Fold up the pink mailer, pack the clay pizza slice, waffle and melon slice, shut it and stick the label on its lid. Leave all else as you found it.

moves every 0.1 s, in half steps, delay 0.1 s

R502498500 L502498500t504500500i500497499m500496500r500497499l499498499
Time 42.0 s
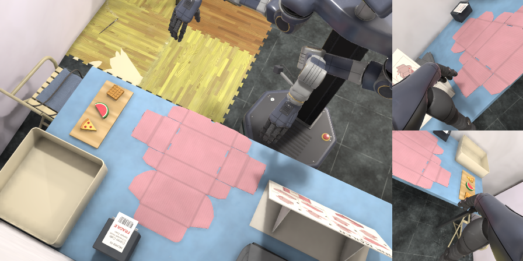C566 R507800488500600500436500423096t515488623i521606624m504606625r487607622l472604602e557807542 L582809392500600500564500577096t515512623i521394624m504394625r487393622l472396602e626808462

Lt518497501i501492497m500484496r498485494l497495497
Li502494497m500484495r497485494l496496497
L504500501t515497500i503494497m500484494r497485493l495496497
Lt516499498i502494497m500485493r498486491l496496497
R504498501 Lt515500497m500485492r498486490l497494495
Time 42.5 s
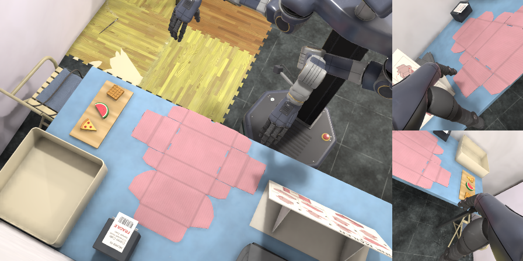C566 R507800488500600500436500423096t515488623i521606624m504606625r487607622l472604602e557807542 L582809393500600500564500577096t536509623i523390622m504373619r484374613l466390598e626808462

Lt515500497m501486492r499487490l498494495
Lt515499495i501494496m501490493r499489490l498495495
Lt514499495i501494496m500493495r499491492l498494494
Lt514499495m500494497r499494494l498494494
Li500494497m500496498l498494493
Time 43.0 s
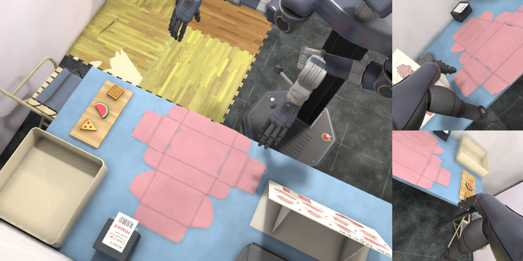C566 R507800488500600500436500423096t515488623i521606624m504606625r487607622l472604602e557807542 L582809393500600500564500577096t560508616i524385620m504356609r483356599l463381590e626808462

Lt509499496i500494496m500496497
Lt513498493i500494496m500495496l499498497
Lt513498493i501494496
hold
Lt509498494i501494496m500497497
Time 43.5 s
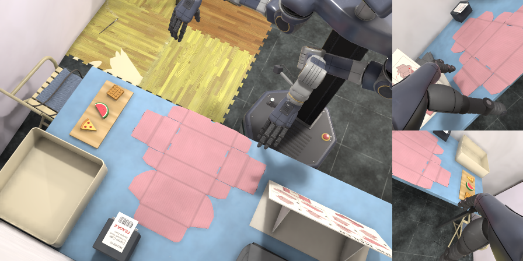C566 R507800488500600500436500423096t515488623i521606624m504606625r487607622l472604602e557807542 L582809393500600500564500577096t577506608i524380618m504349604r482355598l462377585e626808462

L506498499t510497493i500494496
Lt510497493i500494496m500498498
Lt508497494i500494496
Lt508497494i501494496
Lt509497492i501494496
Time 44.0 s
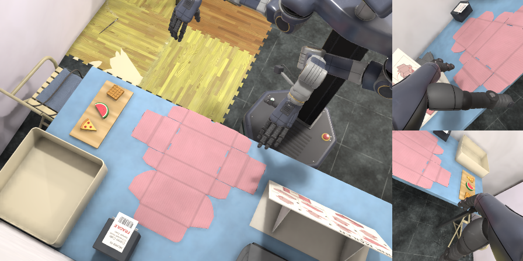C566 R507800488500600500436500423096t515488623i521606624m504606625r487607622l472604602e557807542 L583808392500600500564500577096t591502599i525375614m504347602r482355598l462377585e626808462

Rt515503501i501509496m500511498r499512496l497506496 Lt508497492i501494496
Rt518503500i502506497m500516495r498515494l496504497 Lt510496489i501495495
Rt518503500i503506497m501516495r497515493l495504497 Lt509496490i500495495
Rt516501498i502506497m501516493r497514492l496504497 Li500495495
Rm500515492r498514491 Lt507496491i500494495
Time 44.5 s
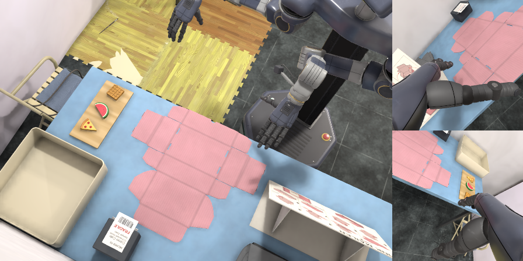C566 R507800488500600500436500423096t533491623i523609623m504622621r485622615l468606601e557807542 L583808392500600500564500577096t604497585i525370611m504347602r482355598l462377585e626808462

Rt512500498m500515492r498514490 Lt508495488
Rt513500497i501507497m500511493r499513489l499504497 Lt508494486i501495495
Rt514501496m500508495r499511490l499504497 Lt508494486i501495495
Rt516501495i501506497m500506496r499507493l499504496 Lt506494486i501495495
Rt515501494i500506496m500505497l499504496 Lt506494487
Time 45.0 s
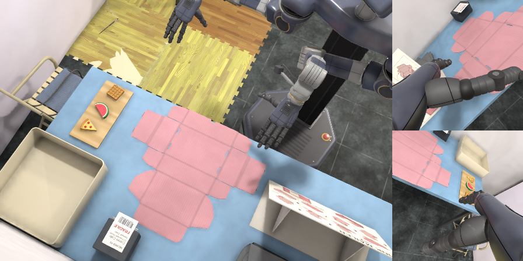C566 R507800488500600500436500423096t556491618i524616620m504642610r483644599l466612597e557807542 L583808392500600500564500577096t616488565i526363605m504347602r482355598l461377585e626808462

Rt512501495i500506496m500504498l499504496 Lt504494489i500495495
Rt512502494i500506496m500504498 Li500495494
Rt512502494i501506497m500504498l498504496 Li500496494
Rt511502494i501506497m500504497l498504496 Li501496494
Rt510502494i501506496m500505496 Li501496494
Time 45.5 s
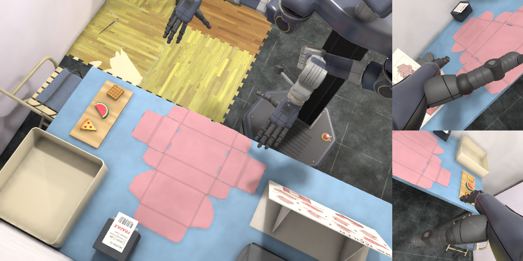C566 R507800488500600500436500423096t577494609i525622616m504649606r482645598l465613596e557807542 L583808392500600500564500577096t620482554i526358599m504347602r482355598l461377585e626808462

R504498499t512503492i500506496m500504496l499504496
R506496499t513504491i500506496l499504496 Li501496495
Rt512504490i500506496
Rt512504489i501506496l499504496 Li500497496
Rt511504489i501505495 Li500500499
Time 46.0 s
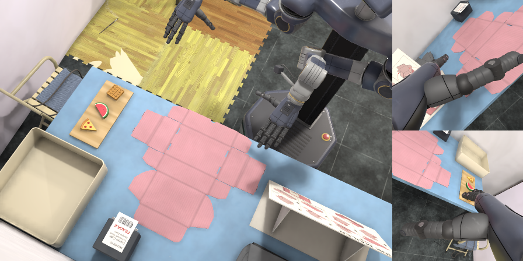C566 R508799488500600500436500423096t594499595i525629611m504653602r482645598l465615594e557807542 L583808392500600500564500577096t620482554i527354594m504347602r482355598l461377585e626808462

Rt508504491i501505495l498504496
R495510474500502502500t509505489i500505495l498504496 Li500499499
R481528435501504504500t508505489i500506495 Li500497496
R472538406501504506500t506504492l499504496 Li500497496
R472542400500504508500t505503492i501505495l499504496e472518459 Li500499499
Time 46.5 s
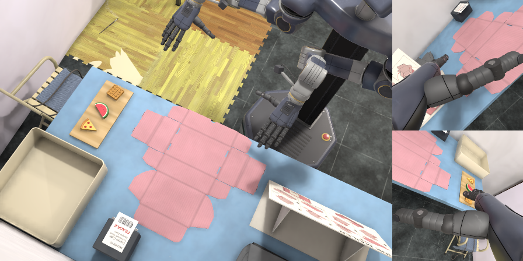C566 R503805476498600501434499425096t608506579i525635607m504653602r482645598l463620590e553810537 L583808392500600500564500577096t620482554i527355595m504347602r482355598l461377585e626808462

R474542401498506508500t505503492i501505495l499504495e472514457
R473540403498506508500t507505488i501505495l499504495e469512451
R471540402500506508500t507506487l499501498e468510448
R471540402500506508500t506507486i500505494e470508447
R471542402498506508500t505507487i500505494e473508443
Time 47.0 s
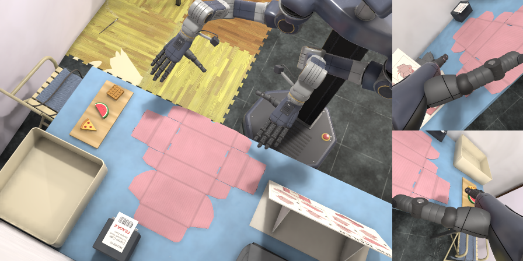C566 R495816449492600501430495428096t618514562i526640601m504653602r482645598l462623585e544812523 L583808392500600500564500577096t620482554i527354594m504347602r482355598l461377585e626808462

R471542402498504508500
R472540400498504508500t501502496i501505494
R472540400498506508500i501504495
R471542402500506508500e478498430
R471542402500506508500i500500499e480494428
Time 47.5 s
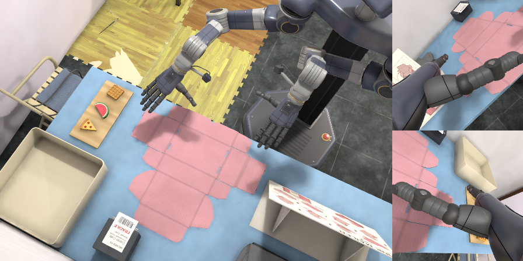C566 R486828422487599502428492432096t620518554i527646594m504653602r482645598l462623585e537813505 L583809392500600500564500577096t620482554i527354594m504347602r482355598l461377585e626808462

R469540402498506508500e483494423
R471540402498506508500i500498502e488494420
R480528428
R492512468499502504500i500499502
hold
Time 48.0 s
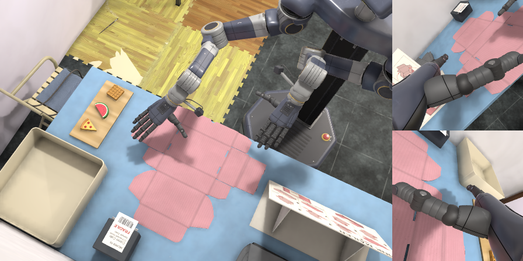C566 R479837402483598503425489434096t620518554i527644596m504653602r482645598l462623585e534811490 L583809392500600500564500577096t620482554i527354594m504347602r482355598l461377585e626808462

hold
hold
hold
hold
L498494500500500502500
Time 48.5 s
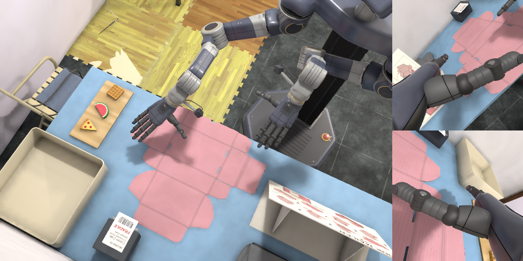C566 R479837402482598503425488435096t620518554i527644597m504653602r482645598l462623585e534811489 L583809392500600500564500577096t620482554i527354594m504347602r482355598l461377585e626808462

L487484501499500506500e494500491
L473472501498500510500e488504479
L461460500495502513500e483506466
L451452500494502517500e478508457
R502498500 L444446503494502517500e476508450
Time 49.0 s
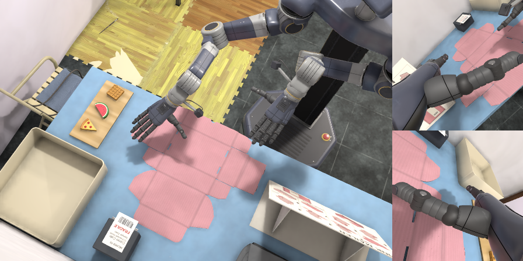C566 R479837402482598502425488435096t620518554i527644597m504653602r482645598l462623585e534811489 L573800392491600497564508576096t620482554i527354594m504347602r482355598l461377585e623809455

L440446506493504515500e474506439
L439450510493504513500e475508432
L441462510492504511500e479510424
L445478509493504505500e482510421
L449496508494502499500e486508419
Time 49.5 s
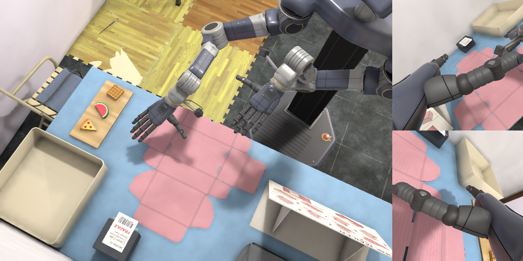C566 R479837402482598502425488435096t620518554i527644597m504653602r482645598l462623585e534811489 L558789394481598491565519573096t620482554i527354594m504347602r482355598l461377585e617811441

L456514503497498495500e492508419
L466530495498494491500e498508420
L476544487499492487500e501506425
L484550478499492485500e504504431
L493552476499490485500e507502438
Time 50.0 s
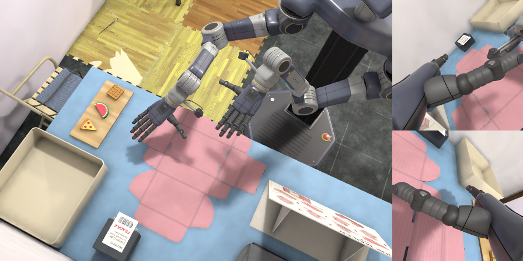C566 R479837402482598502425488435096t620518554i527644597m504653602r482645598l462623585e534811489 L547798392493599486563515576096t620482554i527354594m504347602r482355598l461377585e616813416

L499550475499490485500e509502449
L503542476500490488500e508502461
L506530481502492492500e506500473
L504516489501496496500e504500482
L505506497500498498500
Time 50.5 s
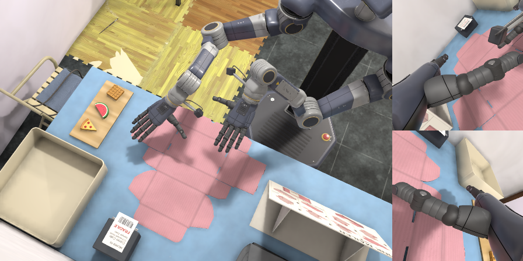C566 R479837402482598503425488435096t620518554i527644597m504653602r482645598l462623585e534811489 L547809387504599486558509581096t620482554i527354594m504347602r482355598l461377585e618813406

hold
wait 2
L502498498
L501496494498500502500
L501494484497500505500e505498477
L503492474494498509500e511498457
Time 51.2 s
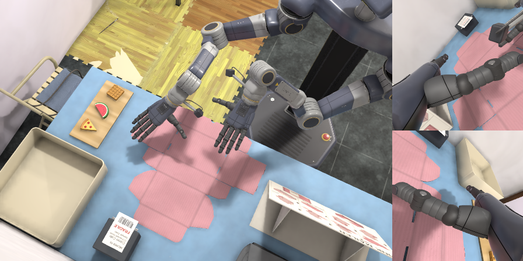C566 R479837402482598502425488435096t620518554i527644597m504653602r482645598l462623585e534811489 L547808386504599485558510581096t620482554i527354594m504347602r482355598l461377585e618813404

L504494462494498509500e517498446
L505500456492500511500e523498437
L510506453492500511500e534500427
L516518450492500507500e541498423
L523530450495500503500e549496420
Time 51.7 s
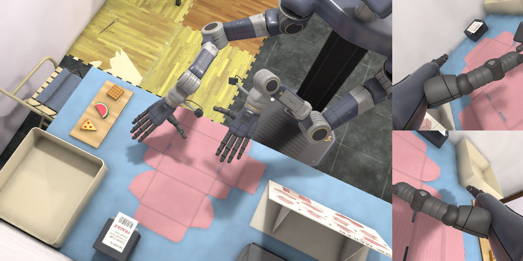C566 R479837402482598502425488435096t620518554i527644597m504653602r482645598l462623585e534811489 L548809374495597478556521580096t620482554i527354594m504347602r482355598l461377585e625813386

L529544451498502502500e555496422
L536556454498502498500e560498429
L543566460502500492500e562496437
L546570467506498491500e560494445
L548568473508498491500e556496455
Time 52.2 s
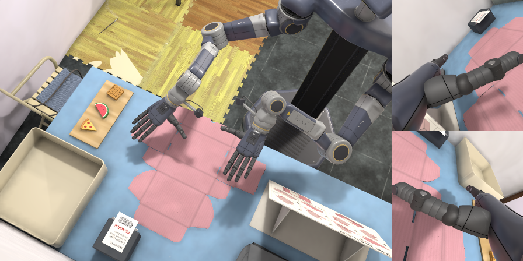C566 R479837402482598502425488435096t620518554i527644597m504653602r482645598l462623585e534811489 L555822363497597476557522579096t620482554i527354594m504347602r482355598l461377585e638812371

L545560479508498491500e548498465
L538546485508498493500e538496475
L528530492505498495500e524496484
L515514497
hold
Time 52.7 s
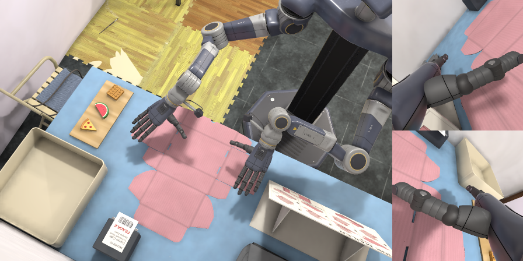C566 R479837402482598502425488435096t620518554i527644597m504653602r482645598l462623585e534811489 L566837357504598482557512582096t620482554i527354594m504347602r482355598l461377585e651812362

L502498500
hold
hold
R502502500 L502502500
R502516500e500518498 L502516500e498516500
R502532500e498536498 L502534500e498534500
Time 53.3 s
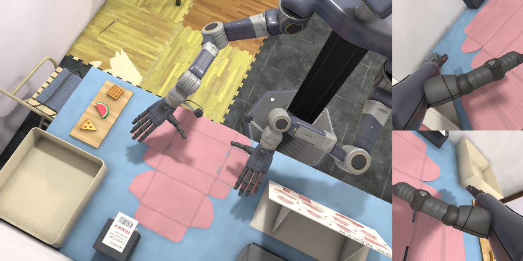C566 R479838402482598502425488435096t620518554i527644597m504653602r482645598l462623585e534813489 L566839357504598482557512582096t620482554i527354594m504347602r482355598l461377585e651813362

R502544500e498546498 L502544498e498546500
R502544498e500544498 L502544498e500546502
R504538501e500540498 L504538501500500500500e500542502
R504524501e498530498 L504526501e498528500
hold
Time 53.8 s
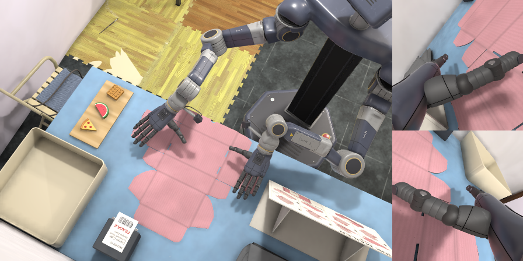C566 R479849402482598503425488435096t620518554i527644597m504653602r482645598l462623585e534823489 L567849357505598482556512582096t620482554i527354594m504347602r482355598l461377585e651823362

hold
hold
hold
L502500500
R502510500 L502510502
R504540503 L501538506
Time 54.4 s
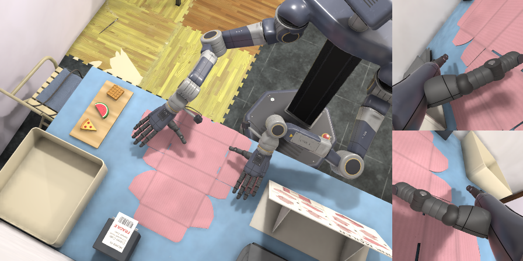C566 R479850402482598502425488435096t620518554i527644597m504653602r482645598l462623585e534825489 L566850357505598482556512582096t620482554i527354594m504347602r482355598l461377585e651825362

R505562505 L500560508
R505556505 L500556508
R509536506 L502538511
R518516514 L504518519
R524504523i500500499 L508504530
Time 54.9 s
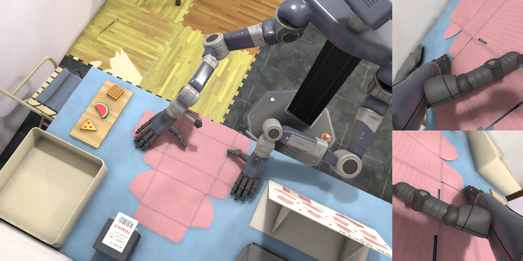C566 R480862403482598502425487435096t620518554i527645596m504655600r482645598l462623585e538832492 L566862360505598482556512582096t620482554i527354594m504345600r482355598l461377585e652831365

R524502534i500501498m500497504e508510530 L515500536i500499499m501503504e497502504
R522502541i501502497m501496505e511510537 L520500541m502505507
R526500552i500499500m501494507e517516544 L526500550m502507508
R531500559i500497504m500493507e525522548 L528502561i501498497m502508509
R530502563i499494507m500494506e529522549 L529502565i501497495m501504504
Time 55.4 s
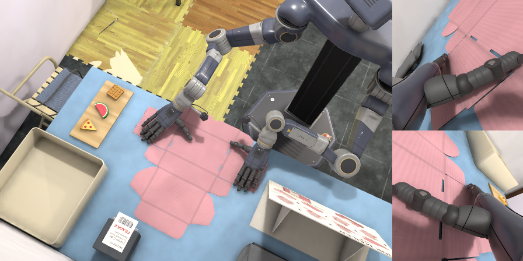C566 R487862414481598502425486435096t620518554i527646593m505654601r482645598l462623585e543837503 L571862371504598481556513582096t620482554i527353593m505346602r482355598l461377585e652833366

R527504565502500498500i499493508m499495505e531520549 L529502565i500500499m501503503
R525504566i499493509m498495505e531518547 L527504565i500501502m501501501
R525504565m498496504e531516545 L523502564i500501501m500501501
R523504558m497498502 L520502559i500498497m500502501
R517506546i502498502m498500501 L517502546i500500499m500502501
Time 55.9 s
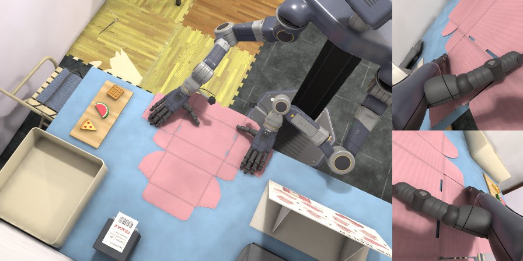C566 R493861431480598501426485435096t620518554i525642599m504651604r482645598l462623585e553842516 L578862388504598481556513582096t620482554i527353593m504345601r482355598l461377585e648836371

R511506527i504504494m499501499 L509502524i500503503m500503503
R502496509i505504495m501502498 L503492505i500504505m500504505
R495472495i505504495m502502498 L500466492i500506508m500505507
R494452491i504504494m503502498 L500450488i499506508m500505506
R497462493i500503495m501500500 L502464492i500502503m500500501
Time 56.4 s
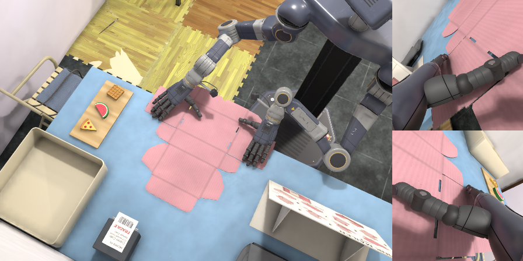C566 R494858435481598502425487435096t620518554i530646594m504655601r482645598l462623585e551840517 L579858391504598482556512582096t620482554i527357598m504349605r482355598l461377585e646834371

Ri497501499m500499500 Li500499499m500497497
Rm499501499 L502498500i500497497
Ri498500500m499504495 Li500498497m500498497
Ri499499501
Ri499498502m500501498
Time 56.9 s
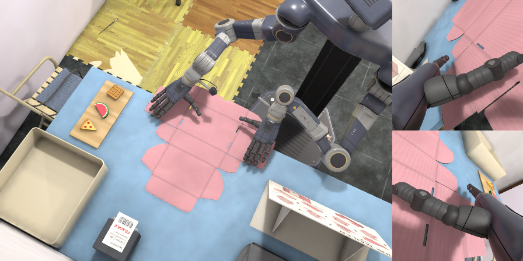C566 R494855434482598502425488435096t620518554i528646594m504656600r482645598l462623585e550839517 L579855391505598482557512582096t620482554i527357598m504347603r482355598l461377585e645834371

R508492493502488498500i499498503m500499501
R514484482503474496500m500498502
R519480477505468495500m500498503e476470499
R519480475505466495500i500500499m500498502e474466497
R519480475506466493500
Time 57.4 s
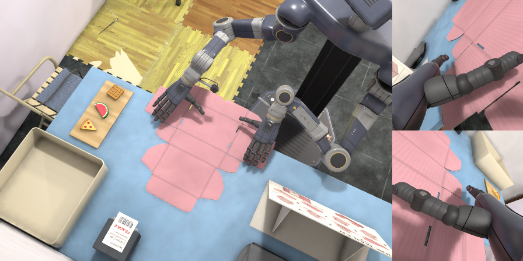C566 R496853431484599502436491424096t620518554i527644597m504655601r482645598l462623585e547835517 L579855391505598482557512582096t620482554i527357597m504347602r482355598l461377585e645834371

R519480475506466493500i500502497m500501498
R519482475505466495500i501504495m500505494
R519482475505466495500m500505494
R519480475506466493500i500503496m500504495
R519480475506466493500i499500500m500501499
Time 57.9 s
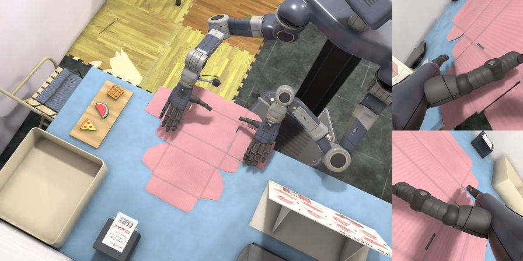C566 R501847424489599503467499406096t620518554i527646594m504656600r482645598l462623585e540826512 L579855391505598482557512582096t620482554i527357597m504347602r482355598l461377585e645834371

R519480475505466495500i500499502
R519480475505466495500i500498503
R519482475506466493500i500499501e480472469
R519482475506466493500i500501499e480470467
R519482475505466495500
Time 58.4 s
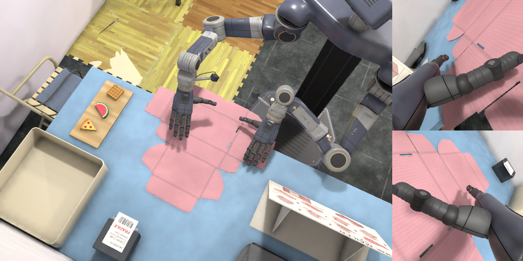C566 R506843417493600505496505400096t620518554i527644597m504656599r482645598l462623585e535821506 L579855391505598482557512582096t620482554i527357597m504347602r482355598l461377585e645834371

R521480476505468495500i500502497
R521480476505468495500i500501499
R519480475505466495500
R514486482503476495500i500502498
Ri500501499
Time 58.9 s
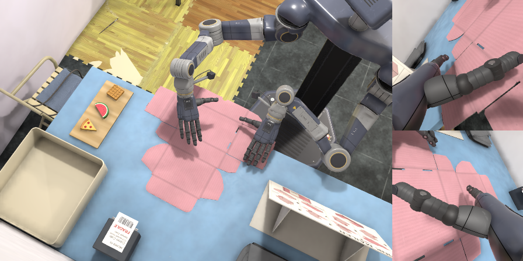C566 R511838410496600509531510405096t620518554i527645595m504656599r482645598l462623585e530813493 L579855391505598482557512582096t620482554i527357597m504347602r482355598l461377585e645834371

hold
hold
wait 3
R502500500
hold
hold
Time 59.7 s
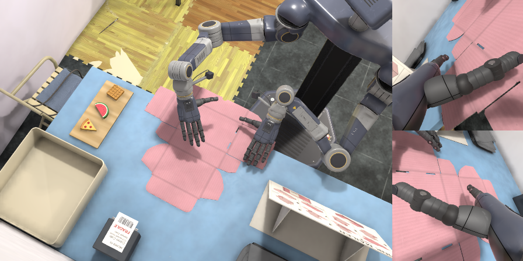C566 R511838410497600509532510406096t620518554i527646595m504656599r482645598l462623585e530813493 L579855391505598482557512582096t620482554i527357597m504347602r482355598l461377585e645834371

hold
L501496496500502500500
L497486487502504500500e503484484
L492472472504510499500e508470471
L489454455506516499500e519458457
L489434443508520502500e532444445
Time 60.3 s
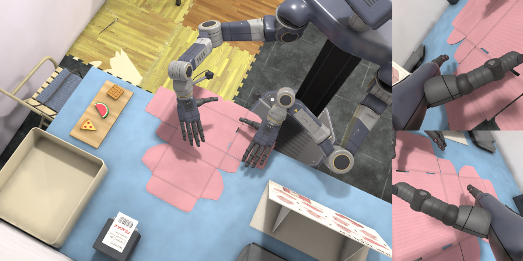C566 R511838410497600509532510406096t620518554i527646595m504656599r482645598l462623585e530814493 L577849385504599485563509577096t620482554i527357597m504347602r482355598l461377585e647828366

L493416435509526506500e543430442
L498402432507530508500e555422440
L507392436502532511500e567418444
L515388446500534512500e575414452
L523390458498534512500e577414463
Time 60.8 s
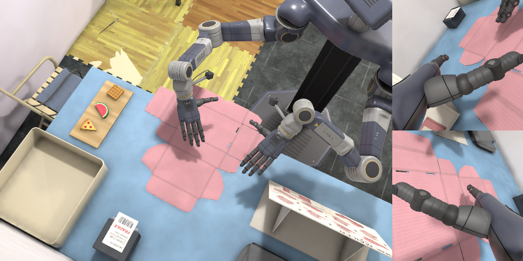C566 R511838410497600509532510406096t620518554i527646595m504656599r482645598l462623585e530813493 L576823368494599489581512557096t620482554i527357597m504347602r482355598l461377585e663806351

L525398470496530511500e573422474
L524412483494524511500e562434484
Re499498496 L520432490494520509500e551450492
L515456495494514507500e537466498
L509478498
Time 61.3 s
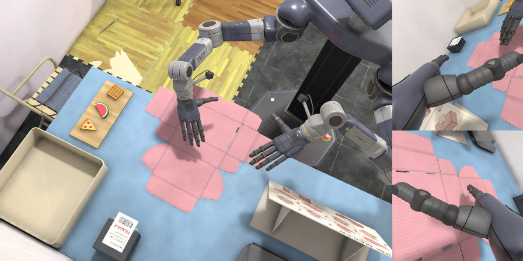C566 R511838410497600509532510406096t620518554i527646595m504656599r482645598l462623585e530814493 L581802363482597486590522537096t620482554i527357597m504347602r482355598l461377585e678789347

hold
L502498500
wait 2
L504502501
L509514496501502496500
L523536488500506492500
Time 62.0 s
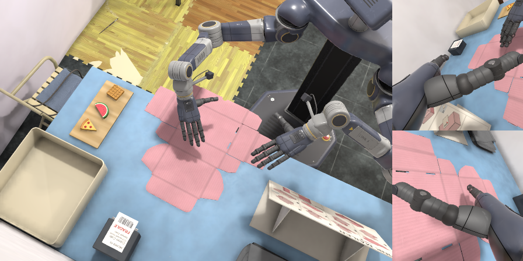C566 R511838410497600509532510406096t620518554i527646595m504656599r482645598l462623585e530814493 L581801363482597486590522537096t620482554i527357597m504347602r482355598l461377585e679789347

L541562482499512485500e543534499
L557586479500516482500e561542502
L571604482504522480500e580558508
L583614495506528483500e586570520
L588614510509530486500e590578531
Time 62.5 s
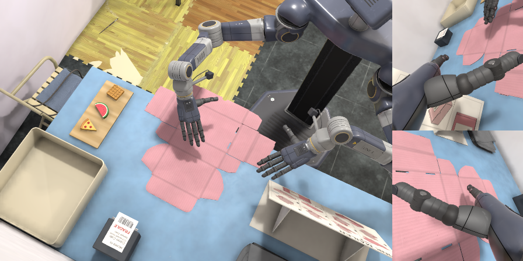C566 R511838410497600509532510406096t620518554i527646595m504656599r482645598l462623585e530814493 L596824358495599489597507522096t620482554i527357597m504347602r482355598l461377585e697803348

L586606528512532492500e593576544
L576592546512534500500e591576556
L563574558512534509500e578576565
L550554564511532515500e567570571
L534534564508528520500
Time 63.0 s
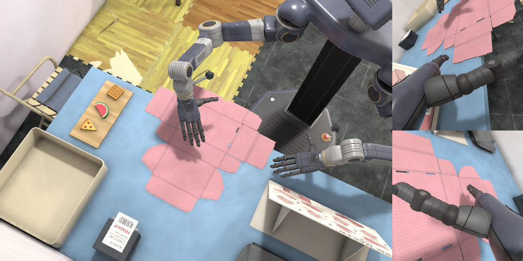C566 R511838410497600509532510406096t620518554i527646595m504656599r482645598l462623585e530814493 L614847368495600499600505495096t620482554i527357597m504347602r482355598l461377585e717820360

L520516559506522522500
L510504549504518521500
L504498538502512519500
L503498525501508513500
L501498513501504506500
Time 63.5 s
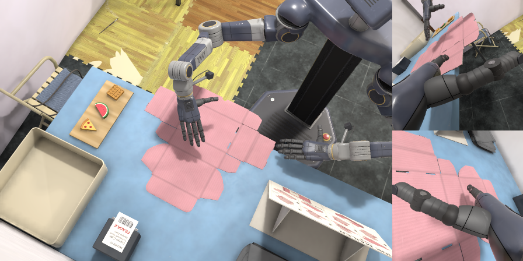C566 R511838410497600509532510406096t620518554i527646595m504656599r482645598l462623585e530813493 L619852383475597507593526476096t620482554i527357597m504347602r482355598l461377585e728835379

hold
hold
hold
Rt492479514
Rt491470510
Rt490470508
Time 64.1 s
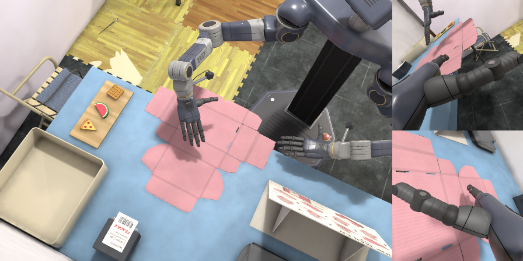C566 R511838410497600509532510406096t617508561i527646595m504656599r482645598l462623585e530813493 L619852384474596507593527475096t620482554i527357597m504347602r482355598l461377585e728835379

Rt487478510
Rt487487513
Rt487491515
Rt487494513
Rt490496510
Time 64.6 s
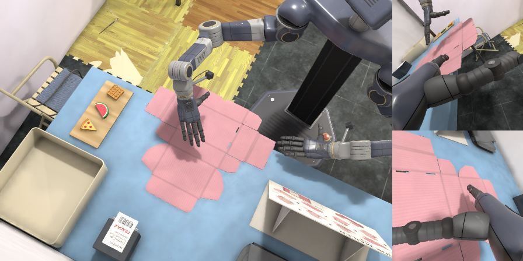C566 R511838410497600509532510406096t599479579i527646595m504656599r482645598l461623585e530813493 L619852384474596507593527475096t620482554i527357597m504347602r482355598l461377585e728835379

Rt487494510
Rt483495513
Rt484495511
Rt485496509
Rt485497507
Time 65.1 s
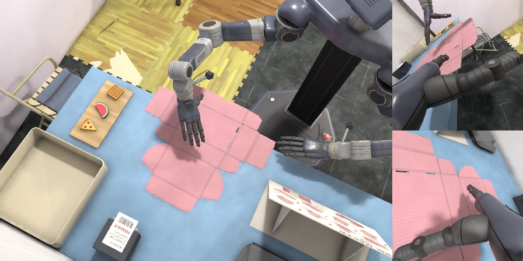C566 R511838410497600509532510406096t576472598i527646595m504656599r482645598l462623585e530813493 L619852384474596507593527475096t620482554i527357597m504347602r482355598l461377585e728835379

Rt484497507 B499496503
Rt483498507 B497490508
Rt479499507 B495483513
Rt478499506 B493476518
Rt477500505 B491469523
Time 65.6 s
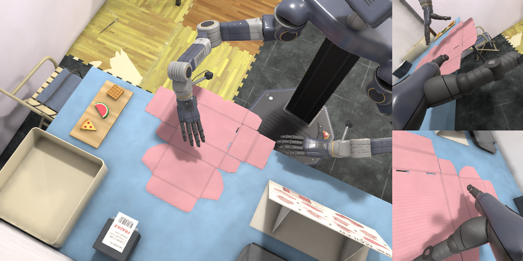C566 R510838410497600509535510407096t549468609i527646595m504656599r482645598l462623585e526813494 L618852387473596506593528477096t620482554i527357597m504347602r482355598l461377585e727835388

Rt474501504 B490463528
Rt479501502 B488457533
Rt486501501 B487451537
L500498502 B486446541
B485442544
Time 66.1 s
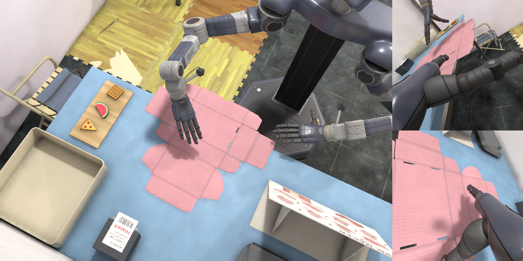C566 R504838412496600509546510412096t518469613i527646595m504656599r482645598l462623585e508813498 L615852402473596503595528489096t620482554i527357597m504347602r482355598l461377585e722835418

B484438547
B484435549
B483433550
B483432551
B484428556
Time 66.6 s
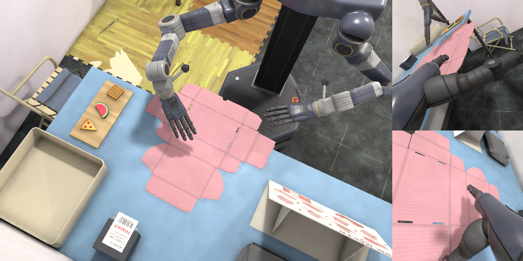C566 R496838412494599509561511421096t517469614i527646595m504656599r482645598l461623585e484814498 L607852422472596499596528507096t620482554i527357597m504347602r482355598l461377585e709835459

R480504518498500500500 B481428551
B481430550
B483433550
B484436550
R509498498 B485440548
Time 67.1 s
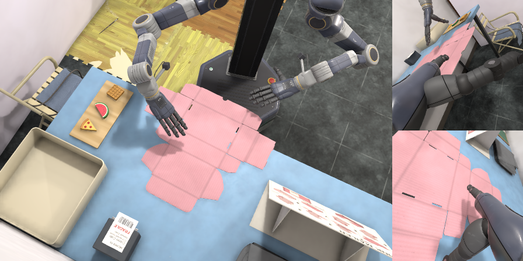C566 R484838413493600507575510435096t517469614i527646595m504656599r482645598l461623585e456814495 L590851445474596493593527525096t620482554i527357597m504347602r482355598l461377585e684835497

B485444544
B485448540
B486449539
B487456533
B489463528
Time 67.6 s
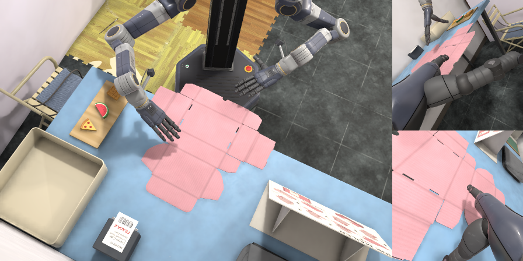C566 R476838410491599506585510448096t517469614i527646595m504656599r482645598l461623585e436814489 L576851458475596489588527540096t620482554i527357597m504347602r482355598l461377585e662835531

B492469524
B495475519
B495480513
B496486507
hold
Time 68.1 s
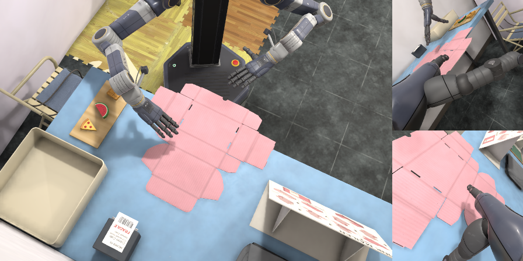C566 R473837410491600504588510454096t517469614i527646595m504656599r482645598l461623585e429814484 L569850466477596487585527546096t620482554i527357597m504347602r482355598l461377585e651836542

hold
hold
hold
hold
hold
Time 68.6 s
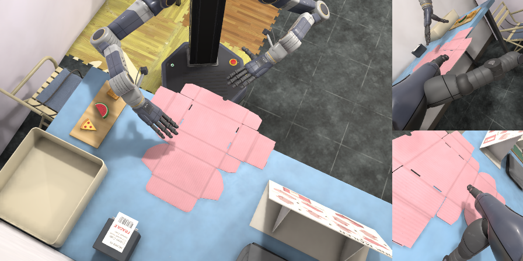C566 R473838409491599504588510455096t517469614i527646595m504656599r482645598l461623585e429813484 L569851465476596487584527546096t620482554i527357597m504347602r482355598l461377585e650836542

hold
hold
R501534496502494502500 L485528511500502502500
R498566489503490505500 L470554518497502505500
R500570490503490505500 L468566518497502505500
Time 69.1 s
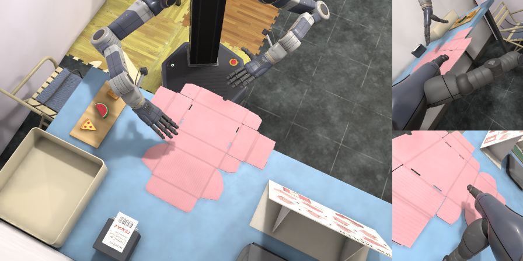C566 R473843408490599505590512457096t517469614i527646595m504656599r482645598l461623585e431816483 L566855466475596487584528545096t620482554i527357597m504347602r482355598l461377585e648839544

R499552496501494504500 L475568513497502505500
R502540500 L484572507497502505500
R502534502 L493570496497500505500
R504520503 L487546475497500504500
Rm500500499 L478514457
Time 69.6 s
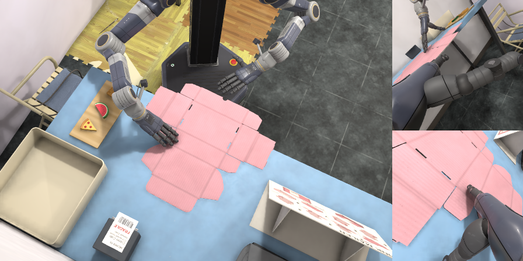C566 R473855407488599506591514461096t517469614i527646595m504657598r482645598l461623585e433820483 L560872466470594484583534544096t620482554i527357597m504347602r482355598l461377585e642845547

Rm500501498 L479490455
L483472464500500500500
Rm499495506 L489446475500500498500
Rm499490512r501500500 L492422482501500496500r500499499e514476403
R501502504m499488513e504488491 L492412478501500494500l499500500e519458388
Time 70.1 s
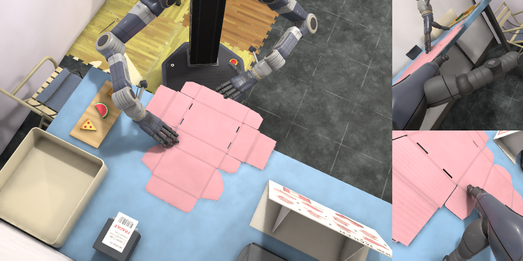C566 R473855407488599505591513461096t517469614i527646595m504658596r482645597l461623585e433821483 L554864456471595485584533544096t620482554i527357597m504347602r482356598l462377585e642846530

Rm500488513 L489412473503500495500l498500500e515446377
Rm501488512 L486412469503500495500l497500500
Rm502490511r499500500 L483414464503498495500l498500500
Ri501501498m503492510 L479416455503498495500l501500500
Ri501503495m504494508 L474422448502500492500l502499499
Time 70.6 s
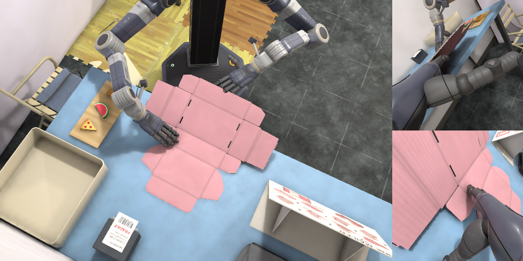C566 R473854406490599504591511461096t517469614i527646594m504655599r483645597l461623585e432820484 L551840447477597488585526545096t620482554i527357597m504347602r483356598l459377585e644830502

Ri501504494m504493508 L469430441502500492500r498498497l502498497e464410388
Ri501504494m504489512 L466438436503500495500r497497496l501500499e453416400
Ri501504494m503488513 L465448431503500495500r497496495l501500500e445428413
Ri500499501 L466458430503500495500r496497496
Ri499498503m502488513 L466468430501500494500r497498497
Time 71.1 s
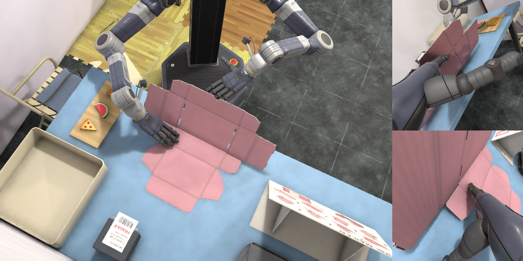C566 R473854406490599504591511460096t517469614i528649589m505656599r482645597l461623585e432820484 L541822430484598492587518545096t620482554i527357597m504347602r482355597l462376584e634810480

Ri499495506m501488513 L468476436501498496500r498499499
Ri499496506m500488513 L481488461500498498500r500501501
L499500496r502502504
Rm499489511 L524516542497500504500r504502503
Ri500499500m499491510 L543532576494500507500r504501502e550540543
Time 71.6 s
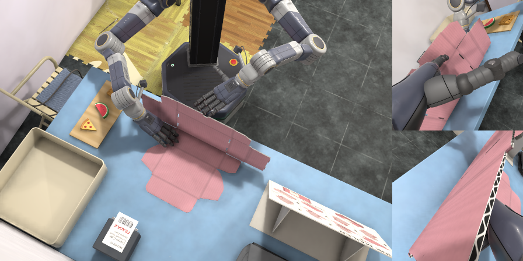C566 R473854406490599504591511460096t517469614i527644596m505655601r482645597l461623585e432820484 L536818420487599493588515546096t620482554i527357597m504347602r482357600l462376584e629807476

Ri500501498m499492508 L551548590494500509500r503498498
Ri500502497 L547560587496500509500r499496494
Ri500504495m500494506 L541570580498500508500r496496494
Rm501494506 L539574578498500508500r493496494
Rm502492508 L543558580496500507500r491496494e523558585
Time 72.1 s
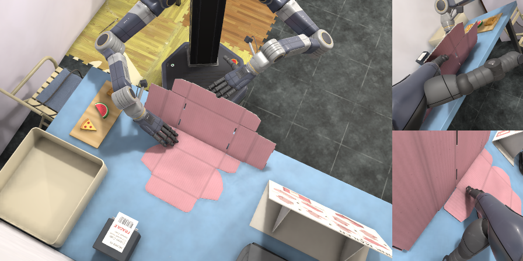C566 R473854407489599504591512461096t517469614i527644596m503655600r482645597l461623585e432820484 L548833442479597489586524545096t620482554i527357597m504347602r484356599l462376584e644828499

Ri500500499m503491509 L545534587497500505500r496496494
Rm503489511 L550512594499500504500r501495494
Rm503490511 L548500592499502504500r504497497
Ri501503496m502492509 L532500560
Rm502493508 Lr502500500
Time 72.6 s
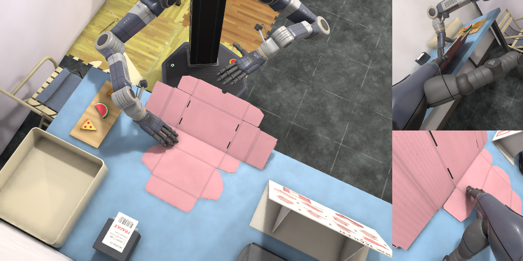C566 R473854407489599504591512460096t517469614i526643598m505654601r482645597l461623585e432820484 L559838464473595485584531544096t620482554i527357597m504347602r481352594l462376584e648839527

Ri501503496m501492509 Lr501502502
Ri500501499m501491510 L504504501r501503503
Rm500490511
Rm498491510
Rm498493507 L505504503r500500501
Rm498497503 L505508503
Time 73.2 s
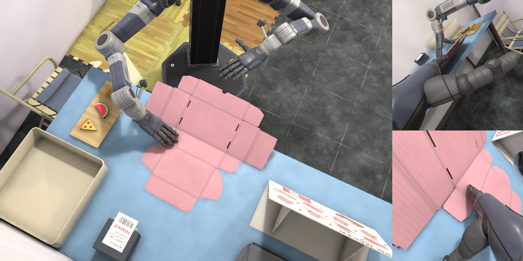C566 R473854407489599504591511460096t517469614i527646594m505654602r482645597l461623585e432820484 L560838465474596486585530544096t620482554i527357597m504347602r482355597l462376584e648838527

Rm498500499
Rm498499500 L505504503r500501500
Rm499497503 Lr500499498
Rm499493507 Lr500498497
R493494513502504502500m500491510 L504498493r499495494
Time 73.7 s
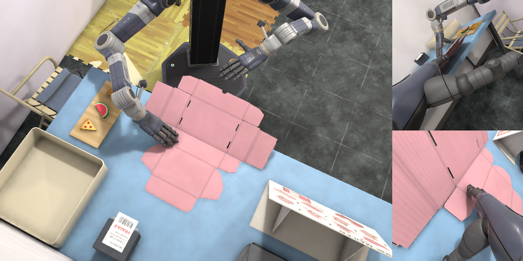C566 R473855407489599505591512461096t517469614i527646594m504656598r482645597l461623585e432820484 L560838466474596486585530544096t620482554i527357597m504347602r483357600l462376584e648839527

R468472534500510500500m501493509 L503482464500498500500
R442458551498518498500 L502468441500496500500e509450408
R428456550498524498500m501500501 L501462435500494500500r500500499
R424466539500528500500m500503496 L491470435
R428480522504530503500e478486526 L464490435500498502500
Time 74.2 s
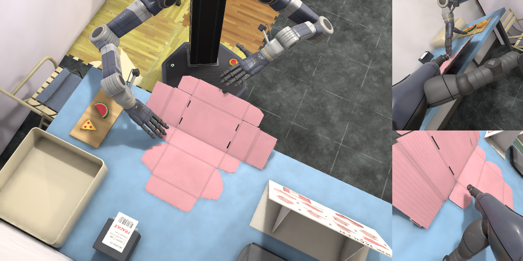C566 R460846416491599505585510448096t517469614i527646594m505650606r482645597l461623585e423821497 L560831452475596486583529547096t620482554i527357597m504347602r482353596l462376584e649830511

R441496498505530505500m500503496e489480502 L440506434r500497497
R465518464508524510500m500502498e509476465 L432512435
R488526450510516512500e522476445 L430514434r500497497
R502518470e516482461 L432516435r500502502
R503504495e510494480 L436524444
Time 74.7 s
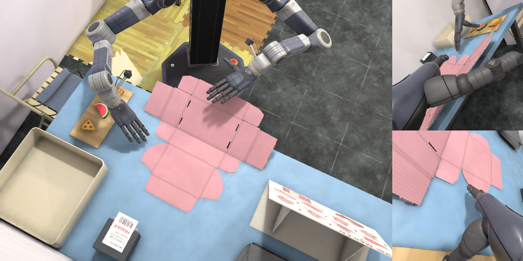C566 R448849410486598513570519432096t517469614i527646594m504653602r482645597l461623585e423816493 L542832434474596486583529547096t620482554i527357597m504347602r482352594l462376584e638824490

Re507496487 L447546458r500499499
L468566477
L492574500
R504500503500502500500 L509574516r500499499e492534517
L514572521e496530520
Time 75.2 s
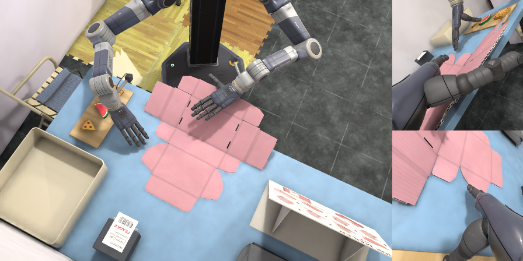C566 R448849410486598513570519432096t517469614i527646594m504653602r482645597l461623585e423816493 L532844426474596486583529547096t620482554i527357597m504347602r482353595l462376584e632829487

L512570519
L509566516
R504502503 L507562514
L506554509
L505540505
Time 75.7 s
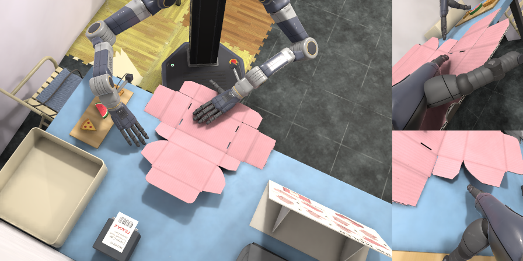C566 R448849410486598513570519431096t517469614i527646594m504653602r482645597l461623585e423816493 L535862430474595485583530547096t620482554i527357597m504347602r482353595l462376584e632839496

L503522505
Li500502502m500504505
Li500504505m501507509r500498497
Li500506508m501509511r500496494
R499502494 L504512501m501512513
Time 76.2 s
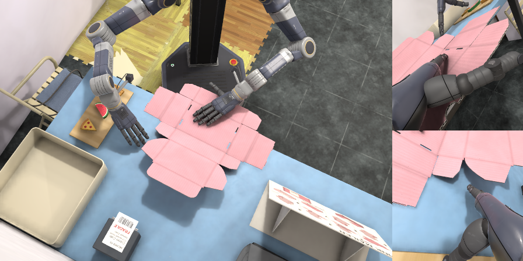C566 R448849410486598513570519431096t517469614i527646594m504653602r482645597l461623585e423816493 L535866430472595484582532547096t620482554i527355595m504344599r482352594l462376584e632842500

R491510474 L508518493i500508509m501509510r500499498
R494516458500496500500 L511522488i501504504m501506507r500502502
R511518455497488495500 L512524490506498493500i500499498m499505505
R529514459491482492500 Li496497496m495503503
R534510464490480490500 Li492499499m491502502r499496494
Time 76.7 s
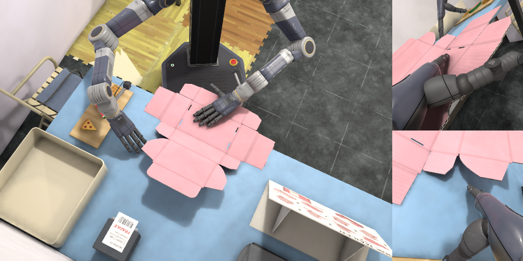C566 R449852401488599511574516435096t517469614i527646594m504653602r482645597l461623585e429815485 L535867429471594483582534546096t620482554i530354594m509344599r483353595l462376584e632842500

R532502472488478487500 Li490503502m487506506r498496494
R524486484487478483500 Li492504505m488509510r496496494
R520478494486478479500 Li496507508m489513513r495496494l498502502
R527480499488476479500i500501498 Li503510511m495512513r498498497l497503503
R538486502492476482500i500502497 Li510511513m502512514r501503504l496504503
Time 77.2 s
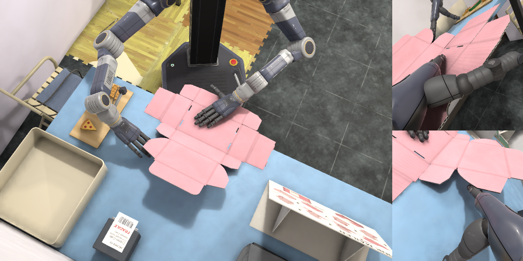C566 R456849395503600499587497451096t517469614i527646595m504653602r482645597l461623585e433816481 L535867428472594483582533546096t620482554i520354593m498343597r479348588l461377585e631842500

R551492502493478484500i500504494 Li510512512m508512513r503504506
R558494506495476487500i501504494 Li510511511m512512513r503505507l499501500
R556492516496472491500i501504494e524488472 L505520505i510511511m512513513r502504505l501498499
R552490525497472495500i501504494 Li509512511m510513512l504498500
R551494531500478500500i501504494 Li506512511m506513513r500502502l504498499
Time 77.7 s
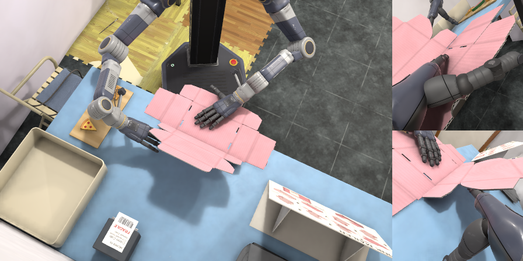C566 R468847395515599495595484472096t517469614i527647593m504653602r482645597l461623585e436818478 L536867427471594482581534548096t620482554i529356596m507345600r482353595l458379586e632842500

R554502534501484504500i502504494 Li501510510m500512513r499503503
R554504534502490509500i504502496 Li495509509m493512512r499503503l500498497
R554502534502496511500i506500500 Li490508508m488510510r499503503l499496495
R551498537501504513500i508498503 Li488507507m487506506l499496495
R544500542503508515500i509498503e492502509 Li488506505m488506505r501501502l499497496
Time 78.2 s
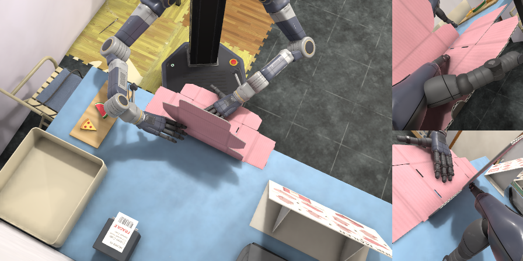C566 R483846404510599498598489483096t517469614i527649589m504653602r482645597l461623585e438822479 L536866428470594482581535547096t620482554i527358598m505347602r481356598l462376585e632843501

R537504549505512517500i507496504 Li491505504m489505504r503502503l500500499
R529510549503516515500i504496505 Li496505505m493504504r506503504
R523520546502514511500i499499501 Li501505505m499506506r507503504
R517522536502510509500i494504494 Li506505506m506506507r508504504l499498497
R510516520i491505493 Li510507507m512506507r507505505
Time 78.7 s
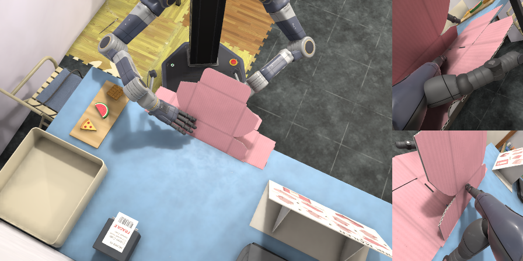C566 R490848416499600500595501470096t517469614i529645595m504653602r482645597l461623585e434826485 L536867428470594482582535546096t620482554i523356596m499345600r484354597l462377586e632842500

R502508500502498502500i493504493 Li511508508m512509509r503504504
R490494478500492498500i499504494 Li509508508m512511510r499505505
R478484461497486493500i507502496 Li505507507m510512511r492506506
R470486457496486489500i512502497 Li499506508m505511512r489506506
R465494462496488489500i512499500 Li493506507m500509510r489506505
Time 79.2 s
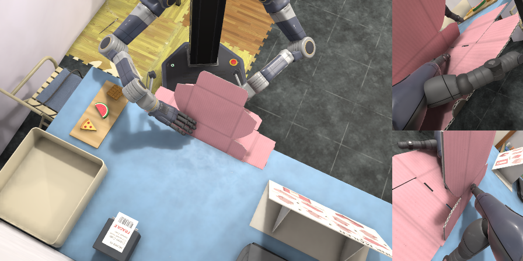C566 R488847411503600500597497475096t517469614i523650587m504653602r482645597l461623585e436823482 L536867427470594482580535548096t620482554i532357597m510346601r486355597l461376584e632843500

R462500468496492489500i512498502 Li489506507m495509510r489506505
R460504475496496491500i508496504 Li488505505m492510510r491505504
R460506486497502495500i502497503 Li488503502m493509508r496503504
R460506496500508500500i493496505e492486500 Li492501499m496507507r503503505
R463508502502514502500i487490512 Li498499498m500507507r511503504
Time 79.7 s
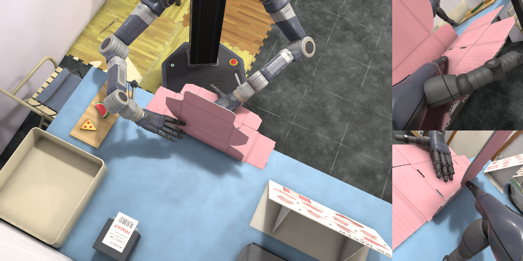C566 R477847404512599497597488478096t517469614i535648590m504653602r482645597l461623585e435821481 L536867428470594481581535546096t620482554i520356597m500346601r475356598l461376584e631843501

R462508506501518506500i487491511 Li506500500m504508509r512503504
R463506511502520509500i493495506 Li511502502m506510510r512498498
R462502517504522509500i500501499 Li511503504m505512512r512495493
R458498526504526511500i505503497 Li511504505r511495493
R456494536506528511500i505504496 Li510505506m500512512r504496494
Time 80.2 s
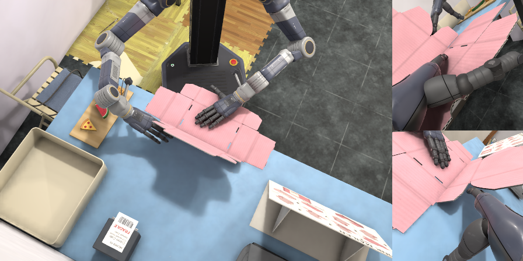C566 R466848406505600498591495460096t517469614i522640600m504653602r482645597l461623585e429823489 L536867427471594482581535548096t620482554i528355595m507345599r489352594l461376584e632843500

R452492545508530512500 Li506506507m498512512r494498497
R451492549509530514500e472490537 Li499508509m496512512r491502502
R449490549509530514500 Li493503504m494511512r492504505l500499499
R457492540508526512500 Li488499499m493510511r496505506
R479496522 Li489497496m494510510
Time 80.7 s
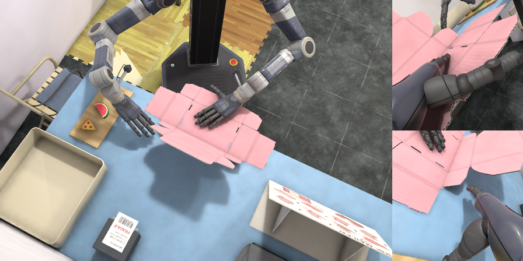C566 R451845418494600505576508436096t517469614i527643597m504653602r482645597l461623585e422822501 L536867428470594482581535547096t620482554i530355596m503345600r483353594l461375583e631843500

R496500507502504502500 Li489497495m497512513
Li495496494m500512513r500503504
Li503499498m503512513r501505507l500500501
Li508501501m505510511
Li508502503m506509510r500507508l500501501
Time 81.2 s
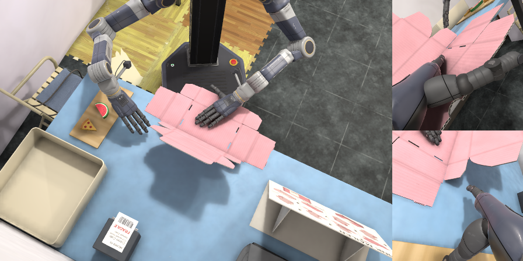C566 R450845420492599507574511433096t517469614i527643597m504653602r482645597l461623585e421822502 L536867428471594482581535547096t620482554i520352592m503344600r483354596l461375583e632843500

R504504503 Li505500500m506509510r499505505l501501502
Li505496495m505508509r497501500
R502502502 Li506496494m504507507r495500499
Li506497494m503505506r493502501
Li500502502m501505506r494505505l499499499
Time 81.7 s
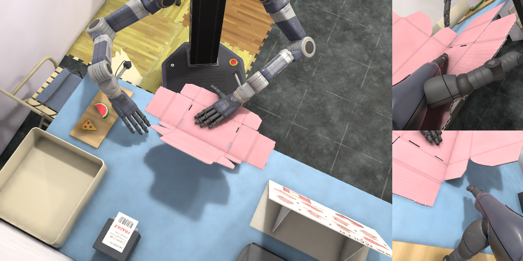C566 R450845420492599507574511433096t517469614i527643597m504653602r482645597l461623585e421822502 L536867427471594482581534547096t620482554i529352591m506344599r483353595l462376585e632843500

R504500503t499513507i499491509m500488511r502487512l503496506 L501514506i497505506m500508509r497508509
R532486515497496495500t498529511i495453529m500442524r505451524l510476520 L501492504t500501499i496505507m498508509r499509510l497497495e495468456
R567468530492494490500t498523510i495454528m500454522r505454522l510475520 L505466505t500501500i497504506m498509510r502507509l499498498
R586458540490492488500t499509504i496465517m500468510r503474511l507485511 L531464529505502495500m499510510r506507508
R589456541490492488500t500505501i498486503m500487500r501491502l503492504e507510497 L563478560502502498500i499501501m500504504r506501502l501500500
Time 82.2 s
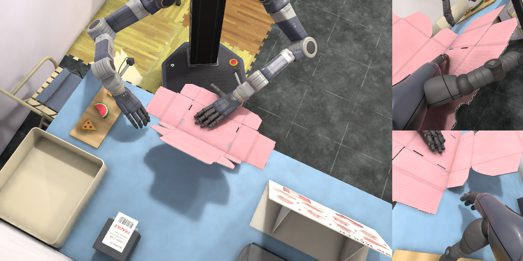C566 R459841423497600503576505435096t515493624i522602624m505606626r487601621l471602604e422825503 L537863428473595484582531547096t620482554i527356597m504350606r480360602l460375582e634839499

R596468530491490492500t500503500m499489499r501495500l501495503e510502482 L582494578500502500500t500499500m501497497r502497496l501502502
R599484515496488497500t500505500i500498500m499496500r500495500e518500461 L586498579500504502500m501494494r499495494l501502503
R602500499500486498500t500504500m500496500r500497500e526494444 L586500577500504502500i500499499m501494494r498495495
R603510487502484500500t500512501i500493501m500497500e531488437 L586500577500504502500r499497497
R602516480502486502500t500501500i500499500m500499500 L580504576502504502500l501500500
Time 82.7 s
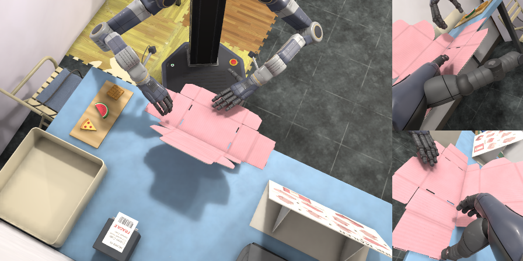C566 R483835427501600499582498443084t515497624i521595625m504597625r487596622l472596607e425825497 L556860446472594483583533546096t620482554i527357597m504348604r483356598l461376584e643843523

R599518474502488502500t500500499i500501500m500499500 L575514573502502502500r500499498l500499499e507496585
R594522462500492502500t500496499 L554550554r499495494l500498498e494504568
R587526453500496500500 L530586533502502500500r499495494l499498497e481514541
R586530449498496500500 L504574501r499496495l499499498
R584532448 L487532475r500499499
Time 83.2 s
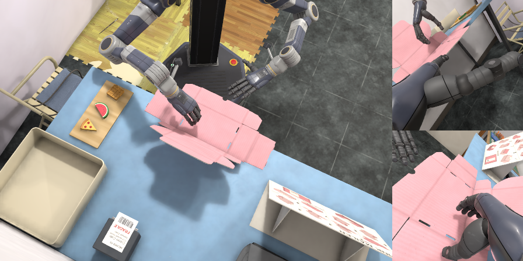C566 R511841417500600501587501451080t515499624i521594626m504594625r487595622l472595607e441821476 L571872461469594484583535544096t620482554i527356597m505346602r482353595l462376584e641846549

R567536461498498500500 L480506461l499498497
R542542476 L480502461r500501501
R519546490e515516499 L487502475
R506548499e505520507 Lr500501501
R499534504 Lr500502502
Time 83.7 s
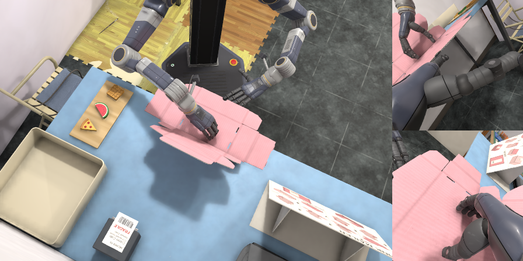C566 R524851408500600499588499453080t515499624i521594626m504593624r487595622l472595607e448823472 L566873452470594485583534544096t620482554i527356597m505346602r482354596l461376584e641847539

R497534505m500502501 Lr500502502l500499498
L502504498r500502502
hold
Rt502501501m500503501 L502502500r500500499
L504486503r500499499
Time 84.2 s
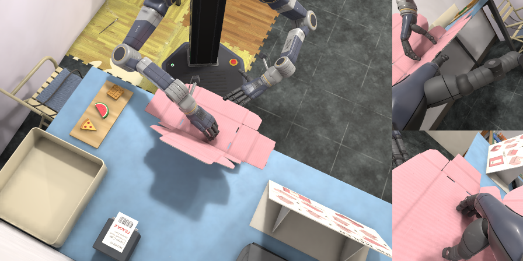C566 R524851408500600498588499453080t514499624i521594625m504593625r487595622l472595607e449823472 L566873452470594484583534544096t620482554i527356597m505346602r482356598l461377585e640848538

L505466503
Rm500504502 L511452496500502498500
L517446485501506494500r500497497
Rt502502501 L511442476504506493500r499494493
Rm500505502 L501440467506502491500r497493491l498497495e531442402
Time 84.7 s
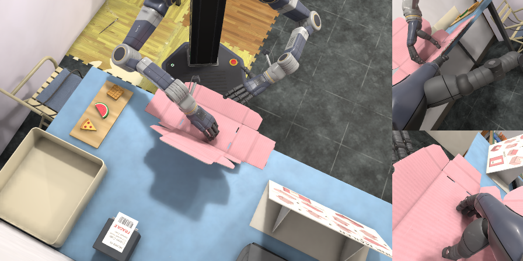C566 R524851408500600498588499453080t514499624i521594626m504593625r487595622l472595607e449823471 L569862450473595486586530542096t620482554i527356597m505346602r484356599l462377586e646841529

L488448459506500489500r496493490l496497496e522436392
Rm500506502 L482458451504498491500r494493491l494497496
Rt502502500 L475476446501498494500r491493490l494498496
Rm500507501 L471496441r490493489l499498497
L473518443r490496492l504501502
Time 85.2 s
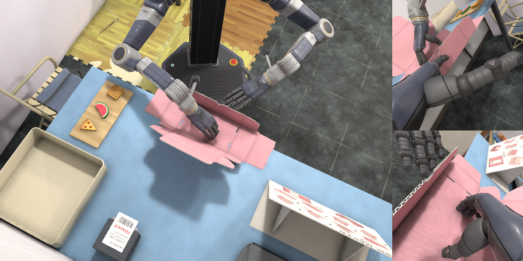C566 R524851408500600498588499453080t515499625i521594626m504593625r487595622l472595607e449823472 L564851439481598491588521542096t620482554i527356597m505346602r482353594l456375582e647830507

Rm500507501 L478534448r494500498
L484538460r499506507l504502503
Rt503501500m500507501 L491536474m499500500r504506509l502501502e481498465
L495530487m495501500r508503506
L497524493m490501500r509503506
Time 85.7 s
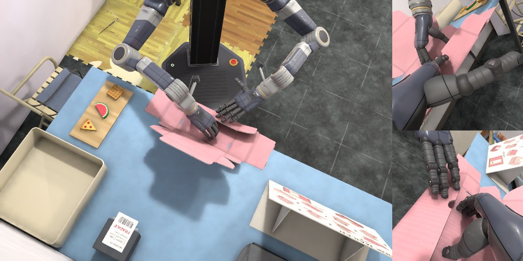C566 R524851408500600498588499452080t514499624i521594626m504593625r487595622l472595607e448824472 L559856429478597488588525541096t620482554i527356597m510346601r481351591l461376584e643832503

Rm500508501 L503504507m487502501r508505507l500500499
L512482523m487503503r505510512
L522474539m487503504r499510511l499498498
Rt503501501m499508501 L531478549m492505506r494505505l499497496
L532490552m498505506r494498498
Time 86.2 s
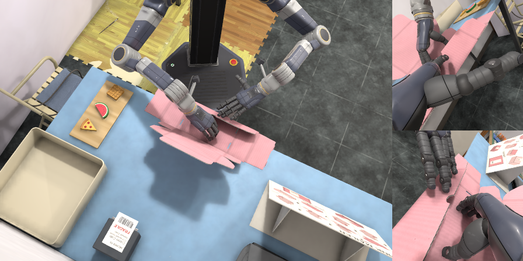C566 R523851408500600498588499453080t515500624i521594626m505594625r487595622l472595607e448824472 L561852434479597489588523542096t620482554i527356597m498347602r487360603l461376585e646831507

R499534506504500501500 L531502549m506503504r497495494l500501500e516492524
L527510545m513499500l501502502e514494523
L525510538m511496496r499496494
Rm499509502 L531494529m503497496r499497497
L541474519m498496495r500499499
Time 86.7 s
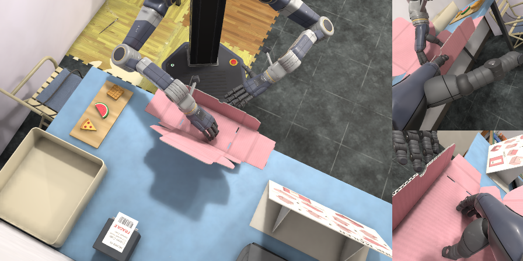C566 R524851408500600499588499453080t515500624i521594626m504594625r487595622l472595607e449823471 L568852445481598490588522542096t620482554i527356597m507349605r483356598l462377584e650832517

L548462514m497495494r500501501
Rm499510501 L546460514m498495494
L531474508
hold
hold
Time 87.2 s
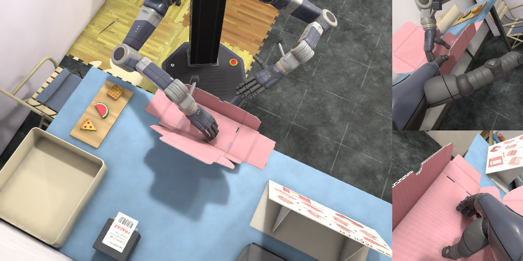C566 R524851408501600498588499453079t515500625i521594626m504593626r487595622l472595607e448824472 L578842449481598490588522542096t620482554i527356597m504344599r482355597l462377584e653829523

L502504500
R499532506t503498500i500502500m499513500r500502500l500502499 L506502501
R498500510 L530488514500496502500e509484504
R499456516t504497500m499514500 L559470531499494504500
R510432522502490500500t500498500m500507499 L575460544499494504500
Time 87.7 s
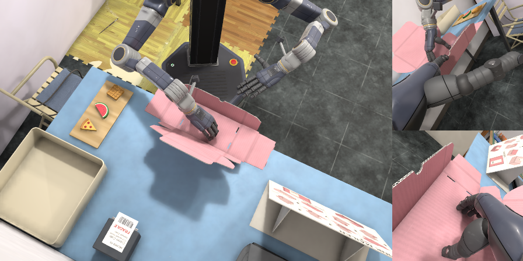C566 R523850409500600500588500453087t517498625i521596626m503603626r487597622l472597606e448822471 L582840451480598490587522544096t620482554i527356597m504344599r482355597l462377584e655828529

R523434529500476500500t498499500m501494500 L577456551497492504500
R529452527500468500500t497500500m501490500e519468477 L578458549497492504500e508482542
R532464523500464500500e523470476 L575460544499494504500e509480537
R534468523500462500500 L551474529499496504500e507482514
R534468523500462500500 L522492513e508486491
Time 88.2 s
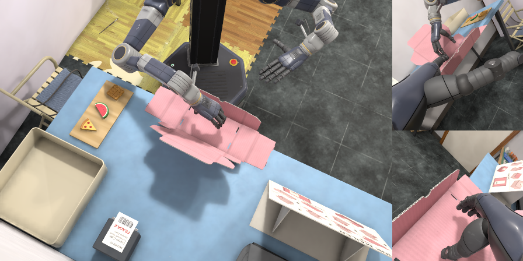C566 R529835415500600500597500477085t515497625i521596625m504597626r487597622l472597606e453814465 L601828462478596486583526549096t620482554i527356597m504344599r482355597l462377584e656827545

R534466523500464500500 L505502505502500500500e509488477
R534468523500466500500
R523480519500476500500 L504504503
R510494510 L504504503
hold
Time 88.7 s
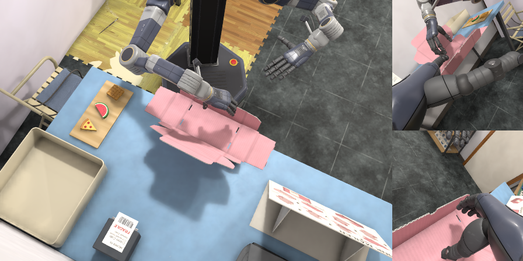C566 R537827420500600500600500505085t515497625i521596625m504597626r487597622l472597606e459809461 L602828463477596486583526549096t620482554i527356597m504344599r482355597l462377584e656827545

hold
hold
R502502502
L502504502
hold
hold
R501502504
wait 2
Lt499492503
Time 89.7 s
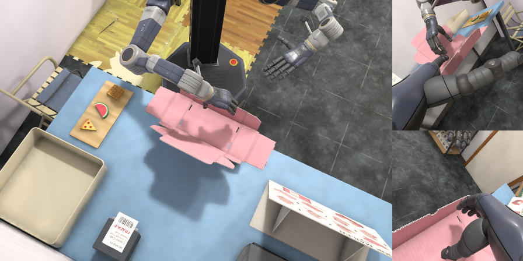C566 R537827420500600500600500505085t515497625i521596625m504597626r487597622l472597606e459809461 L602828462477596486583526549096t620482554i527356597m504344599r482355597l462377584e656827545

Lt491465511
Lt470438518l499500501
Lt448429518
Lt448447511l499501501
Lt464472504
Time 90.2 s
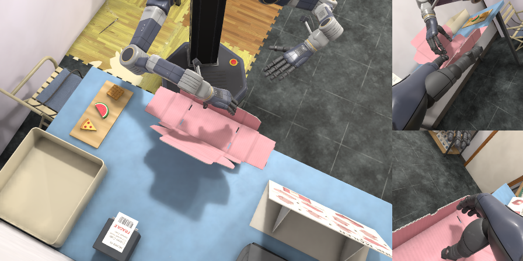C566 R537827420500600500600500505085t515497625i521596625m504597626r487597622l472597606e459809461 L602828462477596486583526549051t587416573i527356597m504344599r482355597l461376585e656827545

Ll499499498
Lt492497501i501503504m500505506r500500501
Lt494505509i501510510m500541526r501514512l499503504
Lt490512515i502523519m500594516r504569523l504536521
Lt483518517i502528520m501608470r507604490l514576508
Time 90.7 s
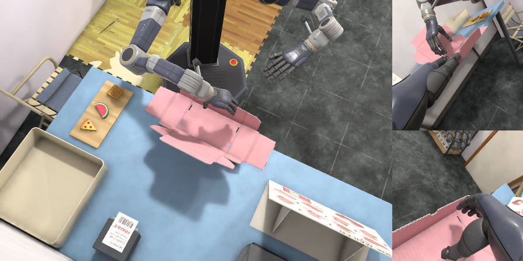C566 R537827420500600500600500505085t515497625i521596625m504597626r487597622l472597606e459809461 L602828462477596486583526549012t556404583i528366607m504387626r483375613l460384592e656827545

Lt477515511m501573440r507588449l517581471
Lt481510506r504543441l510552452
Lt489504500i500506502m500502478l505514464
Lt498503501m500500494r500499491l504500488
Lt500504500r500499497l502499495
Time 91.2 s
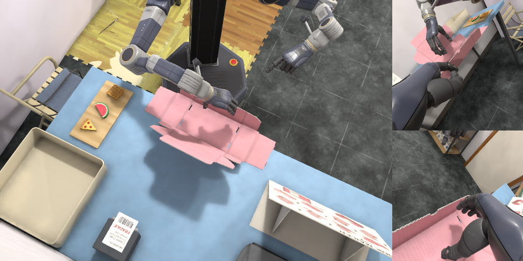C566 R537827420500600500600500505085t515497625i521596625m504597626r487597622l472597606e459809461 L602828462477596486583526549000t532418594i529390621m505460565r490463561l478464558e656827545

Lr500499498l501499496 B501504494
Lm500500499l500500498 B503513482
Ll500499499 B506525468
B509535455
L503500505 B511543443
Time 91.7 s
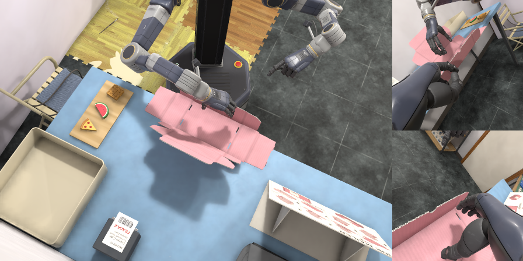C566 R536828417500600500600500496085t515497625i521596625m504597626r487597622l472597606e461809466 L605829454476596489587527542000t533422594i529390621m505460564r490462559l478462555e664827533

B513549435
B514554429
B513556427
B512556427
B512552433
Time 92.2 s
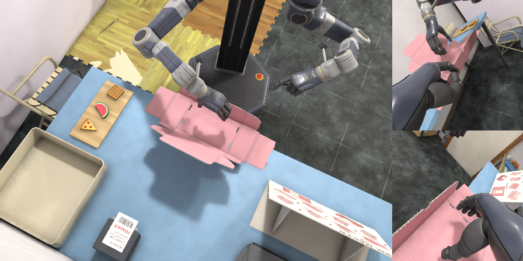C566 R532826417499600499595501470085t515497625i521596625m504597626r487597622l472597606e468810483 L608828434473596495594528518000t533422594i529390621m505460564r490462559l478462555e683825489

B513546440
B513537450
B510528462
B506519476
hold
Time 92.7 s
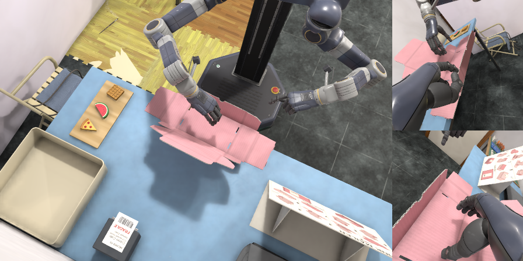C566 R524827414500600500589500454085t515497625i521596625m504597626r487597622l472597606e475811492 L602828418473596500596527501000t533422594i529390621m505460564r490462559l478462555e688824458

hold
hold
hold
hold
hold
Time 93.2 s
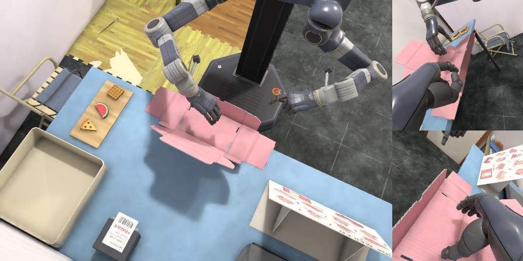C566 R524827414500600500589500454085t515497625i521596625m504597626r487597622l472597606e475811492 L602828418473596500596527501000t533422594i529390621m505460564r490462559l478462555e688824458

hold
R497502504
hold
hold
R494542501 L499500504
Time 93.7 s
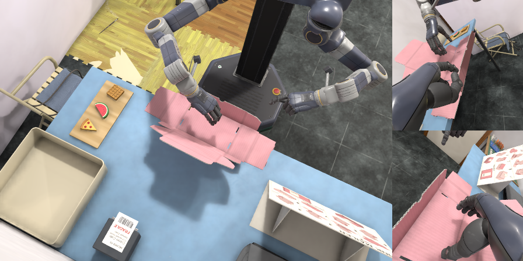C566 R524827414500600500589500454085t515497625i521596625m504597626r487597622l472597606e475811492 L602828418473596500596527501000t533422594i529390621m505460564r490462559l478462555e688824458

R488584498500502500500
R487602495 L496502501
R486594497e517532497 L491504492
R492560500 L479514463501496496500
R498526502 L465524433503490495500
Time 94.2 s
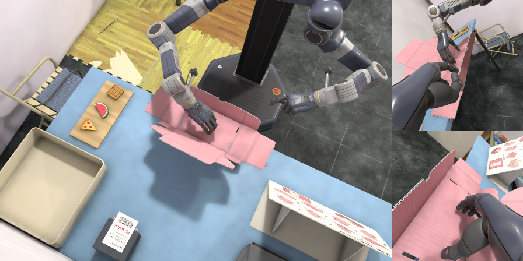C566 R521848413500600500588500453085t515497625i521596625m504597626r487597622l472597606e477822496 L600829415474597500597526502000t533422594i529390621m505460564r490462559l478462555e687824455

R498512502 L456530417504488493500e474490450
R498510502 L454532415502488492500e472484449
R497510504 L456530415502488492500
R499510504 L458530416502488492500
R499510504 L456530415502488492500
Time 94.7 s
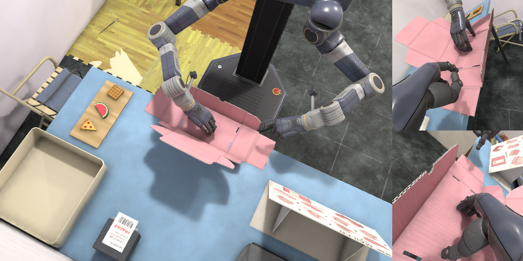C566 R521851413500600500588500453085t515497625i521596625m504597625r487597622l472597606e477823496 L590837394480598501597519512000t533422594i529390621m505460564r490462559l478462555e679820442

R499514504 L456530415502488492500e454486454
R499516504 L456530415502488492500e450482455
R499520504 L456530415502488492500e443486458
R497522504 L454532415502488492500e437488460
R497526504 L455530421502488492500e434490464
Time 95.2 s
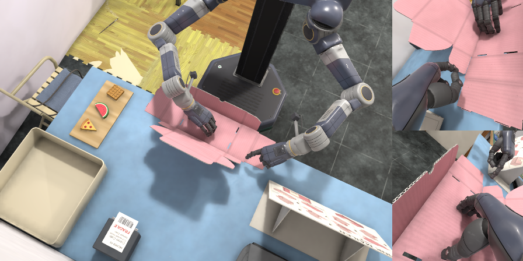C566 R521851413500600498588499453085t515496624i521596625m504596625r487597622l472597606e477823497 L578846369488599503597511524000t533422594i529390621m505460564r490462559l478462555e659813425

L459520453505496497500e448496477
Rt500502500 L463512490509502504500e468506489
L464508507511504506500
Rt500503500 L469506514509506506500
Rm500502502 L493500533503510507500
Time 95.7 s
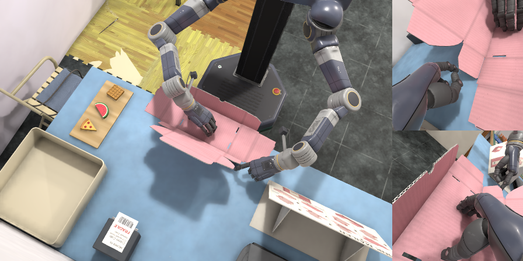C566 R522851413500600498588499453086t515496624i521596625m504596624r487597622l472597606e478823496 L568849364487598511597510524000t533422594i529390621m505460564r490462559l478462555e648813420

Rt500504501 L520492551495512505500
L529486559488518508500i500501501
Rm499502502 L518484561485524511500e554528534
R497526504504500501500t500504501 L492482558485524511500e537522526
L467480552485518511500e521522519
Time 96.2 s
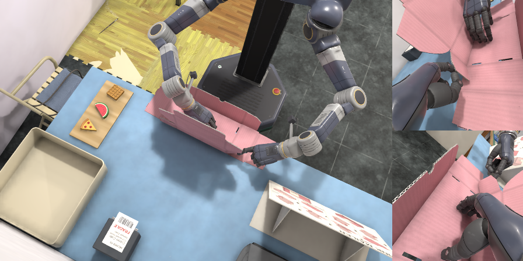C566 R522851413501600498588499453085t515496624i521596625m504596625r487597622l472597606e477824497 L572845379479598504598520505000t533422594i528392622m505460564r490462559l478462555e659819426

Rt500505501 L449490547490506510500i501499500
L443506539494494507500i501498499
Rt500505501m499503502 L439520528499488506500i501497499
L437526518501486504500
Rt500506501 L444530505500486502500i501497499e489514502
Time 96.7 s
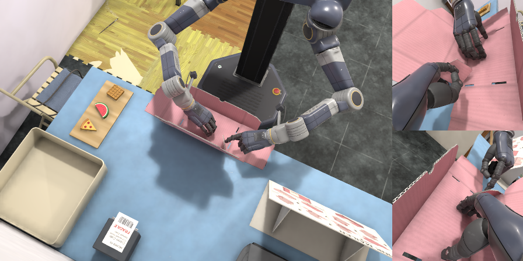C566 R521851413501600498588499453085t515496624i521596625m504596625r487597622l472597606e477824496 L558846387473596498596527507000t533422594i529391622m505460564r490462559l478462555e657823428

L460524496500490500500
L501502496500500500500
L541478500500510500500i500499499
Rt500506500 L561472492500512500500
Rm499503501 L561480482500512500500
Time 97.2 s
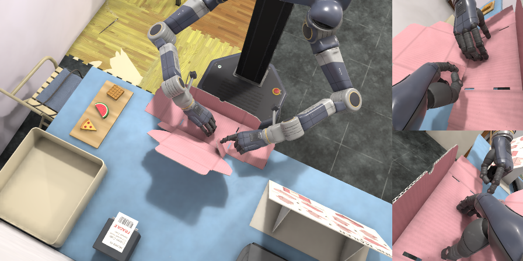C566 R521851413501600498588498453085t515497624i521596625m504596625r487597622l472597606e477824496 L560845386472596498596528507000t533422594i529389621m505460564r490462559l478462555e658823428

L556492467i499501500e528498514
L555502462500504498500e524496511
L566508477500508498500i500501501e530504521
Rt500507501 L582508501500512498500e541510531
L589508525501514496500e551514541
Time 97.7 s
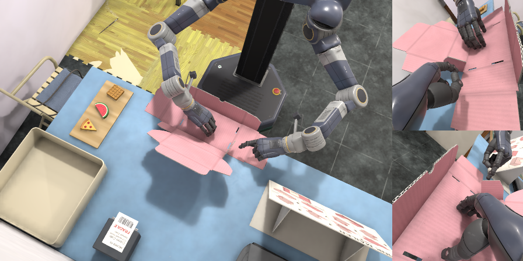C566 R521851413501600498588498453085t515497624i521596625m504596625r487597622l472597606e477824497 L578845380472596500596528499000t533422594i529390621m505460564r490462559l478462555e665823432

L587508545501514496500e553518548
Rt500507502m499503502 L572510568500514498500e555526560
L557512588500510498500e552532572
L549512596500508498500e548536582
Rt500507501 L542512593502508498500e539534580
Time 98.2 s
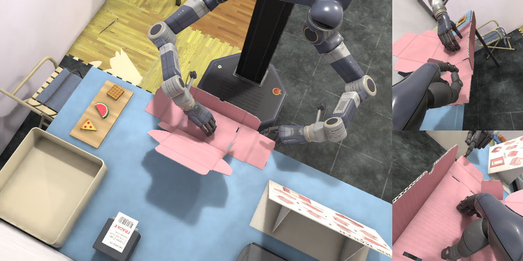C566 R521851413501600498588498453085t515497625i521596625m504596626r487597622l472597606e477824496 L597847396474596502596526489000t533422594i529390622m505460564r490462559l478462555e676828444

Rt500507501m499504501 L509516563502506498500
Rt500505501i500499500m500501500 L473520531502502500500
Rt501508501i500496501m500499500 L456522515
Rt501510501i500495501m500498500 L454518507502502502500
Rt500510501 L459504483501502504500
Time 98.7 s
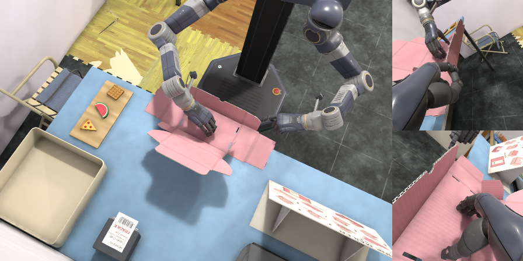C566 R521851413500600499588499453084t515496625i521595626m504596625r487597622l472597606e478823496 L594851409472596504595528486000t533422594i529390622m505460564r490462559l478462555e678835453

Rt500509501i500497500 L462488457501500506500e483486464
Rt500508501i500498500 L457480450501504504500
Rt500507501 L450478455502510502500
Rt500506501i500499500m500499501 L444478466500520500500i499499499
Rt500505501m500500501 L439480477500528500500i499498499
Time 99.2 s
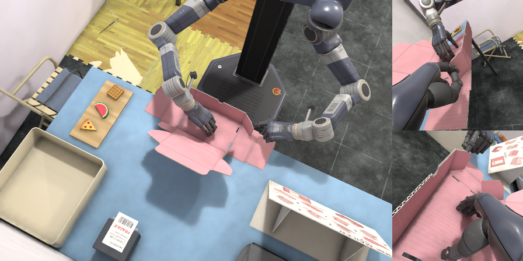C566 R522851413501600499588499453084t515496624i521594626m504595625r487597622l472597606e478823496 L583847398470595507593531481000t533422594i530392622m505460564r490462559l478462555e671830441

Rt500504501i500501500 L439488487500534500500
L442496496500536500500i499496499
Rt500503500 L444504505498536500500e447476462
Rt500504500 L447512511498536500500i499496498e445480468
Rt500505501i499500500 L449520518500536500500e446488476
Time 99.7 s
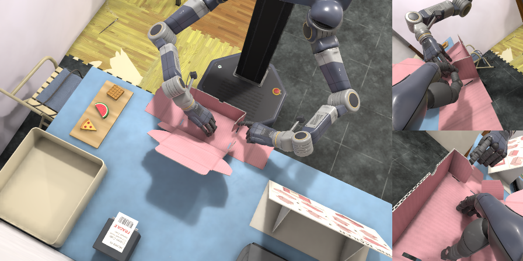C566 R522851413501600499588499453084t515496624i521594626m504595625r487597622l472597606e478823496 L568845397474595516582531451000t533422594i528390622m505460564r490462559l478462555e653822425

Rt500505501i500501500 L454522523500536500500i500498499
Rt500504501 L465522530500532500500
L477518530500524500500i501500500
L502502502500500500500
L526488473500476500500
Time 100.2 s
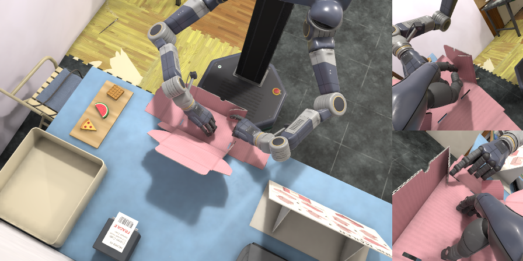C566 R521851413501600499588499453084t515496624i521595626m504596625r487597622l472597606e478823496 L559849403478595523565531431000t533422594i528389620m505460564r490462559l478462555e638820420

L542484464498466498500i501501501
L547486471498466498500e573504523
L551490482499468496500e577506530
L557492489497470495500i500501500e575510534
L561492492498476498500e568512537
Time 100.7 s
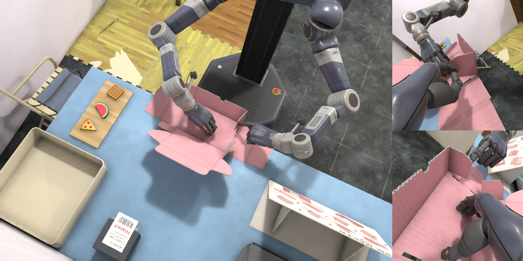C566 R522851413501600499588499453084t515496624i521595626m504596625r487597622l472597606e478823496 L574845395475596513585529455000t533422594i529390621m505460564r490462559l478462555e656821426

L561486490500482500500e558508535
L557470479505488513500e540506525
L551456470512494523500
L532470476508498518500
L508490491
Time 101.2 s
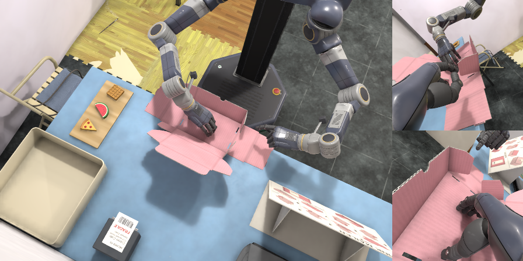C566 R522851413501600499588499453084t515496624i521595626m504596625r487597622l472597606e478823496 L588836389462591515585541466000t533422594i529390621m505460564r490462559l478462555e664822431

hold
hold
hold
hold
L496502501
L492502500
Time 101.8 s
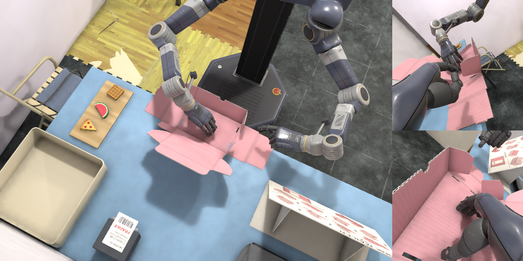C566 R522851413501600499588499453084t515496624i521595626m504596625r487597622l472597606e478823496 L587836389462591515585541466000t533422594i529390621m505460564r490462559l478462555e664822431

hold
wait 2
Lt500501503m500500501
Lt499515515i498501501m500501512r500501503l500501501
Lt494544530i495503503m500490541r500503525l502504514
Lt488571528i493504503m499459557r497474558l500495539
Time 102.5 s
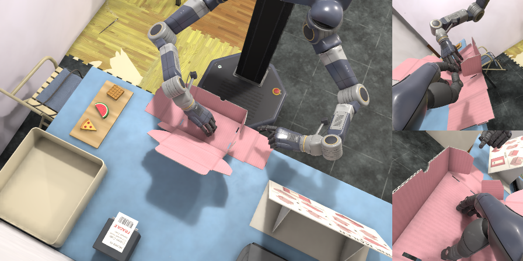C566 R522851413501600499588499453084t515496624i521595626m504596625r487597622l472597606e478823496 L587836389462591515585541466000t532429603i528390622m505461570r490463560l478463555e664822431

Lt487568516i494504502m499436547r497445560l496461552
Lt487551501m499443522r498436537l493432534
Lt492527496l496443511
Lt496513497m500488500l495466494
Lm500496500r500488498
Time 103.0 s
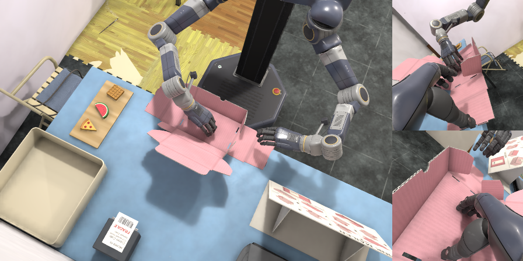C566 R522851413501600499588499453084t515496624i521595626m504596625r487597622l472597606e478823496 L587836389462591515585541466096t516509624i521395624m504397625r488403623l473404606e664822431

Ll499494497
hold
L499502504t500498501i500504501m500502500r500502500l500502501
L512512521501488504500t500490501i500515501m500511500r500512500l500507504
L528524543502474509500t500489501i500515501m500512500l500511505
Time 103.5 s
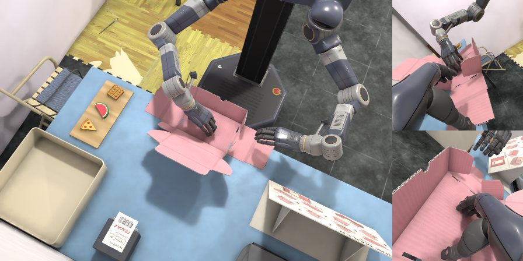C566 R521851413501600499588499453084t515496624i521595626m504596625r487597622l472597606e478823496 L587836390462591515585541466096t515511623i521397625m504395625r488396622l472400604e666825433

L540530553502468511500t500487501i500512500m500512500r500511500l500511504e560572602
L540530555501466513500i500504500m500512500r500510500e550572615
L537530557501466513500i500505500m500505500r500505500e530574623
L537530557501468513500t499498498m500505500r500505500e510574629
L537532557501468513500t499503500i500502500m500501500e491570631
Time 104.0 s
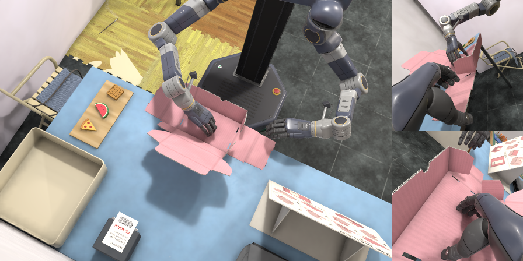C566 R522851413501600499588499453084t515496624i521595626m504596625r487597622l472597606e478823496 L597844404449586502585552494069t516496625i521413625m504412625r488412622l472412609e676845464

L536534554501468513500t500489500i500507500m500506499e459574630
L525548538501474513500t500497500i500501500m500502500e419576606
L512570519501484513500t500499499i500499500e393568572
L501592504500494512500t500501499e388552538
L493602494499500514500e405534513
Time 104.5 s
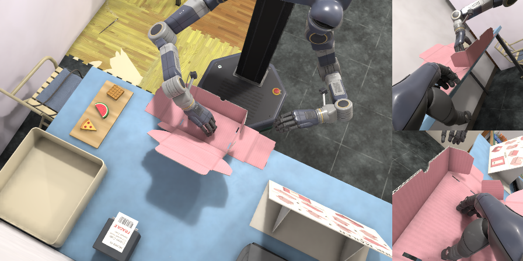C566 R522851413501600499588499453084t515496624i521595626m504596625r487597622l472597606e478823496 L604857412439578488577563513063t515493625i521416626m504415625r488414622l472412609e651864490

L480574488500502510500e453514492
L471532482e501500478
L466506477
L466500475
L466502475
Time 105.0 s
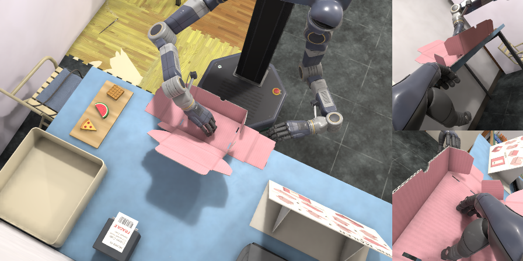C566 R522851413501600499588499453084t515496624i521595626m504596625r487597622l472597606e478823496 L598869407434574489573567512062t515492624i521415625m504415625r488414622l472412609e645866487

L466500475
L477484483
L491464494500500502500r499499500
L495448497500502502500r498499500
L495442495500504502500
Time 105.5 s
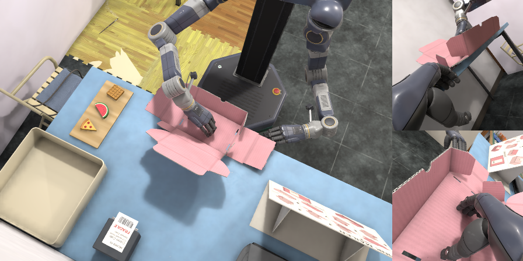C566 R521851412500600498588499452085t516496624i521595626m503595624r487597622l472597606e478823496 L593863403433573489572568512062t515492624i521415625m504415625r489415622l472412609e650864481

L491438494502510502500
L483436492501516504500r499498500e551468441
L474440488499520504500e548460428
L464444484499526504500m499498500r500499500
L457450481501528506500r501501500
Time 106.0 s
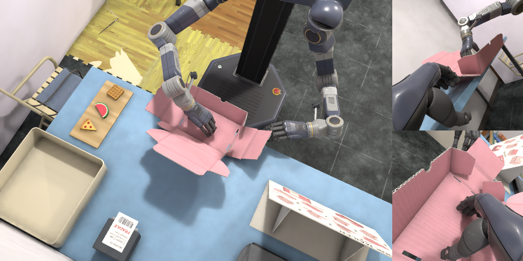C566 R521851412500600498588499452085t516496624i521596626m502595624r487597622l472597606e478823496 L589846400430571498571570501061t515492624i521415625m505416625r487413622l472412609e660856464

L451454482501530506500m499498500
L447458481501530506500
L445460478501532504500m500499500
L442464486501530504500
L437468497503528507500
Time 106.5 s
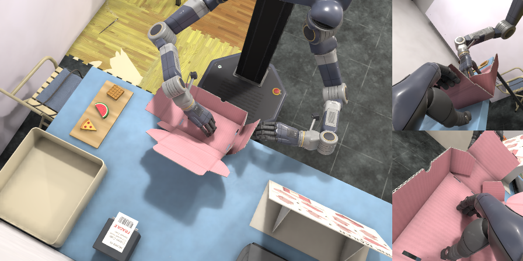C566 R521851412500600498588499452085t516496624i521596626m503595624r487597622l472597606e477823496 L576834395429568520565574482062t515492624i521416626m504414625r488414622l472412609e655842440

L435476507503526507500e462464449
L434484513503524507500m500501500e463470460
L437496520502516502500i500498500
L440506524498508498500
L450512526492504488500
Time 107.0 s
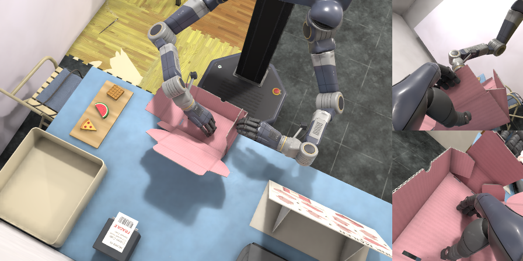C566 R521851412500600498588499452085t516496624i521596626m503595624r487597622l472597606e477823496 L561828398431563535557577471061t515492624i521416625m504415625r488414622l472412609e645837431

L459516522487502475500i500497500
L470516514484500468500
L481518510482498468500e516466483
L486518507483498466500
L489518506482500468500i500501500
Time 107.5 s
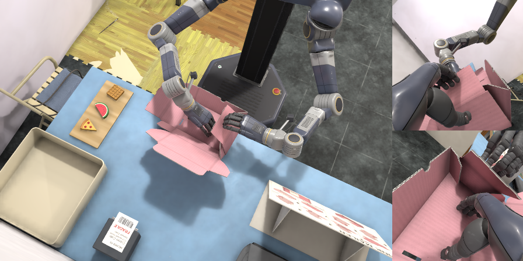C566 R521851412500600498588499452085t516496624i521596626m503595624r487597622l472597606e478823496 L552833402450582527572557461063t515492624i521413625m504414625r488414622l472412609e643829426

L493514505492498488500i500502500m501502500
L502508502507496514500
L506506499516496530500
L506504499517496534500m500503500
L504502501515496534500e511546535
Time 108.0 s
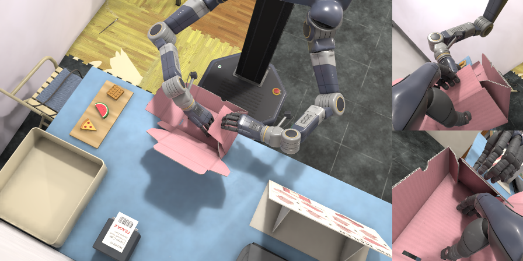C566 R521851412500600498588499452085t516496624i521596626m503595624r487597622l472597606e478823496 L551834403445579527570561464062t515491624i521415625m504414625r488414622l472412609e643835430

L504502499516494532500
L527494489510486519500
L555486481502476500500
L570486476497470487500m500499500e567504530
L571494474495470483500e566496528
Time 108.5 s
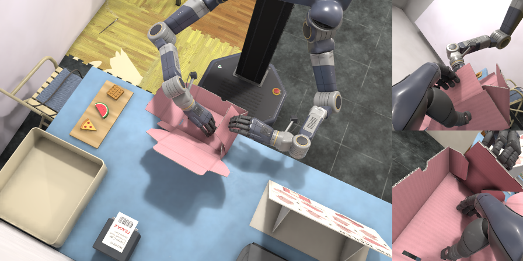C566 R521851412500600498588499452085t516496624i521596626m503595624r487597622l472597606e477823496 L560831399430567524564574479061t515491624i521414625m504416625r488414622l472412609e652842438

L569502473494472480500e558494526
L567510473495476476500m500499500e550490523
L561492470495490474500e542464494
L556464469496506473500e531432461
L549444469496514473500e522410445
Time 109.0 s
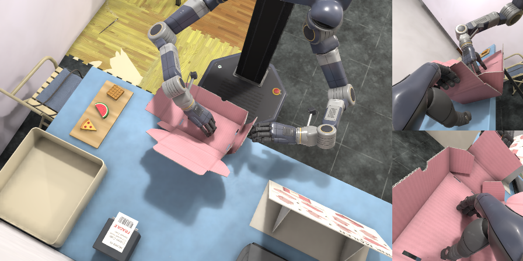C566 R521851412500600498588499452085t516496624i521596626m503596624r487597622l472597606e478823496 L577831392440580508579560489062t515491624i521415625m504415625r488414622l472412609e662838440

L546440473496518473500
L530458482496514481500
L509484494
L498500500500500498500
hold
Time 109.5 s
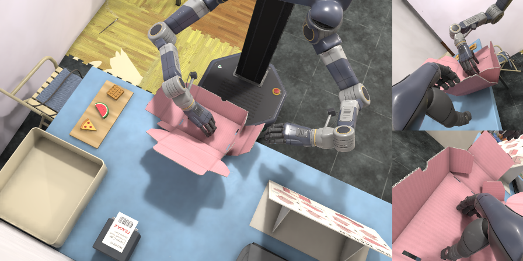C566 R521851412500600498588499452085t516496624i521596626m503596624r487597622l472597606e477823496 L588820385457590511587544478062t515491624i521415625m504415625r488414622l472412609e664820429

R498524508 L496502501500500498500
R489504512502504498500t499502500m501501501 L483488503497506487500
R476478517502510498500t499500500i500502500m501502501r500502500l500501499 L464470505493512474500
R448464534497516495500t500497500i500503500m501502501r500503500l500502499 L444464513490516469500
R421464555494520491500t500496500i500503500m501502500e471500551 L436468523490516471500
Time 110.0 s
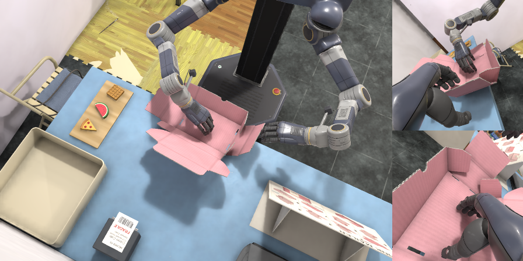C566 R516847416501600498584498446086t515497625i521598626m504598626r487599622l472598605e475824501 L582815386472596509591529469062t515491624i521415625m504415625r488414622l472412609e658809423

R407474564492520488500e470506567 L421480537489516473500
R407480564492520490500 L405494546491514476500e448460477
R410486561494524491500 L400512549492514480500e446476483
R411490557498526489500 L404526547491512484500e448490487
R418500552500530490500 L409544546492510488500e453508492
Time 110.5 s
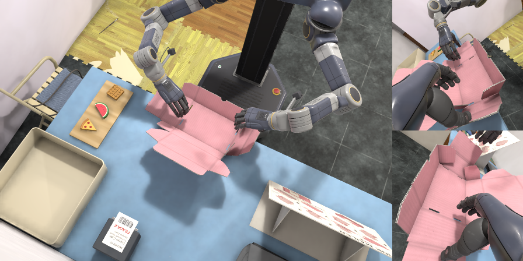C566 R494841431509599490571487431090t515494625i521599626m504599625r487600622l472599605e469828520 L561814396493600504590508456062t515491624i521415625m504415625r488414622l472412609e643799416

R422508549500534492500 L414560541494510491500e458522497
R425512548502538492500 L427576536497508493500e471536502
R427514546502538492500 L441586531497506495500e483542505
R451510531501524494500 L463590521e505546507
R479506514 L483588511
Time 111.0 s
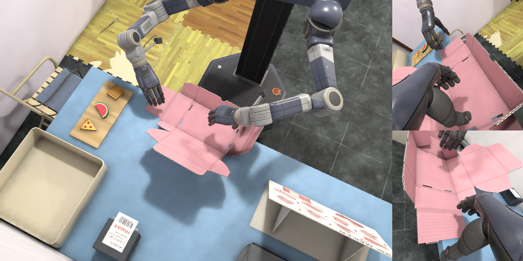C566 R473843444514598487543482412090t515494625i521599626m504599625r487600622l472599605e471834539 L541835405501600500586499450062t515491624i521415625m504415625r488414622l472412609e627805416

L495580503
L498568502
L500556502
L499548504
L499530504
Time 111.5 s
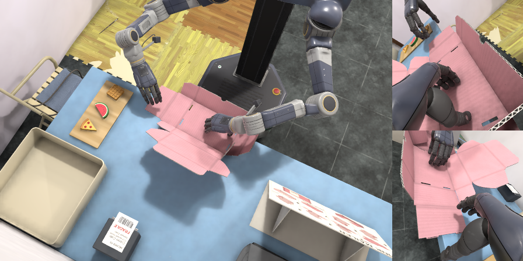C566 R473843444514598487543482412090t515494625i521599626m504599625r487600622l472599605e471834539 L540851406499600500586501450061t515492624i521416625m504415625r488414622l472412609e628814418

hold
L500526500
Li501498501
Lt500499501i500498500
Li500497500m500498501
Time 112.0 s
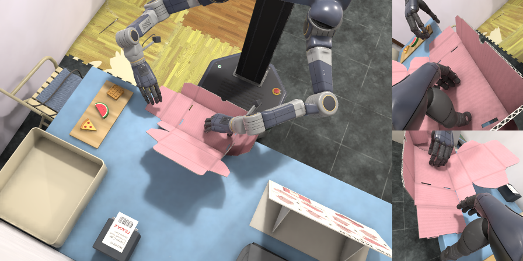C566 R473843444514598487543482412090t515494625i521599626m504599625r487600622l472599605e471834538 L540851406499600500586501450062t515492624i521416625m504415625r488414622l472412609e628815418

R496502499
R492502498 Lt500499501
Li500496500m499498501
Lt500499500
R496504499
Lt500499500
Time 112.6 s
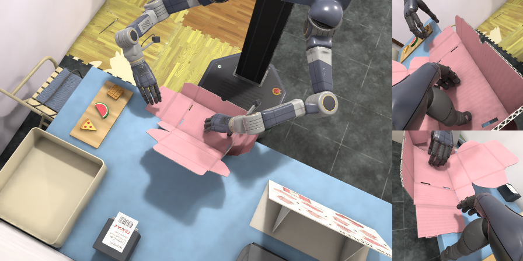C566 R473843444514598487543482412090t515494625i521599626m504599625r487600622l472599605e471834538 L540851406500600499586500450061t515492625i521416625m504415625r488414622l472412609e628814418

Li501496500
Rt511507502i501506498m500502500
Rt541531498i502517493m500514499r500506499l500501499 Lt500498500i501496500
Rt558559482i504534481m500532494r498521494l496507496
Rt546580462i504534478m500543484r497530488l493513492 Lm500497501
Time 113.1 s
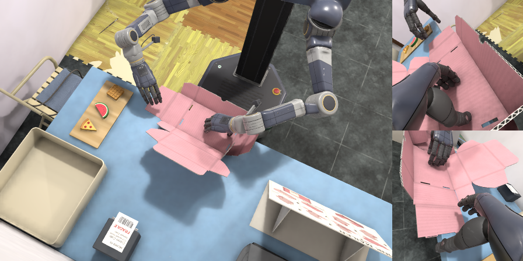C566 R473843444514598487543482412080t553520624i523616619m504613625r487607621l471601604e471834538 L540851406499600499586500450062t515492624i521414625m504415625r488414622l472412609e628814418

Rt505582452m500535482r496534481l490518486 Li500497501
Rt485556465i502510491m500523483r497525482l492516486
Rt487525483i501506493m500508493r498510492l496507493 Lm499498502
Rt492506497i501502498m500497502
Rt494496508i502492507m500457521r501479515l499498502 Lm499498501
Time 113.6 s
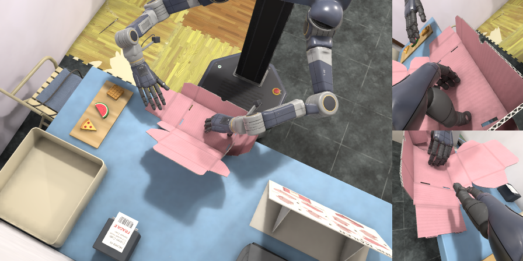C566 R473843444514598487543482412031t562600577i526641599m504649606r483641602l462619590e471834538 L540851406499600500586501450062t515492624i521414626m504415625r488414622l472412609e628815418

Rt488488514i502478518m501407505r504433517l504465515
Rt480482516i502473519m501400465r507401482l513427500 Li499498500
Rt479485509i501479513m501434440r506419448l516423467
Rt483490504r504462441l507453450 Lt500498501
Rt491496501i500494503l505488465 Li500498499
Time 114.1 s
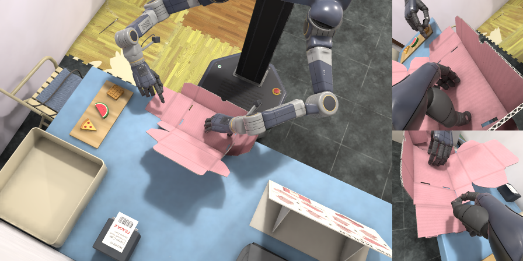C566 R473843444514598487543482412000t536582594i529613620m505540570r490536570l475535569e471834538 L540851406499600500586501450062t515492624i521414626m504415625r488414622l472412609e628815418

Rt497497502i500497501m500500494r500501489l503502486 Lm500497501
R496504497t500497501r500501497l502501495
R487508475504506499500t500498500l501501497 Lt500499500m500497501
R473516443507512497500 Lt500496499i500503500m500500501
R466520426507514495500 Lt500491499i500506500m500502500
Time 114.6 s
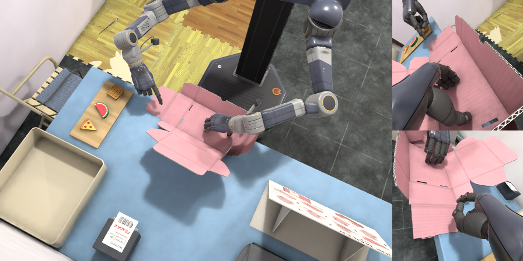C566 R471844440514598488540484410000t533578595i529610621m505540564r490538559l478537555e470833536 L540851406499600499586500450064t515492625i521412625m504416625r488414622l472412609e628814418

R463520425509514496500 Lt500489499i500507500
R463518425509514496500 Lt500491500m500501500
R466518426507514495500 Lt500493500i500505500
R487516444505508497500 Lt500494501i500504501m500500501
R513510466502500500500e503484468 Lt500495501
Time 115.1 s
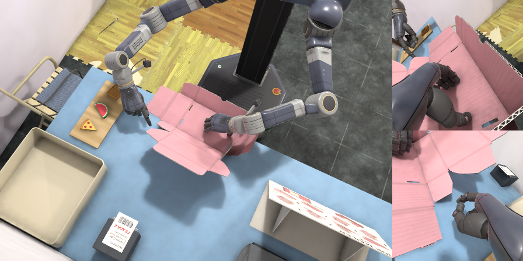C566 R463848420519598495528489405000t532578594i529610621m505540564r490538559l478538555e468824516 L540851406499600500586500450063t515493624i521413625m504416625r488414622l472412609e628814418

R525506479e502492480 L502526500t500496501i500503501
R530506484498496502500e504498480
R531504510496492501500e503510505 Lt500494500i500504500
R530500543493488503500e501522535 Lt500491500i500505500m500501500
R531492558489484504500 Lt500490500i500506500
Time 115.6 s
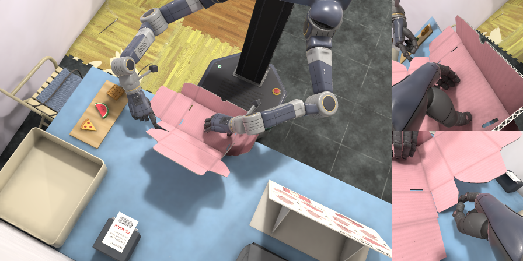C566 R471848420517598493534487407000t532578594i528611621m505540564r490538559l478538555e469827519 L540851406499600500586500450063t515493624i521414625m504416625r488414622l472412609e628814418

R536486552485478505500 Lt500491500i500505500
R545480530482476507500i501499501
R554476507482478507500 Lt500492500
R560486488485488505500
R560500476490502500500i502501500e511512486 Lt500493500i500504500
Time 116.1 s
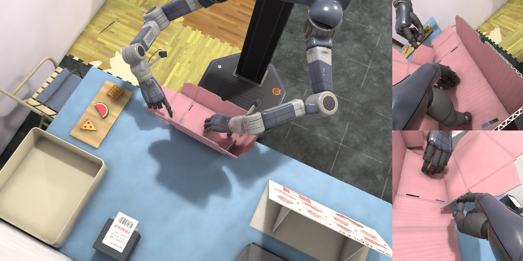C566 R484843426513597480550476417000t532578594i528608622m505540564r490538559l478538555e472834526 L540851406499600500587500450063t515493624i521414625m504416625r488414622l472412609e628814418

R556518467493512496500i502502499e512514480 Lt500494500
R549530461495516497500
R537534461498514500500i501502499 Lt500495500m500500501
R520532463500510500500 Li500503500
R495510493500502500500i500502499 Lt500496500
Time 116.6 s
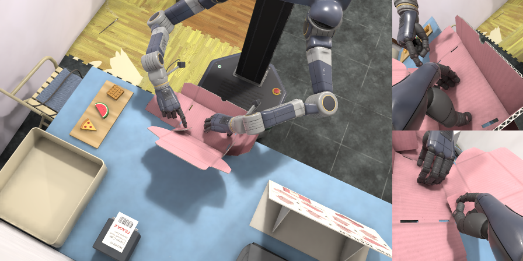C566 R496849416511596475540472413000t532578594i530610621m505540564r490538559l478538555e476839522 L540851406499600500587500450063t515493624i521414625m504416625r488414622l472412609e628814418

R476482528500492500500
R456470544500488500500 Lt500497500i500502500m500499500
R444478542500488500500i499500500
R436492532500490500500e483476505
R434504525i499499500e485478503
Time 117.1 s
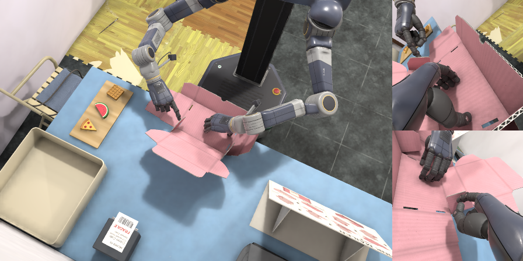C566 R486843425513596475548472417000t532578594i529611621m505540564r490538559l478538555e473836527 L540851406499600500587500450063t515493624i521413625m504416625r488414622l472412609e628814418

R440510545502494500500e491488514 Lt500498501
R454512572502490500500e497500532
R471512592502486500500e503508546
R485510601504484501500e508512551 Lt500498500
R509512602504486501500e519522555 Lt500496500
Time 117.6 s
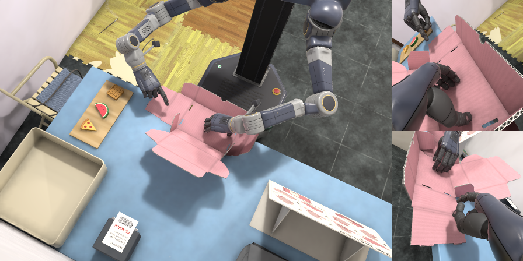C566 R475845445515596478556473421000t532578594i529610621m505540564r490538559l478538555e474838539 L540851406500600499587500450063t515493624i521414625m504416625r488414622l472412609e628814418

R535514599502490500500e531532558 Lt500495500i500503501m500500501
R549514596502492500500e543536556 Lt500496500
R552514595502492498500e549536551
R547520557500494498500 Lt500497500i500502500m500499500
R539526508500496498500
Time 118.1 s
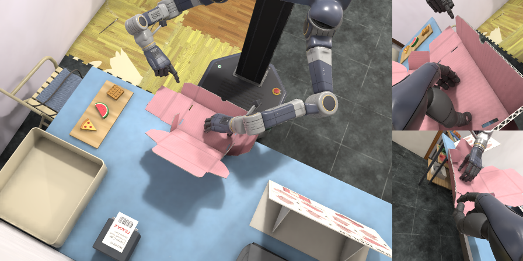C566 R488848468516596478561473426000t532578594i529610621m505540564r490538559l478538555e487849554 L540851406499600500587501450063t515493624i521414625m504416625r488414622l472412609e628815418

R535530481
R532528474501500496500 Lt500498500
R511508466497500495500
R485484454495500495500
R476472446496496497500i500499501
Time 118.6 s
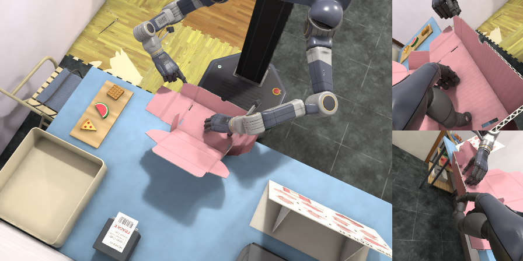C566 R493850459519595477561470427000t532578594i529610621m505540564r490538559l478538555e487850550 L540851406499600500587501450064t515493624i521413625m504416625r488414622l472412609e628815418

R486470442496490497500e442454445 Lt500498501
R500472441498480500500
R510476441500472500500i500502499
R520484445500468500500i500503499
R525492450498466500500i500504499
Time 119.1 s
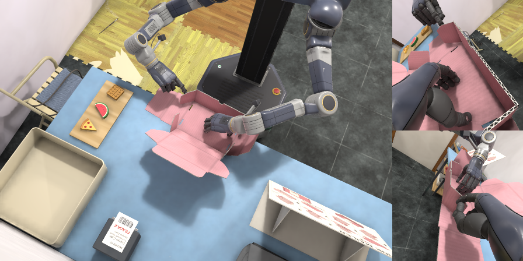C566 R494843444524595481575469441000t532578594i529607622m505540564r490538559l478538555e474838533 L540851406500600500587500450063t515493624i521414625m504416625r488414622l472412609e628814418

R527504457498464500500i500505499 Lt500497500
R531514459500462500500i500505498
R534522464500464500500i500504498
R537526471500464500500i500502499
R538530483500468500500
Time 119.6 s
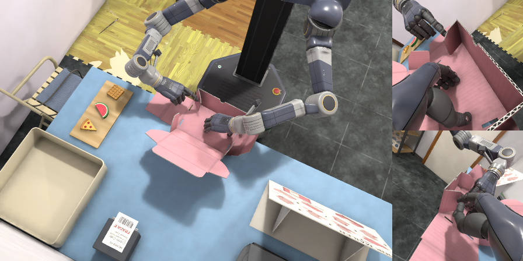C566 R503846434530595490590469471000t532578594i529612621m505540564r490538559l478538555e473832515 L540851406499600500587500450063t515493624i521413625m504415625r488414622l472412609e628814418

R536528493500474500500e509488455
R505508503500494500500
R465484509500518502500
R445478517500534502500 Lt500498501
R446482525502536500500
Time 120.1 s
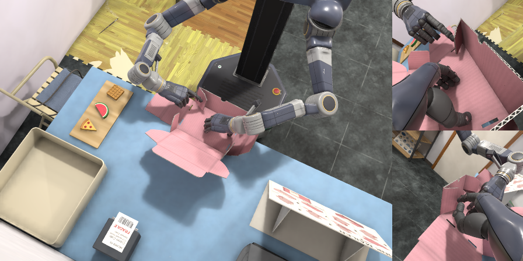C566 R502845435529595489590470469000t532578594i529612621m505540564r490538559l478538555e472832517 L540851406499600500587500450063t515493624i521413625m504415625r488414622l472412609e628814418

R452488535502534502500i500498500
R457494542501530504500e493508552 Lt500497500
R458498546502524502500e496506550 Lt500495500i500503501m500500501
R454498546502520500500 Lt500494500
R442492533494512491500 Li500504500
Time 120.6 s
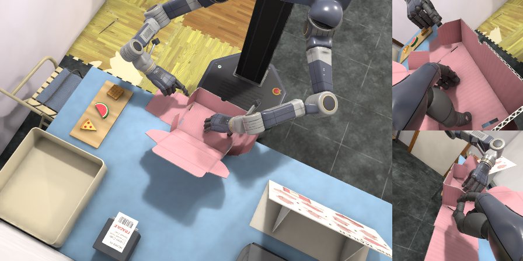C566 R490843446523596484579472446000t532578594i529610621m505540564r490538559l478538555e472835533 L540851406499600500587501450063t515493624i521414625m504415625r488414622l472412609e628814418

R431486516486506479500i500500501 Lt500495500
R446492505488502481500
Lt500496500i500502500
R496502499i500499500
Lt500496500
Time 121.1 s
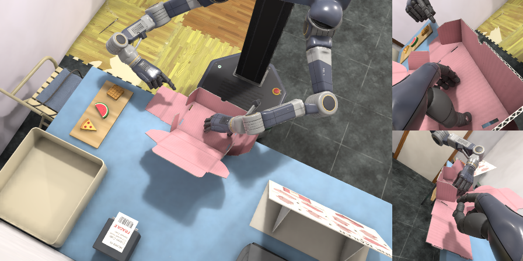C566 R480840448533591475574459446000t532578594i529610622m505540564r490538559l478538555e472836534 L540851406499600500586501450063t515493624i521414625m504415625r488414622l472412609e628814418

Lt500497500
Rt503501500i500504498m500499503
Rt513508497i500515492m500500526r500496509l500499503
Rt520514492i499522487m499534559r498512546l499500523
Rt520520485i498528479m499593549r493562561l490529548
Rt512519480m499613511r492607529l482574536
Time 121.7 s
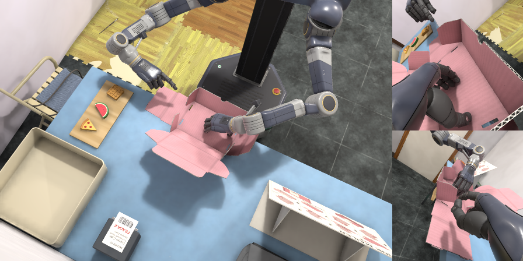C566 R480840448533591476574459446000t544585593i528623615m505540592r490534572l478536560e472836534 L540851406499600500586501450063t515493624i521414625m504416625r488414622l472412609e628815418

Rt503514484i499511489r494596495l482584508
Rt500506493i500504495m500524487r499543485l487555488
Rt501502497i499496503m500500499r500509493l496517488
Rt504497501i498476514m500482511r501493505l499503497
Rt501497504i497455513m500462511r502475510l503489506
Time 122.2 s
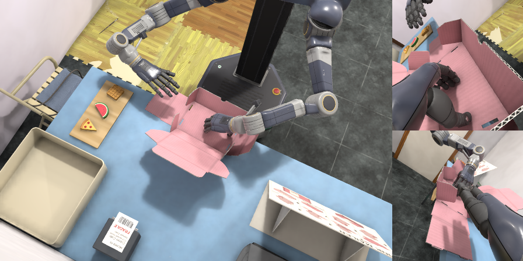C566 R480840448533591476574459446024t557604574i526640600m504645610r483637605l458617591e472836534 L540851406499600500586501450063t515493624i521414625m504416625r488414622l472412609e628815418

Rt506494505i497449505m501449504r503454507l507469509
Rt506494503i498463494m501454494r503452497l509458504
Rt505496501i499481494r502468493l506466496
Rt503497501i500493496l503482494
Rt501498502r500495497
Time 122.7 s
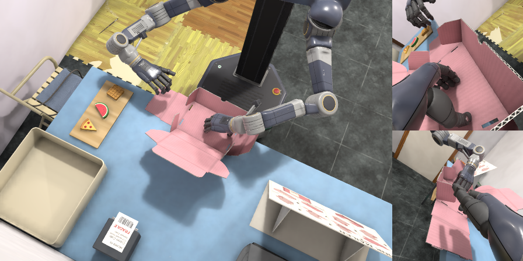C566 R480840448533591476574459446000t564597578i523582606m505585612r487582608l467574595e472836534 L540851406499600500586501450063t515493624i521414625m504416625r488414622l472412609e628815418

Rt504496501i499495503m499494503r500494503l500495502
Rt508495497i499494503m499494504r500494503l501495503
Rt506496495i499494503m499493504r501494503
Rt519487496i499494503m500493503r501494503l501495503
Rt521484497i499494503m500493503r501494503l501495502 Lt500498501
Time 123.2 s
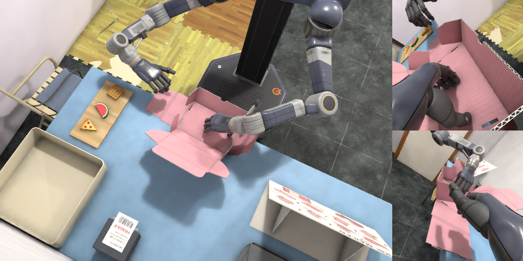C566 R480840448533591476574459446000t571592576i522575608m504578616r487573610l468566596e472836534 L540851406499600500586501450063t515493624i521414625m504416625r488414622l472412609e628815418

Rt523481497i500494503m500493503r500494503l501495502 Li500501501
Rt518482496i500494502m500496503r500497503l501495502 Li500501500
Rt515482495i500493502m500499503r500500503
Rt513482495i499493502m500502503r500503503l500499502 Lt500497500i500501500
Rt512482494i499494502m500503503r500504503l500501502
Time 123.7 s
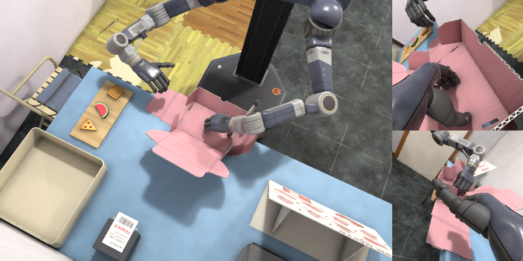C566 R480840448533591476574459446000t599568572i521566613m504571620r488568615l470560600e472836534 L540851406499600500587500450063t515493624i521414625m504416625r488414622l472412609e628814418

Rt510481494i500497502m500504503r500504503l500502503
Rt509481493i500500503m500504503r500504503l500502502
Rt507481493i500502503r500504503l499503502
R500502498t506480492i500503503r500504503l499504502
R528494494498498491500t504483493i500504503l499503502 Lt500498500
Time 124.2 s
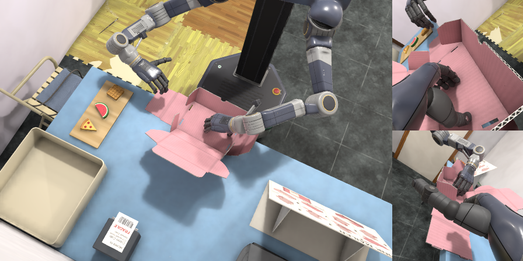C566 R480840448533591476574459446018t615537562i521563617m504577625r488575621l469563603e472836534 L540851406499600500586501450063t515493624i521414625m504416625r488414622l472412609e628814418

R566482487496494479500i500504503l499503502e515518487
R587476483493492474500i500504503l499503502e520526484
R590476482493492474500t501498499i500504503l499503502e523528478
R566490457498494479500i500504502l500503502e513512458
R534506423505498485500i500504502l500504501e500486433
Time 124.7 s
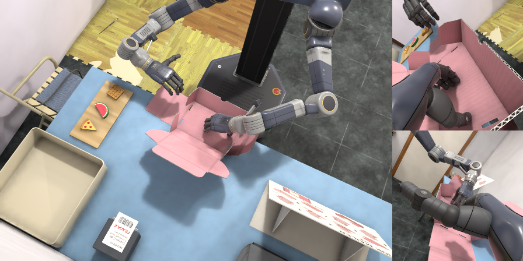C566 R498834444549583474568445452035t618523556i521568622m504577625r488577622l468568607e476842532 L540851406499600500586501450063t515493624i521414625m504416625r488414622l472412609e628815418

R516518403510500490500i500504502l500504501e493470417
R511522400509500494500i500504502l499504501e496464409
R512538411507500495500i500504502l499503501e507472418
R512558425l499503501
R506566450502502500500l499504501
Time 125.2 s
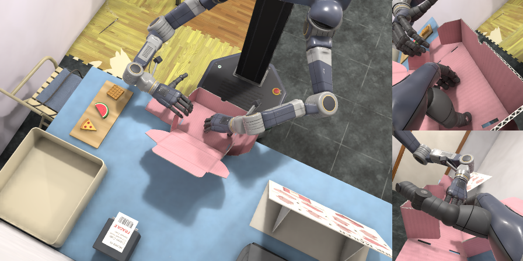C566 R506840419557580481563442449039t619522556i521576625m504577625r488577622l467574609e477836510 L540851406499600500586501450063t515493624i521414625m504416625r488414622l472412609e628815418

R501560476
R504538503502502498500
R510514522507500497500
R515508534509500496500
R517508534511500494500l500499500
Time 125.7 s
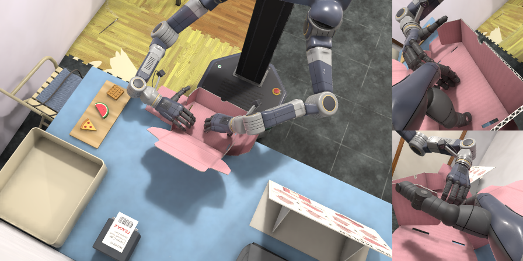C566 R509849418558580483563443447039t619522555i521576626m504577625r488577622l466578609e480839511 L540851406499600500586501450063t515493624i521414625m504416625r488414622l472412609e628815418

R517508534512500492500e504514521
R519510535514500493500l501498499
R521514535514500491500
R522518531514500491500
R514518519
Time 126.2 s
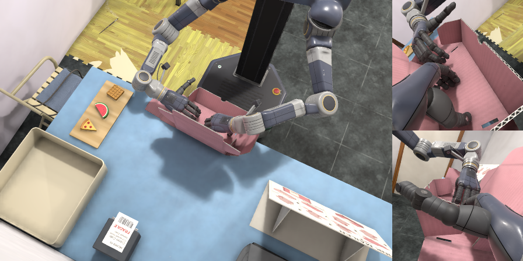C566 R515849427562578489559445441039t619523555i521576626m504577625r488577622l467576609e482844519 L540851406499600500587501450063t515493624i521414625m504416625r488414622l472412609e628815418

R505512507l499502501
R500510502l499500501
R498510502505498497500l499498501
Rl499499501
hold
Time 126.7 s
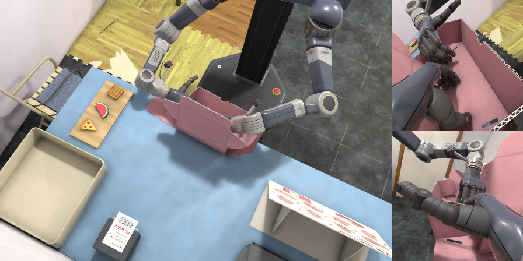C566 R516850429563577491559445440039t619522555i521576626m504577625r488577622l466576609e482845519 L540851406499600500587501450063t515493624i521414625m504416625r488414622l472412609e628815418

Rl500502501 L502524500m500499500
Rl501502500 L502500500i500501500r500499500e524500501
Rl502502499 L502466500500498498500t500500501i500499500m500498500r500498500l500499500e526480495
Rl502506498 L500426508503490505500t500502500i500498500m500498500l500498500e536474495
L503404517504480509500r500498500e547478498
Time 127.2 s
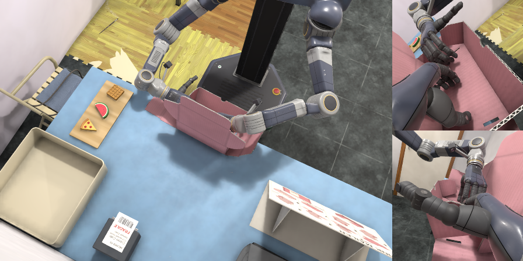C566 R516850428563578491559445441039t619523555i521576626m504577625r488577622l467580609e482845519 L540843406498600501588502453064t515493624i521414625m504414625r488413622l472410609e629810417

Rl499504498 L507414526505474513500e561490502
Rl498499499 L509434535505470513500t500501500
Rl497493500 L512466550503470515500
Rl498488501 L515494564501470515500
Rl498491502 L518506571501468516500
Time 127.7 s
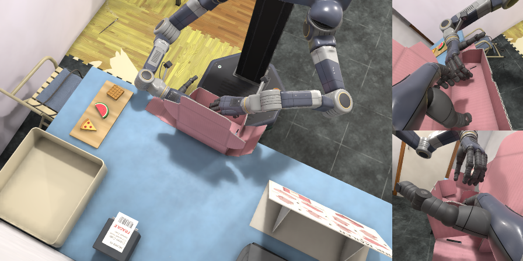C566 R516850428563577491559445441039t619522555i521576626m504577625r488577622l465578608e482845519 L544828417484599501596515478067t515494624i521412625m504413625r488412622l472410609e643811418

Rl499494502 L520508572503468517500e584544538
Rl502496502 L519508574503470517500e579540541
Rl505501501 L517508573503470517500
Rl504506500 L516508573503470515500
Rl504509498 L516512573501470515500
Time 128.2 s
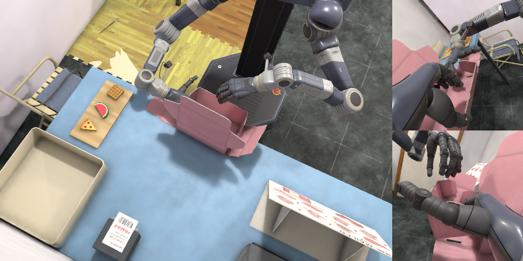C566 R516850428563577491559445441039t619523556i521576626m504577625r488577622l468574611e482845519 L549830436469595496595532507067t515494624i521412625m504413625r488412622l472410609e655820425

Rl503506498 L506534560499468514500
Rl501505498 L495560546499468514500
Rl497504498 L485580534497470514500
Rl494500499 L481586525495470515500
Rl495496500 L476554509496478511500
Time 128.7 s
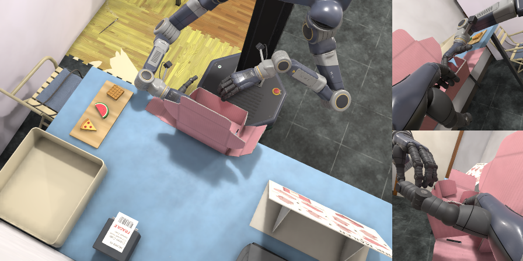C566 R516850428563577491559445440039t619523556i521576626m504577625r488577622l467582608e482845519 L548846447458589484583545533067t515494624i521412625m504413625r488412622l472410609e655848446

Rl496491502 L473506484
Rl497494502 L470482465
Rl499494502 L472480459
R498512498498500500500l503496502 L477484471
R499518496491500504500l506499501 L488492487
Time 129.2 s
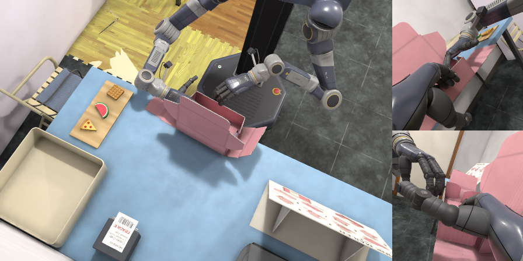C566 R516850428562578490560445441039t619523556i521576626m504577625r488577622l464573610e482845519 L543844440457588481581547536067t515494624i521412625m504413625r488413622l472410609e649848444

R500520492487500505500l505503500
R500520490486500507500l504507498 Lr499498499
R500522488481500510500l503506498
R497526485477500514500l501506498e508504493
R497524485477498512500l497505498e506502493
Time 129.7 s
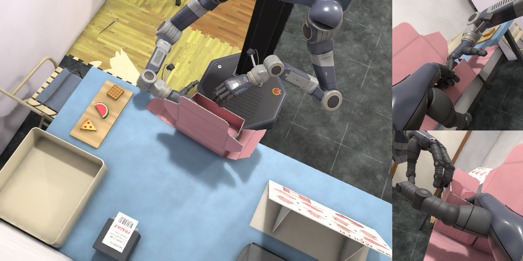C566 R516854424553581474566442452039t619523556i521576626m504577625r488577622l470580609e484847520 L543844439457588481581547536067t515494624i521412625m504413625r487412621l472410609e650848443

R497522487482498508500l494501499 L493500503
R498522489491500504500l494497500
R501522494498500502500l496492501 Lr501500501
Rl497493502 Lr501501501
Rl500495502
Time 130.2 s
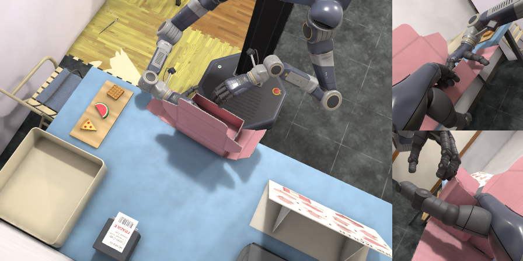C566 R515855421548581467569442458039t619522555i521576626m504577625r488577622l463576609e485847520 L542844439457588481581547536067t515495624i521412625m504413625r488411622l472410609e649848443

Rl504495502 Lr500501500
Rl506498501
Rl505501500
Rl505506499
Rl504507498
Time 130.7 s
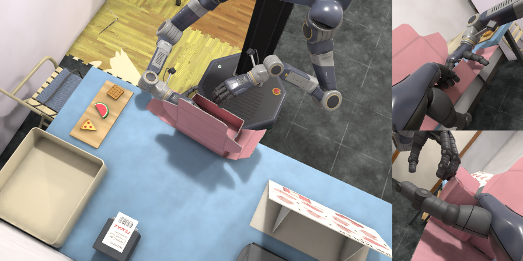C566 R515855421548581467570442458039t619523556i521576626m504577625r488577622l469575610e484847520 L542844439457588481581547536067t515495624i521412625m504413625r488412622l472410609e649848443

Rl501506498
Rl496505498
Rl494502499
Rl494498500
Rl496493501
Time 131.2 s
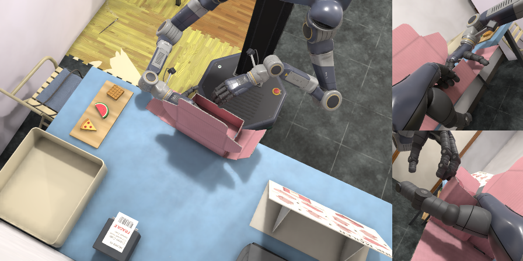C566 R515855421548581467570442458039t619523555i521576626m504577625r488577622l465582608e484847519 L542844439457588481581547536067t515495624i521412625m504413625r488412622l472410609e649848443

Rl497492502 L498490500500502498500
Rl499494502 L513454497502512492500
Rl503495502 L528424485505524485500
Rl506498501 L530428455505528485500
Rl505501500 L527444422503526486500
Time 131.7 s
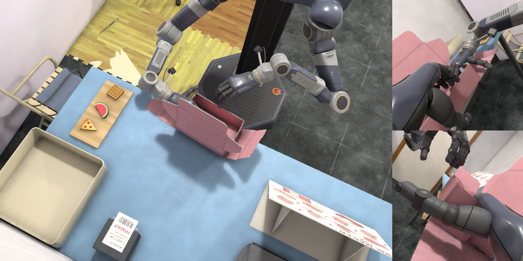C566 R515855421548581467570442458039t619523556i521576626m504577625r488577622l466573611e484847519 L548831434463592489589539524067t515494624i521412625m504413625r488412622l472410609e653830430

Rl505505499 L524452405502524490500
Rl504506498 L525452407504524491500
Rl502506498 L534454415504522493500
Rl497505498 L546456424501518494500
Rl494503499 L563460433501514496500
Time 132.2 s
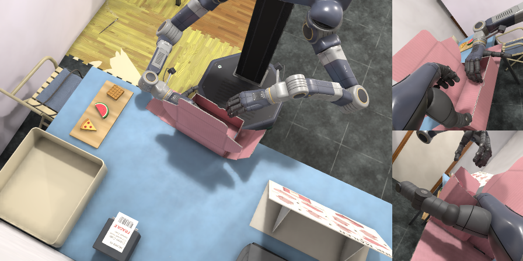C566 R515855421548581467570442458039t619523556i521576626m504577625r488577622l470581608e484847520 L558818410469595497595531506067t515494624i521412625m504413625r488412622l472410609e660815426

Rl494499500 L577466443502512500500e544500525
Rl495494501 L584478448501512506500e546518534
Rl496492502 L585494452500514512500e539538539
Rl499494502 L585514456502516521500e529558545
Rl503495502 L579532455503518527500e517566544
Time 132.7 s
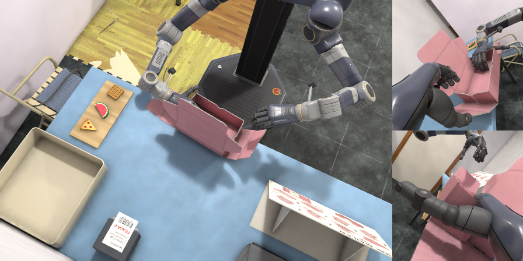C566 R515855421548581467570442458039t619522555i521576626m504577625r488577622l462576610e484847520 L581813396460591503591541494067t515494624i521412625m504413625r488412622l472410609e668820432

Rl506497501 L554560448502514529500e497564534
Rl506500500 L526576446501510525500
Rl505504499 L505552466501506513500
Rl504506498 L498520491
Rl501506498
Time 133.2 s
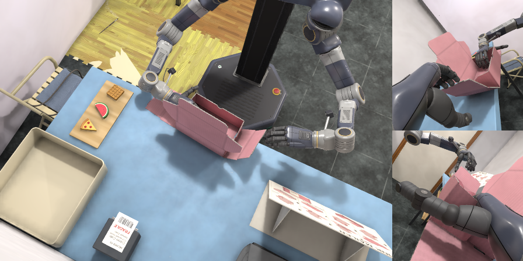C566 R515855421548581467570442458039t619523556i521576626m504577625r488577622l470576610e484847520 L588825385444582508581557488067t515494624i521412625m504413625r488412622l472410609e665830437

Rl497505498
Rl493503499
Rl494500500 L497500495t500498500i500502500r500502500l500502500
Rl495495501 L497500473500506500500t500493500i500504500m500502500
Rl497493502 L494506458500510502500t500498500i500501500m500500501
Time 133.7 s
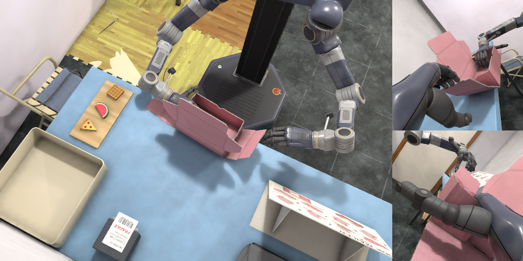C566 R515855421548581467570442458039t619523555i521576626m504577625r488577622l464580608e484847520 L588825383445583509582556486064t515493624i521414625m504413625r488413622l472412609e664829434

Rl500494502 L481526474501508504500t500493500i500504500m500503500
Rl504495502 L472546498501502506500t500501500i500500501m500501500
Rl506497501 L467556510501500506500i500500501e489530512
Rl506499500 L465548511502502509500t500503500i500499500e488524510
Rl505503499 L458516516502508511500
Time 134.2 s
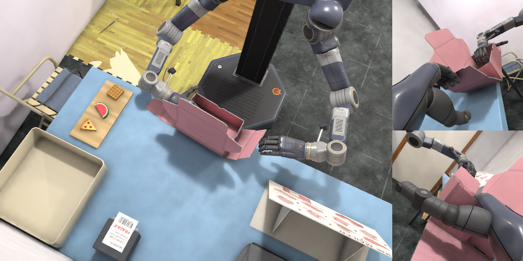C566 R515855421548581467570442458039t619523556i521576626m504577625r488577622l467574611e484847520 L582834380441580512578561484060t515490624i521415626m504415625r488414622l472412609e659831433

Rl504506498 L454486523503512513500
Rl501505498 L456476526505514517500
Rl496505498 L456482524506516522500
Rl493503499 L452484523506520520500
L448486526505522515500
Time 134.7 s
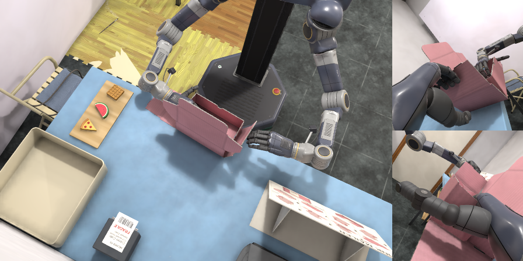C566 R515855421548581467570442458039t619523556i521576626m504577625r488577622l469580608e484847520 L570831386431568524565573478061t515491624i521415625m504415625r488414622l472412609e651835432

Rl495497501 L443490529504524511500i500499500e464486478
Rl497494502 L440498532503522505500e466482477
Rl499494502 L442504531499520496500
Rl503495502 L447506530494516489500
Rl507496501 L456510526488510481500
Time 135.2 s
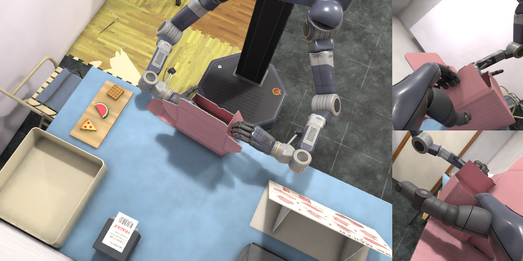C566 R515855421548581467570442458039t619522555i521576626m504577625r488577622l463576610e484847520 L555829395436566539556575465061t515491624i521415625m504415625r488414622l472412609e638831426

L465514521483506474500i500498500
Rl505500499 L476516516482504470500
Rl503504498 L483516511482500470500i500499500
Rl501506498 L488516510482500470500i500501500m500499501
Rl497506498 L490516508483500474500e515472489
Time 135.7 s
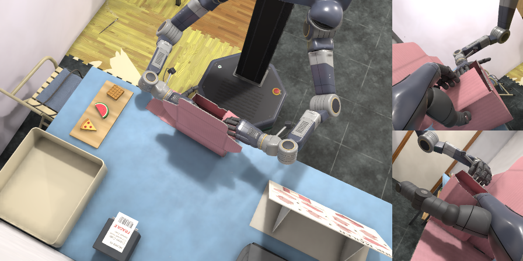C566 R515855421548581467570442458039t619523556i521576626m504577625r488577622l471576609e484847520 L550833398455584530570554454062t515492624i521414625m504415625r488414622l472412609e636825422

Rl493506499 L493510505489500483500m500499501
hold
Rl494499501
Rl497494502
Rl499494502 L498506502498500498500t500495500i500505500m500505500r500505500l500505500
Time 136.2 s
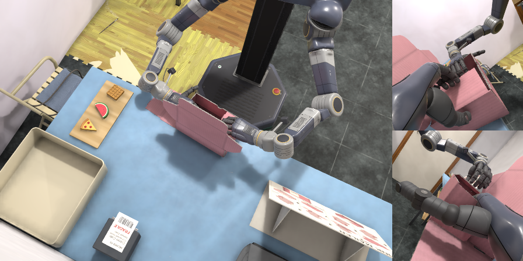C566 R515855421548581467570442458039t619523555i521576626m504577625r488577622l463582608e484847520 L549834398463590524575544451062t515492624i521415625m504415625r488414622l472412609e636820420

Rl504495502 L497514504494500491500t500490500m500503500
Rl507494501 L495522503488500481500t501475497i500512499m500507499
Rl507494500 L495524503486500479500t501481498i500507500m500505499r500503500l500502500
Rl506496499 L493520505488500481500t501486498i500507499m500506499r500506500l500505500
Rl504502498 L491514506492500488500i500504500
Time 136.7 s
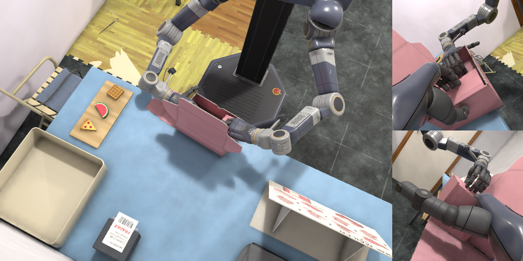C566 R515855421548581467570442458039t619523556i521576626m504577625r488577622l470572610e484847519 L550838397476596515581528448044t515480624i521423625m504421625r488420622l472418609e636817419

Rl500506498 L491510506t501498500i500501500m500501500
Rl496507499 Lt500497500
Rl493510499 Li500499500m500499500
Rl493507500 Lt500498500i500498500m500498500
Rl493502500 L495508505500500498500t500496500m500499500
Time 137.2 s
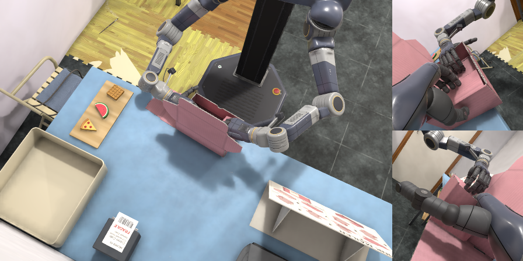C566 R515855421548581467570442458039t619523556i521576626m504577625r488577622l466582608e484847520 L550839398478597513581526447045t515483624i521424625m504421625r488424622l472422609e635816419

Rl496495502 L495512505495500493500
Rl500493502 L495514505491502486500
L495514505489502483500t501496500
R500520502 L493518503490500481500t501493499i500503500m500503500r500503500l500503500
L495520503485500474500
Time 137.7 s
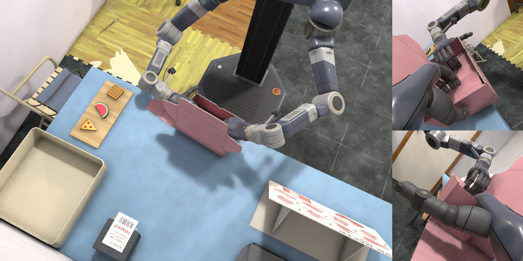C566 R515855421548581467570442458039t619522555i521576626m504577625r488577622l463578610e484847520 L550841398490599506583512446046t515482624i521422625m504421625r488425622l472422609e633813418

Rl500499500 L495522503481500472500e501474494
L495520503481500472500t500494500i500503500m500502500r500502500l500502500e501472494
L498518502486500477500e503480496
L498512502493500486500t500493499i500504499m500502500r500502500l500502500
Lt500491499i500504500m500503500r500502500l501502500
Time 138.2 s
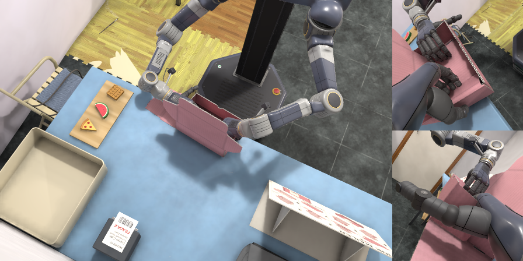C566 R515855421548581467570442458039t619523556i521576626m504577625r488577622l463577610e484847520 L550845397511599493583487446038t515479624i521426625m504424624r488428622l472426609e629806416

Lt501490498i500504500m500504500r500502500l501502500
Lt501489498i500505500l500502500
L498504502t501488498i500506499m500504500r500502500l500502500
Lt501487498i500507499r500503500l500502500
Lt501486497i500507498m500504499l500502500
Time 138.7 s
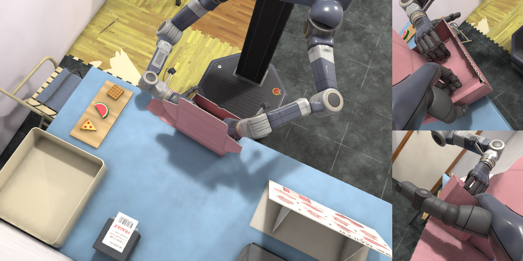C566 R515855421548581467570442458039t619523556i521576626m504577625r488577622l463577610e484847520 L551845397512599492583486446032t516476624i521429625m504428625r488430622l472428609e629806416

Lt501486497i500506499r500502500l500502500
L497504504502500502500t501484496i499506499m500503499
L498502502505500507500t501482495i499507499m500503500r500502500l500502500
L500502500508500512500t501481495i499508499m500503500l500502500
L502502500511500517500t501481495m500503500r500502500
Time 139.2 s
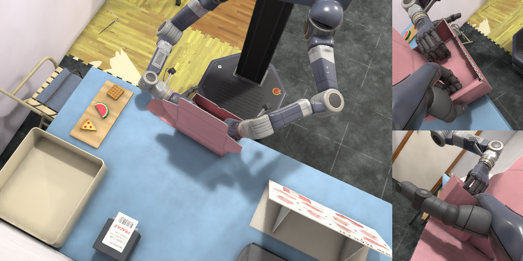C566 R515855421548581467570442458039t619523556i521576626m504577625r488577622l463577610e484847519 L552845396508600495584491446023t515471623i520434624m504433624r488434622l472432609e630808416

L502500498514502521500t501481494i500508498m500504499r500502500l500502500
L502500498516502524500t502481494i500509497m500505499r500503500l500503500
L504502499516500524500t502481494i500511497m500505499
L505502497514500521500t502480494i500511497m500505499r500504499
L505502497512500519500t502480493i500513496m500506498r500505498l500502500
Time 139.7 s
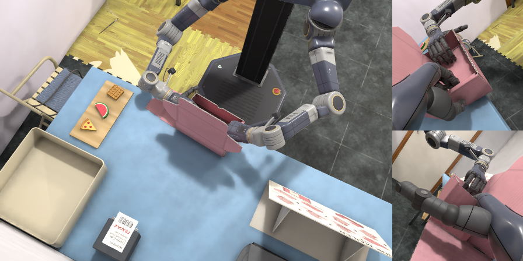C566 R515855421548581467570442458039t619523556i521576626m504577625r488577622l463577610e484847520 L553845396488599508583514446017t515466622i521435625m504434625r488435622l472435609e635815418

L504502499509500514500t502479493i500514496m500507498r500506498
L502502498506500509500t502479492i499515495m500508497l500502500
L502504500502500502500t502478492i499516495m500509497
L498506502494498491500t502477491i499517494l501502500
L495510503486498479500t503477490i500518494m501510496r501507498e508476491
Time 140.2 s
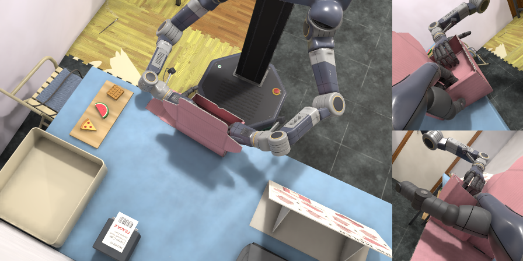C566 R515855421548581467570442458039t619523556i521576626m504577625r488577622l463577610e484847520 L553845396482598511582521446015t515465622i520435625m504434625r487435622l472436609e636818420

L496512501488500481500t503475490l501502500
Lt503474489l500502500
L500512500499498496500t503473488i499518494
Lt503471486i499518493
hold
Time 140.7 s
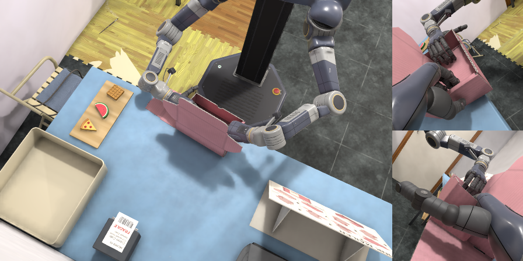C566 R515855421548581467570442458039t619523556i521576626m504577625r488577622l463577610e484847519 L553844396492600504583510445015t515466623i521436625m505435624r488436622l472438609e635813418

L500512498500500498500
L500510500505500505500
L500506502511500515500
L500504500513498517500
L502504498511498517500
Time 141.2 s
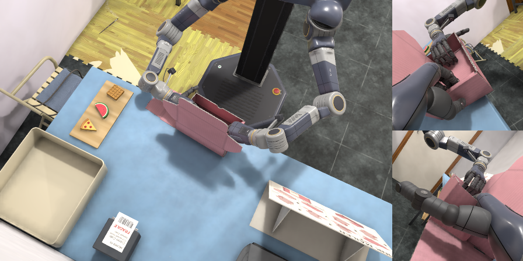C566 R515855421548581467570442458039t619523556i521576626m504577625r488577622l463577610e484847519 L553845396485598510582518446014t516465623i521436625m505436624r488436622l472438609e636816419

L502504500509500514500
L500504500508500510500t502474488m500508496r500506498l501502499
L500502500
L498502502502498502500t502476489m500506497l501503499
Lt503476490i499514495m500506499l501504499
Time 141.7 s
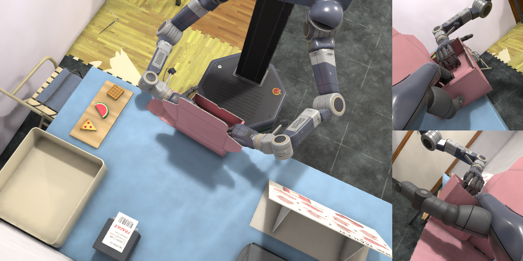C566 R515855421548581467570442458039t619523556i521576626m504577625r488577622l463577610e484847519 L554845395476596516580529447004t515460621i521442623m505440622r487440621l473437609e637820420

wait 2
Lt503476489
Lm500506497
L493502503495500493500
L491502506489500483500r501504499l500504499
L493502505495498493500
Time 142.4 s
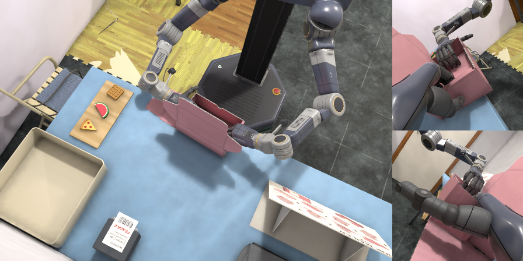C566 R515855421548581467570442458039t619523556i521576626m504577625r488577622l463577610e484847520 L554845395480597514581524446004t515460622i520442624m504441623r487440621l473438609e637818419

L496502501506498509500e519512508
L500502500512500521500i500513495
L500502500514500523500
L500500500512498519500
L500500500508498512500m500506497
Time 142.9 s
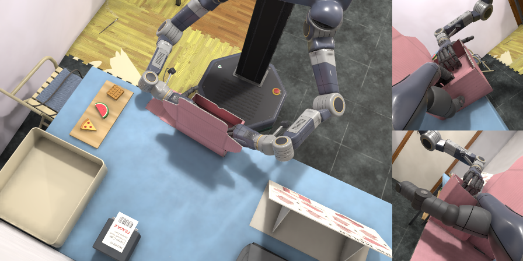C566 R515855421548581467570442458039t619523556i521576626m504577625r488577622l463577610e484847520 L554845395470593520578536448004t515461622i521442624m504441623r488440621l472437609e638822421

hold
L498500500501498504500
hold
hold
L496502501493496492500t502477489m500507496r500505498l501506499
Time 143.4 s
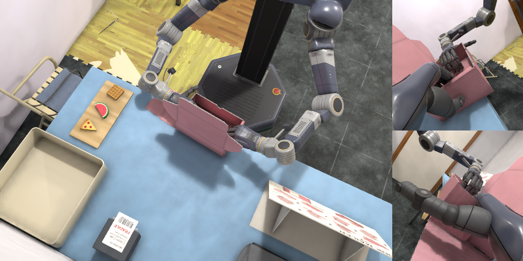C566 R515855421548581467570442458039t619523556i521576626m504577625r488577622l463577610e484847520 L554845395467592522576540449004t515461622i521442624m504441624r488440621l472436609e637823422

L493502503488496481500
L491504504486496477500
L491506504484498476500e510474492
L491508504484498476500
L491510504486498479500
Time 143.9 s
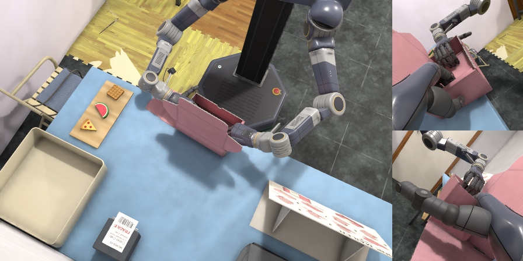C566 R515855421548581467570442458039t619523556i521576626m504577625r488577622l463577610e484847519 L554845395484598510582519446004t515461622i521442624m504442623r488441621l473440609e636815419

L493510505491498486500
hold
L496510501t502476489i499511496
hold
R502518502 Lt501479491i499509497m501505498r500503499
R504510499503506496500 Lt500486495i500506498m501504499r500502499
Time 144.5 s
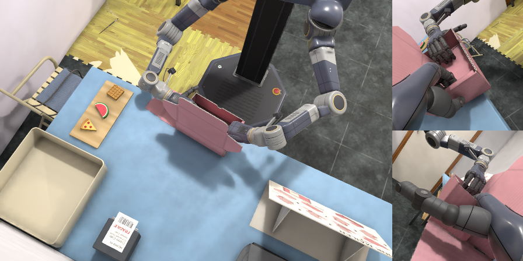C566 R515855421548581467570442458039t619523556i521576626m504577625r488577622l463577610e484847519 L554845395492600504583509446004t515461622i520443624m504442622r488442621l473441609e635813418

R507498497503510495500 Lt499490497i500503499m501502499l500501500
R506484501 Lt499493497i500502499r500501500
R503466507 Lt499494498i501500500m500501500
R500436510 Lt500495499r501500500
R501412513500502500500e471468484 Lt500496499i500499500m499500500r500501500
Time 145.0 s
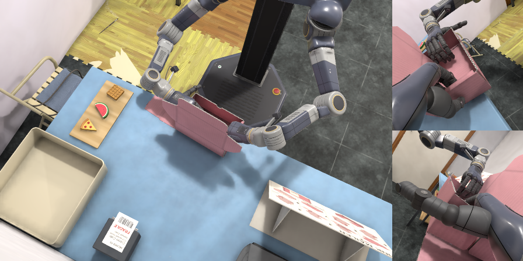C566 R517849421548581466566441454039t619523556i521576626m504577625r488577622l463577610e484847520 L553845395492600504583509446006t515462622i521442624m505442623r488442621l473441609e635814418

R501406515502504500500e466462485 Lt500495499i500501500m500502499
R503416517504508503500e470462486 Lr499500500
R508440510505518505500e477470491 Lm500502500r500501500
R515464505509528508500 Lt500496499
R520474502510532510500
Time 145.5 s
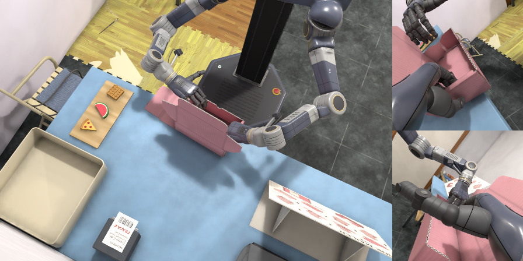C566 R518828424542584464563445445039t619523555i521576626m504577625r488577622l463577610e477840522 L553845395492600504583509446006t515463623i521441624m504442623r487441621l473441609e635814418

R520474502512532511500
R518474502512532511500
R516476501508530510500
R510486500505518505500
hold
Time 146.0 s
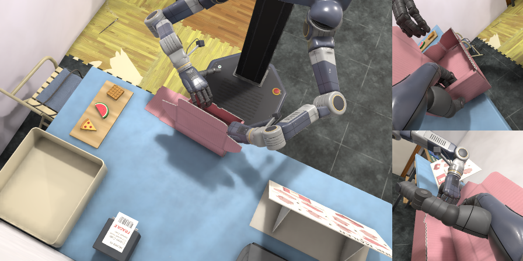C566 R523821423523590464549457424039t619523556i521576626m504577625r488577622l463577610e472833521 L553845395492600504583509446006t515463623i521441624m504442623r488442621l473441609e635814418

hold
R497504504
Lr500502499
Rt495493512i500504501m500502500
Rt477479537i500513501m500509501r500505501l500502500
Rt450470555i500523500m500519501r500514501l503510499 Lr500501500
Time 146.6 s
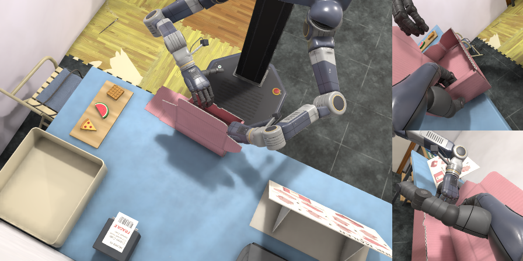C566 R523821423522591464548458423044t617519562i521579626m504578625r488577622l463577610e472833521 L553845395492600504583509446006t515463623i521441624m504442623r487442621l473441609e635814418

Rt422473553i500523498m500524500r500520500l506518497
Rt422484533i500514498m500521499r500522499l506522494
Ri500508498r500517498l507516494
Rr500510499l505510495
Rt489500500l503505497
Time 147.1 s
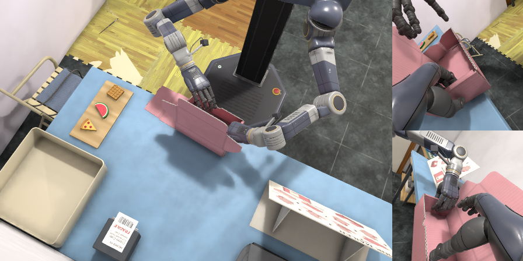C566 R523821423522591464548458423096t524487623i521605624m504606625r488604622l470601604e472833521 L553845395492600504583509446006t515463623i521441624m504442623r487442621l473441609e635814418

R502504502500504500500t493504501i500492501m500496500r500495500l501496502 L500506502l500500501
R518506500500516500500t495512501i500488501m500488500r500488500l501491505e496480471 L497506495
R537510498500528500500i500488501m500488500r500488500l500490505 L494506489500498498500
R550510496500534500500t499513500i500488500m500488500r500489500l500490504 L496506491l500502499
R550510496500536500500t499511500i500495500m500489500r500490500l500496502
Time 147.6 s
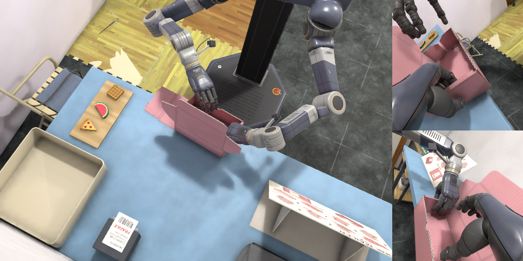C566 R529822422517591461537458417081t516498624i521593625m504595625r488595622l472594608e472832518 L552845393493600504584509446006t515463623i521441624m504442623r487442621l473441610e634813418

R550508496500536500500t499506500i500496500m500495500r500495500l500496501 L500506500
R548508496500536500500t500505500i500497500m500495500r500496500 Lr500502499
R548510496500536500500t500504500m500501500r500498500l500499500
R548510496500536500500t500502500m500498500e552472388 Li499501500
R548508494498536500500t500504500i500499500e562468386
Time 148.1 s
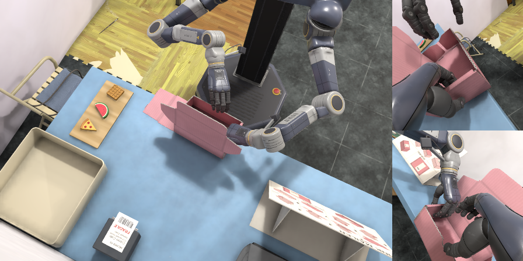C566 R543824421503591458507458409063t515508624i521586626m504587625r488586622l473585610e479831500 L552845393493600504584509446006t515463623i521441624m504442623r487442621l473442609e634813418

R548508494498536500500t500499500e577470387
R548510494500536500500t500499500e590468390
R548510494500536500500
R550510494500536502500
R544514493500534502500
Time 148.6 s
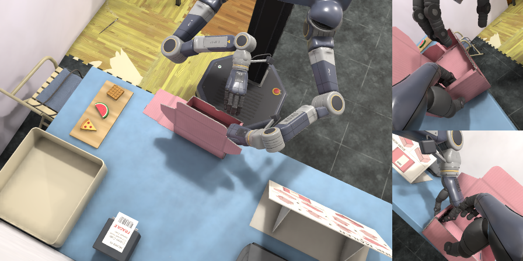C566 R556825418489591459476457413063t515508624i521585625m504586625r488586622l473584611e498826478 L552845393493600504584509446006t515463623i520441625m504442623r487442621l473442609e634813418

R519534477500524500500 Ll500500501
R491552465500512500500
R483540474e516500493
R491516492
Lr501501500l500501499
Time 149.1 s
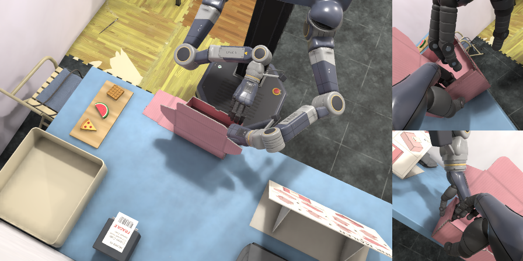C566 R559833412483590461464457417063t515508624i521585626m504586625r488586622l473584611e503827476 L552845393493600504584509446006t515463623i520441625m504442623r487442621l473442610e634813418

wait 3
R497502504
hold
R497502504
Ll500499500
hold
hold
R497510505500498500500
R496516507500496500500
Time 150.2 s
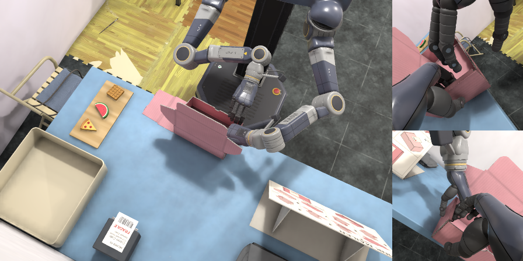C566 R559834412483590461464457417063t515508624i521585626m504586625r488586622l473584611e503827476 L552845393493600504584509446006t515463623i520441625m504442623r488442621l473441609e634813418

R495520505500496500500 Lt500497499m500501500
R495520503
R498520502 Lr499500500
R498520502
R497522504 Lt500497500
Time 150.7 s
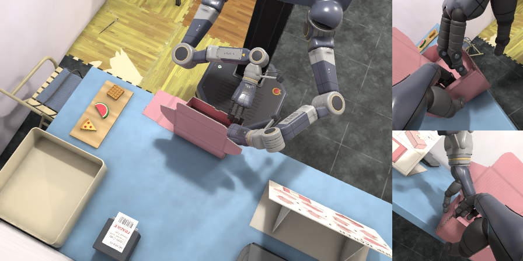C566 R559837413484590459466456417063t515508624i521587625m504586625r488586622l473584611e502830479 L552845393493600504584509446007t515463623i520441625m504442624r487442621l473441609e634813418

R496526501 Lr500501500
R496526499i501496500
R494526499
R494526499i501493501 Lt500496499
R494524499i501492501
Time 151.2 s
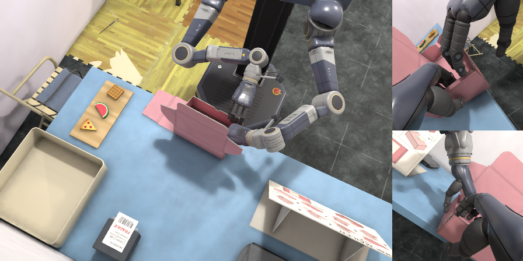C566 R559838413484589457466454418065t515508624i521591624m504586625r488586622l473584611e501831480 L553846393493600504584508446007t515463624i520441625m504442624r487442621l473441609e633813418

Ri501490501
Ri501489501 Lt501496499
R494518499t500498500i501491502m500502500r500502500l499506498 Lt501497499
R494492499i500490502 Lt500499500i500501500
R496464501r500502500e531462461 Lt500501500i500499500m500499500r500499500l500499500
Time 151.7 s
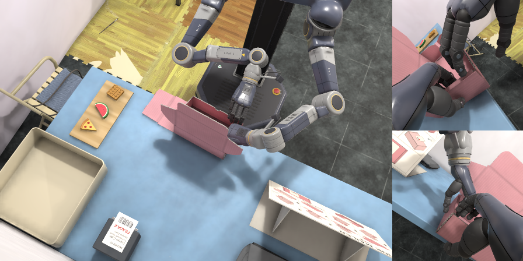C566 R559837413483589458466455417065t515507624i521587626m504587625r488587622l473586610e502830479 L552846393493600505584509446007t515463624i520441625m504442624r487442621l473441609e633813418

R502448509e533456458 Lt500502500i500498500m500497500r500497500l500497500
R509448524i500503499e541460461 Lt500504500i500496500m500496500r500496500l500496500
R515460534i500506499 L499500504t500505500i500495500m500495500r500495500l500495500
R517470534i500506499 Lt500512500i500490500m500490501r500490500l500490500
R510486522 Lr500490500l500490500
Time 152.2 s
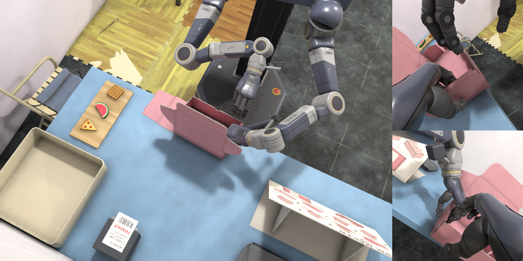C566 R562825418484590460466457416066t515506624i521586626m504587625r488588622l473586610e505824473 L552846393493600505584509446019t514470624i520435625m504435624r487436621l473435609e634813418

Ri500502500 Lm500494501l500491500
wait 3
Lm500499500
hold
L502500502
hold
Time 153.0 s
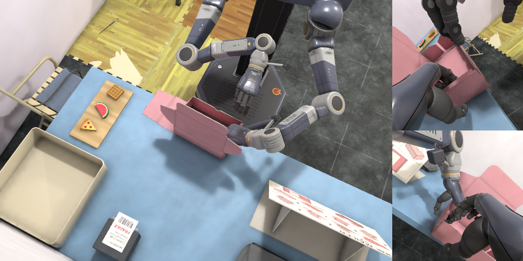C566 R563825419484590461466457416067t515506624i521588626m504587625r488588622l473587610e506823473 L552846393493600505584509446033t514477624i520429625m504429625r487428621l473426609e634813418

hold
hold
R463498509502484500500t500503500i500499500m500499500r500498500l499501499 L497470505497500495500t501510500i501490500m500491500r500490500l500493500
R430492514504468499500t501509500i500496500m500498500 L494436507495500493500t501515500i501486500m500486500r500486500l500486500
R413490517504462499500t500503500i500499500m500499500e414510560 L490420508494500491500e502448488
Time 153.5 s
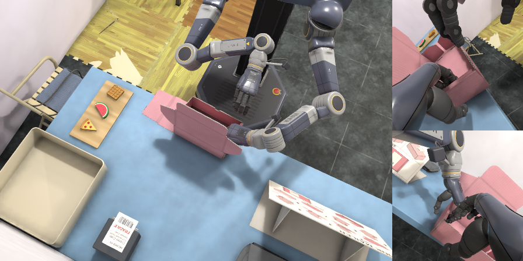C566 R561825420485591461470458414066t515506624i521588626m504587625r488588622l473586610e502824475 L553844393494600504584507447036t515479624i521427625m504427625r487427621l473425609e634812417

R415492515504462499500t501509500i500495500m500497500e421508567 L486428509494500491500t500507500e500448490
R418492513504462499500t500496500i499500500m500499500e434510572 L462456517495498493500
R417492515502462498500i499500500e445508576 L434486525498496498500
R415496523500466498500i500502500 L427514528500494500500
R411500533500468498500 L438532524
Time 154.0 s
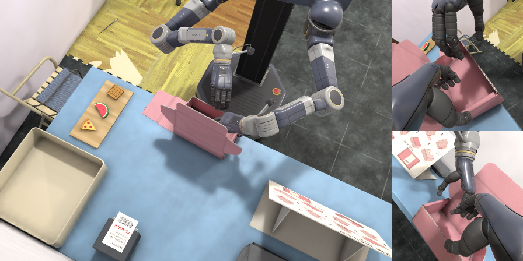C566 R537821424501592461504461408061t515509624i520585626m504585625r488586622l473584611e476832508 L542829397500600500585500448062t515492624i521415625m504415625r487415621l473412609e623801415

R410506549496474499500 L460558516500498500500
R409512563492480498500 L480578510
R410514569491480496500 L492580507e523546507
R408514571491480496500 L497568504e527534506
R408516571492482498500 L500556502
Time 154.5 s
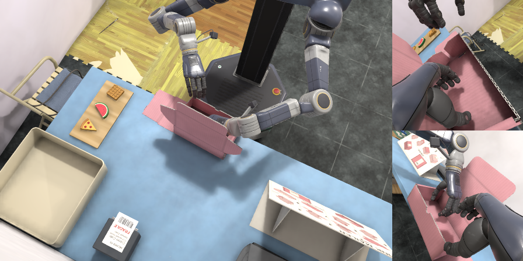C566 R513822438512589456523455414062t515508624i521586626m504585625r488586622l473584611e479845541 L535846400500600500586500449062t515492624i521415625m504415625r487415621l473412609e621809417

R412520570492482498500 L500546502
R428542571492486498500e545530548 L500528502
R446566571495492497500e571546541 Li499499501
R461582570495496497500e594554528 Lt500499501m500499501
R467588569495498497500e614556503
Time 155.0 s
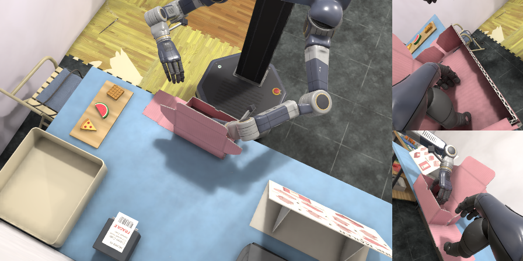C566 R495832457519584449531446422062t515508624i521586626m504585625r488586622l473584611e501857556 L535851401499600500586501449062t515493624i521416625m504415625r487415621l473412609e621812417

R469590569496498497500e621554466
R472584564496498497500e607542447 Lt501499501i500498500
R484556539e561522462 Li500497500m501499501
R495524515
Lt501499500
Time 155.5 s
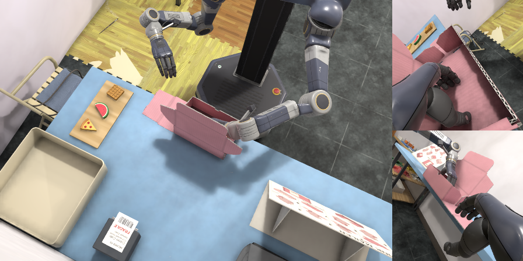C566 R489849471521580444529440426062t515508624i521586626m504585625r488586622l473584611e522866548 L535851401499600500586500449062t515492625i521416626m504415625r487415621l473412609e620811417

hold
R498504500 Lt500498500i499497500
hold
R496506499 Li499496500
R498506498
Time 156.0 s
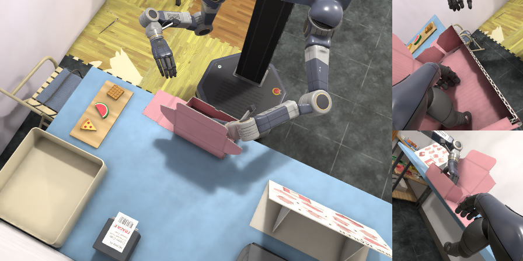C566 R490849472521581445530441425062t515508624i521586626m504585625r488586622l473584611e521866548 L535851400499600500586501449062t515492624i521415625m504415625r487415621l473412609e621811417

hold
Lm500498501
hold
Li500498500
R495524497496500499500
R493560492491500496500e558512457 Lm499498501
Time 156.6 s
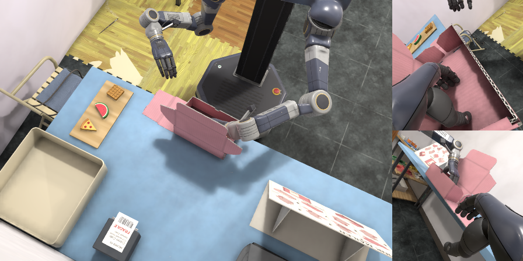C566 R490850471521581445530441425062t515508624i521586626m504585625r488586622l473584611e523866547 L535851400499600500586501449063t515492624i521414626m504415625r487415621l473412609e621811417

R492586490489500494500e570512447
R494594489489500494500e562506458
R493574484491500496500 Lt500498500i501499500
R494536472
R493510464
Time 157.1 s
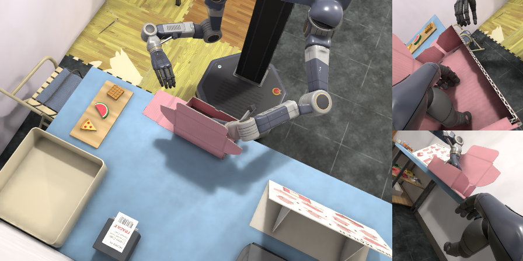C566 R488869467525574437527432431062t515508624i521586626m504585625r488586622l473584611e532868540 L535851400499600500586501449063t515492624i520414625m504415625r487415621l473412609e621811417

R494504462
R492504461
R492504461
R494492470 Lt500497501i501500500
R495470485498500500500
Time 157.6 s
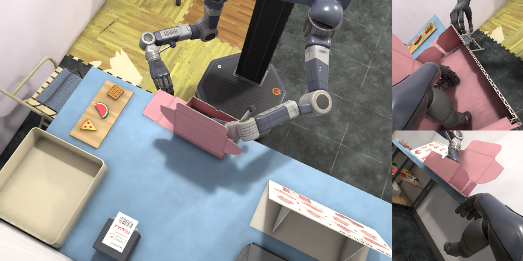C566 R487869457525574437527433431062t515508624i521586626m504585625r488585622l473584611e525867542 L535851400499600500586501450063t515492624i521414625m504415625r487415621l473412609e621811417

R495454495498498500500
R493448494498496498500
R492444488498492498500r499501500 Lt500499500m501499501
R492438482496488497500 Lt500495500i499503500m501501500
R495440474496482497500r499501500 Lt500491499i499505500m501502500
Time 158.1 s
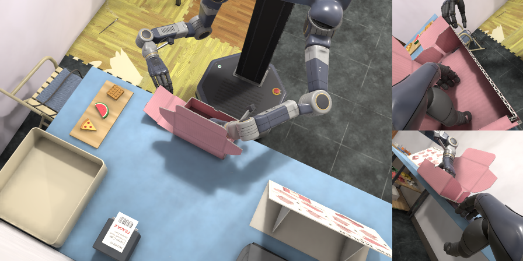C566 R486854454528572437530431434062t515508624i521586626m504584625r488585622l473584611e514865544 L535851400499600499586500450063t515492625i522414625m503415625r487415621l473412609e621811417

R499444465496476497500m499502500 Lt500490499i499506500m501502500
R501450455496472497500
R504454452495470495500m499502500 Lt500492500i500505500
R505458448495468495500 Lt500494500i500504500m500501500
R506462444496468497500e426448444 Lt500495500i500503500
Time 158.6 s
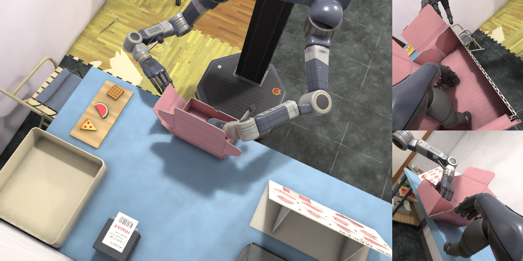C566 R488839444545569443543427446062t515508624i521585626m504585625r487586622l473584611e491855536 L535851400499600500586501450062t515492624i520414625m504416625r487415621l473412609e621811417

R512466443496470497500e440448436 Lt500496500m500500501
R522470445495470495500e457454432 Lt500497500
R531474447495472495500 Li501502500
R539480451495476495500
R544492456497482495500 Lt500498500m501499500
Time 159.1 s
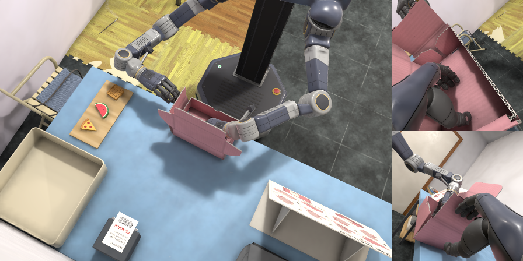C566 R494829429562565456553424463062t515508624i521584626m504586625r487586622l473584611e480843520 L535851400499600500586501450063t515493624i521414625m504416625r487415621l473412609e621812417

R549504461500488498500
R545512469505494507500i500502499 Lt500498501
R538516475512500521500 Lm500499501
R528518483516502530500i500503500e483472482
R517518489518500532500i500501500m500501500
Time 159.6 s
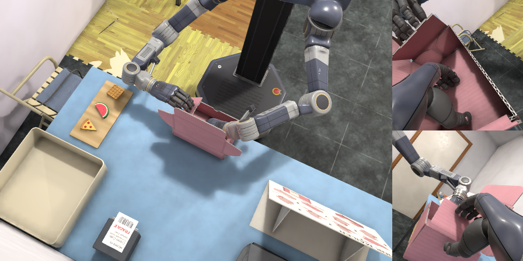C566 R506831421560572465562431463063t515508624i521586625m504585625r487586622l473584611e479839513 L535851400499600500586500450063t515492624i521414625m504416625r487415621l473412609e621811417

R509520494520500533500i500499500
R509520494520500533500
R505516495515500526500i500499500
R500508498m501500501
R498504500
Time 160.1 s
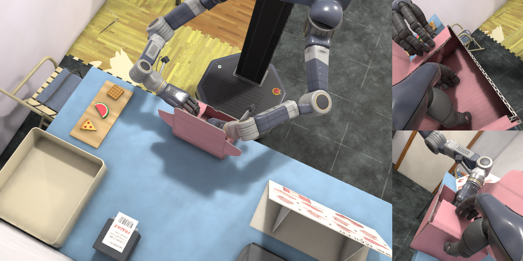C566 R508835419538590478577456455063t515508624i521585625m504586625r487586622l473584611e475832510 L535851400499600499586500450062t515492624i521414625m504416625r487415621l473412609e621811417

hold
hold
R495514495506496509500t500505500i500495500m500495500r500495500l500502499
R492522490510494519500t500502500i500498501m500499500l500499499
R494524491512496523500t500511499i500494500m499496499l499499499
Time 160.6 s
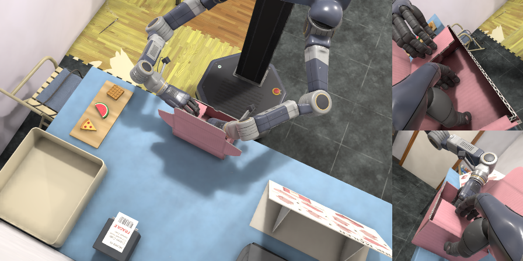C566 R508836419535592481580460455060t515510624i521583625m505585626r487584622l473584611e475831509 L535851400499600499586500450062t515492624i521414625m504416625r487415621l473412609e621811417

R497522495512498523500t501523497i500488499m499493499l499500498e494464472
R498514498507500514500t502530494i499484498m500491498r500496500l499499498
Rt500496500i500501500m500498500r501500500l499502498
R502504498500500500500t499490501
Rt499488501i500507501r500502500
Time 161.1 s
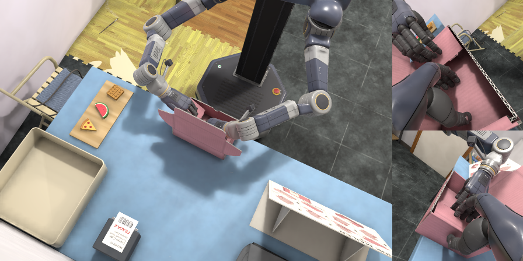C566 R507840418523597487585474454047t515518624i521578625m504579625r488580622l472582609e473826506 L535851401499600499586500450062t515493624i521415625m504416625r487415621l473412609e621811417

Rm500501501
Rt500499500i500501500
R498506502502500502500t500506500i500495500m500501501r500495500l500496500
R498510502506500509500i500490500
R498514500509500514500i500495500r500495500l500496500
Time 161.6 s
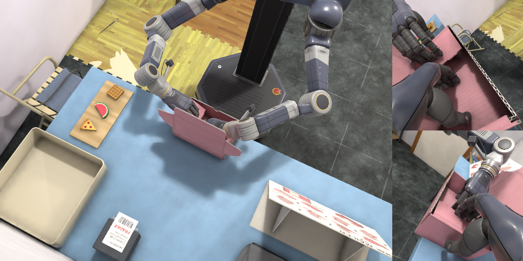C566 R507840418520597489585477453050t515515624i521579626m504581626r487578622l472580609e473825506 L535851400499600499586500450062t515492624i521414625m504416625r487415621l473412609e621811417

R498516500510500519500t500504500i500501500r500495500l500496500
R498516500512500521500t500504500l500496500
R500520500513500525500t500504500
R498522500516500530500t500504499i500495499m500497499
R498520502515500528500t500505499i500493499
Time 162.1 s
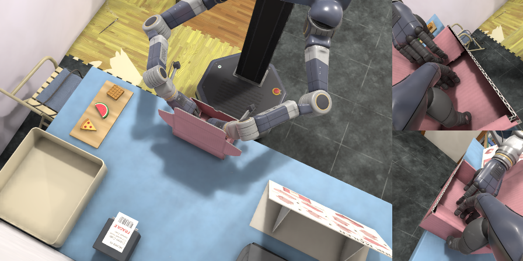C566 R507844418498600501588502452045t515521624i521579626m504581626r487574622l472575609e472819501 L535851400499600499586500450062t515492624i521414625m504416625r487415621l473412609e621811417

R498516502512500523500t500505499i500493499m500497499
R496510501507500514500i500495500m500498500l500498500
Rt500503500m500498500r500499500
Ri500496500m500498500l501498500
Rt500503500m500497500r500499500l501498500
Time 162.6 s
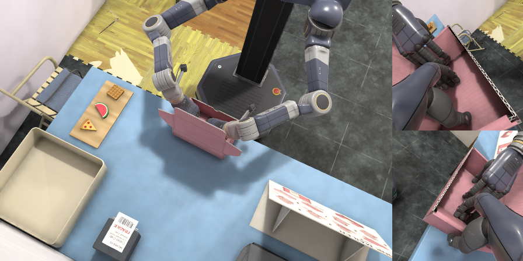C566 R506846418487599506587514453035t515525624i521573625m504577625r487572622l472573609e473815498 L535851400499600499586500450062t515492624i521414625m504416625r487415621l473412609e621811417

Ri500496500r500499500
Rt500504499i500495499m500498500r500499500l500498500
R498504502498500498500t500505499i500494499m500498500r500498500l500498500
R495504503497500495500t500507499i500494499m500498500l500498500
R495504503496500491500t501508499m500498500e504498493
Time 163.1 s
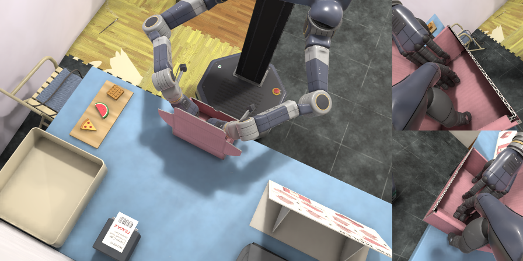C566 R506846419489599505587512452031t515527623i521571625m504574625r487571622l473571609e472816499 L535851400499600499586500450062t515492624i521414625m504416625r487415621l473412609e621811417

R493502505493500486500t501509498i500493499m500498500r500498499l500499500
R489502506490500481500t501510498i500492499m500497500l500498500
R487502505488500477500t501510498i499491499
R487502505489500475500t501510497i499491498m500497499l500498500
R489502506488498477500t501510497i499490498m500496499l500497500
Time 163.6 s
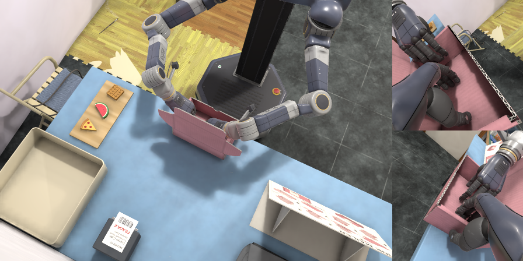C566 R504845420507600496587492452021t515533623i521568625m504570625r488569621l473568609e472823505 L535851400499600499586500450062t515492624i521415625m504416625r487415621l473412609e621811417

R489502506490500480500t501510497i500488497m500496499r500499500
R489502506491500484500t501510497
R489502504494500489500t502511497i500487496m500496499l500499500
R491502504t502512497i499485496m500495499r500498500l500498500
R493504503502500502500t502512496
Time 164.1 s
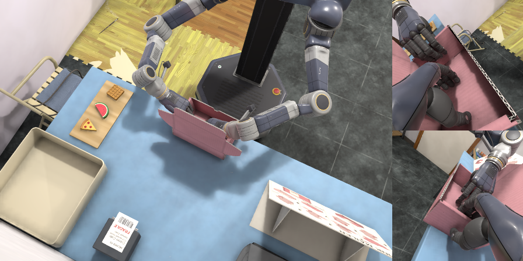C566 R504845420520597489586478454018t515536622i521568626m504569625r487569621l472567610e473828508 L535851400499600499586500450062t515492624i521414625m504416625r487415621l473412609e621811417

R496506501509500516500t502513495i499483495m500493498e495468476
R498510500514500523500t502515495i500482495r500497499l500497499
R496512501509502516500t502516494i500481494m500492498l500497499
R493512503505502507500t502518493
hold
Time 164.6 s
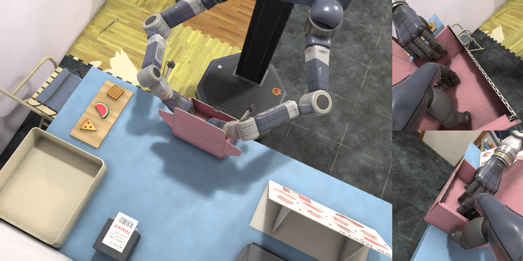C566 R504845420509599494587490453017t515535623i521567626m504567624r487567621l472564609e472823506 L535851400499600499586500450062t515492624i521414625m504415625r487415621l473412609e620811417

Rt503521492i499481494
R493512503500500500500
R493508503496500491500t503523491i499480493
R496504501492500482500
R493504503492502480500t503524489i499479492m501492497r500497500
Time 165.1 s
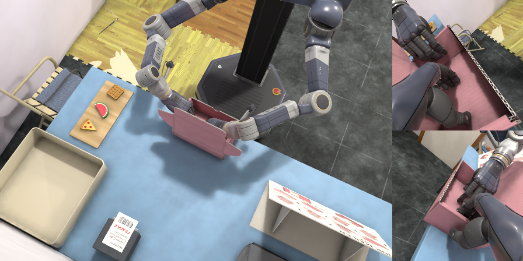C566 R504845420514599492587484453017t515536623i521567625m504567625r487567621l472564609e472824507 L535851401499600499586500450062t515492624i521415625m504416625r487415621l473412609e620811417

R491504504491502484500t503525488i499478492l501499500
R491504504494500489500
R491502504496500491500t503525489i499478492m500491497r501496499l501497500
R493502503t503526488i499477491m500491497r501496499
R493502503
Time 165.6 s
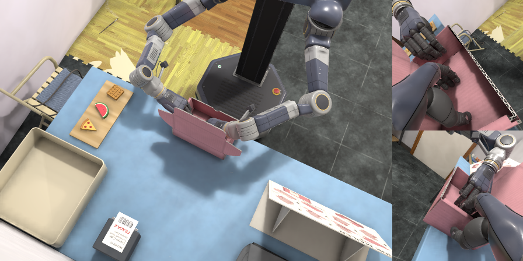C566 R503845420526596486584471455010t515539622i521563625m504564624r488565621l473566609e474830510 L535851401499600499586500450062t515492624i521415625m504416625r487415621l473412609e621811417

hold
Rt503525488i499479491m500492497r500497499l500496499
Ri499482493m500495499r500498500l500496499
Ri498481493
Rt503525488m500495498
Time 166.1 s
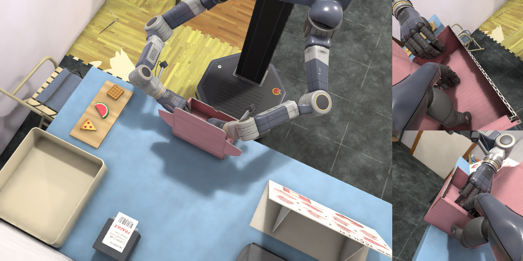C566 R503846420525596486584471455004t516541622i522559624m504561624r488562621l473564609e473830510 L535851401499600499586500449062t515492624i521415625m504416625r487415621l473412609e621811417

Ri498480492m500494498r500498500
hold
R498502500503500505500t504526487i499479491m501493498r500497499
R500504500507500514500
R502506498512502523500
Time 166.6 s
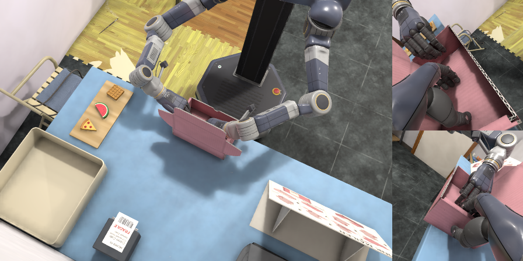C566 R503845421521597489586476454004t514541622i516559625m504560624r488561620l472563609e473828509 L535851401499600499586500450062t515492624i521415625m504416625r487415621l473412609e621811417

R503508496513502525500e494460470
R501510496510502519500
R498510498504500509500
hold
hold
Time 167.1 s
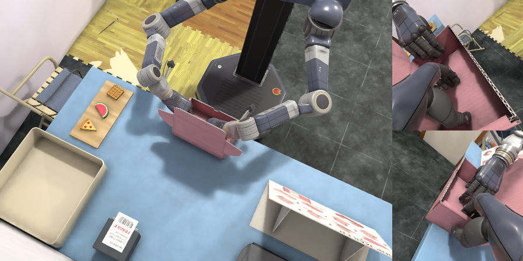C566 R503845420508600495588491453004t514540622i516558624m505559624r488560620l473561608e471823506 L535851401499600499586500450062t515492624i521415625m504416625r487415621l473412609e621811417

Rt504521491i504484494m500497499 L498492491502498498500t500499500i500500501
Rt503516494i504487495m500498499r500500501l500501500 L495458485500494498500t501500500i500499500m500498500r500499500l500499500
Rt502512496i503489496m499499500r500501501 L495418493t500502500i500498500m500498500r500498500
Rt500509497i500491497m499500500 L500402510500496502500e523454488
Rt499507498i499492497 L500418520499492504500t500502500l500499500
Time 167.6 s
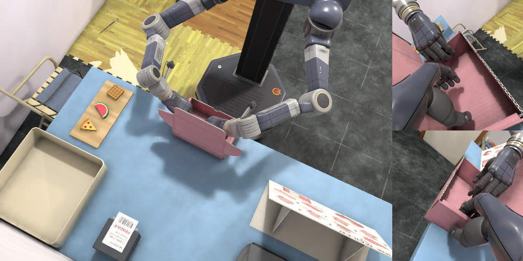C566 R503845420508600495588491453005t516539623i521558625m504560624r488561621l473562608e471823506 L534836399500600500588500453064t515493625i521413625m504413625r487413621l473411609e620804416

R498510502t499506498i499493498m500501500l500501501 L495446525499482506500
R497510493502496500500t499505499 L490474531498474508500
R495510487502494500500i500494498 L487492534498468510500
Rm500499500l500499500 L484500536498466512500
R496510497500498500500 L484500536498464512500
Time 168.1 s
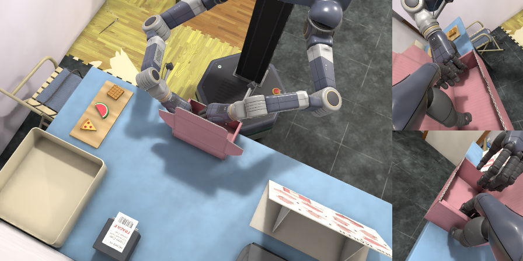C566 R503846418508600496589491455007t516538624i521558625m504561624r488561621l473563609e472821503 L532828407492600497597507476066t515494624i521413625m504413625r487413621l473410609e628803415

L484500538498464512500e552512505
L484500538498466512500e550506504
L484500538498466510500
Rl500499500 L484502538498464510500
Ri500495499 L484502538498464512500
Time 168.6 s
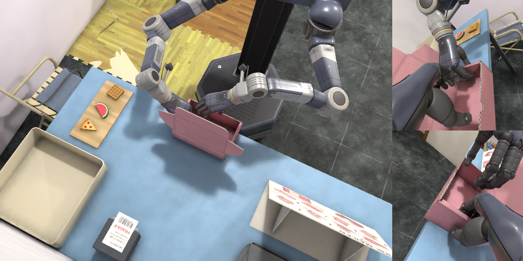C566 R503846418508600496589491455006t516538624i521558625m504560624r488561621l473562609e472821503 L528828416484598490598517508066t515494624i521413625m504413625r487413621l473410609e632802415

Rt498506498 L484500538498466512500
L484500538498466510500
L484502538498464510500
L482502537498464512500
L482500537498464512500
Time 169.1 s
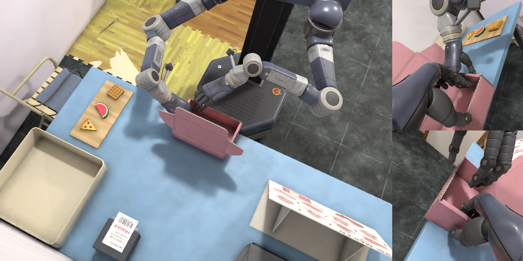C566 R502846418508600496589491455006t516538624i522559625m504560624r488561621l473561609e472821503 L524827425478596481588528539066t515494624i521413625m504413625r487413621l473410609e625803415

L484500538498466510500
L484500538498466512500e471504504
L482500537498464512500e462502506
L482500537496464509500e453504511
L482500537496464509500e448504516
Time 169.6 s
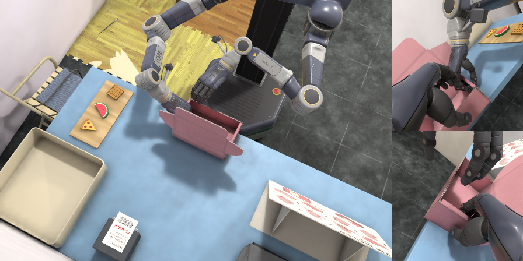C566 R502846418508600496589491455006t515538623i522559625m504560624r488561621l473561609e472821503 L520826435475592471567538564066t515494624i521413625m504413625r487413621l473410609e606804419

L481506533498466510500e454506517
L477528503498478508500e488514508
L473550474499488504500
L483538476
L493514492
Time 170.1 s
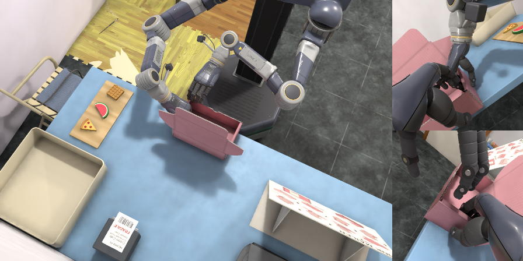C566 R502846418508600496589491455006t515539623i522559625m504560624r488561621l473561609e472821503 L515833434476591466551542575066t515494624i521413625m504413625r487413621l473410609e596807423

hold
L497502504
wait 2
L496504501
hold
Rt500505499i499493498l500499500
hold
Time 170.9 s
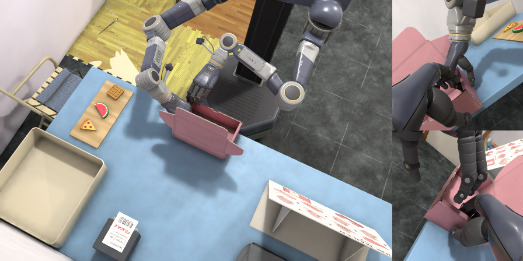C566 R503846418508600496589491455006t515538624i521558625m504560624r488561621l473561609e472821503 L515833434476591466551542575066t515494624i521413625m504413625r487413621l473410609e596807423

hold
Ri500494498 L497508504
Rt500505498 L497516505
Rt500504498i500495498 L497520504
Rt500504499 L498520502
L498520502
L498520502
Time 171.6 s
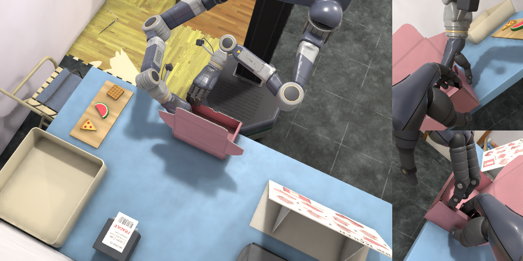C566 R503846418508600496589491455007t515538624i522558625m504560624r488561621l473561609e472821503 L515837435476591466551542575066t515494624i521413625m504413625r487413621l473410609e597810424

L498520502
L498522502
L496524499
L496524497i500504501
Li500505501e529498488
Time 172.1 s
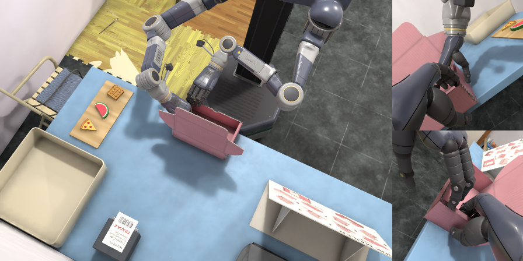C566 R503846418508600496589491455007t515538624i522558625m504560624r488561621l473561609e472821503 L515838435474589464551545574068t515494624i521409624m504413625r487413621l473410609e597811424

L496522497i500507501
Li500508501
Li500509502
Rt501506498l500499500 L496516497t500502500i500508502m500498500r500497500l500498499
Rt501508497i499494498m500499500 L496490497i500508502
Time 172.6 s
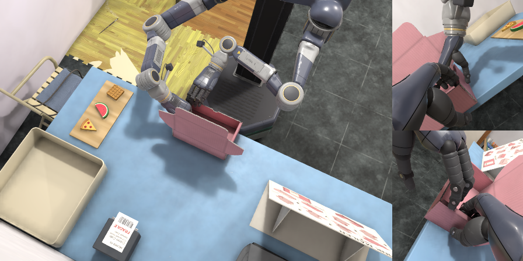C566 R503846418508600496589491455007t515538624i522558625m504560624r488561621l473561609e472821503 L515838435473589463550545573068t515494624i521408625m504413625r487413621l473410609e597810424

Ri499493498 L498460500i500508501m500498500
L505432515i500506500l499500500
R498504502 L519422528501502496500i500498499l500501501e515464487
R484506497 L540442502503510495500i500495499e563474470
R471506490 L558468465506518493500e624490452
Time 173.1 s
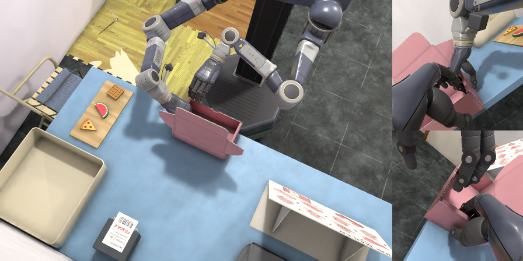C566 R502846418508600496589491455006t516539623i521559625m504560625r488561621l473561609e472821503 L517826438476591465552542574067t515496624i521416626m504411625r487410621l472409608e595804423

R466506485 L569480443508524491500i500497500l500499500e660508456
R468506485 L570482441510526492500e672514470
R477506493 L569482443510526492500e666516490
L569482445508526491500e660520505
L569482443508526491500e651522519
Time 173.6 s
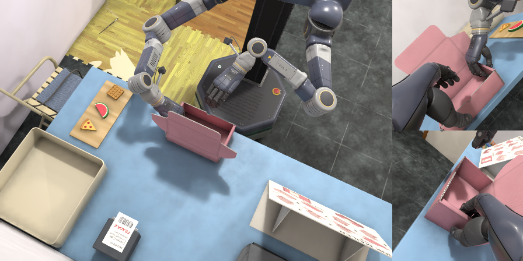C566 R496846414508600496589491455006t515539623i521559625m504560625r488561621l473561610e473818500 L535819424476595477570533564070t515496624i521411626m504411625r487410621l473409608e625803415

L562484446508524493500e633524528
L538490467505514497500
L512498490
L498502502500500498500
hold
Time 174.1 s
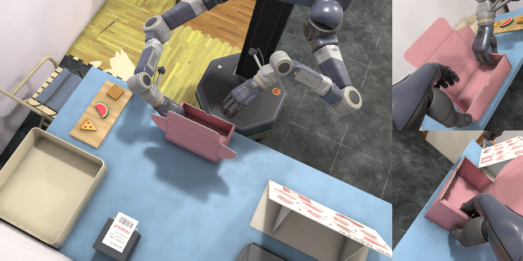C566 R495846415508600496589491455006t515539623i521559625m504560625r488561621l473561610e472818500 L548815414477596486580527553070t515496624i521411626m504411625r487410621l473409608e646805418

Rt500505498i500494498 L504502503
R498504502t500502500i500498500 L542502503
Rt500499500i500501500m500501500r500501500l500501500 L585498505500502498500
R498502502t500498500i500502500m500503500r500503500l500503500 L605496507e629542566
R499500504t500497500i500503500m500504500r500504500l500503500 L606496510500504500500e622544581
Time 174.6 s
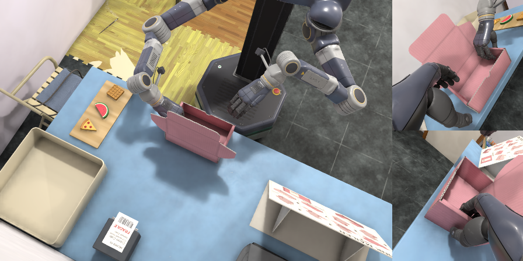C566 R495846414508600496589491455008t515537624i521560626m504561625r488562621l473561610e472818500 L561815414478597486581526552070t515496624i521411626m504411625r487410621l473409608e660808424

R499490504t500496500i500504500m500505500r500505500l500505500 L604494509e612550591
R498476502t500486501i500512500m500512501r500511500l500512500 L602494509500504498500e598554598
R500458502501498504500t500478501i500519500m500516501r500518501l500516500 L604494509e586556606
R502446502504496509500t500480500m500515500 L606494510500502498500e573558611
R504440503504494511500t500487500i500510500r500508500l500510499 L606494510e557558610
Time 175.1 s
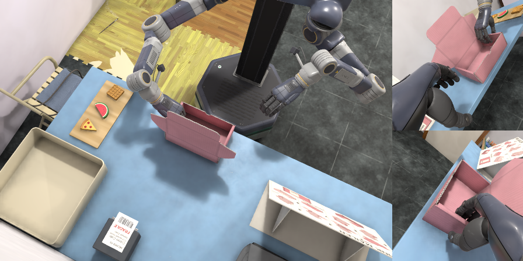C566 R495839415506600497590494456040t515521625i521575626m504576626r488578622l473576610e472812498 L590813415478596486582526550070t515496624i521411626m504411625r487410621l473409608e683818445

R500444508504498509500l500506499 L605494507500504498500e542556605
R492458539499514504500l500504500 L605494507e531550598
R483474574495528497500 L596494508502504500500e519542584
R477482593491536492500 L558494508
R478484594491538492500 L520496504
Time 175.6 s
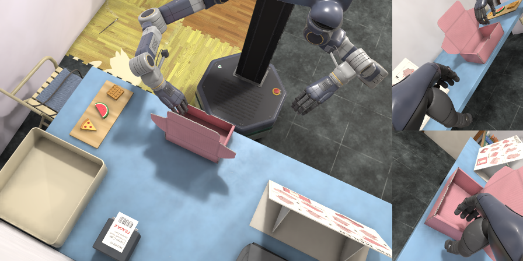C566 R494827425502600496584496446055t515512624i521581626m504582625r488582621l473584609e465814512 L618811417477596487584527548070t515496624i521411626m504411625r487410621l473409608e690826464

R479484590493538492500e486528587 L500500500500500498500
R479484590493536492500r500501500e493522584
R479482592493536492500e499522582
R479482592493536492500e506522577
R479482592493536492500e511518574
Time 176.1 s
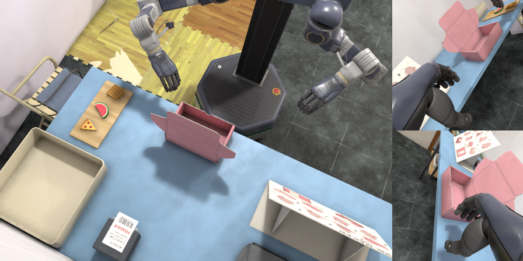C566 R489821449505599487559486420055t515512624i521581626m504582625r488582621l473584609e466825540 L619811417477596487584526548070t515496624i521411626m504411625r487410621l473409608e690826464

R481484592493536492500e517516573
R481484592493536494500
R479482592493536494500
R479484592493536492500
R481486584493534492500
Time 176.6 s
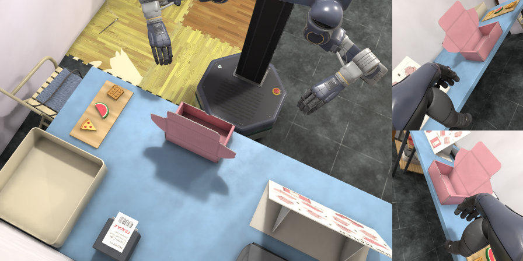C566 R484816474504597477527477407055t515512624i521581626m504582625r488583621l473584609e476834562 L619811417477597487584526548070t515496624i521411626m504411625r487410621l473409608e690826464

R487492552497520495500
R494498519500506498500
hold
L498500502
hold
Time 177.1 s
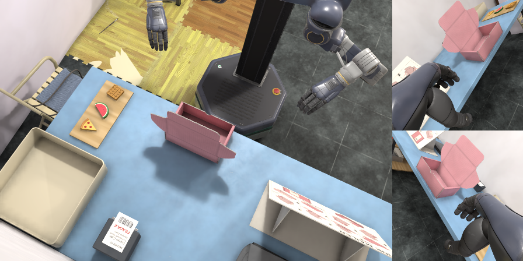C566 R482814483504596474514474405055t515512624i521581626m504582625r488583621l473584609e480836567 L619811417477597487584526548070t515496624i521411626m504411625r487410621l473409608e690826464

hold
R497502504
R495500505 L498498502
hold
R497502504 L497498504
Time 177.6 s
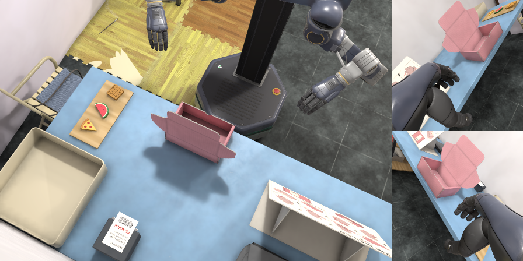C566 R482814483504597474514474405055t515512624i521581626m504582625r488583621l473584609e480835567 L619811417477597487584526548070t515496624i521411626m504411625r487410621l473409608e690826464

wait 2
Li500499500
Lt500504500i501495500m501497500r500507499l500501500
Lt500510500i502491500m501491500r501531490l502519502
Lt500514499i503486499m502486500r502548466l506544490
Lt500513498i502491499m502486500r503540450l507551464
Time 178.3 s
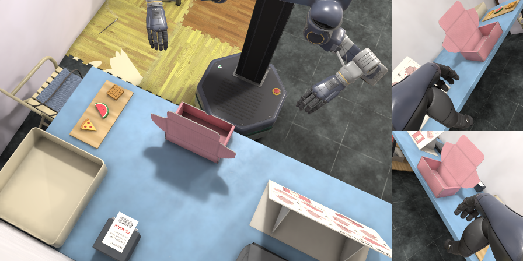C566 R482814483504597474514474405055t515512624i521581626m504582625r488583621l473584609e480835567 L619811417477597487584526548088t515505624i523401626m505403625r488441610l475430610e690826464

Li501493499r502519456l503532454
Lr501503477l501509462
Lt500501500l500499484
Lr500500498
Ll501500498
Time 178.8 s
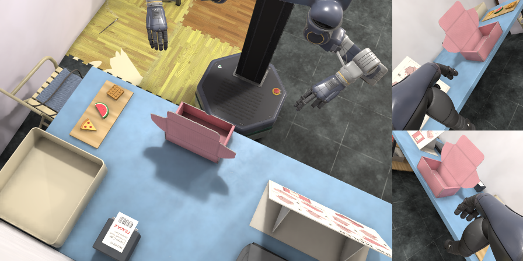C566 R482814483504597474514474405055t515512624i521581626m504582625r488583621l473584609e480835567 L619811417477597487584526548096t515513623i524394624m506394625r490460567l479462562e690826464

hold
Rt500499500i500502500
Rt500493501i500508501m501505501r500492498l500498500 Ll500499499
Rt500485501i501513501m501513502r501471486l502480498
Rt500480499i502520499m502520501r502460466l506459482
Rt500483497i502514498m502519499r502467452l506458460 Ll500500499
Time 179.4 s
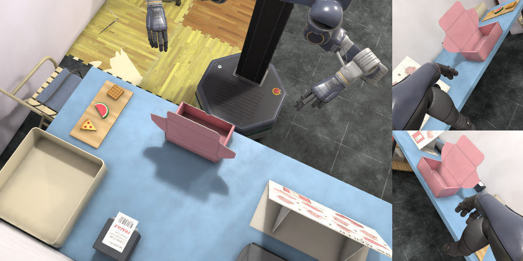C566 R482814483504597474514474405082t515498625i522595627m505594627r488555607l476563607e480835567 L619811417477597487584526548096t515512623i524394624m506394625r490460566l479461560e690826464

Ri501510497m502513498l503475457
Rm501506499r501497481l501494471
Rt500498500l500501486
Rr500500498l500501495
Rr500501496l500501496
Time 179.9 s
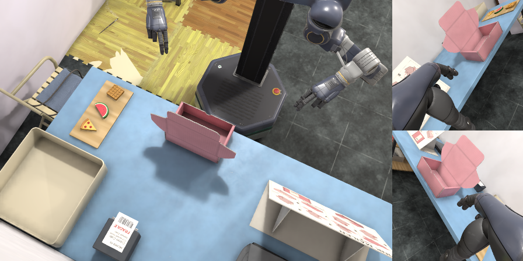C566 R482814483504597474514474405096t515488623i523605624m506607625r490539570l478539561e480835567 L619811417477597487584526548096t515512623i524394624m506394625r490460566l479461560e690826464

hold
Rr500500498 B505497499
Rr500500499 B515491497
L494500499 B522487495
B521487496
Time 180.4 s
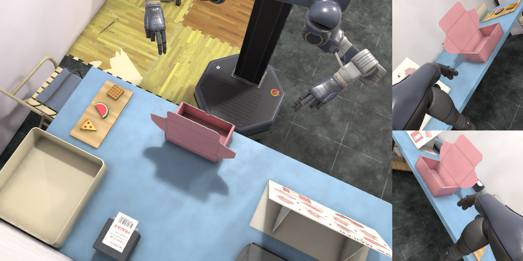C566 R477813481503596474514474404096t515488623i523605624m506607625r490540566l478539559e475835564 L613811414477596487584527547096t515512623i524394624m506394625r490460566l479461560e685826460

B511493498
hold
hold
hold
hold
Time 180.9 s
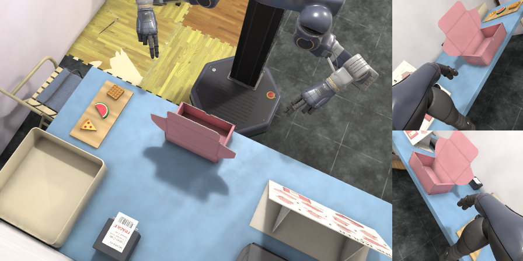C566 R475813479503597474513474404096t515488623i523605624m506607625r490540566l478539559e472835563 L611811412477596487584527547096t515512623i524394624m506394625r490460566l479461560e682827459

hold
hold
hold
hold
hold
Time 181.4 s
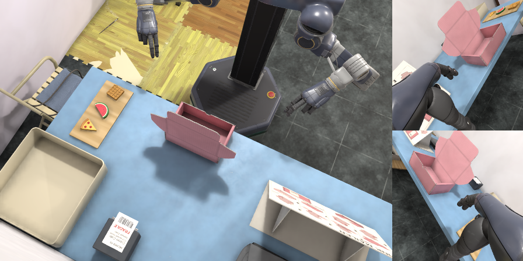C566 R474814479504597474513474404096t515488623i523605624m506607625r490540566l478539559e472835563 L609811411477597487584526547096t515512623i524394624m506394625r490460566l479461560e682826458

R472506468502512498500t500504501i500493502m500496500 L499500504
R443510431507526497500t500511502i500483502m500488500
R432512414509530498500t500511501
R432512414509530498500t500513500m500488500e443442441
R432510416509532498500t500509500m500495500e448440436
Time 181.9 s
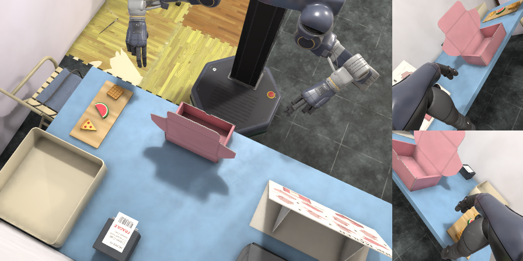C566 R460816462502598480493480402077t515500625i523589626m506594625r490540566l478539559e463828554 L609811411477597487584526547096t515512623i524394624m506394625r490460566l479461560e682826458

R432510416508532500500t500504500i500499500m500495500e453444429
R432510414508532500500t500502500m500499500e459446422
R432510414508532500500t500506500i500498500m500497500r500500499l500500499e465446413 L497500504
R432510414508532500500t500501500i500501500m500499500l501500500e472446408
R432512414509530498500t500505500i500498500m500496500e480444402
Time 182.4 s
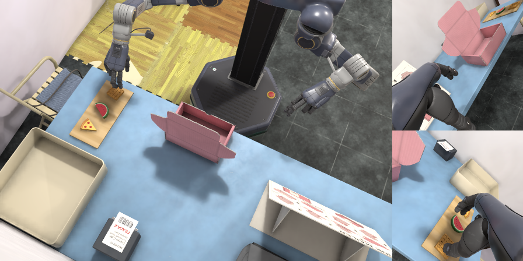C566 R442818439499599489465489407066t515508625i523587626m506589625r490540566l479539559e454815536 L609811411477597487584526547096t515512623i524394624m506394625r490460566l479461560e682826459

R432510414507530497500t500498500i501500500m500499500r500500501e488444399
R432510414506532499500m500499500l500500501e497444397
R432510414508532500500i500501500
R432512416508532500500
R431520428506532499500
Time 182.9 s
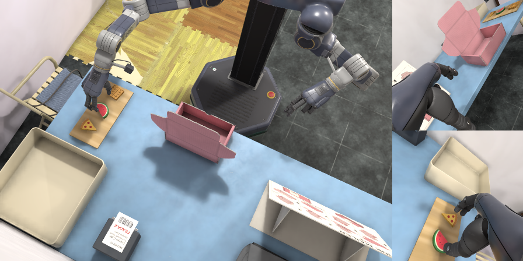C566 R424821416500600498440498420067t515506625i524588626m506588625r490540567l479539560e454802511 L609811411477597487584526547096t515512623i524394624m506394625r490460566l479461560e682826459

R433534447504534501500r500500499
R432548472502536500500
R437556491500536502500
R459540500500522502500
R485518503500508502500
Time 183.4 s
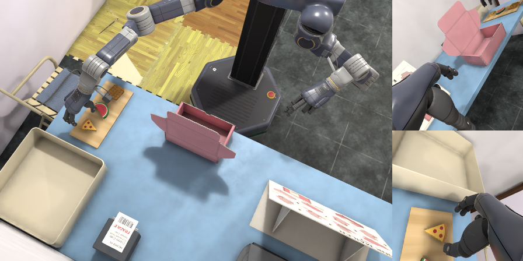C566 R408832408501600500420501440067t515506625i523588626m506588625r490540566l479539560e460799496 L609811411477597487584526547096t515512623i524394624m506394625r490460566l479461560e682826459

hold
hold
hold
hold
R500504502
hold
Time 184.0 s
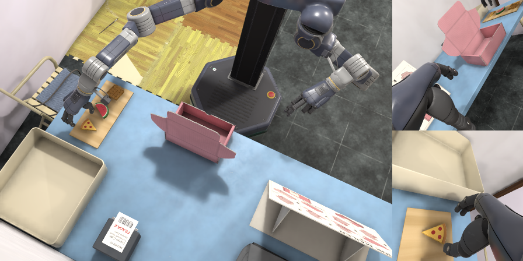C566 R408832409500600500419500441067t515506625i523588626m506588625r490540566l479539560e460799496 L609811411477597487584526547096t515512623i524394624m506394625r490460566l479461560e682826459

hold
R500502502
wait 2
R499534504
R499566504e505522495
R497572504
R498556502
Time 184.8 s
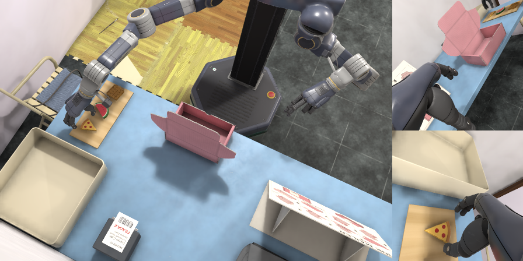C566 R408841409500600500419500441067t515506625i523588626m506588625r490540566l479539560e460804498 L609811411477597487584526547096t515512623i524394624m506394625r490460566l479461560e682826459

R500544502
R500534502
R500520502
hold
hold
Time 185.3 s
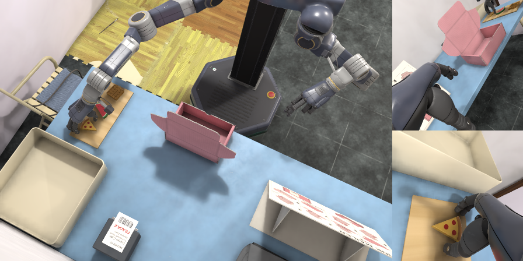C566 R408849409500600500419500441067t515506625i523588626m506588625r490540566l479539560e460808498 L609811411477597487584526547096t515512623i524394624m506394625r490460566l479461560e682826459

Rt500503500i500497500m500496500
Rt500511500i500490500m500488500
Ri500490500
Rt500510500i500489500m500488500
Rt500510500i500488500m500488500
Rt500510500i500492500m500495500
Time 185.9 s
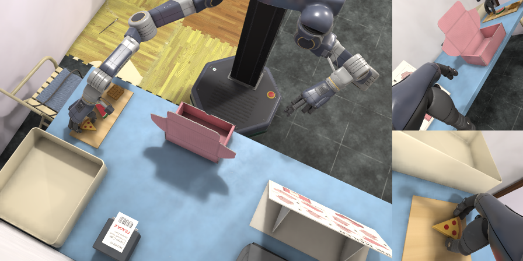C566 R408849409499600500419500441043t515517625i523576626m506575625r490540566l479539560e460808498 L609811411477597487584526547096t515512623i524394624m506394625r490460566l479461560e682826459

Rt500498500i500497500m500500499
Rt500504499i500497499m500498499l500500499
Rt501509497i499494498m500494498r500500497l500500497
Rt501515497i499493498m500493498
Rr500500497l501500497
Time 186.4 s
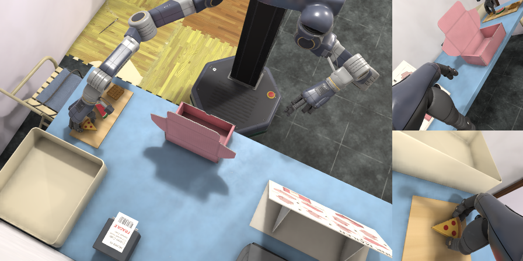C566 R408849409500600500419500441039t515518624i524572625m506572625r490540564l479539558e460808498 L609811411477597487584526547096t515512623i524394624m506394625r490460566l479461560e682826459

Rt501515497i499492498m500493498r500500497l501501498
R498500502i499492499r500500497l501501498
R498482502r500500497l500500498
R500458502r500500497l500500498
R499434504
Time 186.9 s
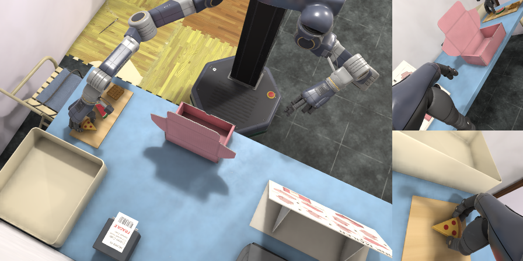C566 R408847408500600500419500441037t515519624i524572626m506571625r490540560l479540555e460806497 L609811411477597487584526547096t515512623i524394624m506394625r490460566l479461560e682826459

R499426504r500501498l500501498
R500450502
hold
Rr499501498l500501498
hold
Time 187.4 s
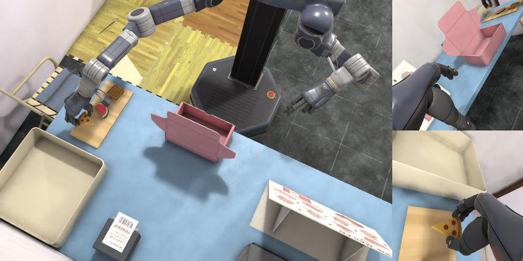C566 R408834409500600500419500441037t515519624i524572626m506571625r491541558l479541552e460801497 L609811411477597487584526547096t515512623i524394624m506394625r490460566l479461560e682826459

R504496503500498500500
R525468505500486500500r500502499
R550438506500470500500e492478511
R562440507500464500500e491478514
R562460507500462498500
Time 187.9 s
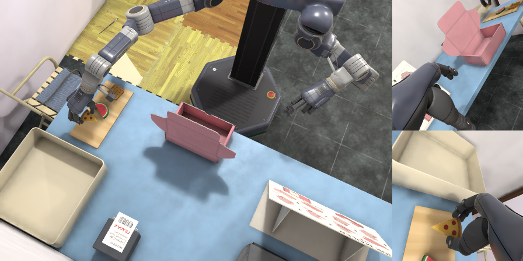C566 R415825409499600500429499430037t515519624i524572626m506571625r490543556l478542551e457799502 L609811411477597487584526547096t515512623i524394624m506394625r490460566l479461560e682826459

R562482505500462498500
R562496505500464498500
R562502507500464498500
R560504508500462498500
R561504513500462500500
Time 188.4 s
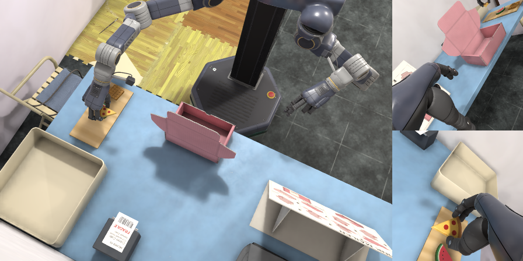C566 R433822410499600500457500410037t515519624i524572626m506571625r490543556l478542551e456803507 L609811411477597487584526547096t515512623i524394624m506394625r490460566l479461560e682826459

R559504519500464498500
R556504524500464498500e501510504
R556504526500464498500e500504502
R555506528500464498500e502508502
R557506528500462498500e503508496
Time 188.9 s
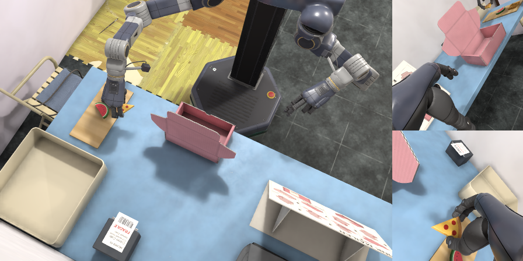C566 R449822415499600500490500401037t515519624i524572626m506571625r490543556l478542551e455809512 L609811412477597487584526547096t515512623i524394624m506394625r490460566l479461560e682826459

R555506528500462500500
R555506528500464500500
R555504528500464498500
R555504528500464498500
R555506528500464498500
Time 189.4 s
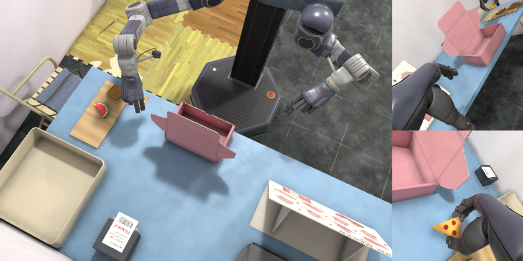C566 R465823422500600500525500403037t515519624i524572626m506571625r490543556l478542551e455814515 L609811411477597487584526547096t515512623i524394624m506394625r490460566l479461560e682826459

R555506528500464498500
R555506528500462498500
R557504522500462500500e505494475
R562504497500464500500e508482451
R566504467500464498500e516474424
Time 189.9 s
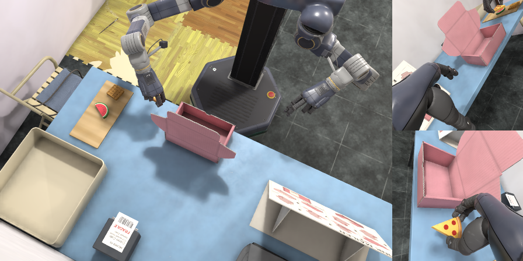C566 R481824427499600499556500417037t515519624i524572626m506571625r490543556l478542551e457816513 L609811411477597487584526547096t515512623i524394624m506394625r490460566l479461560e682826459

R567502453502464498500
R567500451500464500500
R569502453500464500500
R567502453498464500500
R562510456498468500500
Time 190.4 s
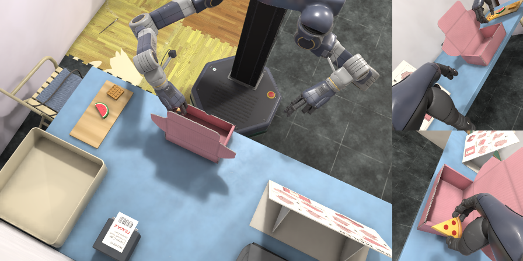C566 R498824415500600501579500439037t515519624i524572626m506571625r490543556l478542551e462812497 L609811411477597487584526547096t515512623i524394624m506394625r490460566l479461560e682826459

R555524462500472500500
R535560477500484500500e535506458
R516590491e523532486
R504590501498500500500e519540496
R504576503e518532493
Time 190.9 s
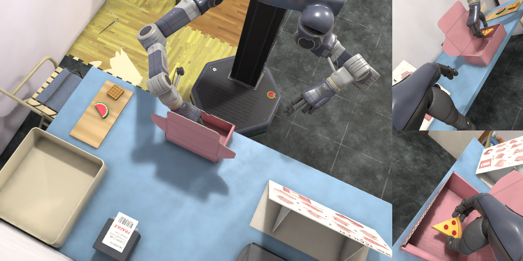C566 R510836406500600501590500456037t515519624i524572626m506571625r490543556l478542551e469814487 L610811411477597487584526547096t515512623i524394624m506394625r490460566l479461560e682826459

R502560502
R500546502
R499526504
hold
hold
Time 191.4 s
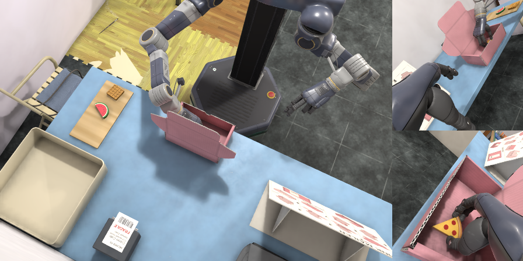C566 R511851406500600500590500456037t515519624i524572626m506571625r490543556l478542551e471822489 L609811411477597487584526547096t515512623i524394624m506394625r490460566l479461560e682826458

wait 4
R497500504
hold
R500500502
hold
Rt500507499i499496499m500497499
Rt500499500i500499500m500499500
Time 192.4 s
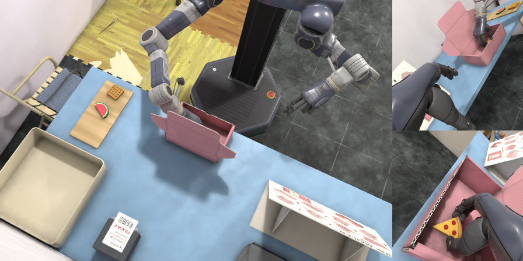C566 R511850406500600500590500456038t515519624i524572626m506572625r490543556l478542551e471822489 L609811411477597487584526547096t515512623i524394624m506394625r490460566l479461560e682826458

Rt500499500i500502500m500502500
Rt500498500i500503500m500503500
Rt500497500i500504500m500504500
Rt500493500i500510500m500509500r500499502l500499501
Rt500495500i500508500m500507500r500497503l501498505
Ri500505500r500498506l500499504
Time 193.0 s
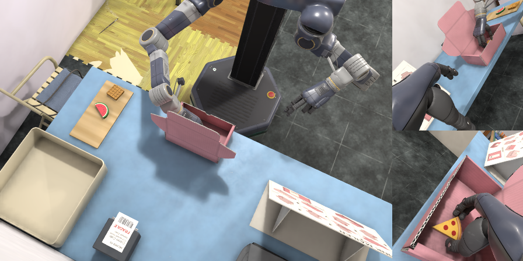C566 R511850406500600500590500456054t515512624i524581626m506580625r490542557l478541552e471822489 L609811411477597487584526547096t515512623i524394624m506394625r490460566l479461560e682826458

Rr500499504l501498504
Rr500500503l500499504
Rr500500502l501499504
Rr500500502
Rr500500502
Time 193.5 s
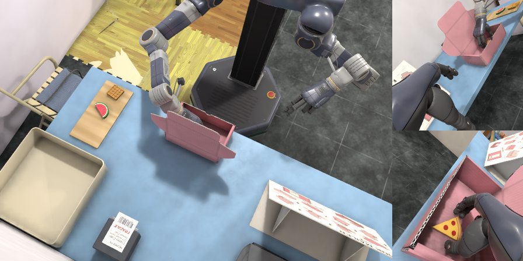C566 R511850406500600500590500456055t515511624i524582626m506581625r490540564l479539559e471822489 L609811411477597487584526547096t515512623i524394624m506394625r490460566l479461560e682826458

Rr500500502l500500501
Rr500500502
R497482504t500493500i499507499m500508500r500500502
R497450504
R497420505i500506500
R494404507e503436466
R483410513500504500500e497436475
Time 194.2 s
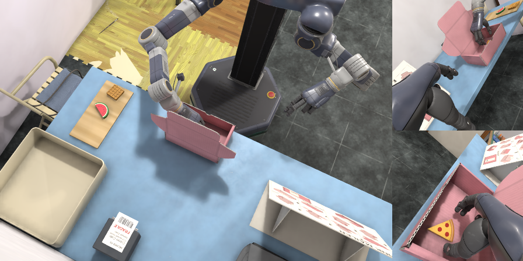C566 R510837406500600500590500456069t515505624i524589625m506589625r490540566l479539559e469814487 L609811411477597487584526547096t515512623i524394624m506394625r490460566l479461560e682826459

R468430524500512500500
R454458535500520498500
R439482547500530498500
R430498553500536500500
R429502555500536500500e475508552
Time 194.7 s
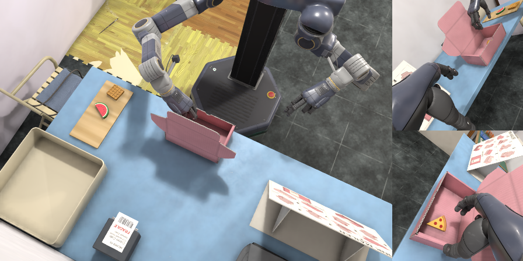C566 R499824415500600500580500440070t515505624i524589626m506589625r490540566l479539559e461812498 L609811411477597487584526547096t515512623i524394624m506394625r490460566l479461560e682826458

R429502555500536498500e477502550
R429504555502536500500
R435502548502536500500
R441500537500536500500
R447500528500536500500
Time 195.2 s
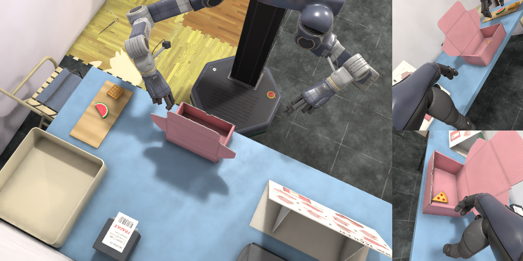C566 R480824428500600500555500416070t515505624i524589626m506589625r490540566l479539559e456816516 L609811412477597487584526547096t515512623i524394624m506394625r490460566l479461560e682826459

R452500523500536500500
R455500519500536500500
R455498519500536500500e493486513
R453498519500536500500e492480511
R453498519500536500500
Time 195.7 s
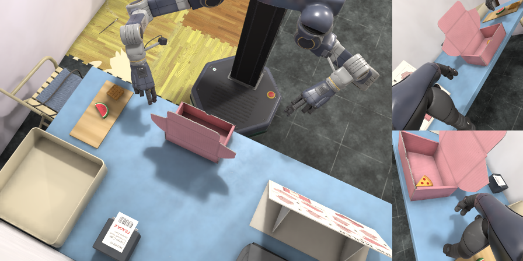C566 R468823433500600499523499403070t515505624i524589626m506589625r490540566l479539559e455817525 L609811411477597487584526547096t515512623i524394624m506394625r490460566l479461560e682826459

R455500519500536500500
R455500519500538500500
R453500521500538500500
R455498519500536500500
R455498519502536500500
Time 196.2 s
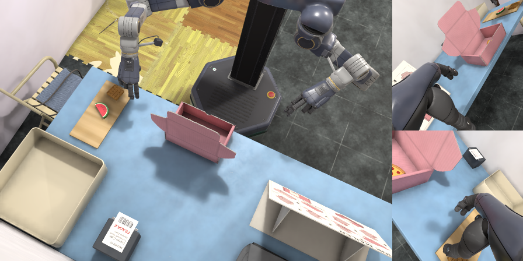C566 R456822438500600499488499401070t515505624i524589626m506589625r490540566l479539559e454817531 L609811411477597487584526547096t515512623i524394624m506394625r490460566l479461560e682826458

R453498519502536500500
R451506520500536502500e494480499
R450514522500536502500
R446532524500536500500
R440556524500536500500
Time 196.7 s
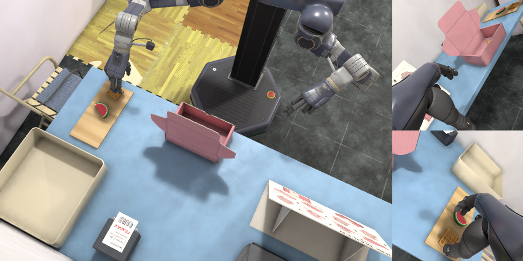C566 R443824443500600500455500411070t515505624i524589626m506589625r490540566l479539559e454817536 L609811411477597487584526547096t515512623i524394624m506394625r490460566l479461560e682826458

R451554520500528500500
R475528513500514500500
hold
hold
hold
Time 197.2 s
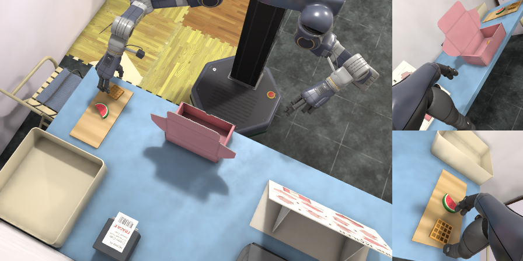C566 R435832446500600500441500420070t515505624i524589626m506589625r490540566l479539559e456821538 L609811411477597487584526547096t515512623i524394624m506394625r490460566l479461560e682826459

hold
R498536502
R498566502e511524498
R498570502e510522500
R497556504
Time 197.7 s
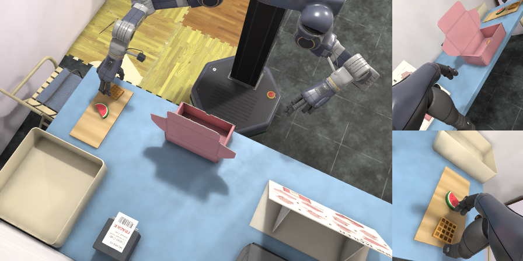C566 R435840446500600500441500419070t515505624i524589626m506589625r490540566l479539559e459825540 L609811411477597487584526547096t515512623i524394624m506394625r490460566l479461560e682826459

R497546504
R500536502
R498520502
hold
hold
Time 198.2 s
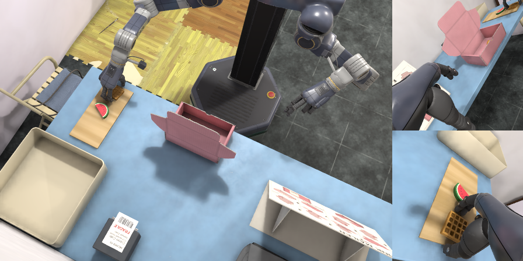C566 R435849446500600500441500419070t515505624i524589626m506589625r490540566l479539559e461830541 L609811411477597487584526547096t515512623i524394624m506394625r490460566l479461560e682826459

R499502504
Rt500506500i500497500m500496500
Rt500514500i500489500m500488500
Rm500488500
Rt500512500i500489500m500488500
Rt500499500i500501500m500501500
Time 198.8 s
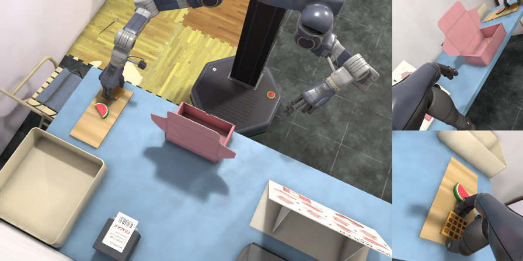C566 R435849446500600500441500419049t515515624i524579626m506579626r490540566l479539559e461830541 L609811411477597487584526547096t515512623i524394624m506394625r490460566l479461560e682826459

Rt500505499i499499499m500499499r500500499l500500499
Rt501511498i499497499m500497498r500500497l501500497
Rt501513498i499494499m500494499
Rt501514498i500492499m500492499r500500497
Rr500500497l501501497
R500498502
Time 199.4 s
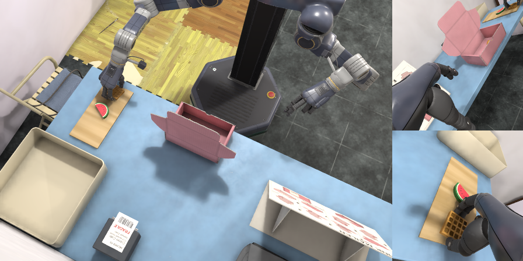C566 R435849446500600500441500419048t515517624i524579625m506579625r490540562l479539556e461830541 L609811411477597487584526547096t515512623i524394624m506394625r490460566l479461560e682826459

R500482502r500500497
R498460502t500514498r500500497l500500498
R498436502
R500428502
R500452502500498500500m500492498r499501498l500501498e479456473
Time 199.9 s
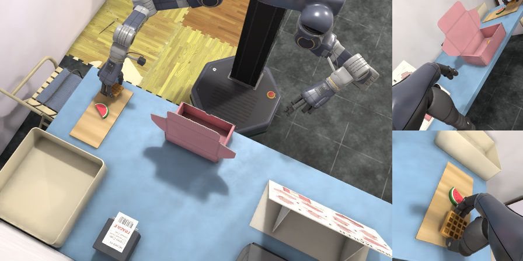C566 R435841446500600500441500419048t515517624i524579625m506579625r491540559l479540553e459826540 L609811411477597487584526547096t515512623i524394624m506394625r490460566l479461560e682826459

hold
R497500504
hold
R504496501500498500500t501514498r500502499l500501500
R526466491500486500500
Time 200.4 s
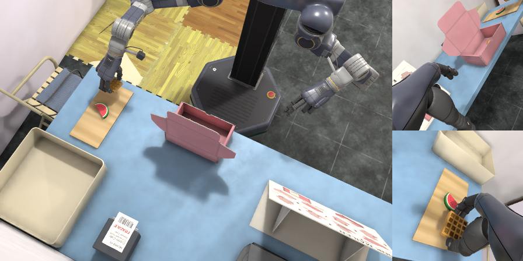C566 R435834446500600500441500419048t515517624i524579625m507579625r490541557l479541551e456821539 L609811411477597487584526547096t515512623i524394624m506394625r490460566l479461560e682826459

R551436482500470500500
R564442479500464500500
R564466479500462500500e489468457
R564488477500462498500e494482460
R566500477500462498500e497488456
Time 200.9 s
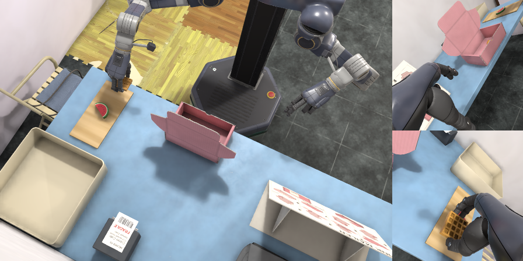C566 R449822440499600500467500406048t515516624i524579625m507579625r490543556l478542551e454815532 L610811411477597487584526547096t515512623i524394624m506394625r490460566l479461560e682826459

R566506477500462498500e499492455
R566508477500460500500e500492451
R566506477498460500500e502494449
R566506477498462500500e503492446
R566506475500462498500e504490442
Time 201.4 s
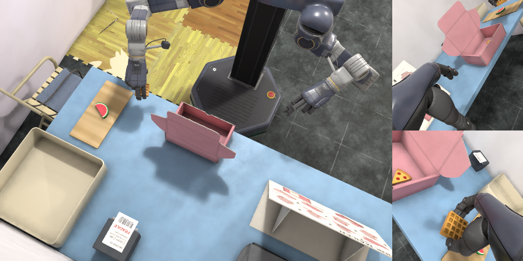C566 R468823433500600500503500400048t515516624i524579625m507579625r490543556l478542551e455816525 L609811411477597487584526547096t515512623i524394624m506394625r490460566l479461560e682826459

R566508475500462498500e507488438
R567506471500462500500
R570504466500462500500
R574502460500462500500
R574500456498462498500
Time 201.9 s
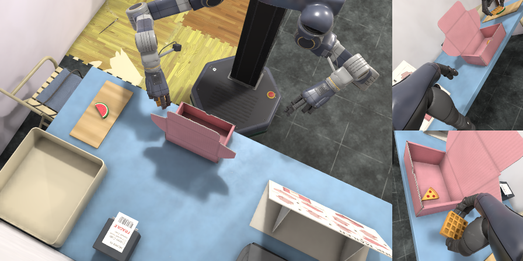C566 R487824424500600500539501408048t515516624i524579625m507579625r490543556l478542551e457815510 L609811411477597487584526547096t515512623i524394624m506394625r490460566l479461560e682826459

R574500456498462498500e526474414
R574502458498462500500e530470414
R574502460500462500500
R574502458500462500500
R574502458498462500500
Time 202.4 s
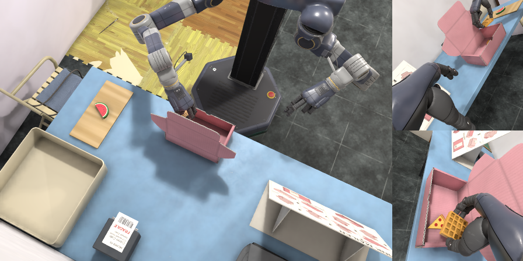C566 R508824411500600501569500428048t515516624i524579625m507579625r490543556l478542551e464811492 L609811411477597487584526547096t515512623i524394624m506394625r490460566l479461560e682826459

R574502458498462500500
R574502460500462500500
R567512463500466500500t502514498i499493500e569470424
R544550476498480500500e551500453
R520590492e530534484
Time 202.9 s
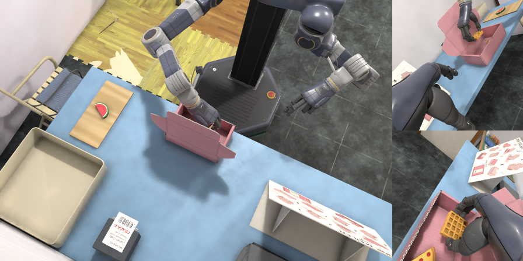C566 R528826399500600500589500455048t515516624i524579625m507579625r490543556l478542551e477808477 L610811411477597487584526547096t515512623i524394624m506394625r490460566l479461560e682826459

R506598499498500498500
R502584500
R502566502
R501550504
R499528504
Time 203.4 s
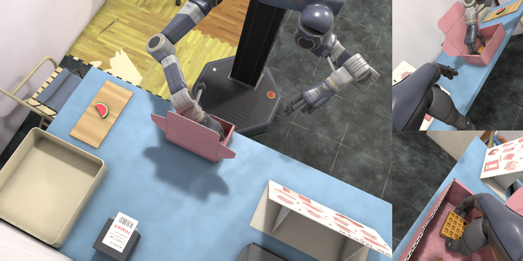C566 R530848398500600500590500456048t516516624i524579626m507579625r490543556l478542551e478819480 L609811411477597487584526547096t515512623i524394624m506394625r490460566l479461560e682826459

R497510504
hold
hold
Rt500511499i500495500m499494499
Rt500504500i500498500m500498500
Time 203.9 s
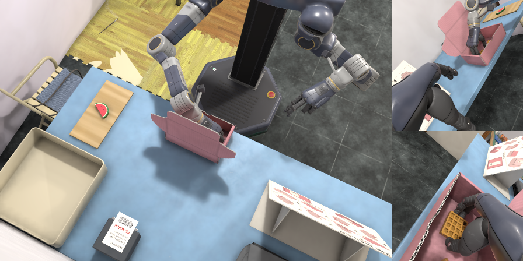C566 R529850398500600500590500456048t516516624i524579626m506579625r490543556l478542551e478820480 L609811411477597487584526547096t515512623i524394624m506394625r490460566l479461560e682826459

Rt500499500i500501500m500501500
Rt500498500i500502500m500502500
Rt500497500i500504500m500503500
Rt500496500i500504500m500504500
Rt500496500
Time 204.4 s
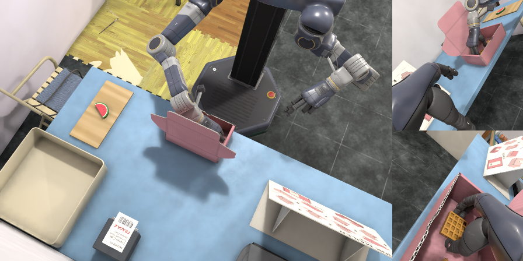C566 R529850398500600500590500456053t516513624i524582626m506581625r490543556l478542551e478820480 L609811411477597487584526547096t515512623i524394624m506394625r490460566l479461560e682826459

Rr500498503l500498504
Rr500498506l500499503
Rr500499504l501498506
Rt499499500r500500503l501499504
Rr500500502l501499504
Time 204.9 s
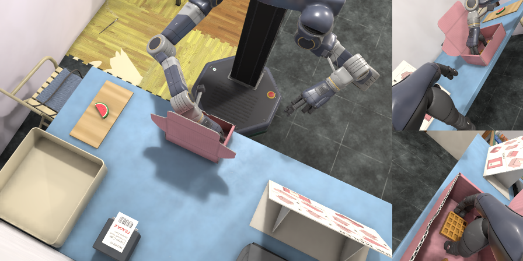C566 R529850398500600500590500456059t516510624i524584626m506584625r490541561l479539557e478820480 L609811411477597487584526547096t515512623i524394624m506394625r490460566l479461560e682826459

hold
R499496504t500501500r500499504l500500502
R497466504t500505500i499498500m500498500l500500501
R497430504t500502500i500498500l500500501e508448469
R494404507t500505500i500498500m500497500
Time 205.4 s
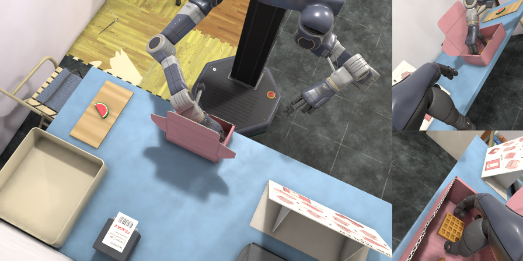C566 R529845398501600500590499455057t515512624i524583626m506583625r490540565l479539559e478819479 L609811411477597487584526547096t515512623i524394624m506394625r490460566l479461560e682826459

R488398510500502500500t500499500m500499500
R471420521500510500500
R453450531500520500500m500501500
R435476539500528500500e470492528
R425494546502536500500e462500543
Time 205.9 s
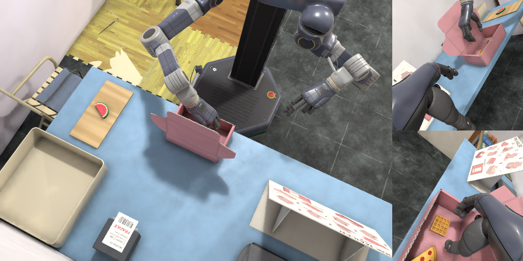C566 R522824403500600499584500446055t515512624i524582626m506582625r490540566l479539560e473808480 L609811411477597487584526547096t515512623i524394624m506394625r490460566l479461560e682826459

R423502547502538500500e466506546
R425504548500538500500e470508547
R425502548500538498500e474508546
R422502549500538498500e476504548
R422502549502538500500
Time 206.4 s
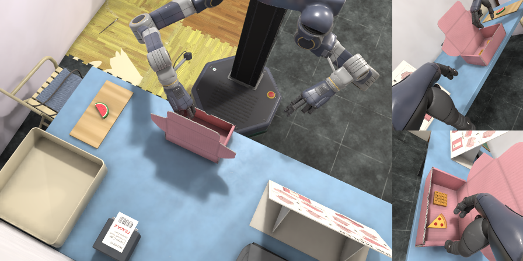C566 R499824417501600499557499418056t515512624i524582626m506582625r490540566l479539560e459813503 L609811411477597487584526547096t515512623i524394624m506394625r490460566l479461560e682826459

R425502548502538500500
R425502548500538500500
R423502545500538500500
R430500524500538500500
R436500501502538500500e492476498
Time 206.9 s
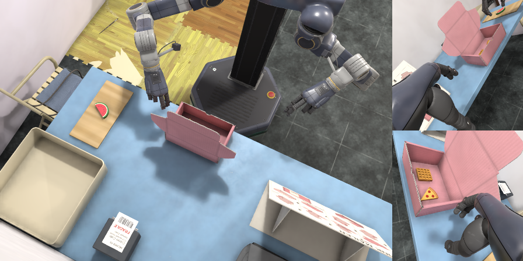C566 R481824427501600499527499404056t515512624i524582626m506582625r490540566l479539560e456817517 L609811412477597487584526547096t515512623i524394624m506394625r490460566l479461560e682826459

R441500490502538500500
R441498488500538502500
R441498488500538502500
R441498488500538500500
R444498486500538500500
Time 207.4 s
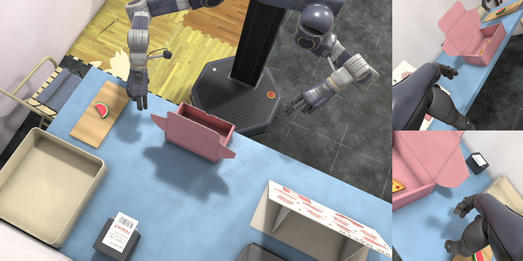C566 R463823424500600500487500401056t515512624i524582626m506582625r490540566l479539560e454813519 L609811411477597487584526547096t515512623i524394624m506394625r490460566l479461560e682826459

R444498486500538502500
R444498486500538502500e500470469
R442498486500538500500e501468467
R442498486500540500500e501466464
R441500490500540500500
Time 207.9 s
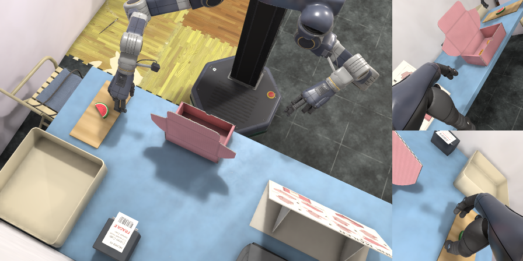C566 R449822420500600500456500410056t515512624i524582626m506582625r490540566l479539560e454809516 L609811411477597487584526547096t515512623i524394624m506394625r490460566l479461560e682826459

R441498500500538502500
R442502514500538502500
R440512524500538502500
R439526530500538500500
R440546532500538500500
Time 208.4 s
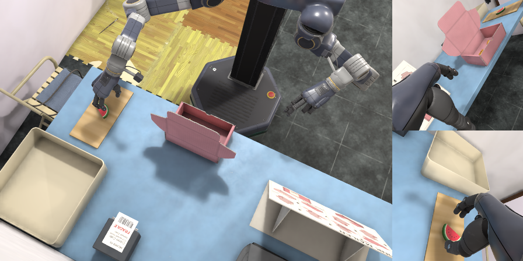C566 R433823422500600500427500432056t515512624i524582626m506582625r490540566l479539560e454805514 L609811411477597487584526547096t515512623i524394624m506394625r490460566l479461560e682826459

R443558529500536500500e503510495
R466542517500522500500
hold
R499502504
hold
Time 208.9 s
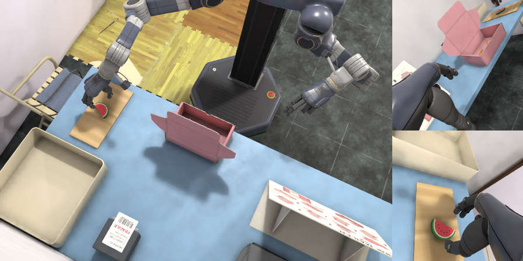C566 R424832426500600500414500449056t515512624i524582626m506582625r490540566l479539560e454809516 L609811411477597487584526547096t515512623i524394624m506394625r490460566l479461560e682826459

R500508502
R500536502
R500562502
R497566504
R498556502
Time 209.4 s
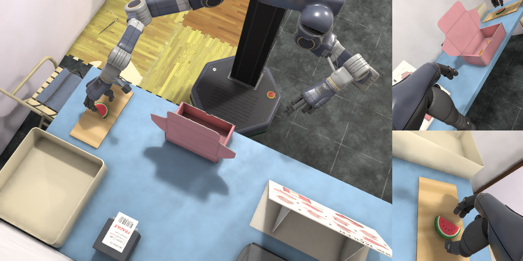C566 R424842427500600500414500449056t515512624i524582626m506582625r490540566l479539560e455815518 L609811411477597487584526547096t515512623i524394624m506394625r490460566l479461560e682826459

R500546502e506510491
R500536502
R499520504
hold
hold
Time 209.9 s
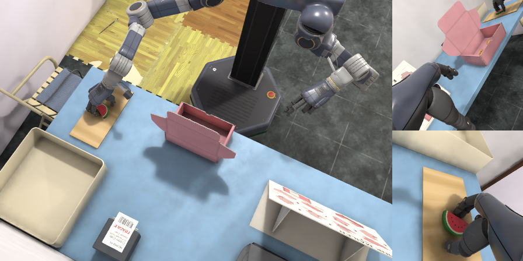C566 R424849427500600500414500449056t515512624i524582626m506582625r490540566l479539560e456818519 L609811411477597487584526547096t515512623i524394624m506394625r490460566l479461560e682826459

hold
Rt500509500i500492500m500492500
Rt500512500i500488500m500488500
Rt500512500i500488500m500488500
Rt500510500m500489500
Rt500499500i500498500m500499500
Rt500504499i499496499m500498499l500500499
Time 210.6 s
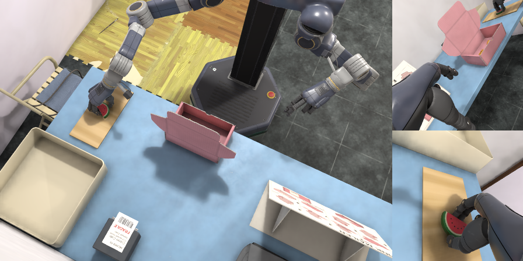C566 R424849427500600500414500449035t515521625i524571626m506571626r490540566l479539560e456818519 L609811411477597487584526547096t515512623i524394624m506394625r490460566l479461560e682826459

Rt501510497i499494498m500496498r500500497l501500497
Rt501515497i499493498m500494498
Rr500500497
Rt501515497i499492499m499493498r500500497l501501497
R498490502
R498470502r500500497
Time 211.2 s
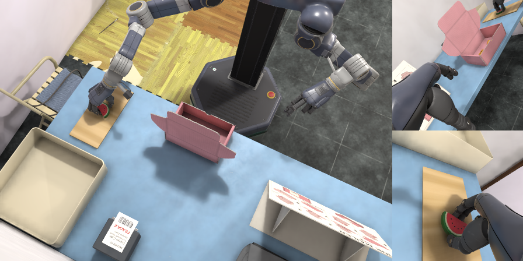C566 R424849427500600500414500449033t515522624i524570625m507571625r490540562l479539556e456818519 L609811411477597487584526547096t515512623i524394624m506394625r490460566l479461560e682826459

R500448502r500500497l500500498
R500428502
R500436502m500493498r500501497l500500498
R500468502
hold
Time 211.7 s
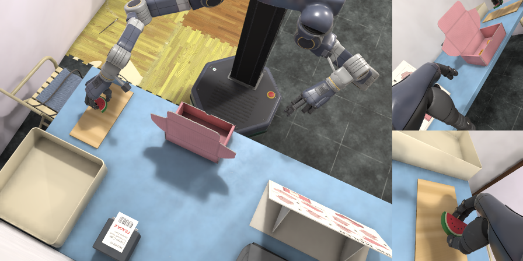C566 R424834427500600500414500449033t515522624i523570626m506570625r490540558l479540553e454811517 L609811411477597487584526547096t515512623i524394624m506394625r490460566l479461560e682826459

Rr499501499l500501499
hold
hold
R522468490500484500500r500502499l500501499e498470479
R547436479500468500500e497458473
R558436475500462500500e501462467
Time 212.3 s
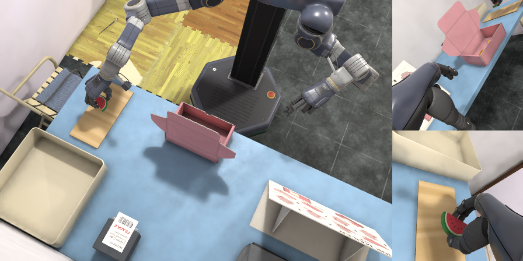C566 R426832426500600500417500445033t515522624i523570626m506570625r490542557l478541551e454809516 L609811411477597487584526547096t515512623i524394624m506394625r490460566l479461560e682826459

R558460475500462500500e504476470
R558482477498462500500e506488473
R557496483498464498500
R557504500500464498500
R559506512500462500500
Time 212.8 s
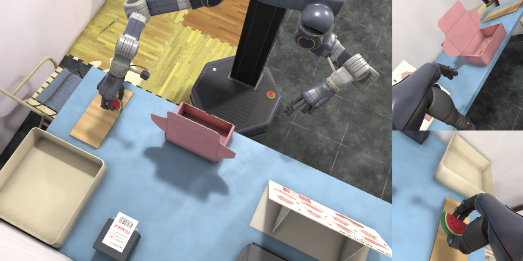C566 R444821419500600500444500417033t515522624i523570626m506570625r490543556l478542551e454807514 L609811411477597487584526547096t515512623i524394624m506394625r490460566l479461560e681826459

R559506520500462500500
R561506521500462498500
R559506520500464498500e501504494
R559506519500464500500e502502490
R559506519500462500500e503502486
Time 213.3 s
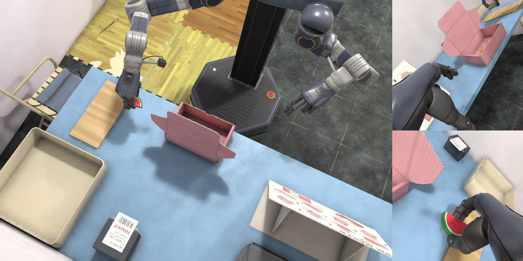C566 R460823423499600500476500403033t515522624i523570626m506570625r490543556l478542551e454812519 L609811411477597487584526547096t515512623i524394624m506394625r490460566l479461560e682826459

R559506520500462498500e503502484
R559506520500464498500
R559506519500462498500
R562506509500462498500
R562504495500464500500
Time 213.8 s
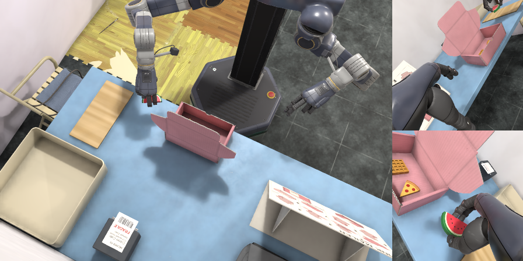C566 R477824427500600500512500401033t515522624i523570626m506570625r490543556l478542551e455816518 L609811412477597487584526547096t515512623i524394624m506394625r490460566l479461560e682826458

R564502479500464500500
R564502468500462498500e515480428
R563502462500462498500e518474424
R563502462500464500500
R563502462500464500500
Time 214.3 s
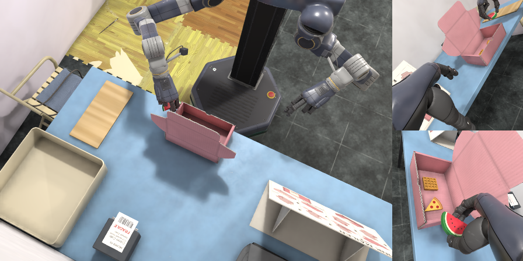C566 R493824420500600500542500409033t515522624i523570626m506570625r490543556l478542551e457814508 L609811411477597487584526547096t515512623i524394624m506394625r490460566l479461560e682826459

R563500462498462500500
R563500462498462500500
R563502462500464500500
R563502464500464500500e550470418
R565502464498464498500e553468421
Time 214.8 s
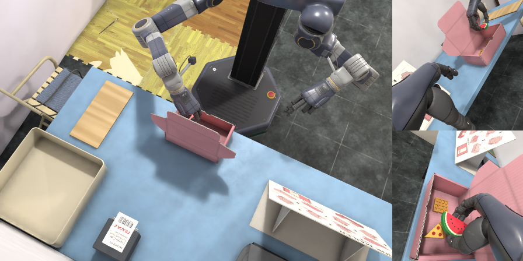C566 R513824408500600501573501432033t515522624i523570626m506570625r490543556l478542551e467809488 L609811411477597487584526547096t515512623i524394624m506394625r490460566l479461560e682826459

R563502462498464498500
R560508466498464500500
R544540476500476500500
R525574489500490500500
R511586496
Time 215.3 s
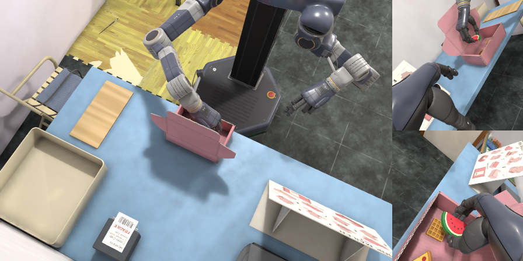C566 R528830398500600501589500455033t515522624i523570626m506570625r490543556l478542551e477810476 L610811411477597487584526547096t515512623i524394624m506394625r490460566l479461560e682826458

R506576501e522528490
R504562503e518518492
R499548504e516512493
R497528504e517504487
hold
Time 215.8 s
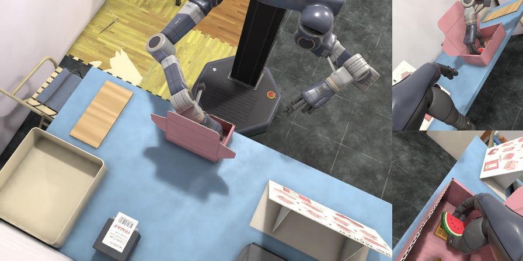C566 R529847398500600500590500456033t515522624i523570626m506570625r490543556l478542551e478817479 L609811411477597487584526547096t515512623i524394624m506394625r490460566l479461560e682826459

hold
hold
Rt500507499i500496499m500497499
Rt501500500i500499500m500499500
Rt500498500i500502500m500502500
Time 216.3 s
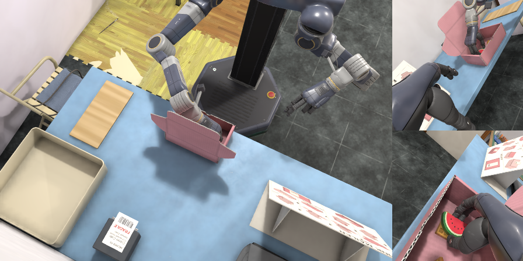C566 R529847398500600500590500456034t515522624i524570626m506571625r490543556l478542551e478817479 L609811411477597487584526547096t515512623i524394624m506394625r490460566l479461560e682826458

Rt500498500i500503500m500503500
Rt500497500i500504500m500504500
Rt500496500i500506500m500504500r500499502l500499501
Rt500498500i500504500r500497503l501497503
Rr500498506l501498505
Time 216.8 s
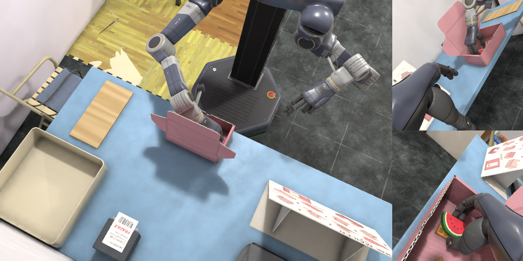C566 R529847398500600500590500456044t515517624i524575626m506575625r490542557l478541551e478817479 L609811411477597487584526547096t515512623i524394624m506394625r490460566l479461560e682826458

Rr500499504
Rr500500503l500500502
Rr500500502l500500503
Rr500500502
Rr500500502l500500503
Rr500500502
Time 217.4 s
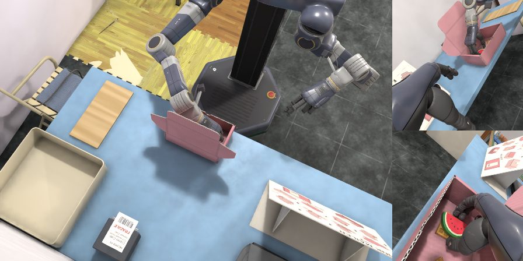C566 R529847398500600500590500456045t515517624i524577626m506576625r490540563l478539558e478817479 L609811411477597487584526547096t515512623i524394624m506394625r490460566l479461560e682826458

Rr500500502
R499482504t500504499i500497499m500498499l501500501
R499450504t501508499i500495499m500496499r500500499l501500499
R495420505t500503500i500497500m500499500r500500501l501500500
R490404508t500506500i500496500m500497500r500500499l500500499
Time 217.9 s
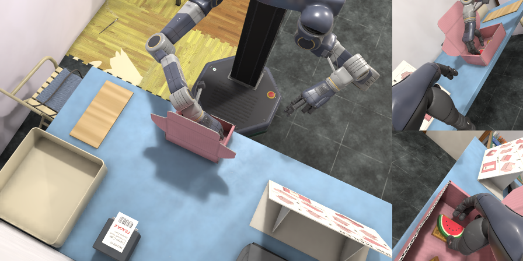C566 R529837398500600500590500456036t515523624i524573625m506573625r490540565l479539559e478812477 L609811411477597487584526547096t515512623i524394624m506394625r490460566l479461560e682826458

R478416516500506500500t500497501i500502500m500501501r500500502l500500501e501444484
R462448527500518500500i500502500r500500501
R446478536500528500500
R436494542500534498500t500498500
R434502543500536500500
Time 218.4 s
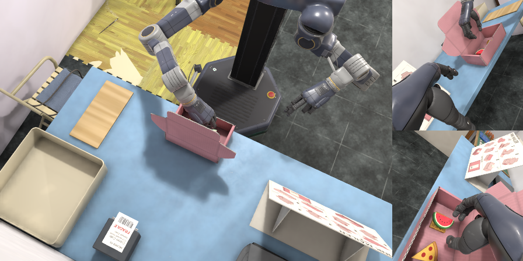C566 R518824405500600500580500439040t515520625i524574625m506574626r490540566l479539560e469809485 L609811412477597487584526547096t515512623i524394624m506394625r490460566l479461560e682826459

R434502543500536500500
R436502544500536500500e473500539
R434502543500538500500e476496538
R434504543502538500500e480498537
R434502543502536498500e482498537
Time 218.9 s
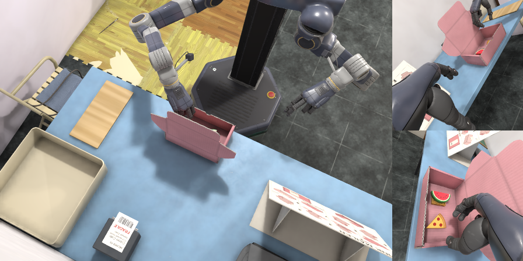C566 R500824416500600500554500416040t515519625i524574625m506574626r490540566l479539560e459813502 L609811412477597487584526547096t515512623i524394624m506394625r490460566l479461560e682826459

R434502541500536500500
R434502541500536500500
R438500544500534500500
R442496545498532500500
R459476549490520498500
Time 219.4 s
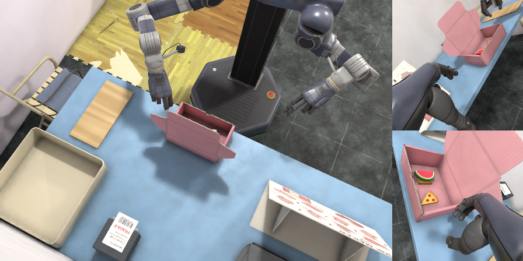C566 R483823427500600499523499403040t515519625i524574625m506574626r490540566l479539560e456816518 L609811411477597487584526547096t515512623i524394624m506394625r490460566l479461560e682826459

R485450554479498494500e495502532
R504434558473484492500e498506530
R508430561471482492500e501508525
R507446546477486493500e500504512
R501476523489492496500
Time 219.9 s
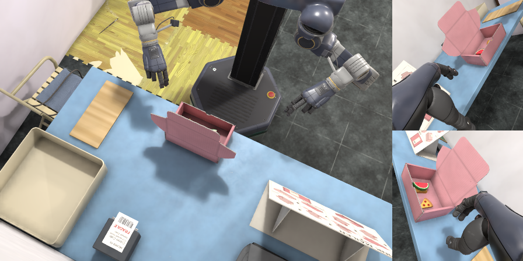C566 R483807440507597476530475408040t515519625i524574625m506574626r490540566l479539560e456821531 L609811412477597487584526547096t515512623i524394624m506394625r490460566l479461560e682826459

hold
hold
hold
R499502504
R500498500500502500500t500501500i500499500m500499500 L496498501502498500500t500496501i500507501m500504500
R510478482500516500500t500506499i500497499m500497499r500500499 L481496486507490508500t500489501i500515501m500512500
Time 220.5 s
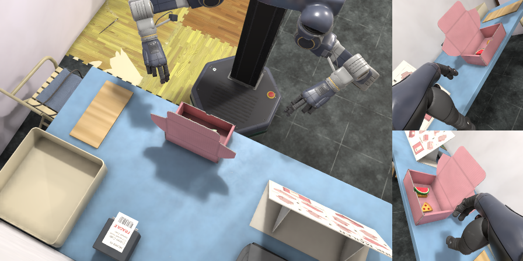C566 R483806441508597475531474408040t515519625i524574625m506574626r490540566l479539560e456821531 L609811411477597487584526547096t515512623i524395624m506394625r490460566l479461560e682826458

R520458463500530500500t500502500i500498500m500498500r499500500 L464494468513480515500i500514501m500512500
R526448454500536500500t500505499i500498500m500497499r500500499 L455492460517476518500t500487500i500511500m500512500
R526446454500536500500t500499500m500500501r500500501 L455492462517476518500t500488500i500511500m500512500
R523446456498538500500 L454492464516476520500t500487500i500511500m500512500e488504481
R523446456498538500500m500501500 L454490464516476520500t500486500i500511500m500512500
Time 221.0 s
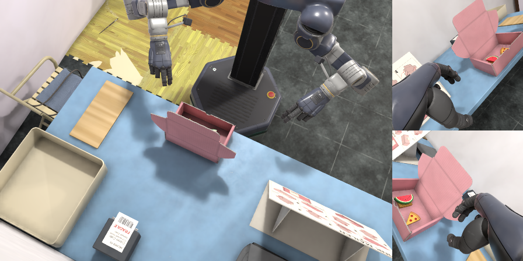C566 R488795431502597475507475404033t515524624i524572625m506571625r490540566l479539560e453807521 L601810403467594495572529563070t515496624i524413626m506410625r490460566l479461560e679825451

R525446456500538500500e518390416 L454490464516474520500t500489500i500505500m500511500
R526446454500536500500 L457492462517474518500t500497500i500505500m500505500
R524448454500536500500 L456492464517476518500t500498500i500503500m500505500
R525452450498534500500 L454492464516476520500t500501500i500501500m500501500
R530466433498526500500 L454492464516474520500t500495499i500503499m500503499r500500499l500499499
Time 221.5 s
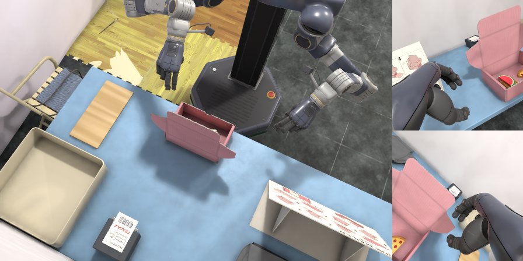C566 R496779416492597476470475408035t515522624i524571625m506572625r490540566l479539560e459779500 L587807392450586501548527584044t515484624i524425626m506424625r490460566l479461560e673822440

R536480414500516502500 L454494464517474518500t500499500i500501500m500501500r500501500l500499500
R540488406500510502500e585452403 L454494464517476518500t500495500i500504500m500503500r500500499l500500499e480502479
R538496408498508500500e588464412 L456492464516476520500t500500501i500499500m500500501r500500501l500500501e479502481
R521522427498506500500 L456492466517476518500i500499500m500499500
R504552452 L454494466517476518500t500501500
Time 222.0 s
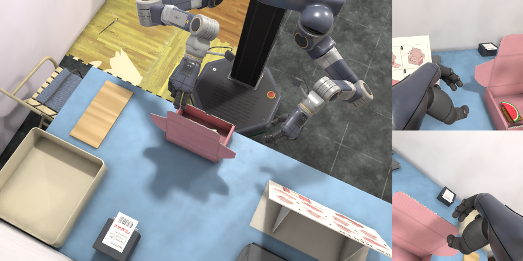C566 R505774392489597477458474413035t515522624i524571625m506572625r490540566l479539560e474771482 L575804381435576501522518596038t515480625i524427625m506427626r490460566l478461559e666820431

R495570476 L452494467517474518500
R495568495 L454494468517474518500
R497542504 L456492466517476518500
L459494469515478517500e473502484
L473496482508486512500
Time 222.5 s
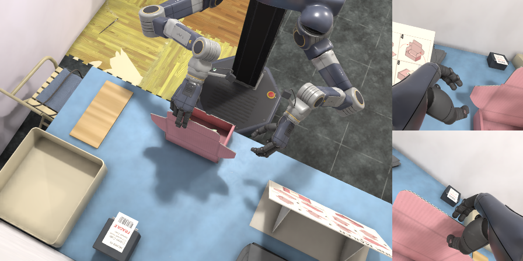C566 R505788387489597477458474413035t515522624i524571625m506572625r490540566l479539560e472778480 L562802371423564497498503600040t515481624i524426625m506425625r490460566l478461560e655818423

L491498496503494505500
hold
hold
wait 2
L497502505
R497504505
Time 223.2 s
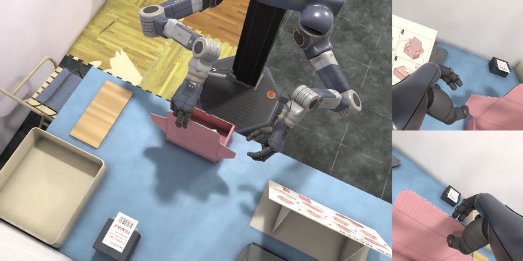C566 R505788387489597477458474413035t515522624i524571625m506572625r490540566l479539560e472778481 L560802369421561495494500600040t515481624i524426625m506425625r490460566l478461560e654818423

L497502504
hold
hold
Rt500503500i500496500m500496500
Rt500504500i500495500
Rm500496500
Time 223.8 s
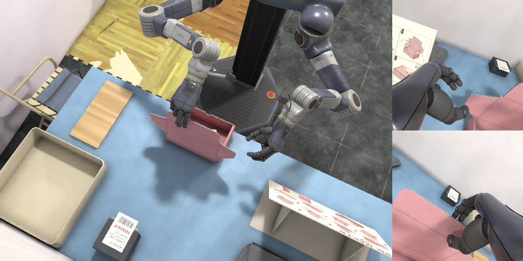C566 R505788387489597477458474413030t515524624i524568625m506569625r490540566l479539560e472778481 L560802369421561495494500600040t515481624i524426625m506425625r490460566l478461560e654818423

Rt500504500i500495500m500496500
Ri500495500m500496500
Rt500503500i500495500m500496500
Rt500503500i500495500m500495500
Rt500503500i500495500m500496500
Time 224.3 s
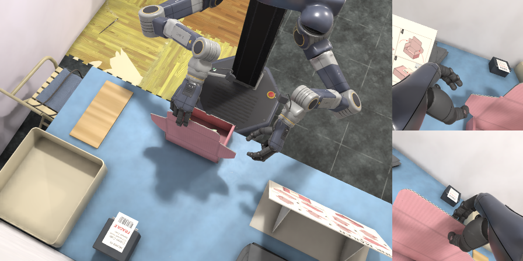C566 R505788387489597477458474413019t515529624i524561625m506564625r490540566l479539560e472778481 L560802369421561495494500600040t515481624i524426625m506425625r490460566l478461560e654818423

Rt500504500i500495500m500495500
Ri500495500m500495500
Rt500504500i500495500m500495500
Rt500504500i500494500m500495500
Rt499504500i500495500m500495500
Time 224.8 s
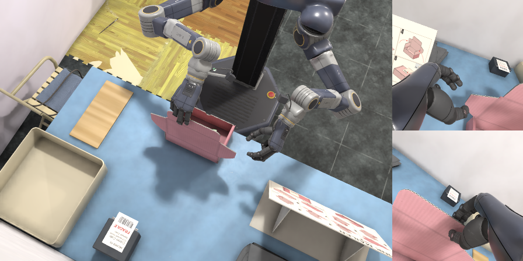C566 R505788387489597477458474413007t516534624i524554626m506556625r490540566l479539560e472778481 L560802369421561495494500600040t515481624i524426625m506425625r490460566l478461560e654818423

Rt499504500m500495500
Rt500504500m500496500
Rt500503499i499496498m500499499
Rt501510496i498493497m500496497r500500498l500500498
Rt502518493i497489496m499493495r500500497
R499502504498502502500t502520492i497489496m499492496l501500497
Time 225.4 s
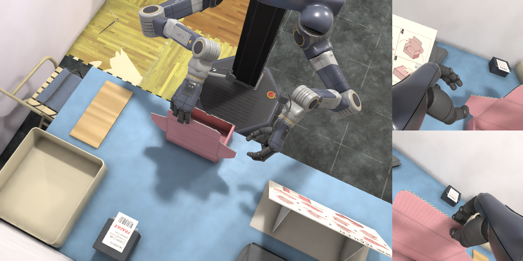C566 R505788387489597477458474413000t515537624i524551626m506552624r490540565l479539558e472778481 L560802369421561495494500600040t515481624i524426625m506425625r490460566l478461560e654818423

R502502511484502507500m499492496r500500497e510494492
R505504517472500515500t502520492i496489495r500500497l501501497
R504506521466500517500
R506510522464500517500r500500497l500500498
R506512522466498515500i498488495r500500497l500500498
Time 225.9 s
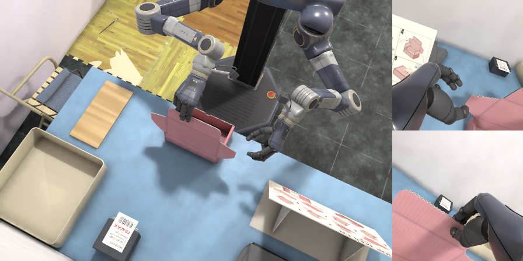C566 R506788390477586454462449423000t514538624i522551626m506551624r490540561l479540555e467781486 L560802369421561495494500600040t515481624i524426625m506425625r490460566l478461560e654818423

R506514522466498515500
R506518520466500517500t503519493r500501497l500501498e506512489
R508522520466500517500
R508526520466500517500
R506530520466500517500r500501499l500501499
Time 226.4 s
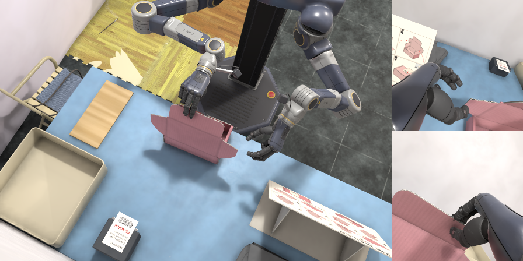C566 R508790394465562430472422444000t515538624i526551626m506552625r490541557l479541552e464787490 L560802369421561495494500600040t515481624i524426625m506425625r490460566l478461560e654818422

R505536517466500517500e518528473
R505540513465500519500
R504544511465500519500t502517493m499490495r499501499
R504548511468500518500
R503554507468502516500i494486494r499501499e531534459
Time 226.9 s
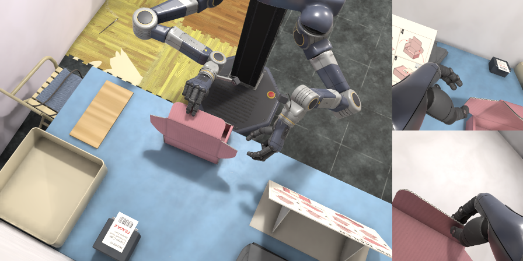C566 R510795398459533415485406471000t515539623i526551626m506552625r490542556l478542551e464794489 L560802369421561495494500600040t515481624i524426625m506425625r490460566l478461560e654818422

R500558502468502516500
R494564489477500514500
R488566479488500510500
R489548483495500505500t504520492m500492496
hold
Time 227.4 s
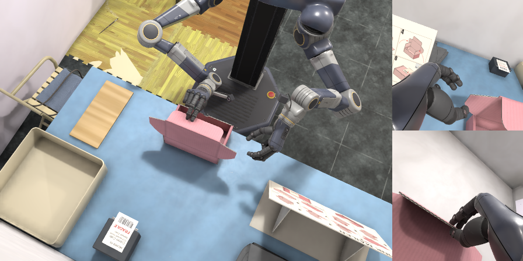C566 R510807396457505410497400495003t515537624i523554627m505555626r490543556l478542551e468804485 L560802369421561495494500600040t515481624i524426625m506425625r490460566l478461560e654818423

Rt502519493
R495520497509502498500
hold
hold
R497510504511502496500t501514495i498487496m500490496
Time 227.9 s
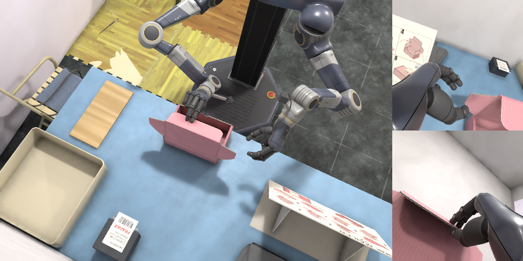C566 R509807396456505410498400496003t515537624i523555627m505556626r490543556l478542551e468804485 L560802369421561495494500600040t515481624i524426625m506425625r490460566l478461560e654818423

R500500510513502495500t500505499i499496499m500497499
R501494513513502495500t500499500i500501500m500501500e509486486
R503488513513500495500t500497500i499502500m500503500
R505482515511500496500t500496500i500506501m500504500
R502480519509502496500t500495500m500505500
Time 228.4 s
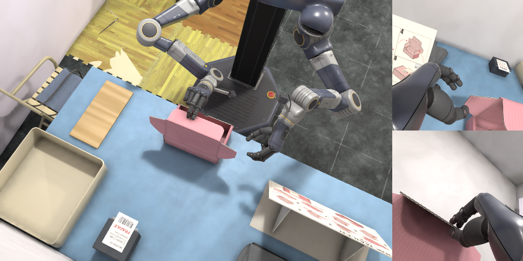C566 R511804399457515411494401487007t515535624i523556627m505558626r490543556l478542551e466801486 L560802369421561495494500600040t515481624i524426625m506425625r490460566l478461560e654818423

R494480529514502493500t500488500i500516499m500511500r500500503l500499502
R485478542518502492500t500484500i499523495m500515499r500499504l501498505
R480476549520500490500t500488500i500522493m501512499r500498507l500499504e484472517
R478478547521500488500i500511497r500499504e487472516
R471486539518502481500i501499501r500501503l501498503e491490514
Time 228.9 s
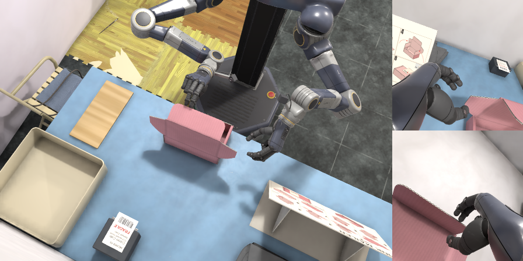C566 R508798409458533415485406471043t515520624i523581623m506574625r490541562l478540556e460795495 L560802369421561495494500600040t515481624i524426625m506425625r490460566l478461560e654818423

R461492533516504471500i501494503r500500502l501498503e490506518
R453496529515504466500i501494502l501499503e489510522 L497502504
R451498529516504464500r500500502e492508521
R452498527518504465500r500500502e494504517
R454496527517504467500e495504515
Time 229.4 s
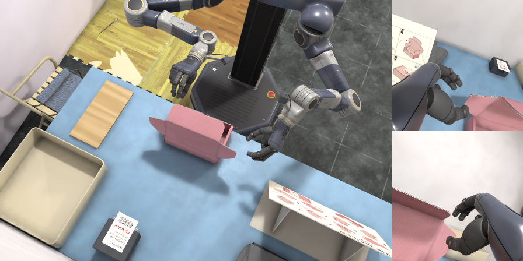C566 R499798416468554422459418459041t515519624i524574626m506574625r490541565l479539559e455797507 L560802369421561495494500600040t515481624i524426625m506425625r490460566l478461560e654818423

R453496529515504466500r500499501l500500501e500506512
R451498529516506464500e495502513
R451500529516504464500
R451500529517504467500
R451500529517504467500
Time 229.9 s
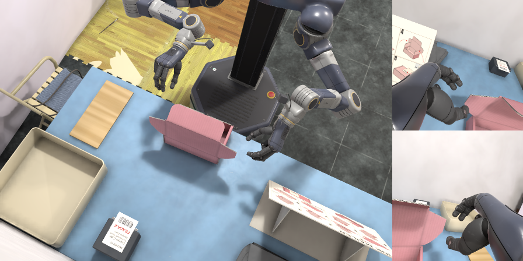C566 R486797424488574434433445450041t515519624i524574626m506574625r490540566l478539560e451802523 L560802369421561495494500600040t515481624i524426625m506425625r490460566l478461560e654818423

R454502525516504464500
R459506512510502463500e502502492
R464510495503500464500
R470516475499496465500
R473520464493494464500
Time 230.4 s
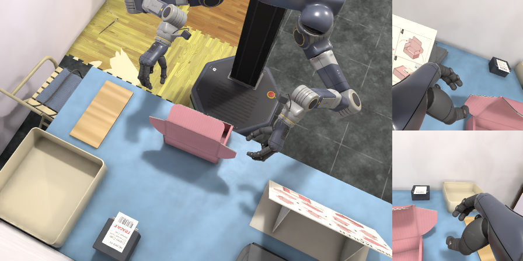C566 R477798425514578439419474447041t515519624i524574626m506574625r490540566l478539560e452809529 L560802369421561495494500600040t515481624i524426625m506425625r490460566l478461560e654818423

R476522458491496463500
R476522458491496463500e510524461
R476522458491496463500e510522463
R478520461491496465500e512524460
R486514477494498478500e507510467
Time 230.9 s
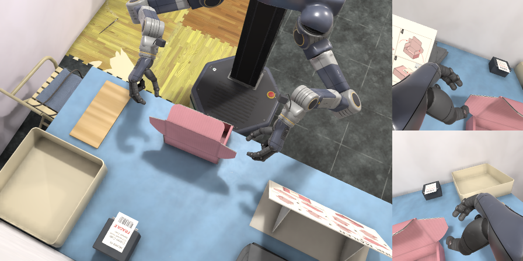C566 R472803412541564435417498445041t515519624i524574626m506574625r490540566l478539560e456820525 L560802369421561495494500600040t515481624i524426625m506425625r490460566l478461560e654818423

R495506495497500493500
hold
hold
R508524471500494500500 L465528503500496500500
R521546439500490500500 L432556502500492500500
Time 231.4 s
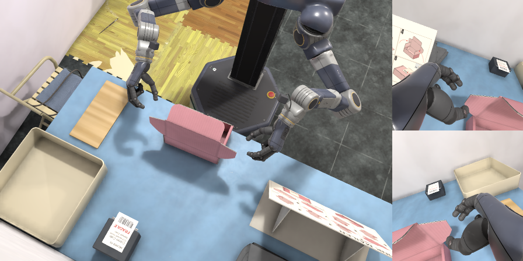C566 R473805409544562435418500443041t515519624i524574626m506574625r490540566l478539560e457821523 L558804369421561494492500600040t515481624i524426625m506425625r490460566l478461560e652819422

R525550440 L429558499500492498500
R522538462 L449540500
R513520486 L475518503498500500500e499512506
Le512506509
R499500504
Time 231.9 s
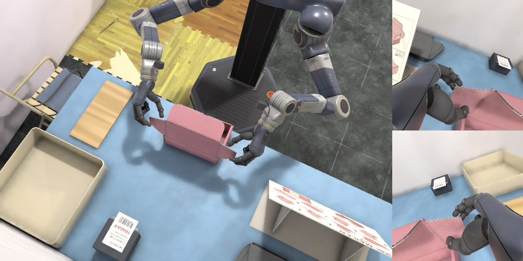C566 R477813399546562436419500441041t515519624i524574626m506574625r490540566l478539560e459824516 L547813368422562491489500599040t515481624i524426625m506425625r490460566l478461560e645823420

hold
hold
hold
Rt500505500i500494500m500495500 Lt500495500i500505500m500505500
hold
Ri500494500m500495500 Lt500495500i500505500m500505500
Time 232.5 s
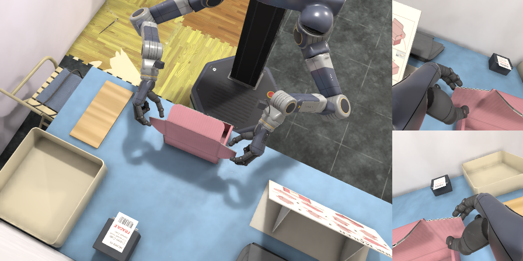C566 R477813399546562436419500441036t515521624i524571626m506572625r490540566l478539560e459824516 L547813368422562491489500599036t515479624i524428625m506428625r490460566l478461560e645823420

Rt500504500i500494500m500495500 Lt500496500i500505500m500505500
Rt500504500i500494500m500495500 Lt500496500i500505500m500505500
Rt500504500i500494500m500495500 Lt500496500i500505500m500505500
Rt500504500i500494500m500495500 Lt500496500i500505500m500505500
Rt500504500i500494500m500495500 Lt500496500i500505500m500505500
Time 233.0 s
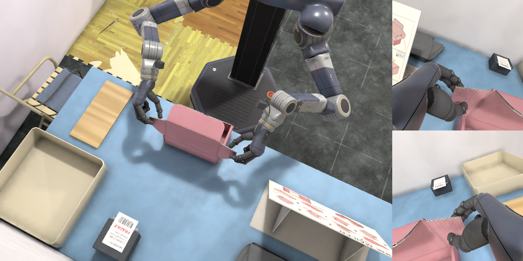C566 R477813399546562436419500441022t515527624i524562626m506565625r490540566l478539560e459824516 L547813368422562491489500599022t515472624i524435625m506435625r490460566l478461560e645823420

Rt500504500i499493500m500495500 Lt500496500i500505500m500505500
Rt500505500i499493500m500500499 Lt500496500i500505500m500505500
Rt500505500i500493500m500501500 Lt500495500i500506500m500505500
Rt500505500i500495499m500502500 Lt500495500i500506500m500506500
Rt500505500 Lt500495500i500506500m500500499
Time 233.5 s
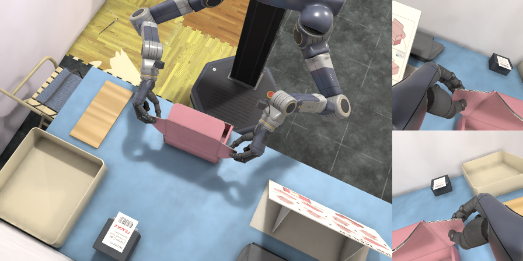C566 R477813399546562436419500441010t515533624i524553626m506562625r490540566l478539560e459824516 L547813368422562491489500599009t515466624i524443626m506442626r490460566l478461560e645823420

Rt499505500 Lt500495500i500505500
Rt500502500 Lt500497499i500502499m500504499r500500499
Rt500507497i499495498m500496498r500500499l501501499 Lt501490496i499505497m499509497r500500497l501500498
Rt502514495i497491497m500492497r500500497l501500497 L497502504t502483493i498508496m499513495
Rt502519492i497488495m500490496 Lt502480491i498508496m499512494r500500497l501500497
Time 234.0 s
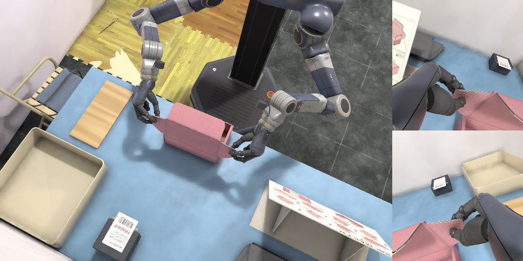C566 R477813399546562436419500441003t515538624i524551625m506561624r490540566l479539559e459824516 L547813368422562492490500599001t515463624i524449624m506444625r490460565l479461559e645823420

R503502507500508500500r500500497l501500497 L498502510500492500500t502481492i498507497r500500497l501500497
R507502514500520500500t503519493i497487495r500500497l501500497e501488474 L498502518500478500500r500500497
R512502519500530500500i496488495e503490468 L499502524500468500500r500500497l501500498
R516502520500534500500t503518493r500500497l500500498e507490457 L496502528500466500500t503482493r500500497l500500498
R519502518500534500500r500501497l500500498e511490447 L496500528500466500500
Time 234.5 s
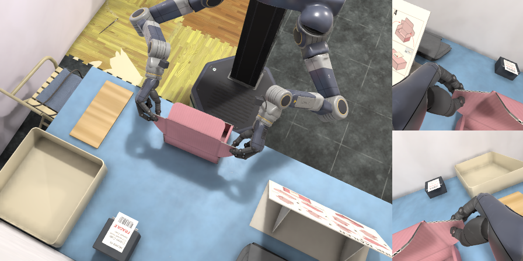C566 R479813401535562430411500455000t515539624i526549625m507557623r490540561l479539555e460824514 L547813371424561478473501596000t514461623i523450624m506444625r490460561l479461555e640823419

R521504517500534500500e515486438 L492500529502466498500m499512494r500499497l500500498
R527504516500534500500m499494498r500501497l500501498e517484430 L487502534502466498500
R534502515500534502500e521476421 L482502537500466500500l500499498
R543502511500530502500 L475500540500470500500
R548502506500526500500t504517493i494486494r500501499l500501499 L467500540500474500500i497509496m500510495r499499499
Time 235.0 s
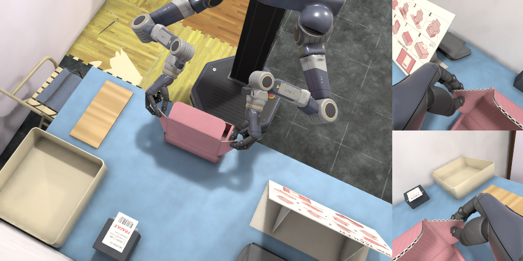C566 R483813405513562423401500483000t515540624i526550625m506557624r490541557l479540552e462823506 L547813377434562457446500584000t515460623i524449625m506446625r490459558l479460553e629821415

R549504498500520500500 L460502537500480500500m500507497l500499499
R549504490 L453502531i497512495m500504498e464492497
R541502488m500498499r499501499l500501499 L458500526t499481492i498511496r500499499l500499499
Rt500517493m500499499 L472502519500504500500
L481502512t496482493r500498499
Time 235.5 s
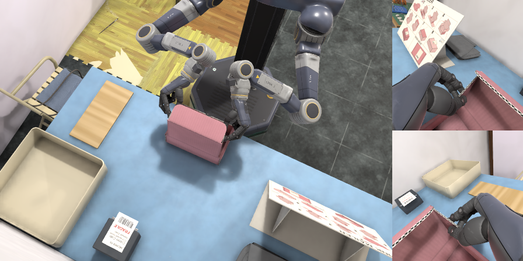C566 R493813404500561421400500500000t520538624i529554627m506552622r490542556l478541551e468820492 L540813383442561446432500574001t520461624i523443626m506447624r490458556l478459551e612817413

R513504497500494500500
hold
Lt494483493i498515494
R513506499
R508504502t499509497i494490497 L490502508t497492497i499508498m500503499
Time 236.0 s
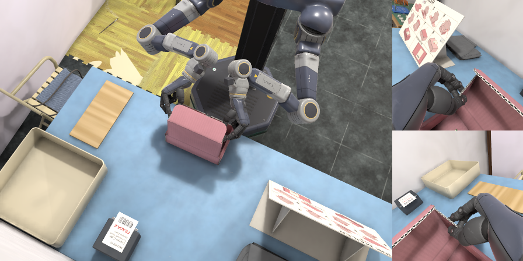C566 R493812404499561421400500501000t520538624i529554627m506552621r489543556l478542551e468820491 L539813383443561446432500573001t519461624i523442627m506447624r490457556l478458551e612817413

R501504504t499500500i500499500 L496502507t501500500i499500500m500500501
R494502507502490500500t500498500i500501500m500502500 L505500505500510500500t500502500i499498500m500498500
R490502510t500497500i501502500m500503500e499490496 L512500500t500503500i499497500m500497500
R485500515500492500500t500497499i501507501m500505500e493490503 L516498499500508500500t500504500i500497500m500496499
R480494518500488500500t499492500i500511499m500510502r500499502l500499501 L523494499500512500500t499508500i500492499m500491500r500501502l500501501
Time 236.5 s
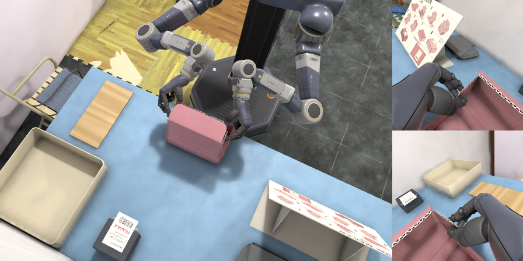C566 R491812406503561421400500496005t520535624i528555627m506555621r489543556l478542551e466820496 L542812383440561449436500577008t519464624i523438627m507443625r490457556l478458551e617818413

R476490519500486500500t497485500i499525497m500519503r501497503l501498505 L525490499500514500500t497516500i500484498m500483500r500504504l501503503
R475488521500486500500t497486500i495522495m500518503r500498506l501499504 L527488499500514500500i501487499m499479500r500501505l501502505
R473486523500480500500t497491500i497512498m500514502r500499504l501498504 L529484498500518498500t497511500i501493499r500501503
R468482528500472498500t498496500i497501501m500505501r500500503l500499504 L535478497500528498500i501499500m500496500r500499505l500500502e596514522
R465480531500466498500i499496502m500500501r500500502l500499504 L539476498500534500500i500501500m500503500l500499503e606520532
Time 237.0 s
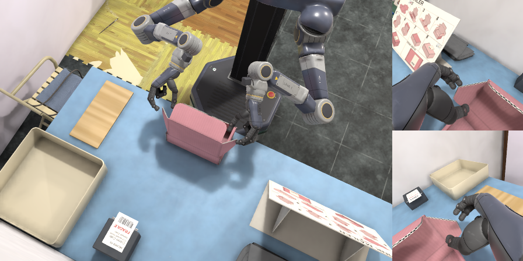C566 R486809410514562423402499481042t517520624i525578624m506576625r490540561l478539555e462822505 L549809382433562459447500585041t516479624i524425625m506421625r490459561l479461555e627819414

R467482530498466500500r500500502l500501503 L539480500499534504500t499501500e602530542
R473494521494466499500t499500500r500500502l501500502 L529494498499534506500r500500502l500500503
R475510511491466496500r500500502e504524538 L520508492496534509500
R476522505487466493500r500500502e511528535 L513518488495532513500r500501501
R479524504487468493500r500500502 L510522490495532513500r500501501l501500501
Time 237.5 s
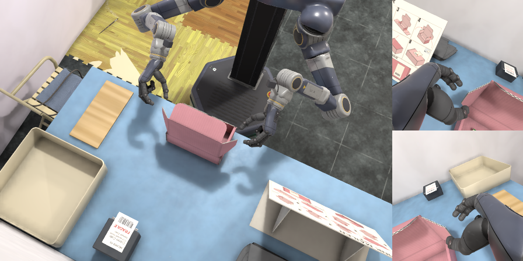C566 R480807415540557428413500451041t515519624i524574626m506575625r490540564l479539559e460828524 L557807381420557481477500597040t515481624i523426625m506425625r490459565l478461559e648826423

R479524504487468493500 L510522490495532513500
R479524504487468495500 L513522488495532513500
R477524501487468495500 L511522488495532513500
R479522502487468495500 L510520490495532513500
R478520496489466496500 L503518484496532511500e514510523
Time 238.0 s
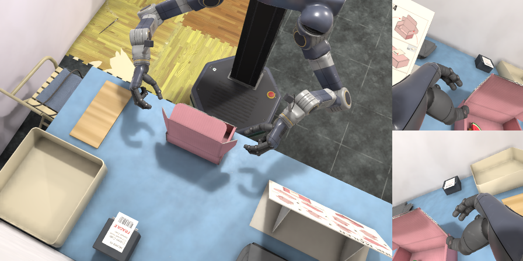C566 R475812416565545439433496426041t515519624i524574626m506575625r490540566l479539560e466838533 L561813378411545507510504599040t515481624i523426625m506425625r490460566l479461560e657839438

R481514482493466496500 L493512476496534507500
R485508466496466499500 L480506467497534504500
R487502452500466502500 L469502463498534500500
R492498460500474502500 L472496470498528500500
R495498483500488500500
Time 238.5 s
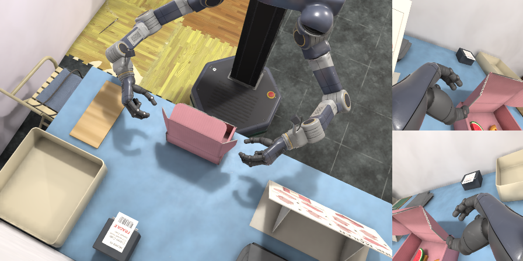C566 R472814407581542460459494409041t515519624i524574626m506575625r490540566l479539560e463832519 L556814370416542533539506592040t515481624i523426625m506425625r490460566l479461560e652834430

hold
hold
hold
R498504500500500500500 L496502501
R500504500t500504500i500495500m500495500 L494502501500500498500t500497500i500504500m500503500
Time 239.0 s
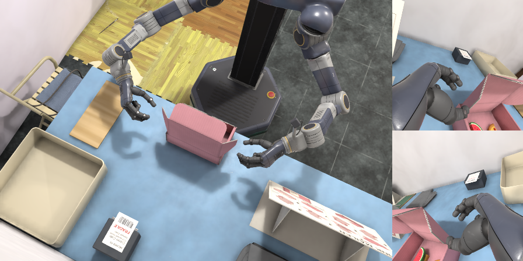C566 R472813407582542461459494409041t515519624i524574626m506575625r490540566l479539560e463832519 L556813370416542534540507591040t515481624i523426625m506425625r490460566l479461560e652834430

R507502495502502500500i500497500m500498500e494486489 L491500496503502496500t500496500i500505500m500504500
R514500491504504499500t501510499i499494499m500495499r500501498l500501498 L484498490505504495500t500496500
R519498488506506499500t500502500i500498500m500498500r500501500l500501500 L481498486503506495500i500501500m500501500
R523500486506506499500t500508499i500494499m500495499r500500499l500500499 L478498487503506495500t500491498i500504499m500503499r500500498l500500498
R530498484504504501500t499498500i500501500m501500500r500500501l500499501 L467496503t500499500i500501500m501500500r500500501l500501500e489482483
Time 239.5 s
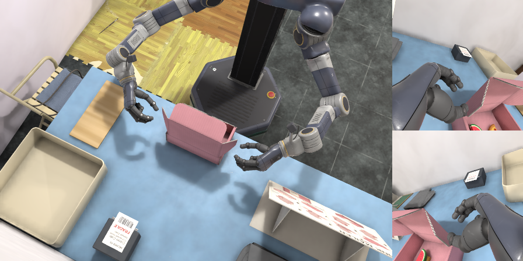C566 R476813403580544460456498410028t515526624i524568625m506569625r490541565l479540559e462830518 L552813366419544539544502590031t515476624i523431625m506429625r490460566l479461559e648829425

R541498482504502503500 L457496520499500496500t500493498i500504499m500504499r500500499l500500499e492490490
R545498481501500504500t500496501r500500501 L454496527497500495500t500504501i500498500m500500501r500500501l500500501e489494492
R547498481501500504500m500501500 L452496527497500495500
R545498481501500504500t500498500 L452498527i500497501
R545498479501500504500t501498500 L451496529499500496500t500504501
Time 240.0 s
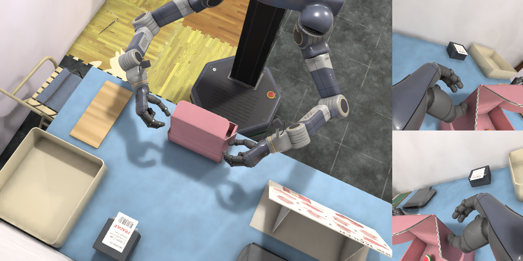C566 R488812398578547460456498410031t514524624i523570625m507570625r490540566l478539559e462828514 L541812371421547538544502590029t514475624i523431625m506431625r490460566l479461559e644825421

R547498479501500504500e498472459 L449498530497500495500
R547500481502500502500 L449498528497500495500t502502501
R527500489502500502500t503500501 L467498520t503501501
Lt503500501
R502502502t502506500i500498500m500498500r500500499l501501499
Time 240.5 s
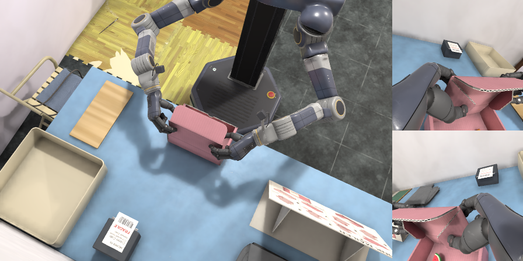C566 R497812393577550461456498410033t514523625i523570625m507570625r490540566l478539559e461825510 L532812376422550538545502589033t514479625i523430626m506430625r490460566l478461559e640823419

Rt501508498i500497499m500497499r500500497l501501498 Lt503498500
Rt501508498i500495499m500496499l501500497
Rt501505499i500496500r500500497l500500497 Lt502497499
Rt500502500i500498500m500498500r500500497 Lt502497499
Rt500501500m500499500r500501498l500501498 Lt502497499
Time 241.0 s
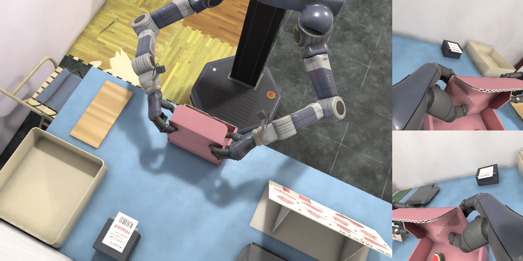C566 R497812393577550461456498410027t514527624i524568625m507568625r490540562l479539556e461825510 L532812376422550538545502589032t515478625i524430626m506430625r490460566l478461559e640823419

R498502502t500505499i500496499m500497500l500501499 L497500504t500498500i500501500m500505500
R498502500t501511497i499494498m499495498r500501499l500501499 L495500503t500499500
Rt501512497i499493498m499494498r500501498l500501498 Lt500498500i500502500m500501500
R500502500t501513497i499493499m500494498 L493502503t501487497i500506498m500503498r500500499l500500499
R500500500i500494499m500495499r500501497l500501498 L493502503t502477494i499510497m500507497r500500497l501500497
R500500498t501510498i500493499m500495499 Lt503473492i499512497m500510496
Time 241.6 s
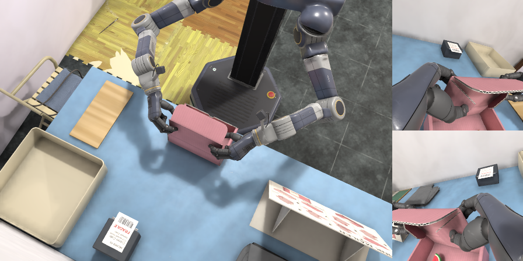C566 R497812393577550461456498410015t515534623i523564624m506563623r490542559l478541553e461825509 L531812376422550538545502589026t515474624i524433625m506433625r490460565l478461559e640823419

R500502498t501510497i500493498m500494498r499501498l500500498 L495500503t502481494m500509497r500500497
R500502500m500494499r499501498 L493500503i499511497m499510496r500500497l501500498
R500502500t500509497i499494499l500500499 L493500503t500496499m499507498l501500498
Lt500498500i499506499m500505499r500500497l500500498
R504504509493500503500t500507498m500497500 L500502512493500503500t500496499r500500497l500500498
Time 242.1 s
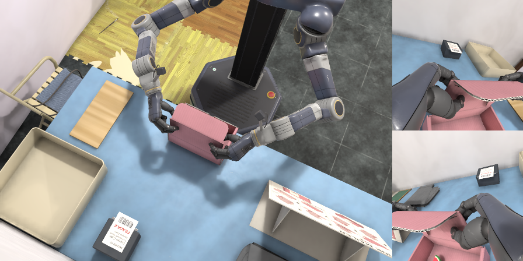C566 R497812392577550461456498410004t515539622i523558623m506558623r490543556l478541551e462825508 L530812375422550538545502589004t516460621i523442623m505442622r490460561l479461555e639823418

R513506525480500510500t501509497i500496499m500496499 L508506530480500510500t500493498i499506499m500505499l500500498
R518512541470500514500t501512496i499494498m500495498 L513510544470500514500t500490497i499507498m500506498r500499497l500499498e535558546
R519516545468500516500t501514495i499493498m499494498 L516514548468500516500t501488496i499508497m500507497l500499498e536564554
R520520541468498516500t501515494m499494497 L515520548466500515500t501487496i499508497
R519526539468498516500t501516494i499491497m499491497e533552529 L511526543467500513500t501485494i499510496m499510496r499499499l500499499
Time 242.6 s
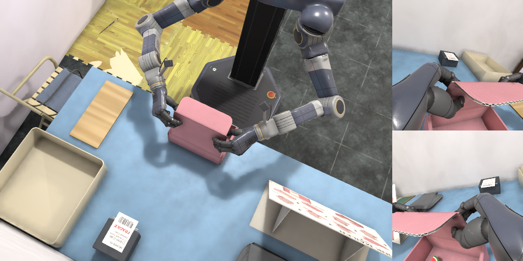C566 R501813399571549449457473414002t514540622i523557624m506557623r490543556l478541551e467838519 L534813382416548526542526587003t516460622i523442624m507442623r490459557l479460552e646836429

R517532536468498516500e539552531 L510530541469502514500t501486495i499511496
R515536536468498516500m500491496e547554530 L510534541469502514500r499498499l500499499
R514542531469498514500t502517493e554554527 L506538538469500514500i498510497
R512544529469500514500t502518493m499490496 L505542534469500514500t502484494i498509497
R508538520477500512500 L501536525475500511500
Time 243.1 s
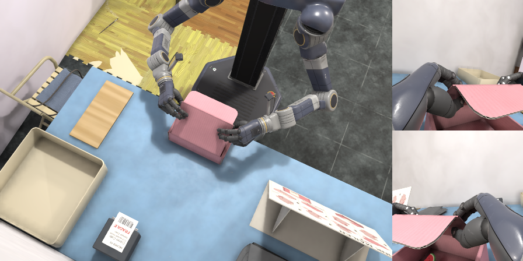C566 R505820408565541436463443427002t513539622i523555623m507557623r490543556l478541551e482854531 L538820391410541512536557574003t515461622i523445624m506442624r490457556l478458551e645854449

R502524509489498506500
R500514502498498502500 L493510505498502500500
hold
hold
L493506505500500498500
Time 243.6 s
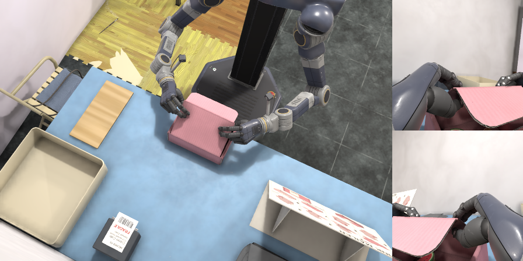C566 R506822410563538432466435432002t512539623i523554623m506558624r490543556l478541551e487857533 L539822393408538509533565568003t514462623i523445624m506442624r490457556l478458551e644857453

hold
Rt505519492i499494498m500489495
L493506503t502491497i499503499m500506498
Lt501500500i500501500m500501500
L495506503t500502500i500498500m500499500
Lt500503500i500497500m500497500
L508502500t500503500i500496500m500496500
R500508500 L529498496t500508500i500491500m500492500r500501502l500501501
L546492493t501518500i501481500m500483500r501503503l501503503
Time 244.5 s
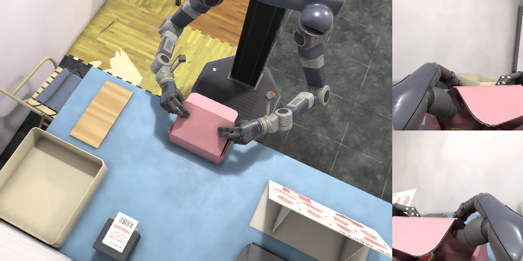C566 R506822409563538432466435432002t513539623i523555624m507558624r490543556l478541551e487857533 L540823393408538510534564568012t514466623i523441624m506438624r490457556l478458551e644857453

L550490494t502520501i500484501m500484501r500502506l501502505e519500516
L548490494t502516501m500491501r500501504e520498512
L546490493t500504501m500499501r500500503l500500503e518496512
L539484500498494491500t500498500r500500502l500499503
L523472515496486481500r500500502
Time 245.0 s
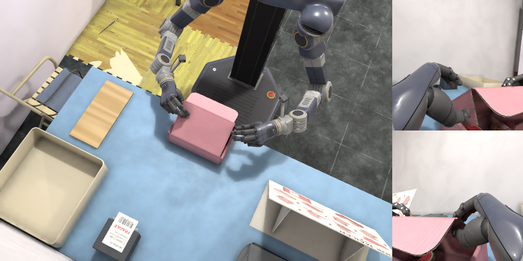C566 R506822409563538432466435432002t513539623i523555624m507558624r490543556l478541551e487857532 L554820390408539509534564569049t515487624i524424625m506422625r490460562l478461556e650856457

L513462525494480472500r500500502l500500502
L509460526492478470500t500499500r500500502
L509460526492478470500r500500502l500500501
L509462526494478472500r500500502l501500501
L490468529492480472500
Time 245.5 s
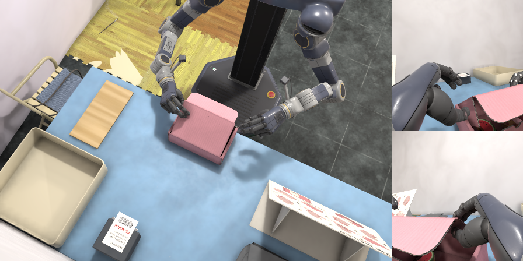C566 R506822409563538432466435432002t513539623i523555624m507558624r490543556l478541551e487857532 L560811395421561489536560571046t515484624i523424625m506423626r490460565l478460559e659846449

L458478534488484469500e495446425
L433488539487488467500
L424492539487490467500
L422494541485490466500
L422494541485490466500e416418423
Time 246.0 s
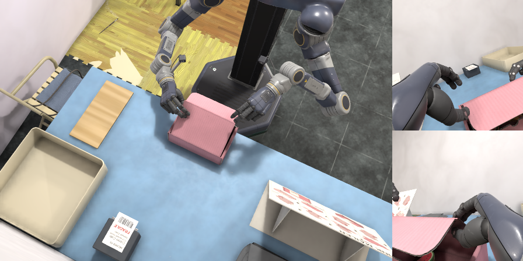C566 R506822409563538432466435432002t513539623i523555624m507558624r490543556l478541551e486857532 L548806403444578471544557569045t515484624i523424625m506423626r490460566l479461559e643827421

L420496541486492469500e408418440
L420500541488492471500e400428461
L420514543490494478500e410456481
L419536544494496489500e429494499
Rt505519492m499488494 L437540536e462514506
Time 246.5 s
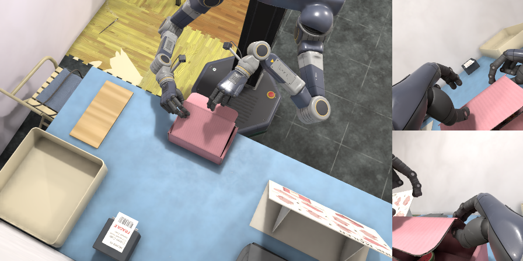C566 R506822409563538432466435432002t513539623i523555624m507558624r490543556l478541551e487857532 L527807413467585459552553567045t515484624i523424625m506423626r490460566l479461559e611809411

L468522518
hold
L499502504500502500500
L499502504
L496514499
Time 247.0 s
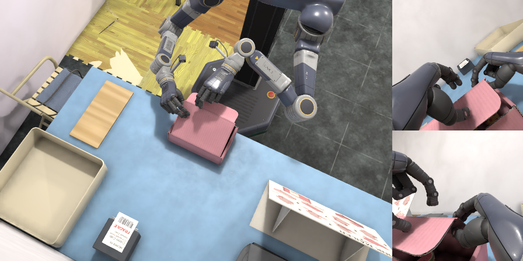C566 R506822409563538432466435432002t513539623i523555624m507557624r490543556l478541551e487857532 L522811416467585458552553566045t515484624i523424625m506423626r490460566l479461559e607810412

L493536494
L492542490
L492534488
L492524488
L490518488
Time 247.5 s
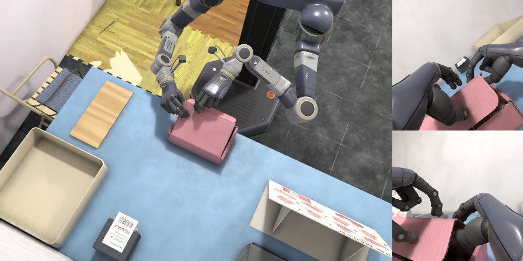C566 R506823409563538432466435432002t513539623i523554624m507557624r490543556l478541551e487857532 L520819414467585458553553566045t515483624i523424625m506423626r490460566l479461559e610815413

L490514488e539510498
R497506504500500500500 L492514488e539508498
R499508504498500502500 L494514491
R499510506496500501500 L495516495t500499501
R500512508493500503500 L496518499t499499501
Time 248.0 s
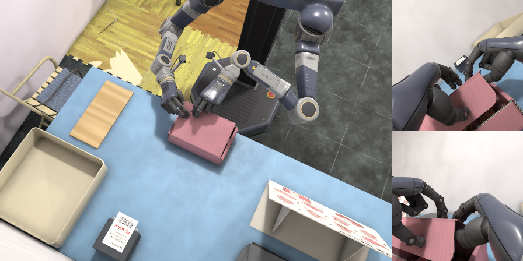C566 R507823409563538432467434433002t513539623i523554624m507557624r490543556l478541551e488858533 L519822411467585458553553566046t515484624i523424625m506423626r490460566l479461559e612816413

R500516508491500504500t506519492i499495498 L497520504
R500518510489498504500 L499522506
R500520510489498504500 L500524508t499498500
R500516508493500505500 L500518508
L499510506t499497499
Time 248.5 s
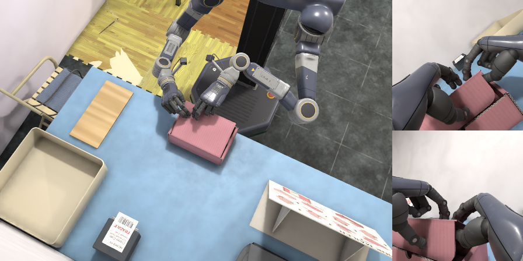C566 R507826411562534429470427439002t513539623i523554624m507558624r490543556l478541551e496862533 L519826411467585458553553567046t515485625i523423625m506423626r490460566l479461559e612819414

R497506504500500500500
hold
hold
Rt507519492m498486494 Lt499496500
Rt504510497i499497499m499493497 L499502504500500498500t499506500i500491500m500491500
Rt499500500i500499500m500499500 L502498509505500497500t499511500i500485500m500488500
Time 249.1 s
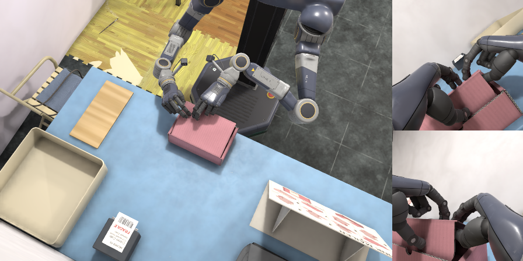C566 R507827411561533428470426440002t513539623i523554624m508558624r490543556l478541551e498862533 L519827412467585458553553567047t515485624i523422625m506423626r490460566l479461559e613819414

R495504503t500499500i500502500m500501500 L505496513507500495500t499513500i500485500
Rt500498500i500503500m500503500 L505496515508500493500t500508500i500494500
R487502512t500497500i500504500m500504500 L503496513508500491500t501502500i500501500
R472500525t501493500i500508501m500507500r500499502l500500501e489494506 L502496509510500492500e522490494
R462498535t502492500i500509501m499506500r500500504l501499504e489494512 L501496506510500492500
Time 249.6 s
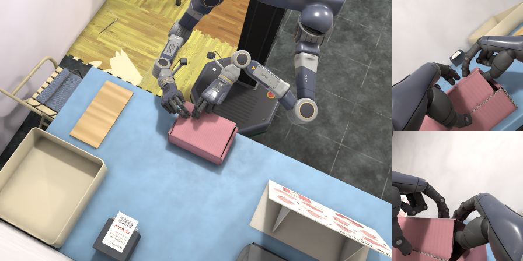C566 R506827412561534428470426440013t512534624i523559624m508563625r490543556l478541551e498862535 L521826415472589465555545570071t515497625i524409625m506411626r490460566l479461559e610817414

R459496539t503492500i500509501m499506500r500499504l500499503e490496510 L501498506512500490500
R462496537t502496501i500504501m498502501r501497504l501498505e492496509 L500498508512500490500
R462496537t501499501m499499501r501498504l500500503e490496508 L500498508512500490500i500502500
R460490537506504501500i500499500r500498504e481490512 L500502508510500490500
R455478538513510505500m500498500r500500502l500500502e459480520 L501508506508500491500i500503500
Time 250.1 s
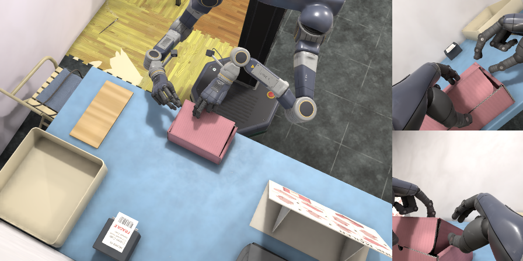C566 R495825422561534428470426440027t515526624i523568626m506568626r490540563l478540557e498862539 L522825416480595475558533574072t515496625i524409625m506410626r490460566l479461559e608814413

R453468537521514506500r500500502e442470525 L500510508507500495500
R453466537523516507500e432460525 L500512508505500495500i500503500
R465474530517512506500r500500502l501500501 L502518509505500497500
R483490515l501499501 L502528511i500503501
L502532511500502498500i500503501m500502500
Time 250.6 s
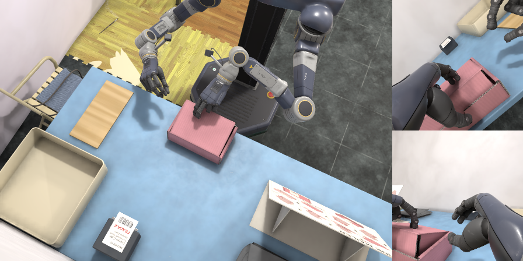C566 R485818430550549429466435432026t515527625i523567625m506567625r490540566l478540559e487856546 L523828418483596479559527576071t515496625i524410625m506409626r490460566l479461559e608816414

R498504502502500500500 L502532509m500503499
R497504504 L501528506
L499526506i500502500
L499520504
L499512504
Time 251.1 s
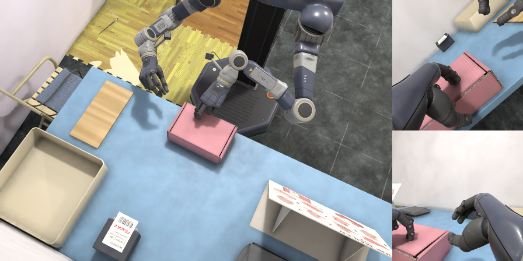C566 R485818430550549429466436431026t515527625i523567625m506567625r490540566l479539559e487855546 L524836419484596479560526575069t515496625i524412626m506411625r490460566l479461559e610820415

L499488504
L497456504i500500499m500501501e512476490
L498448502i500499500m500500501e513472488
L498472502i500498500m500499501
Lm500499500
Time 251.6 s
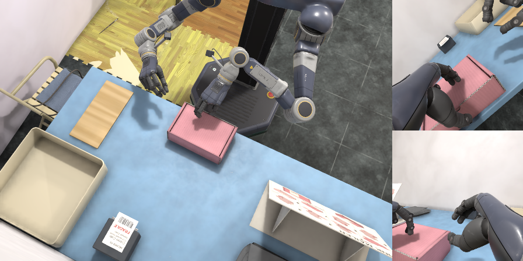C566 R485818430550549429466436431026t515527625i523567625m506567625r490540566l479539559e487855546 L524828419484597479560526575069t515496625i524412625m506412625r490460566l479461559e607815413

hold
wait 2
L499500504
R497494504e491486492 L499492504e529498500
R497478504e491470492 L497476504e529484500
R497464504e489456492 L497462504e527470499
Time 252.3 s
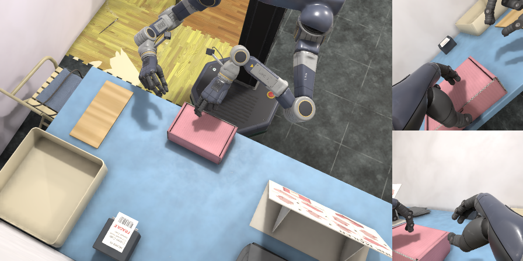C566 R485815430550549429466436431026t515527625i523567625m506567625r490540566l479539559e487853546 L524826419484597480560526575070t515496625i524411626m506411625r490460566l479461559e607812413

R497454504e483448492 L499452504e527462497
R497452504e481446492 L498448502e525460497
R497456504e484450490 L498452502e527462497
R497462504e488454491 L497460504e529468498
R497464504e489454492 L499464504e529470498
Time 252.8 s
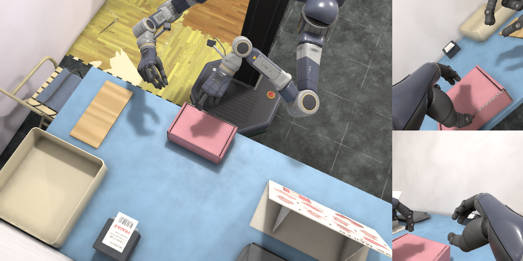C566 R485803430550549429466436431026t515527625i523567625m506567625r490540566l479539559e486843546 L524813419484597480560526575070t515496625i524411626m506411625r490460566l479461559e607802413

R497472504e495458493 L499470504e533474501
R497488504e500472492 Le535486499
Re493488492 L498498502
hold
hold
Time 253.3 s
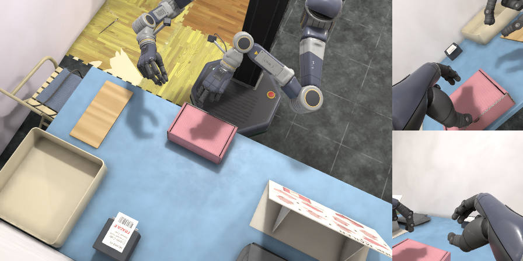C566 R485798430550549429466436431026t515527625i523567625m506567625r490540566l479539559e487835546 L524808419484597480560526575070t515496625i524411626m506411625r490460566l479461559e607795413

hold
R512512464505506507500t500498500i500502500m500502500 L530500476502508498500t500498500i500501500m500503500
R527520422511514515500 L562500448503518496500t500496500i500504500m500505500
R538520404513516517500m500502500 L577502434503522496500t500496500m500505500e654528514
R538518404510516519500 L577502436503522496500t500496500i500504500m500505500e644524526
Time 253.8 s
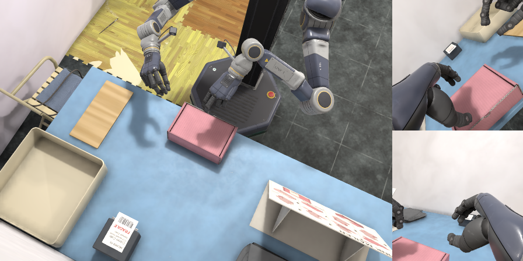C566 R489801416540558429466438429029t515525625i523569625m506569625r490540566l479539559e479831539 L534809409484597483569523569063t515493625i524414626m506415625r490460566l479461559e625797414

R536518407510516519500 L574500438503522496500t500496500i500504500m500505500e632526536
R533518409510516519500 L572498439503522496500t500496500i500504500m500505500e616524542
R534518407510516519500 L572498437503520496500t500496500i500504500m500505500e601520546
R534518405511518517500 L574500438503522496500t500496500i500505500m500505500e585516544
R534520405511518517500 L574502438503522496500t500496500i500505500m500505500e569514541
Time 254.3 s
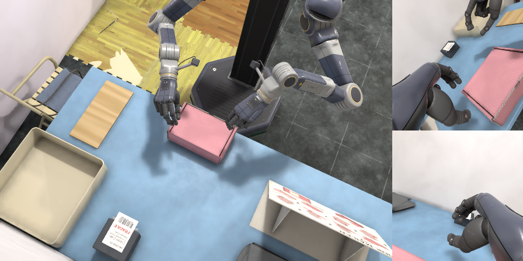C566 R497806392522570432467440427030t515525625i523569625m506569625r490540566l479539559e477828518 L553808393484598488581520556053t515488625i524419626m506422625r490460566l479461559e646800419

R536520405510516519500 L572502437503522496500t500496500i500505500m500505500
R536518405512516519500 L572500437503522495500t500496500i500506500m500505500
R535518411511516517500 L572500439501522494500t500496500i500506500m500505500
R521510447506510511500 L572500439501522496500t500496500i500506500m500505500
R507502485 L567500442503520496500t500495500i500506500m500505500
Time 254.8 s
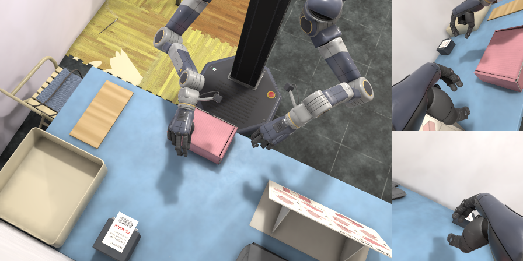C566 R506811367501579439466443425030t515525625i523569625m506569625r490540566l479539559e486819488 L576809373486599494592515537037t515482625i524429626m506430625r490460566l479461559e658800426

R497500504 L539498467501512496500t500495500i500506500m500505500e508488500
L511500494t500495500i500506500m500505500
Lt500495500i500506500m500505500
L497500504500500500500t500495500i500506500m500505500
Lt500495500i500506500m500505500
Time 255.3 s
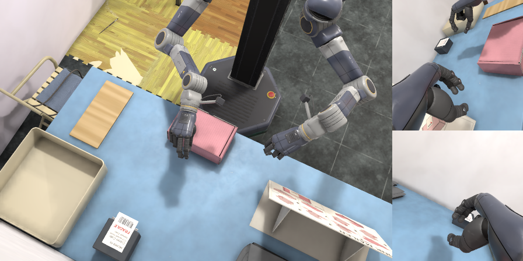C566 R506811367500579439466443426030t515525625i523569625m506569625r490540566l479539559e486819488 L581808369486599496594514531022t515475625i524438626m506438625r490460566l479461559e659798425

Lt500495500i500506500m500505500
Lt499494500i500507500m500505500
Lt499494500i500507500m500505500
Lt500494500i500506500m500505500
Lt500494500i500504499m500505500 B504499500
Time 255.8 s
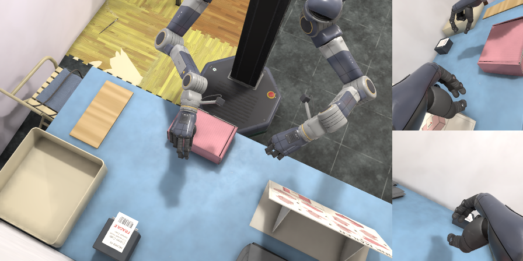C566 R506811366500579439466443426030t515525625i523569625m506569625r490540566l479539559e486819487 L581808369486599496594514531005t515467625i524447626m506445626r490460566l479461559e659798425

Lt500494500m500504500 B513495499
Lt500494500 B524491499
Lt500494500 B534488498
Lt500495498i499502499m500503498 B543486498
Lt501487495i498506498m499507497r500500498l500500498 B549484498
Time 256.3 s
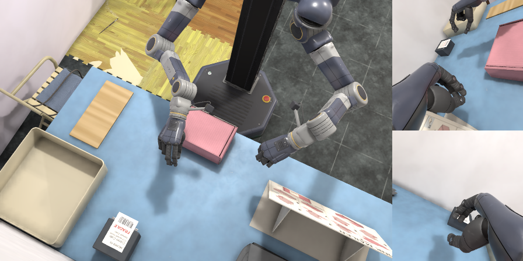C566 R493811357500579439465443426030t515525625i523569625m506569625r490540566l479539559e475819478 L568808359487599496594514531000t515459625i524449625m506449626r490460566l479461559e648798415

Lt502482492i497509496m499509495r500500497 B552483499
Lt501492497i499504499m500504498l501500497 B552482498
Lt501498499i500501499m500501499r500500497 B550482497
Li500501500m500501500r500500497l500500498 B546484497
Lt500497499l500500498 B541486498
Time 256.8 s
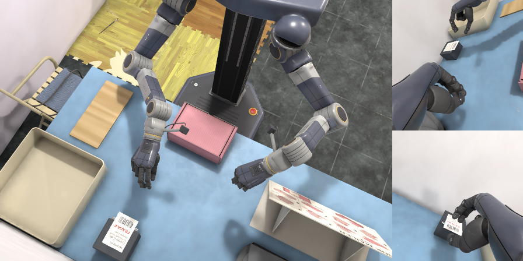C566 R471811337499579439464443426030t515525625i523569625m506569625r490540566l479539559e454819459 L546809339487599496594514530000t515459624i524450625m506450625r490460562l479461556e627798395

Lr500499498l500499498 B533489498
Ll500499499 B523492499
B512496499
hold
hold
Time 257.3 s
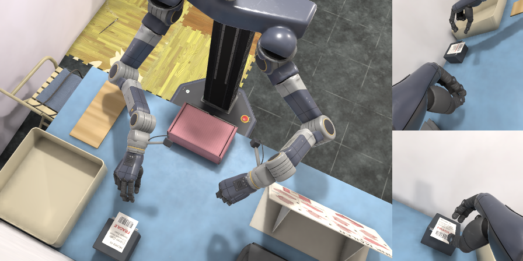C566 R463811330499579439464443426030t515525625i523569625m506569625r490540566l479539559e446819451 L538808331487599496595514529000t515459624i524450625m506450625r490459560l479459554e618798387

hold
hold
Lm500501499r500499500
hold
hold
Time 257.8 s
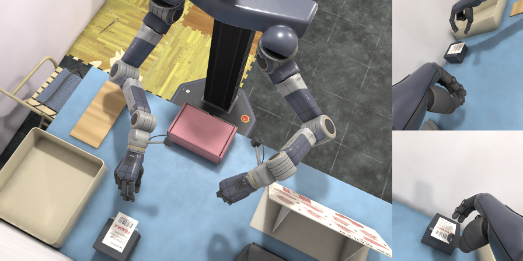C566 R463811330499579439464443426030t515525625i523569625m506569625r490540566l479539559e446819451 L538809331487599496595514530000t515459624i524450625m506450625r490459560l479459554e618798387

hold
R499526504487500505500
R498554502475500511500 L499502504
R498566500470500514500
R498560500470500514500
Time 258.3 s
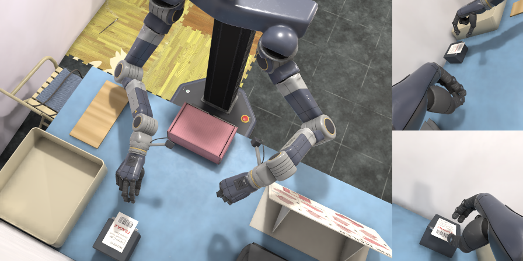C566 R463818329495571430467433434030t515525625i523569625m506569625r490540566l479539559e449825455 L538809331486599496594514530000t515459624i524450625m506450625r490458560l479459554e618798387

R500552500475500511500
R498538500482500508500
R496532499484500507500e542514492
R494530499484500507500e533506488
R493530494486500507500e517494479
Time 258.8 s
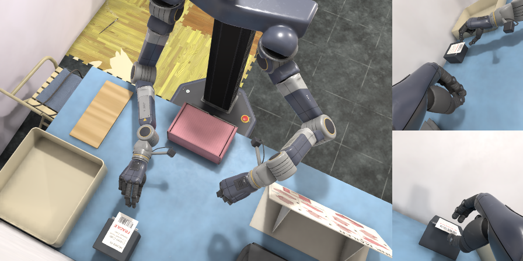C566 R462830327488554417475418449030t515525625i523569625m506569625r490540566l479539559e464837462 L538809331486599496594514530000t515459624i524450625m506450625r490458560l479459554e618799387

R492526488486500507500
R491524484484500507500
R488514479487498505500e465456450
R485504474e471452443
R481498472
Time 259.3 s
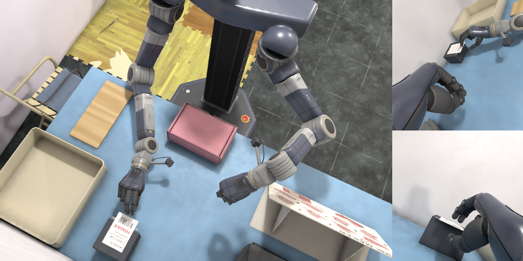C566 R459835321486545412480411458030t515525625i523569625m506569625r490540566l479539559e458831457 L538809331486599496594514530000t515459624i524450625m506450625r490458560l479459554e618799387

R485498472
R490498481
hold
hold
hold
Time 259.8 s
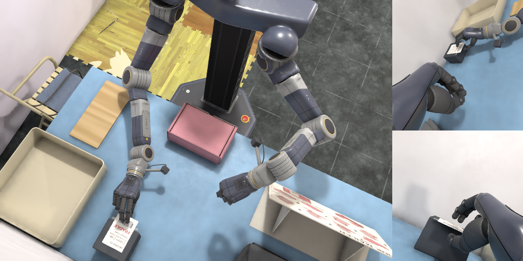C566 R457835316487545412480411458030t515525625i523569625m506569625r490540566l479539559e457827451 L538809331486599496594514530000t515459624i524450625m506450625r490458560l479459554e618799387

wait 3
R501500504
hold
hold
Rt500502500i500499500m500499500
Rt500506500i500495500m500495500
hold
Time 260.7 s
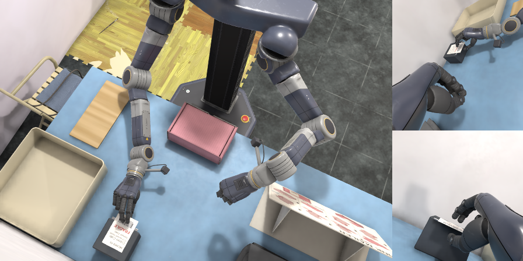C566 R457835315487545412480412458029t515525625i523569625m506569625r490540566l479539559e457827451 L538809331486599496594514530000t515459624i524450625m506450625r490458560l479459554e618799387

Rt500506500i500495500m500495500
Rt500505500i500495500m500494500
Rt500505500i500495500m500495500
Rt500505500i500495500m500494500
Rt500505500i500495500m500494500
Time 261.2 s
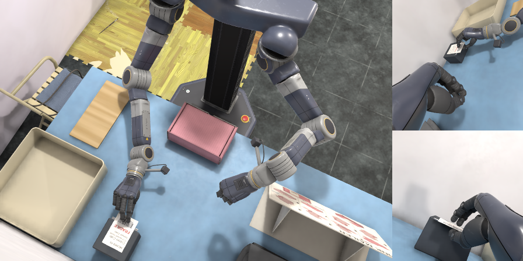C566 R457835315487545412480412458010t515535625i523560626m506559626r490540566l479539559e457827451 L538809331486599496594514530000t515459624i524450625m506450625r490458560l479459554e618799387

Rt500505500i500495500m500494500
Rt500505500i500494500m500494500
Rt500505500i500494500m500495500
R503494507t500504498i500498499m500497498
R503484507t501510496i499497498m499495496r500501498l500501499
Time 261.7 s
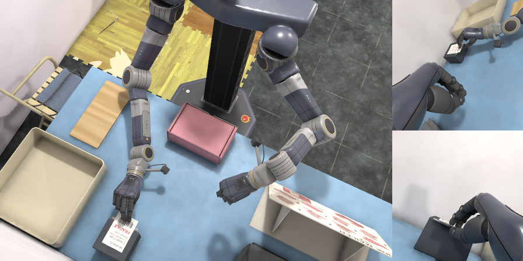C566 R457834316486545412480411458000t515539625i524553626m507554627r490540566l479539559e457827451 L538809331486599496594514530000t515459624i524450625m506450625r490458560l479459554e618799387

R503470507t502516493i499495496m499492494r500500497l501500497
R504454511t502517493i499494497
R505444513t502514494i499493497m500492496r500500497l501500497
R504440511t502513495r500500497l500500497
R504434509
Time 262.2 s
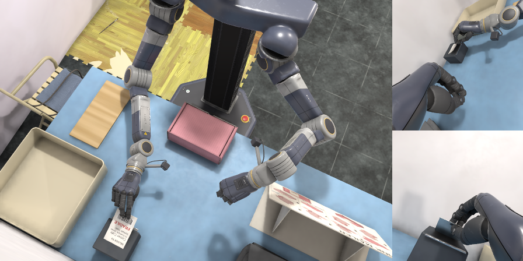C566 R457822316486545412480412458000t515542623i524553624m507553624r491540562l479539556e459829453 L538808331486599496594514530000t515459624i524450625m506450625r490458560l479459554e618799387

R501426506r500500497l500500498
R499418506r500500497l500501498
R499416506498502502500
R497438505
R496470507500500500500r499501498l500501498
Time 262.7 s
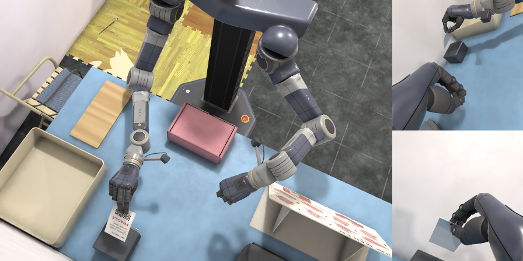C566 R457803316486544411480411459000t515542623i524553624m507553624r491540558l479540553e459826450 L538809331486599496594514530000t515459624i524450625m506450625r490458560l479459554e618799387

hold
hold
Rr500502499l500501499
B497500499
B488501496
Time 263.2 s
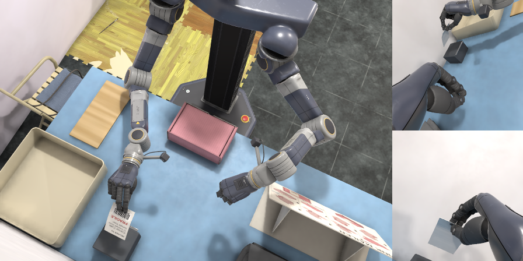C566 R457803316486545412480411458000t515542623i524553624m507553624r490542556l478542551e458826450 L538809331486599496595514529000t515459624i524450625m506450625r490458560l479459554e618799387

B476503492
B465505488
R503488515 B455506485
B447507483
B441508480
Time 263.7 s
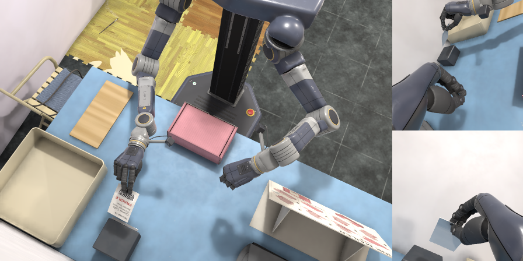C566 R461802337482544412478411460000t515542623i524553624m507553624r490542556l478542551e468826471 L543809348486599497596514525000t515459624i524450625m506450625r490458560l479459554e626799400

B437509479
B436509478
B437509479
B440509480
B443508480
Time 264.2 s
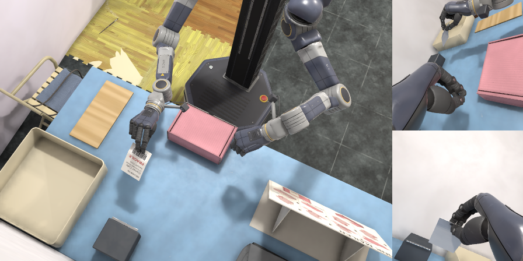C566 R473800372475544414476411462000t515542623i524553624m507553624r490542556l478542551e488826503 L555808376485599498597515517000t515459624i524450625m506450625r490458560l479459554e638798421

B451506483
R473514501 B462504487
R488510498502500498500 B474503491
R503506495 B486502495
hold
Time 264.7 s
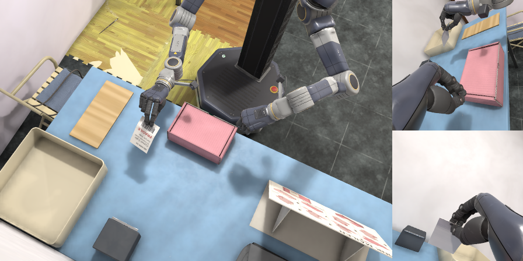C566 R476802391471545416473412462000t515542623i524553624m507553624r490542556l478542551e499825521 L558808392486599498598514513000t515459624i524450625m506450625r490458560l479459554e644798431

hold
hold
hold
hold
hold
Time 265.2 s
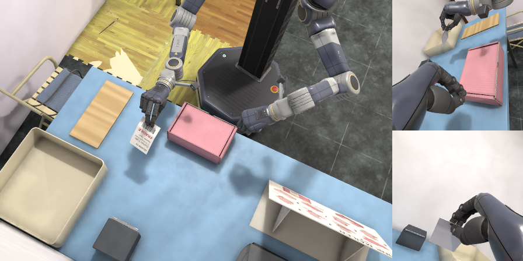C566 R476802390471545416473412462000t515542623i524553624m507553624r490542556l478542551e499826521 L558808391486599498598514513000t515459624i524450625m506450625r490458560l479459554e645798431

hold
hold
hold
hold
R526498532500496500500
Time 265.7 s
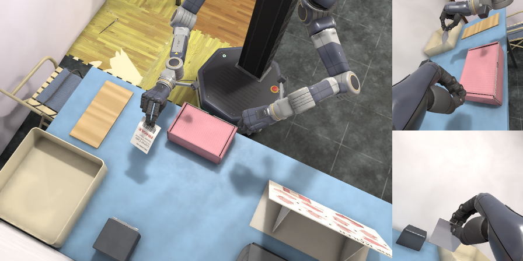C566 R476802390471545416473412462000t515542623i524553624m507553624r490542556l478542551e499826521 L558809391486599499598514513000t515459624i524450625m506450625r490458560l479459554e645798431

R554498556502492498500 L501500504
R562500566502490498500
R560500566502490498500
R560502564502490498500e500514529
R561504562502490498500e503512525
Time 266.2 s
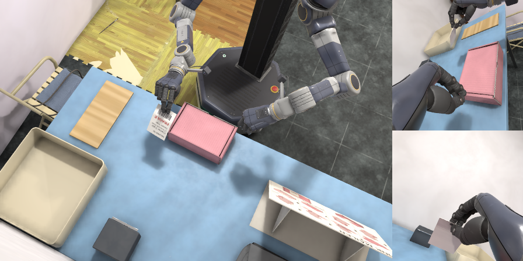C566 R492802405479547414475413458000t515542623i524553624m507553624r490542556l478542551e498833535 L559808391486599499598514513000t515459624i524450625m506450625r490458560l479459554e645798431

R562504556502490498500e509514516
R564506546502492498500e516512503
R567512514e525506477
R572520480e533498448
R575524465e536492436
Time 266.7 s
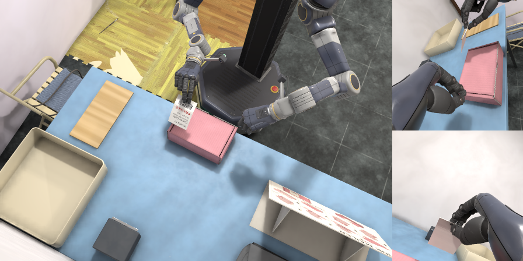C566 R511804411483548414476413456000t515542623i524553624m507553624r490542556l478542551e504837538 L559808391486599498598514513000t515459624i524450625m506450625r490458560l479459554e645798431

R568520467e531486437
R543512482
hold
L497500505
hold
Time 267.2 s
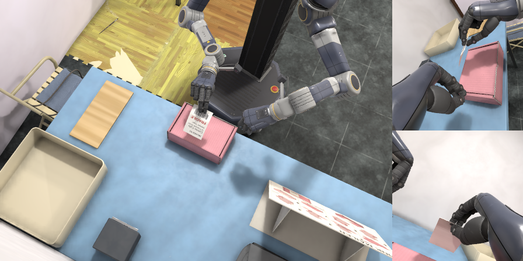C566 R520807406483548414476413456000t515542623i524553624m507553624r490542556l478542551e508837533 L559809391486599498598514513000t515459624i524450625m506450625r490458560l479459554e645798431

hold
hold
R497502504
hold
hold
R497502504
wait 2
R499524504
R499546504
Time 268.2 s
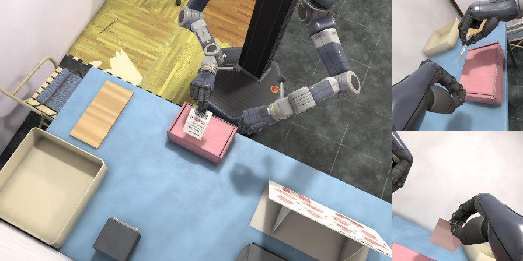C566 R520807406483548414476413456000t515542623i524553624m507553624r490542556l478542551e508837533 L559809391486599499598514513000t515459624i524450625m506450625r490458560l479459554e645798431

R500552508498498502500
R503546515 L493502503500502500500
R506544520496500501500 L466512495498516498500
R509540524496500501500 L436522485499530496500
R509540524498500502500 L421528479499534496500
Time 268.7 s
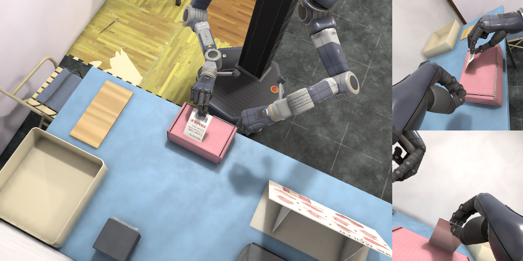C566 R522820408483546413478412458000t515542623i524553624m507553624r490542556l478542551e515842541 L554810390487599499599513505000t515459624i524450625m506450625r490458560l479459554e637796428

R506538520 L421528479499536496500
R503524513 L424528480499536496500
L423528486499534496500
L419532506498524498500
L417538526498512500500e446498505
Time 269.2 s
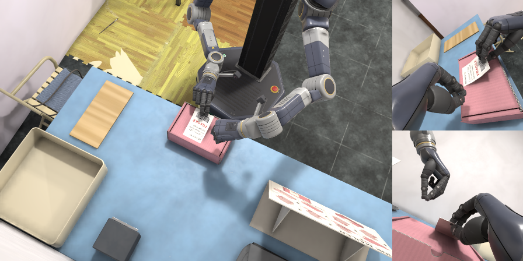C566 R523826411483545412478412459000t515542623i524553624m507553624r490542556l478542551e517844544 L535817385491600503596509475000t515459624i524450625m506450625r490458560l479459554e615790424

L421544537
R499502504 L428544540
L451542531
L474538517
L490534508
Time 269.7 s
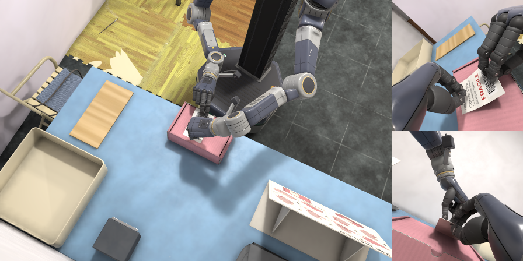C566 R523826411483545412478412459000t515542623i524553624m507553624r490542556l478542551e517844544 L515829393492600503595509469000t515459624i524450625m506450625r490458560l479459554e601793427

L497526504
L501516504
Lt501493498i499504499m500503499r500500501l500500501
Rt503514494m499493497r500501500 Lt502484494i498508496m499508496r499500500
Lt503476489i496512494m499512493r499500499l500500499
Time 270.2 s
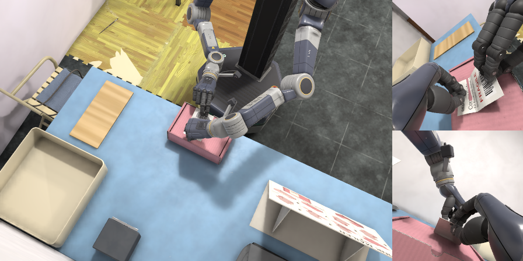C566 R523826411483545413478412459000t515542623i524553625m507552624r490542556l478542551e517844544 L514833393491600502595509470000t515458624i524450626m506450625r490458560l478459555e601795427

Rt502511496i498495498m499495498 Lr500500497l500499498
Rt500504499i499498499m499498499 Li497511495m500510494r500499497
Rt500499500i500501500m500501500r500499500 Lm502507496l501499498
Rt500498500i501502500m500502500 Lr500499498
Rt500496500i501503500m501504500 Lr500499498l500500498
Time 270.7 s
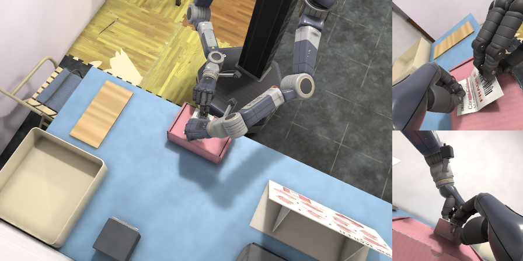C566 R523825411483545412478412459000t515541624i524554625m507553625r490542556l478542551e517844544 L514833393491600503595510470000t514454622i523450625m503453623r490458558l478458553e601795427

Rt500495500i500505500m501505500 Lt504481491
Rt500488500i500509500m500510500r500499504l501498502
Rt499487501i500508501l501498505
Rt499488501i500506501m499507501r500499507
Rt499491501l500499503
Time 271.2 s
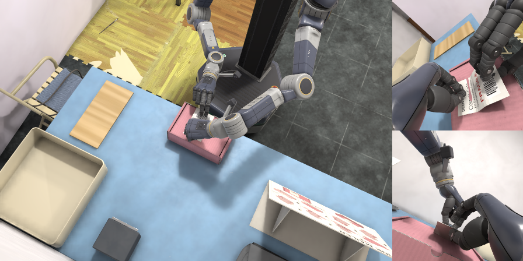C566 R523825411483545412478412459020t515529624i524563625m507563625r490541560l479540554e517844544 L514833393491600503595510470000t514454622i523451625m503453623r490457556l478458551e601795427

Rr500499504l500499504
Rt500498500
Rr500500502l500500503
Rt500502500
Rt499503500
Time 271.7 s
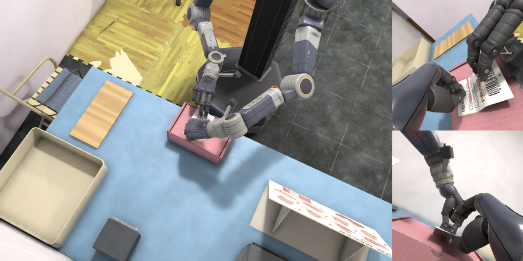C566 R523826411483545412478412459027t515523624i524565625m507565626r491540565l479539559e517844544 L514833393491600503595510470000t514454622i523451625m503453623r490457556l478458551e601795427

R499502506t499503500l500500501
R503502517t499503500
R509500526t499503500
R514498531
R515502534500502500500t500502500
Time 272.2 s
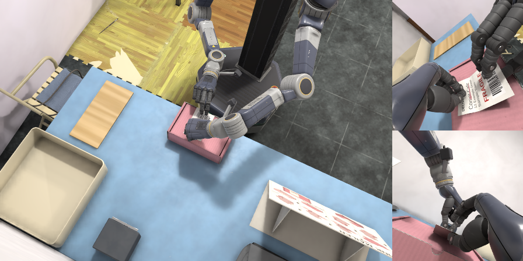C566 R525825415483545412478412459023t514527625i524565625m507565626r490540566l478539560e519845548 L514833393491600503595510470000t514454622i523451625m503453623r490457556l478458551e601795427

R519510537505512505500t501501500
R524518542510524510500
R529522545512528513500
R526520544510528512500
R514514530507518508500
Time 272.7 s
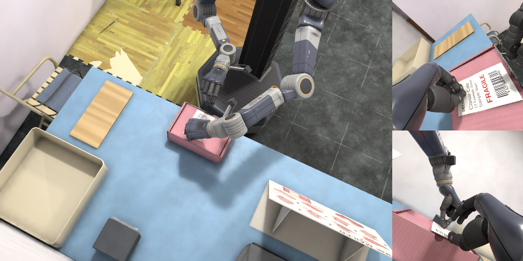C566 R531828425465549420477413456022t515528625i524565625m507565626r490540566l478539560e525847551 L514833393491600503595510470000t514454622i523451625m503453623r490457556l478458551e601795427

hold
hold
hold
hold
hold
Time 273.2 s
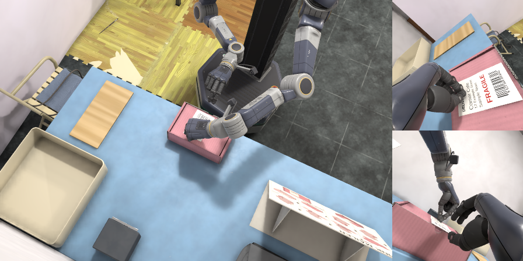C566 R532829427459550423477413456022t515528625i524565625m507565626r490540566l478539560e525847551 L514833393491600503595510470000t514454622i523451625m503453623r490457556l478458551e601795427

R496530501505500497500
R494558499509500496500
R492568498509498494500
R491560496509498496500
R486538487
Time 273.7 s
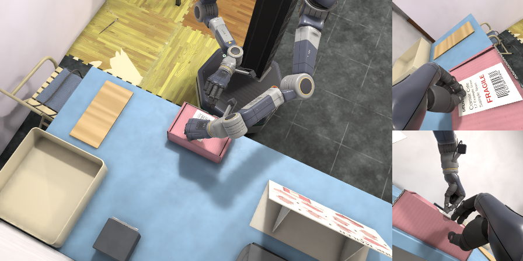C566 R531840426462556426474417451022t515528625i524565625m507565626r490540566l478539560e525847552 L514833393491600503595510470000t514454622i523451625m503453623r490457556l478458551e601795427

R486514479502500498500 L501508504
R491504486 L508508518
L515510534
Rm500501500 L520510541e553524499
L520510539
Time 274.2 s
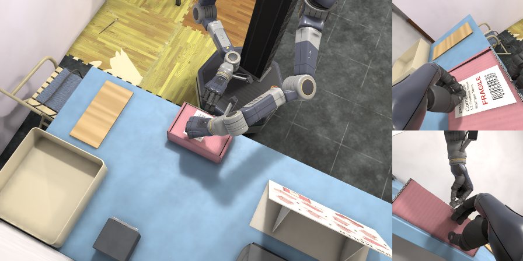C566 R529843423462557427474418449022t515528625i524565625m506565625r490540566l478539560e524846549 L516833397490600502595510470000t514454622i523451625m503453623r490457556l478458551e606798427

R495502503m500501500 L520508539
L520510541t504481491
L520510541
L520508541
Rm500502501 L520508541
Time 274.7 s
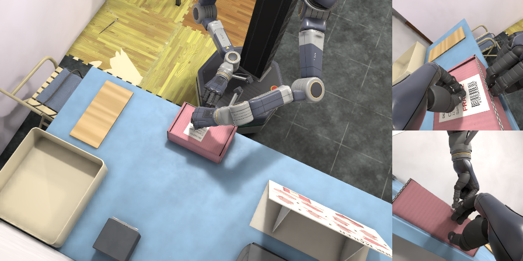C566 R529843423462557427474418449021t515528625i524565625m506564625r490540566l478539560e524846549 L520833405490600502595510470000t514453622i523450625m503453623r490457556l478458551e613802428

R497504505 L519504539
R505504517 L516480524e535498499
R511504527m500502500 L512458509500500498500t503489495i498508496m503504497r500499498l500499498
R507502524m500500499 L508464502t501498499i500504499m503500500
L502486502t500503500i501501499m502498501r500499499l500499499
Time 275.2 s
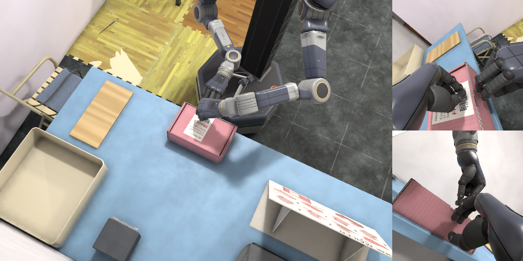C566 R531843426462557427474418449022t515528625i524565625m506566626r490540566l478539560e526847552 L525828412491600502595509470000t515453622i523449625m505453624r490457555l478458550e619802427

Rm500499500 Lt499503500i500502499r500501502l501501502
Lm499499501r500502504l501502504
Lr500502504l501502504
R499502504 Lt499501500i500502500m500499501r500501503l501501503
Lr500500502
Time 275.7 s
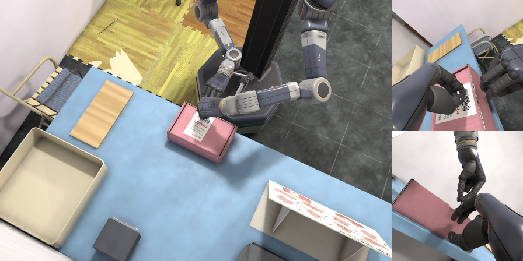C566 R531843426462557428474418449022t515528625i524565625m506566625r490540566l478539560e526847552 L525827412491600503595509470000t516456622i525449625m505452625r490458558l478460553e618802427

L502500502t499501500
Lt499501500r500500501l500500501
L500502502m500498500
hold
hold
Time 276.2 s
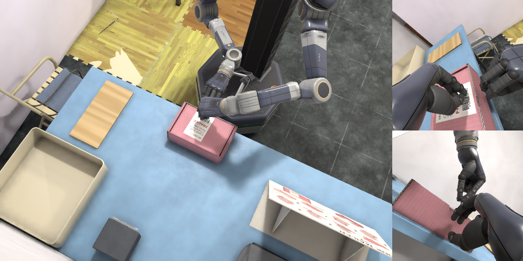C566 R531843426462557427474418449022t515528625i524565625m506566625r490540566l478539560e526847552 L525827412491600503595509470000t516457622i525449626m505452624r490458560l478460555e619802427

R478480528t500492500i500508500m500508500 L541482500501488504500t499504501i500498501m499495502r500501501
R457456550t500484500i500517500m500516500 L584464499500476508500t499517502i501485502m500483503r500501503l500500502
R449446561t500482500i499518500m500518500 L602456501500470512500t499531502i501472502m500473503r500501505l501501504
R449446561m500512500 L600456502500470512500t500531500i500472500m501473500r500501505e609528543
R447448558 L596458500502472511500t500521500i499482499m501479499r500500502l501501503e600522547
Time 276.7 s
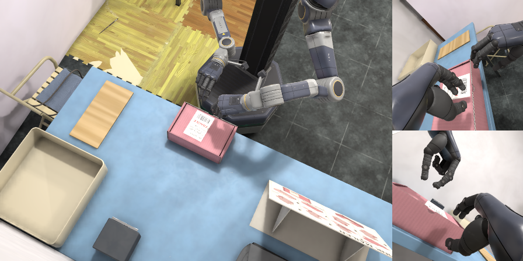C566 R523833436462557427474418449054t515513625i524581626m506582626r490540566l478539560e532848562 L542820411484599501598516487031t515477624i526431628m505431627r490459564l479460557e633806431

R445448556i500502500 L596458500502472511500i498489498m501488499r500500501e591526556
R445448556 L596458500502472511500m500494499l500500501e582526560
R450452555 L590462500502474509500i499497499e571522560
R468472536 L555476501501484504500
L518494502t500499500m501500499
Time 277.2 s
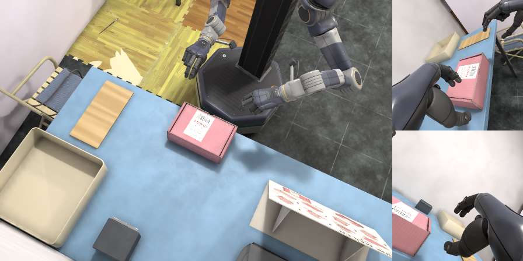C566 R510819450462557427474418450060t515509625i523584626m506584625r490540566l478539560e543847573 L568808410474596496596527513062t515492624i524416626m506415625r490460566l479461560e656811444

Lm501501500
R495504503 L496502501
hold
hold
hold
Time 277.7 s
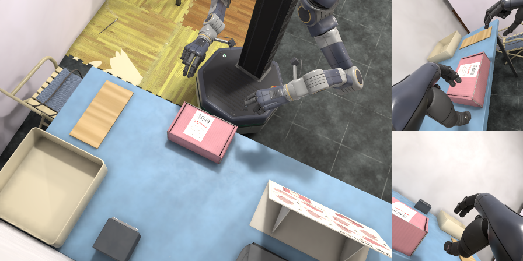C566 R509819450462557427474418449060t515509625i523584626m506584625r490540566l478539560e543847573 L568808410474597496596526513060t515491624i524416626m507416625r490460566l479461560e656811444

hold
hold
hold
hold
hold
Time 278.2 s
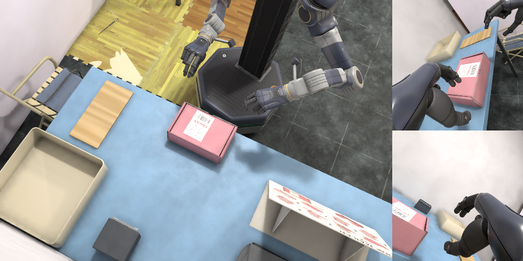C566 R509819450462557427474418449060t515509625i523584626m506584625r490540566l478539560e543847573 L568808409474597496596526513060t515491624i524416626m507416625r490460566l479461560e656811444

hold
hold
hold
hold
hold
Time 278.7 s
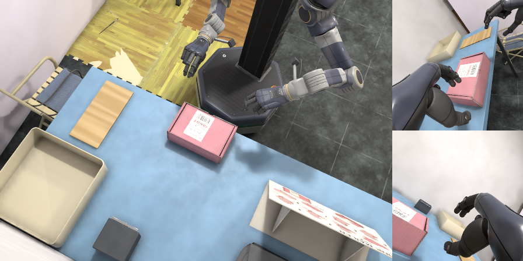C566 R509819450462557427474418449060t515509625i523584626m506584625r490540566l478539560e543847573 L568808410474597496596526513060t515491624i524416626m507416625r490460566l479461560e656811444

done
